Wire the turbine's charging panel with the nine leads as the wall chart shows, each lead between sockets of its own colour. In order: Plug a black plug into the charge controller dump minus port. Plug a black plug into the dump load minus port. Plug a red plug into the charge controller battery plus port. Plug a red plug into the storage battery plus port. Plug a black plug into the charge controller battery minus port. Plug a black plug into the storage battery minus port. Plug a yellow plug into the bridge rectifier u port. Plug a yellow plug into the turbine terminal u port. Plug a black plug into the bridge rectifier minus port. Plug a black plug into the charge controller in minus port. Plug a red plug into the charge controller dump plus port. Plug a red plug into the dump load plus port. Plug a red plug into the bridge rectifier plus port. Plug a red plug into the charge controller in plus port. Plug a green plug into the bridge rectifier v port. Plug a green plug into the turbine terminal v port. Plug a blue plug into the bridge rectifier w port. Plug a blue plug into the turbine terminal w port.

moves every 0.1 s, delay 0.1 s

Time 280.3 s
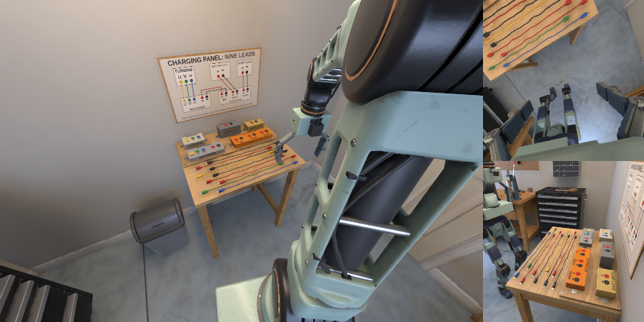C543 R548601366500600501598500519138e529501286

hold
B502498501
B506494504
B513489509
B519483513
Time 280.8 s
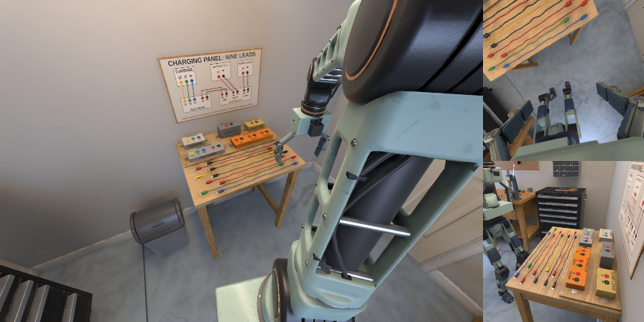C543 R549601366500600501598500519138e529501286

B525477517
B530473520
B534470523
B536468525
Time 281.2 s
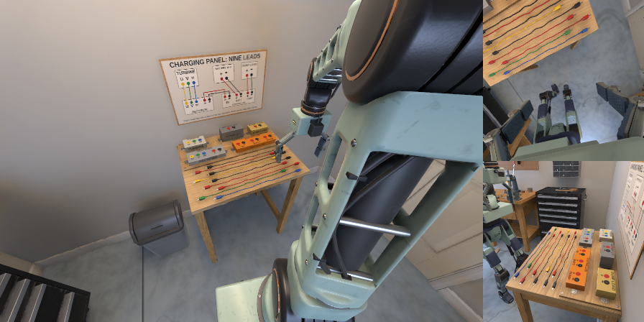C543 R548601366500600501598500519138e528501284

B538466526
B540465527
B539466526
B537467525
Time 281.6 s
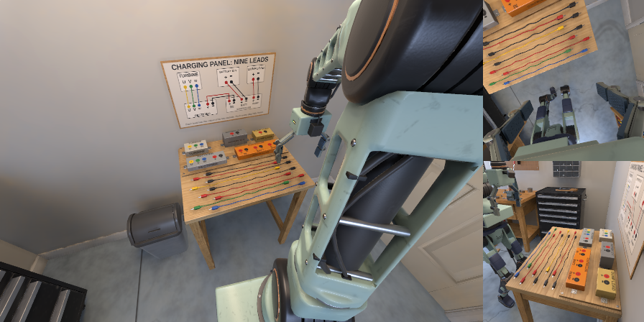C543 R548601366500600501598500519138e527501283

B535469524
B532472522
B527476518
B521481514
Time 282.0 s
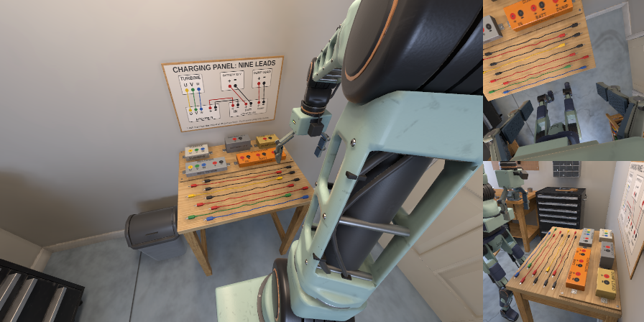C543 R548601366500600500598500519138e528501284

B515486511
B510491507
hold
hold
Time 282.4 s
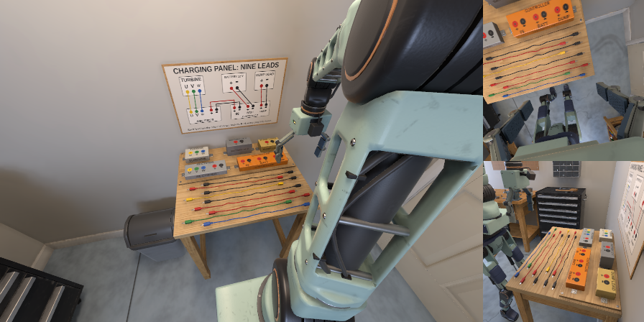C543 R548601366500600500598500519138e529501285

hold
hold
hold
hold
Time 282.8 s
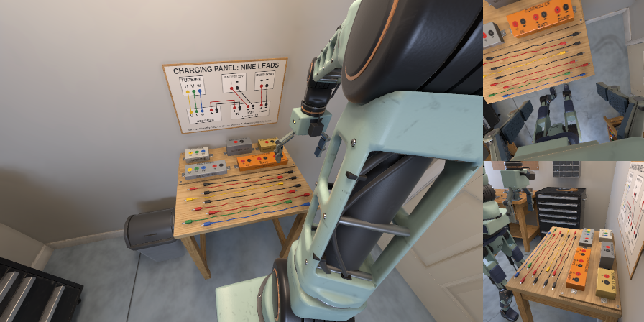C543 R548601366500600501598500519138e529501286

R500504500e500504500
R500510500e500510500
R500516500e500516500
R500521500e500520500
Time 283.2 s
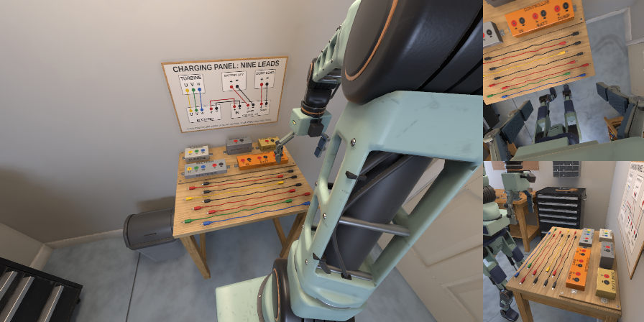C543 R548601366500600501598500519138e529500286

R500526500e500522501
R500526500e500522502
R500523500e500521501
R500519500e500520499
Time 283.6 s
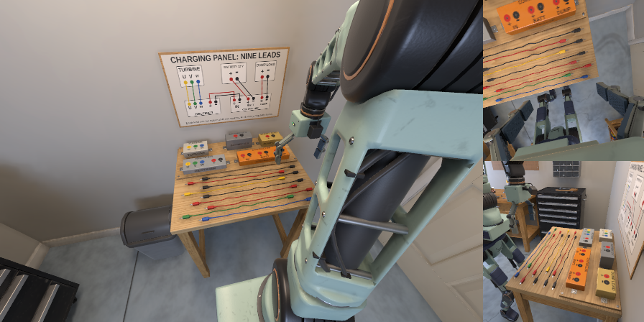C543 R549603366500600500598500519138e529501286

R500519500e500520499
R500520500e500520500
R500519500e500520500
R500521500e500520500
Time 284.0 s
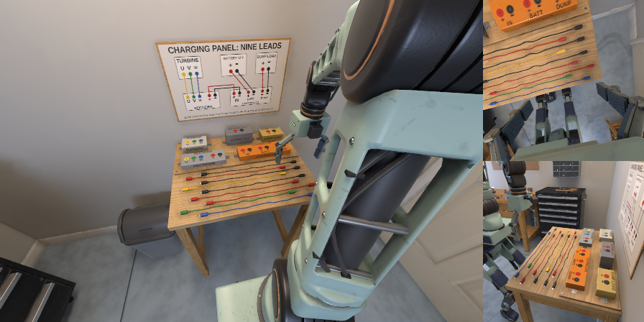C543 R549603366500600501598500519138e529500286

R500521500e500520500
R500520500e500520500
R500519500e500520499
R500519500e500520499
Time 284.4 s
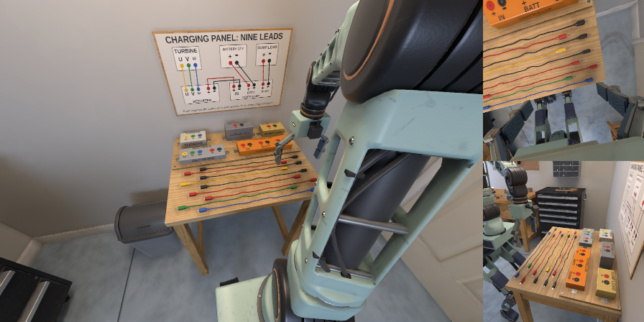C543 R549603366500600501598500519138e529500287

R500519500e500520500
R500517500e500520499
R500513500e500519498
R500506500e500511498
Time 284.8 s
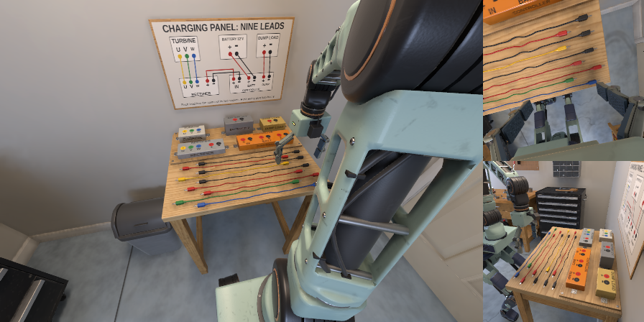C543 R548602366500600501598500519138e529500286

hold
hold
hold
hold
R500500503499498499460
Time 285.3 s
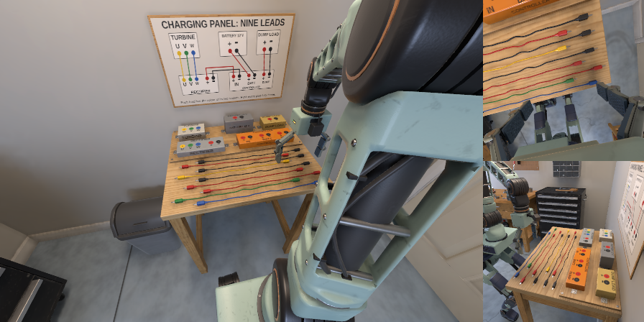C543 R548601366500600501598500519138e529501286

R501500507498495497460
R502499515496488494460
R503498523494480490460
R504498530492475488460
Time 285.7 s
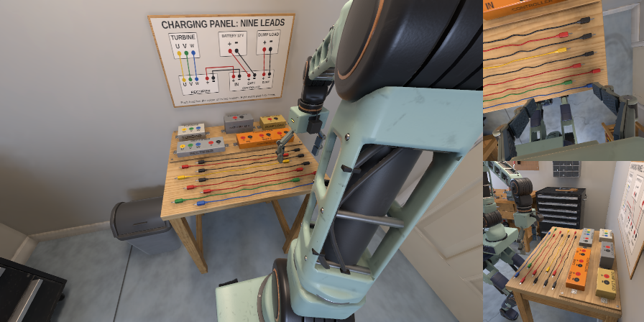C543 R549600371506600497595495532112e528503294

R504499533491474486460
R504500533491473486460
R503500532491473486460
R503501532491473486460
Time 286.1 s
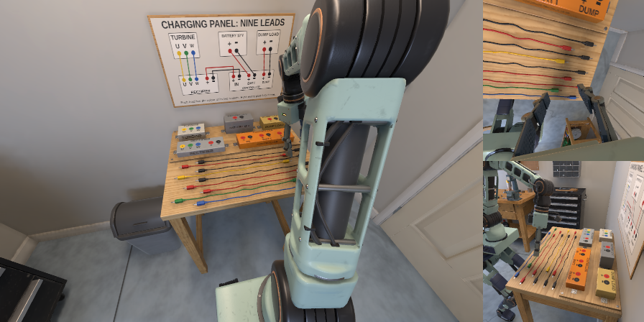C543 R551600383526596490576486563062e526508306

R502503532491472486473
R502505531491472485500
R502508531492473486500
R501513529492473486500
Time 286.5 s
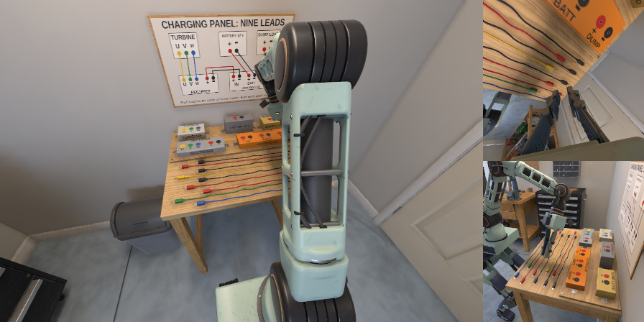C543 R552601398552585493535486593020e520517320

R502518525492473486500
R502522519492474487500
R505523512493477489500
R506522507495483492500
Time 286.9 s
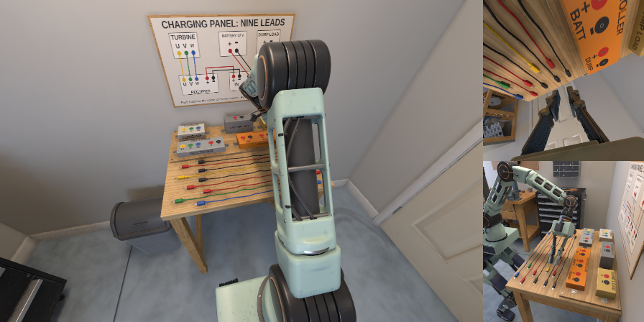C543 R553608407566575505500494600020e517520325

R506519504497490495500
R504513502499495498500
R503507500
hold
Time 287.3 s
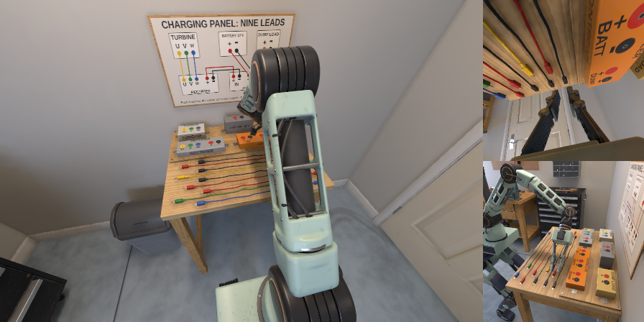C543 R555617410571569513481500598020e515522327

hold
hold
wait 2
R500502502
R501506505
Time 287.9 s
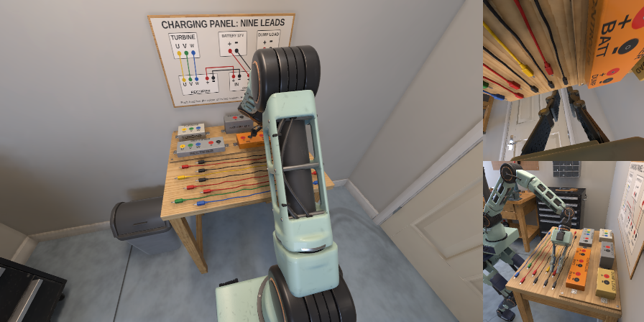C543 R556617410571570513482500598020e515522327

R505512507
R509517507
R512517506
R512515504
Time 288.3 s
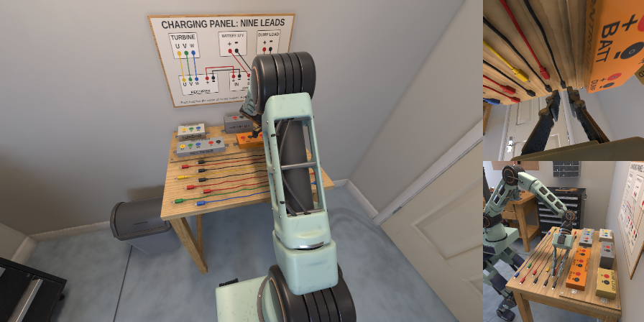C543 R558621412571570513482500598020e515525330

R511511502
R508509501
R504505501
R501502501
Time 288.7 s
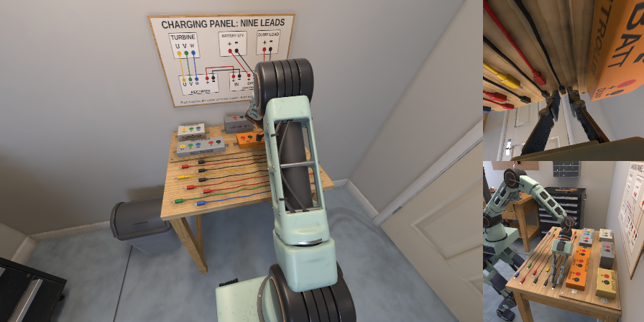C543 R562627413571570513482500598020e517528333

hold
R500500500500500500480
hold
hold
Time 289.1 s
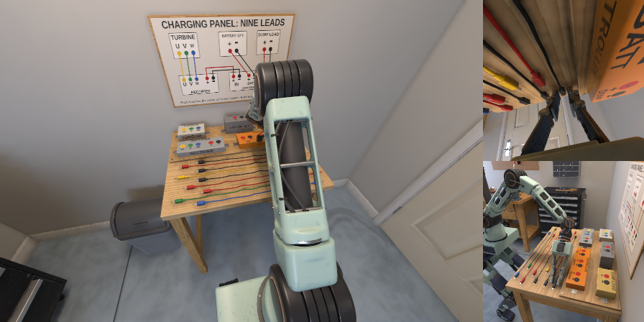C543 R563627414571570513482500598019e517528333

R500500500
hold
hold
R500495500500501502500
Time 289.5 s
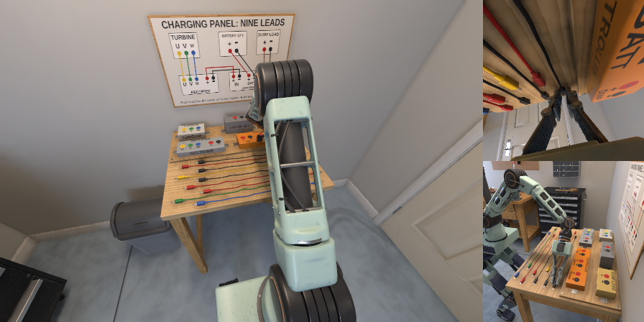C543 R563627414571570513482500598012e517528333

R501490500501502505500
R503482499503505512500
R505477498504508520500
R507474498505510527500
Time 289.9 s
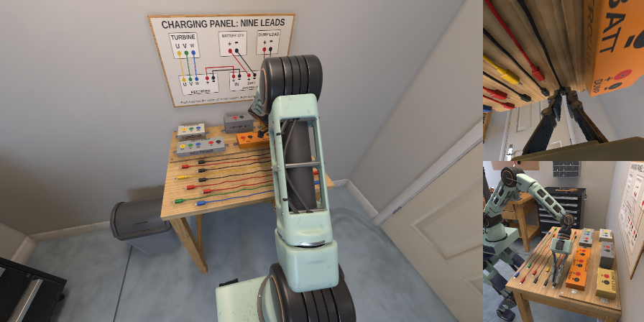C543 R563622413562577512487495599012e524523328

R507474498505511530500
R508475497506512530500
R508476496506512530500
R509477495506512531500
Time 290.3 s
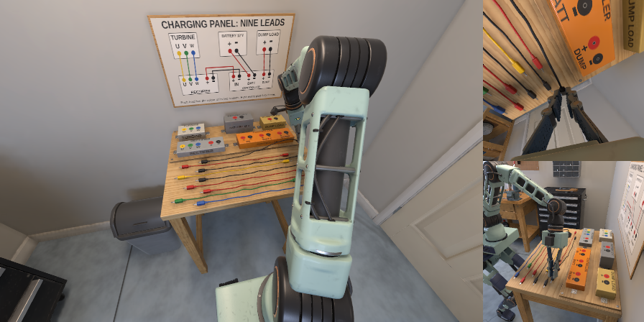C543 R566612413532594511505486599012e536518322

R508479495506511531500
R507481497506511531500
R505482500506512530500
R504486504506512530500
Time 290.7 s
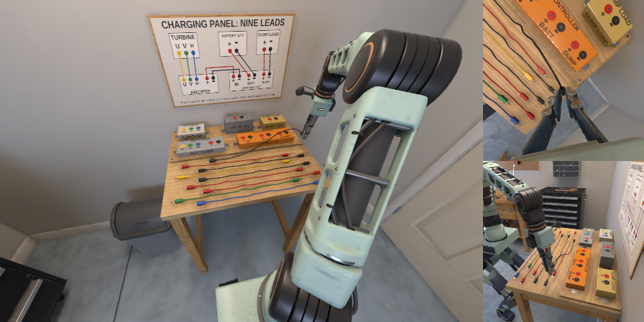C543 R569602411491598519529485595012e551517315

R503489507506513530500
R502493509507516529500
R499496511507519525500
R493497517506524518500
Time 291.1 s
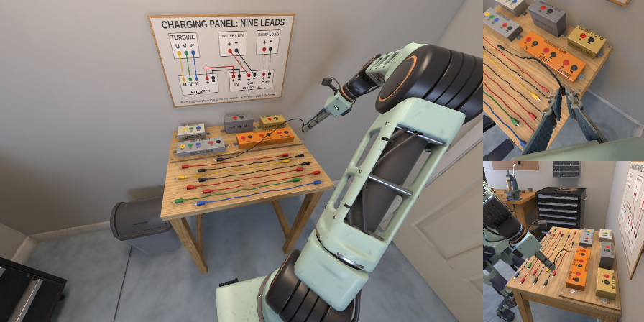C543 R571597413456584533552493585012e565522312

R486498523504528510500
R480502528502531504500
R478508530501532501500
R480515526501530499500
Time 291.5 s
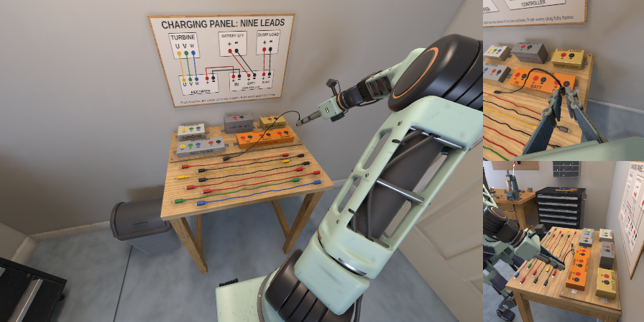C543 R566596423459572556581501558012e562517308

R483520520500526499500
R487521512500519499500
R491521506500512499500
R496514502
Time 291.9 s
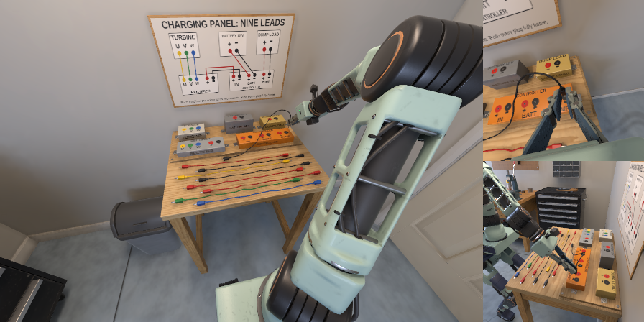C543 R558605432485572567598500522012e550514310

R498508500
R499503500500500500500
hold
hold
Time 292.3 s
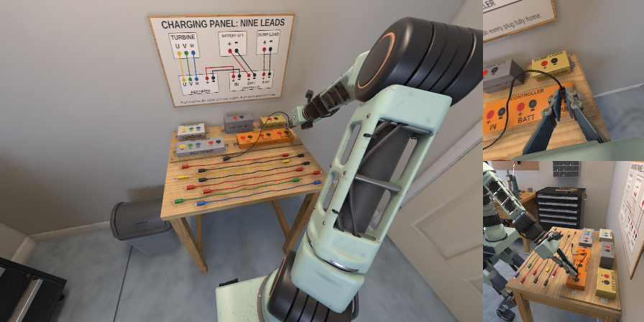C543 R557608432487572568598500519012e550514311

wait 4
R500501500
R500503500
R500505501
R500506501
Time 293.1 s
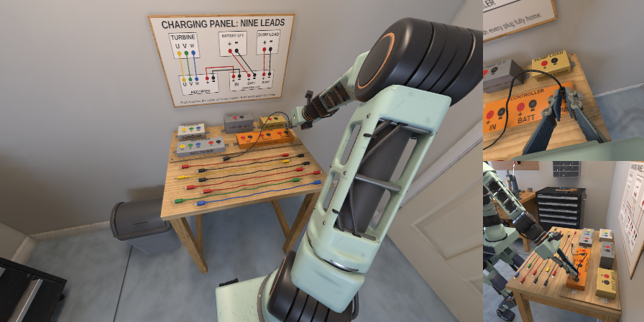C543 R557609432487572568598500519012e551514311

R500506500
R500506500
R500506500
R500508500
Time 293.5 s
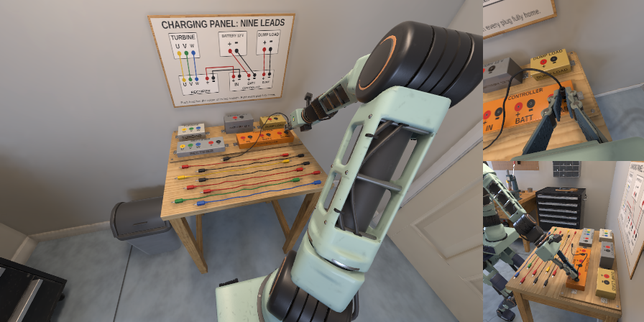C543 R557611433487572568598500519012e552515312

R500509500
R500509500
R500510500
R500512500
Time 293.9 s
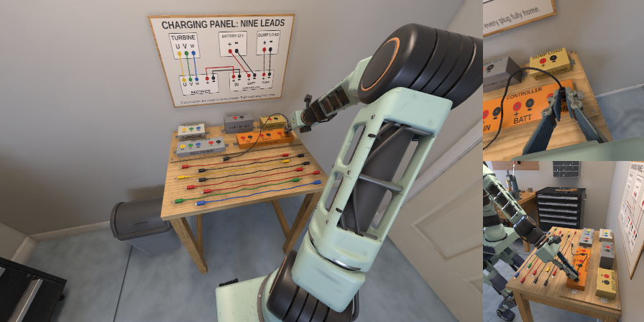C543 R557612433487571569598500519012e554516312

R500514500
R500516500
R500514500
R500517500
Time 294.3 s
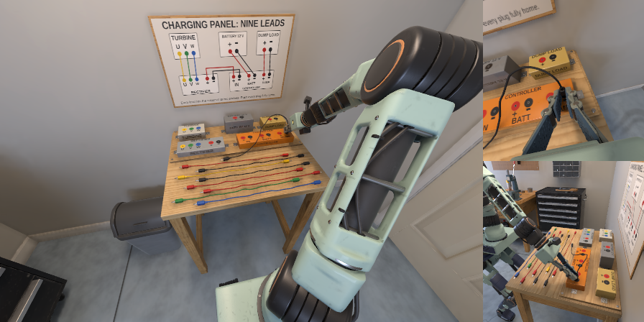C543 R557614433487571570598500519012e555517313

R500519500
R500502501498500500500
hold
hold
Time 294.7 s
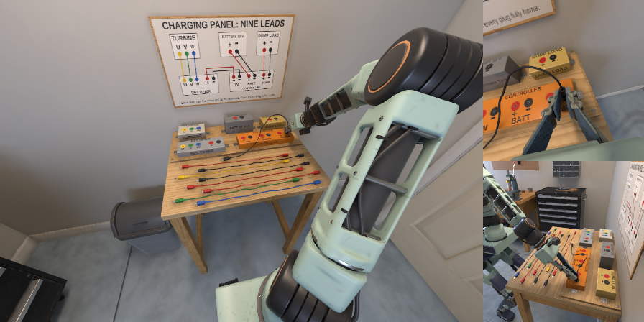C543 R557614433486570570598500519012e555517312

hold
hold
hold
R500501500498500500500
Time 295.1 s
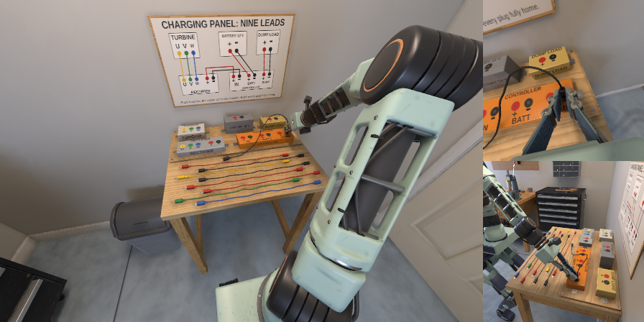C543 R557613433487571569598500519012e554516312

R500500500
hold
R500500500
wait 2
R500500500500500500510
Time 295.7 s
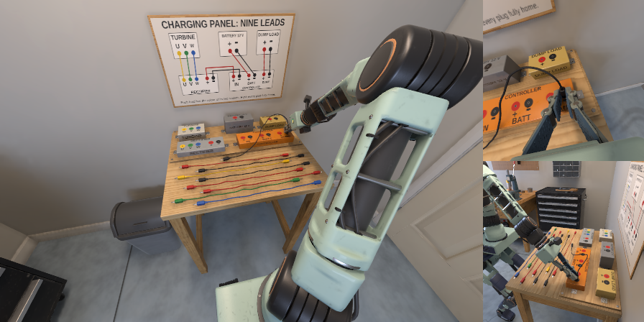C543 R557613433487572568598500519012e553516313

R500500500500500500508
hold
hold
R500497499
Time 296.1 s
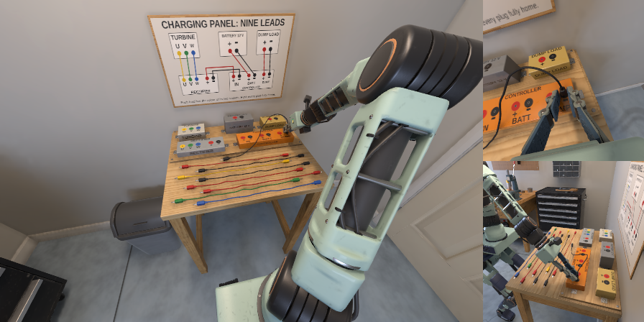C543 R557613433487572568598500519020e553516313

R500493496
R500482490499501501500
R499467483496504503500
R493456478491508506500
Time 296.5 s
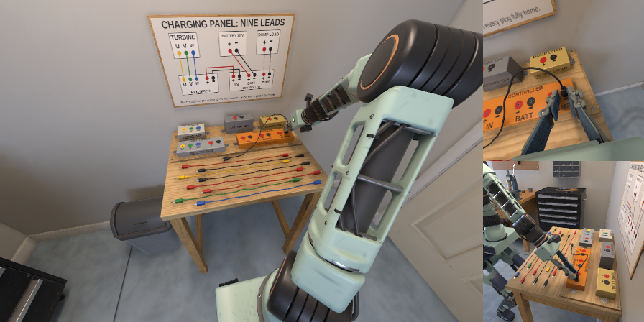C543 R557610431487572568598501519020e551514310

R485454477485513509500
R479457478480518512500
R471462478478520514500
R463470479477521514500
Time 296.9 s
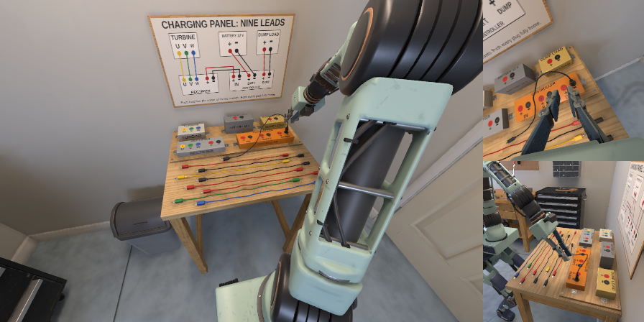C543 R551591421487583555599516500020e537507303

R456478482477521514500
R450487484477521514500
R448497486477521514500
R448505488477520515500
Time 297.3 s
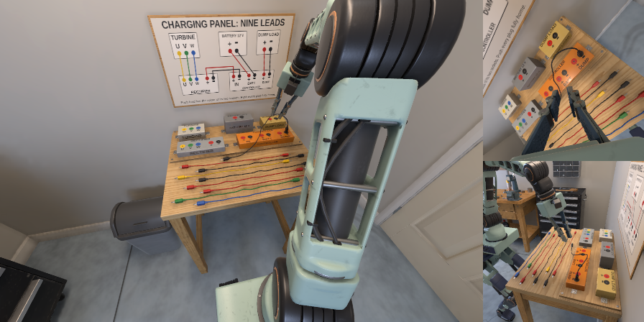C543 R533581413481593530588530462020e530508306

R448513488477520516500
R450520488477521515500
R454528489477520515500
R459536490477520515500
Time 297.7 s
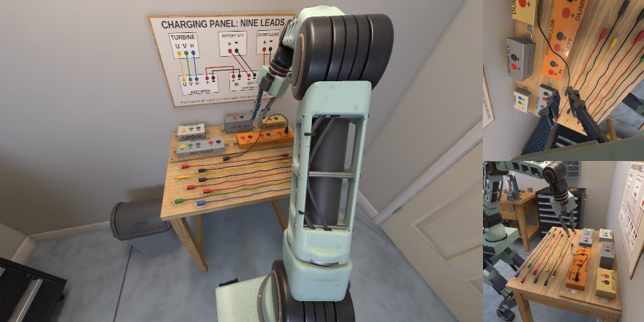C543 R509587407464593504560526425020e527516319

R466542492478520515500
R472546493480519514500
R479548495482517513500
R485544496486514510500
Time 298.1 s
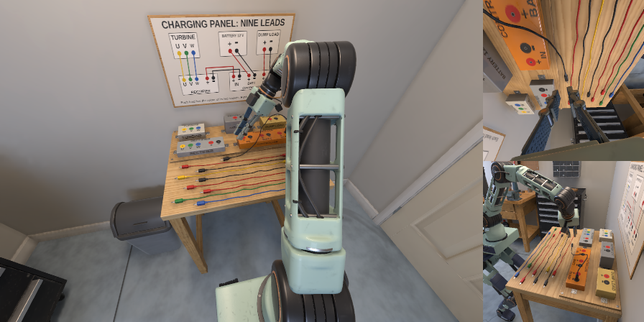C543 R496602404446583490534511407020e527522327

R492535497492508506500
R495523498497503503500
R497513499
R499506500
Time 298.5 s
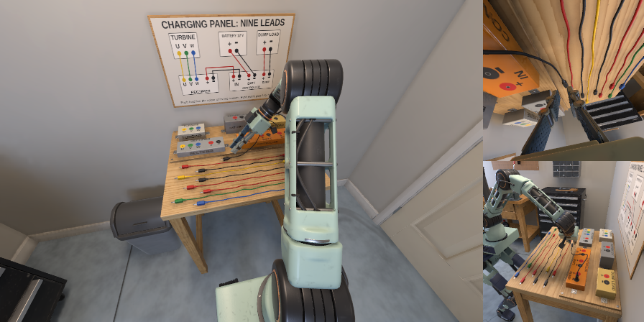C543 R491618403435575486521500402020e529528334

hold
hold
hold
hold
hold
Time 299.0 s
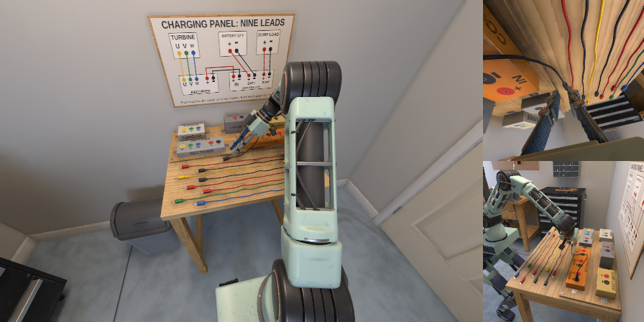C543 R491619403435575486521500402020e529529334

R499501499500499501500
R497503498499497502500
R494507496499494504500
R492510495498492506500
R491511496498493505500
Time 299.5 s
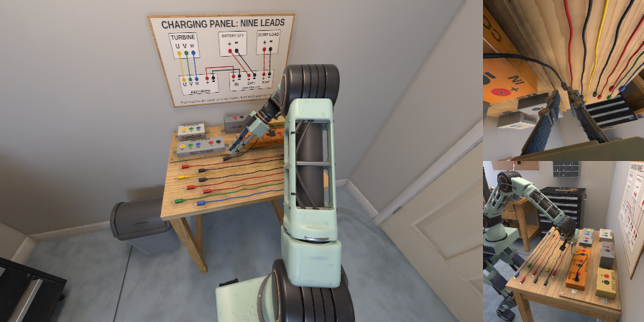C543 R489621401433572481527500404020e530533337

R490512497499495503500
R491510497
R494508498
R497504498
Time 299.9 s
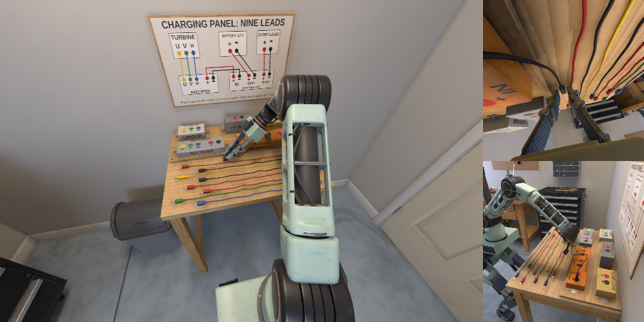C543 R485625400432569476533500406020e530536340

R498502499
hold
hold
R500500500500500500480
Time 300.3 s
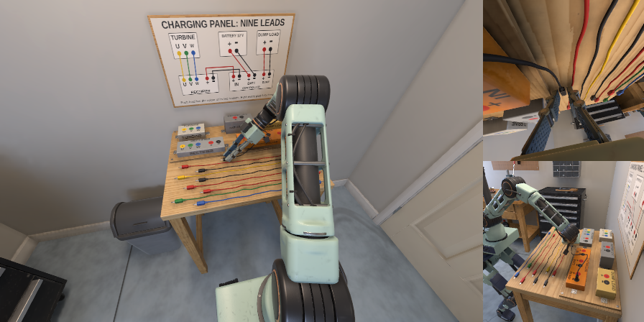C543 R484627400432569476533500406020e529536340

hold
hold
hold
hold
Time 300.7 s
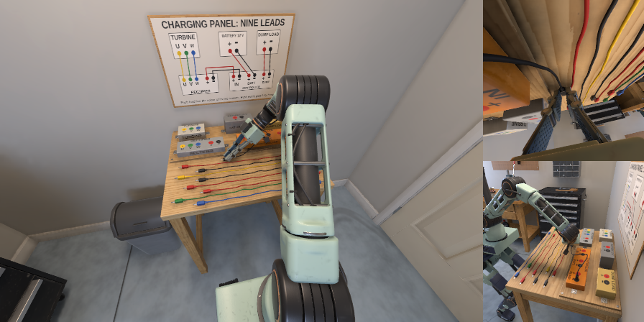C543 R484627400432569476533500406012e529536340

hold
R500495500501500499500
R501488501501500497500
R505474505504500488500
R509462511508499479500
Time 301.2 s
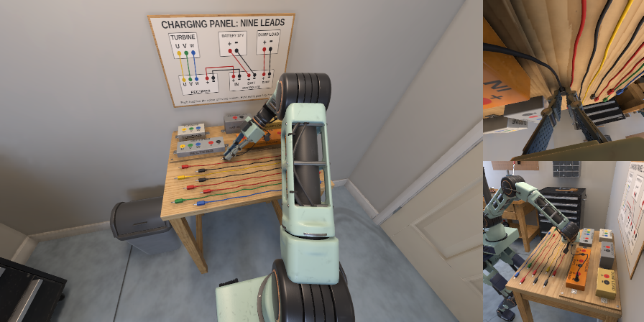C543 R485624400433571477533500406012e529534339

R512458515510499471500
R515460519511500467500
R517464522512500465500
R518468523513500464500
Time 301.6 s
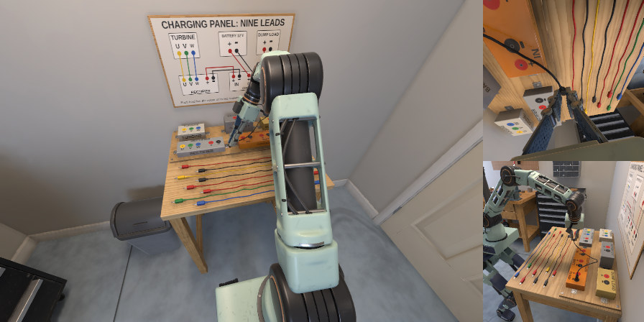C543 R490608406465593487533499406012e517524329

R518473524513499464500
R517477524513499464500
R517481525513500464500
R518485526513500464500
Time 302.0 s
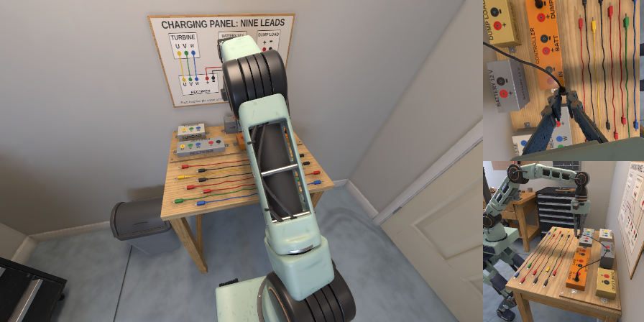C543 R498596416516599505533499406012e502525326

R522488530513499466500
R527490535512497469500
R534492539508494480500
R541495542503491492500
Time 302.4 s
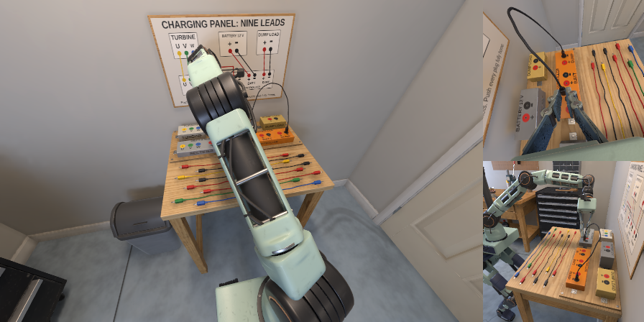C543 R508591428560577521534500406012e488535329

R546498544501490498500
R544503545501490500500
R542509545500490500500
R541515544500490500500
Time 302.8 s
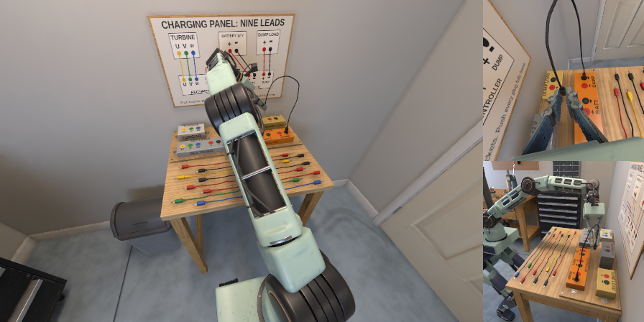C543 R528590449561572532547500412012e499545341

R536523538501490500500
R528528531501491500500
R518528520500494499500
R509525510
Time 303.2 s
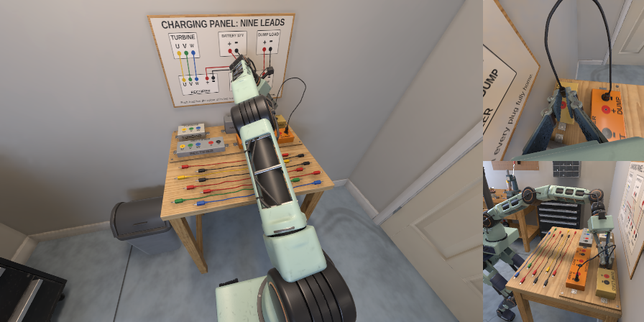C543 R542599464557572540558500418012e508554349

R503516504
R501508501500499500500
hold
hold
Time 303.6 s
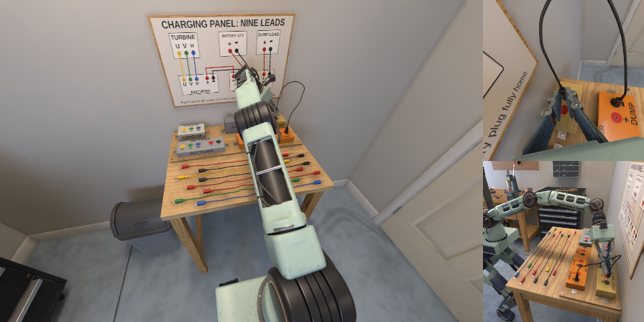C543 R543605465557572541559499419012e508555349

hold
hold
hold
hold
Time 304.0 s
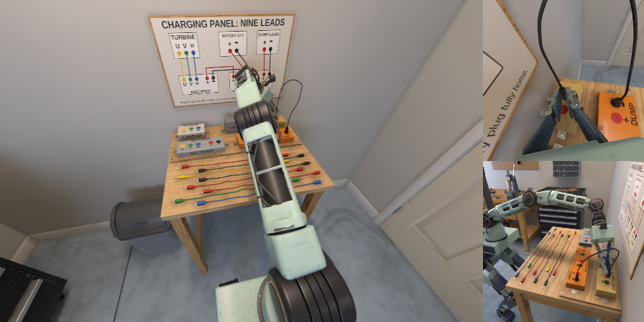C543 R543605465556572541559499420012e508555349

hold
hold
hold
hold
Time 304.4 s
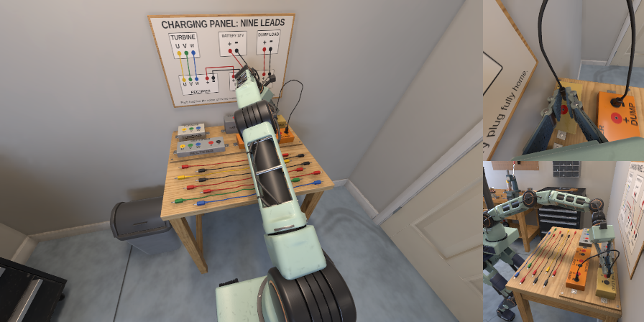C543 R543605465556572541559499420012e508555349

hold
R501501500
R501504500501500501500
R501505499
R501505499500500501500
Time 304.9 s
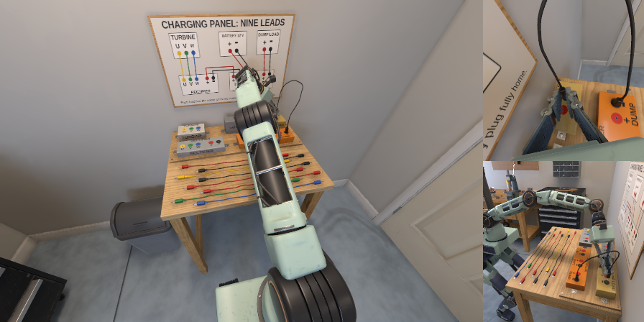C543 R544606465556572541559500419012e508554348

R501505499500500501500
R501506500
R500506500
R500506500
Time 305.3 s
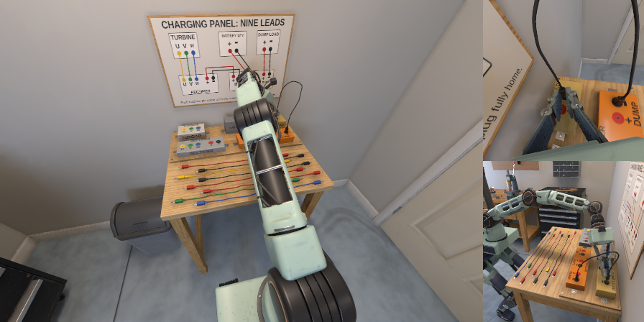C543 R544608465555572542559501419012e508554348

R501506500
R500506500
R500507500
R500509500
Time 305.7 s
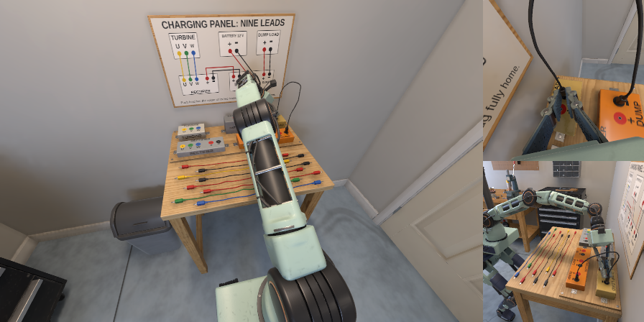C543 R544610465556572542559501419012e507554348

R500510500
R500510500
R500512500
R500514500
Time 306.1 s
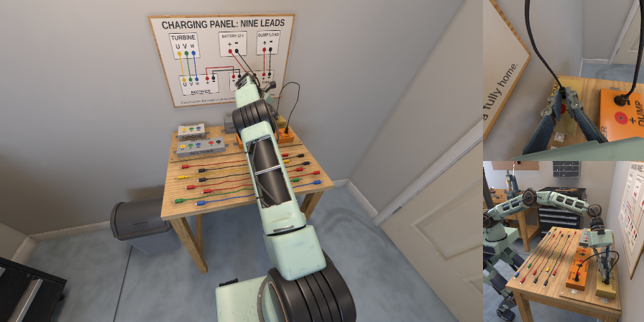C543 R544611465556571542559501419012e507554349

R500516500
R500517500
R500516500
R500518500
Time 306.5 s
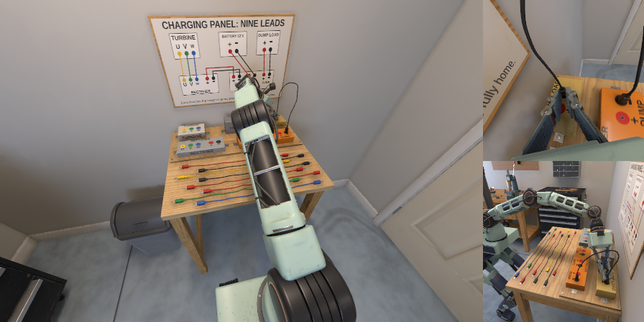C543 R544613466556571543559501420012e506554349

R500521500
R500523499
R500503502499500501500
R501503501498500502500
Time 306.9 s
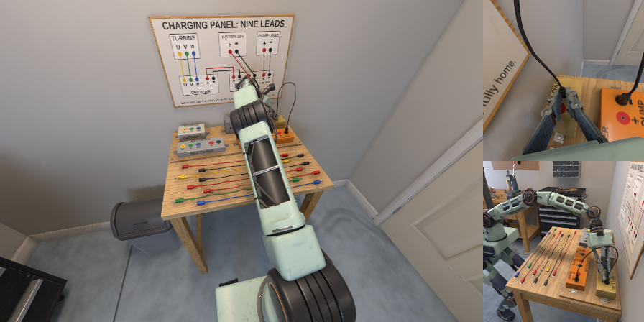C543 R544613466557570544560502420012e506554349

hold
hold
R500503501
hold
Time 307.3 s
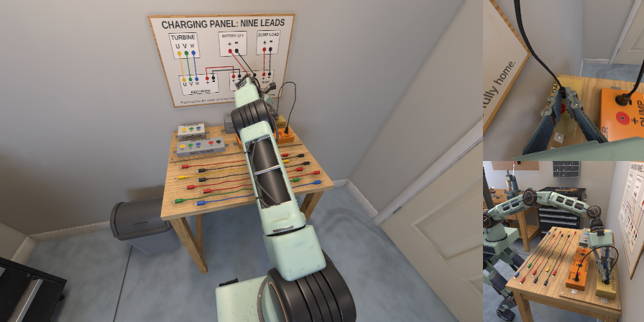C543 R544612465556571543560502420012e506554348

R500503500499500501500
R501501500
hold
hold
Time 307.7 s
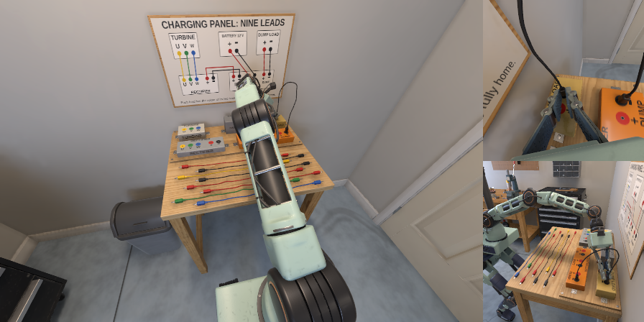C543 R544612465555572542560501420012e507554348

hold
R500501500499501501510
R500501500499501501508
R501500500500500500500
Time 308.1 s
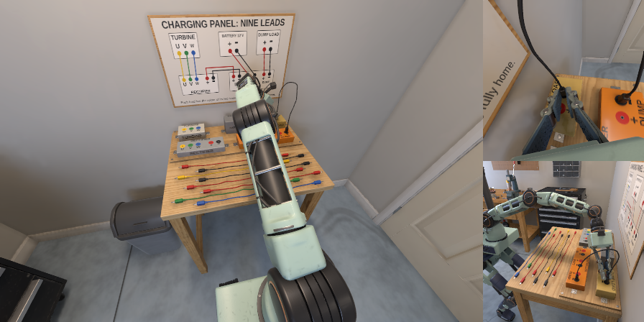C543 R544613465555573541559501419017e507554348

R500499500
hold
R498498498
R495493496
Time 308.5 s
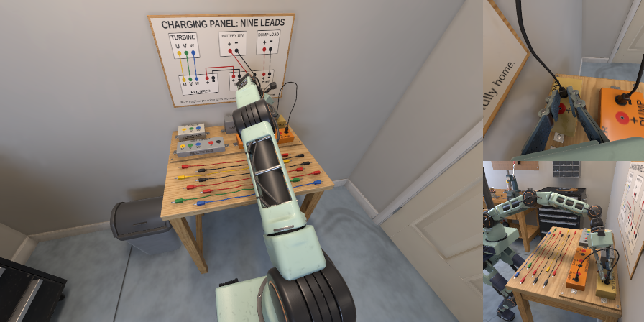C543 R544613465555572542559501419020e507554348

R488483490496496498500
R482474483491491496500
R481473479485486494500
R484477480480482492500
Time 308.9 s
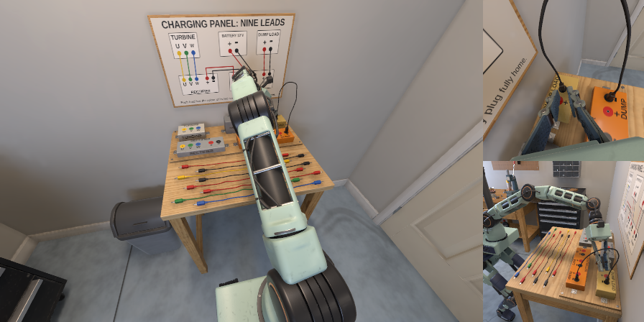C543 R538604460554574541566492426020e505548345

R487481481477480490500
R489481479476479490500
R491484477477479490500
R494486475477479490500
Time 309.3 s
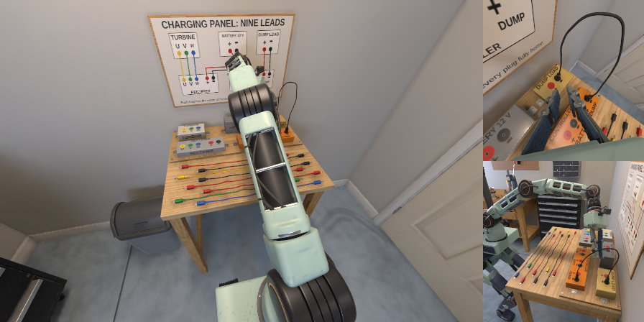C543 R532595449554578531583458462020e505541340

R495490474477479490500
R498493472477480490500
R501496471477480490500
R503500471476480490500
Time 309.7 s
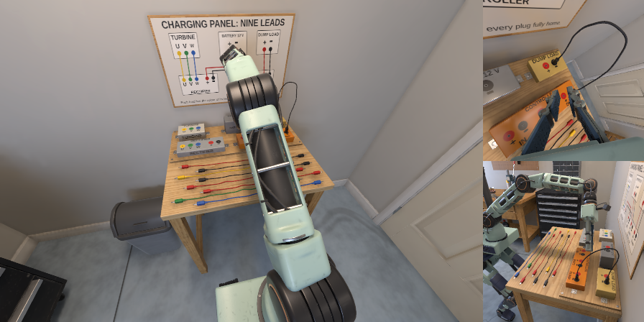C543 R531591437557579522580440506020e504534335

R504504472477479490500
R505507472477479490500
R506509472477480490500
R506512473477480490500
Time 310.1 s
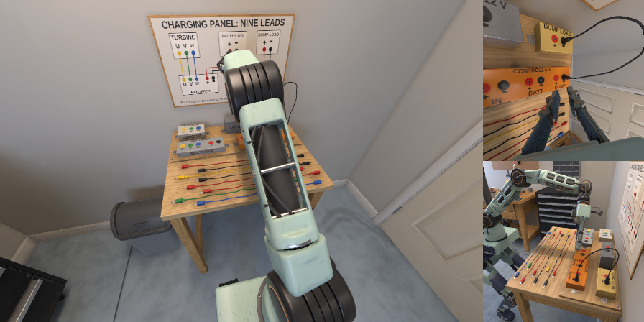C543 R533593427562576516564438546020e504529331

R505514474477480490500
R505515474477479491500
R504517476477479491500
R505519476477480490500
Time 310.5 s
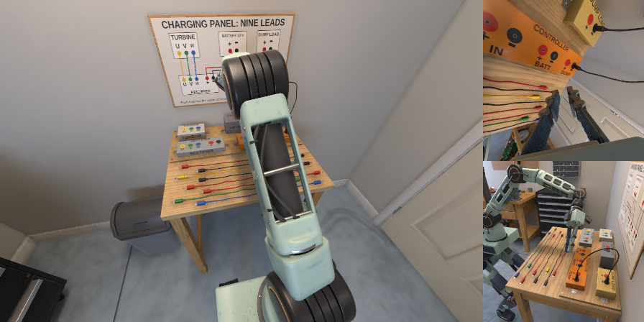C543 R535600415569572512535453581020e504524325

R504521479477480490500
R504523480477479490500
R505523483479481491500
R506524486481483492500
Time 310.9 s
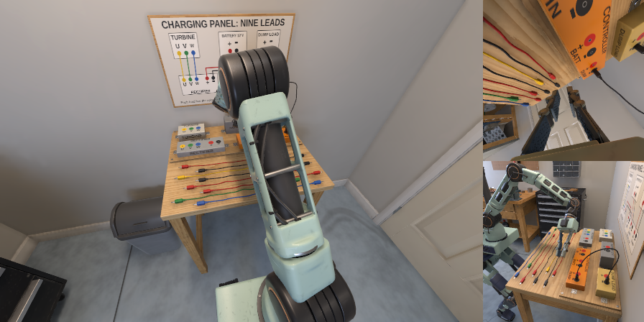C543 R537610405576564512497484599020e503522323

R507524490486488494500
R507523494492493497500
R505516497497497499500
R503508499499499500500
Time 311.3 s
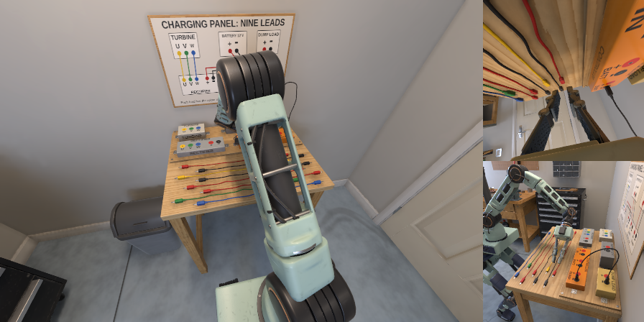C543 R540619402578561513484499599020e502524325

R501503500
hold
hold
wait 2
R503504502
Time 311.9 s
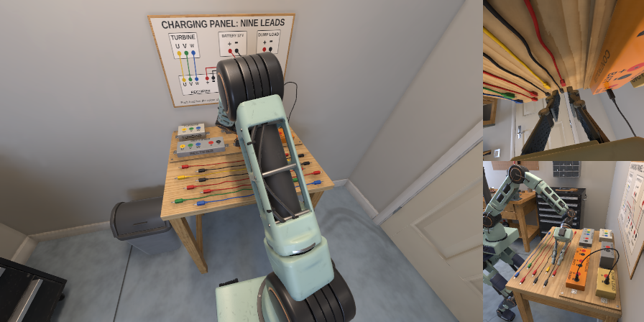C543 R540620402578561513484500599020e502525325

R507508503500500501500
R510512503
R511512503499500501500
R510511503
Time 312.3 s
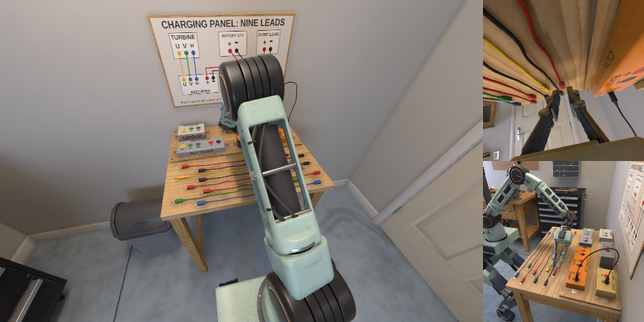C543 R543624403578562513484500599020e502526327

R509509502
R506506501
R503504501
R501502500
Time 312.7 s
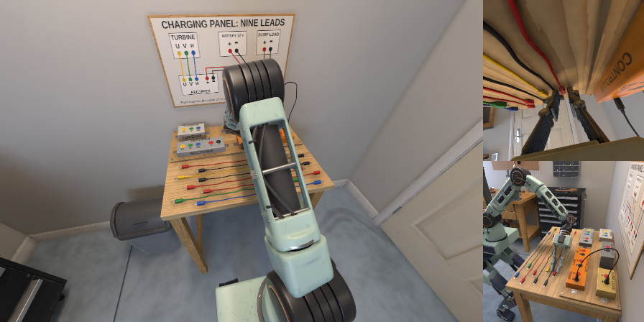C543 R546628404577562512484500599020e504528329

hold
R501502500500500501480
hold
hold
hold
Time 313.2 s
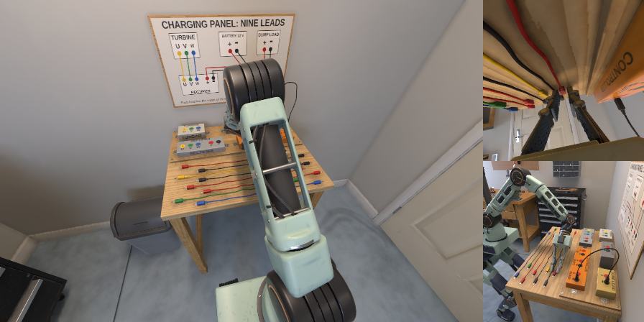C543 R546628404577563512484500599020e504528329

R501502500501500500500
hold
hold
hold
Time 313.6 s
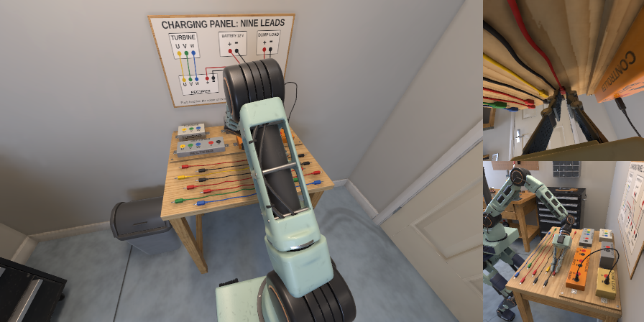C543 R547628404577562512484500599012e504528329

R500497502500500501500
R500490502501501503500
R500479503503504511500
R499469504504508520500
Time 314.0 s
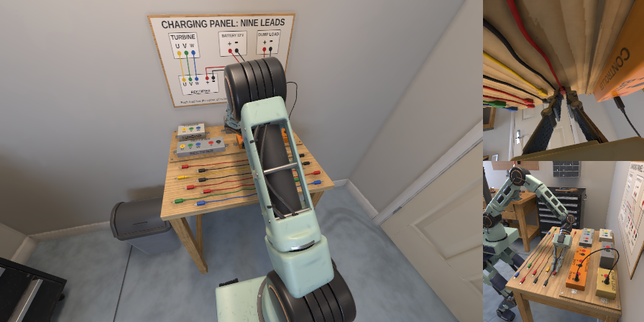C543 R547626404576564512485499599012e505526328

R497465506505510526500
R495466508505511529500
R493469511506511530500
R492472512506511530500
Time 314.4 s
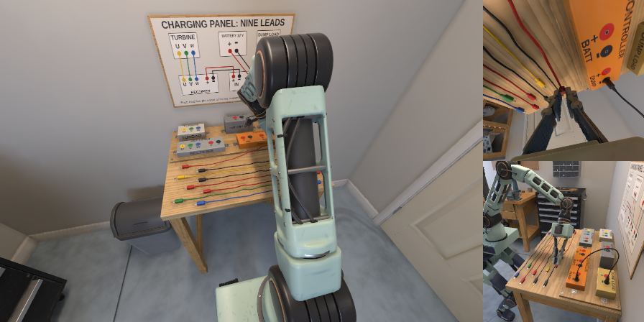C543 R545610407547588509503488599012e521516319

R491476513507511530500
R490479515507511530500
R490482516506511530500
R489487517506511530500
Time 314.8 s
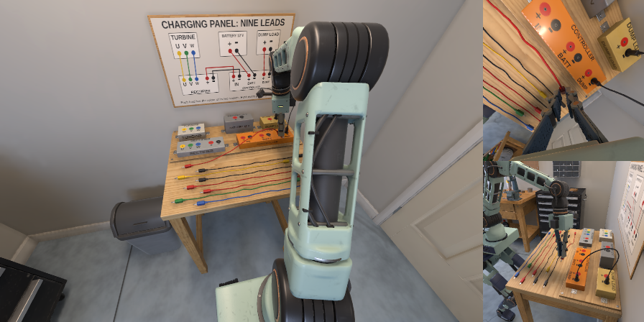C543 R541599413507599514526484595012e533515318

R489491518507511530500
R490493518507512530500
R491498517507515528500
R490502515507519525500
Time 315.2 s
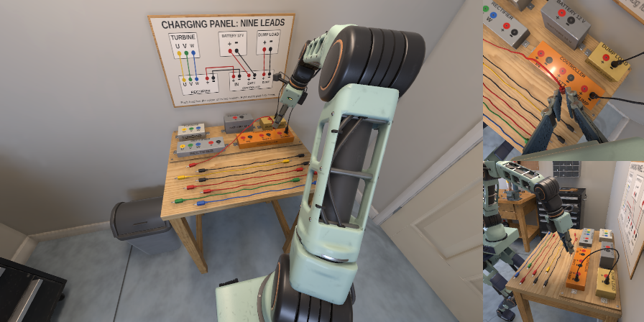C543 R537595421469592526548491588012e544517318

R489505510506523518500
R488508507505528512500
R487511505503531506500
R486513504502531502500
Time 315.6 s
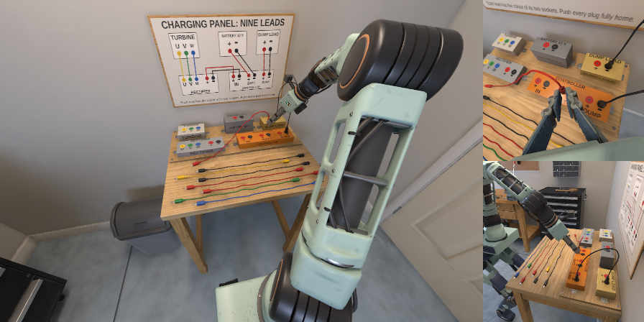C543 R533597425460580544573499568012e545514312

R486514503501529500500
R488515502500526500500
R490515501500519500500
R492515500500512500500
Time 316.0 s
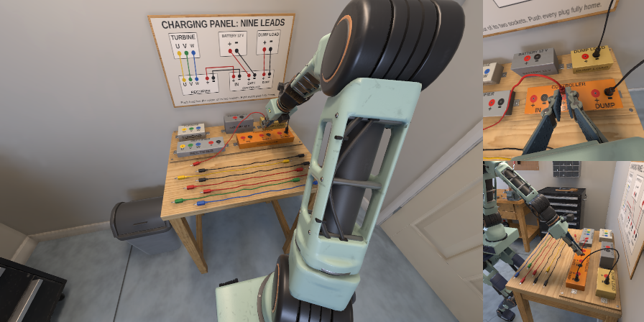C543 R527604427483579559596500528012e532509308

R495511500500506500500
R497507500
R499503500
hold
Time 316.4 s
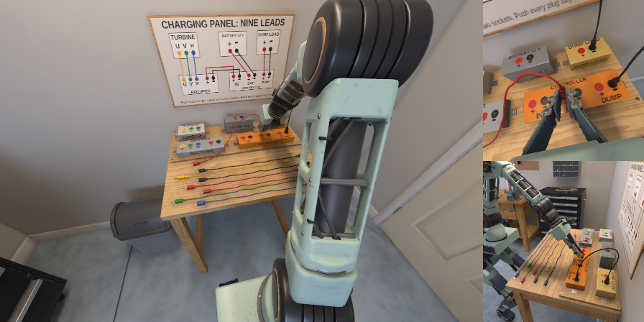C543 R525608427488579561598500520012e529509309

hold
hold
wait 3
R500501499
R500503498
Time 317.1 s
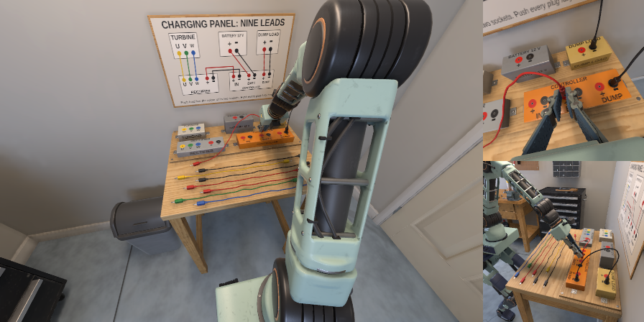C543 R525608427488579561598500520012e529509309

R500504497500501500500
R500505498
R500506499
R500506500
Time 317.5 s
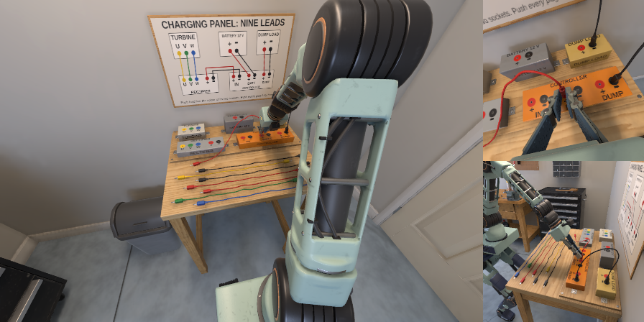C543 R525611426488579561598500519012e530510309

R500506500
R500507500
R500508500
R500510500
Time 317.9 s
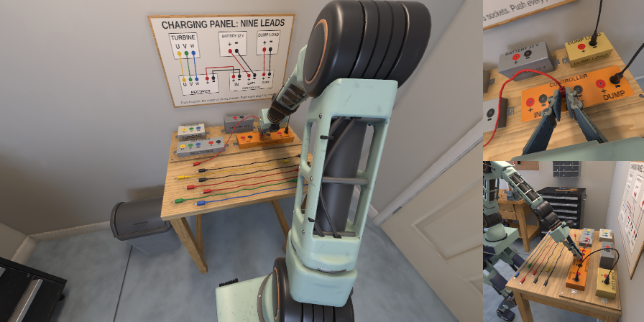C543 R525612426488578561598500519012e530510310

R500509500
R500511500
R500513500
R500515500
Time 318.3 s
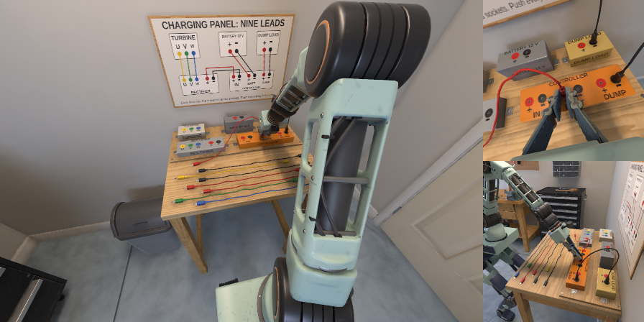C543 R525613427488577562598500519012e531510311

R500515500
R500515499
R500518499
R500502502500500500500
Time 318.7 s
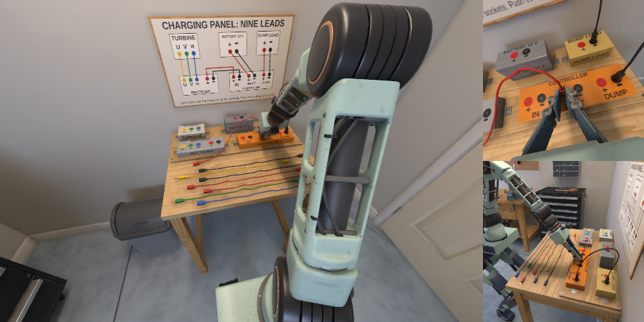C543 R525614427488577563598500519012e532511311

R500502501497500500500
hold
hold
hold
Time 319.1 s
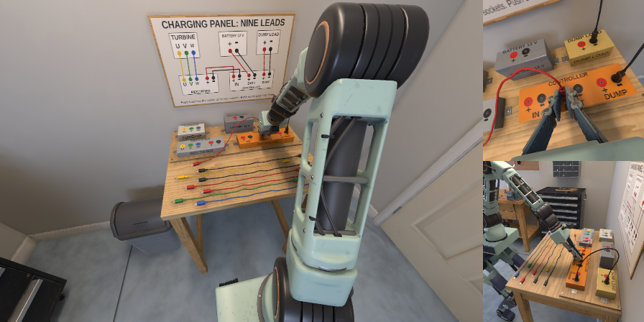C543 R525614426488578562598500519012e531510311

hold
R500502500
R500501500499500499500
R500500500
R500499500499499500500
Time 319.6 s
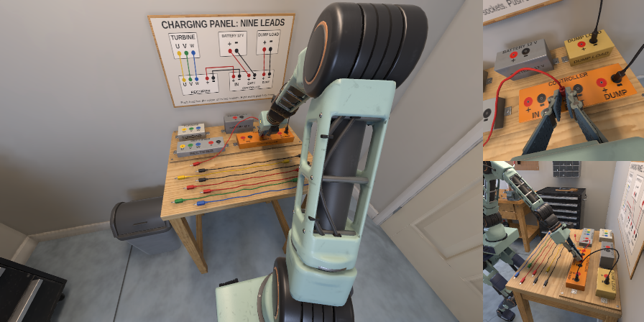C543 R525614426489578561598499519012e530510310

hold
hold
R500499500500500500510
R500499500500500500508
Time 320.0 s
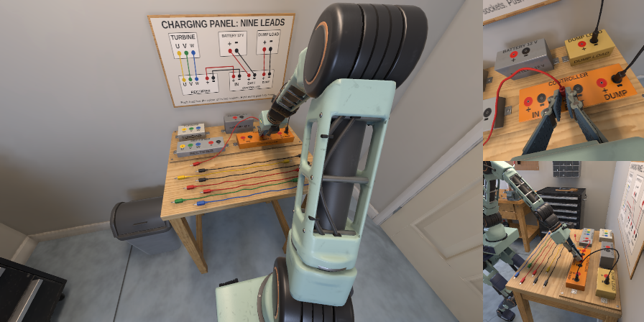C543 R525614426488579561598500520012e531511311

hold
hold
hold
R501497497
R500491492499501500500
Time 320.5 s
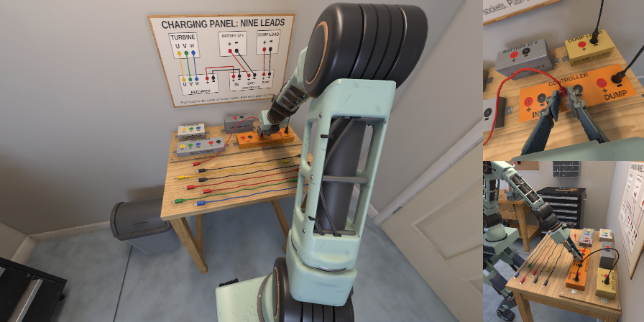C543 R525613426488579561598500520020e531510311

R496480483496504502500
R491471475492507505500
R482471473486512509500
R475477475480517511500
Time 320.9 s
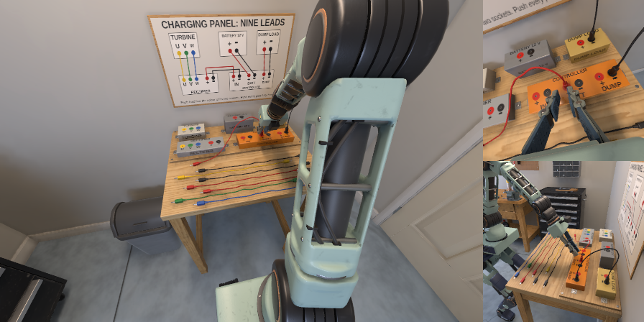C543 R522604418488583555599507512020e525506301

R468485480477520512500
R464490482477520512500
R462496485478519513500
R460499487478519513500
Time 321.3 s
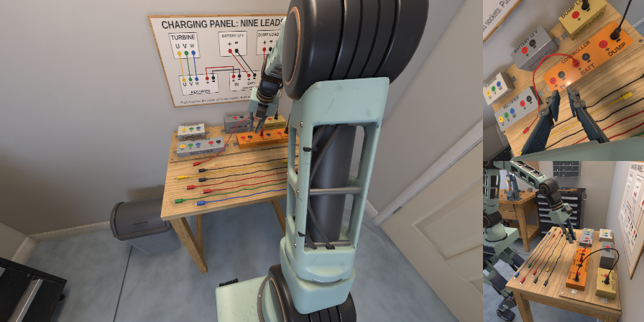C543 R510598410484593533596522484020e520507303

R459503488478519513500
R459506489478519513500
R460508489478519514500
R460509489478519514500
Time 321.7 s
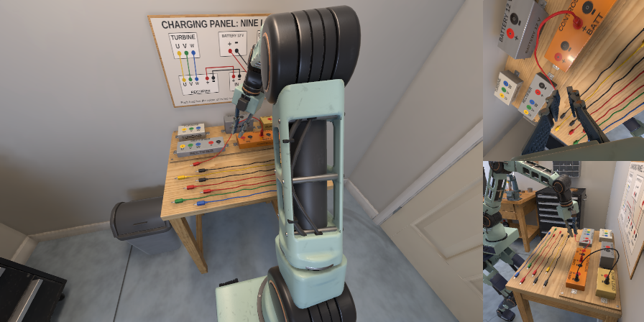C543 R491599404470595506579528445020e516514316

R462511489479519514500
R462514489479519514500
R464517489479519513500
R466520490479519513500
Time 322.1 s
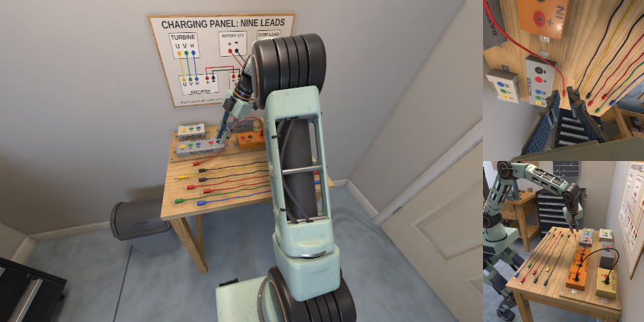C543 R474604400450586488554520418020e514521325

R469523490480518513500
R473525492484515511500
R479525493489510507500
R487521495495505503500
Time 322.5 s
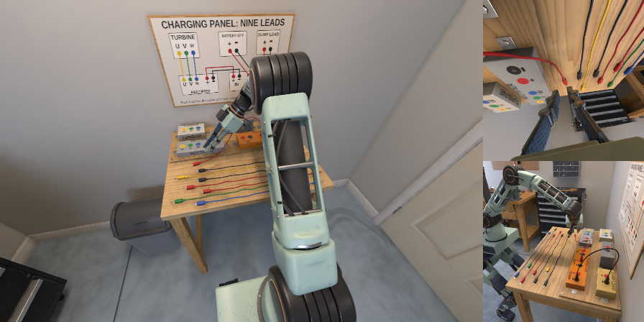C543 R461614396433571480530502405020e514527331

R493513498
R497506499500500501500
hold
hold
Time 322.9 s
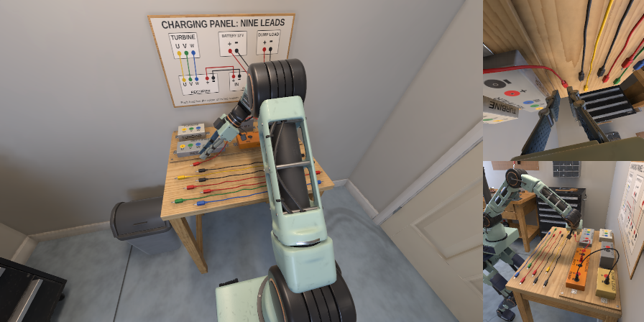C543 R458619395431569480527500404020e514528332

hold
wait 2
R499502499500499501500
R497504499499496502500
R494507498498493505500
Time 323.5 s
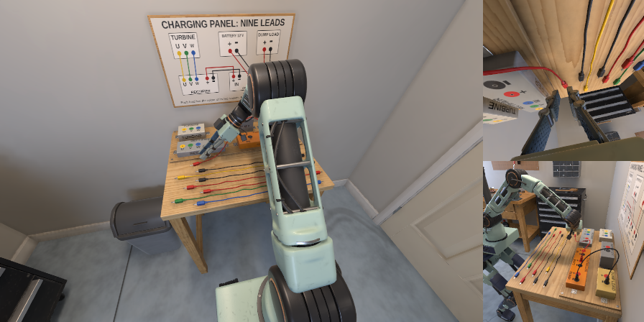C543 R458619395430569480528500404020e514528333

R491510496498490507500
R490513495498491506500
R490513496498494504500
R491510496
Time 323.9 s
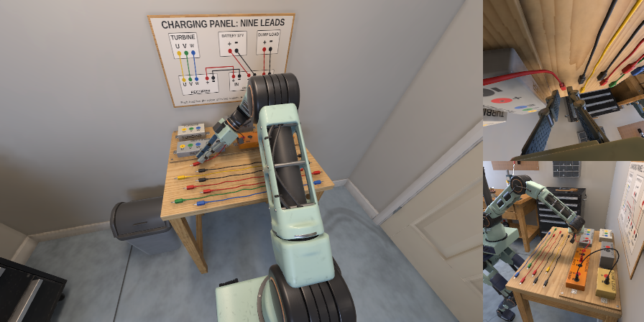C543 R455623393428563469540500408020e514536339

R493508497
R496505498
R498502499
hold
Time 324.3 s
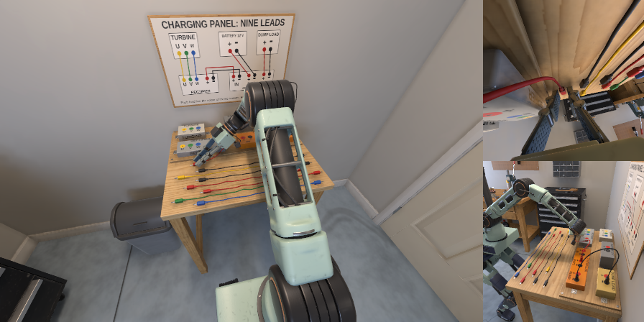C543 R452627392428561467542500409020e513539341

hold
hold
R500500500500500500480
hold
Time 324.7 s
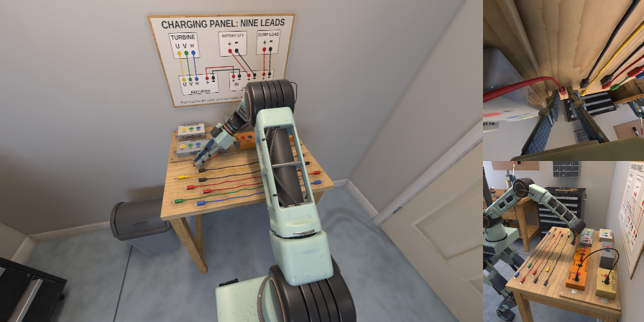C543 R452627392428561467542500409018e513539341

hold
hold
hold
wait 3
R500495501501500499500
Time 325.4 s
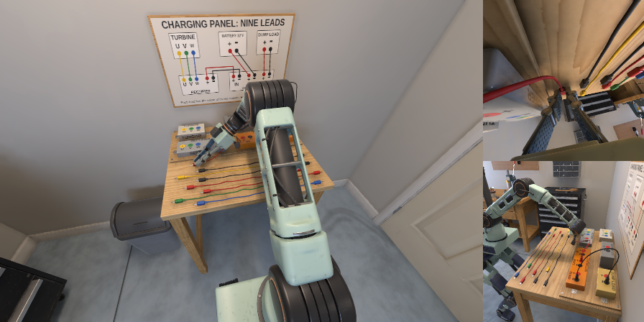C543 R452627392428561467542500409012e513539341

R501488502502500496500
R502474504506500487500
R504461508510499477500
R506454512514499470500
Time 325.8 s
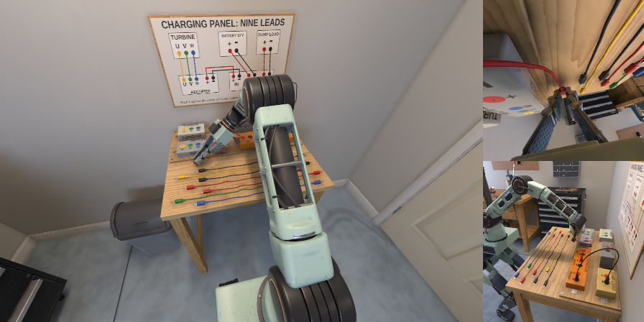C543 R452621393433568470541500409012e511534337

R507456517516500466500
R508460520517500464500
R508464521517500464500
R508469522517500464500
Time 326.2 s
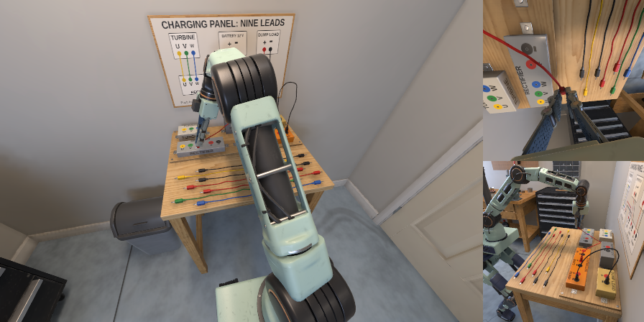C543 R456601400480597490542500409012e494526323

R508473524517500464500
R507478525517499464500
R509482526517498465500
R515484532516494470500
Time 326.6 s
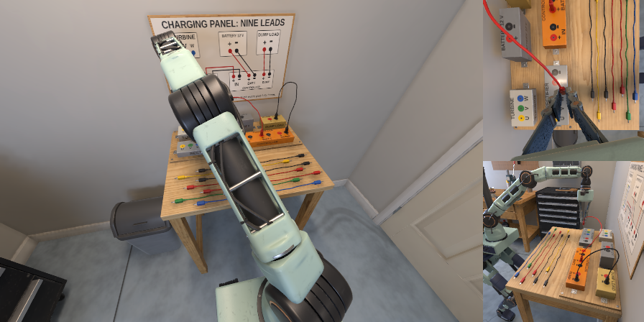C543 R459591409525596511542500409012e481535324

R523485541513488477500
R532487547507482487500
R537491551502478495500
R540499553500476499500
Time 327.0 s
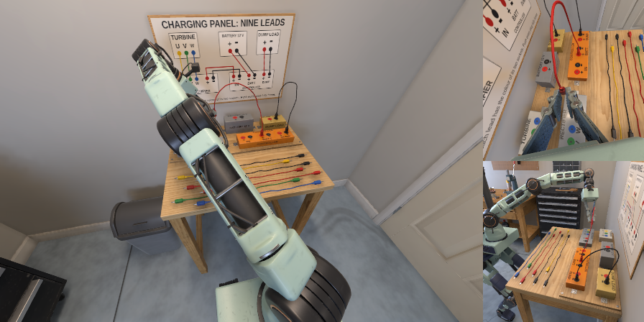C543 R469585425551579534556499417012e475544326

R537507553500476501500
R531518546501478501500
R526526537501480500500
R515528522501486500500
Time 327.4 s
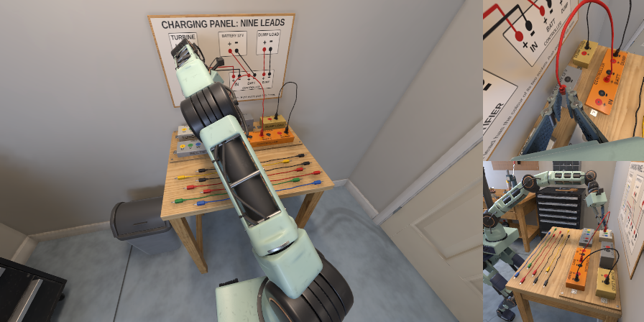C543 R484587447537579549580499440012e486538330

R508525511500492500500
R502517504
R501509501
hold
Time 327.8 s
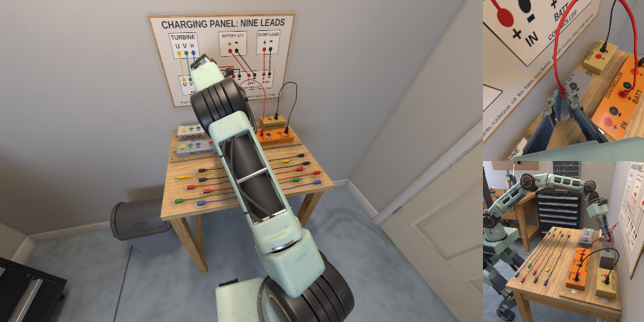C543 R489597453530578554588499452012e489537331

hold
hold
hold
hold
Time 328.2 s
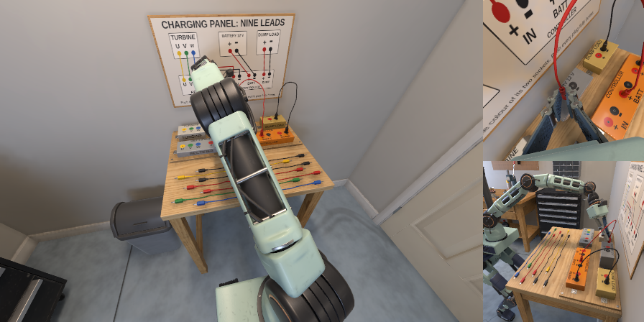C543 R489597453530579554588499452012e489537331

hold
hold
hold
hold
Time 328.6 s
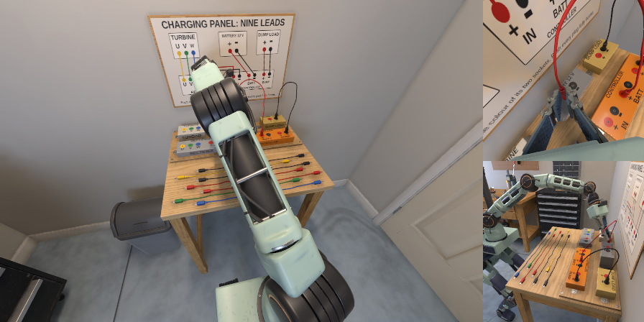C543 R489597453530579554588499452012e489537331

R500501500
R500503500500500501500
R500505500
R500505499500500501500
R500506499500500501500
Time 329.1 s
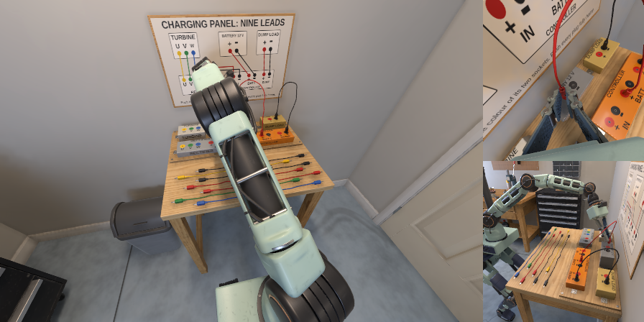C543 R489599453530579554588500452012e489537331

R500506499500500501500
R500506500
R500505500
R501506500
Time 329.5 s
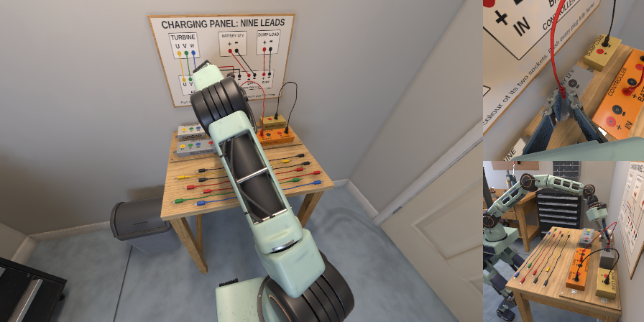C543 R489601453529579554587501452012e489536331

R500506500
R500508501
R500509501
R500510501
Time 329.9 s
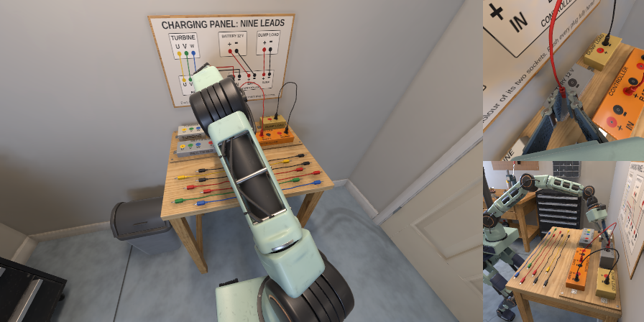C543 R489603453529579554587501452012e489537331

R500510501
R500512501
R500514500
R500516500
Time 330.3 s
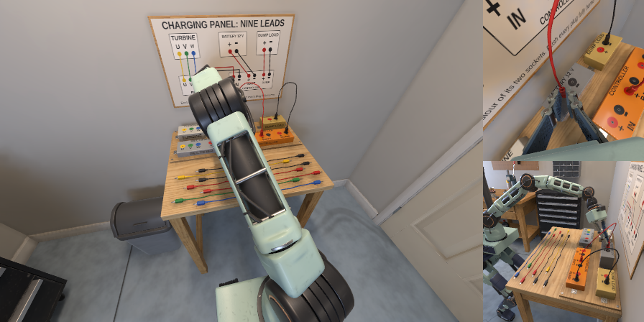C543 R489604453529578555588502452012e488537331

R500517501
R500516500
R500519500
R500521500497500501500
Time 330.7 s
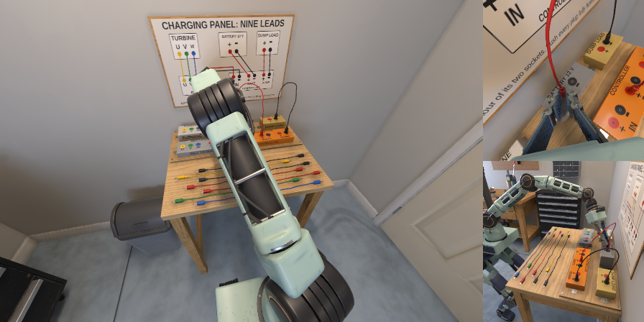C543 R489605454529578556588502452012e488537331

R500503502499500500500
R500503502498500501500
R500503501498500501500
R500503501
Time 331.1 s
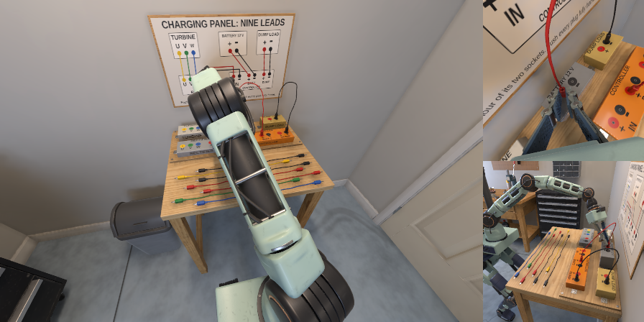C543 R489605453529579555588502452012e488537330

hold
hold
R501502501498500501500
R501500501
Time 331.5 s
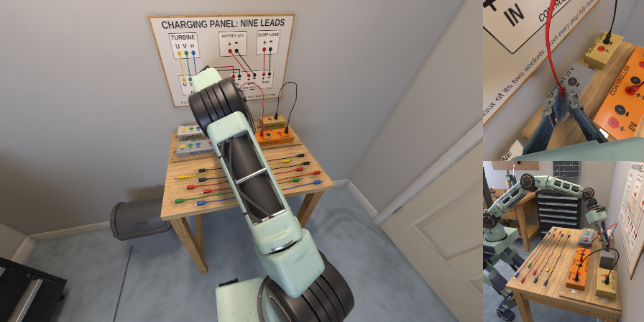C543 R489605453529579555588502452012e489537331

hold
hold
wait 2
R500501500500500499510
R500501500500500499508
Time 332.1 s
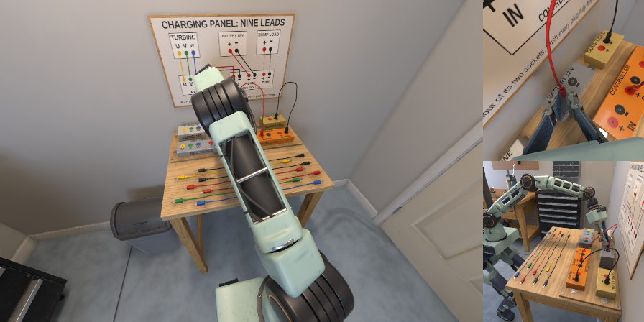C543 R489605453528580554588502452012e489537331

R500500500500500500500
hold
R499498499
R498495496
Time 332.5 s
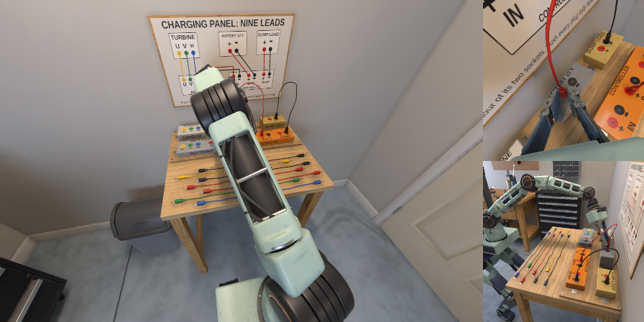C543 R489605453528579554588501452020e489537331

R495485488
R492471478
R489462467
R490460458
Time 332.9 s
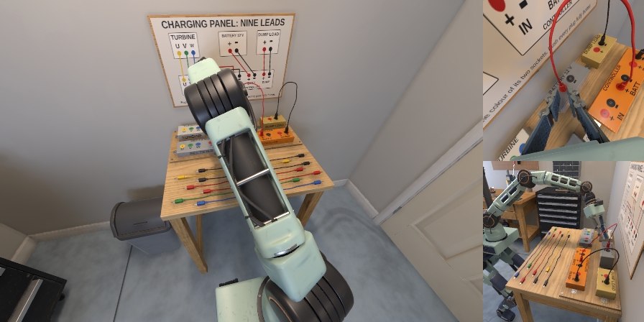C543 R486596446528579554588501452020e489532326

R495464452497498498500
R502469448492493495500
R509478449487487491500
R514487454483482487500
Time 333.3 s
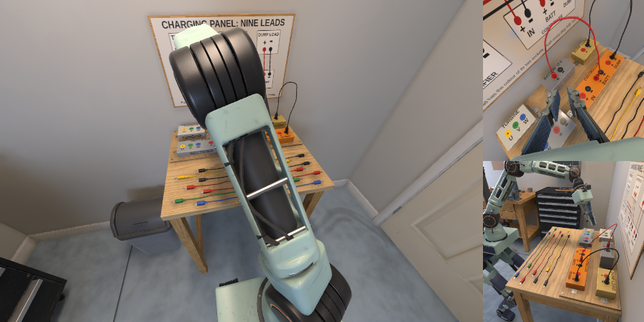C543 R485581425528581551591494460020e492517309

R520494462480479485500
R525498467479478485500
R531500472479478485500
R536501477479478485500
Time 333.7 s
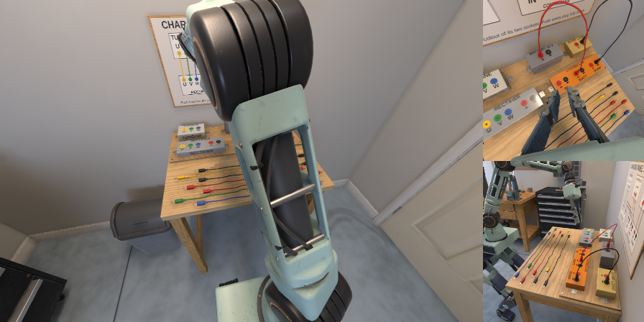C543 R494578409532587538595468495020e500510301

R539503484479478485500
R542505489480478485500
R541508493480479485500
R541510495480479485500
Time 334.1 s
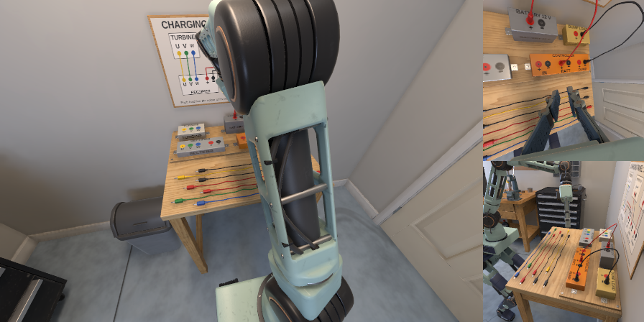C543 R511580402541588524580453537020e505509301

R540513498481478485500
R539516499481478485500
R538520499481478485500
R536524499481479485500
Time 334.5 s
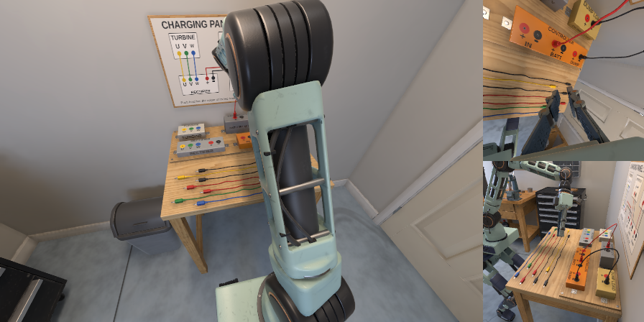C543 R528586401554583514551455573020e507510306

R534526498481479485500
R532529499481478485500
R530530499481478485500
R528532499481478486500
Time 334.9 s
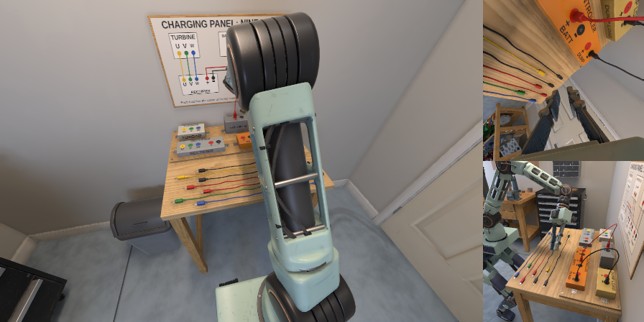C543 R544600401569572512510475596020e506514313

R527534499483479487500
R526536500485482488500
R521534500489487491500
R515528500495493496500
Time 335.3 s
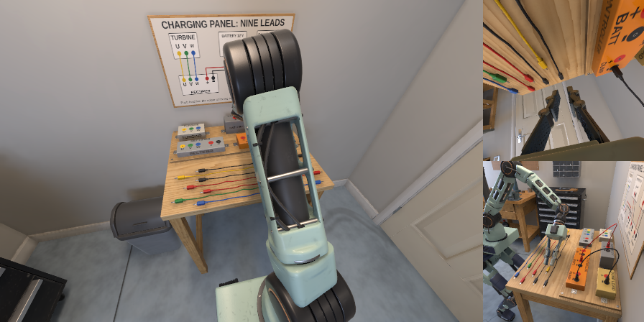C543 R555615400577562515481499598020e505519319

R510518500499498499500
R505510501
hold
R500501500
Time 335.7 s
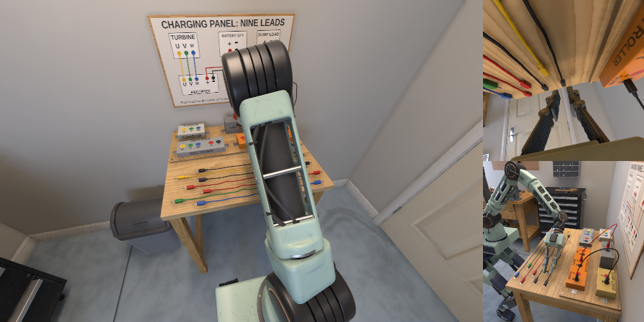C543 R558621401577562516479500598020e504521322

hold
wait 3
R504504502500501500500
R508508503500502500500
R511511504500502500500
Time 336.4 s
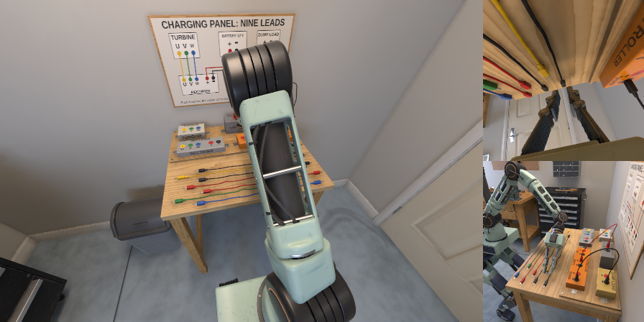C543 R559622401577562515480500598020e505523324

R511512504500502501500
R510512504
R509509503500500500500
R506506501
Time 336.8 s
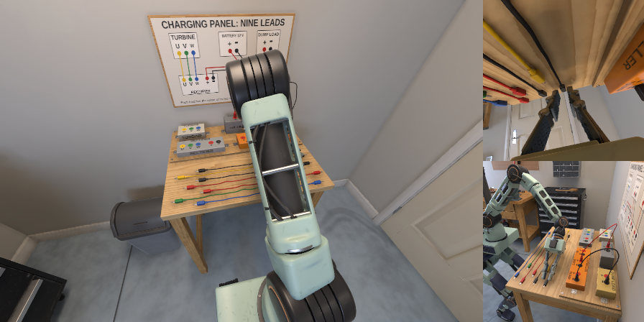C543 R563626403577563513483500599020e505525327

R503503500
hold
R501500500
R500500500500500500480
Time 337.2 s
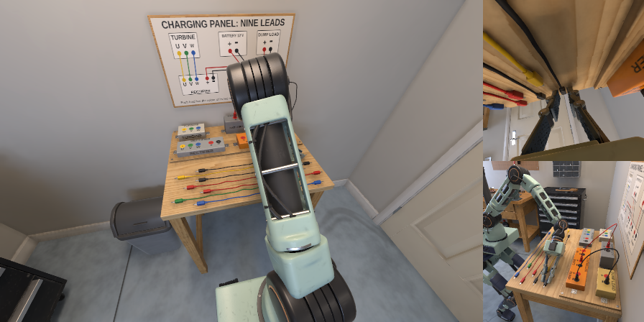C543 R565628403577562514483500598020e506526328

hold
hold
hold
hold
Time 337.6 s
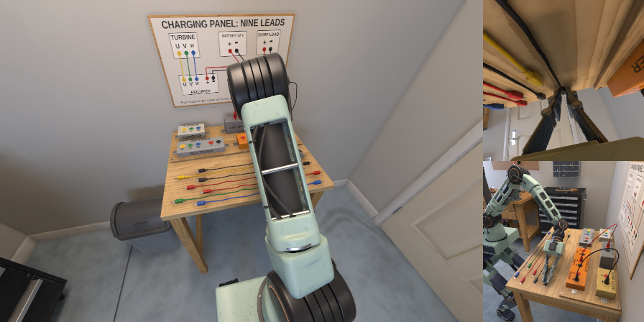C543 R565628403577562514483500598012e506526328

hold
R500496501500500501500
R500489501500501503500
R498477502502505511500
R496467505504508519500
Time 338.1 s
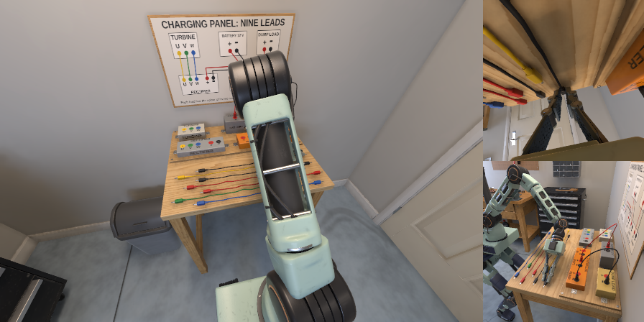C543 R565626403576564513483500599012e507525327

R493463508505510525500
R489465511506511529500
R486469513506511530500
R485472515506511530500
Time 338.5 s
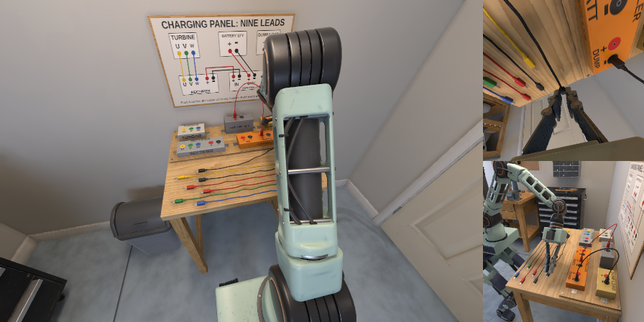C543 R562611406552585510499489599012e520516320

R484477516506511530500
R483481517506512530500
R483485518506512530500
R484488519506511531500
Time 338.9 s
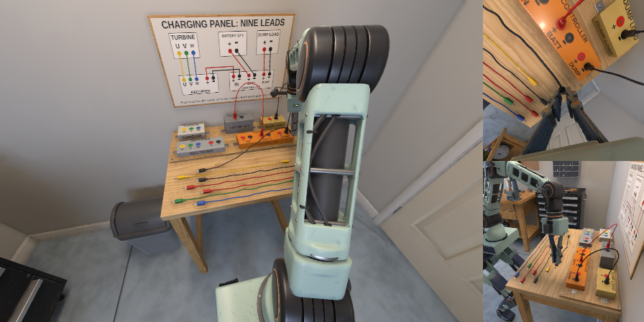C543 R555600413513598513522484596012e532516319

R485491519507511531500
R484494519507512530500
R484499518507515528500
R485503516507519525500
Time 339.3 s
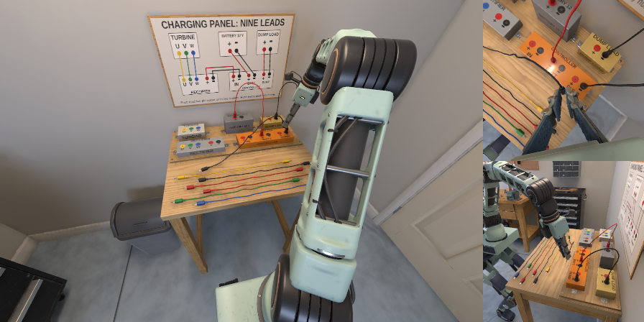C543 R548595421473594523543490590012e543519321

R486506511506524519500
R486508507505529512500
R485510505503531506500
R485512504502532503500
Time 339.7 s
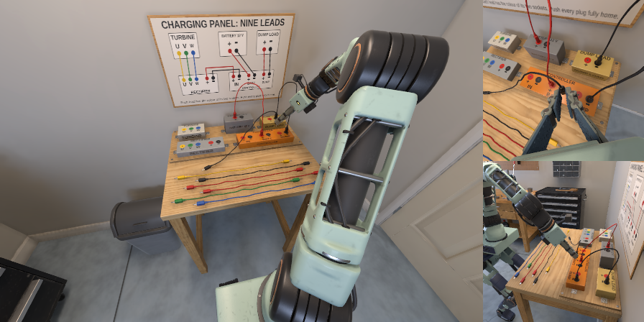C543 R542597427460580544573499569012e546516316

R486514503501530501500
R488515502500526499500
R490516501500519499500
R492516501500513500500
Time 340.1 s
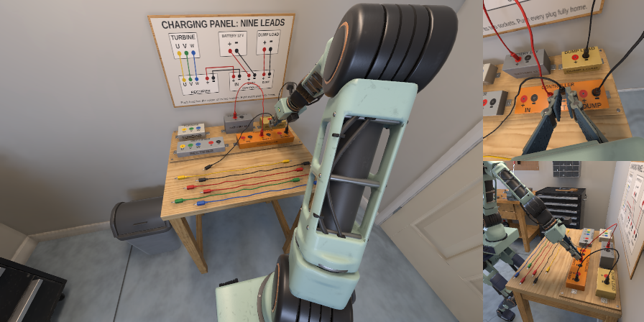C543 R536603428481579559595500531012e535510310

R495512500
R497507500499502500500
hold
hold
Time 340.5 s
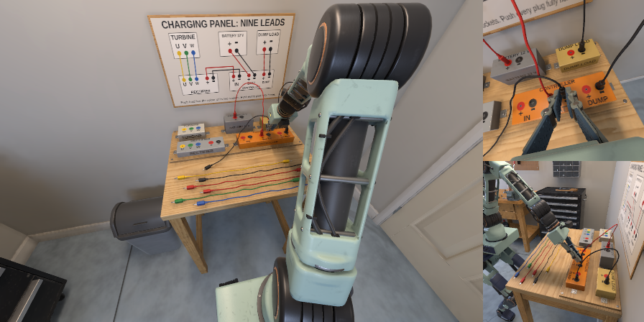C543 R533608428488579560598500520012e531510310

hold
hold
hold
hold
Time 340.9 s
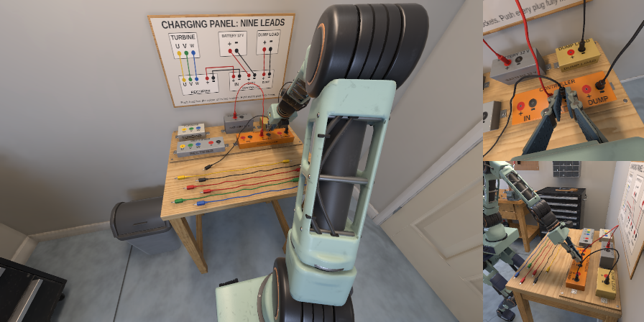C543 R533608428488579560598500520012e531511311

hold
R500501499501500500500
R501504498
R501505499
R500506500
R499506500
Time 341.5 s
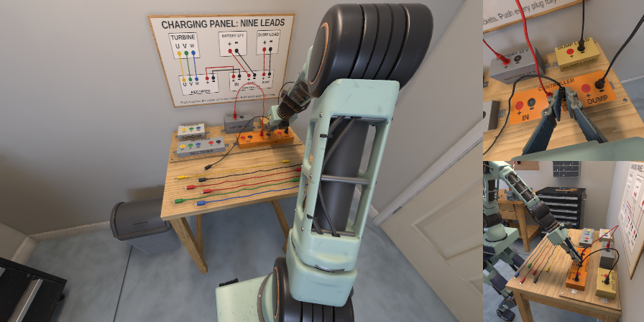C543 R534610428488578561598500519012e532511311

R500506500
R500506500
R500507500
R500509500
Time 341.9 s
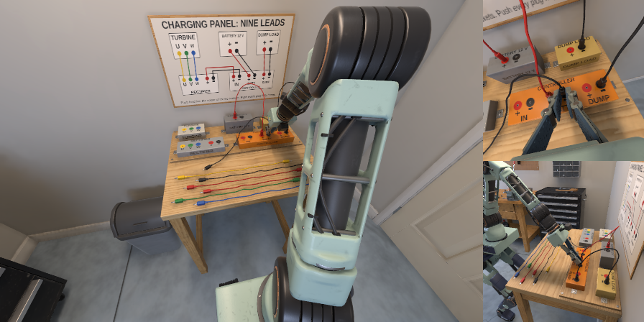C543 R534611428488578561598500519012e533511311

R500510500
R500510500
R500512500
R500513500
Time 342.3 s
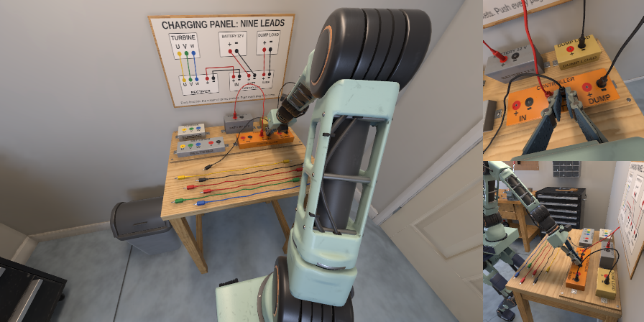C543 R534613428488578562598500519012e534511312

R500515500
R500514499
R500516499
R500519499
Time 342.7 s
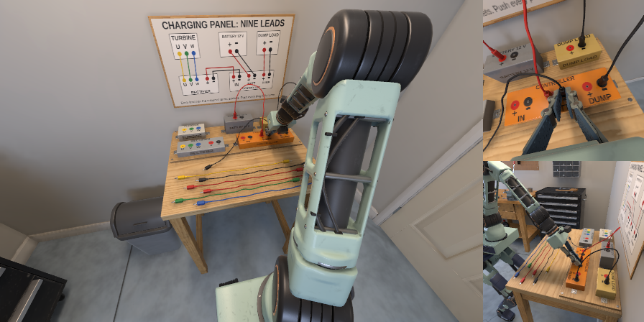C543 R534614429488577563598500519012e535512313

R500502501499500500500
R500502501498500500500
hold
hold
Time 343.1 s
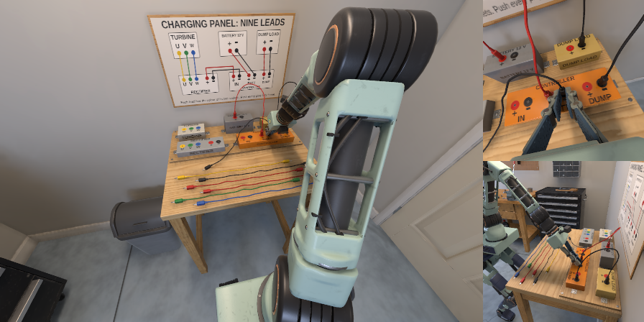C543 R534614428488577562598500520012e534511312

hold
R500502501499500500500
R500501500498500500500
R500500500
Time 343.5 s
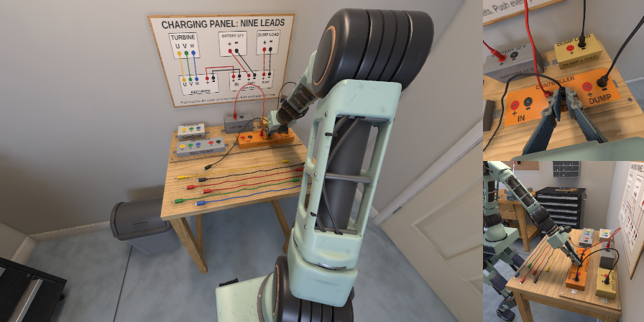C543 R534614428488578562598500520012e534512312

R500499500
hold
hold
hold
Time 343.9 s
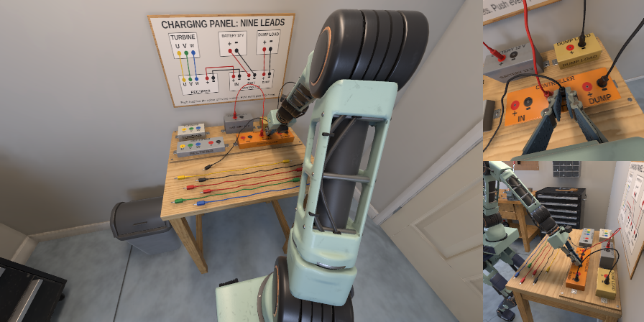C543 R534614428488578561598500520012e533512312

R500499500500500500510
R500499500500500500508
hold
hold
hold
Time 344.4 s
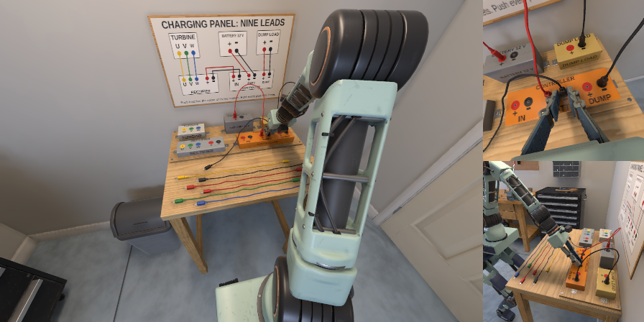C543 R534614428488578561598500520020e533512312

R500498498
R500494494
R497483485496502501500
R493471475491505503500
R483468471484508506500
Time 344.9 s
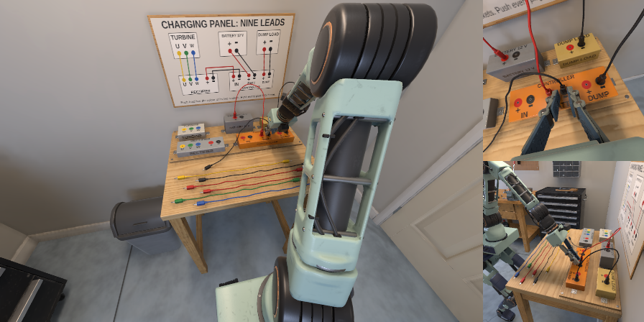C543 R533610425488580559598501519020e531510309

R474473471476512508500
R466483475471515508500
R462490478471516508500
R459496480471515509500
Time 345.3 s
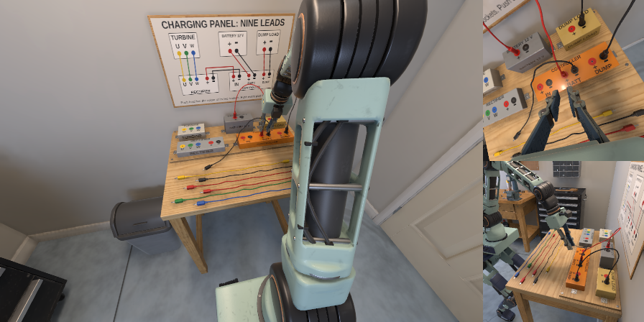C543 R523599413486593535599515500020e523508306

R456500482471515509500
R454505484471515509500
R454508485471515510500
R456511486471515510500
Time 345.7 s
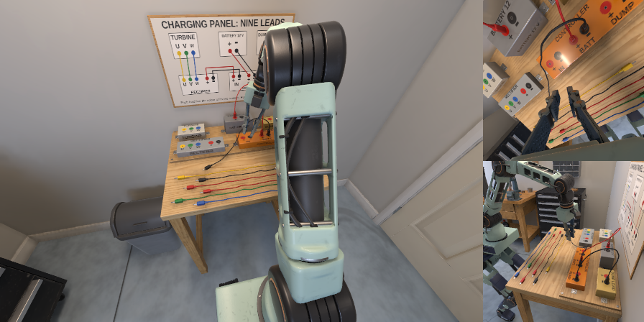C543 R504598405477597498593522470020e518517320

R457514486471514510500
R457518486471514510500
R458521485471515510500
R462525486473515510500
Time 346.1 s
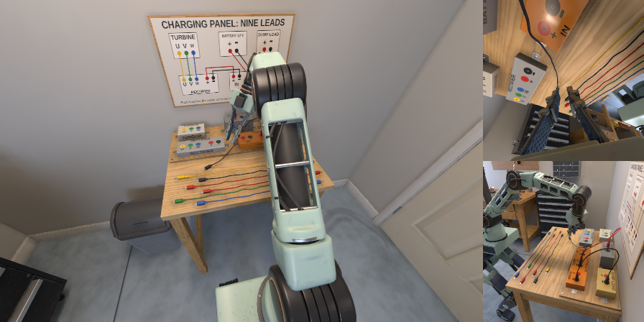C543 R486603400460585466581515443020e516533337

R468528487476513509500
R476527489483509507500
R484524492491505504500
R491517494496503502500
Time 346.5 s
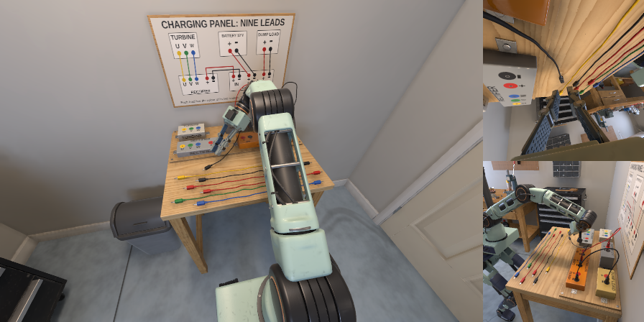C543 R471616394442563448567501426020e516547346

R496509497
R499503499
R500501500
hold
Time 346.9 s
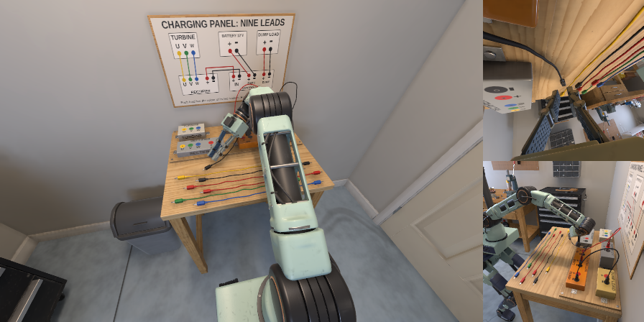C543 R469619393440561448566500425020e516548347

hold
hold
R498504497501500499500
R496508494502499498500
R493510491502499498500
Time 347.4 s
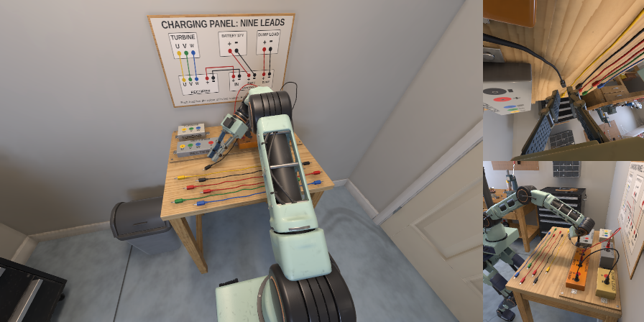C543 R469620392441562448566500425020e515547346

R492511492501500498500
R493510493501500499500
R494509494
R495506496
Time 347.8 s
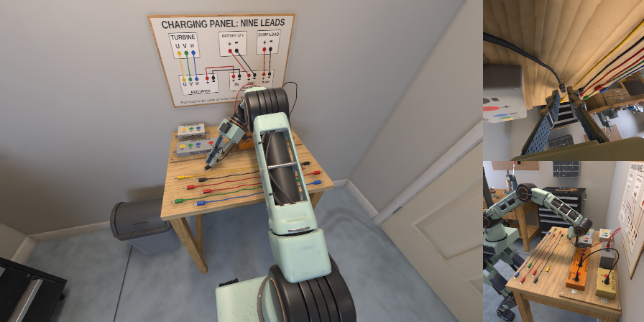C543 R465625388443564449567500425020e512544344

R497503498
hold
hold
R500500500500500499480
hold
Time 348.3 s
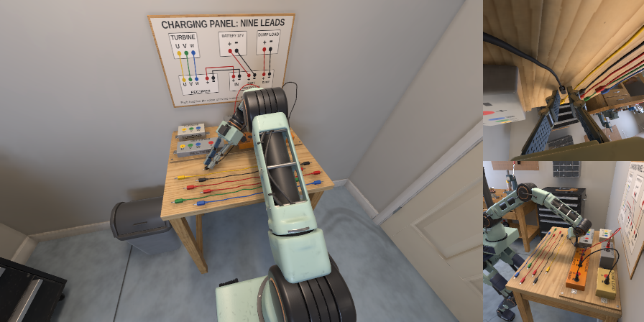C543 R465626388443564449567500425020e512544344

R500500500500500500500
hold
hold
hold
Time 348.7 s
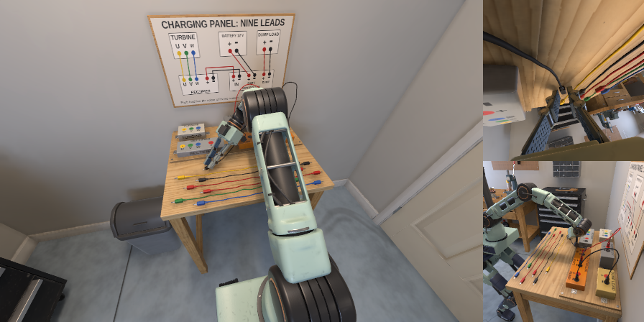C543 R465626388443565449567500425020e512544344

hold
hold
hold
hold
R500496500501500499500
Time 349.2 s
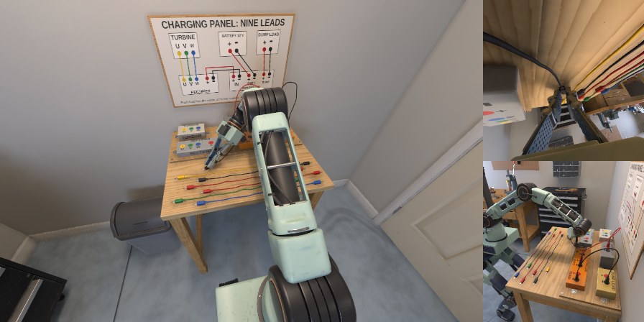C543 R465626388443565449567500425012e512544344

R502489501503500497500
R507475503509500491500
R512463505515500483500
R515457507520500477500
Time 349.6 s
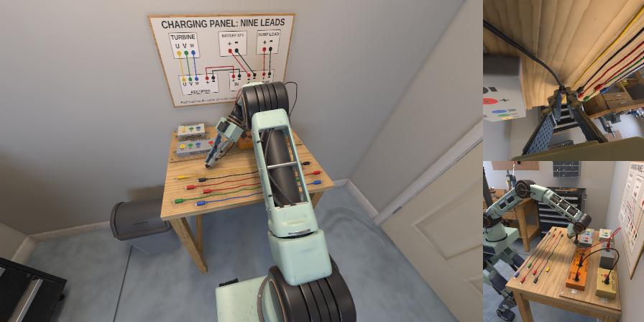C543 R466621388447571453566500425012e511538340

R518459509523499474500
R520463511525499472500
R520466512525500472500
R519471513524500472500
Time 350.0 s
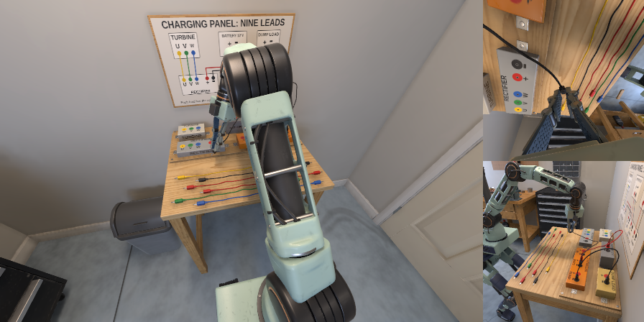C543 R473604392478596481567500426012e503520320

R519474515525500472500
R518478516525499472500
R518480518525498472500
R520482525524495475500
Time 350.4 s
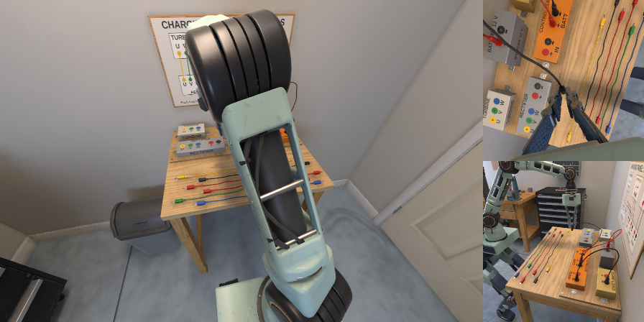C543 R483592399523595521567500426012e495512301

R523482533521490479500
R526484542513484488500
R526487550505481496500
R523492556501480499500
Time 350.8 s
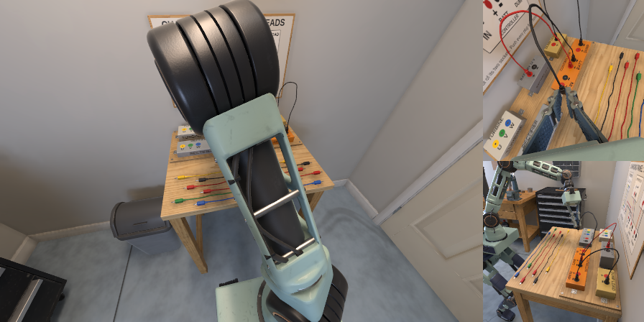C543 R493585414537579548579500439012e495511300

R516498560500479500500
R509506560501479500500
R505514558501480500500
R501523550501482500500
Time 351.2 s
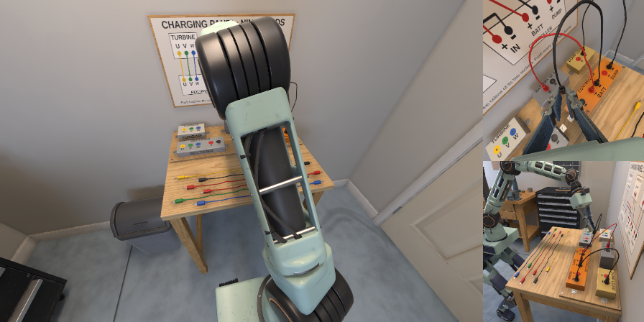C543 R499584436524579556592500461012e500515312

R499529540501484500500
R499528525501489500500
R499525513501494501500
R498517504
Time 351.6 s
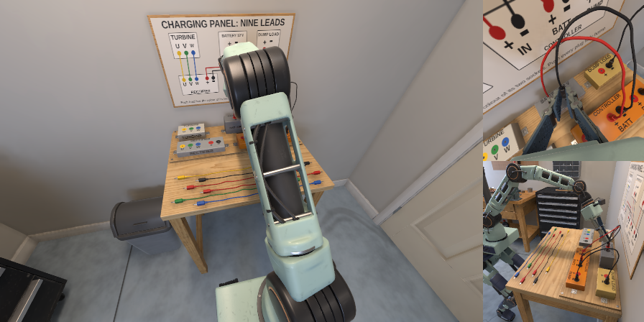C543 R499594453511579561598499482012e505524325

R499509501500499500500
hold
hold
hold
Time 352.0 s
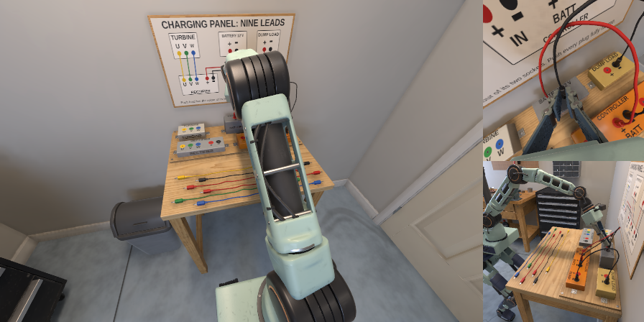C543 R499599454510578561599500485012e505525327

hold
hold
hold
hold
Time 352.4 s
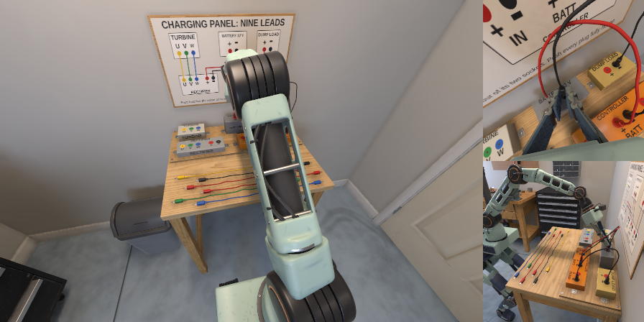C543 R499599454510579561599500485012e505525327

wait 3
R500503500500500501500
R500505500
R500506500
R500506500
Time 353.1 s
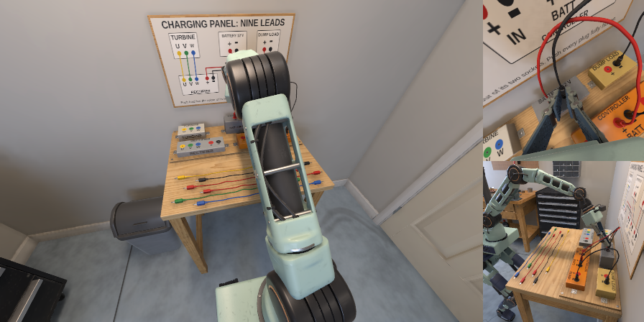C543 R499600454509579561599501485012e505525327

R500506500
R500507501
R500508501
R500509501
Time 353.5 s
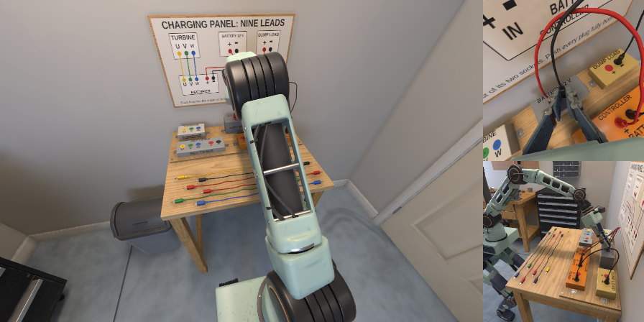C543 R499601454509578562599501485012e505525328

R500511501
R500511500
R500514500
R500516500
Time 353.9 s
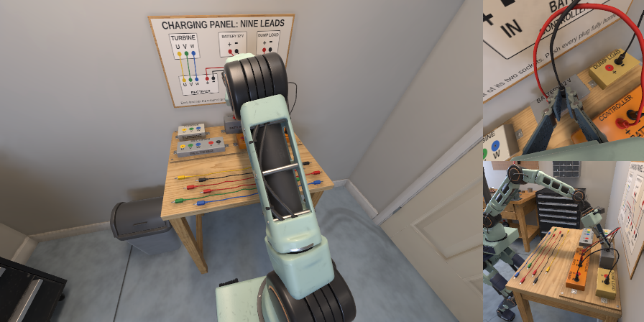C543 R499602455509577563599501485012e504525328

R500518500
R501519500
R501521500
R500523500
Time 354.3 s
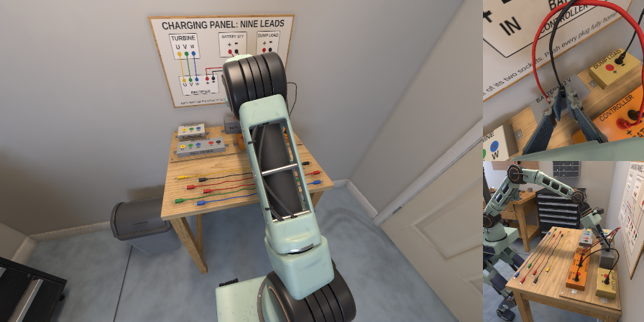C543 R498603455509576564599501485012e504525328

R500502502499500500500
R500502502497500500500
hold
hold
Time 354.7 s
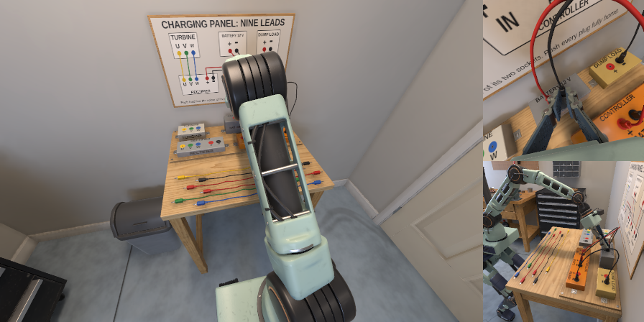C543 R499604454509577563599501485012e504525327

hold
hold
R501501501498500501500
R501500501
R501500501499500500500
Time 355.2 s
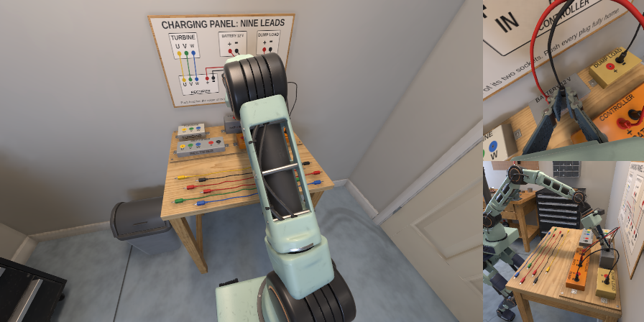C543 R499604454509578562599501485012e505526328

hold
hold
R501500501500500500510
R501500501500500500508
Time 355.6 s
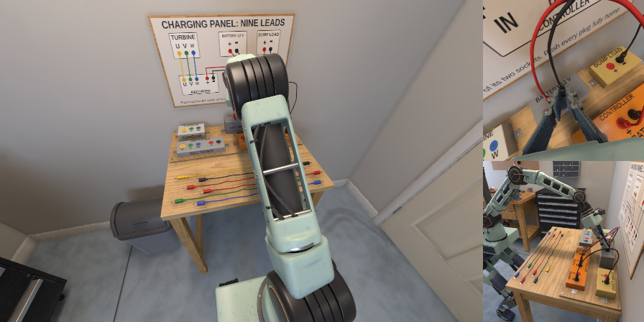C543 R499604454508579561599501485012e505526328

hold
R499501500
R499498498
R499494495
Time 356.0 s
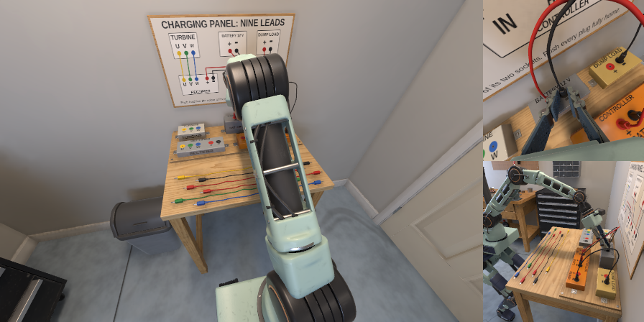C543 R499604454508579561599501485020e505526328

R499484486
R498471474
R497461462
R498459453
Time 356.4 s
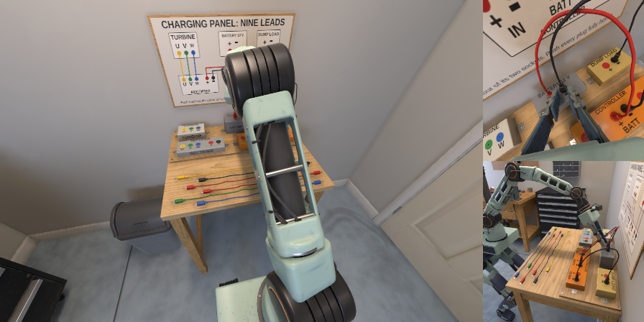C543 R498595446508578562599501485020e506517317

R499463447496503503500
R500469443490508509500
R500478443484513514500
R496489444479516518500
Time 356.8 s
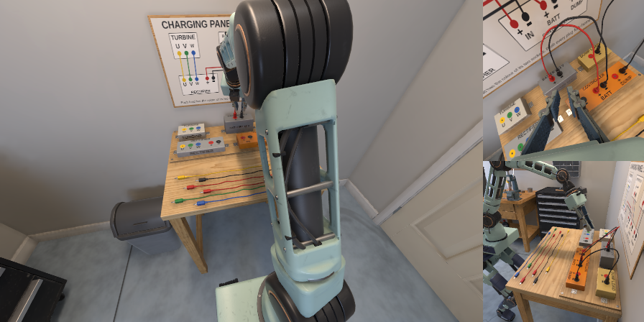C543 R497581426506582557598506480020e510508302

R486495447477517520500
R476499451477517521500
R467503456477517521500
R460508462477517521500
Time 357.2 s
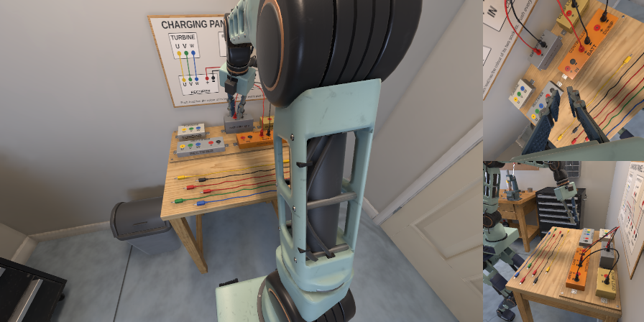C543 R490578401488596527583524450020e515505297

R456514467477517521500
R456520471477517521500
R458527474477517521500
R460534476477517521500
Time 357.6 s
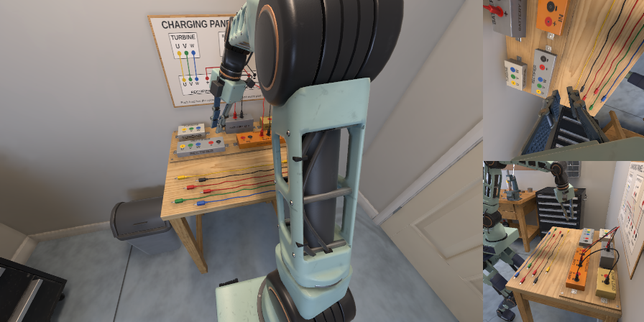C543 R474583388466594504562526426020e514506300

R462540478478517521500
R465545480478517521500
R470546482480516520500
R474547485483514517500
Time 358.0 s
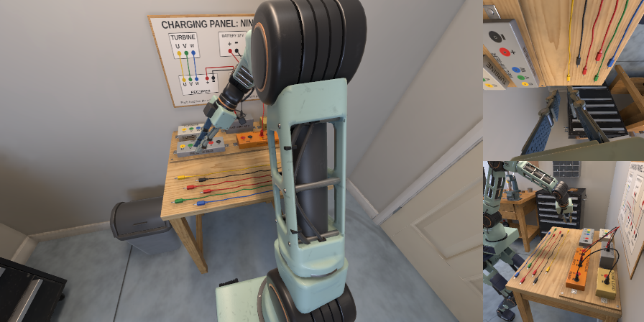C543 R458599379438578488535513407020e514510308

R479541489488510512500
R484533493493506506500
R491522496
R496511498
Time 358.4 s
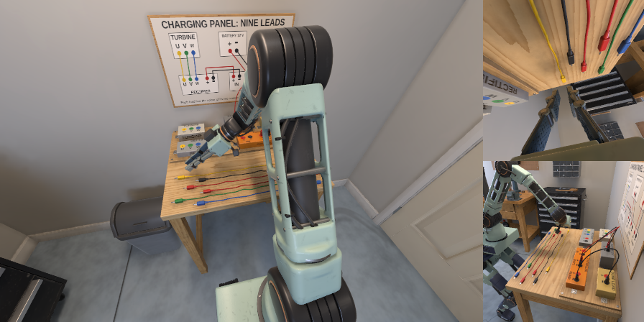C543 R448616374423562485519500402020e513516318

R499505500
R500502500500500500500
hold
R500500500
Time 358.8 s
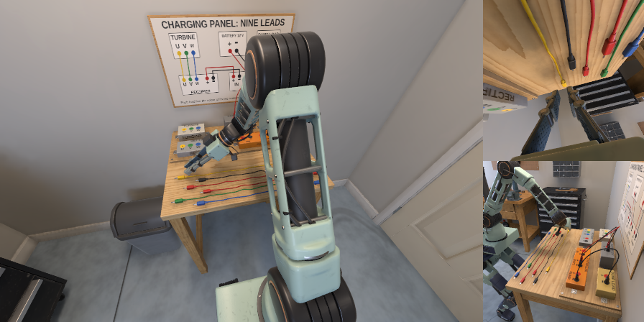C543 R447619373423562485519500402020e513517320

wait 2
R496504498
R493509496500499501500
R490512495
R489512496
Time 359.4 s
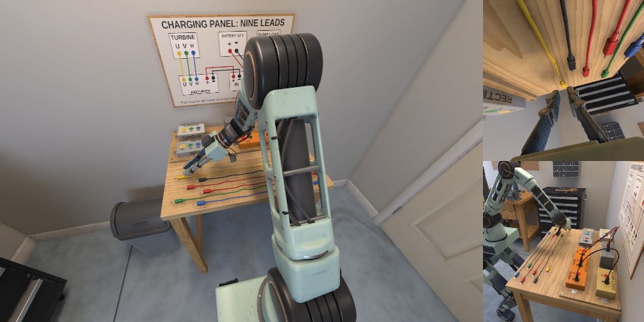C543 R445622372423561484520500402020e512519322

R489511496
R491510498
R494506499
R496503500
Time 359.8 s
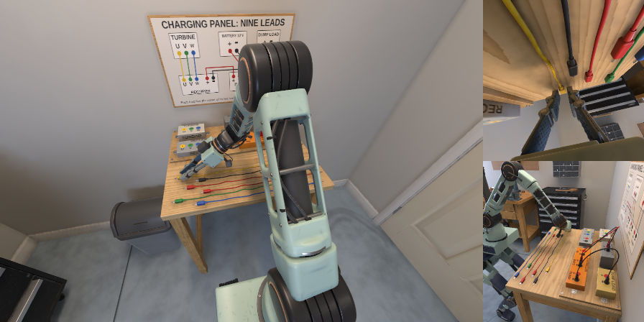C543 R441626371422561484520500402020e510520323

hold
hold
R500500499500500500480
hold
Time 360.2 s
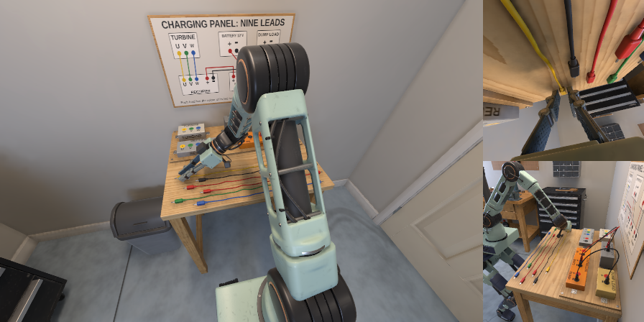C543 R440627371422561484520500402020e510521324

R500500500
hold
hold
hold
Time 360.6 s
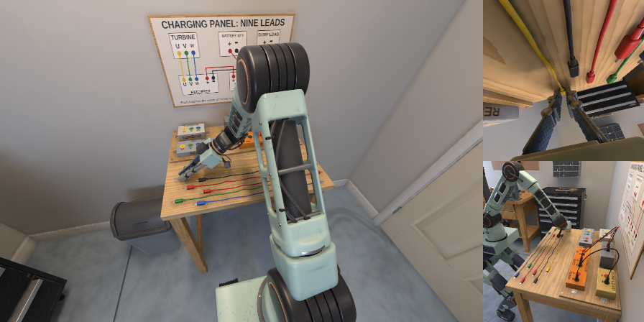C543 R440627371422561484520500402012e510521324

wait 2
R500495500501499499500
R500489501502498497500
R498478503506495491500
R496469506511492484500
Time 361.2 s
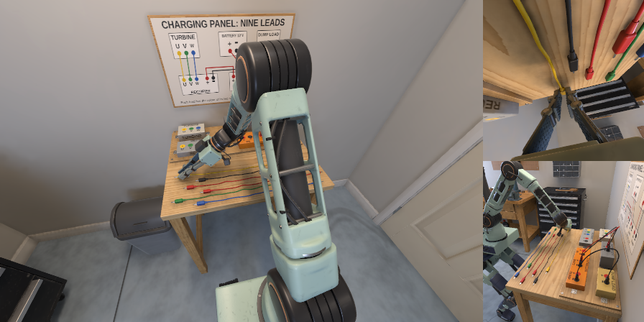C543 R440624371425564484522501402012e509520322

R494464510515490478500
R493466515517489475500
R492469519517489475500
R491472521517489475500
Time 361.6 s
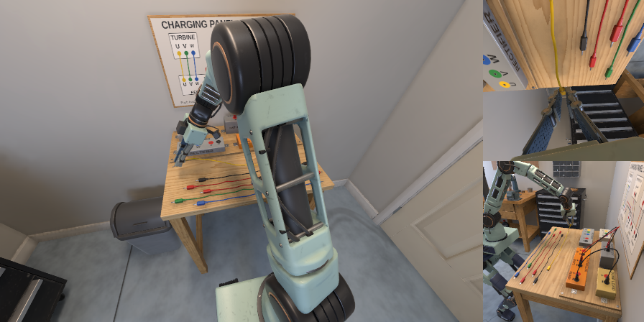C543 R437609376452587491539512409012e503513309

R490477522518489475500
R489481523518489475500
R488484523518489474500
R487487524518488474500
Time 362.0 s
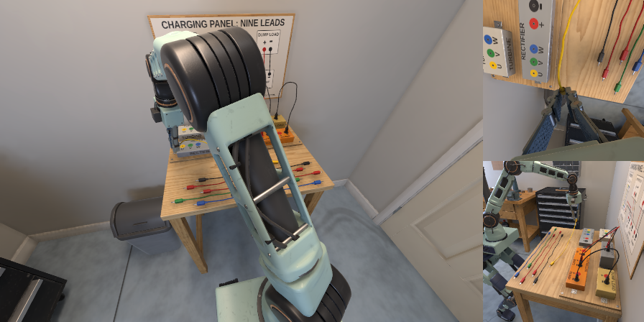C543 R433600386487599510559516421012e491516306

R486491524518488475500
R487494523518488475500
R489498520517485477500
R491501518516481479500
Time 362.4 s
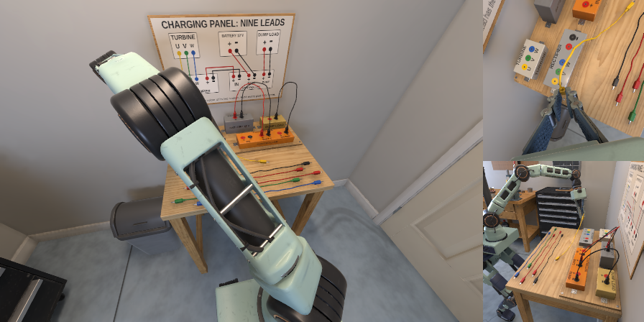C543 R428596396519592535577509437012e474526305

R496504516513476485500e491497480
R500507514509472491500
R504510513505469496500
R506514512502468498500
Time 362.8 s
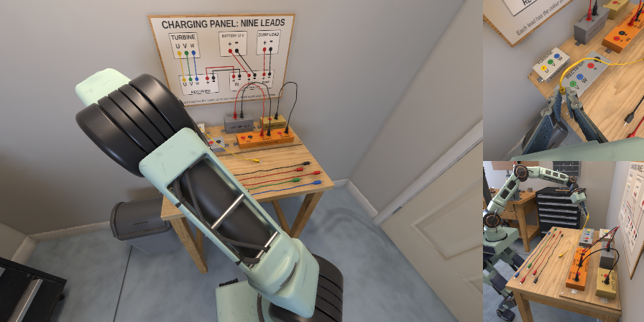C543 R427598403518580558595500470012e470526299

R507516510500470499500
R507516507499474500500
R507517505499480501500
R506516504500487501500
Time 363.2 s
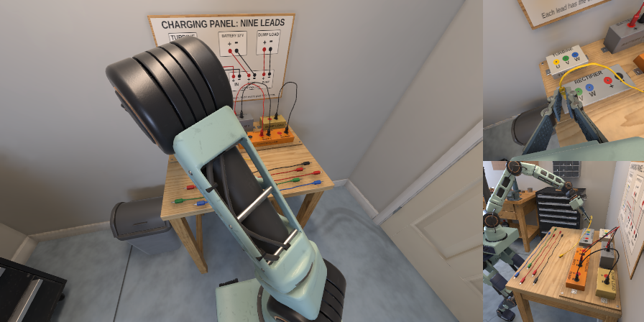C543 R429605406494579561599499511012e482517298

R504512502500494500500
R502506500
R501503500
hold
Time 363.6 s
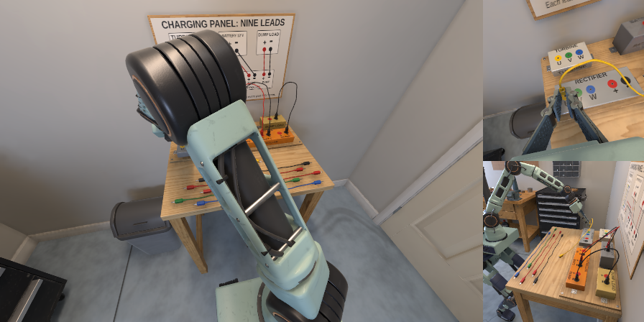C543 R431609407488579561598500519012e485516301

hold
R500500500500499500500
hold
hold
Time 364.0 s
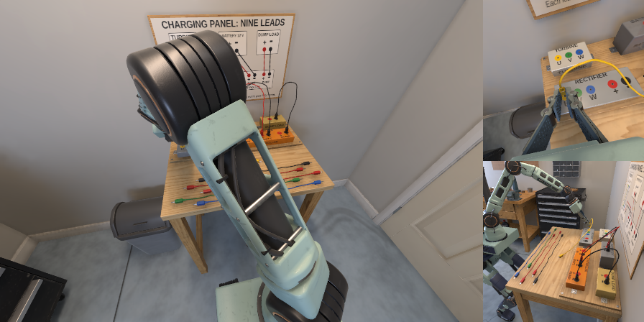C543 R431609407488579561598500520012e485516301

hold
R500501499
R500503499
R500505498499500501500
R500506498
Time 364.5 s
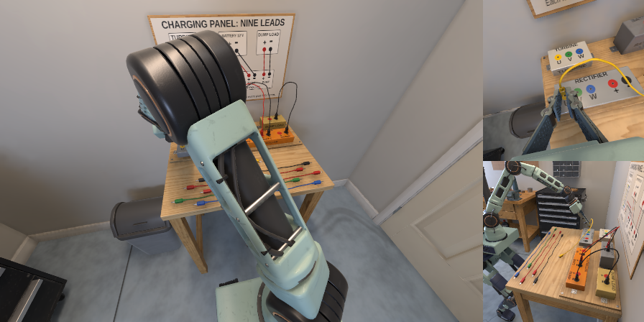C543 R431610407487579560598500520012e485516301

R500505499
R499505499
R499505500
R500506500
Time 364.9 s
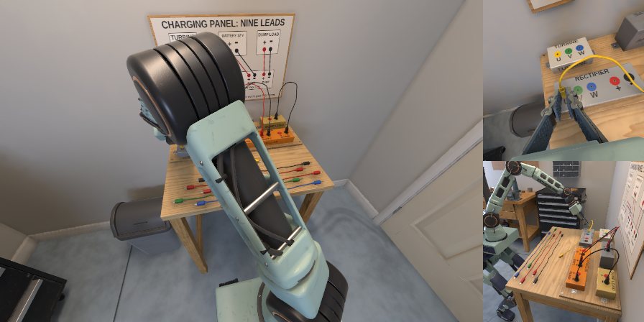C543 R431612406487579560598501520012e485517301

R500506500
R500507500
R500508500
R500510499
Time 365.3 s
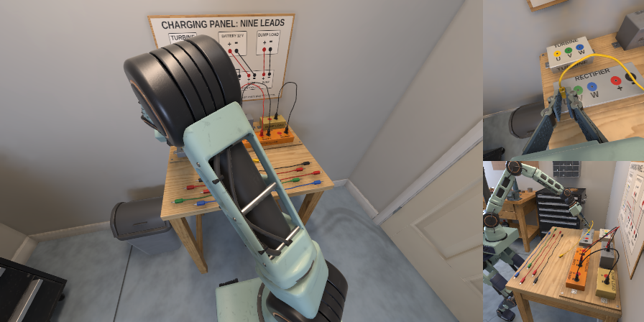C543 R431614407487579560598501520012e484517301

R500510499
R500511499
R500513499
R500514499
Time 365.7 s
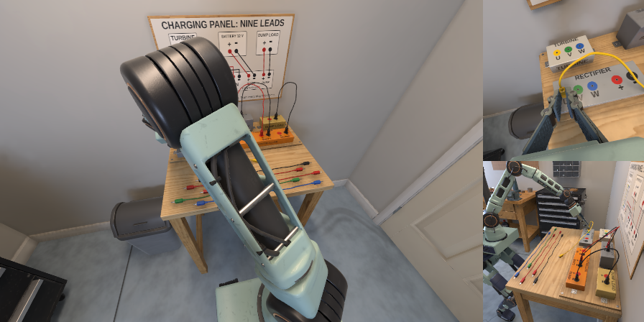C543 R430615407487578561598501520012e483518302

R500515499
R500515499
R500517499
R500520499
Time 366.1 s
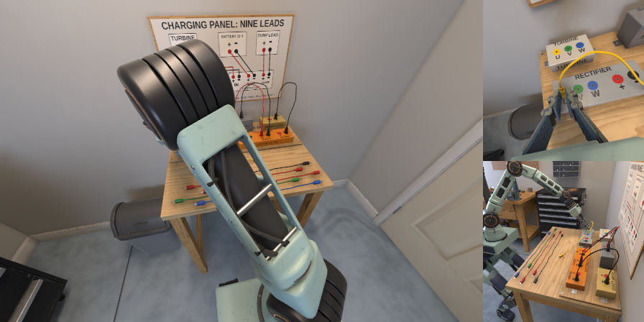C543 R430616407486578562598501520012e482518302

R499502501498500499500
hold
hold
hold
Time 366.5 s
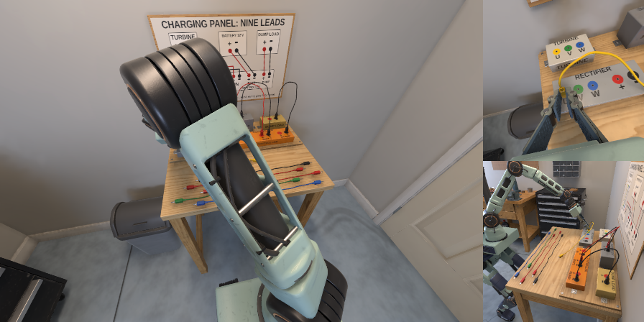C543 R431616407487578561598501520012e483518301

hold
hold
R500501499498500500500
R500500500
hold
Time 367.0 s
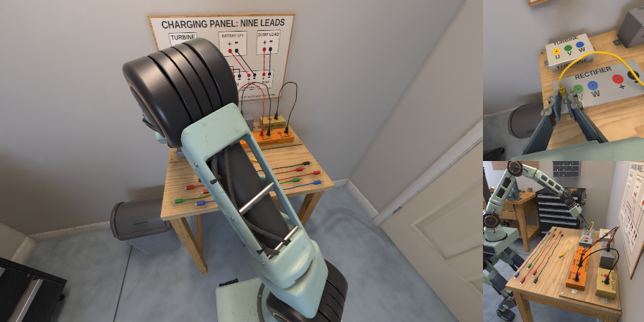C543 R431616407487579560598501520012e483518302

R500500499
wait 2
R500500499500500500510
R500500499500500500508
hold
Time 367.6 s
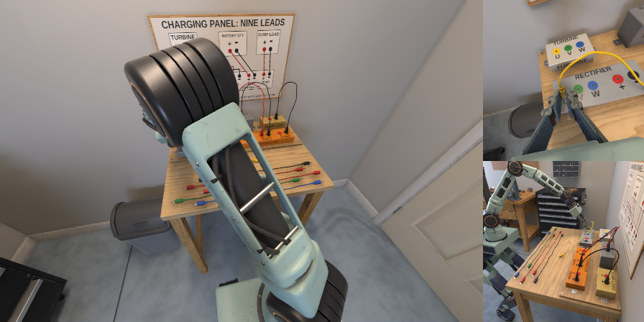C543 R431616407487579560598501520012e483518302

hold
R500497499
R501494496
R506486490498499498500
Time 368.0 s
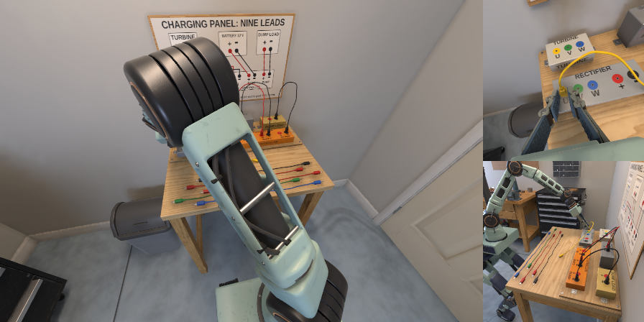C543 R431615406487579560598501520020e484517301

R514474482494497495500
R525469481488493490500
R534472484482490485500
R539480490477487481500
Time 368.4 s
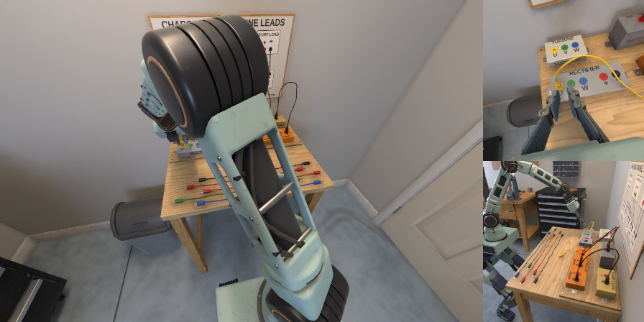C543 R436606400490585552597495525020e492512300

R541486494476486481500
R544493498476486481500
R546498500476486481500
R546502502476487480500
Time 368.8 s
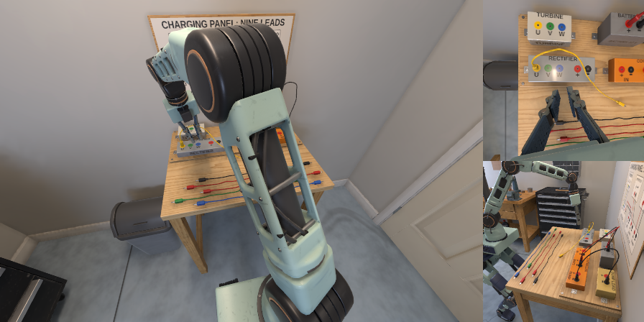C543 R454599397508597522586482548020e496516310

R545504504477487480500
R544507505477486480540
R545509504477486480540
R545512504477487480540
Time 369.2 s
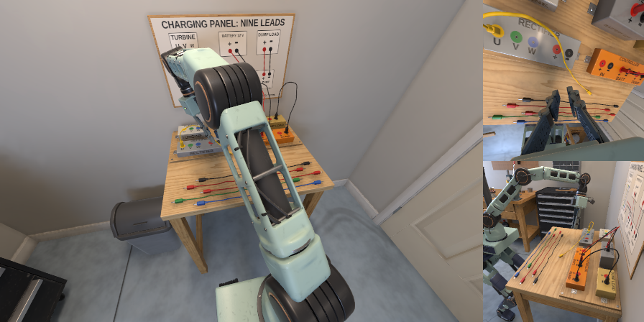C543 R473600398534594493568481571021e492530326

R544514503477487480540
R541519502478487481540
R536523501480488482529
R529524500485491486500
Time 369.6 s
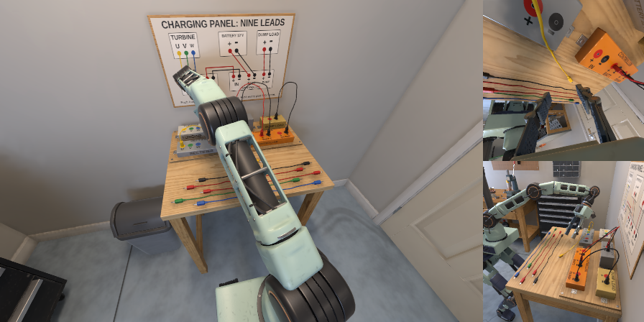C543 R492606399560575474548492587068e488549339

R520523499492495492500
R512517498497497496500
R505510499499499499500
R501505500
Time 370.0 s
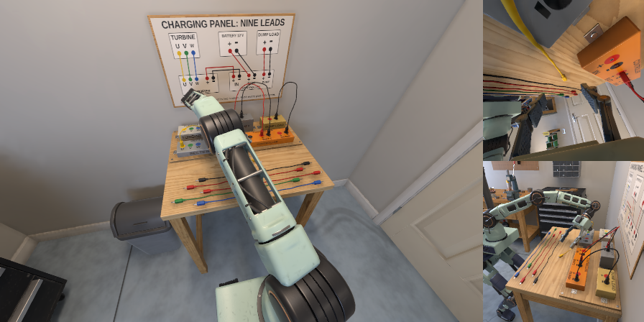C543 R502615399573562470539499592083e487556342

hold
hold
hold
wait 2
R503503500500498500460
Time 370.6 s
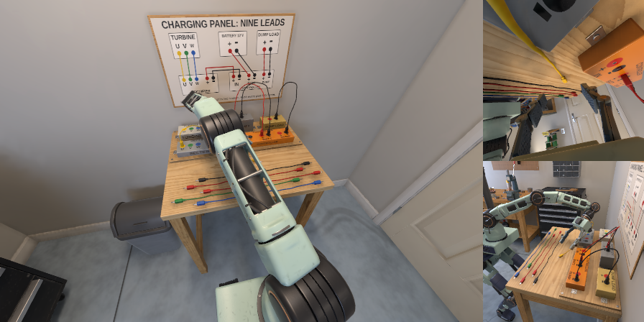C543 R502616399572562469539500592083e487557342

R506506499500496500460
R511511498500493500460
R515516497500491501460
R516518495500493501460
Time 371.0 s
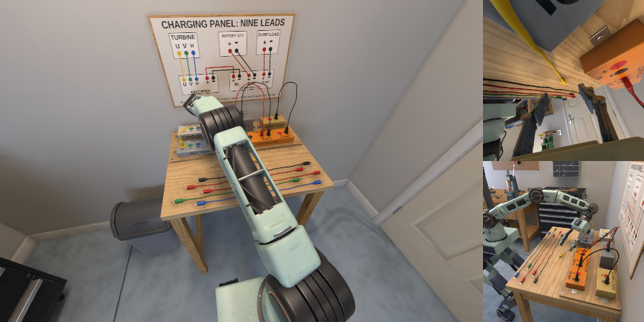C543 R505619398574562474534499594066e488552340

R514516495500497501468
R511513497
R508509498
R505505499500500500500
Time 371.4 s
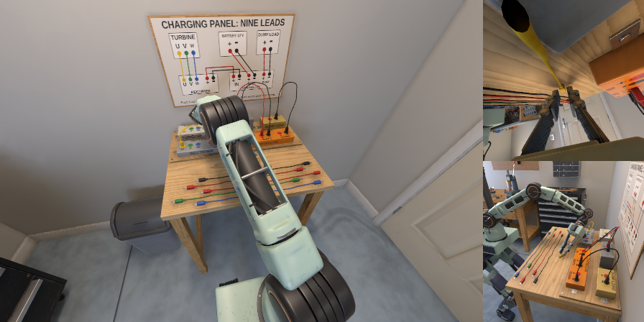C543 R511626397575562478528500596020e490547338

R502502500
R501501500
R500501500500500500480
R500500500
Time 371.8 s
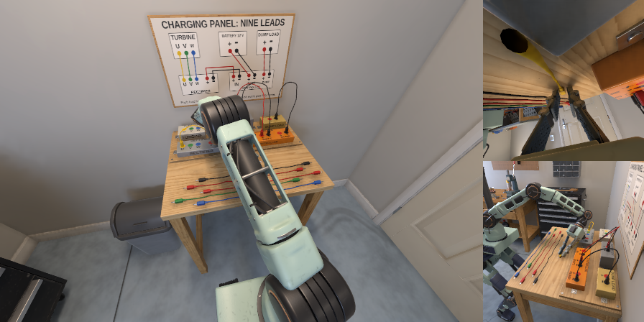C543 R512628396575562479528500596020e490547338

hold
hold
hold
hold
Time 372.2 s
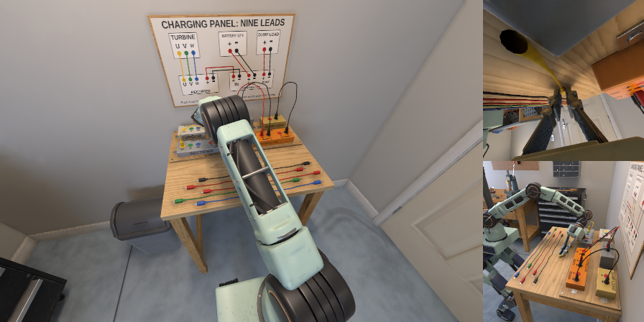C543 R512628396575562479528500596012e490547338

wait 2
R499495500500500501500
R497488499501500504500
R489475499504500513500
R479463499506500523500
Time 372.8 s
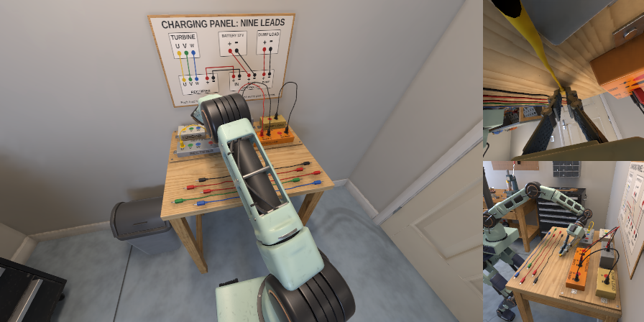C543 R512626396574564479528500596012e491544337

R471459499508500532500
R467462499509500536500
R466467500510500538500
R465471501510500539500
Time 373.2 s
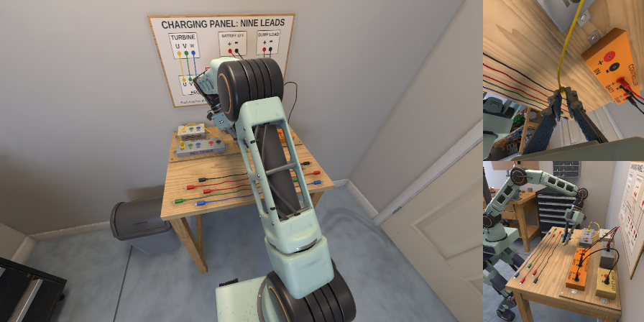C543 R498607396534593491527500596012e508519321

R465476502510500540500
R464479503510500540500
R464482504510500540500
R463485507510501538500
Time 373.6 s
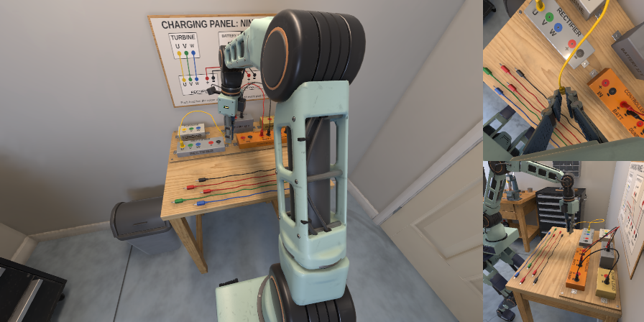C543 R483597397478597506527500596012e523509309

R455486513509505531500
R447487518507509522500
R441490523504510511500
R442492530502511504500
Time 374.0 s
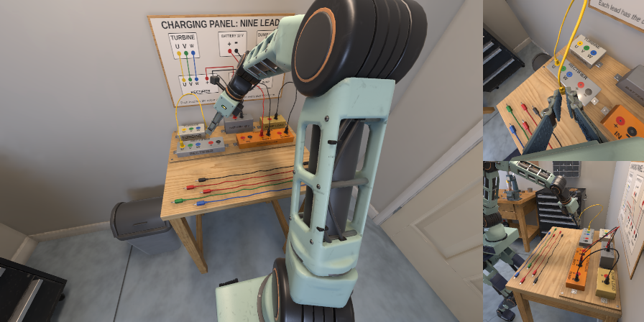C543 R463591403444580521535500594012e525509309

R444496538501511501500
R449501544501511500500
R457509548501511500500
R462517551501512501500
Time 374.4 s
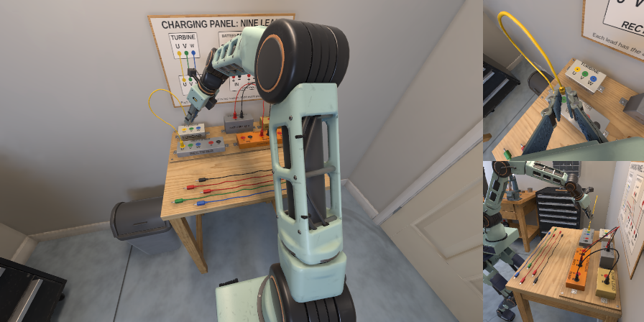C543 R442589417446579528547500588012e515516319

R471527547501511501500
R481533538501509500500
R490531525502506500500
R496527513
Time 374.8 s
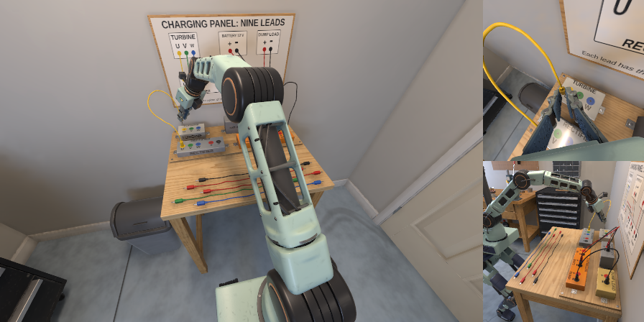C543 R429600437451579536561501580012e501534334

R499518505501502500500
R500510502
hold
hold
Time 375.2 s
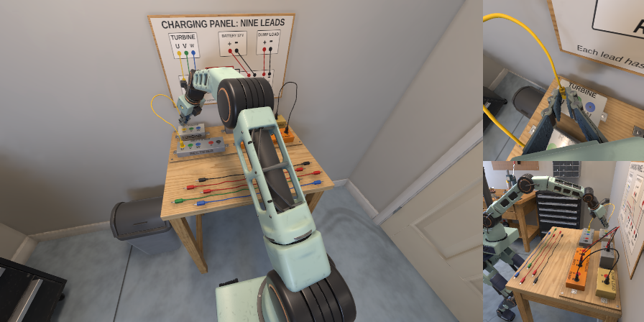C543 R429606440452579539563500578012e500536335

hold
hold
hold
hold
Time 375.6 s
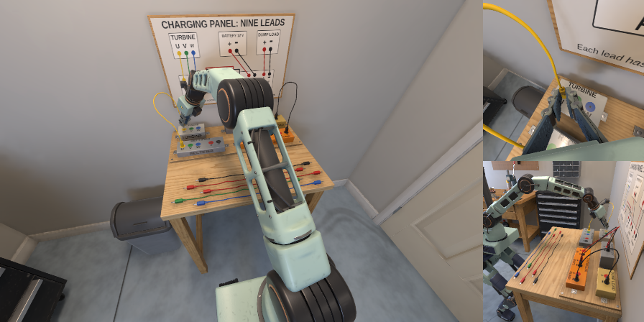C543 R429607440452579539563500578012e500536335

hold
hold
hold
hold
R500501499
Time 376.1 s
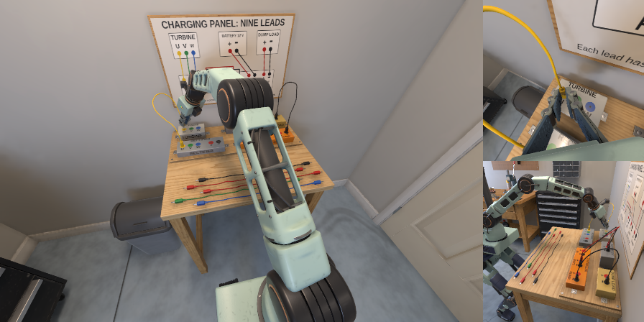C543 R429607440452579539563500578012e500536335

R500503499500500501500
R500504500
R500505500499500501500
R499506500
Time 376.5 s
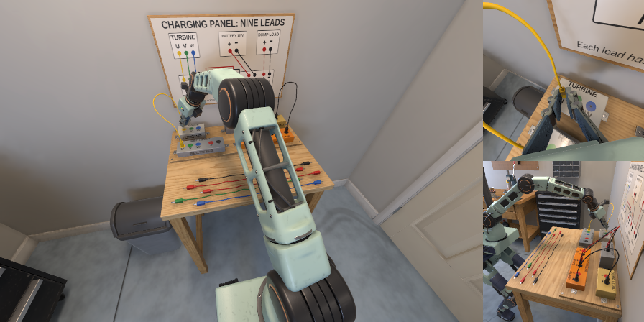C543 R429608439451579538563501578012e501536336

R499506501
R500506501
R500507500
R500508499
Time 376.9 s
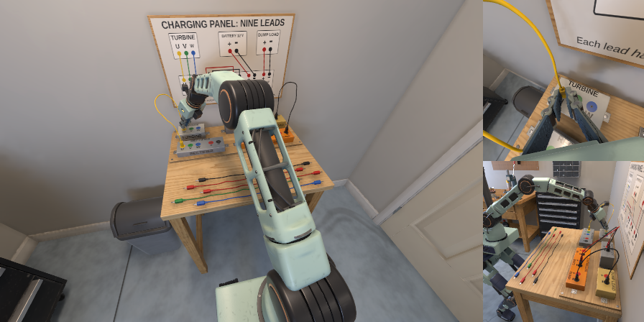C543 R428610440451578539563501578012e501537337

R500509499
R500511500
R500510499
R500512499
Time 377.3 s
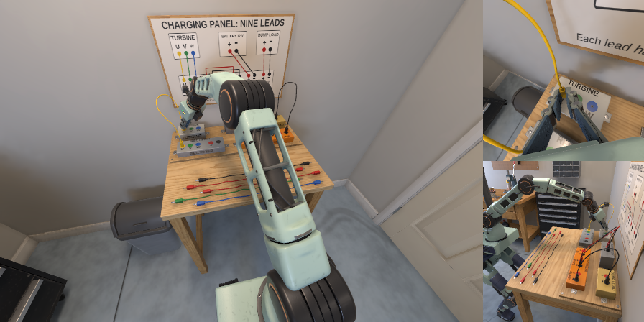C543 R428611440451578539563501578012e501537337

R500514499
R500516499
R500518499
R500517499
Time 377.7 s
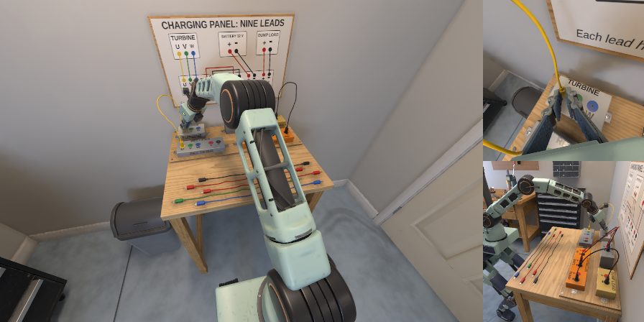C543 R428613440450577540563501578012e501537337

R500519499
R500522499
R500524499
R499503501498500499500
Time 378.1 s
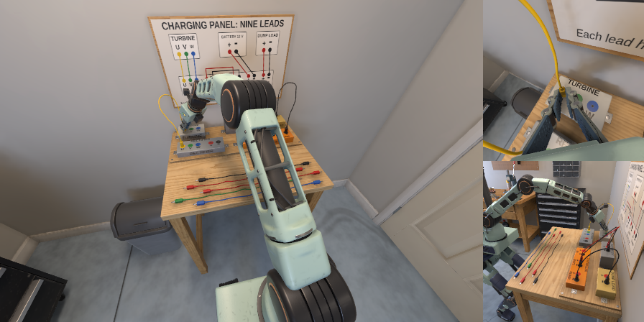C543 R428613441449576540563500578012e501537338

R499503501498500498500
hold
hold
hold
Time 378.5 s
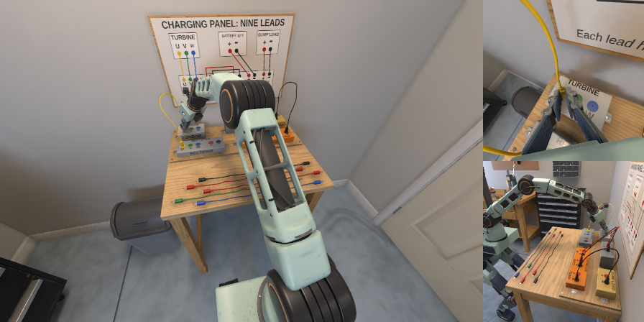C543 R428612440451578539563500578012e501537337

hold
R500502500499500499500
R500500500
hold
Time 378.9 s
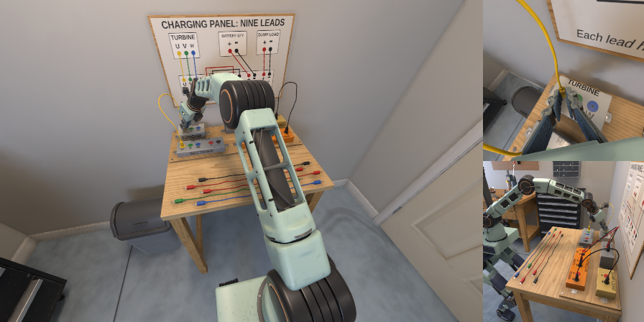C543 R428612440451578539563501578012e501537337

hold
hold
R500500500499499500510
R500500500499499500508
R500500500500500500500
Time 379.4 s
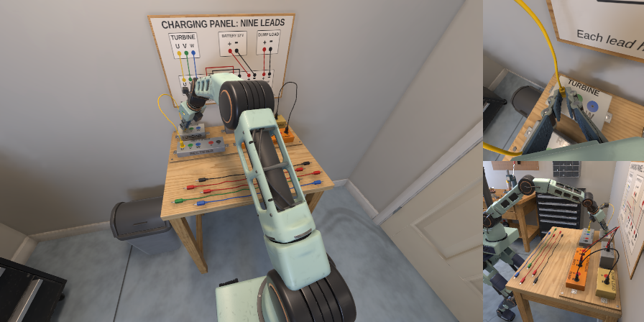C543 R428612440451578538562501578018e501538337

hold
R500499499
R503496498
R507490495499501500500
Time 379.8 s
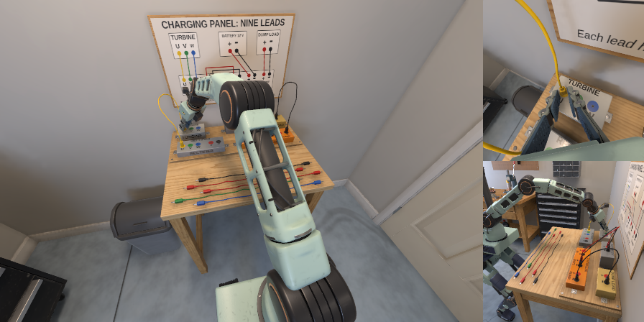C543 R429612439451578538562501578020e502537336

R515478488495504501500
R521468481491509502500
R522467478484515503500
R521472477478520505500
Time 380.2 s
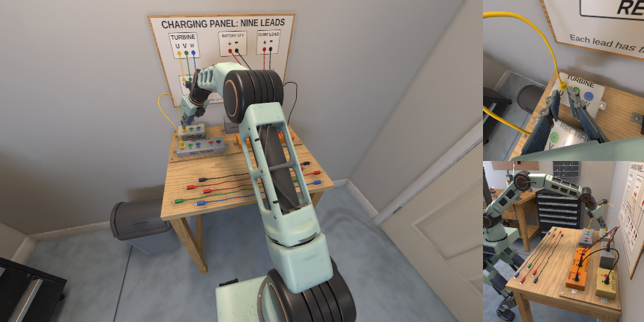C543 R435602434453581535569510571020e505528330

R520478476476522506500
R520480474476522505500
R519483472476521505500
R519488470476521506500
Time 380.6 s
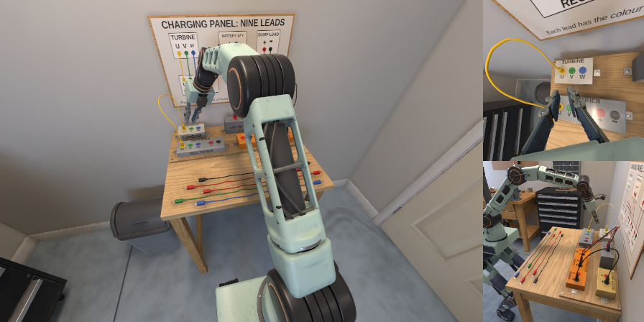C543 R444592423454586521585536538020e507523326

R519492469476522506500
R519496467475522505500
R518501466475522505500
R517505466475522506500
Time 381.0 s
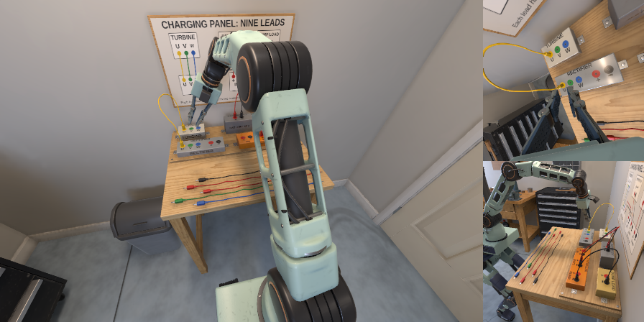C543 R452589409451587506587549494020e512518321

R517508466475522506500
R517511467476521505500
R517514468476521505500
R516516468476521506500
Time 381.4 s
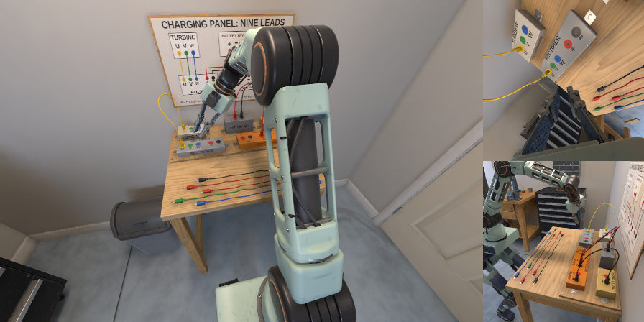C543 R459592396444583494575548455020e515515317

R516519469476522506500
R516521470476521505500
R515524471476521505500
R513526474477520505500
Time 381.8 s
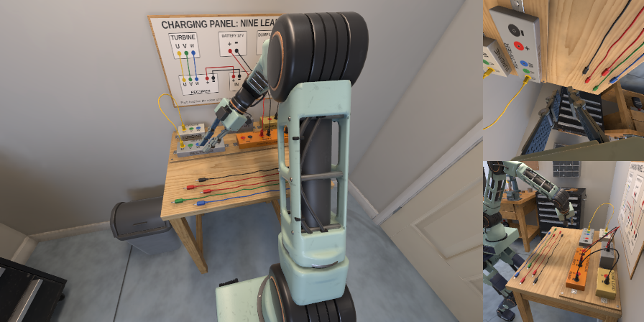C543 R466602381432572486547527416020e521512313

R509528476479519505500
R506530480482516504500
R502528486488510502500
R499523491494505501500
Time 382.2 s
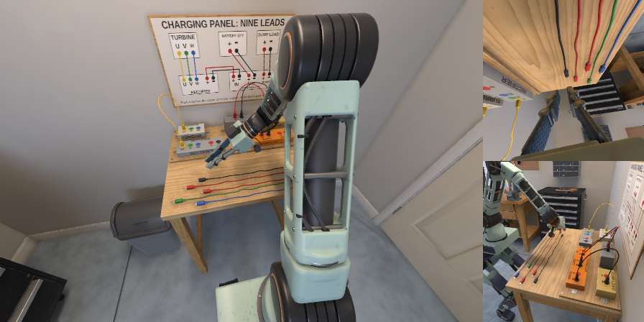C543 R469612372424563485523505403020e523513315

R497514495
R498507498
hold
hold
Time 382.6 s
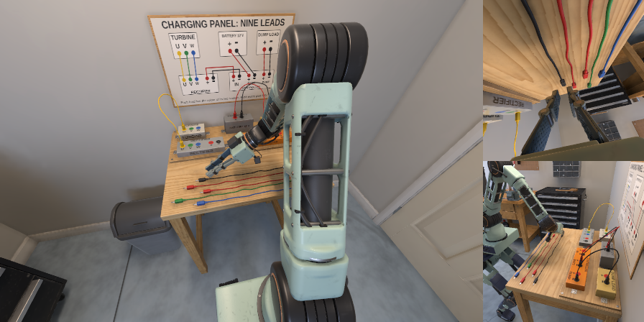C543 R469619370422561486518500402020e523515318

hold
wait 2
R497504499
R493509498499499500500
R489512497499498500500
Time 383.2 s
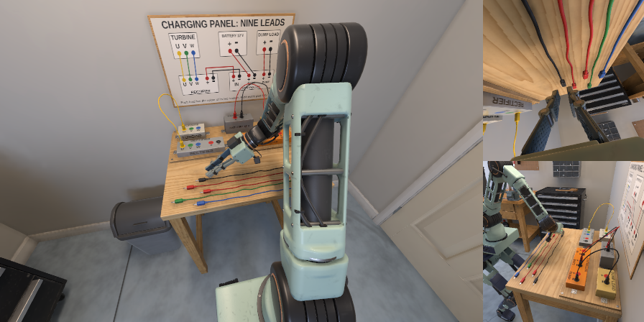C543 R468620370422561486519501402020e523515318

R489513497
R491511497
R492509498
R494506499
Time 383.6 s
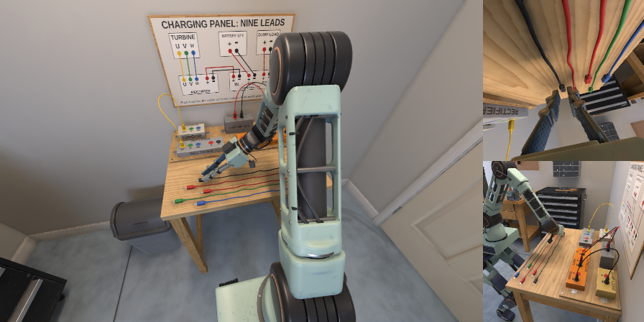C543 R464626368422561484520500402020e521518322

R496504499
hold
hold
R500500500500500500480
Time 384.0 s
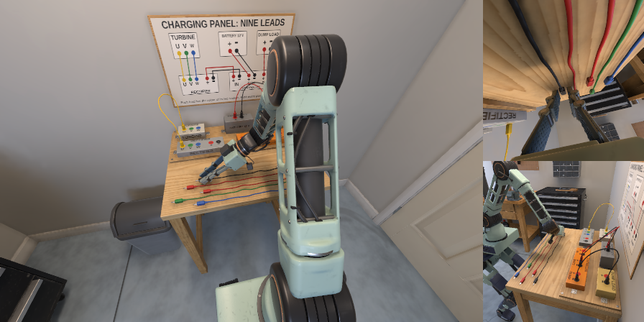C543 R462627368423561484520500402020e521518322

hold
hold
hold
hold
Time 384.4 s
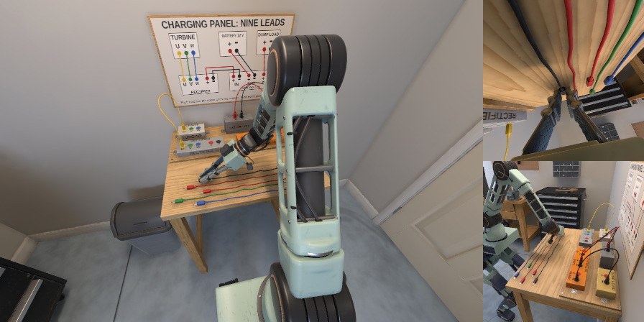C543 R462627368423561484520500402012e521518322

hold
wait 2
R500495501501499500500
R501489502502498499500
R501477506508493494500
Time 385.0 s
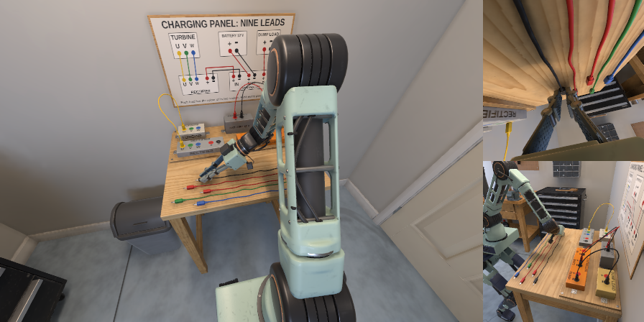C543 R462625368423562483522501402012e521517321

R502469511514488490500
R503466517519484488500
R504469522521482487500
R505473525521482486500
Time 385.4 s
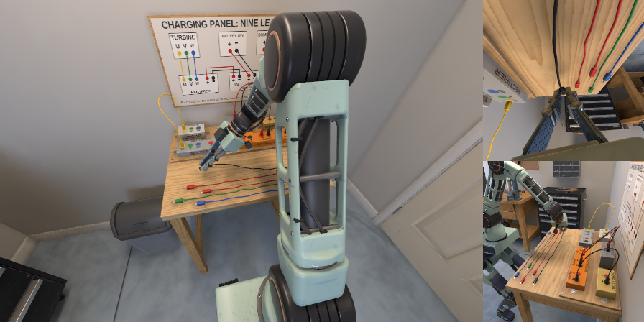C543 R463613374436576486541517410012e518512313

R505476527522482485500
R505480528523482486500
R505483528522481486500
R505485528522481486500
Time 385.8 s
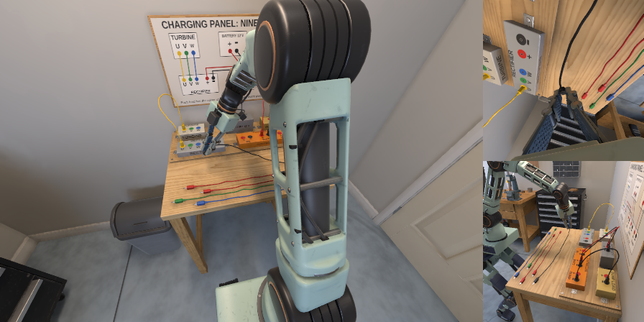C543 R466603385457590498568531434012e515509307

R505487528523482486500
R505489526523482486500
R505492526522482486500
R505495526522482486500
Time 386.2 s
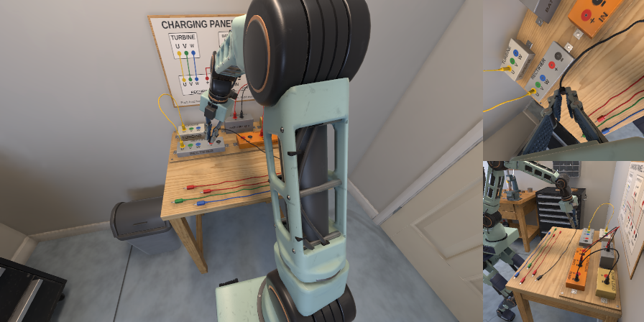C543 R468598397474595520589531467012e512508304

R505498526522482486500
R505502525522482485500
R505508524522482485500
R505516521521484487500
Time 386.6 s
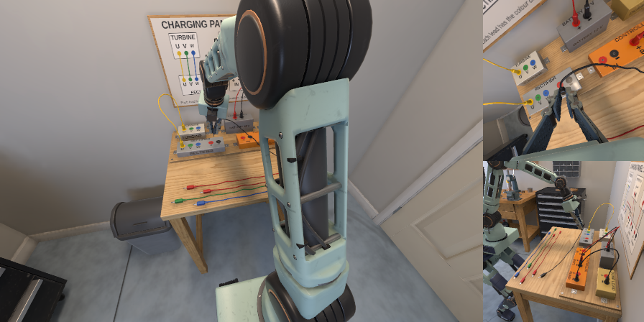C543 R470598410487587548599512505012e510507300

R505523518518486490500
R503526511510491494500
R502525506504496497500
R501517502
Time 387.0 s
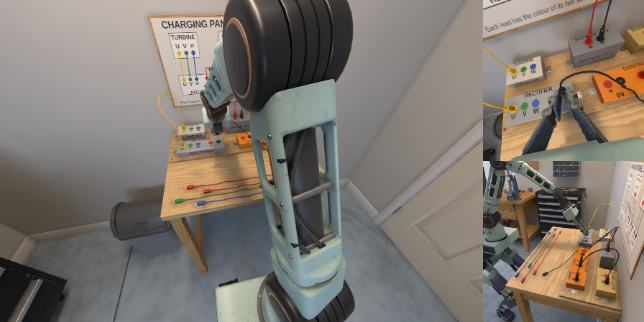C543 R472608415488579560598500520012e507509302

R501509500
hold
hold
hold
hold
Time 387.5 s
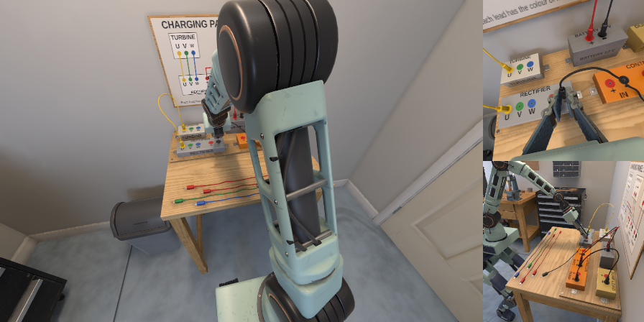C543 R472610415488579560598500520012e506509303

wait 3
R500501500
R500504499500500501500
R500506498
R500506499
R500505500
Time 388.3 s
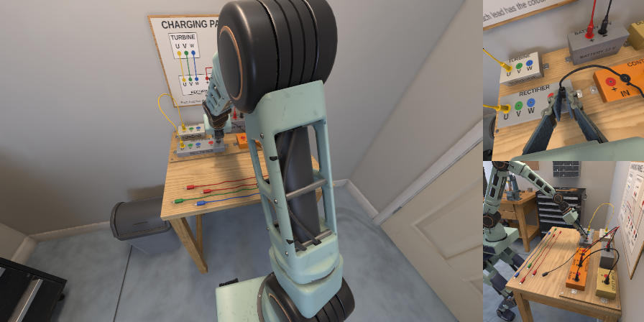C543 R472612415487579560598501520012e506509304

R500506500499500500500
R500506500
R500507500
R500509500
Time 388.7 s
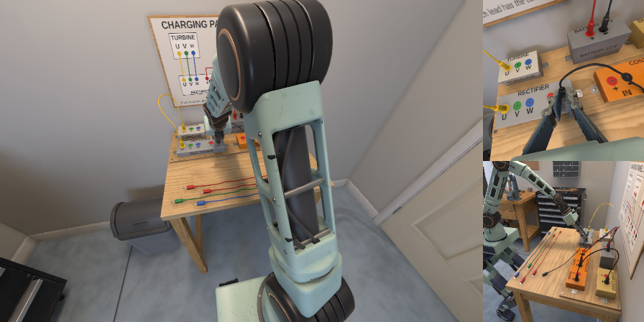C543 R472613415487579560598501520012e505510305

R500510500
R500510500
R500512500
R500513500
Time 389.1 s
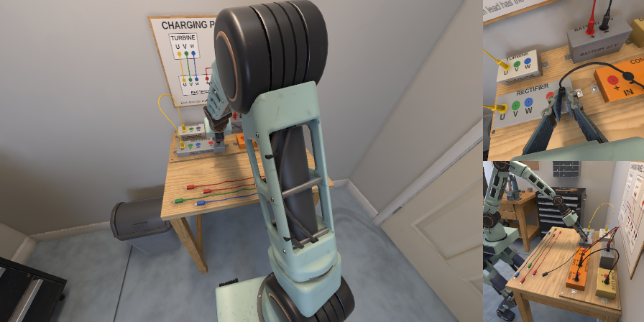C543 R472615416487578561598501520012e505510306

R500515500
R500514499
R500516499
R500518499
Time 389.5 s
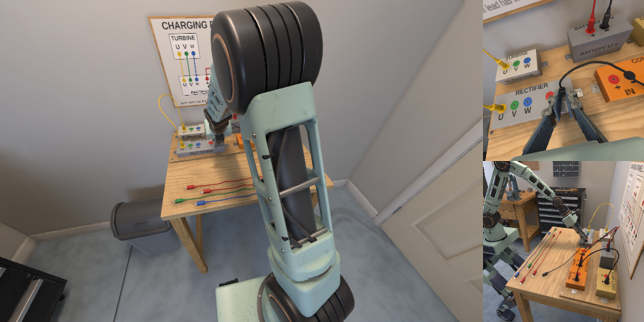C543 R472616416486577562598501520012e504511306

R499502501499500500500
R500502501498500499500
hold
hold
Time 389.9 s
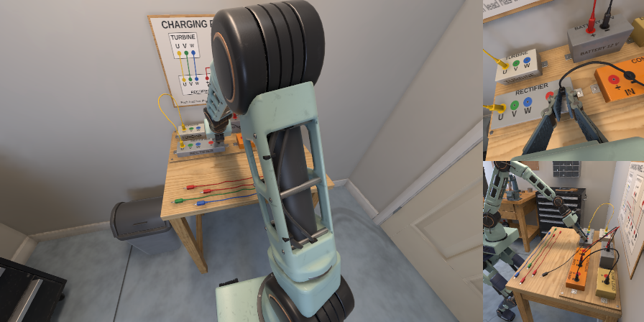C543 R472615415487578561598501520012e504510305

hold
hold
R500501500498500500500
R500499500
hold
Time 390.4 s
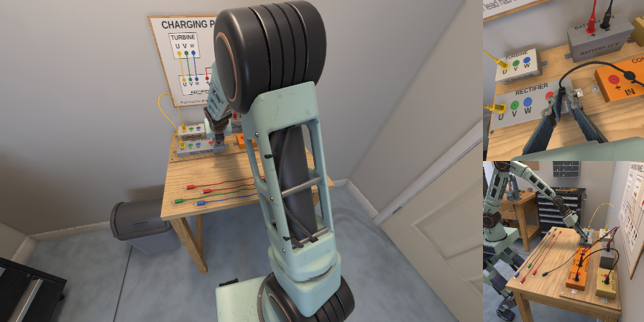C543 R472615415487579560598501520012e505510305

hold
R500500500500500500510
R500500500500500500508
hold
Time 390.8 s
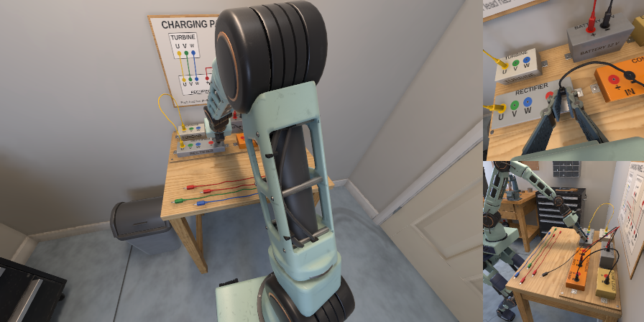C543 R472615415487579560598501520019e505510305

hold
R500497499
R501493496
R507485488497499498500
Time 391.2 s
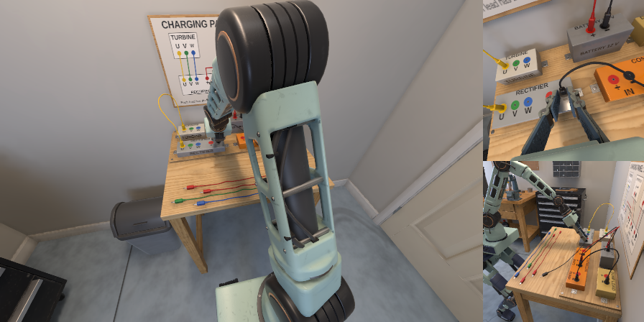C543 R472614415487579560598501520020e506510304

R516473479493496494500
R527467477487493490500
R537471480480489485500
R544481485475486482500
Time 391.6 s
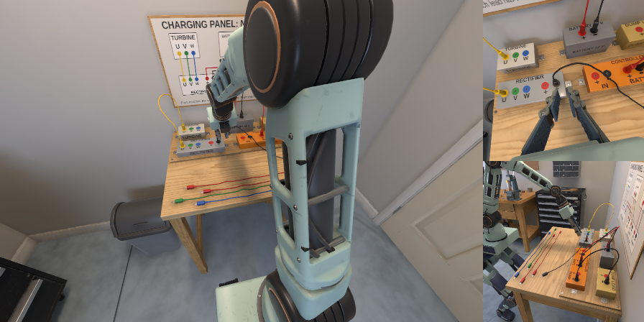C543 R480603407492587548596493528020e512506299

R548488489473486481500
R550495493473486481500
R552500496474486481500
R552505497474486481540
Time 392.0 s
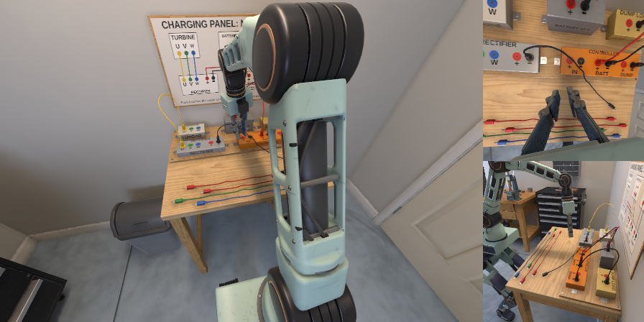C543 R501598402511599512583484553020e515510309

R551507498474486480540
R551511499474486480540
R551515498474486480540
R547520498476486481540
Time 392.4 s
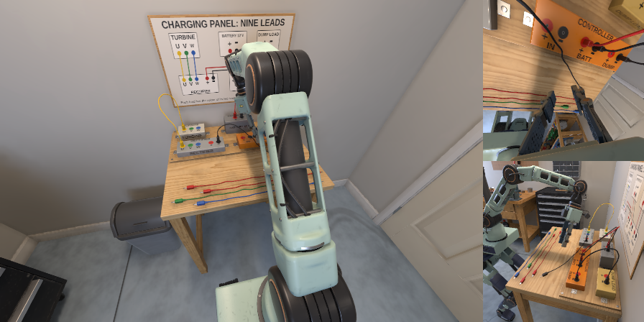C543 R523602401539590481566488574047e513524328

R541524497478487483529
R532525496483490486500
R522525496490494491500
R513519497496497496500
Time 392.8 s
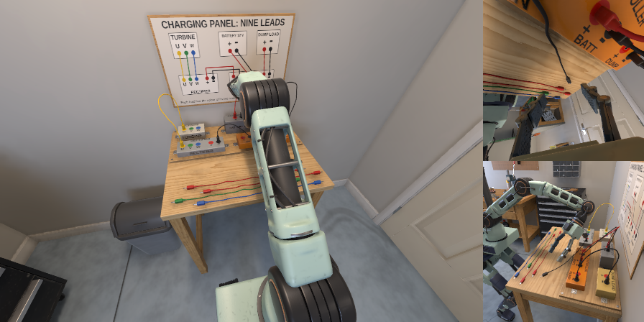C543 R539612400561571465550499586083e510538340

R506510498
R502505499
hold
hold
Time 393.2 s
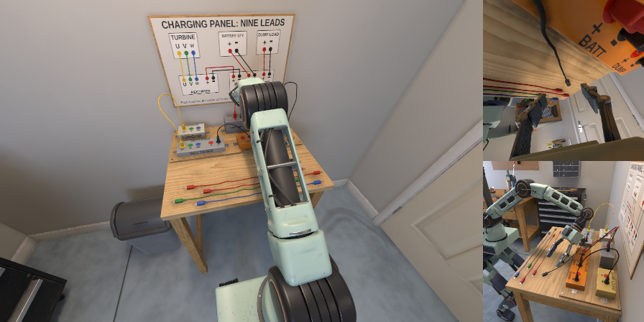C543 R542616399563570465549499587083e510540341

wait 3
R504502500499499499460
R508505500498498497460
R515510500497496495460
R521515499496494494460
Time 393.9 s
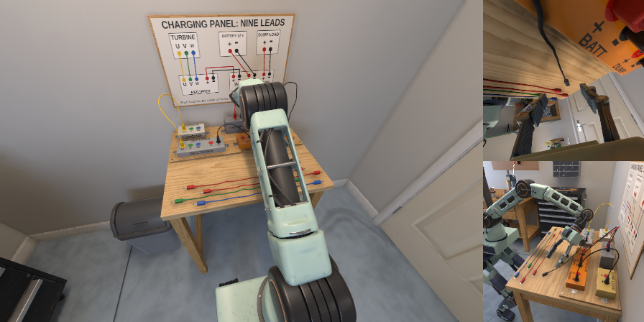C543 R543617399565568465548500588074e510541342

R521518496497495495460
R518518494499498498472
R513514494
R509510496
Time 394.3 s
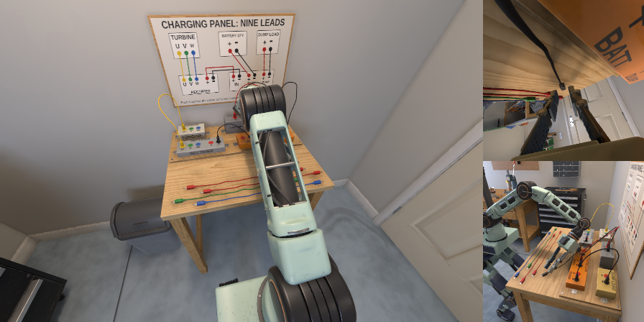C543 R552625397571562466543500591020e511542343

R504506498500499500500
R502503499
hold
hold
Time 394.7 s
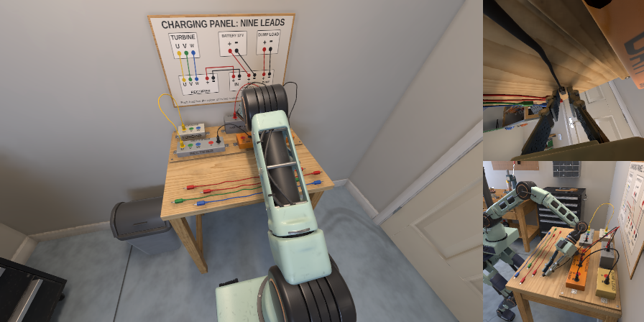C543 R554628396571562467542500591020e511542343

R500500500500500500480
hold
hold
hold
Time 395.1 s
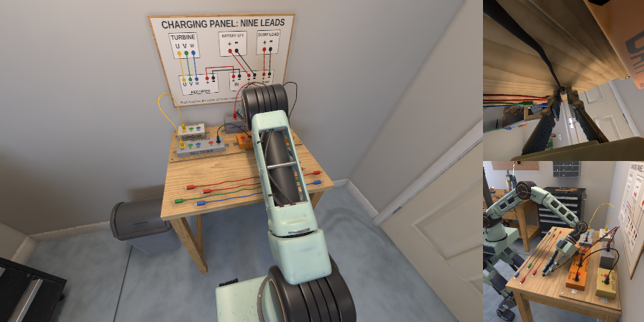C543 R554628396571562467542500591013e511542343

hold
hold
R500496500
R499489500502501501500
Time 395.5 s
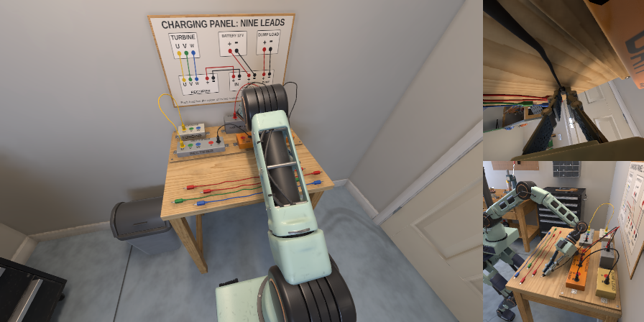C543 R554628396571562467542500591012e511542343

R495475503508505506500
R490463507514509511500
R484460510518511515500
R479464513521512517500
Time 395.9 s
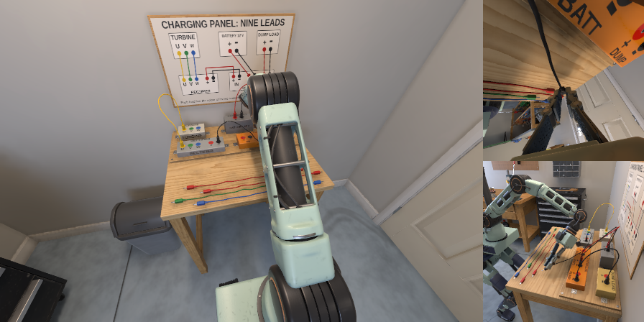C543 R551616398561574472550492586012e514535338

R476470515522513518500
R473474516522513519500
R472478517522513518500
R472481517523513518500
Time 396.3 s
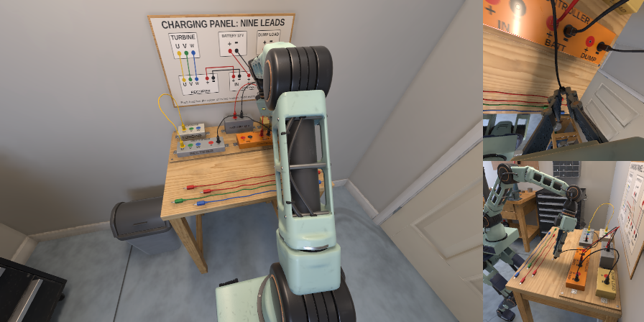C543 R540603405535593490569482570012e520522327

R472485516523513518500
R473487516522513518500
R472491517522513519500
R471495518523513519500
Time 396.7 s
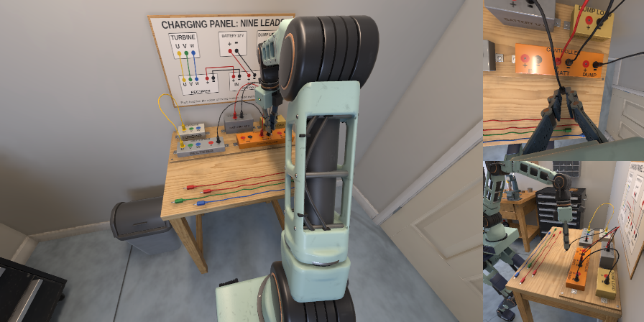C543 R526596413507597522588483545012e524511312

R471500517523513518500
R472506517522512517500
R474516516520511515500
R478524513516509513500
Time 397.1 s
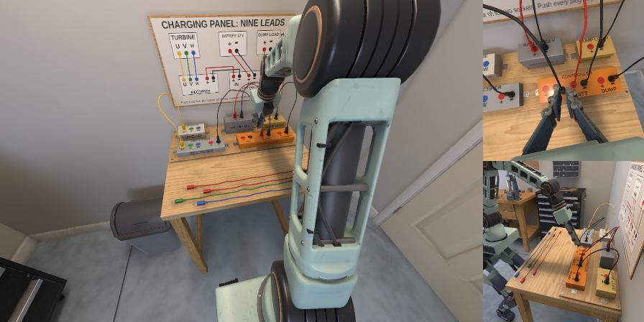C543 R514598421491585552597495524012e525507303

R485527508510505508500
R493525504
R497517502
R499508501
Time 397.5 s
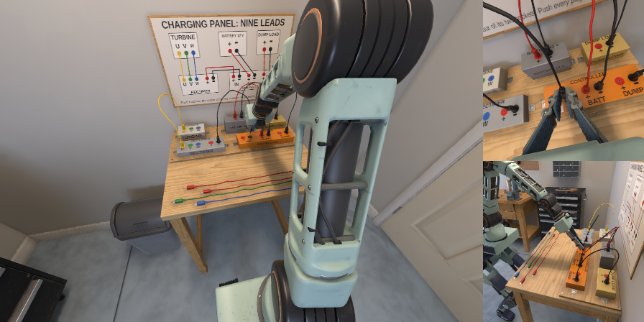C543 R510608423488579560598500519012e525508306

R500503499
hold
hold
hold
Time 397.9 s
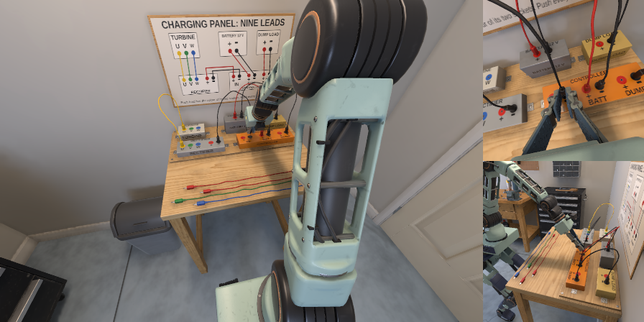C543 R510608423488579560598500519012e526508306

hold
hold
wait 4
R500503500
R500505499
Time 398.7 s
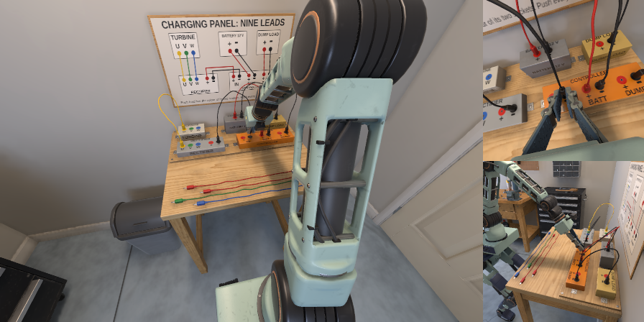C543 R510608423488579560598500520012e526508307

R500506499
R500506500
R500506501
R500506501
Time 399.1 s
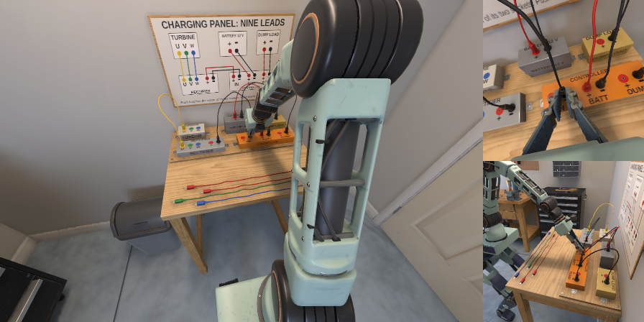C543 R510611423488579560598500520012e526509307

R500507501
R500508501
R500509501
R500509501
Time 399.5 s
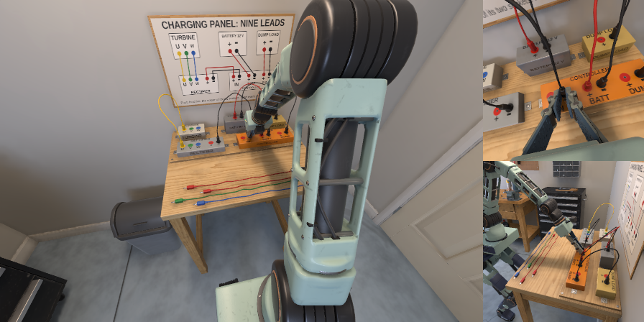C543 R510612424488579560598500520012e526509309

R500511501
R500513500
R500515500
R500514500
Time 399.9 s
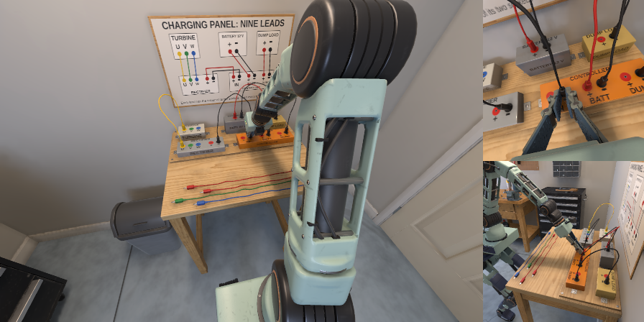C543 R510614424488578561598500519012e526510310

R500515500
R500518500
R500502502499500500500
R500502502498500500500
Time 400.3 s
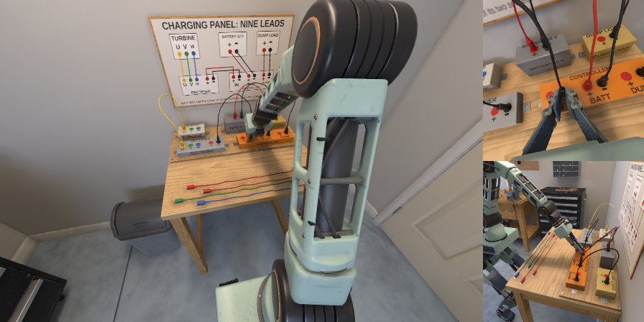C543 R510614424488577562598500519012e527510310

hold
hold
hold
hold
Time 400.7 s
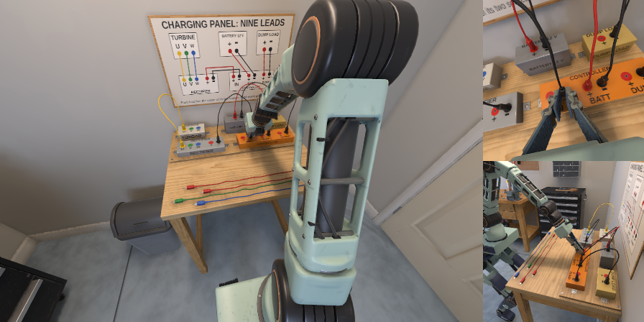C543 R510614423488578561598500519012e527509309

R499501501498500499500
R499500501
hold
R500500501
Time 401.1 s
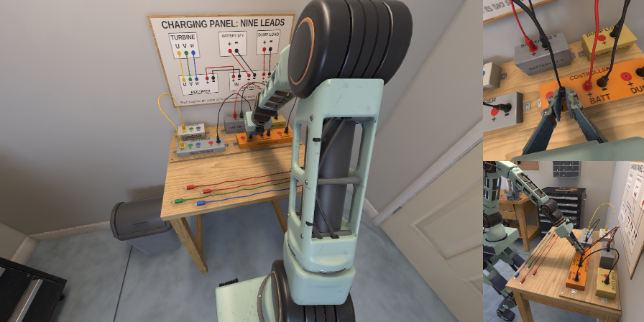C543 R510614423488579560598500519012e525510309

hold
hold
R500500501501500500510
R500500500501500500508
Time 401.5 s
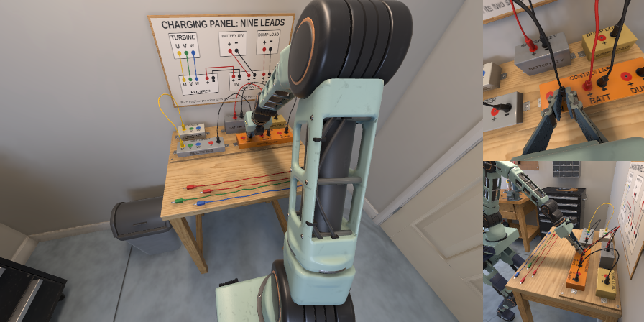C543 R510614423488579560598500519012e526510309

hold
R500500500
R500498499
R501494496
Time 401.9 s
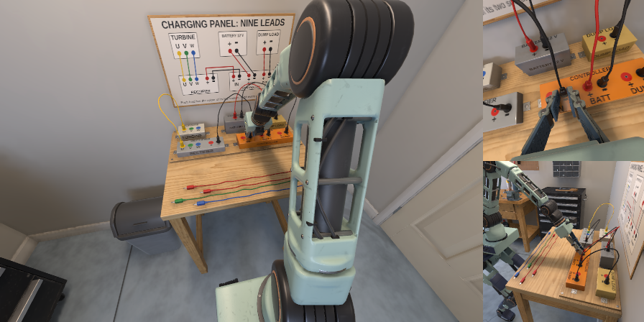C543 R510614423488579560598500519020e526509309

R504486489498498498500
R508476480494494493500
R511473474491489487500
R513476474488484481500
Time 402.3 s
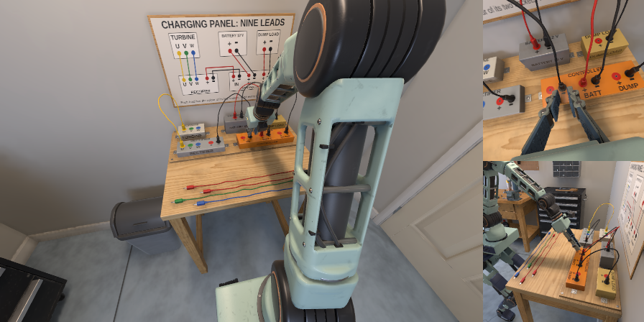C543 R513605416491584554595492529020e525506301

R517481476485482478500
R520486477484482478500
R522490476485481477500
R524495476485481477500
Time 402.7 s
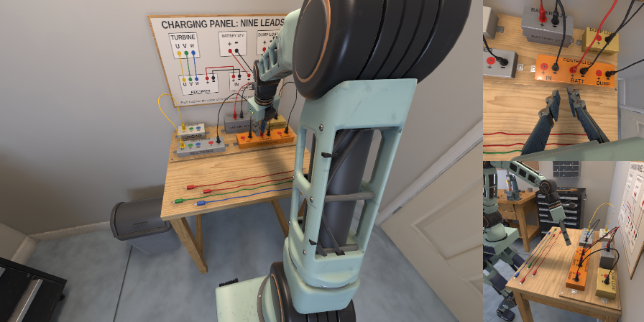C543 R521598405508594534577472557020e523505298

R524499477485481477500
R524503478484481477500
R524506478485482477500
R524509477485481477500
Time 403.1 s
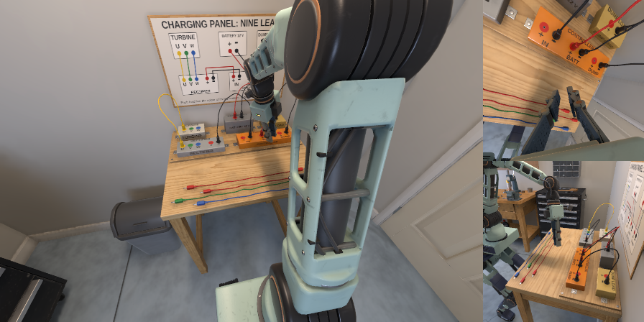C543 R530598396529593521551467579020e522505299

R523511477485481478500
R522513478485481477500
R521517478485482477500
R520520479485482477500
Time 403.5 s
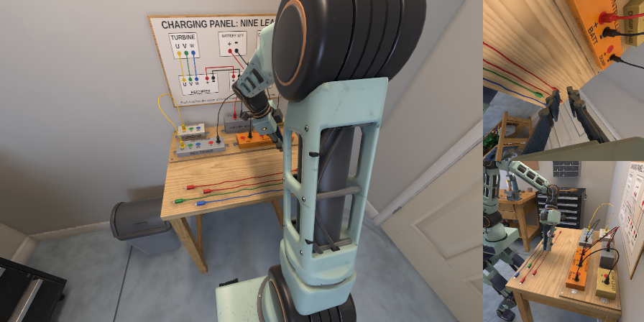C543 R540604387554583513515475596020e519506301

R519523482486482479500
R516524486487484481500
R514524490490488485500
R511523495494492490500
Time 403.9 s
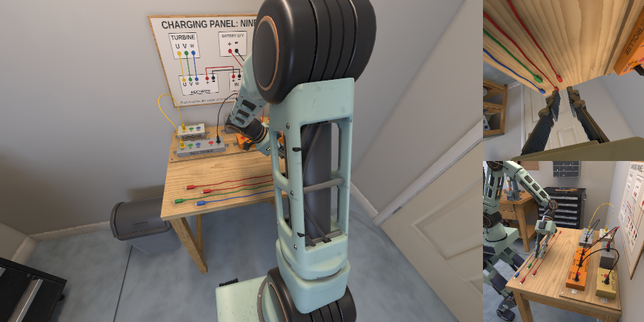C543 R548615379575565515484497599020e514510307

R508518498497496495500
R504511499
R502504499
hold
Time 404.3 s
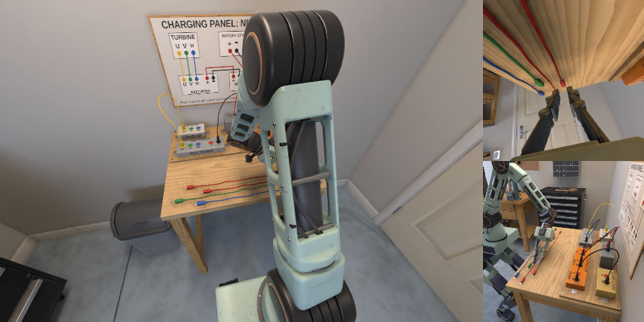C543 R551620378577562516480500598020e512512311

R500500500
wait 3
R504504502
R508509503
R511512504500499500500
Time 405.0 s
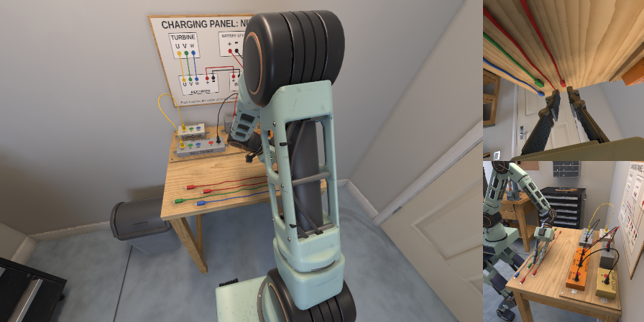C543 R552622379577562516480500598020e512513313

R511512504
R510511503
R509509502
R506506500
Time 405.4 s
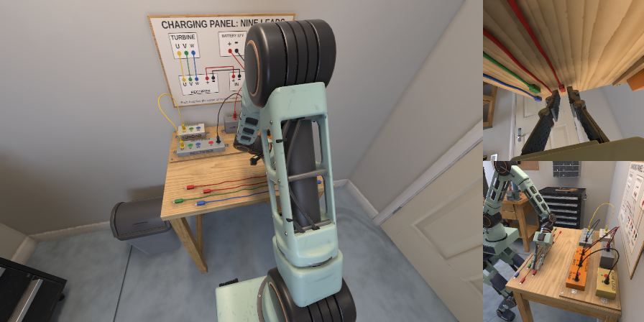C543 R556627380577562516480500598020e513515316

R503504500
hold
hold
R500499501500500501480
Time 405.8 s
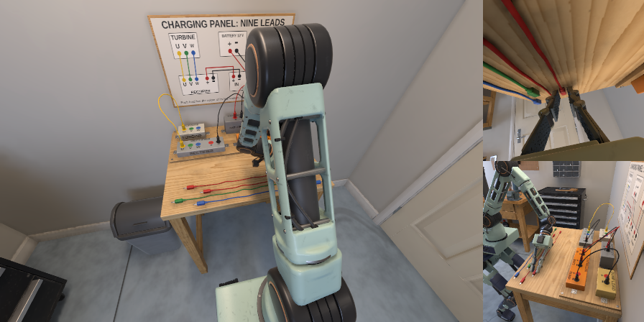C543 R558628380577562516479500598020e513515317

hold
R500500500
hold
hold
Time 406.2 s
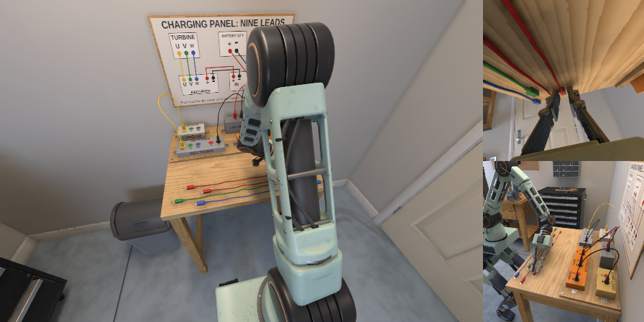C543 R558628380576562516480500598020e513515316

hold
hold
hold
hold
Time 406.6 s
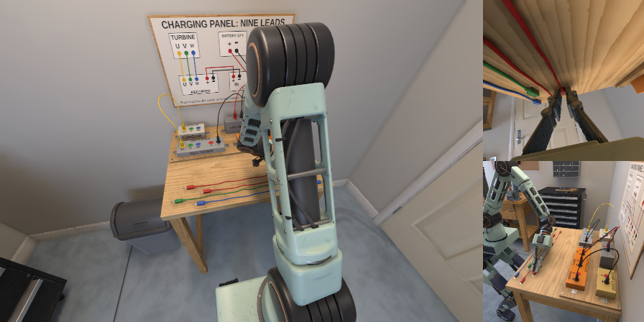C543 R558628380576562516479500598012e513515316

hold
R500495500
R500488502500501502500
R500476506502504510500
R500466511503508519500
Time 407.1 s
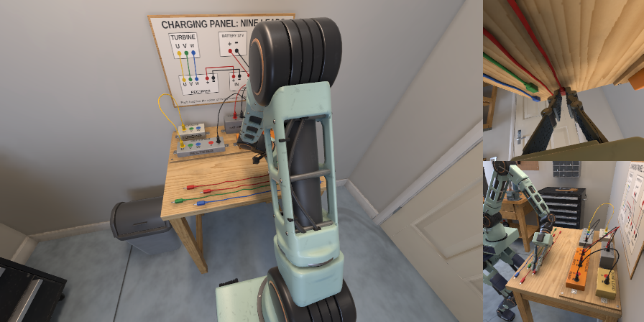C543 R557624381575565515481499598012e514514315

R499462518504511526500
R497464525505512529500
R497469530506512529500
R497473533506511530500
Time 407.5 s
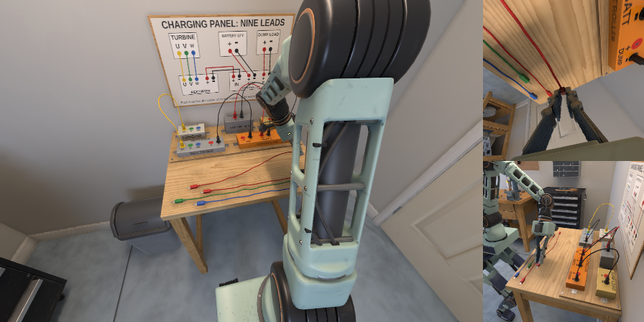C543 R557608390548587511499488599012e524507305

R497478534506511530500
R498481535506512530500
R499485536506512530500
R499489536507512530500
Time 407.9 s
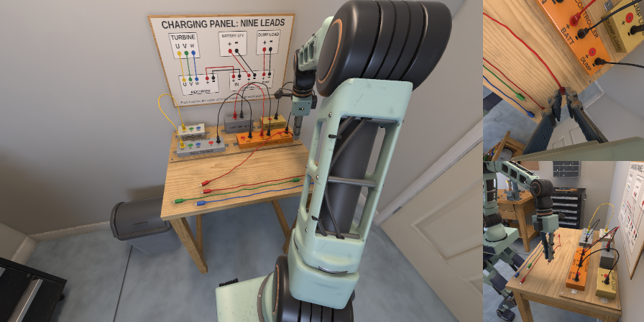C543 R556598406503599515526485595012e537512311

R500493535507512531500
R500496534506512530500
R499500532506515528500
R498504529507519526500
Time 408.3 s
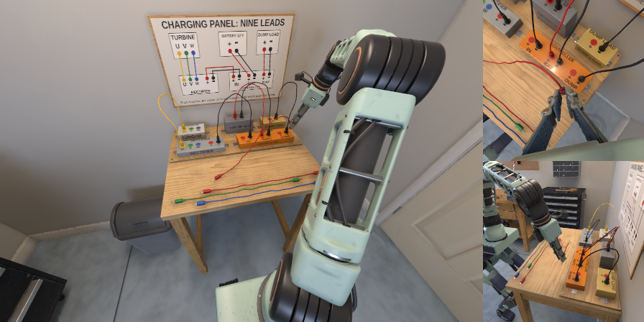C543 R556595419470592525545491589012e548518318

R496506521507524519500
R495509515505529512500
R492510512503532506500
R490513510502532503500
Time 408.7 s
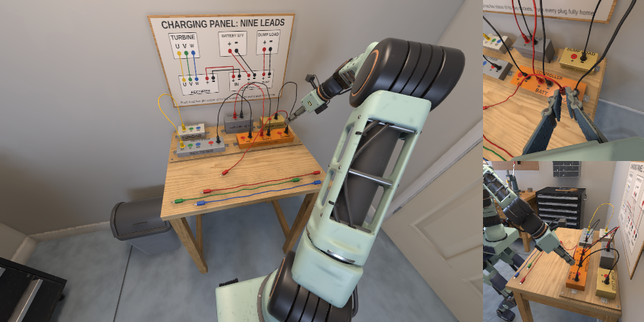C543 R553598429463579549580499561012e551517315

R489515508501530501500
R490516505500527500500
R492516503500520500500
R493516502500514500500
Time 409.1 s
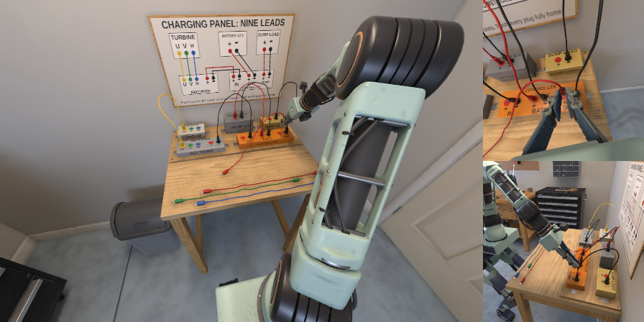C543 R550604431482578559596500529012e543513312

R496512500
R497508500499502500500
hold
hold
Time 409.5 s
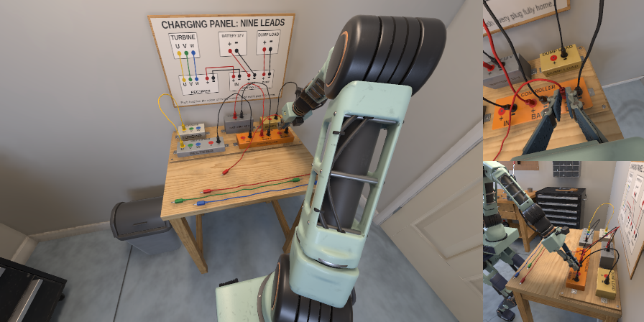C543 R548608432487579560598500520012e539513313

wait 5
R500501499
R500504499501500500500
R500505499
R501506500501501500500
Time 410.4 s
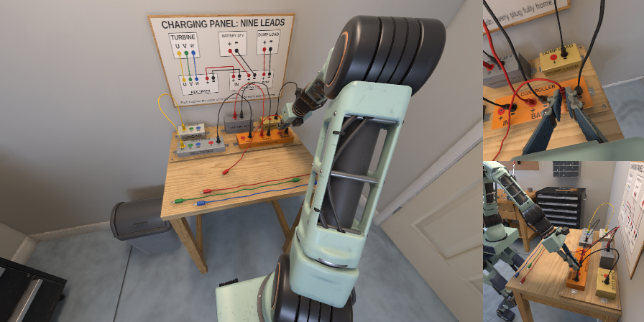C543 R548609431487578561598500520012e540513313

R500506500
R499506500
R500506500
R500507500
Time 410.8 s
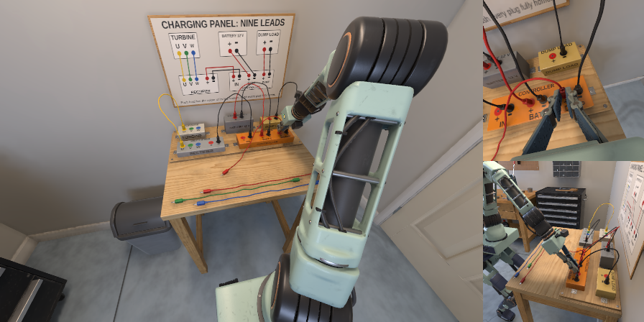C543 R548611431488578562598500519012e541513314

R500508501
R500510501
R500510500
R500511500
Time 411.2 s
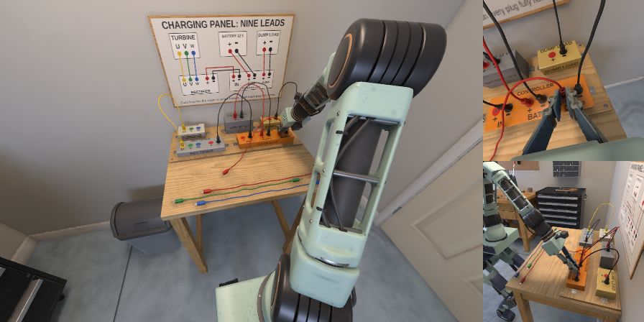C543 R548612432488577562598500519012e541514315

R500513500
R500515500
R500516500
R500516500
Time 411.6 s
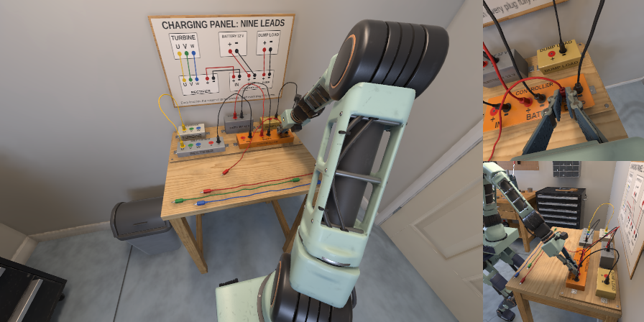C543 R548614432488577563598500519012e543514315

R500518500
R500502502499500500500
R500502501498500500500
hold
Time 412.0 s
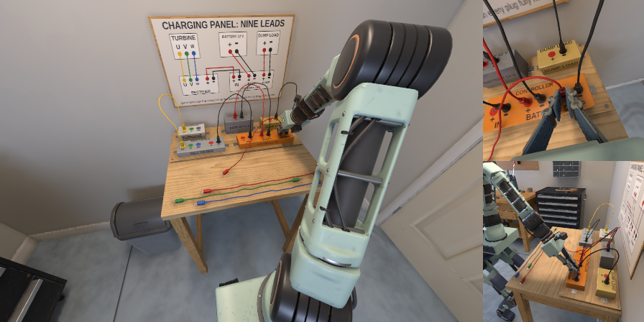C543 R548614432488576563598500519012e543514314

hold
hold
hold
R500501500498500500500
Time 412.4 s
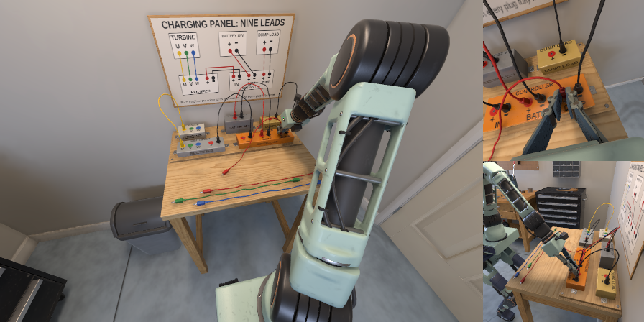C543 R548614431488577563598500519012e542514314

R500500501
hold
R500500500
hold
hold
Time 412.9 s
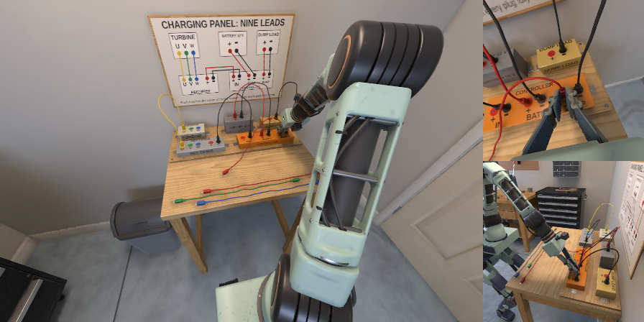C543 R548614431488578561598500519012e541514315

R500500500500500500510
R500500500500500500508
hold
hold
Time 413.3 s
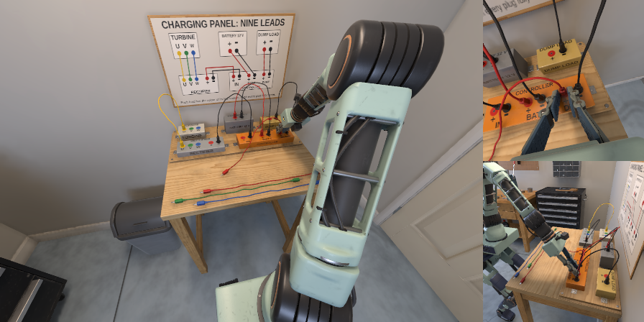C543 R548614431488578561598500519020e541514315

R500498499
R500494496
R499486488498501500500
R496475476494503501500
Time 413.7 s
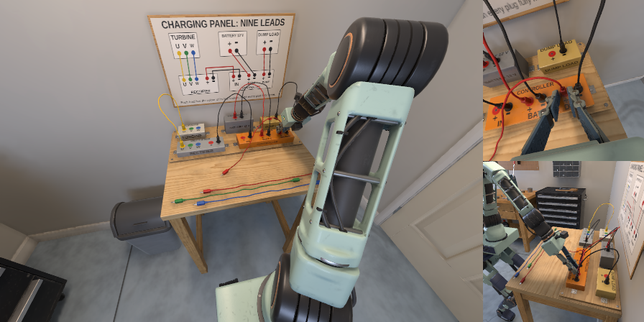C543 R548612430488578561598500519020e541514314

R487470469487506503500
R478472468479510505500
R471480470474512506500
R466487471472514506500
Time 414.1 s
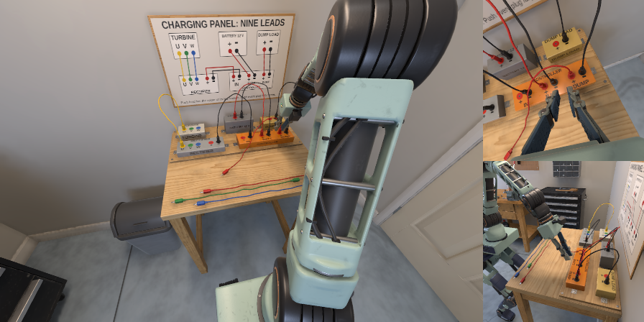C543 R541600417488589544599509508020e532508306

R462494473471514506500
R458499475471514506500
R457504477472514507500
R457507478472513507500
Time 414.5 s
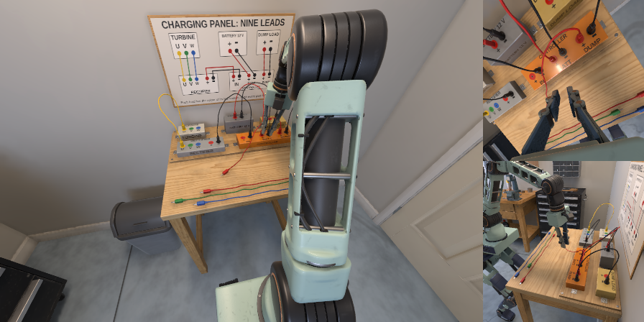C543 R522598405483599503596517478020e524514317

R457510479472513507500
R457513479472513507500
R457517479472513507500
R459521479472514508500
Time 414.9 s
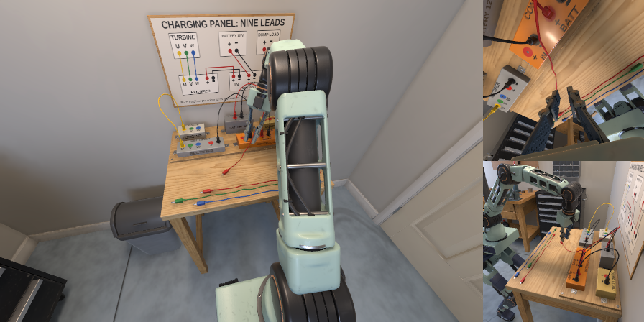C543 R506602397473592472589513457020e522523328

R463525481474513507500
R469528482477512506500
R476528485483509505500
R485524489490505503500
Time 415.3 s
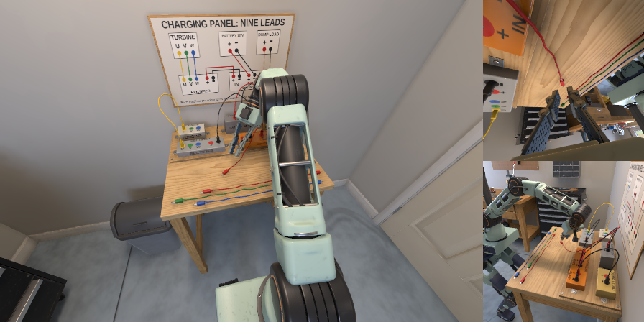C543 R491613389458574448579502439020e520537340

R491518493496502502500
R495510496
R499504498
hold
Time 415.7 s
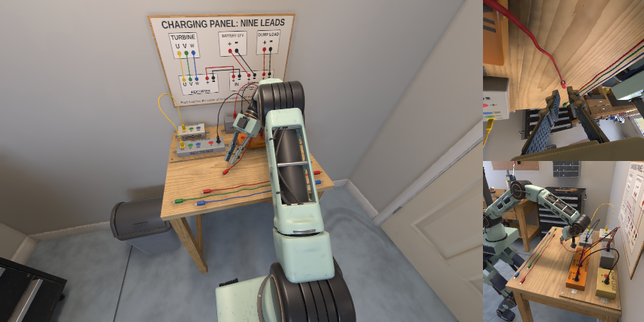C543 R488619386454570445577500436020e520540343

hold
hold
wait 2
R498504497497500502500
R496508494495500504500
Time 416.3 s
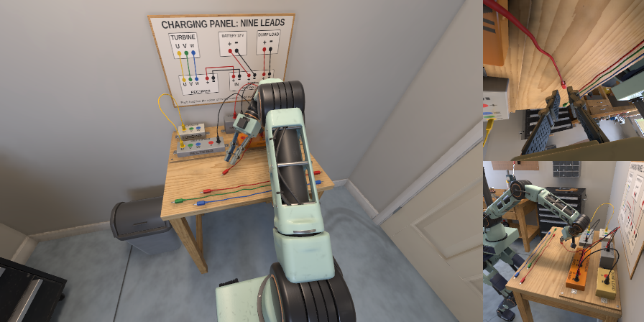C543 R488619386454569445577500436020e520540343

R495511492495500504500
R494511490496500503500
R494511491497501502500
R496509494
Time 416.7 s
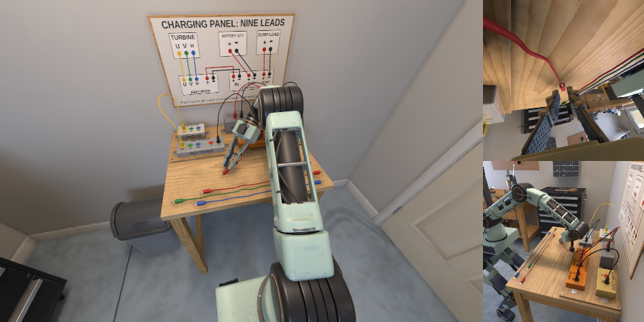C543 R485625382450562440577500436020e520544345

R497505496500500500500
R498503498
hold
hold
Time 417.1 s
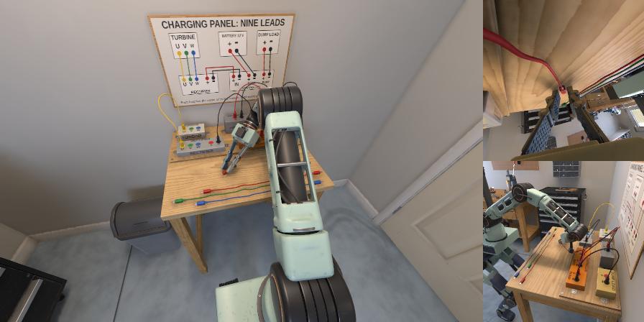C543 R484626381450562440577500436020e520544345

R500500500500500500480
hold
hold
hold
hold
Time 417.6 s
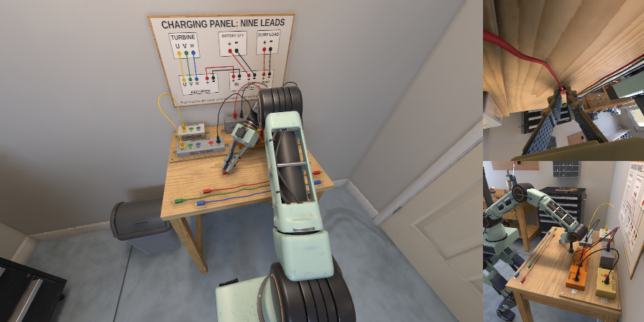C543 R484626381450562440577500436013e520544345

hold
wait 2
R501495500
R503489502501499500500
R511476508506497498500
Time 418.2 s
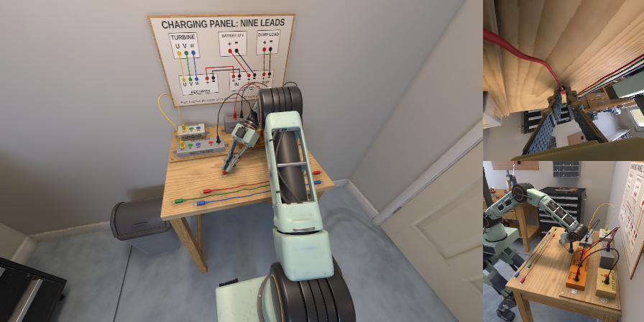C543 R484625381450562440577500436012e520543344

R521466514512495496500
R531460520520493493500
R536461524525491491500
R538464526528489490500
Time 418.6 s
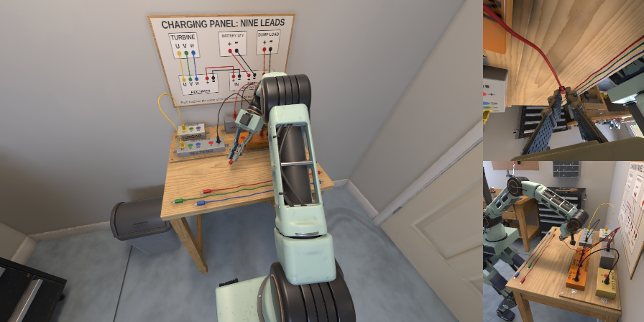C543 R495610388460578452582508443012e521530335

R539469527528489490500
R540472528529489490500
R539474529529489490500
R537478530528489490500
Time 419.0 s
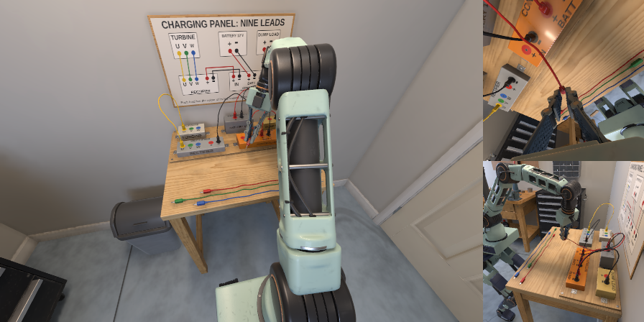C543 R510599398476595481590515460012e522520325

R536481532528489489500
R535485534529489490500
R532488536530489490500
R529492539529489490500
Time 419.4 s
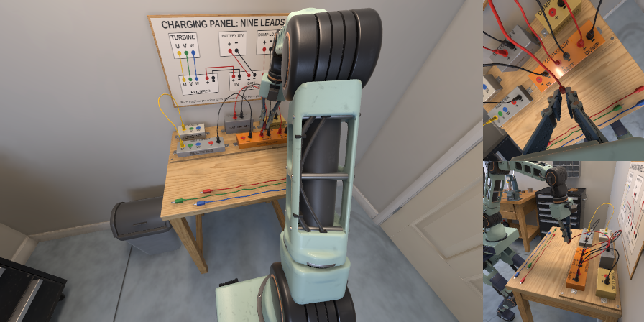C543 R525590412491598519597513482012e524511312

R524497543528490490500
R520502550523492492500
R515506556516494495500
R510513560509497497500
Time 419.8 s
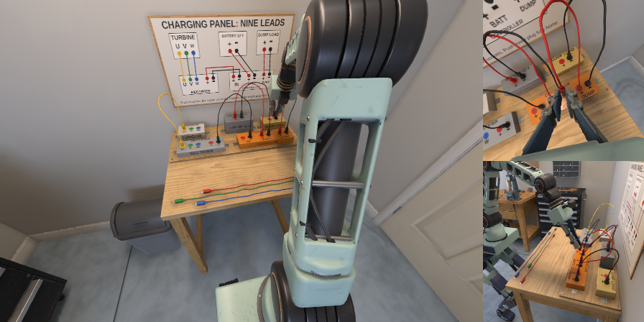C543 R536587431498584555600502500012e526509308

R504519559
R499526550
R497531539
R497531525
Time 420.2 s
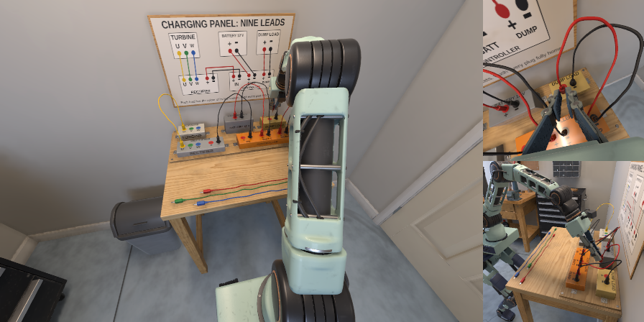C543 R539596456499580560600499502012e528525330

R498526513
R499517504
R499509500
hold
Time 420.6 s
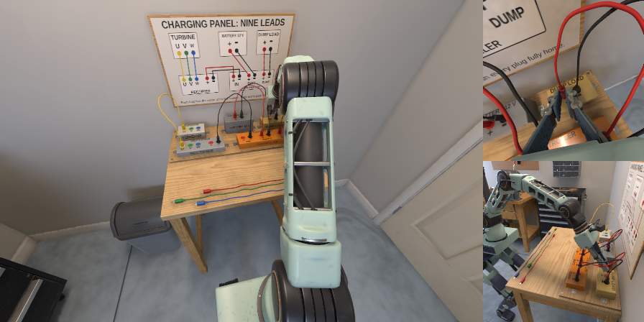C543 R539605462499579561600499502012e529529334

R500502500
hold
hold
hold
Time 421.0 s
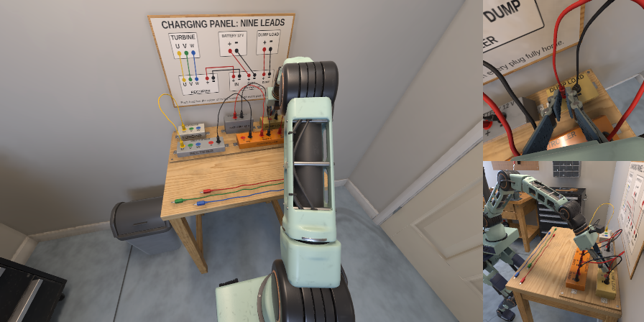C543 R539606462499579561600500502012e529529334

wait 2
R499501500
R499504500501500501500
R499506500
R500505500
R500505499
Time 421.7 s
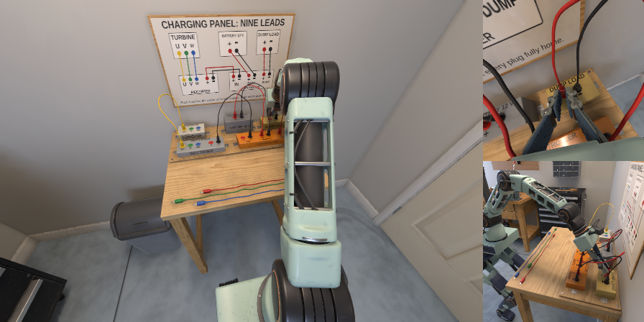C543 R538607462498578562600501502012e529529334

R500506500
R500508501
R499508501
R499510501
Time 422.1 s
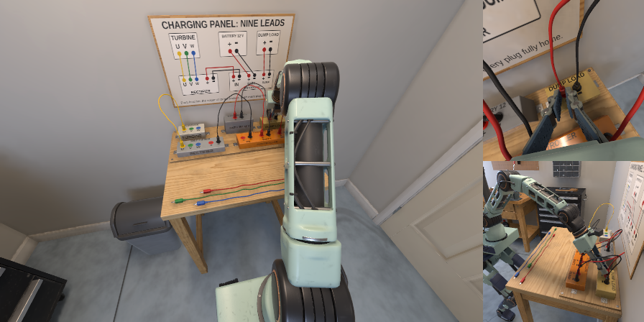C543 R539609462498578562600500502012e529529335

R499510501
R500511501
R500513501
R499515501
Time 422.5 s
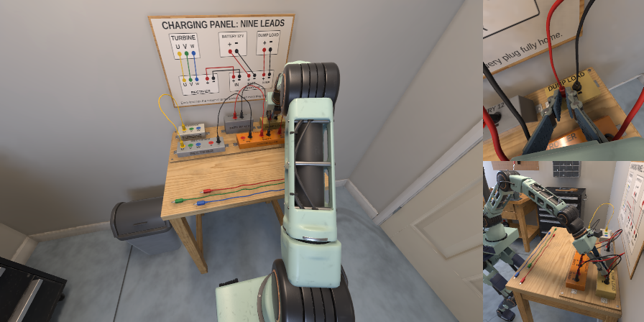C543 R539610462498577563600501502012e530530335

R499517501
R499519500
R500521500
R500519500
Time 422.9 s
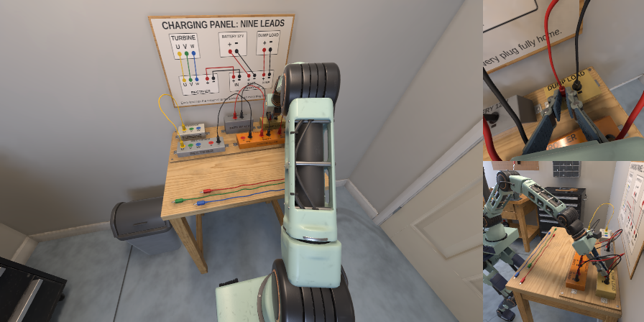C543 R539611462499577564600500502012e530530336

R500521500
R500503502500500500500
R500503502499500500500
hold
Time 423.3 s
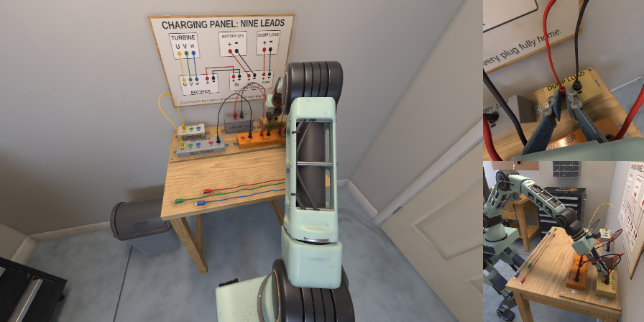C543 R539611461498576564600500502012e530529334

hold
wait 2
R500502502
R500500503
hold
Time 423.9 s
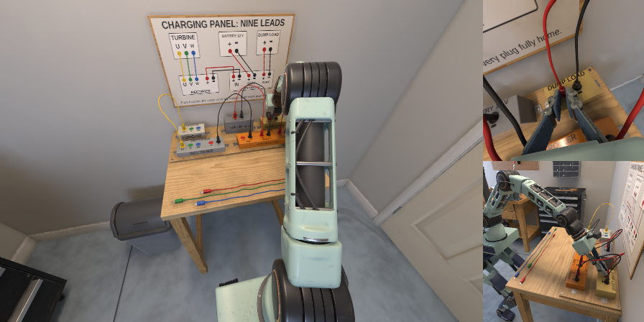C543 R539611462498577564600500502012e530529335

hold
R500500500500500500500
hold
hold
hold
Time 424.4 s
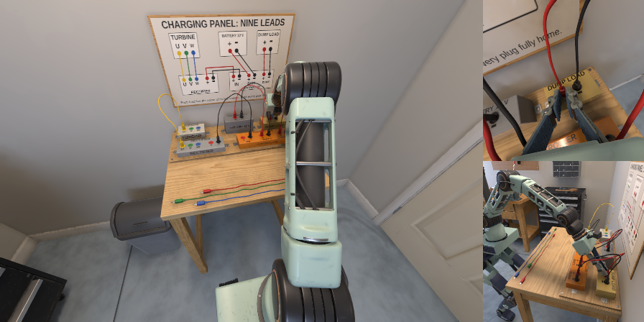C543 R539611461498577564600500502012e530529334

R500501501500500500510
R500501501500500500508
hold
R500500500
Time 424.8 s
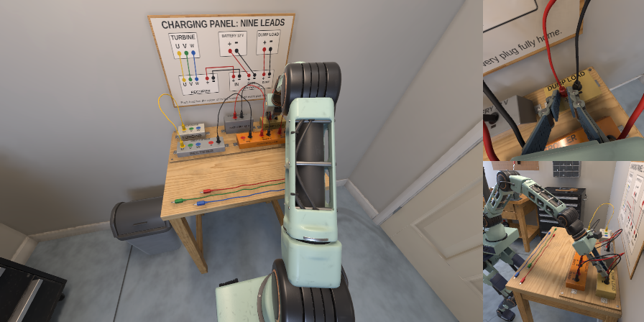C543 R539611462498577564600500502020e530529334

R500499499
R500496498
R500493495
R501482483501500500500
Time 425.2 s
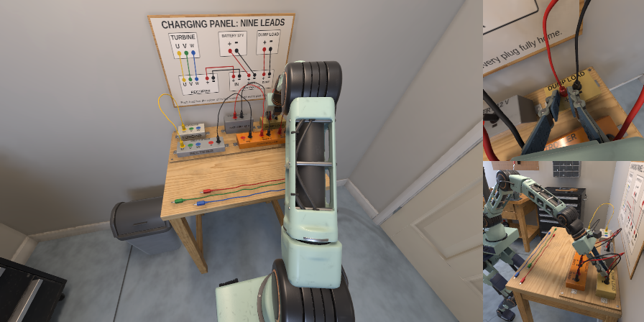C543 R539610461498577564600500502020e530529334

R502470470
R503461457
R503462450
R502468445496502502500
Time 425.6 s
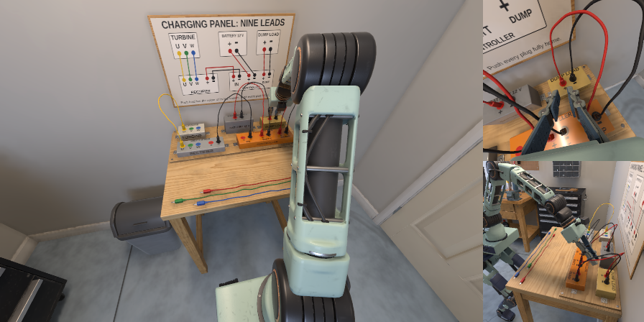C543 R539597446499576565600500502020e530518322

R501474441493505505500
R496484439487510511500
R490491439481515516500
R481498443477517518500
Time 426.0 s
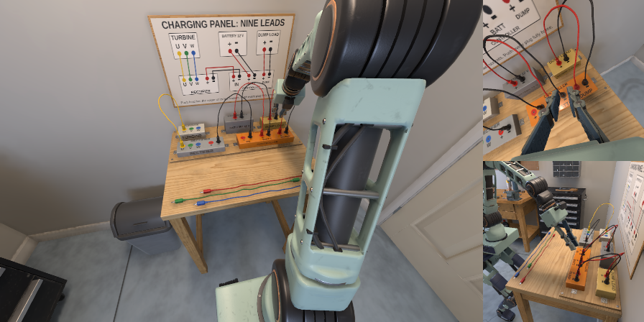C543 R538587421496583556599511491020e528506301

R473500446476517519500
R466503451475518519500
R461504455475518519500
R458508458476517519500
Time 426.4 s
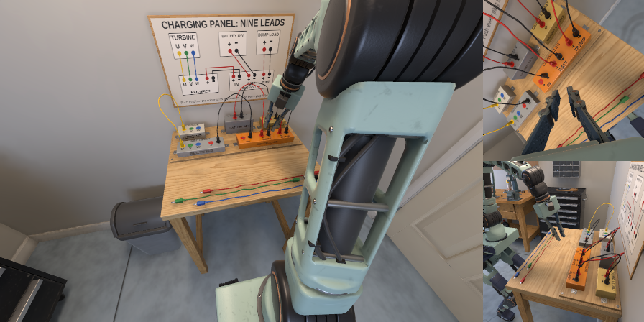C543 R526588399482594528587529459020e527503294

R457511460477517519500
R456514462477517519500
R455518462476517519500
R456523463476518520500
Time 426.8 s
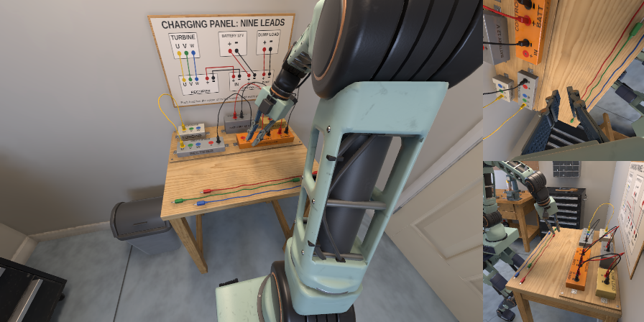C543 R507593382459591505563532430020e526504295

R457527464477518520500
R460531465477517519500
R461535466477517519500
R465537472481515516500
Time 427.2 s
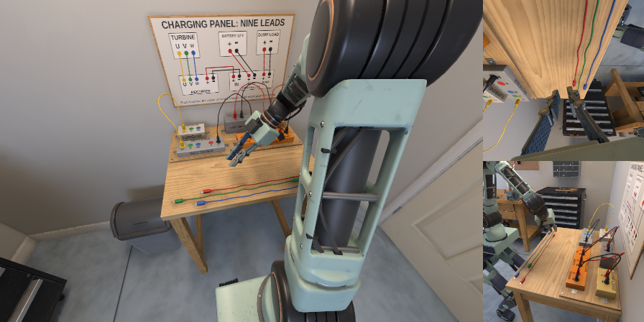C543 R489605366435575490535518408020e526505299

R469539476485512513500
R477534483490507508500
R485526491495503503500
R491516496499501501500
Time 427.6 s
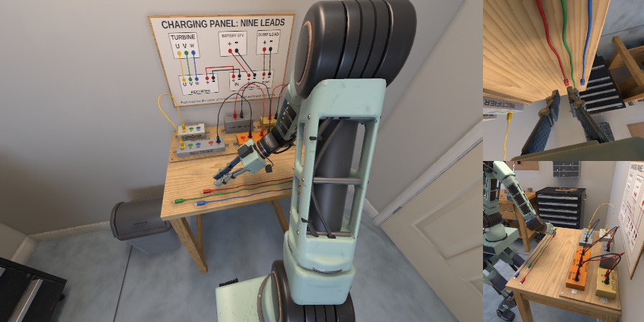C543 R477620357422561487519504402020e527510309

R496509498
hold
R500501500
hold
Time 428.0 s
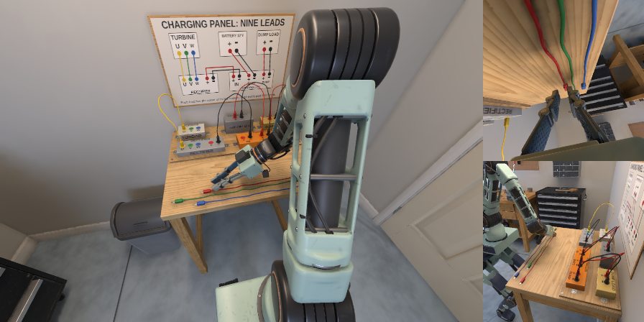C543 R476623357421560488518504402020e526511312

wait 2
R500498500499500500500
R500495500499500499500
R501491499498499499500
R501489498498499499500
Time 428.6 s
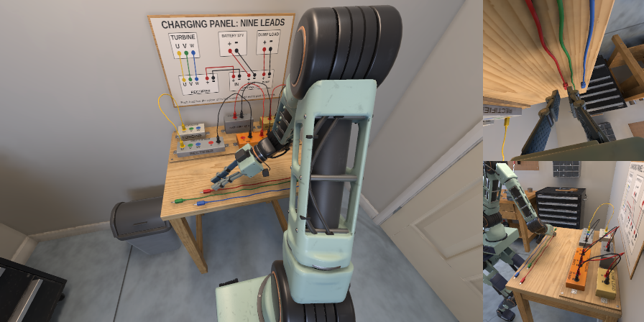C543 R476622356422561487518502402020e526511312

R501493498498499499500
hold
R500500499
hold
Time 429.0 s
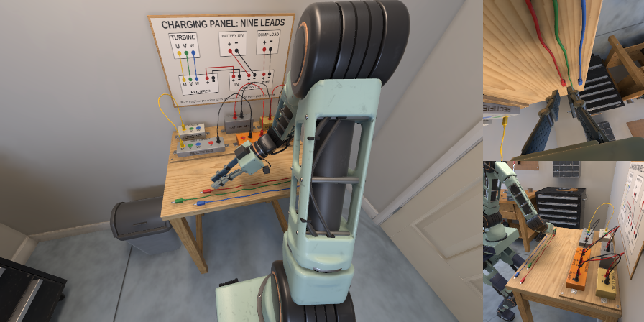C543 R476620356423562484520500402020e526510310

hold
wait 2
R496504499
R493509497
R490512496500499500500
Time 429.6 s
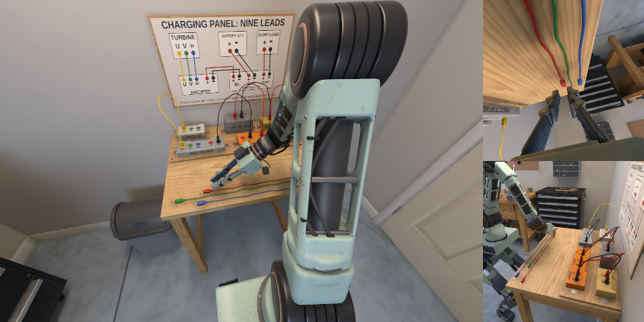C543 R475621355423561484520500402020e526510310

R489512496
R490511497
R492510498
R494506499
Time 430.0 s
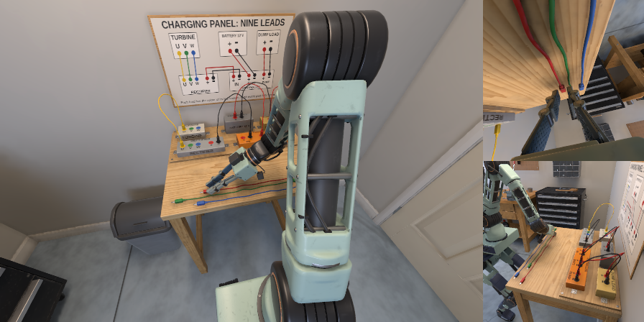C543 R471626354423561484521500402020e524512313

R496503499
R499502500
hold
R500501500500500500480
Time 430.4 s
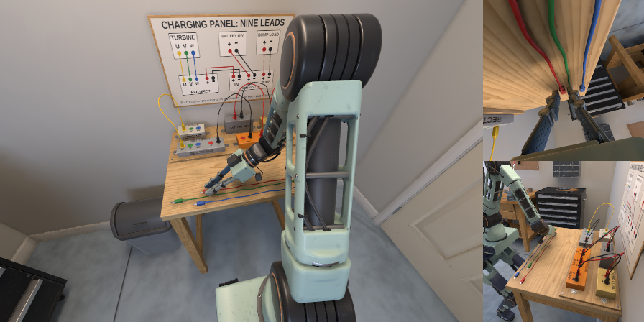C543 R469627354423561484521500402020e524513314

hold
hold
hold
hold
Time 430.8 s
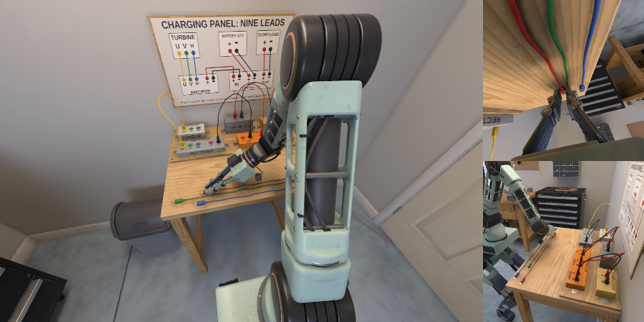C543 R469627354423561483521500402012e524513315

hold
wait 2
R500496501501500499500
R499490503502499498500
R499477508508494495500
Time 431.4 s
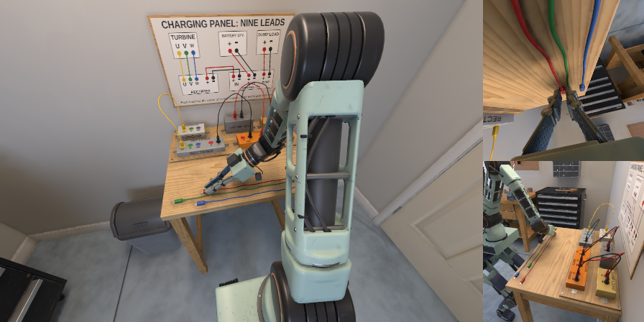C543 R469625354424562484521501402012e524511312

R498467515514488491500
R498464523519484488500
R497468529521482487500
R496473533522481486500
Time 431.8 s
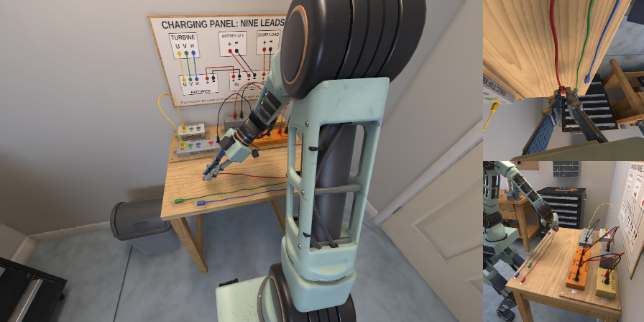C543 R469612362436576486540517410012e521507303

R496477534522481486500
R496481534522482486500
R496484534522482486500
R495486533523482486500
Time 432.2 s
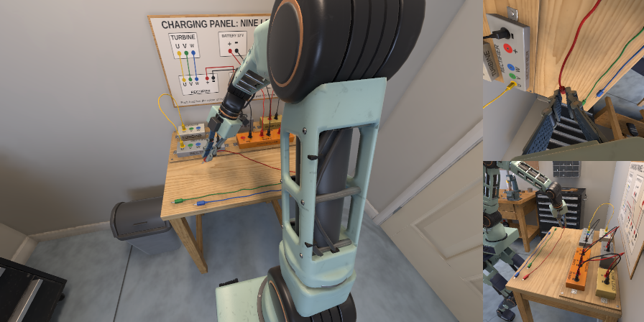C543 R467602378459591500571532437012e517506299

R495488533523481486500
R495490533523481486500
R495492532522482486500
R496495531523482486500
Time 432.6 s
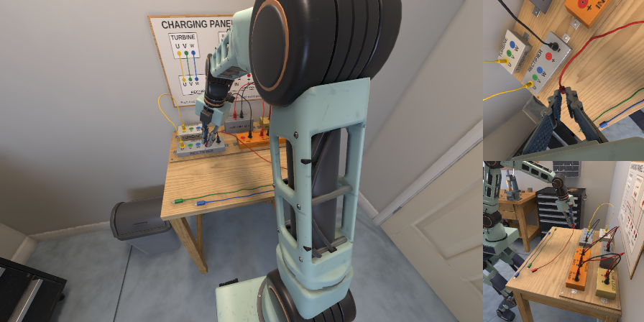C543 R465598391474595520589531467012e514506299

R496498531523482485500
R497504530522482485500
R497509529522482486500
R499517527520483488500
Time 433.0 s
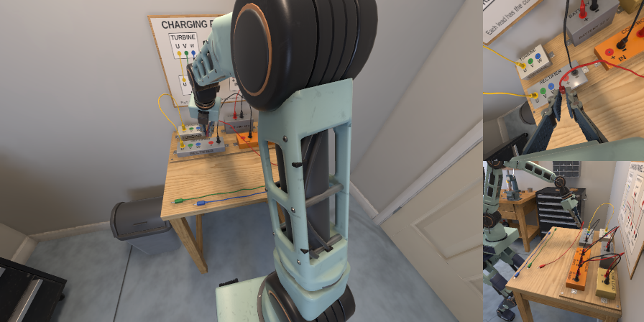C543 R463598406487586548599512505012e509507299

R499523523517486490500
R500526516510492494500
R500525508504497497500
R502517502
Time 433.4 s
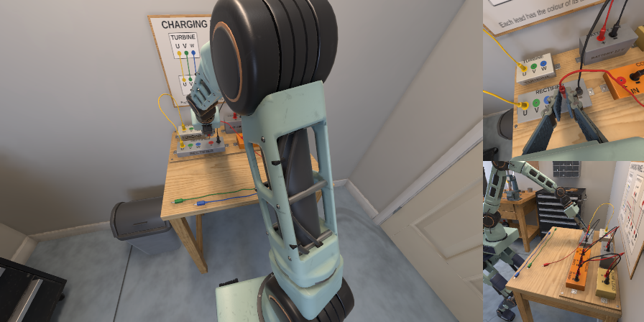C543 R463607413487579560598501520012e505509301

R501509500
hold
hold
hold
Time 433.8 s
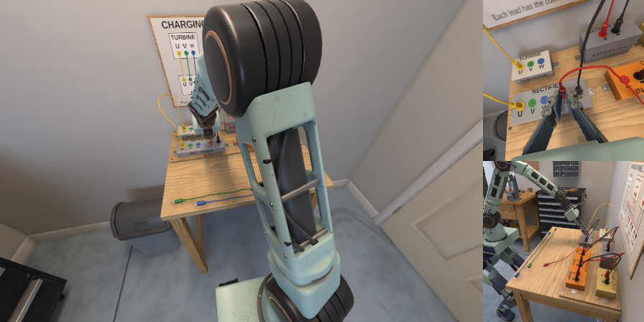C543 R463610413488579560598500520012e503510303

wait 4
R500501499
R501503498500500501500
R501505498
R501506499
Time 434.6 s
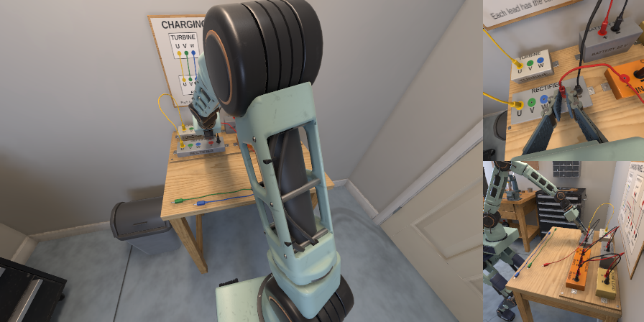C543 R463611413487579560598501520012e503510303

R500506500
R500506501
R500506500
R500508501
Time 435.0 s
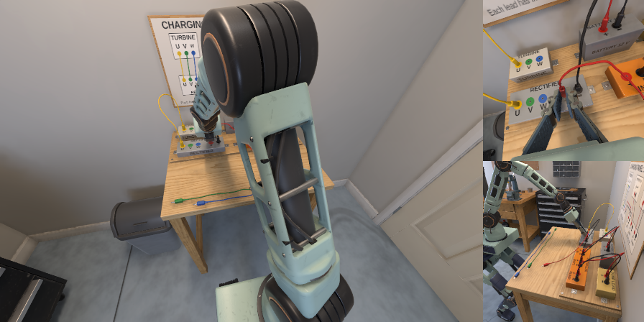C543 R463613413487578561598501520012e502510304

R500509501
R500509500499500500500
R500510500
R500512500
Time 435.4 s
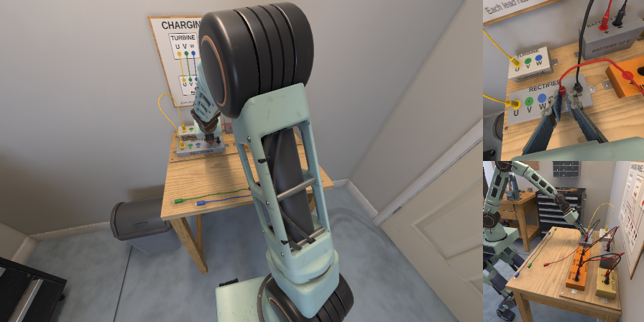C543 R463614413486578561598502520012e501511304

R500514500
R500516500
R500514500
R500517500
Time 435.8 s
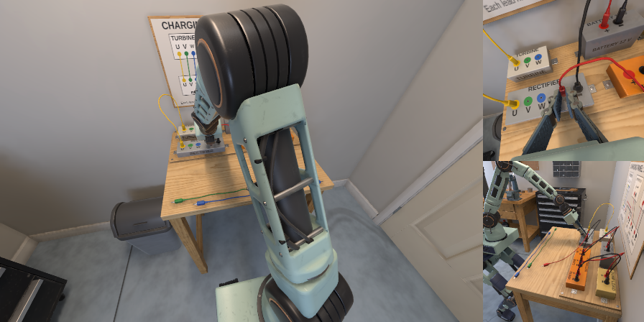C543 R463615414486577562598502520012e500511305

R500519499
R499502501498500499500
hold
R500502501
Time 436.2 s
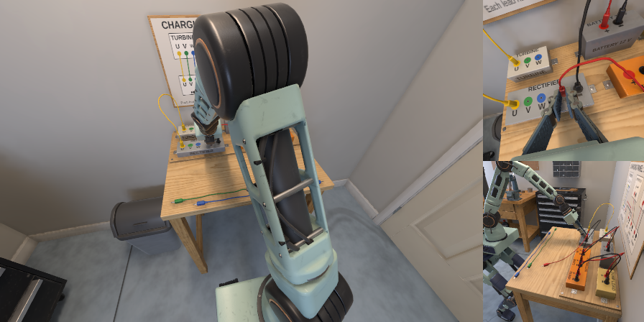C543 R463615413487578561598501520012e500511303

hold
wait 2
R500501500499500499500
R500500500
R500500500499500500500
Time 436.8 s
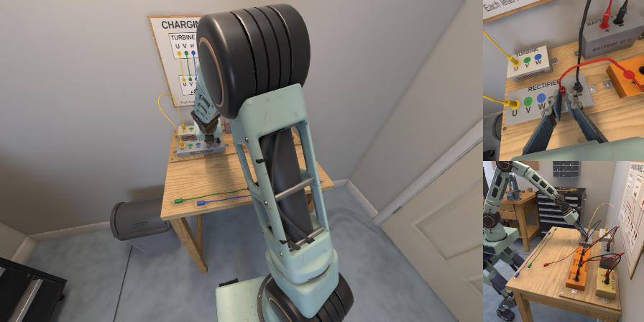C543 R463615413487578561598501520012e501511304

hold
hold
R500500500500500500510
R500500500500500500508
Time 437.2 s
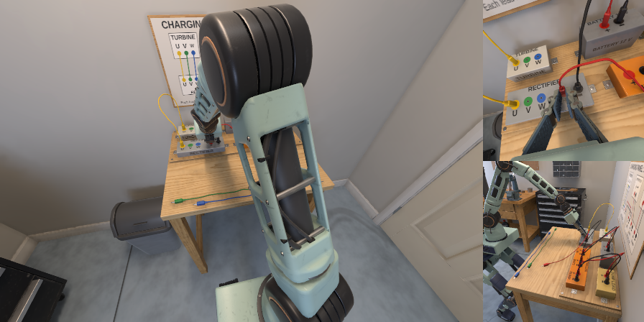C543 R463615413487579560598501520012e501511304

hold
hold
R500499500
R501496497
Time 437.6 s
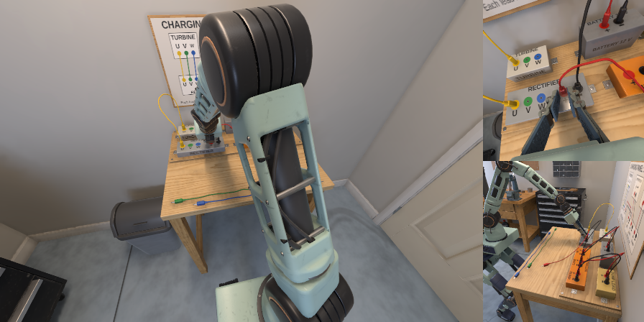C543 R463615413487579560598501520020e501511304

R503491493499500499500
R509481485495498497500
R516472479491496494500
R526470478485493489500
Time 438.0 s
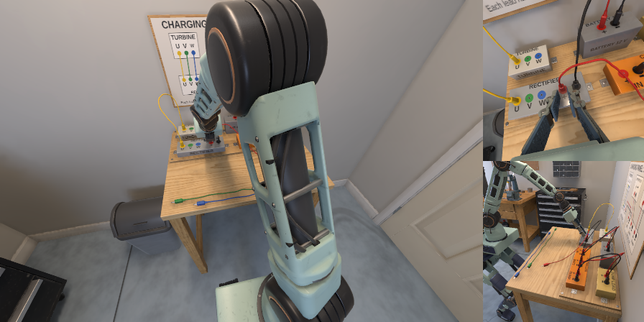C543 R465611409488581558598500521020e505509301

R532475480478491485500
R537483484475490484500
R540489487474489484500
R542494490474489484500
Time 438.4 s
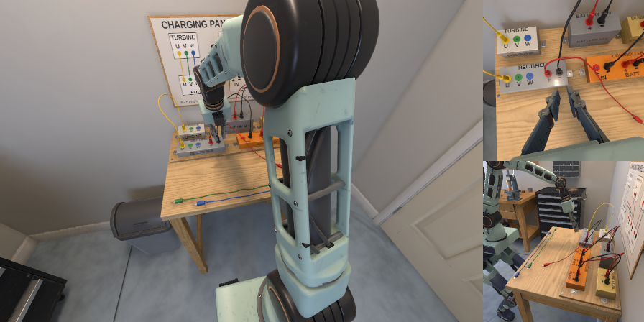C543 R478600401499595532593489535020e512507302

R544499492475489483500
R545503493475489483500
R545505494475489483540
R545507496475489483540
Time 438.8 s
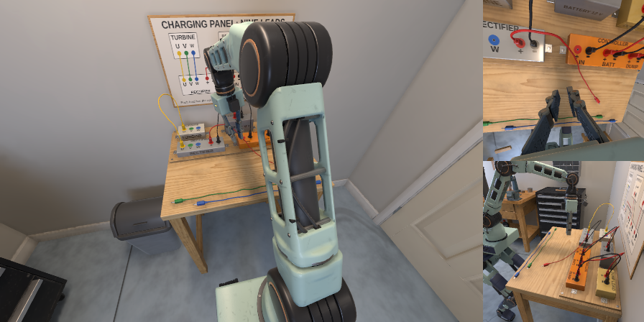C543 R496599397520598498582485555020e511516317

R544510495475489482540
R542514495476489482540
R542517494476489483539
R538521494477490484500
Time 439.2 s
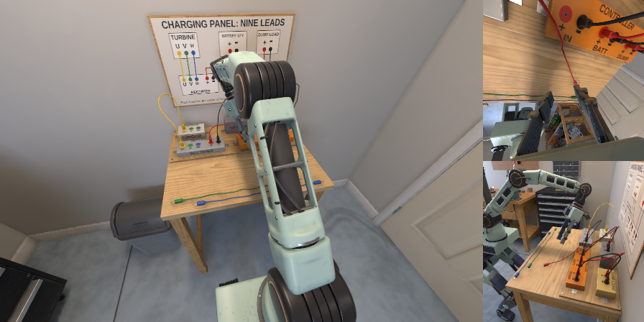C543 R515603395545584470568490572058e508530333

R531524494481492486500
R522524494488494490500
R514521495494497495500
R507513497498499498500
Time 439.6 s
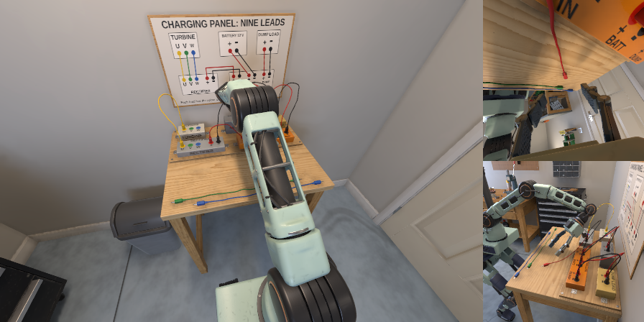C543 R529614392564562455557500582083e505544342

R503507499
hold
hold
hold
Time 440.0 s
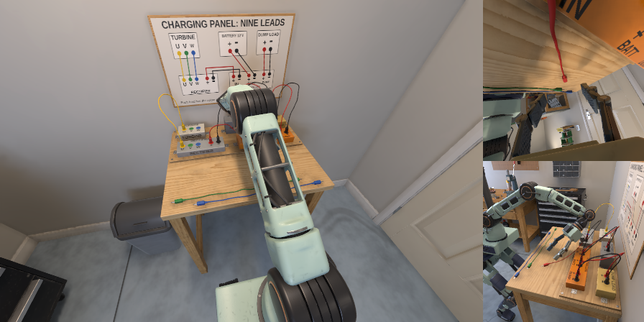C543 R530617391565561455557500582083e505544343

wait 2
R502503501500500500460
R505506502500501500460
R511512500500501500460
R515518498500502501460
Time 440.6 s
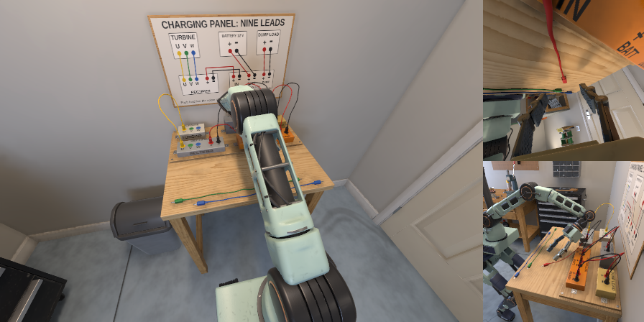C543 R532618392565561455558500582066e506545343

R515519495500501501461
R512517493
R509512493500500500500
R507509495
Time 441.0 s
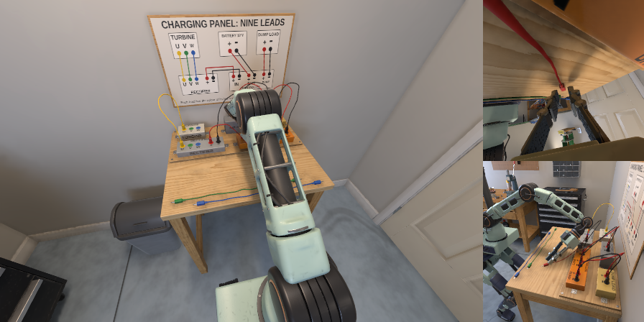C543 R537625389564562454559500581020e508545344

R505506497
hold
hold
R500500500500500500480
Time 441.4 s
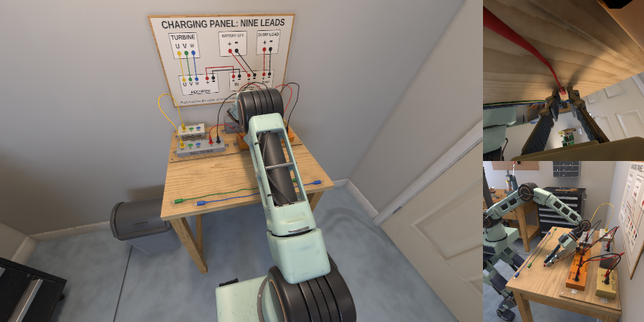C543 R539628388563562454559500581020e509545344

hold
hold
hold
hold
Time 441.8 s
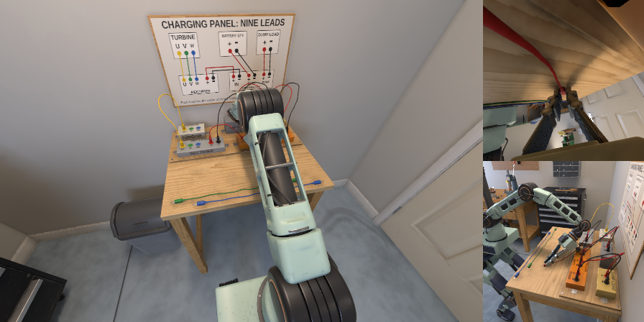C543 R539628388563562454559500581012e509545344

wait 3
R499496500
R499489501502501501500
R496475504508503505500
R492464507514506510500
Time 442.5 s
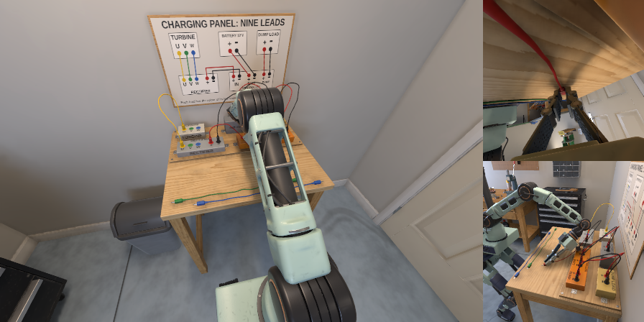C543 R539626388563563454559500581012e509543343

R486460512519509513500
R482463517522511515500
R478469519524510516500
R477473520525510516500
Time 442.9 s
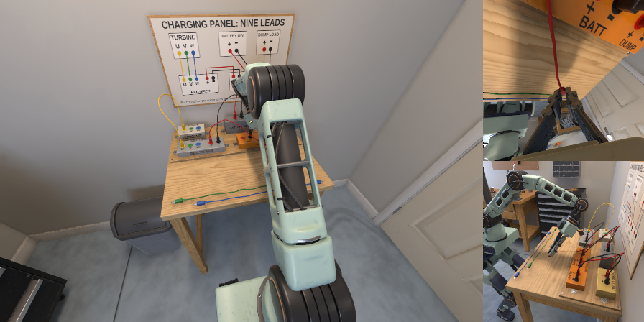C543 R534610393546583467569490571012e515529333

R476478521524511516500
R476481521524511516500
R476485521524510515500
R475487521524510515500
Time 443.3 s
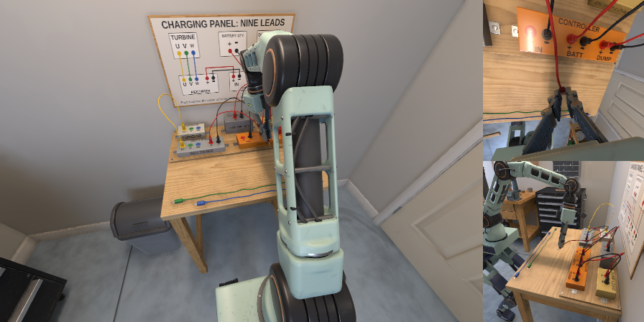C543 R523600402521598495583485554012e520517320

R475491522524510516500
R475495522525510516500
R475500521525510516500
R475507521524510515500
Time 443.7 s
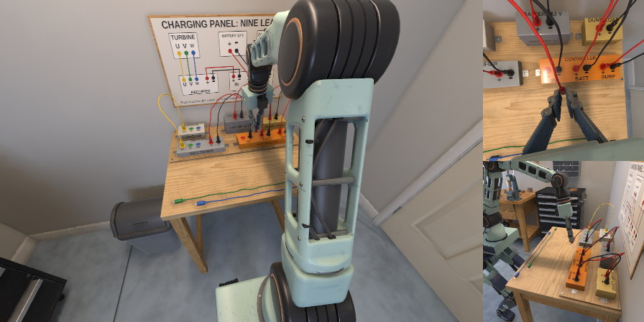C543 R511595413499594533594489533012e523507304

R478517520521508513500
R481525516517506511500
R487527510510504507500
R493524505
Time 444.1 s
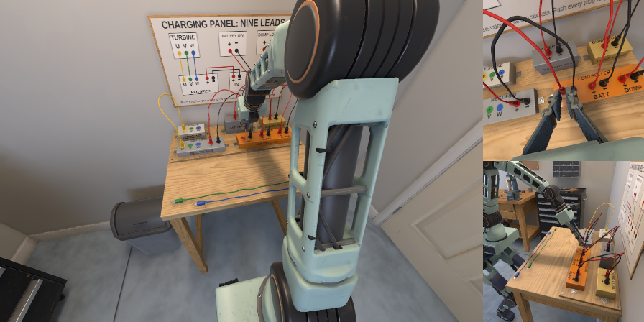C543 R503601420489581558598499521012e523506302

R498516502
R500509500
hold
R500501500
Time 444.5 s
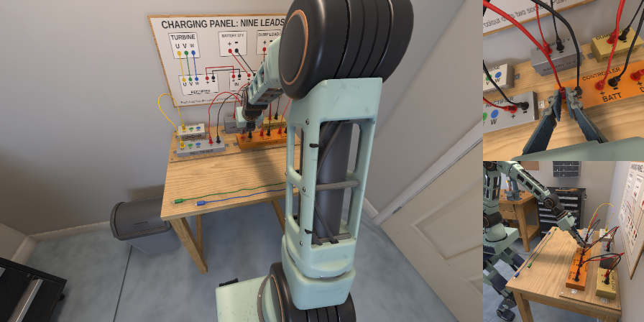C543 R501608422488579560598500519012e522508306

hold
hold
hold
hold
hold
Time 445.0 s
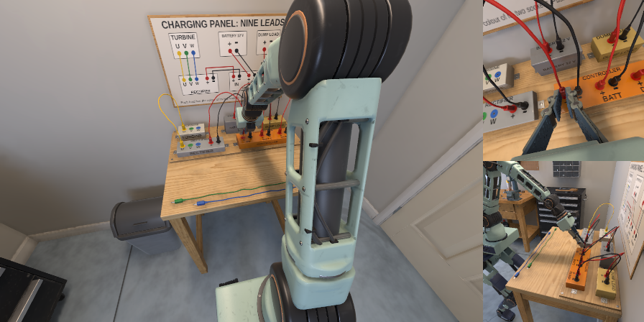C543 R501608422488579560598500519012e522508306

hold
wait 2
R500502499501500500500
R500505498
R500506499501500501500
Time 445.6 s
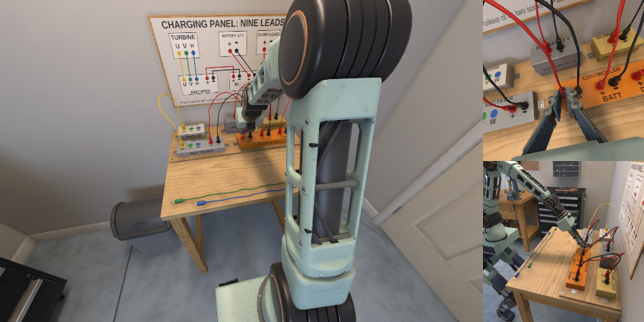C543 R501609421488579560598500519012e522508306

R500506500
R500506500
R499505500
R499506500
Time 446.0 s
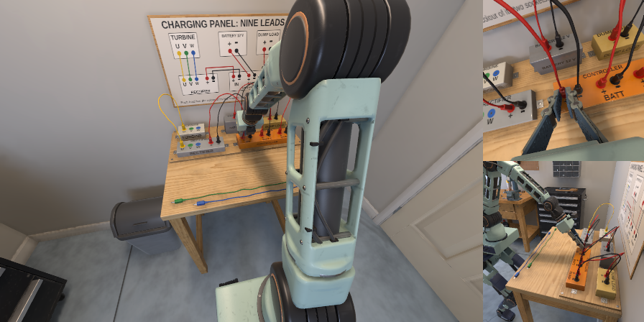C543 R501611421487578561598501519012e522508307

R500508500
R500509500
R499510500
R499510500
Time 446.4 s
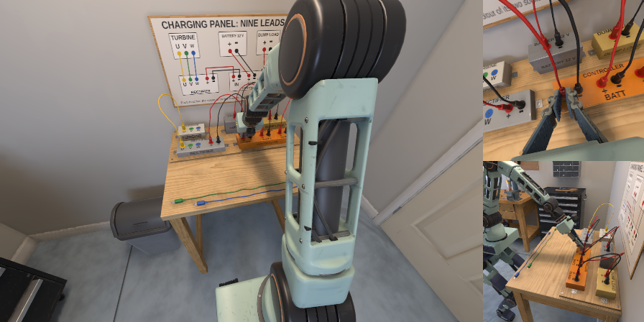C543 R501613422487578562598500519012e522509308

R499512500
R500514500
R500516500
R500514499
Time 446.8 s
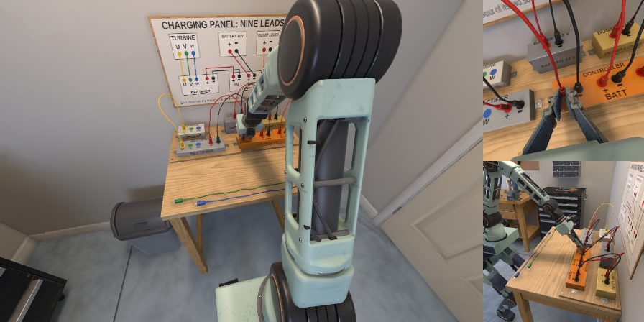C543 R501614422487577562598500519012e522509309

R500517499
R500519499
R500502501498500500500
hold
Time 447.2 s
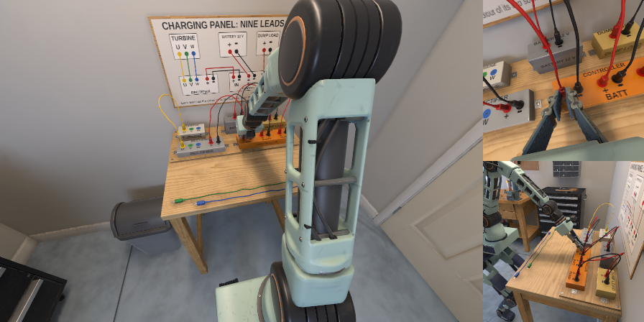C543 R501614422487576564598500519012e523509309

hold
hold
hold
hold
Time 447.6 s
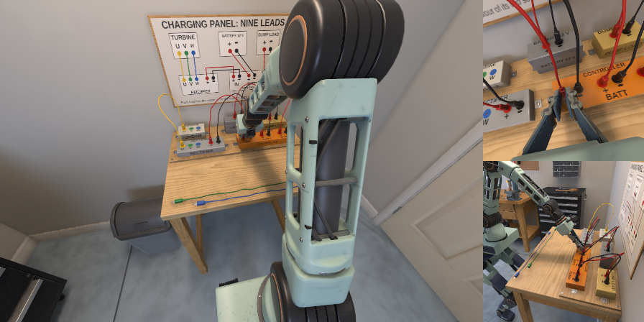C543 R501614422487577562598501519012e523509308

R499500500498500499500
R499499500
hold
hold
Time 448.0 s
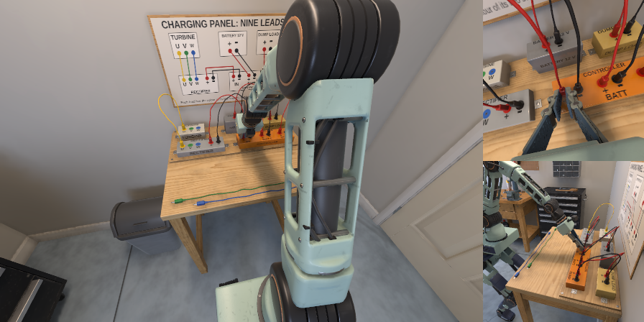C543 R501614421488578561598500519012e522509308

hold
hold
R500499500500500500510
R500499500500500500508
hold
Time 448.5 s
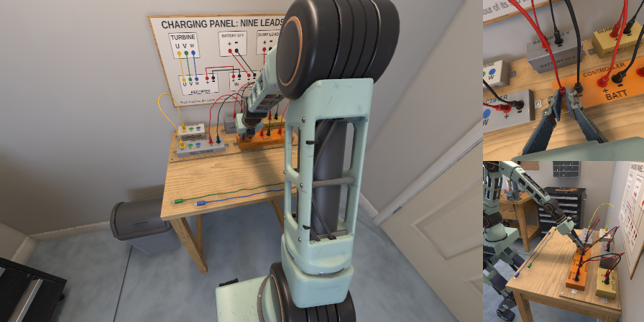C543 R501614422488578561598500519016e522509308

R500500500
R500499499
R501496497
R500490491499501501500
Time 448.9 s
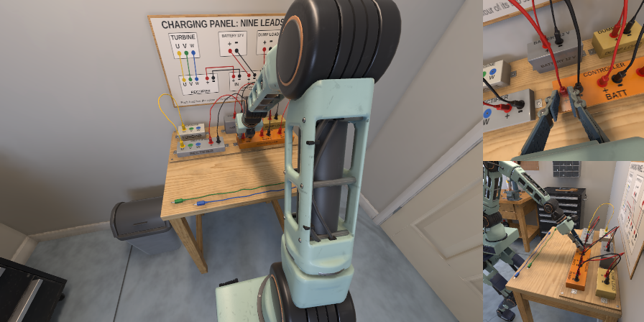C543 R501613421488578561598500519022e522509308

R498480478496503503500
R494471465491507505500
R488472460485513510500
R481478459479517514500
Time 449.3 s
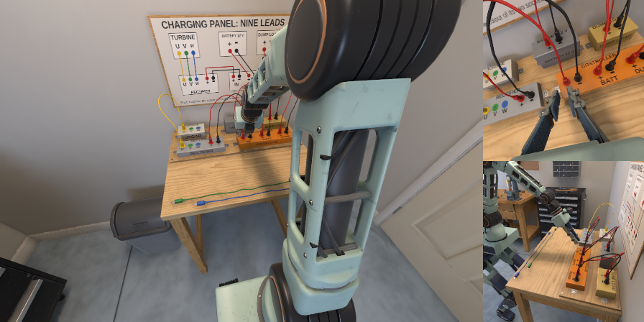C543 R499604410487583555599508511020e522505298

R477486460476519515500
R475490461476519515500
R472495461476520515500
R471499461476520516500
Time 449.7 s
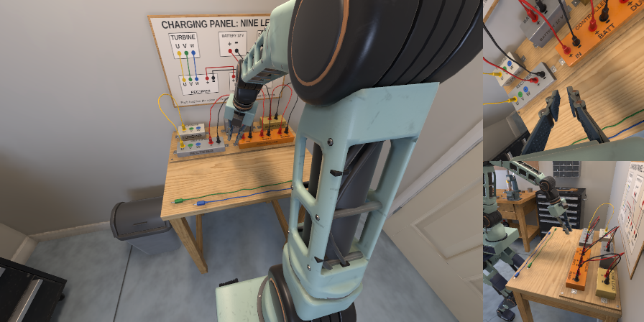C543 R490598393479593530594528478020e521503292

R470502461476520516500
R471504462476519516500
R470507461476519516500
R471509461476520516500
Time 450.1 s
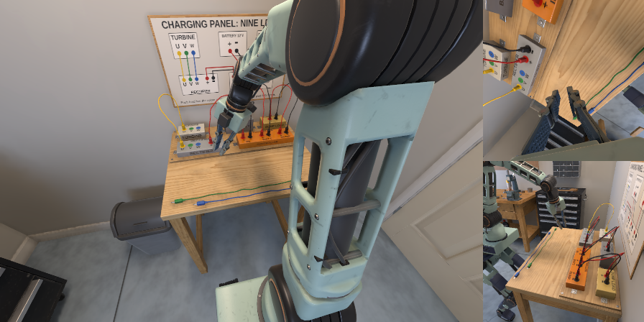C543 R477599376463593506574534442020e521503292

R471511462476520516500
R472513462476519516500
R472516462476519516500
R473519463477519516500
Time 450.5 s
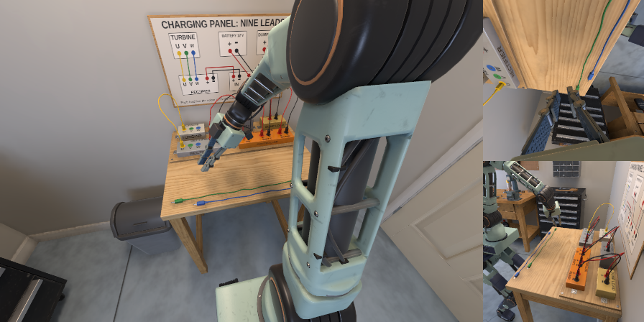C543 R464604360441580489546522414020e521503293

R475523468479517514500
R477526473482514512500
R482526481489509507500
R488522489495505503500
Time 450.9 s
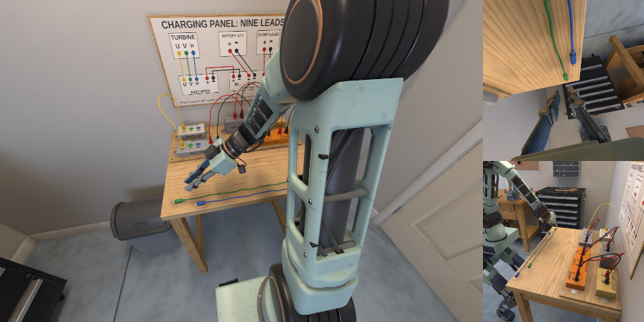C543 R453615346423563485521501402020e521506301

R493514495
R498506499
R500502500
hold
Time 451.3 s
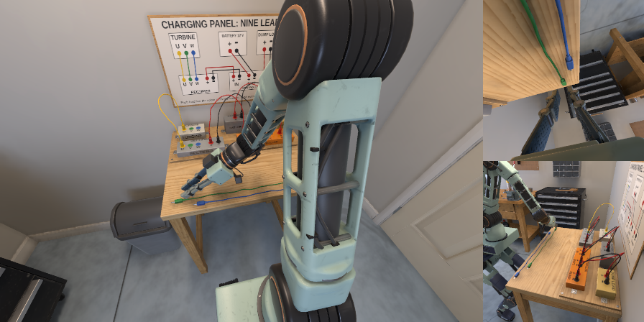C543 R451619345423562485519500402020e520507303

hold
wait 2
R497504498500498500500
R493508497500497500500
R490512497500497500500
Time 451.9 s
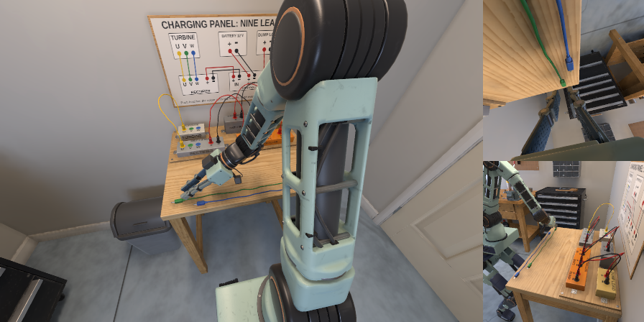C543 R450620345423562484521500402020e520507304

R489513496500497500500
R491512496
R493509498
R495506498
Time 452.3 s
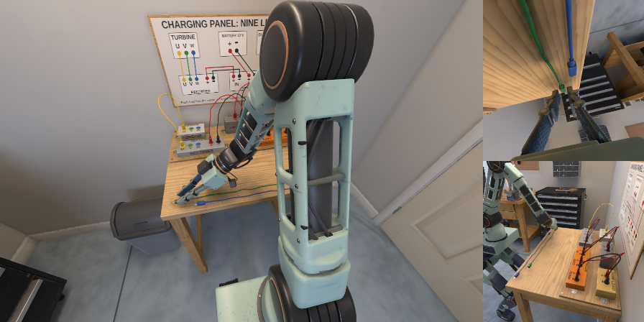C543 R446626343424562481524500403020e517511310

R497503499
hold
R499501500
R499500500500500500480
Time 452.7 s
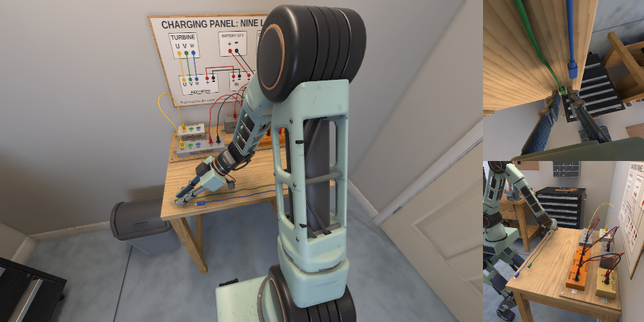C543 R445627343424562481524500403020e517511311

R500500500
hold
hold
hold
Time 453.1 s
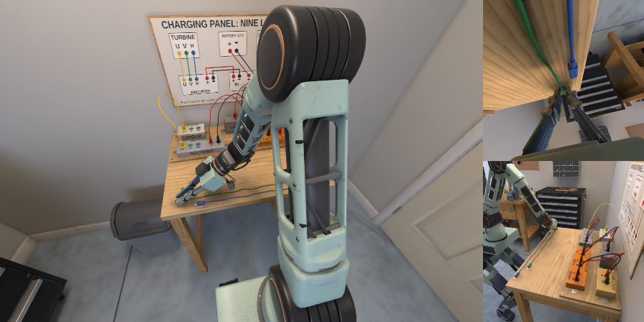C543 R445627343424562481524500403012e517511311

hold
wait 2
R500495500
R500488502501499498500
R499475509506496492500
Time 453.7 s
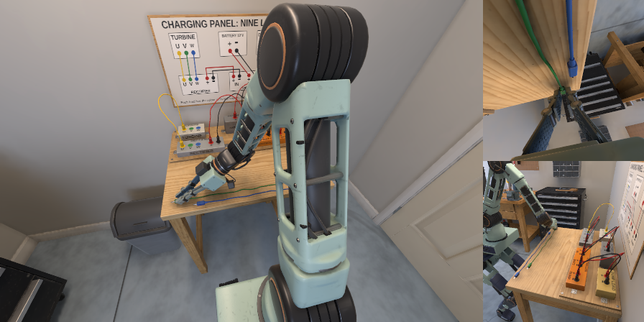C543 R445625343424562481524500403012e517511310

R497464518511493486500
R496461527514491480500
R495465535516490476500
R494471541518489475500
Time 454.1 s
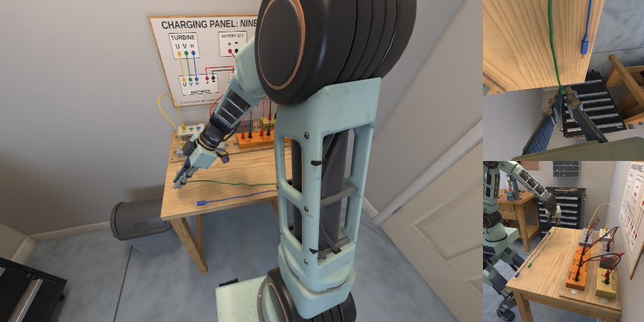C543 R444611352442580485536509407012e515505298

R492475542519489475500
R492481542518490475500
R491484542518489475500
R490487543519489475500
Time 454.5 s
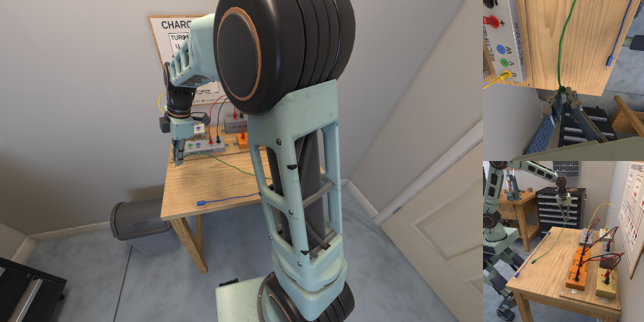C543 R441600372482598505557515419012e503509300

R489490542519489475500
R489494540519489475500
R489498539519488475500
R490502537518486476500
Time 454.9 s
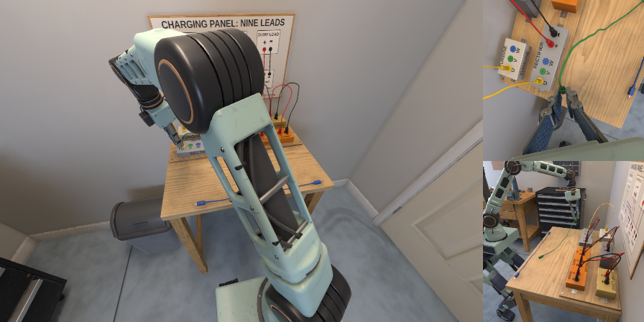C543 R437596387511596527572511432012e490515304

R493506534517482479500
R497508526513476485500
R502509519509471491500
R506511516505468495500
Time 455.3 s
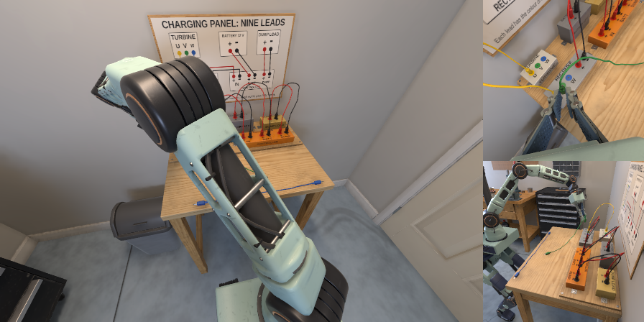C543 R434599400523582553591502458012e479522305

R508513514502468498500
R508516512500470499500
R507517509500474500500
R507518507500480500500
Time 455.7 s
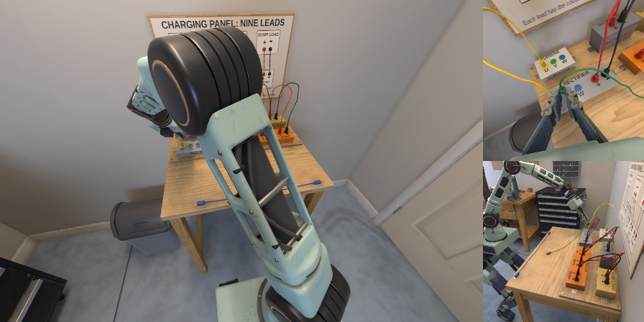C543 R437605407496579562600500506012e492514303

R507517505499486500500
R504512502499493500500
R502507501500497500500
R500502500500499500500
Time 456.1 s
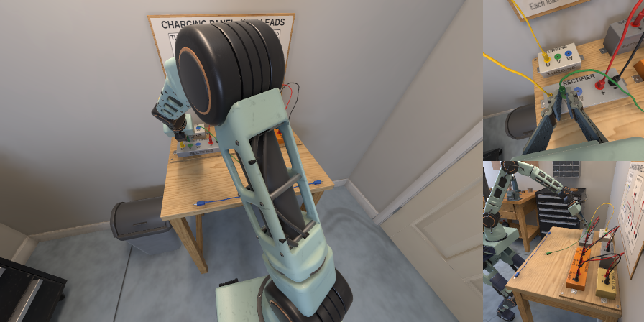C543 R439610408488579560598500520012e495514305

R501501500
hold
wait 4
R500501500
R500503499500500501500
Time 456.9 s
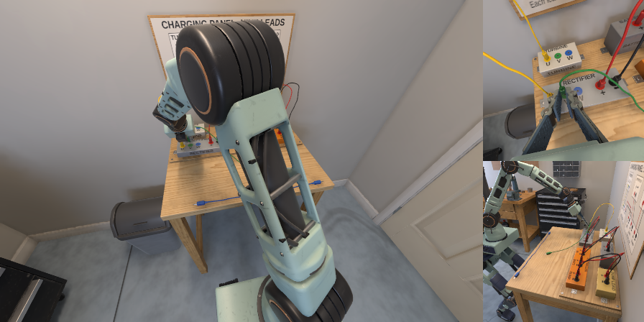C543 R439610408488579560598500520012e496514305

R500504499
R500505500
R500506500
R500506500
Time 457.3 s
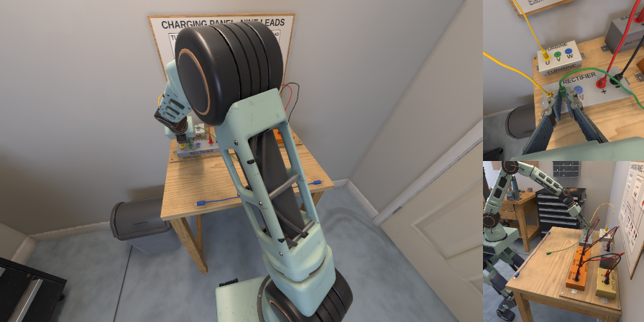C543 R439612408487579560598501520012e495514306

R500506500
R500508500
R500509501
R500510500
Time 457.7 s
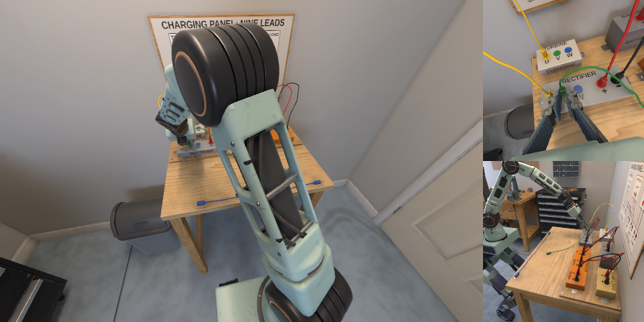C543 R439614408487578561598501520012e494514306

R500510500
R500512500
R500514500
R500515500
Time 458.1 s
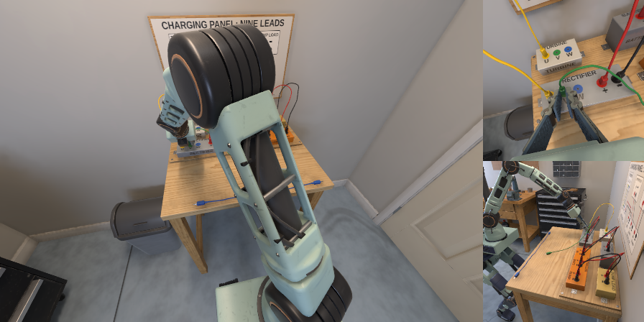C543 R439615408487578561598501520012e493515306

R499501501500500500500
R500501501498500500500
hold
hold
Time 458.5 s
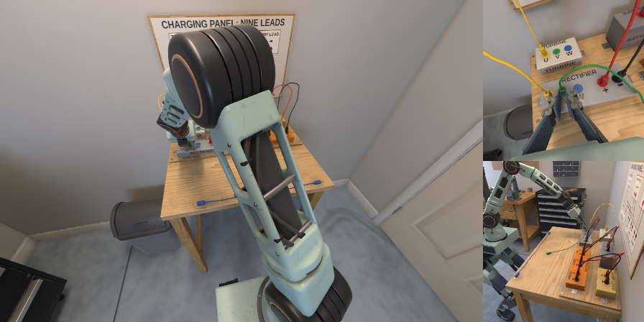C543 R440615408487578561598501520012e493515306

hold
hold
R499501500499500499500
R499500500
R500499501
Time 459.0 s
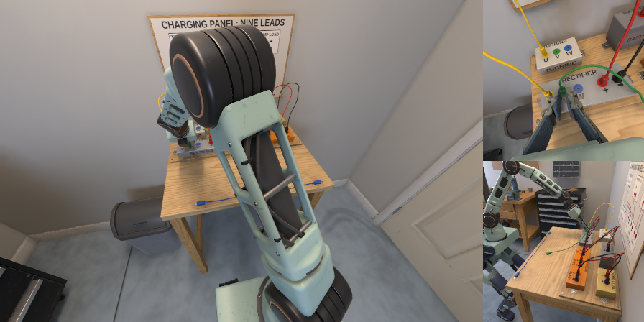C543 R439615408487579560598501520012e493515306

hold
hold
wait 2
R500498501
hold
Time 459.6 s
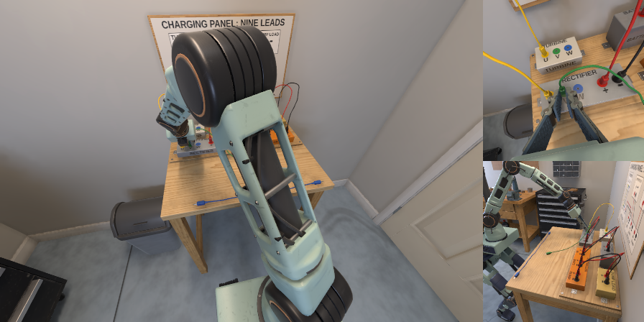C543 R440615408487579560598501520012e494515307

hold
R500498501501500500510
R500498501501500500508
hold
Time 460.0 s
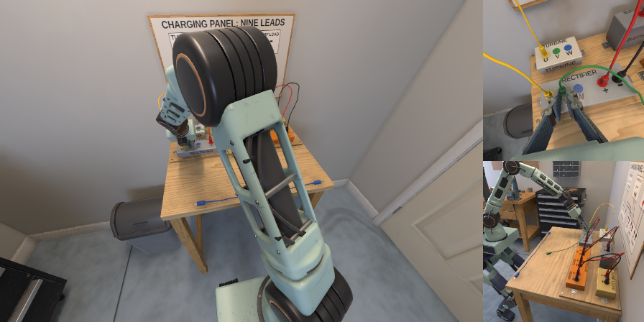C543 R440615408487579560598501520013e494515307

hold
R500499498
R501496495
R506487489497499499500
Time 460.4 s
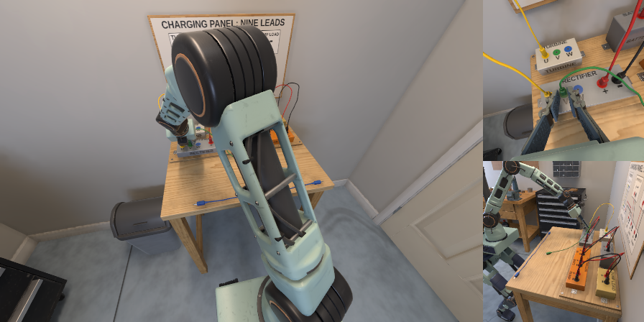C543 R440614408487579560598501520020e494515306

R512475481493498496500
R522470477488496492500
R528473477481492488500
R534480481476490485500
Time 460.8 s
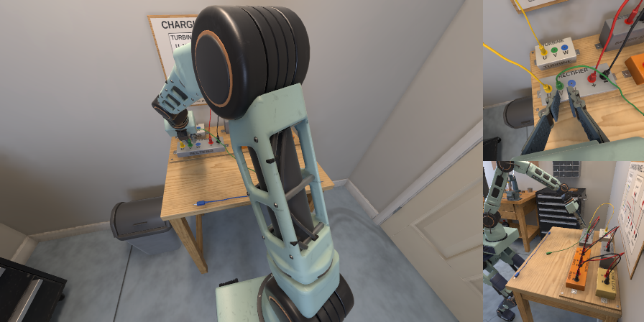C543 R445605401490585552597497523020e502510303

R538486483473489484500
R540492485473490484500
R543496489474490484500
R544501491475490484500
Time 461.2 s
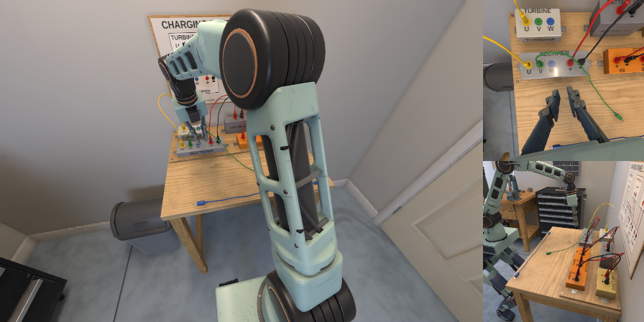C543 R463598393508599514589487543020e506515314

R545504491474490484500
R544507492474490483540
R543509493475489483540
R543512492475489483540
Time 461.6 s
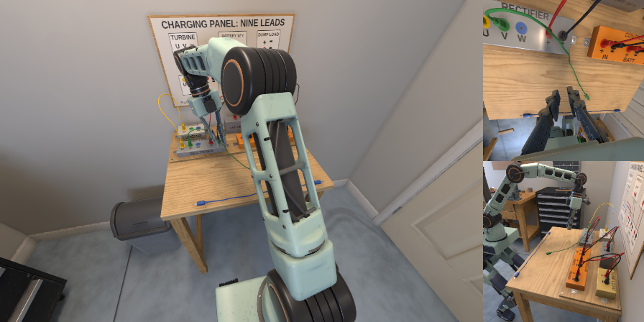C543 R479599390527595485579486559021e504524325

R543515492475490483540
R540520492476490484540
R534525492478491485529e485535520
R527525492483493488500e482527511
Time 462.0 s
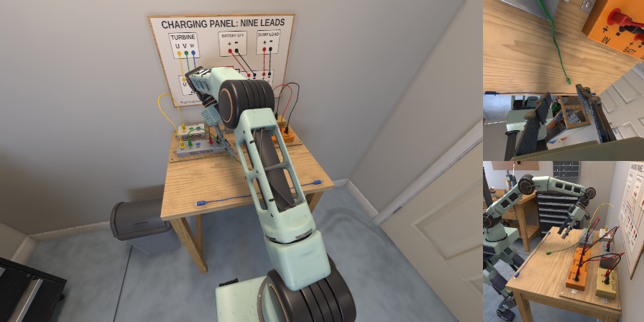C543 R497606387551576460566494575068e501539337

R517522494491496493500e489514504
R510516496496498497500
R505510498
hold
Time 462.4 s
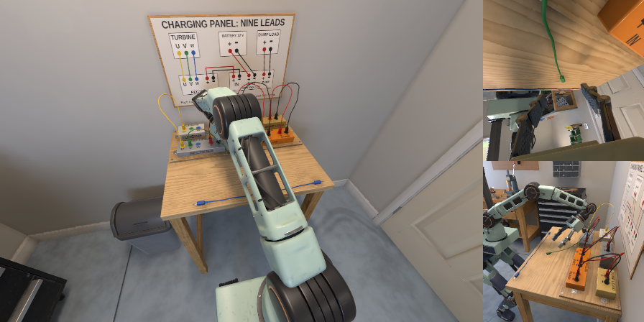C543 R506615384563562452561500580083e496546341

hold
R500500500
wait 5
R500501499
hold
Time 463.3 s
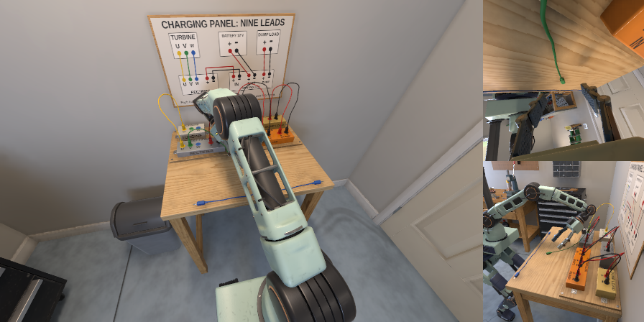C543 R506616384563562452560500580083e496546341

hold
hold
R502502499500500500460
R505506496500500500460
R511512492501499500460
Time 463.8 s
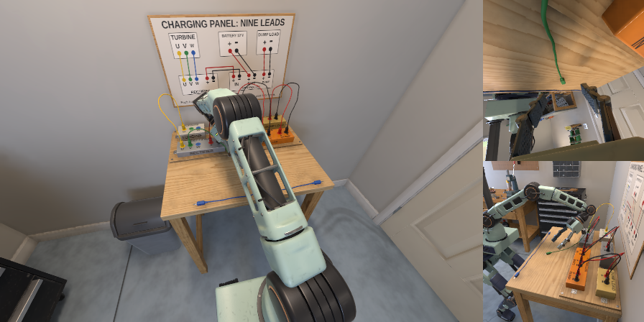C543 R507617383563562452560500580081e497545341

R515517489501499500460
R515518489500499501460
R513517491500500501470
R511514493
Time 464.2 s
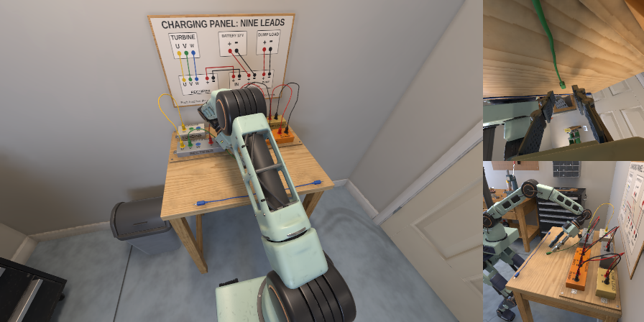C543 R512623379563562454559500581036e499542339

R508510495500500500500
R504506497
hold
R501501500
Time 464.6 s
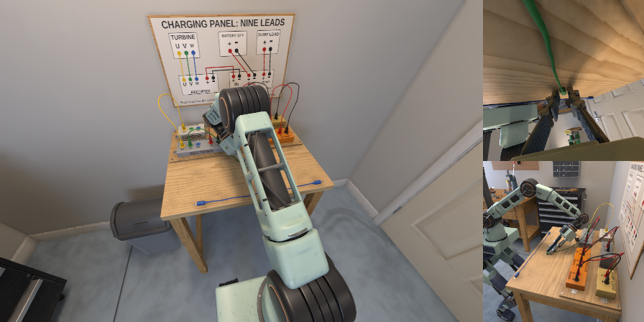C543 R515628377563562454559500580021e500541339

R501501500500500500480
hold
R500501500
hold
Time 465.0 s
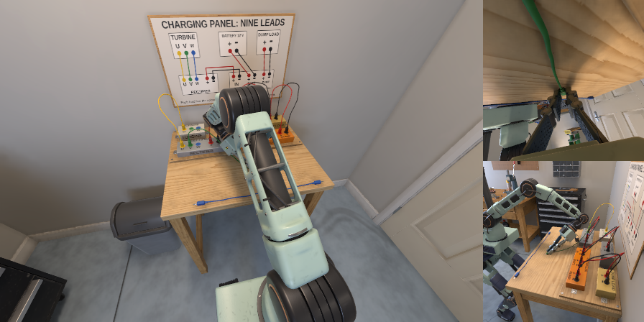C543 R515628377563562453560500580013e500541339

hold
hold
R499496500501500501500
R497490501502500503500
R489476502506500509500
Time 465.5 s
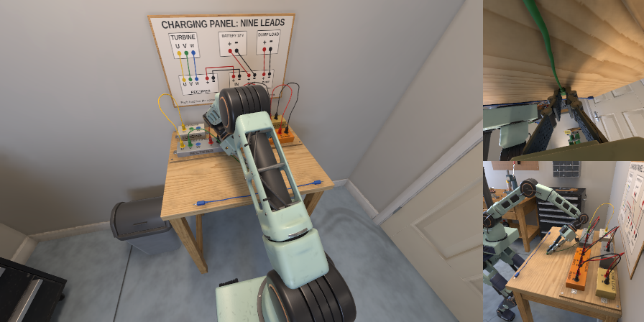C543 R515628377563563454559500580012e500540338

R480465505511500516500
R473459508517500523500
R469462509520500527500
R466466510520500529500
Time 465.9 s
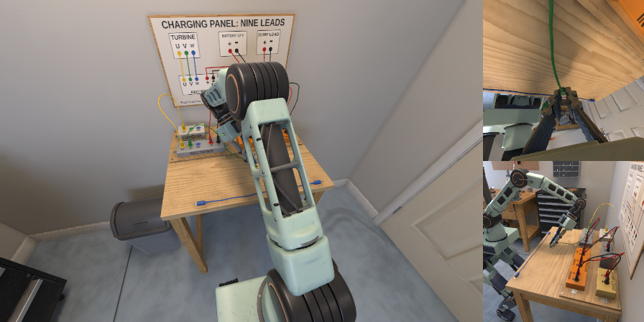C543 R506612379543585469559499581012e509520323

R465470511520500530500
R466474512521500530500
R466477512521500530500
R466481513521500530500
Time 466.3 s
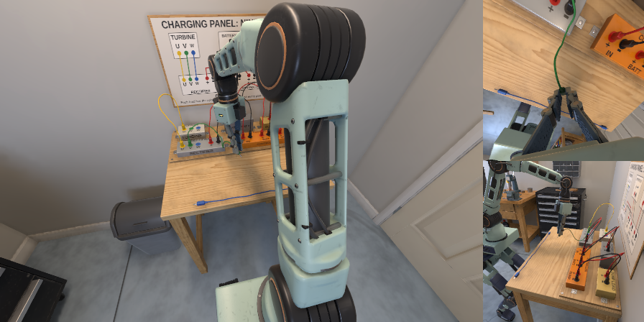C543 R493601383507600495559499581012e518509308

R466484515521500530500
R464487519521502530500
R461489523520504527500
R458491529514506517500
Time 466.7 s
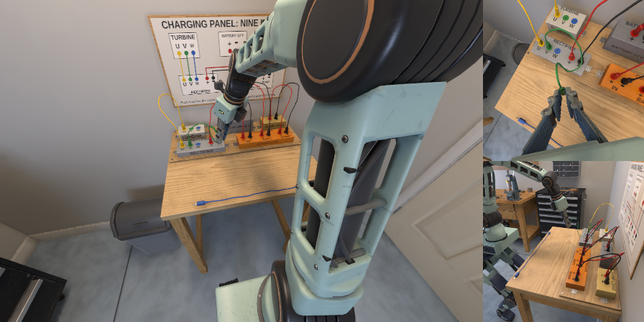C543 R477593390465590526560500580012e524503292

R456492534507509508500
R454495540502510503500
R456497543501510501500
R460502546501510500500
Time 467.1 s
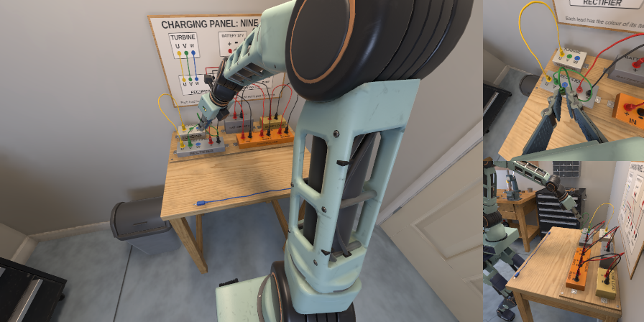C543 R459589404456579542569500572012e521505298

R463506548501510500500
R467513550501510500500
R472520549501510500500
R479527543502509500500
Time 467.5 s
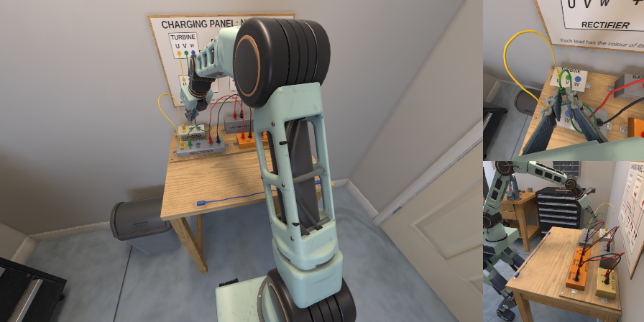C543 R442592427463579548580500560012e504519319

R485532534502507500500
R492531522501505500500
R497526511
R499517504
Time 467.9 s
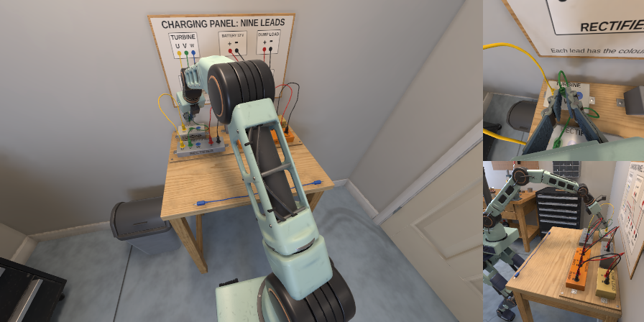C543 R436602440467579552585500553012e498528327

R500509501500501500500
hold
hold
hold
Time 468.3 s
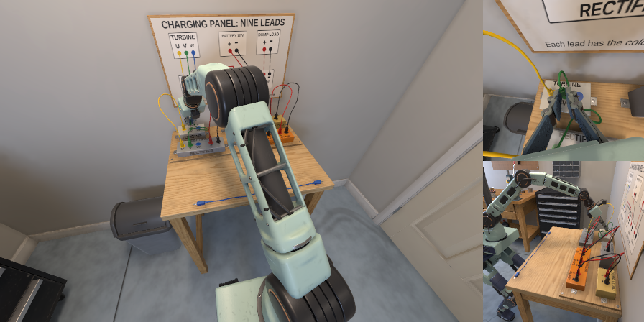C543 R436607441468579553586500552012e496530328

hold
hold
hold
hold
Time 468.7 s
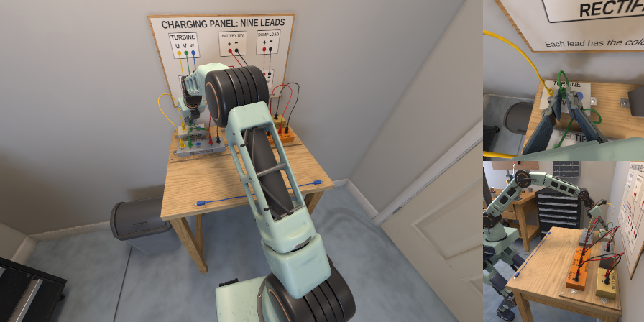C543 R436607441468579553586500552012e496530328

hold
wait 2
R500501500
R500503500
R501505499
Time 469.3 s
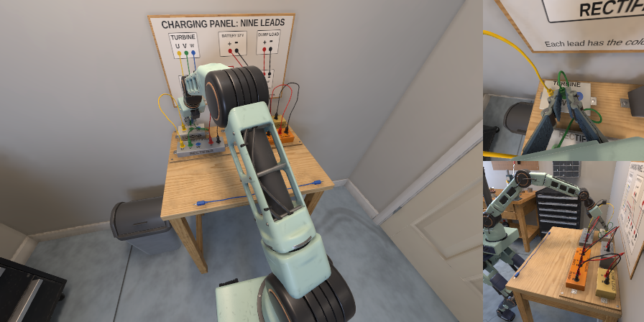C543 R436607441468579553586500552012e496530328

R500506499
R500505500
R500506500
R500506500
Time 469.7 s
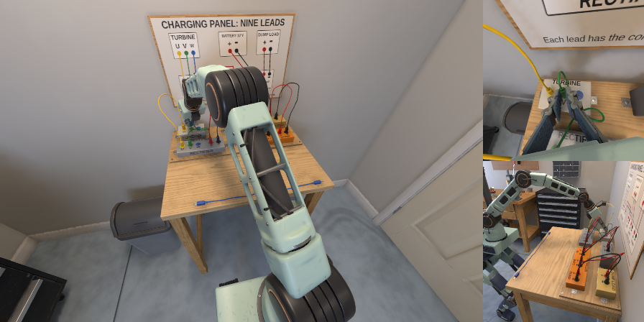C543 R436609441468579553586500552012e496530328

R500507500
R500509500
R500510500
R500511500499500500500
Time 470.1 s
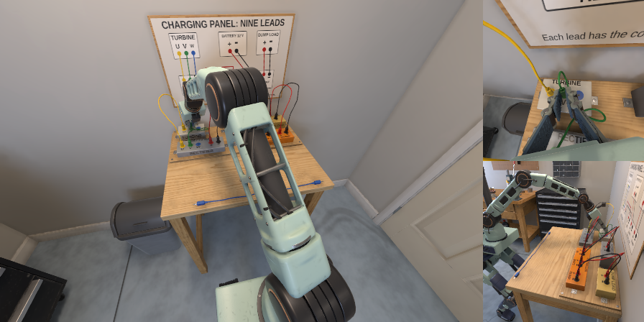C543 R436611441468578553586500552012e496531329

R501511500
R501513500
R500515499
R500517499
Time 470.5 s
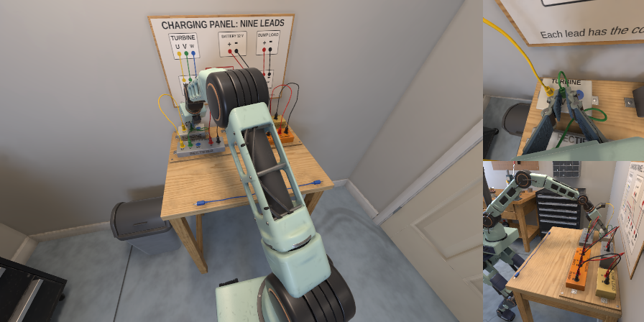C543 R436612441467577554586501552012e496531330

R500518499
R501517499
R501520499
R501522499
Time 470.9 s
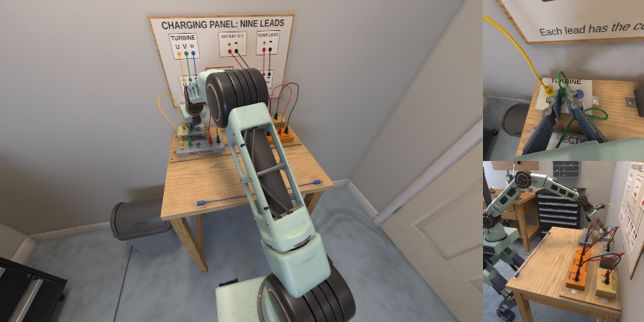C543 R436613441467577555586500551012e496531330

R499503502500500500500
R500503501498500499500
hold
hold
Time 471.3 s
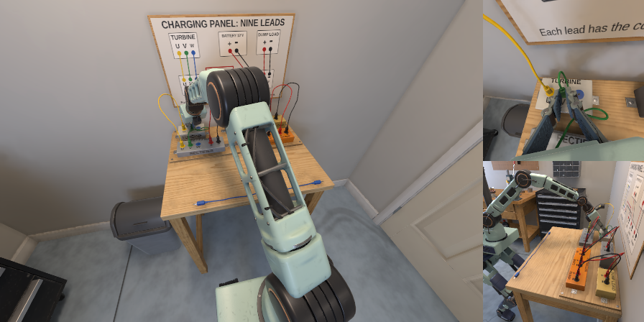C543 R436613441467577554586501552012e497531329

hold
hold
R500501500498500498500
R500500500
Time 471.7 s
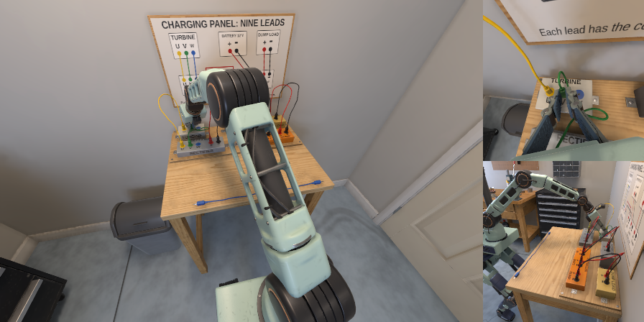C543 R436613441467577554586501551012e497531329

hold
hold
R500500500500500500510
R500500500500500500508
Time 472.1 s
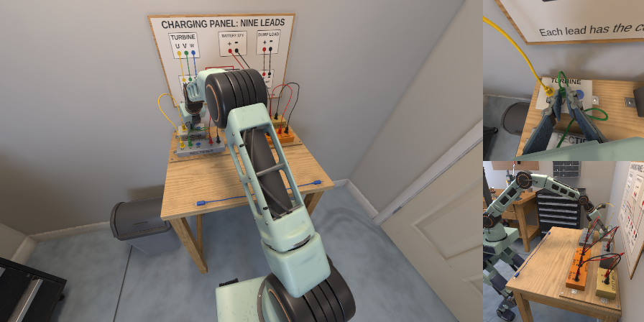C543 R436613441468578553586500552012e496531329

hold
R500500500
R501498499
R503495496
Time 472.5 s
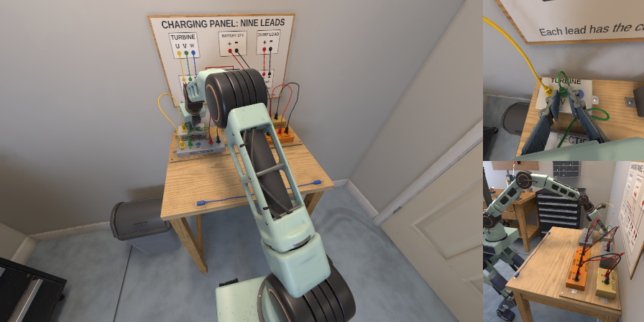C543 R436613441468578553586500552020e496531329

R507485489
R512472479
R516462469
R518461461499500500500
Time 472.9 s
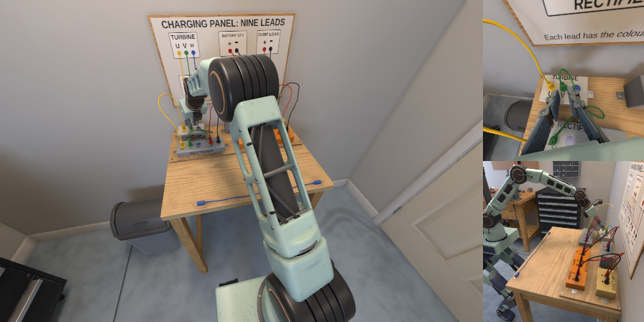C543 R441602432468578554586500552020e501521320

R519464456495504502500
R518470454488510504500
R516477454482515507500
R513485457478518509500
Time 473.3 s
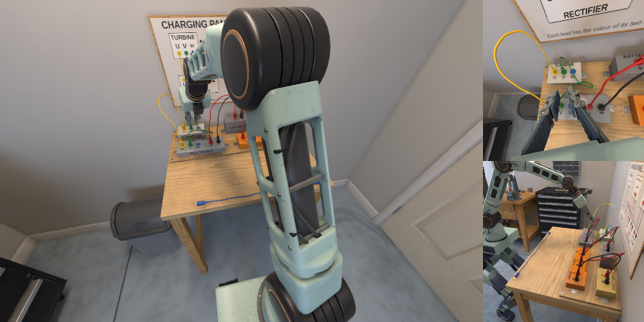C543 R447590415469582548590510543020e507511307

R512491460477519509500
R511496460476520510500
R511498460476521510500
R512499460476521510500
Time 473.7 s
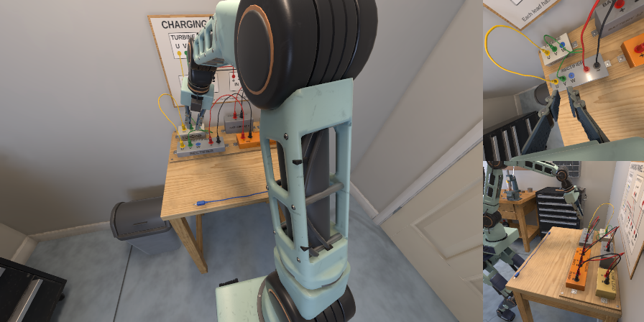C543 R453586397467590529594532508020e511507299

R513501460476520510500
R514502460476520510500
R515505460476521510500
R515508460476520510500
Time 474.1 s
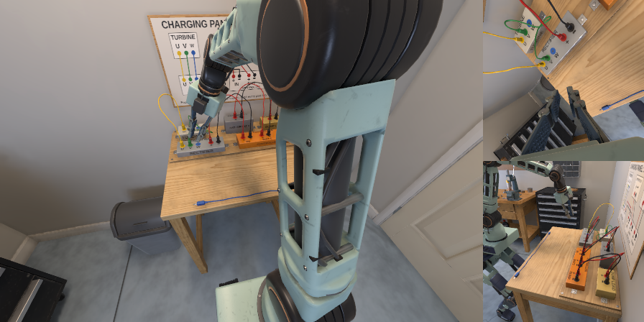C543 R458586380458590509585542468020e515504294

R516511462476520510500
R517515463475520510500
R517520464476520510500
R516523466476520510500
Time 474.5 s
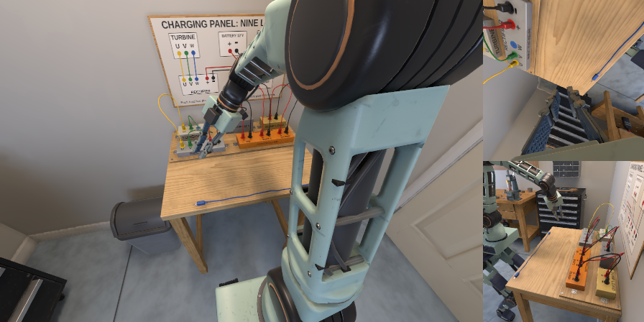C543 R465592364445583493563536431020e520502289

R516527467476520510500
R514530470477520510500
R512534472478519509500
R508536475481516508500
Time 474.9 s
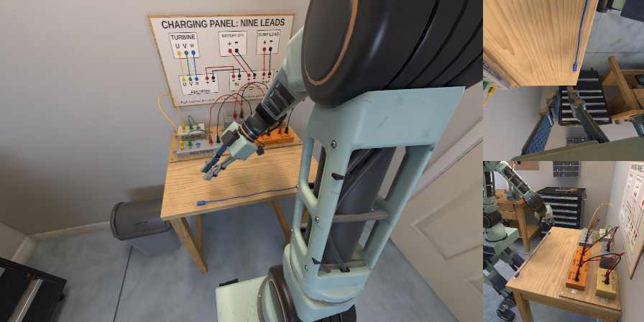C543 R472606348428568486530512405020e523503291

R504534481486512506500
R500529488493506502500
R498520493497502500500
R497511497
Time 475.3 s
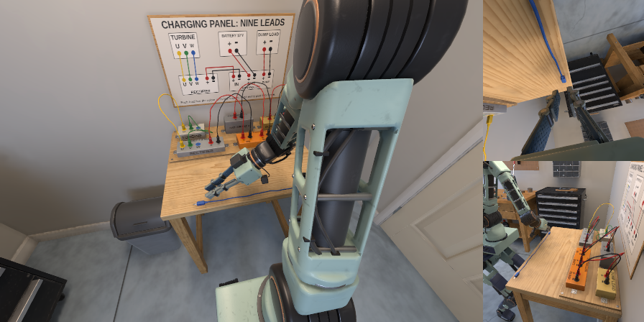C543 R473618343422561486519501402020e523505299

hold
R500501500
hold
hold
hold
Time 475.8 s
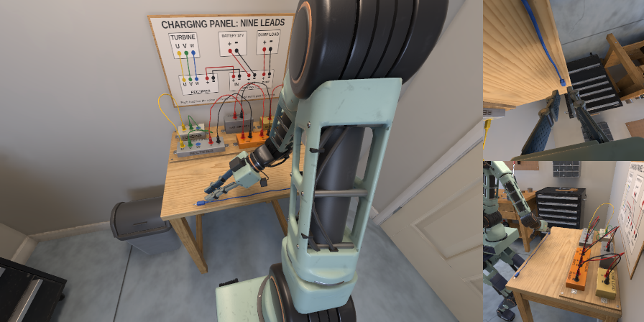C543 R472619342422561485518500402020e523506301

hold
R496504499500499500500
R492509497
R490512497500498500500
R490512497
R490511498
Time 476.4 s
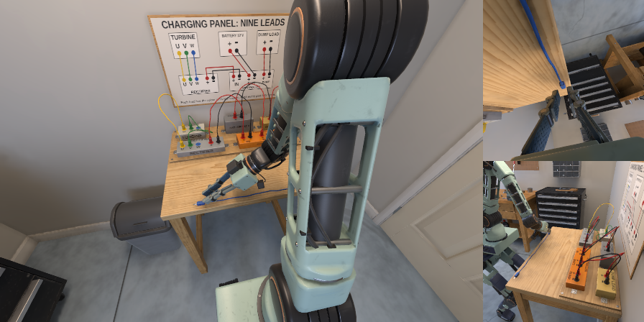C543 R469623341423561484521500402020e521508305

R492510497
R495506498
R497504499
hold
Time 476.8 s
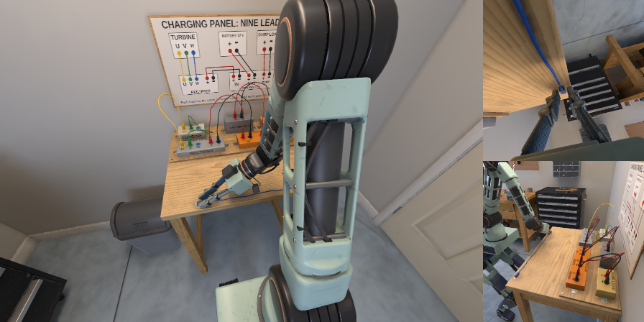C543 R466627340423561484521500402020e520509307

hold
hold
R500500501501500500480
hold
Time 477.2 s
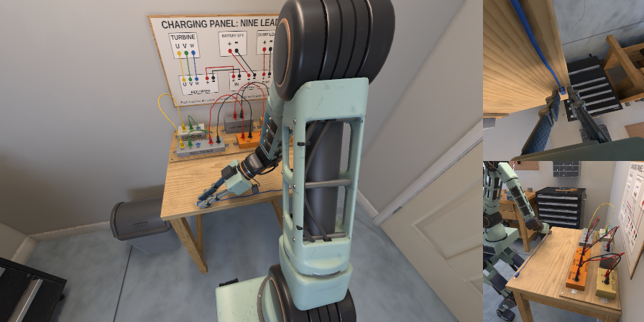C543 R466627340423561484521500402020e520509307

R500500500500500500500
hold
hold
hold
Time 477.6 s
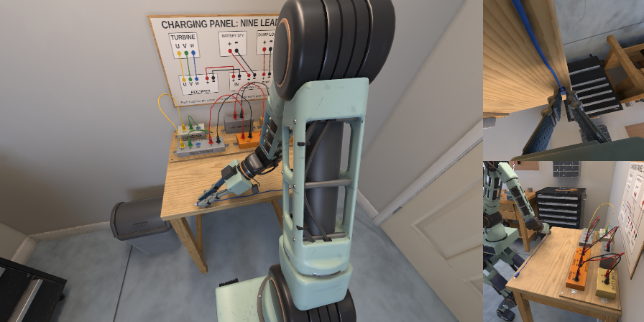C543 R466627341423561484521500402012e520509307

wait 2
R500495500
R500488502501499498500
R498474510505496492500
R495463519510493485500
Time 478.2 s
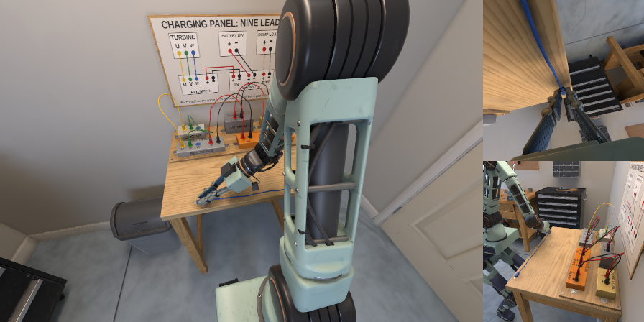C543 R466624341425564484522501402012e520508304

R491462529514490480500
R489465538516489477500
R487471544517489475500
R485475545518489475500
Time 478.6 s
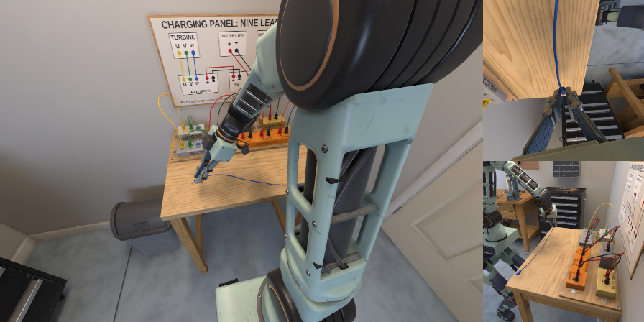C543 R462607355451586490539512408012e518503290

R484481544518489475500
R483484544518489475500
R482487544518489475500
R483490543518489475500
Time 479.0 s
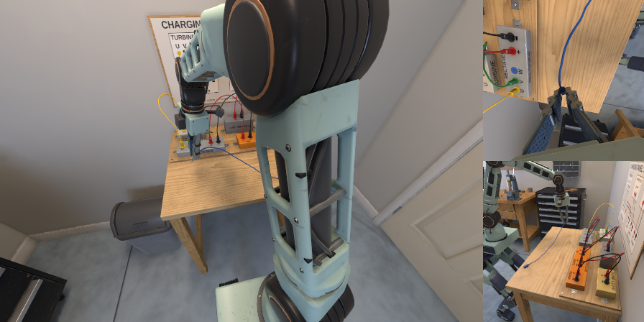C543 R455599374486599509558515420012e509505294

R483494543518488475500
R483498542518488475500
R484503539517486476500
R486506536517482478500
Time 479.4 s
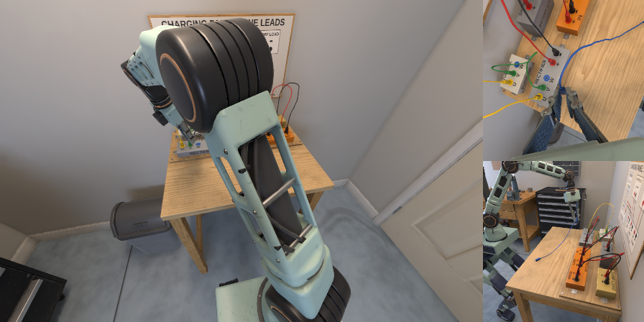C543 R447596393518592534576509435012e492513302

R493509528514476484500
R499510520509471490500
R504511515504469495500
R506514513502468498500
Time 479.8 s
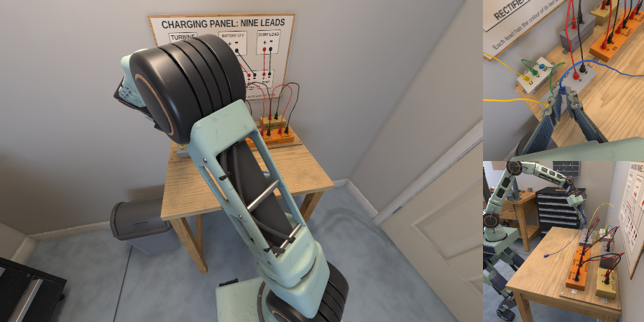C543 R444599404518580558595501468012e485517302

R508516512500470499500
R508517510499473499500
R507519508499479500500
R506518506499486500500
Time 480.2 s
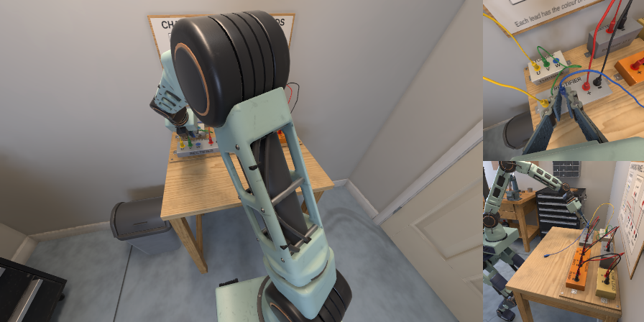C543 R446605409494579562600499510012e496512302

R505513503500493500500
R503508501500498500500
hold
hold
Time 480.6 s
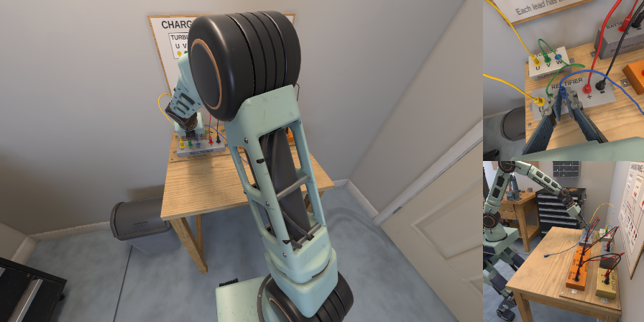C543 R448609410488579561598500519012e499512304

R500501500
hold
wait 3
R500501500
R501503499499500501500
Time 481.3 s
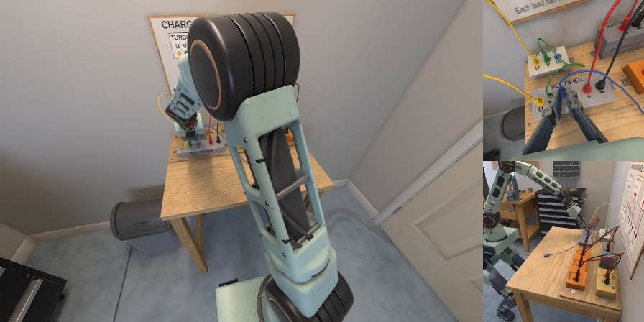C543 R448610410489579561598500519012e499512305

R501505499
R500506500500499501500
R500506500
R500506500500500500500
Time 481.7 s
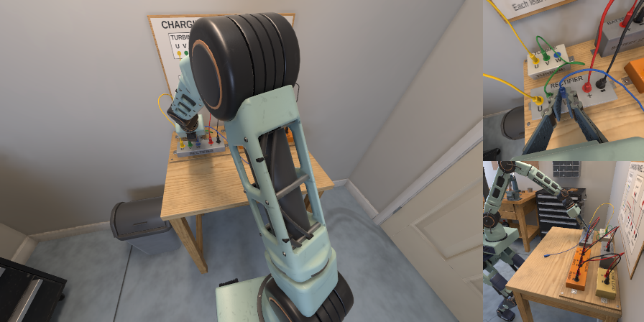C543 R448612410487579560598501520012e499512305

R500506500
R500508500
R500509501
R500510501
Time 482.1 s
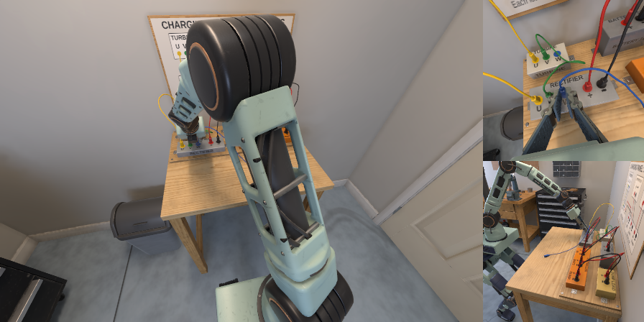C543 R448613410487579560598501520012e498513306

R500510500
R500512500
R500513500
R500515500
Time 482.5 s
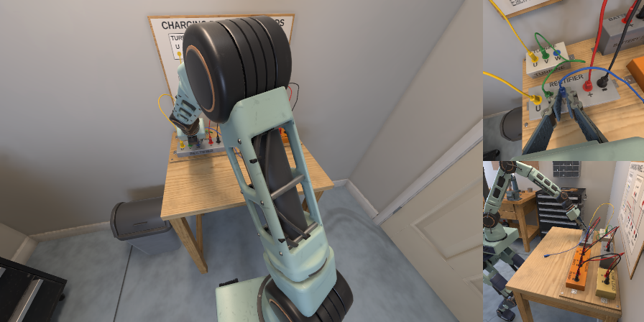C543 R448614411487578561598501520012e497513306

R500514500
R500516500
R500518500
R499502501499500499500
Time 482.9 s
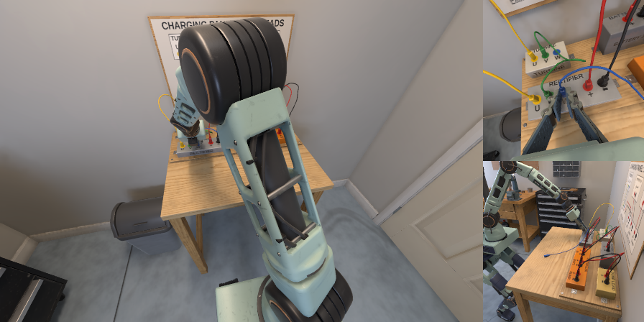C543 R448615411486577562598502520012e496513306

R499502501498500499500
hold
hold
hold
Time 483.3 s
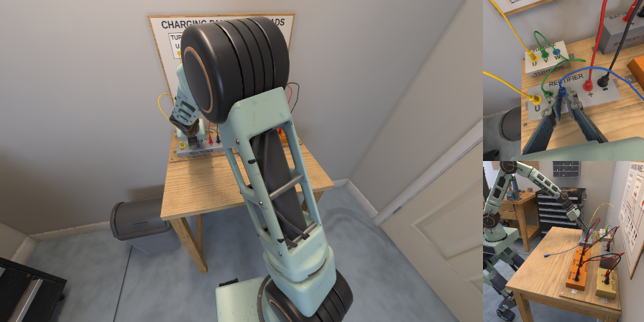C543 R448615410487578561598501520012e496513306

hold
R500501501499500500500
R500500501
hold
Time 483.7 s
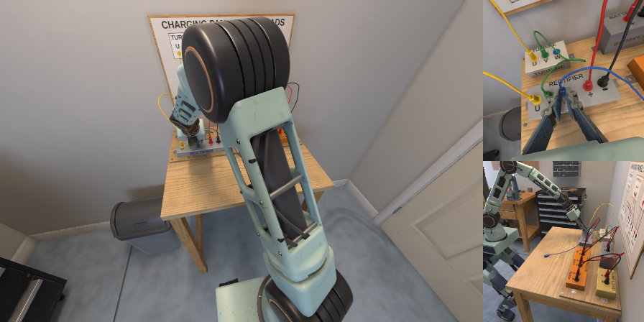C543 R448615410487579560598501520012e497513306

hold
R500500501500500500510
R500500501500500500508
hold
hold
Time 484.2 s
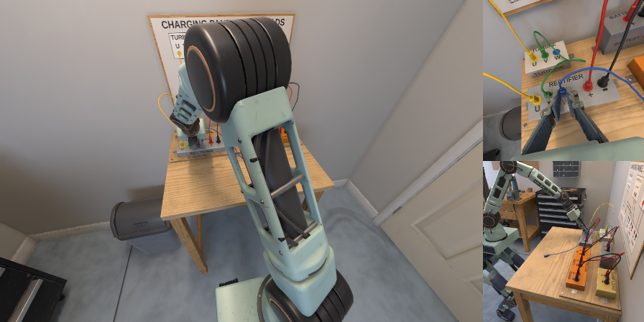C543 R448615411487579560598501520020e497513306

R500498498
R501495495
R505486489497499498500
R512475480493498496500
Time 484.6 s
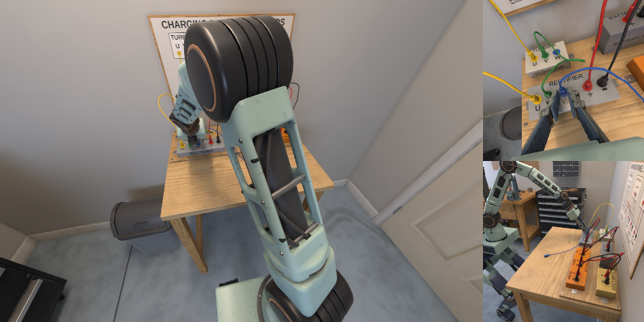C543 R449614410487579560598501520020e498513305

R522470477488496492500
R529472477481492488500
R534479480475490485500
R537486482473490484500
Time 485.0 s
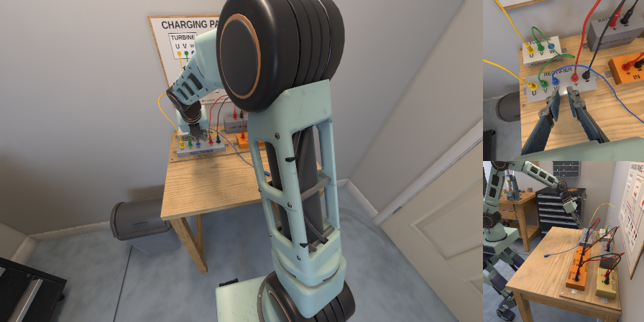C543 R457603401493589546596494527020e508508302

R540492484474490484500
R542497487474490484500
R544501489474490484500
R544504491474490484500
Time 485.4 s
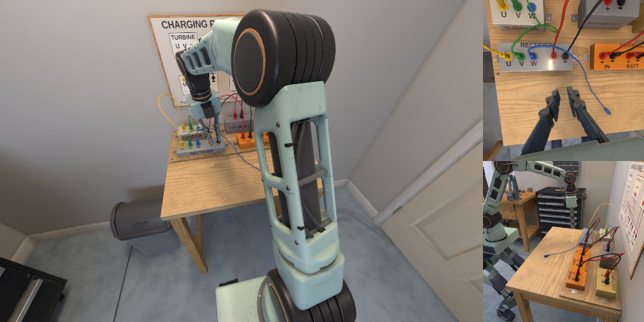C543 R476598393513599505587486547020e509516316

R544506491474490484540
R544509492474490483540
R544513492474490483540
R542516491475490483540
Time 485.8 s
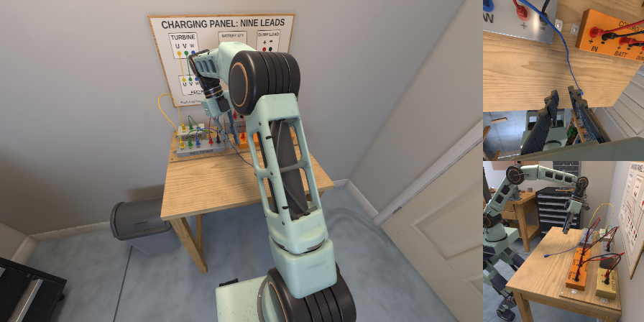C543 R492601390534591477577488563032e507525328

R539520491476491484539
R533524491479491485500
R527525492484493489500
R518522493491496493500
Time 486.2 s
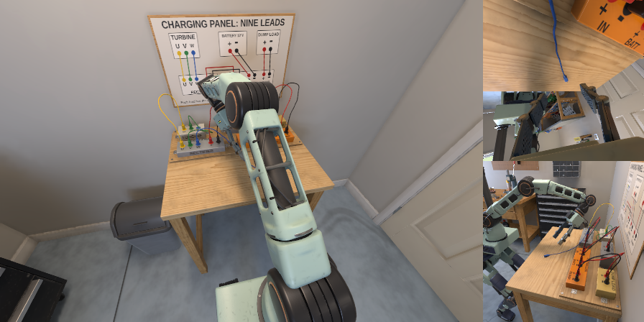C543 R509609386556569455565497576083e503540339

R511517495496498497500
R504510497
R502504499500500500500
hold
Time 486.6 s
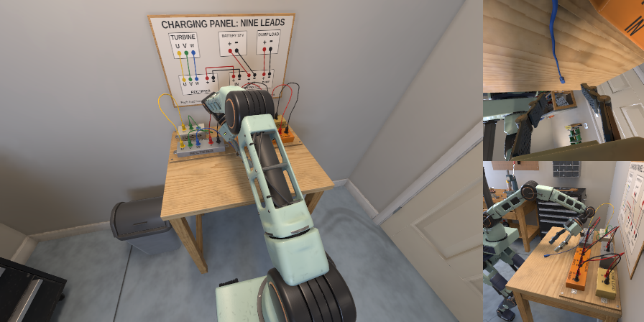C543 R514617384562561451562500579084e503544342

hold
hold
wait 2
R502502499500500500460
R504506497500500500460
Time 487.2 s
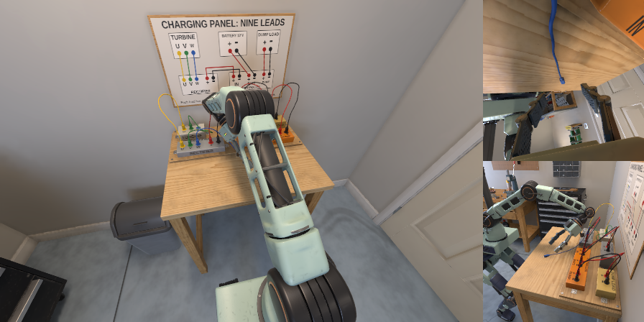C543 R514617384562561451562500579083e503544342

R509511494500500501460
R513516491501500501460
R514517490501500501460
R512516491500500500471
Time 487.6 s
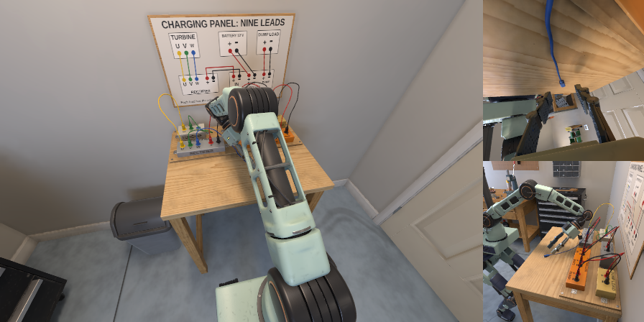C543 R518621381562562452562500579050e505542341

R509513493
R506509495
R504505497
hold
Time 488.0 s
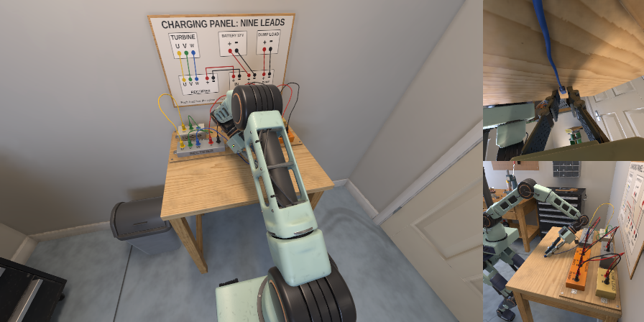C543 R522627378562562452562500579021e507541341

hold
R500500500500500500480
hold
hold
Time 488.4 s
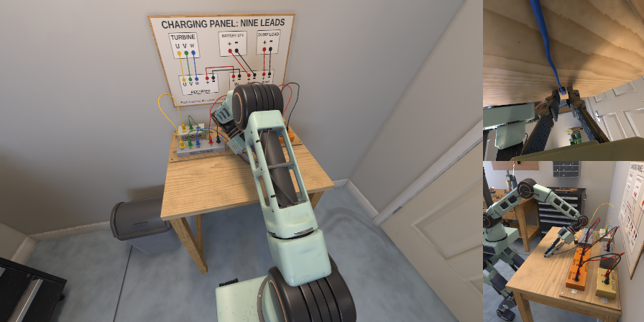C543 R523628377562562452562500579019e507541341

hold
hold
hold
R499496501
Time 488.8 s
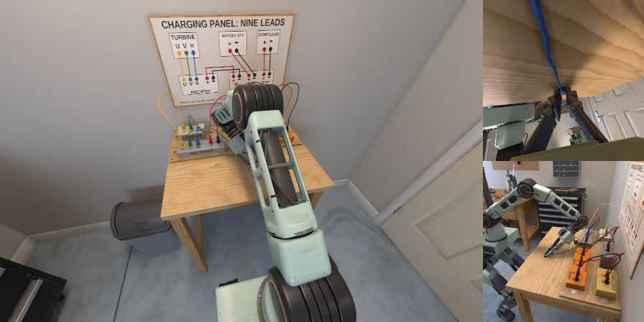C543 R523628377562562452562500579012e507541341

R497489502501500501500
R487476504505502504500
R476465507510504508500
R466460512516505513500
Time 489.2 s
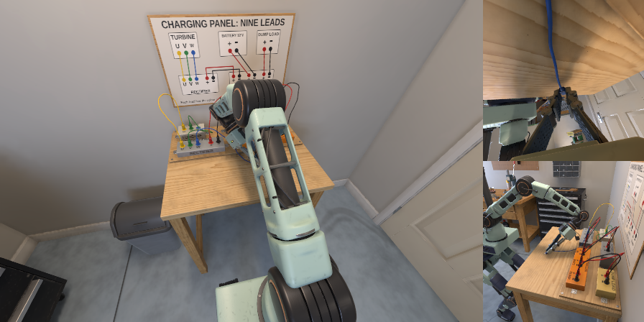C543 R519620379558567454563498577012e507538339

R460461515521507516500
R457464517524508518500
R455468518524508518500
R455471519524508519500
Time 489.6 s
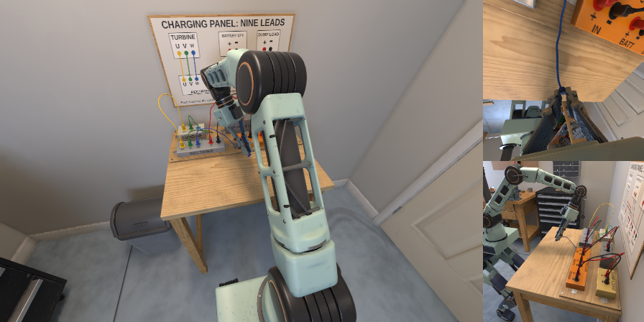C543 R501604386536590475572491569012e510524327

R455474520525508519500
R455477521525508519500
R455482523524508519500
R457485526525508519500
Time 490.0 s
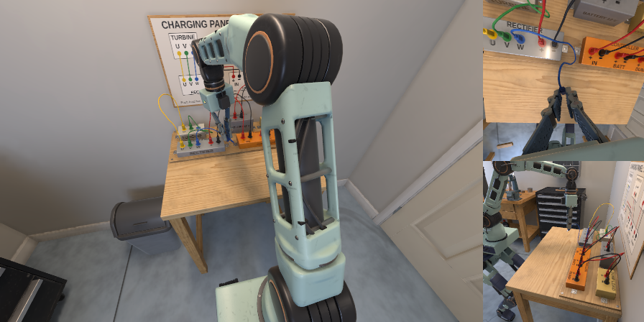C543 R479592396505599511584490553012e514511310

R459488528525508519500
R460493532525508519500
R462498537524507518500
R464502543520505514500
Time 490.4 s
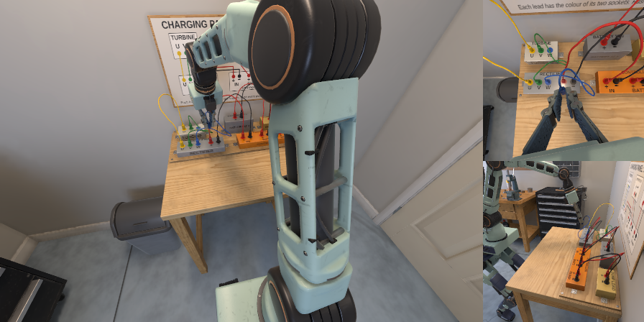C543 R463588408485589542591495541012e514508303

R466506547513504510500
R468513552507502505500
R473519552
R480527545
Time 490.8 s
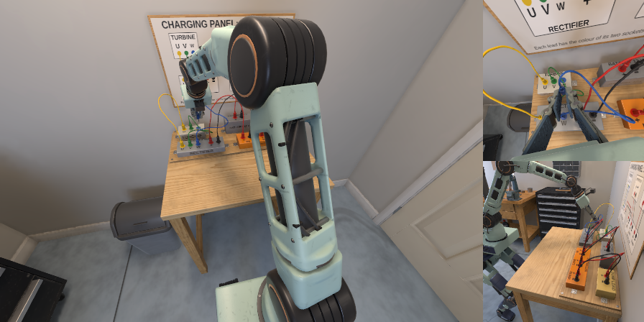C543 R449591428478580556593501536012e508513312

R487532536
R493531523
R497526512
R500517505
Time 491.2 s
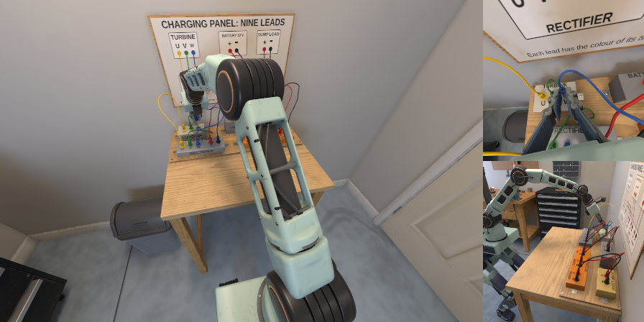C543 R444603441477579557593501536012e502526327

R501510501
hold
hold
hold
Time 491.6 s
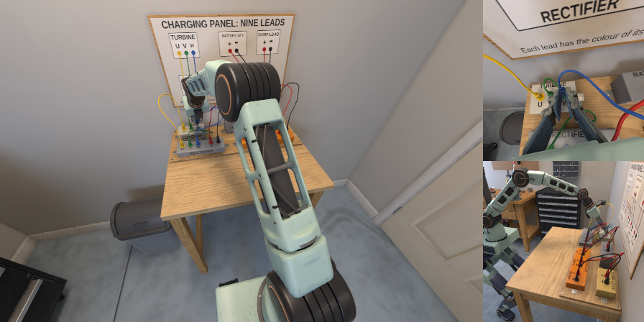C543 R444606442478579557593500536012e501528328

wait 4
R500497500500499500500
R500494500500498499500
R499492499500496499500
R498494497500495500500
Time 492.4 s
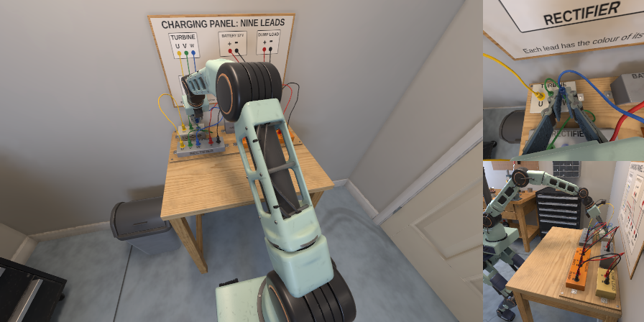C543 R444605442477579557592500538012e501528328

R497497495500495501500
R495501493500494500500
R496506493500493500500
R498509495500493500500
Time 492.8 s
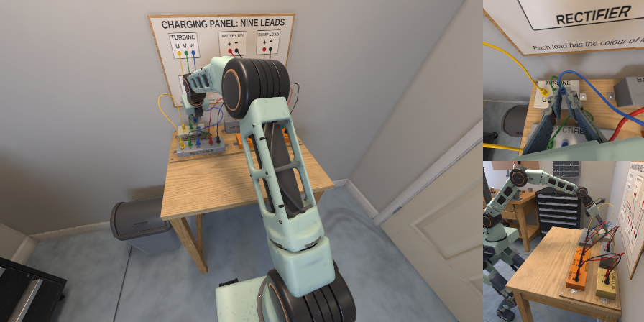C543 R442604439472579554588499547012e505526328

R499509497500495500500
R500509499500497500500
R500508500
R501506500
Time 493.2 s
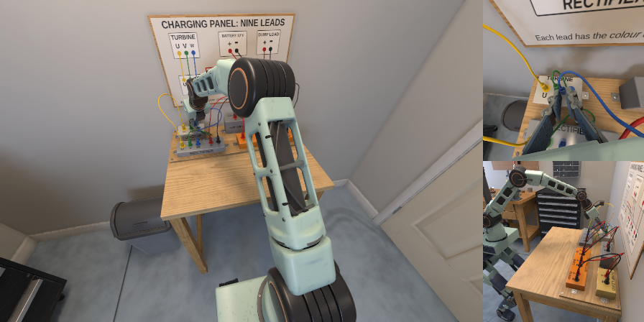C543 R442608438469579553586499552012e507527330

hold
hold
hold
hold
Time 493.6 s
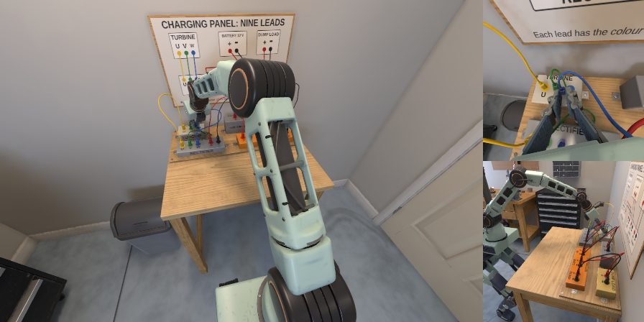C543 R442609438469579553586499552012e507527330

hold
R500500502499500501500
R500499504
R501500506
R501500505
R503500505
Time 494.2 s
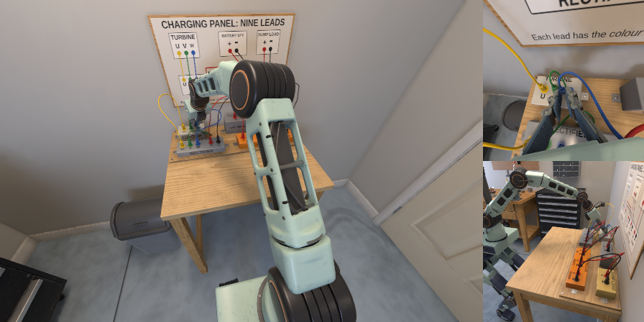C543 R442608440468579552586501552012e507528331

R504500505
R505500504
R505500503
hold
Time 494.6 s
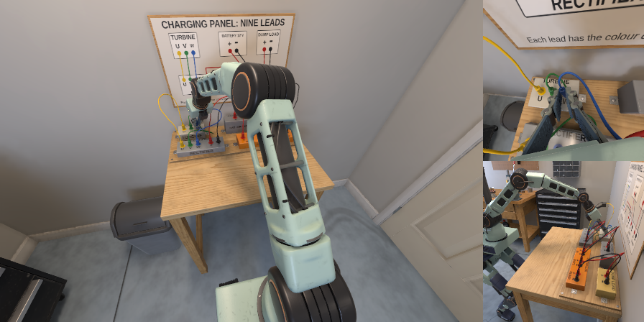C543 R444609442468579552586501552012e508529332

R501500501
hold
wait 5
R501499499
R501500499
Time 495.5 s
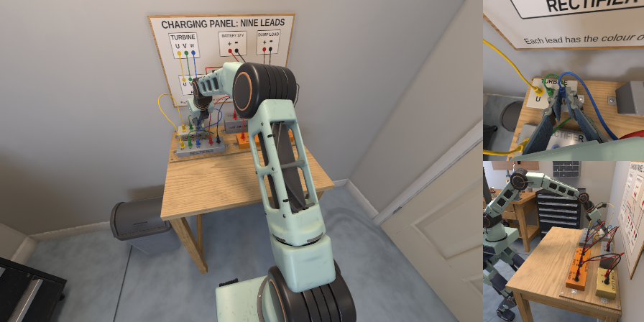C543 R445608442468579552586501552012e509529332

R500502499
R500505500
R500506501
R500507500
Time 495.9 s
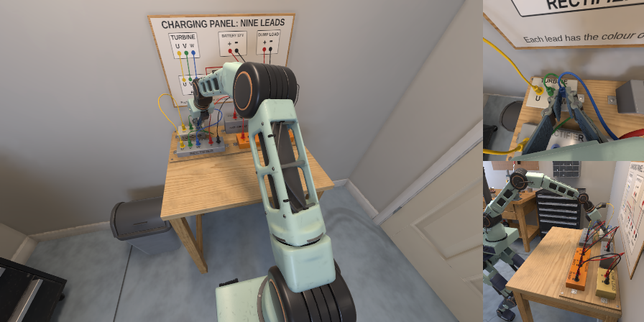C543 R445609442468579552586501552012e509529332

R500508500499500500500
R500509500
R501511500
R501510499
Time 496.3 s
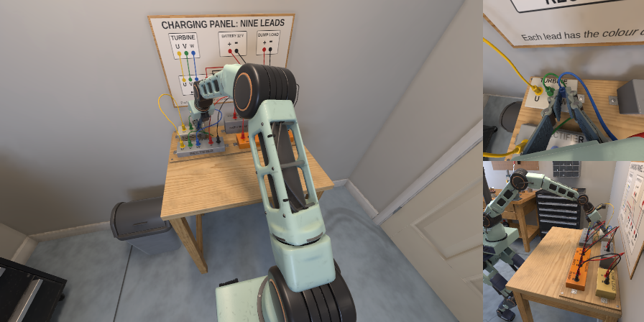C543 R445611443467578553586501552012e509530333

R501512499
R500514499
R501516499
R501518499
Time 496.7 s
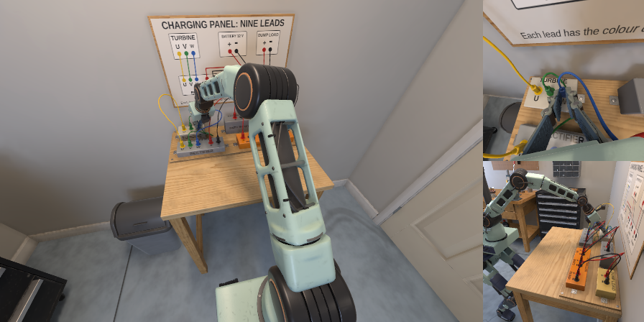C543 R445612443467577554586501552012e509530334

R501516499
R500501500498500499500
hold
hold
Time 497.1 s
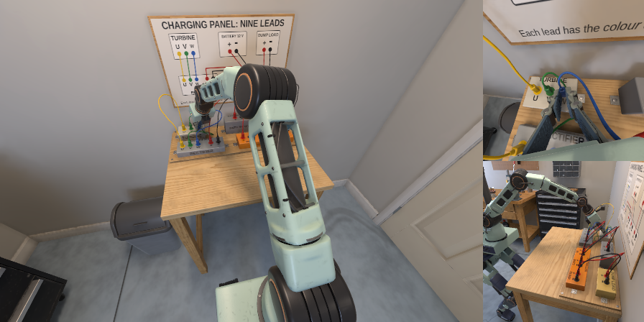C543 R445612442467578553586501552012e509530333

hold
hold
hold
R500500500499500499500
R500499500
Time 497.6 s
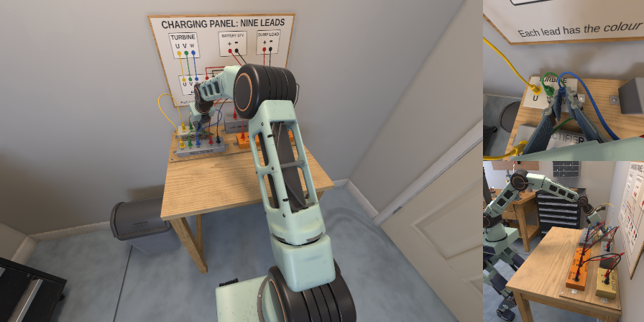C543 R445612442467578553586501552012e509530333

hold
hold
R500499500500500500510
R500499500500500500508
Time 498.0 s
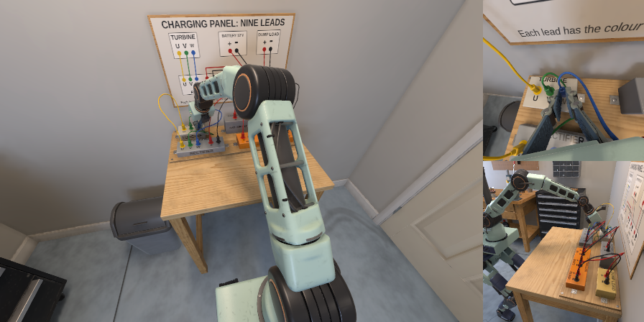C543 R445612442468579552586501552012e509530333

hold
hold
R501498498
R502494496
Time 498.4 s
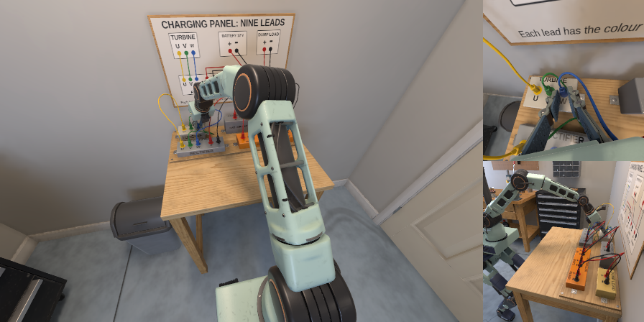C543 R445612442467579552586501552020e509530333

R504483488499501500500
R506470478498504499500
R509460468497507498500
R510457459495509498500
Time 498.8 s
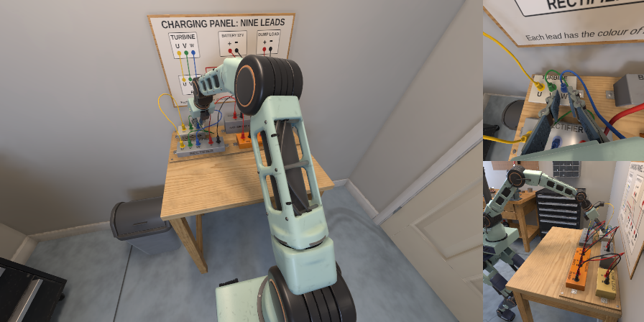C543 R447603435470580552588501548020e509521323

R512460453494511497500
R512466448494512497500
R516478445494512497500
R526492446494512497500
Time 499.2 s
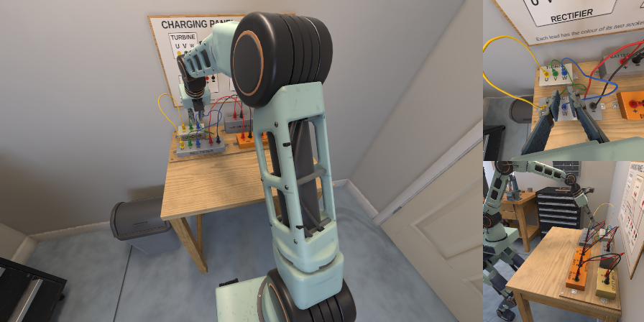C543 R452587414481584550594502534020e510508304

R537502451495510497500
R545507457495507498500
R539507470496505499500
R520504486
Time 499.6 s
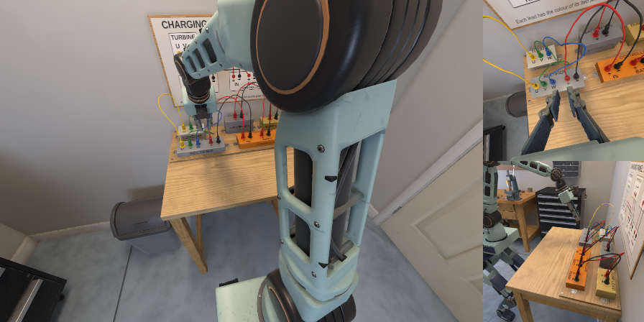C543 R465587396489587547598500522020e516503290

Re496499496
hold
Re493501498
R501500500
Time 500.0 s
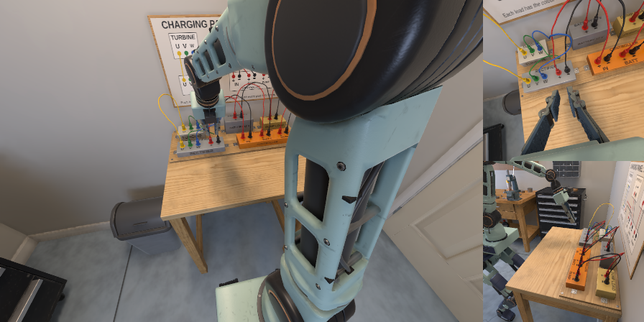C543 R470589392490588546598501520020e516502286

Re493500497
hold
R501500498500500499540e495500495
R522504488500500499540
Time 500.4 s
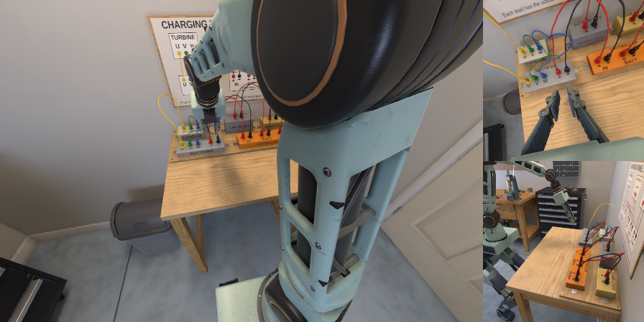C543 R470589392490589545598501520020e514502285

R542508475500500500540
R555508470500500501540
R556510469500500500540
R555511470500500500540
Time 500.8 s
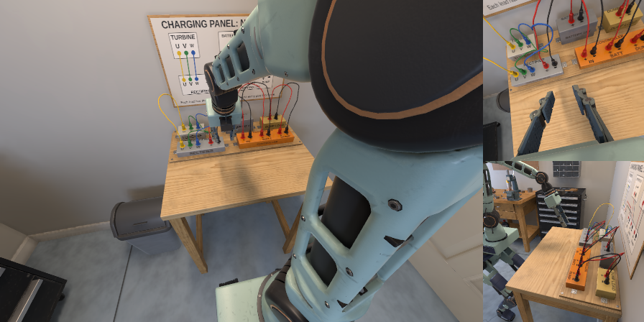C543 R485591383490588546598500520053e523500275

R555510471499500500530
R557510472
R557511473e529506470
R557511473e528508470
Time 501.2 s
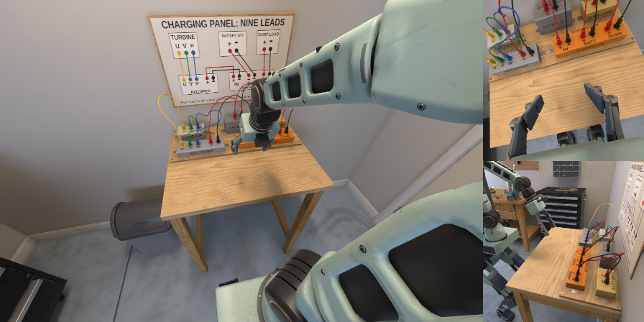C543 R510596371490588546598501520097e537500260

R556511474e524509471
R553510476e520510473
R548509479e516510477
R537507484
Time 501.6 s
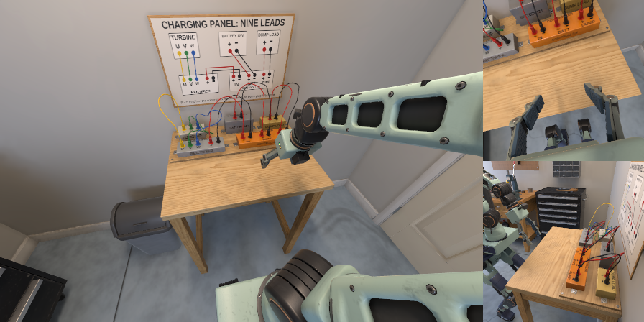C543 R536601358489588546598501521097e550506244

R528505489
R517503494
R508501497
R503500499
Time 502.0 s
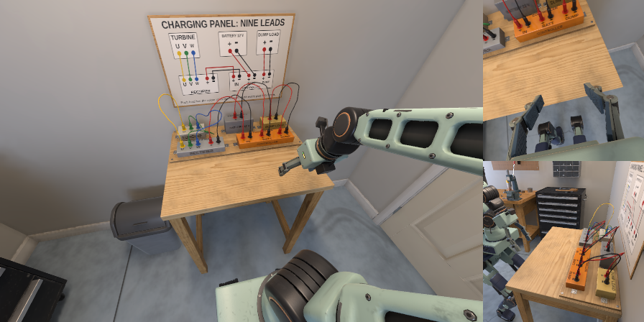C543 R546603354490588546598500520097e553508240

hold
hold
hold
hold
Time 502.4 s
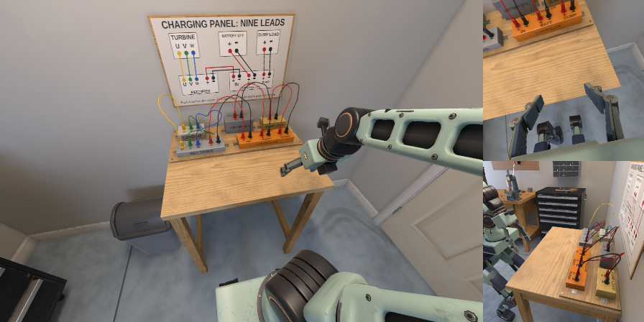C543 R547603354491588546598500520097e553508240

hold
hold
hold
hold
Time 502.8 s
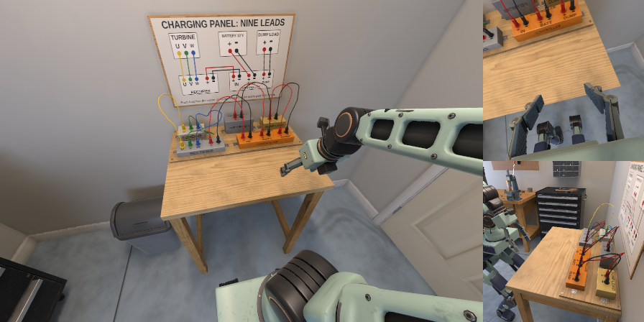C543 R547603354491588546598500520097e553508240

hold
hold
hold
hold
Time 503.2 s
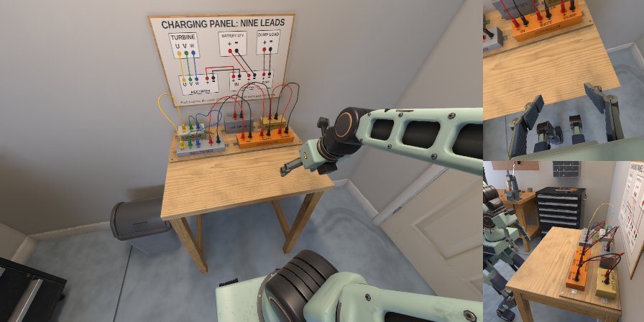C543 R547603354491588546598500520097e553508240

done
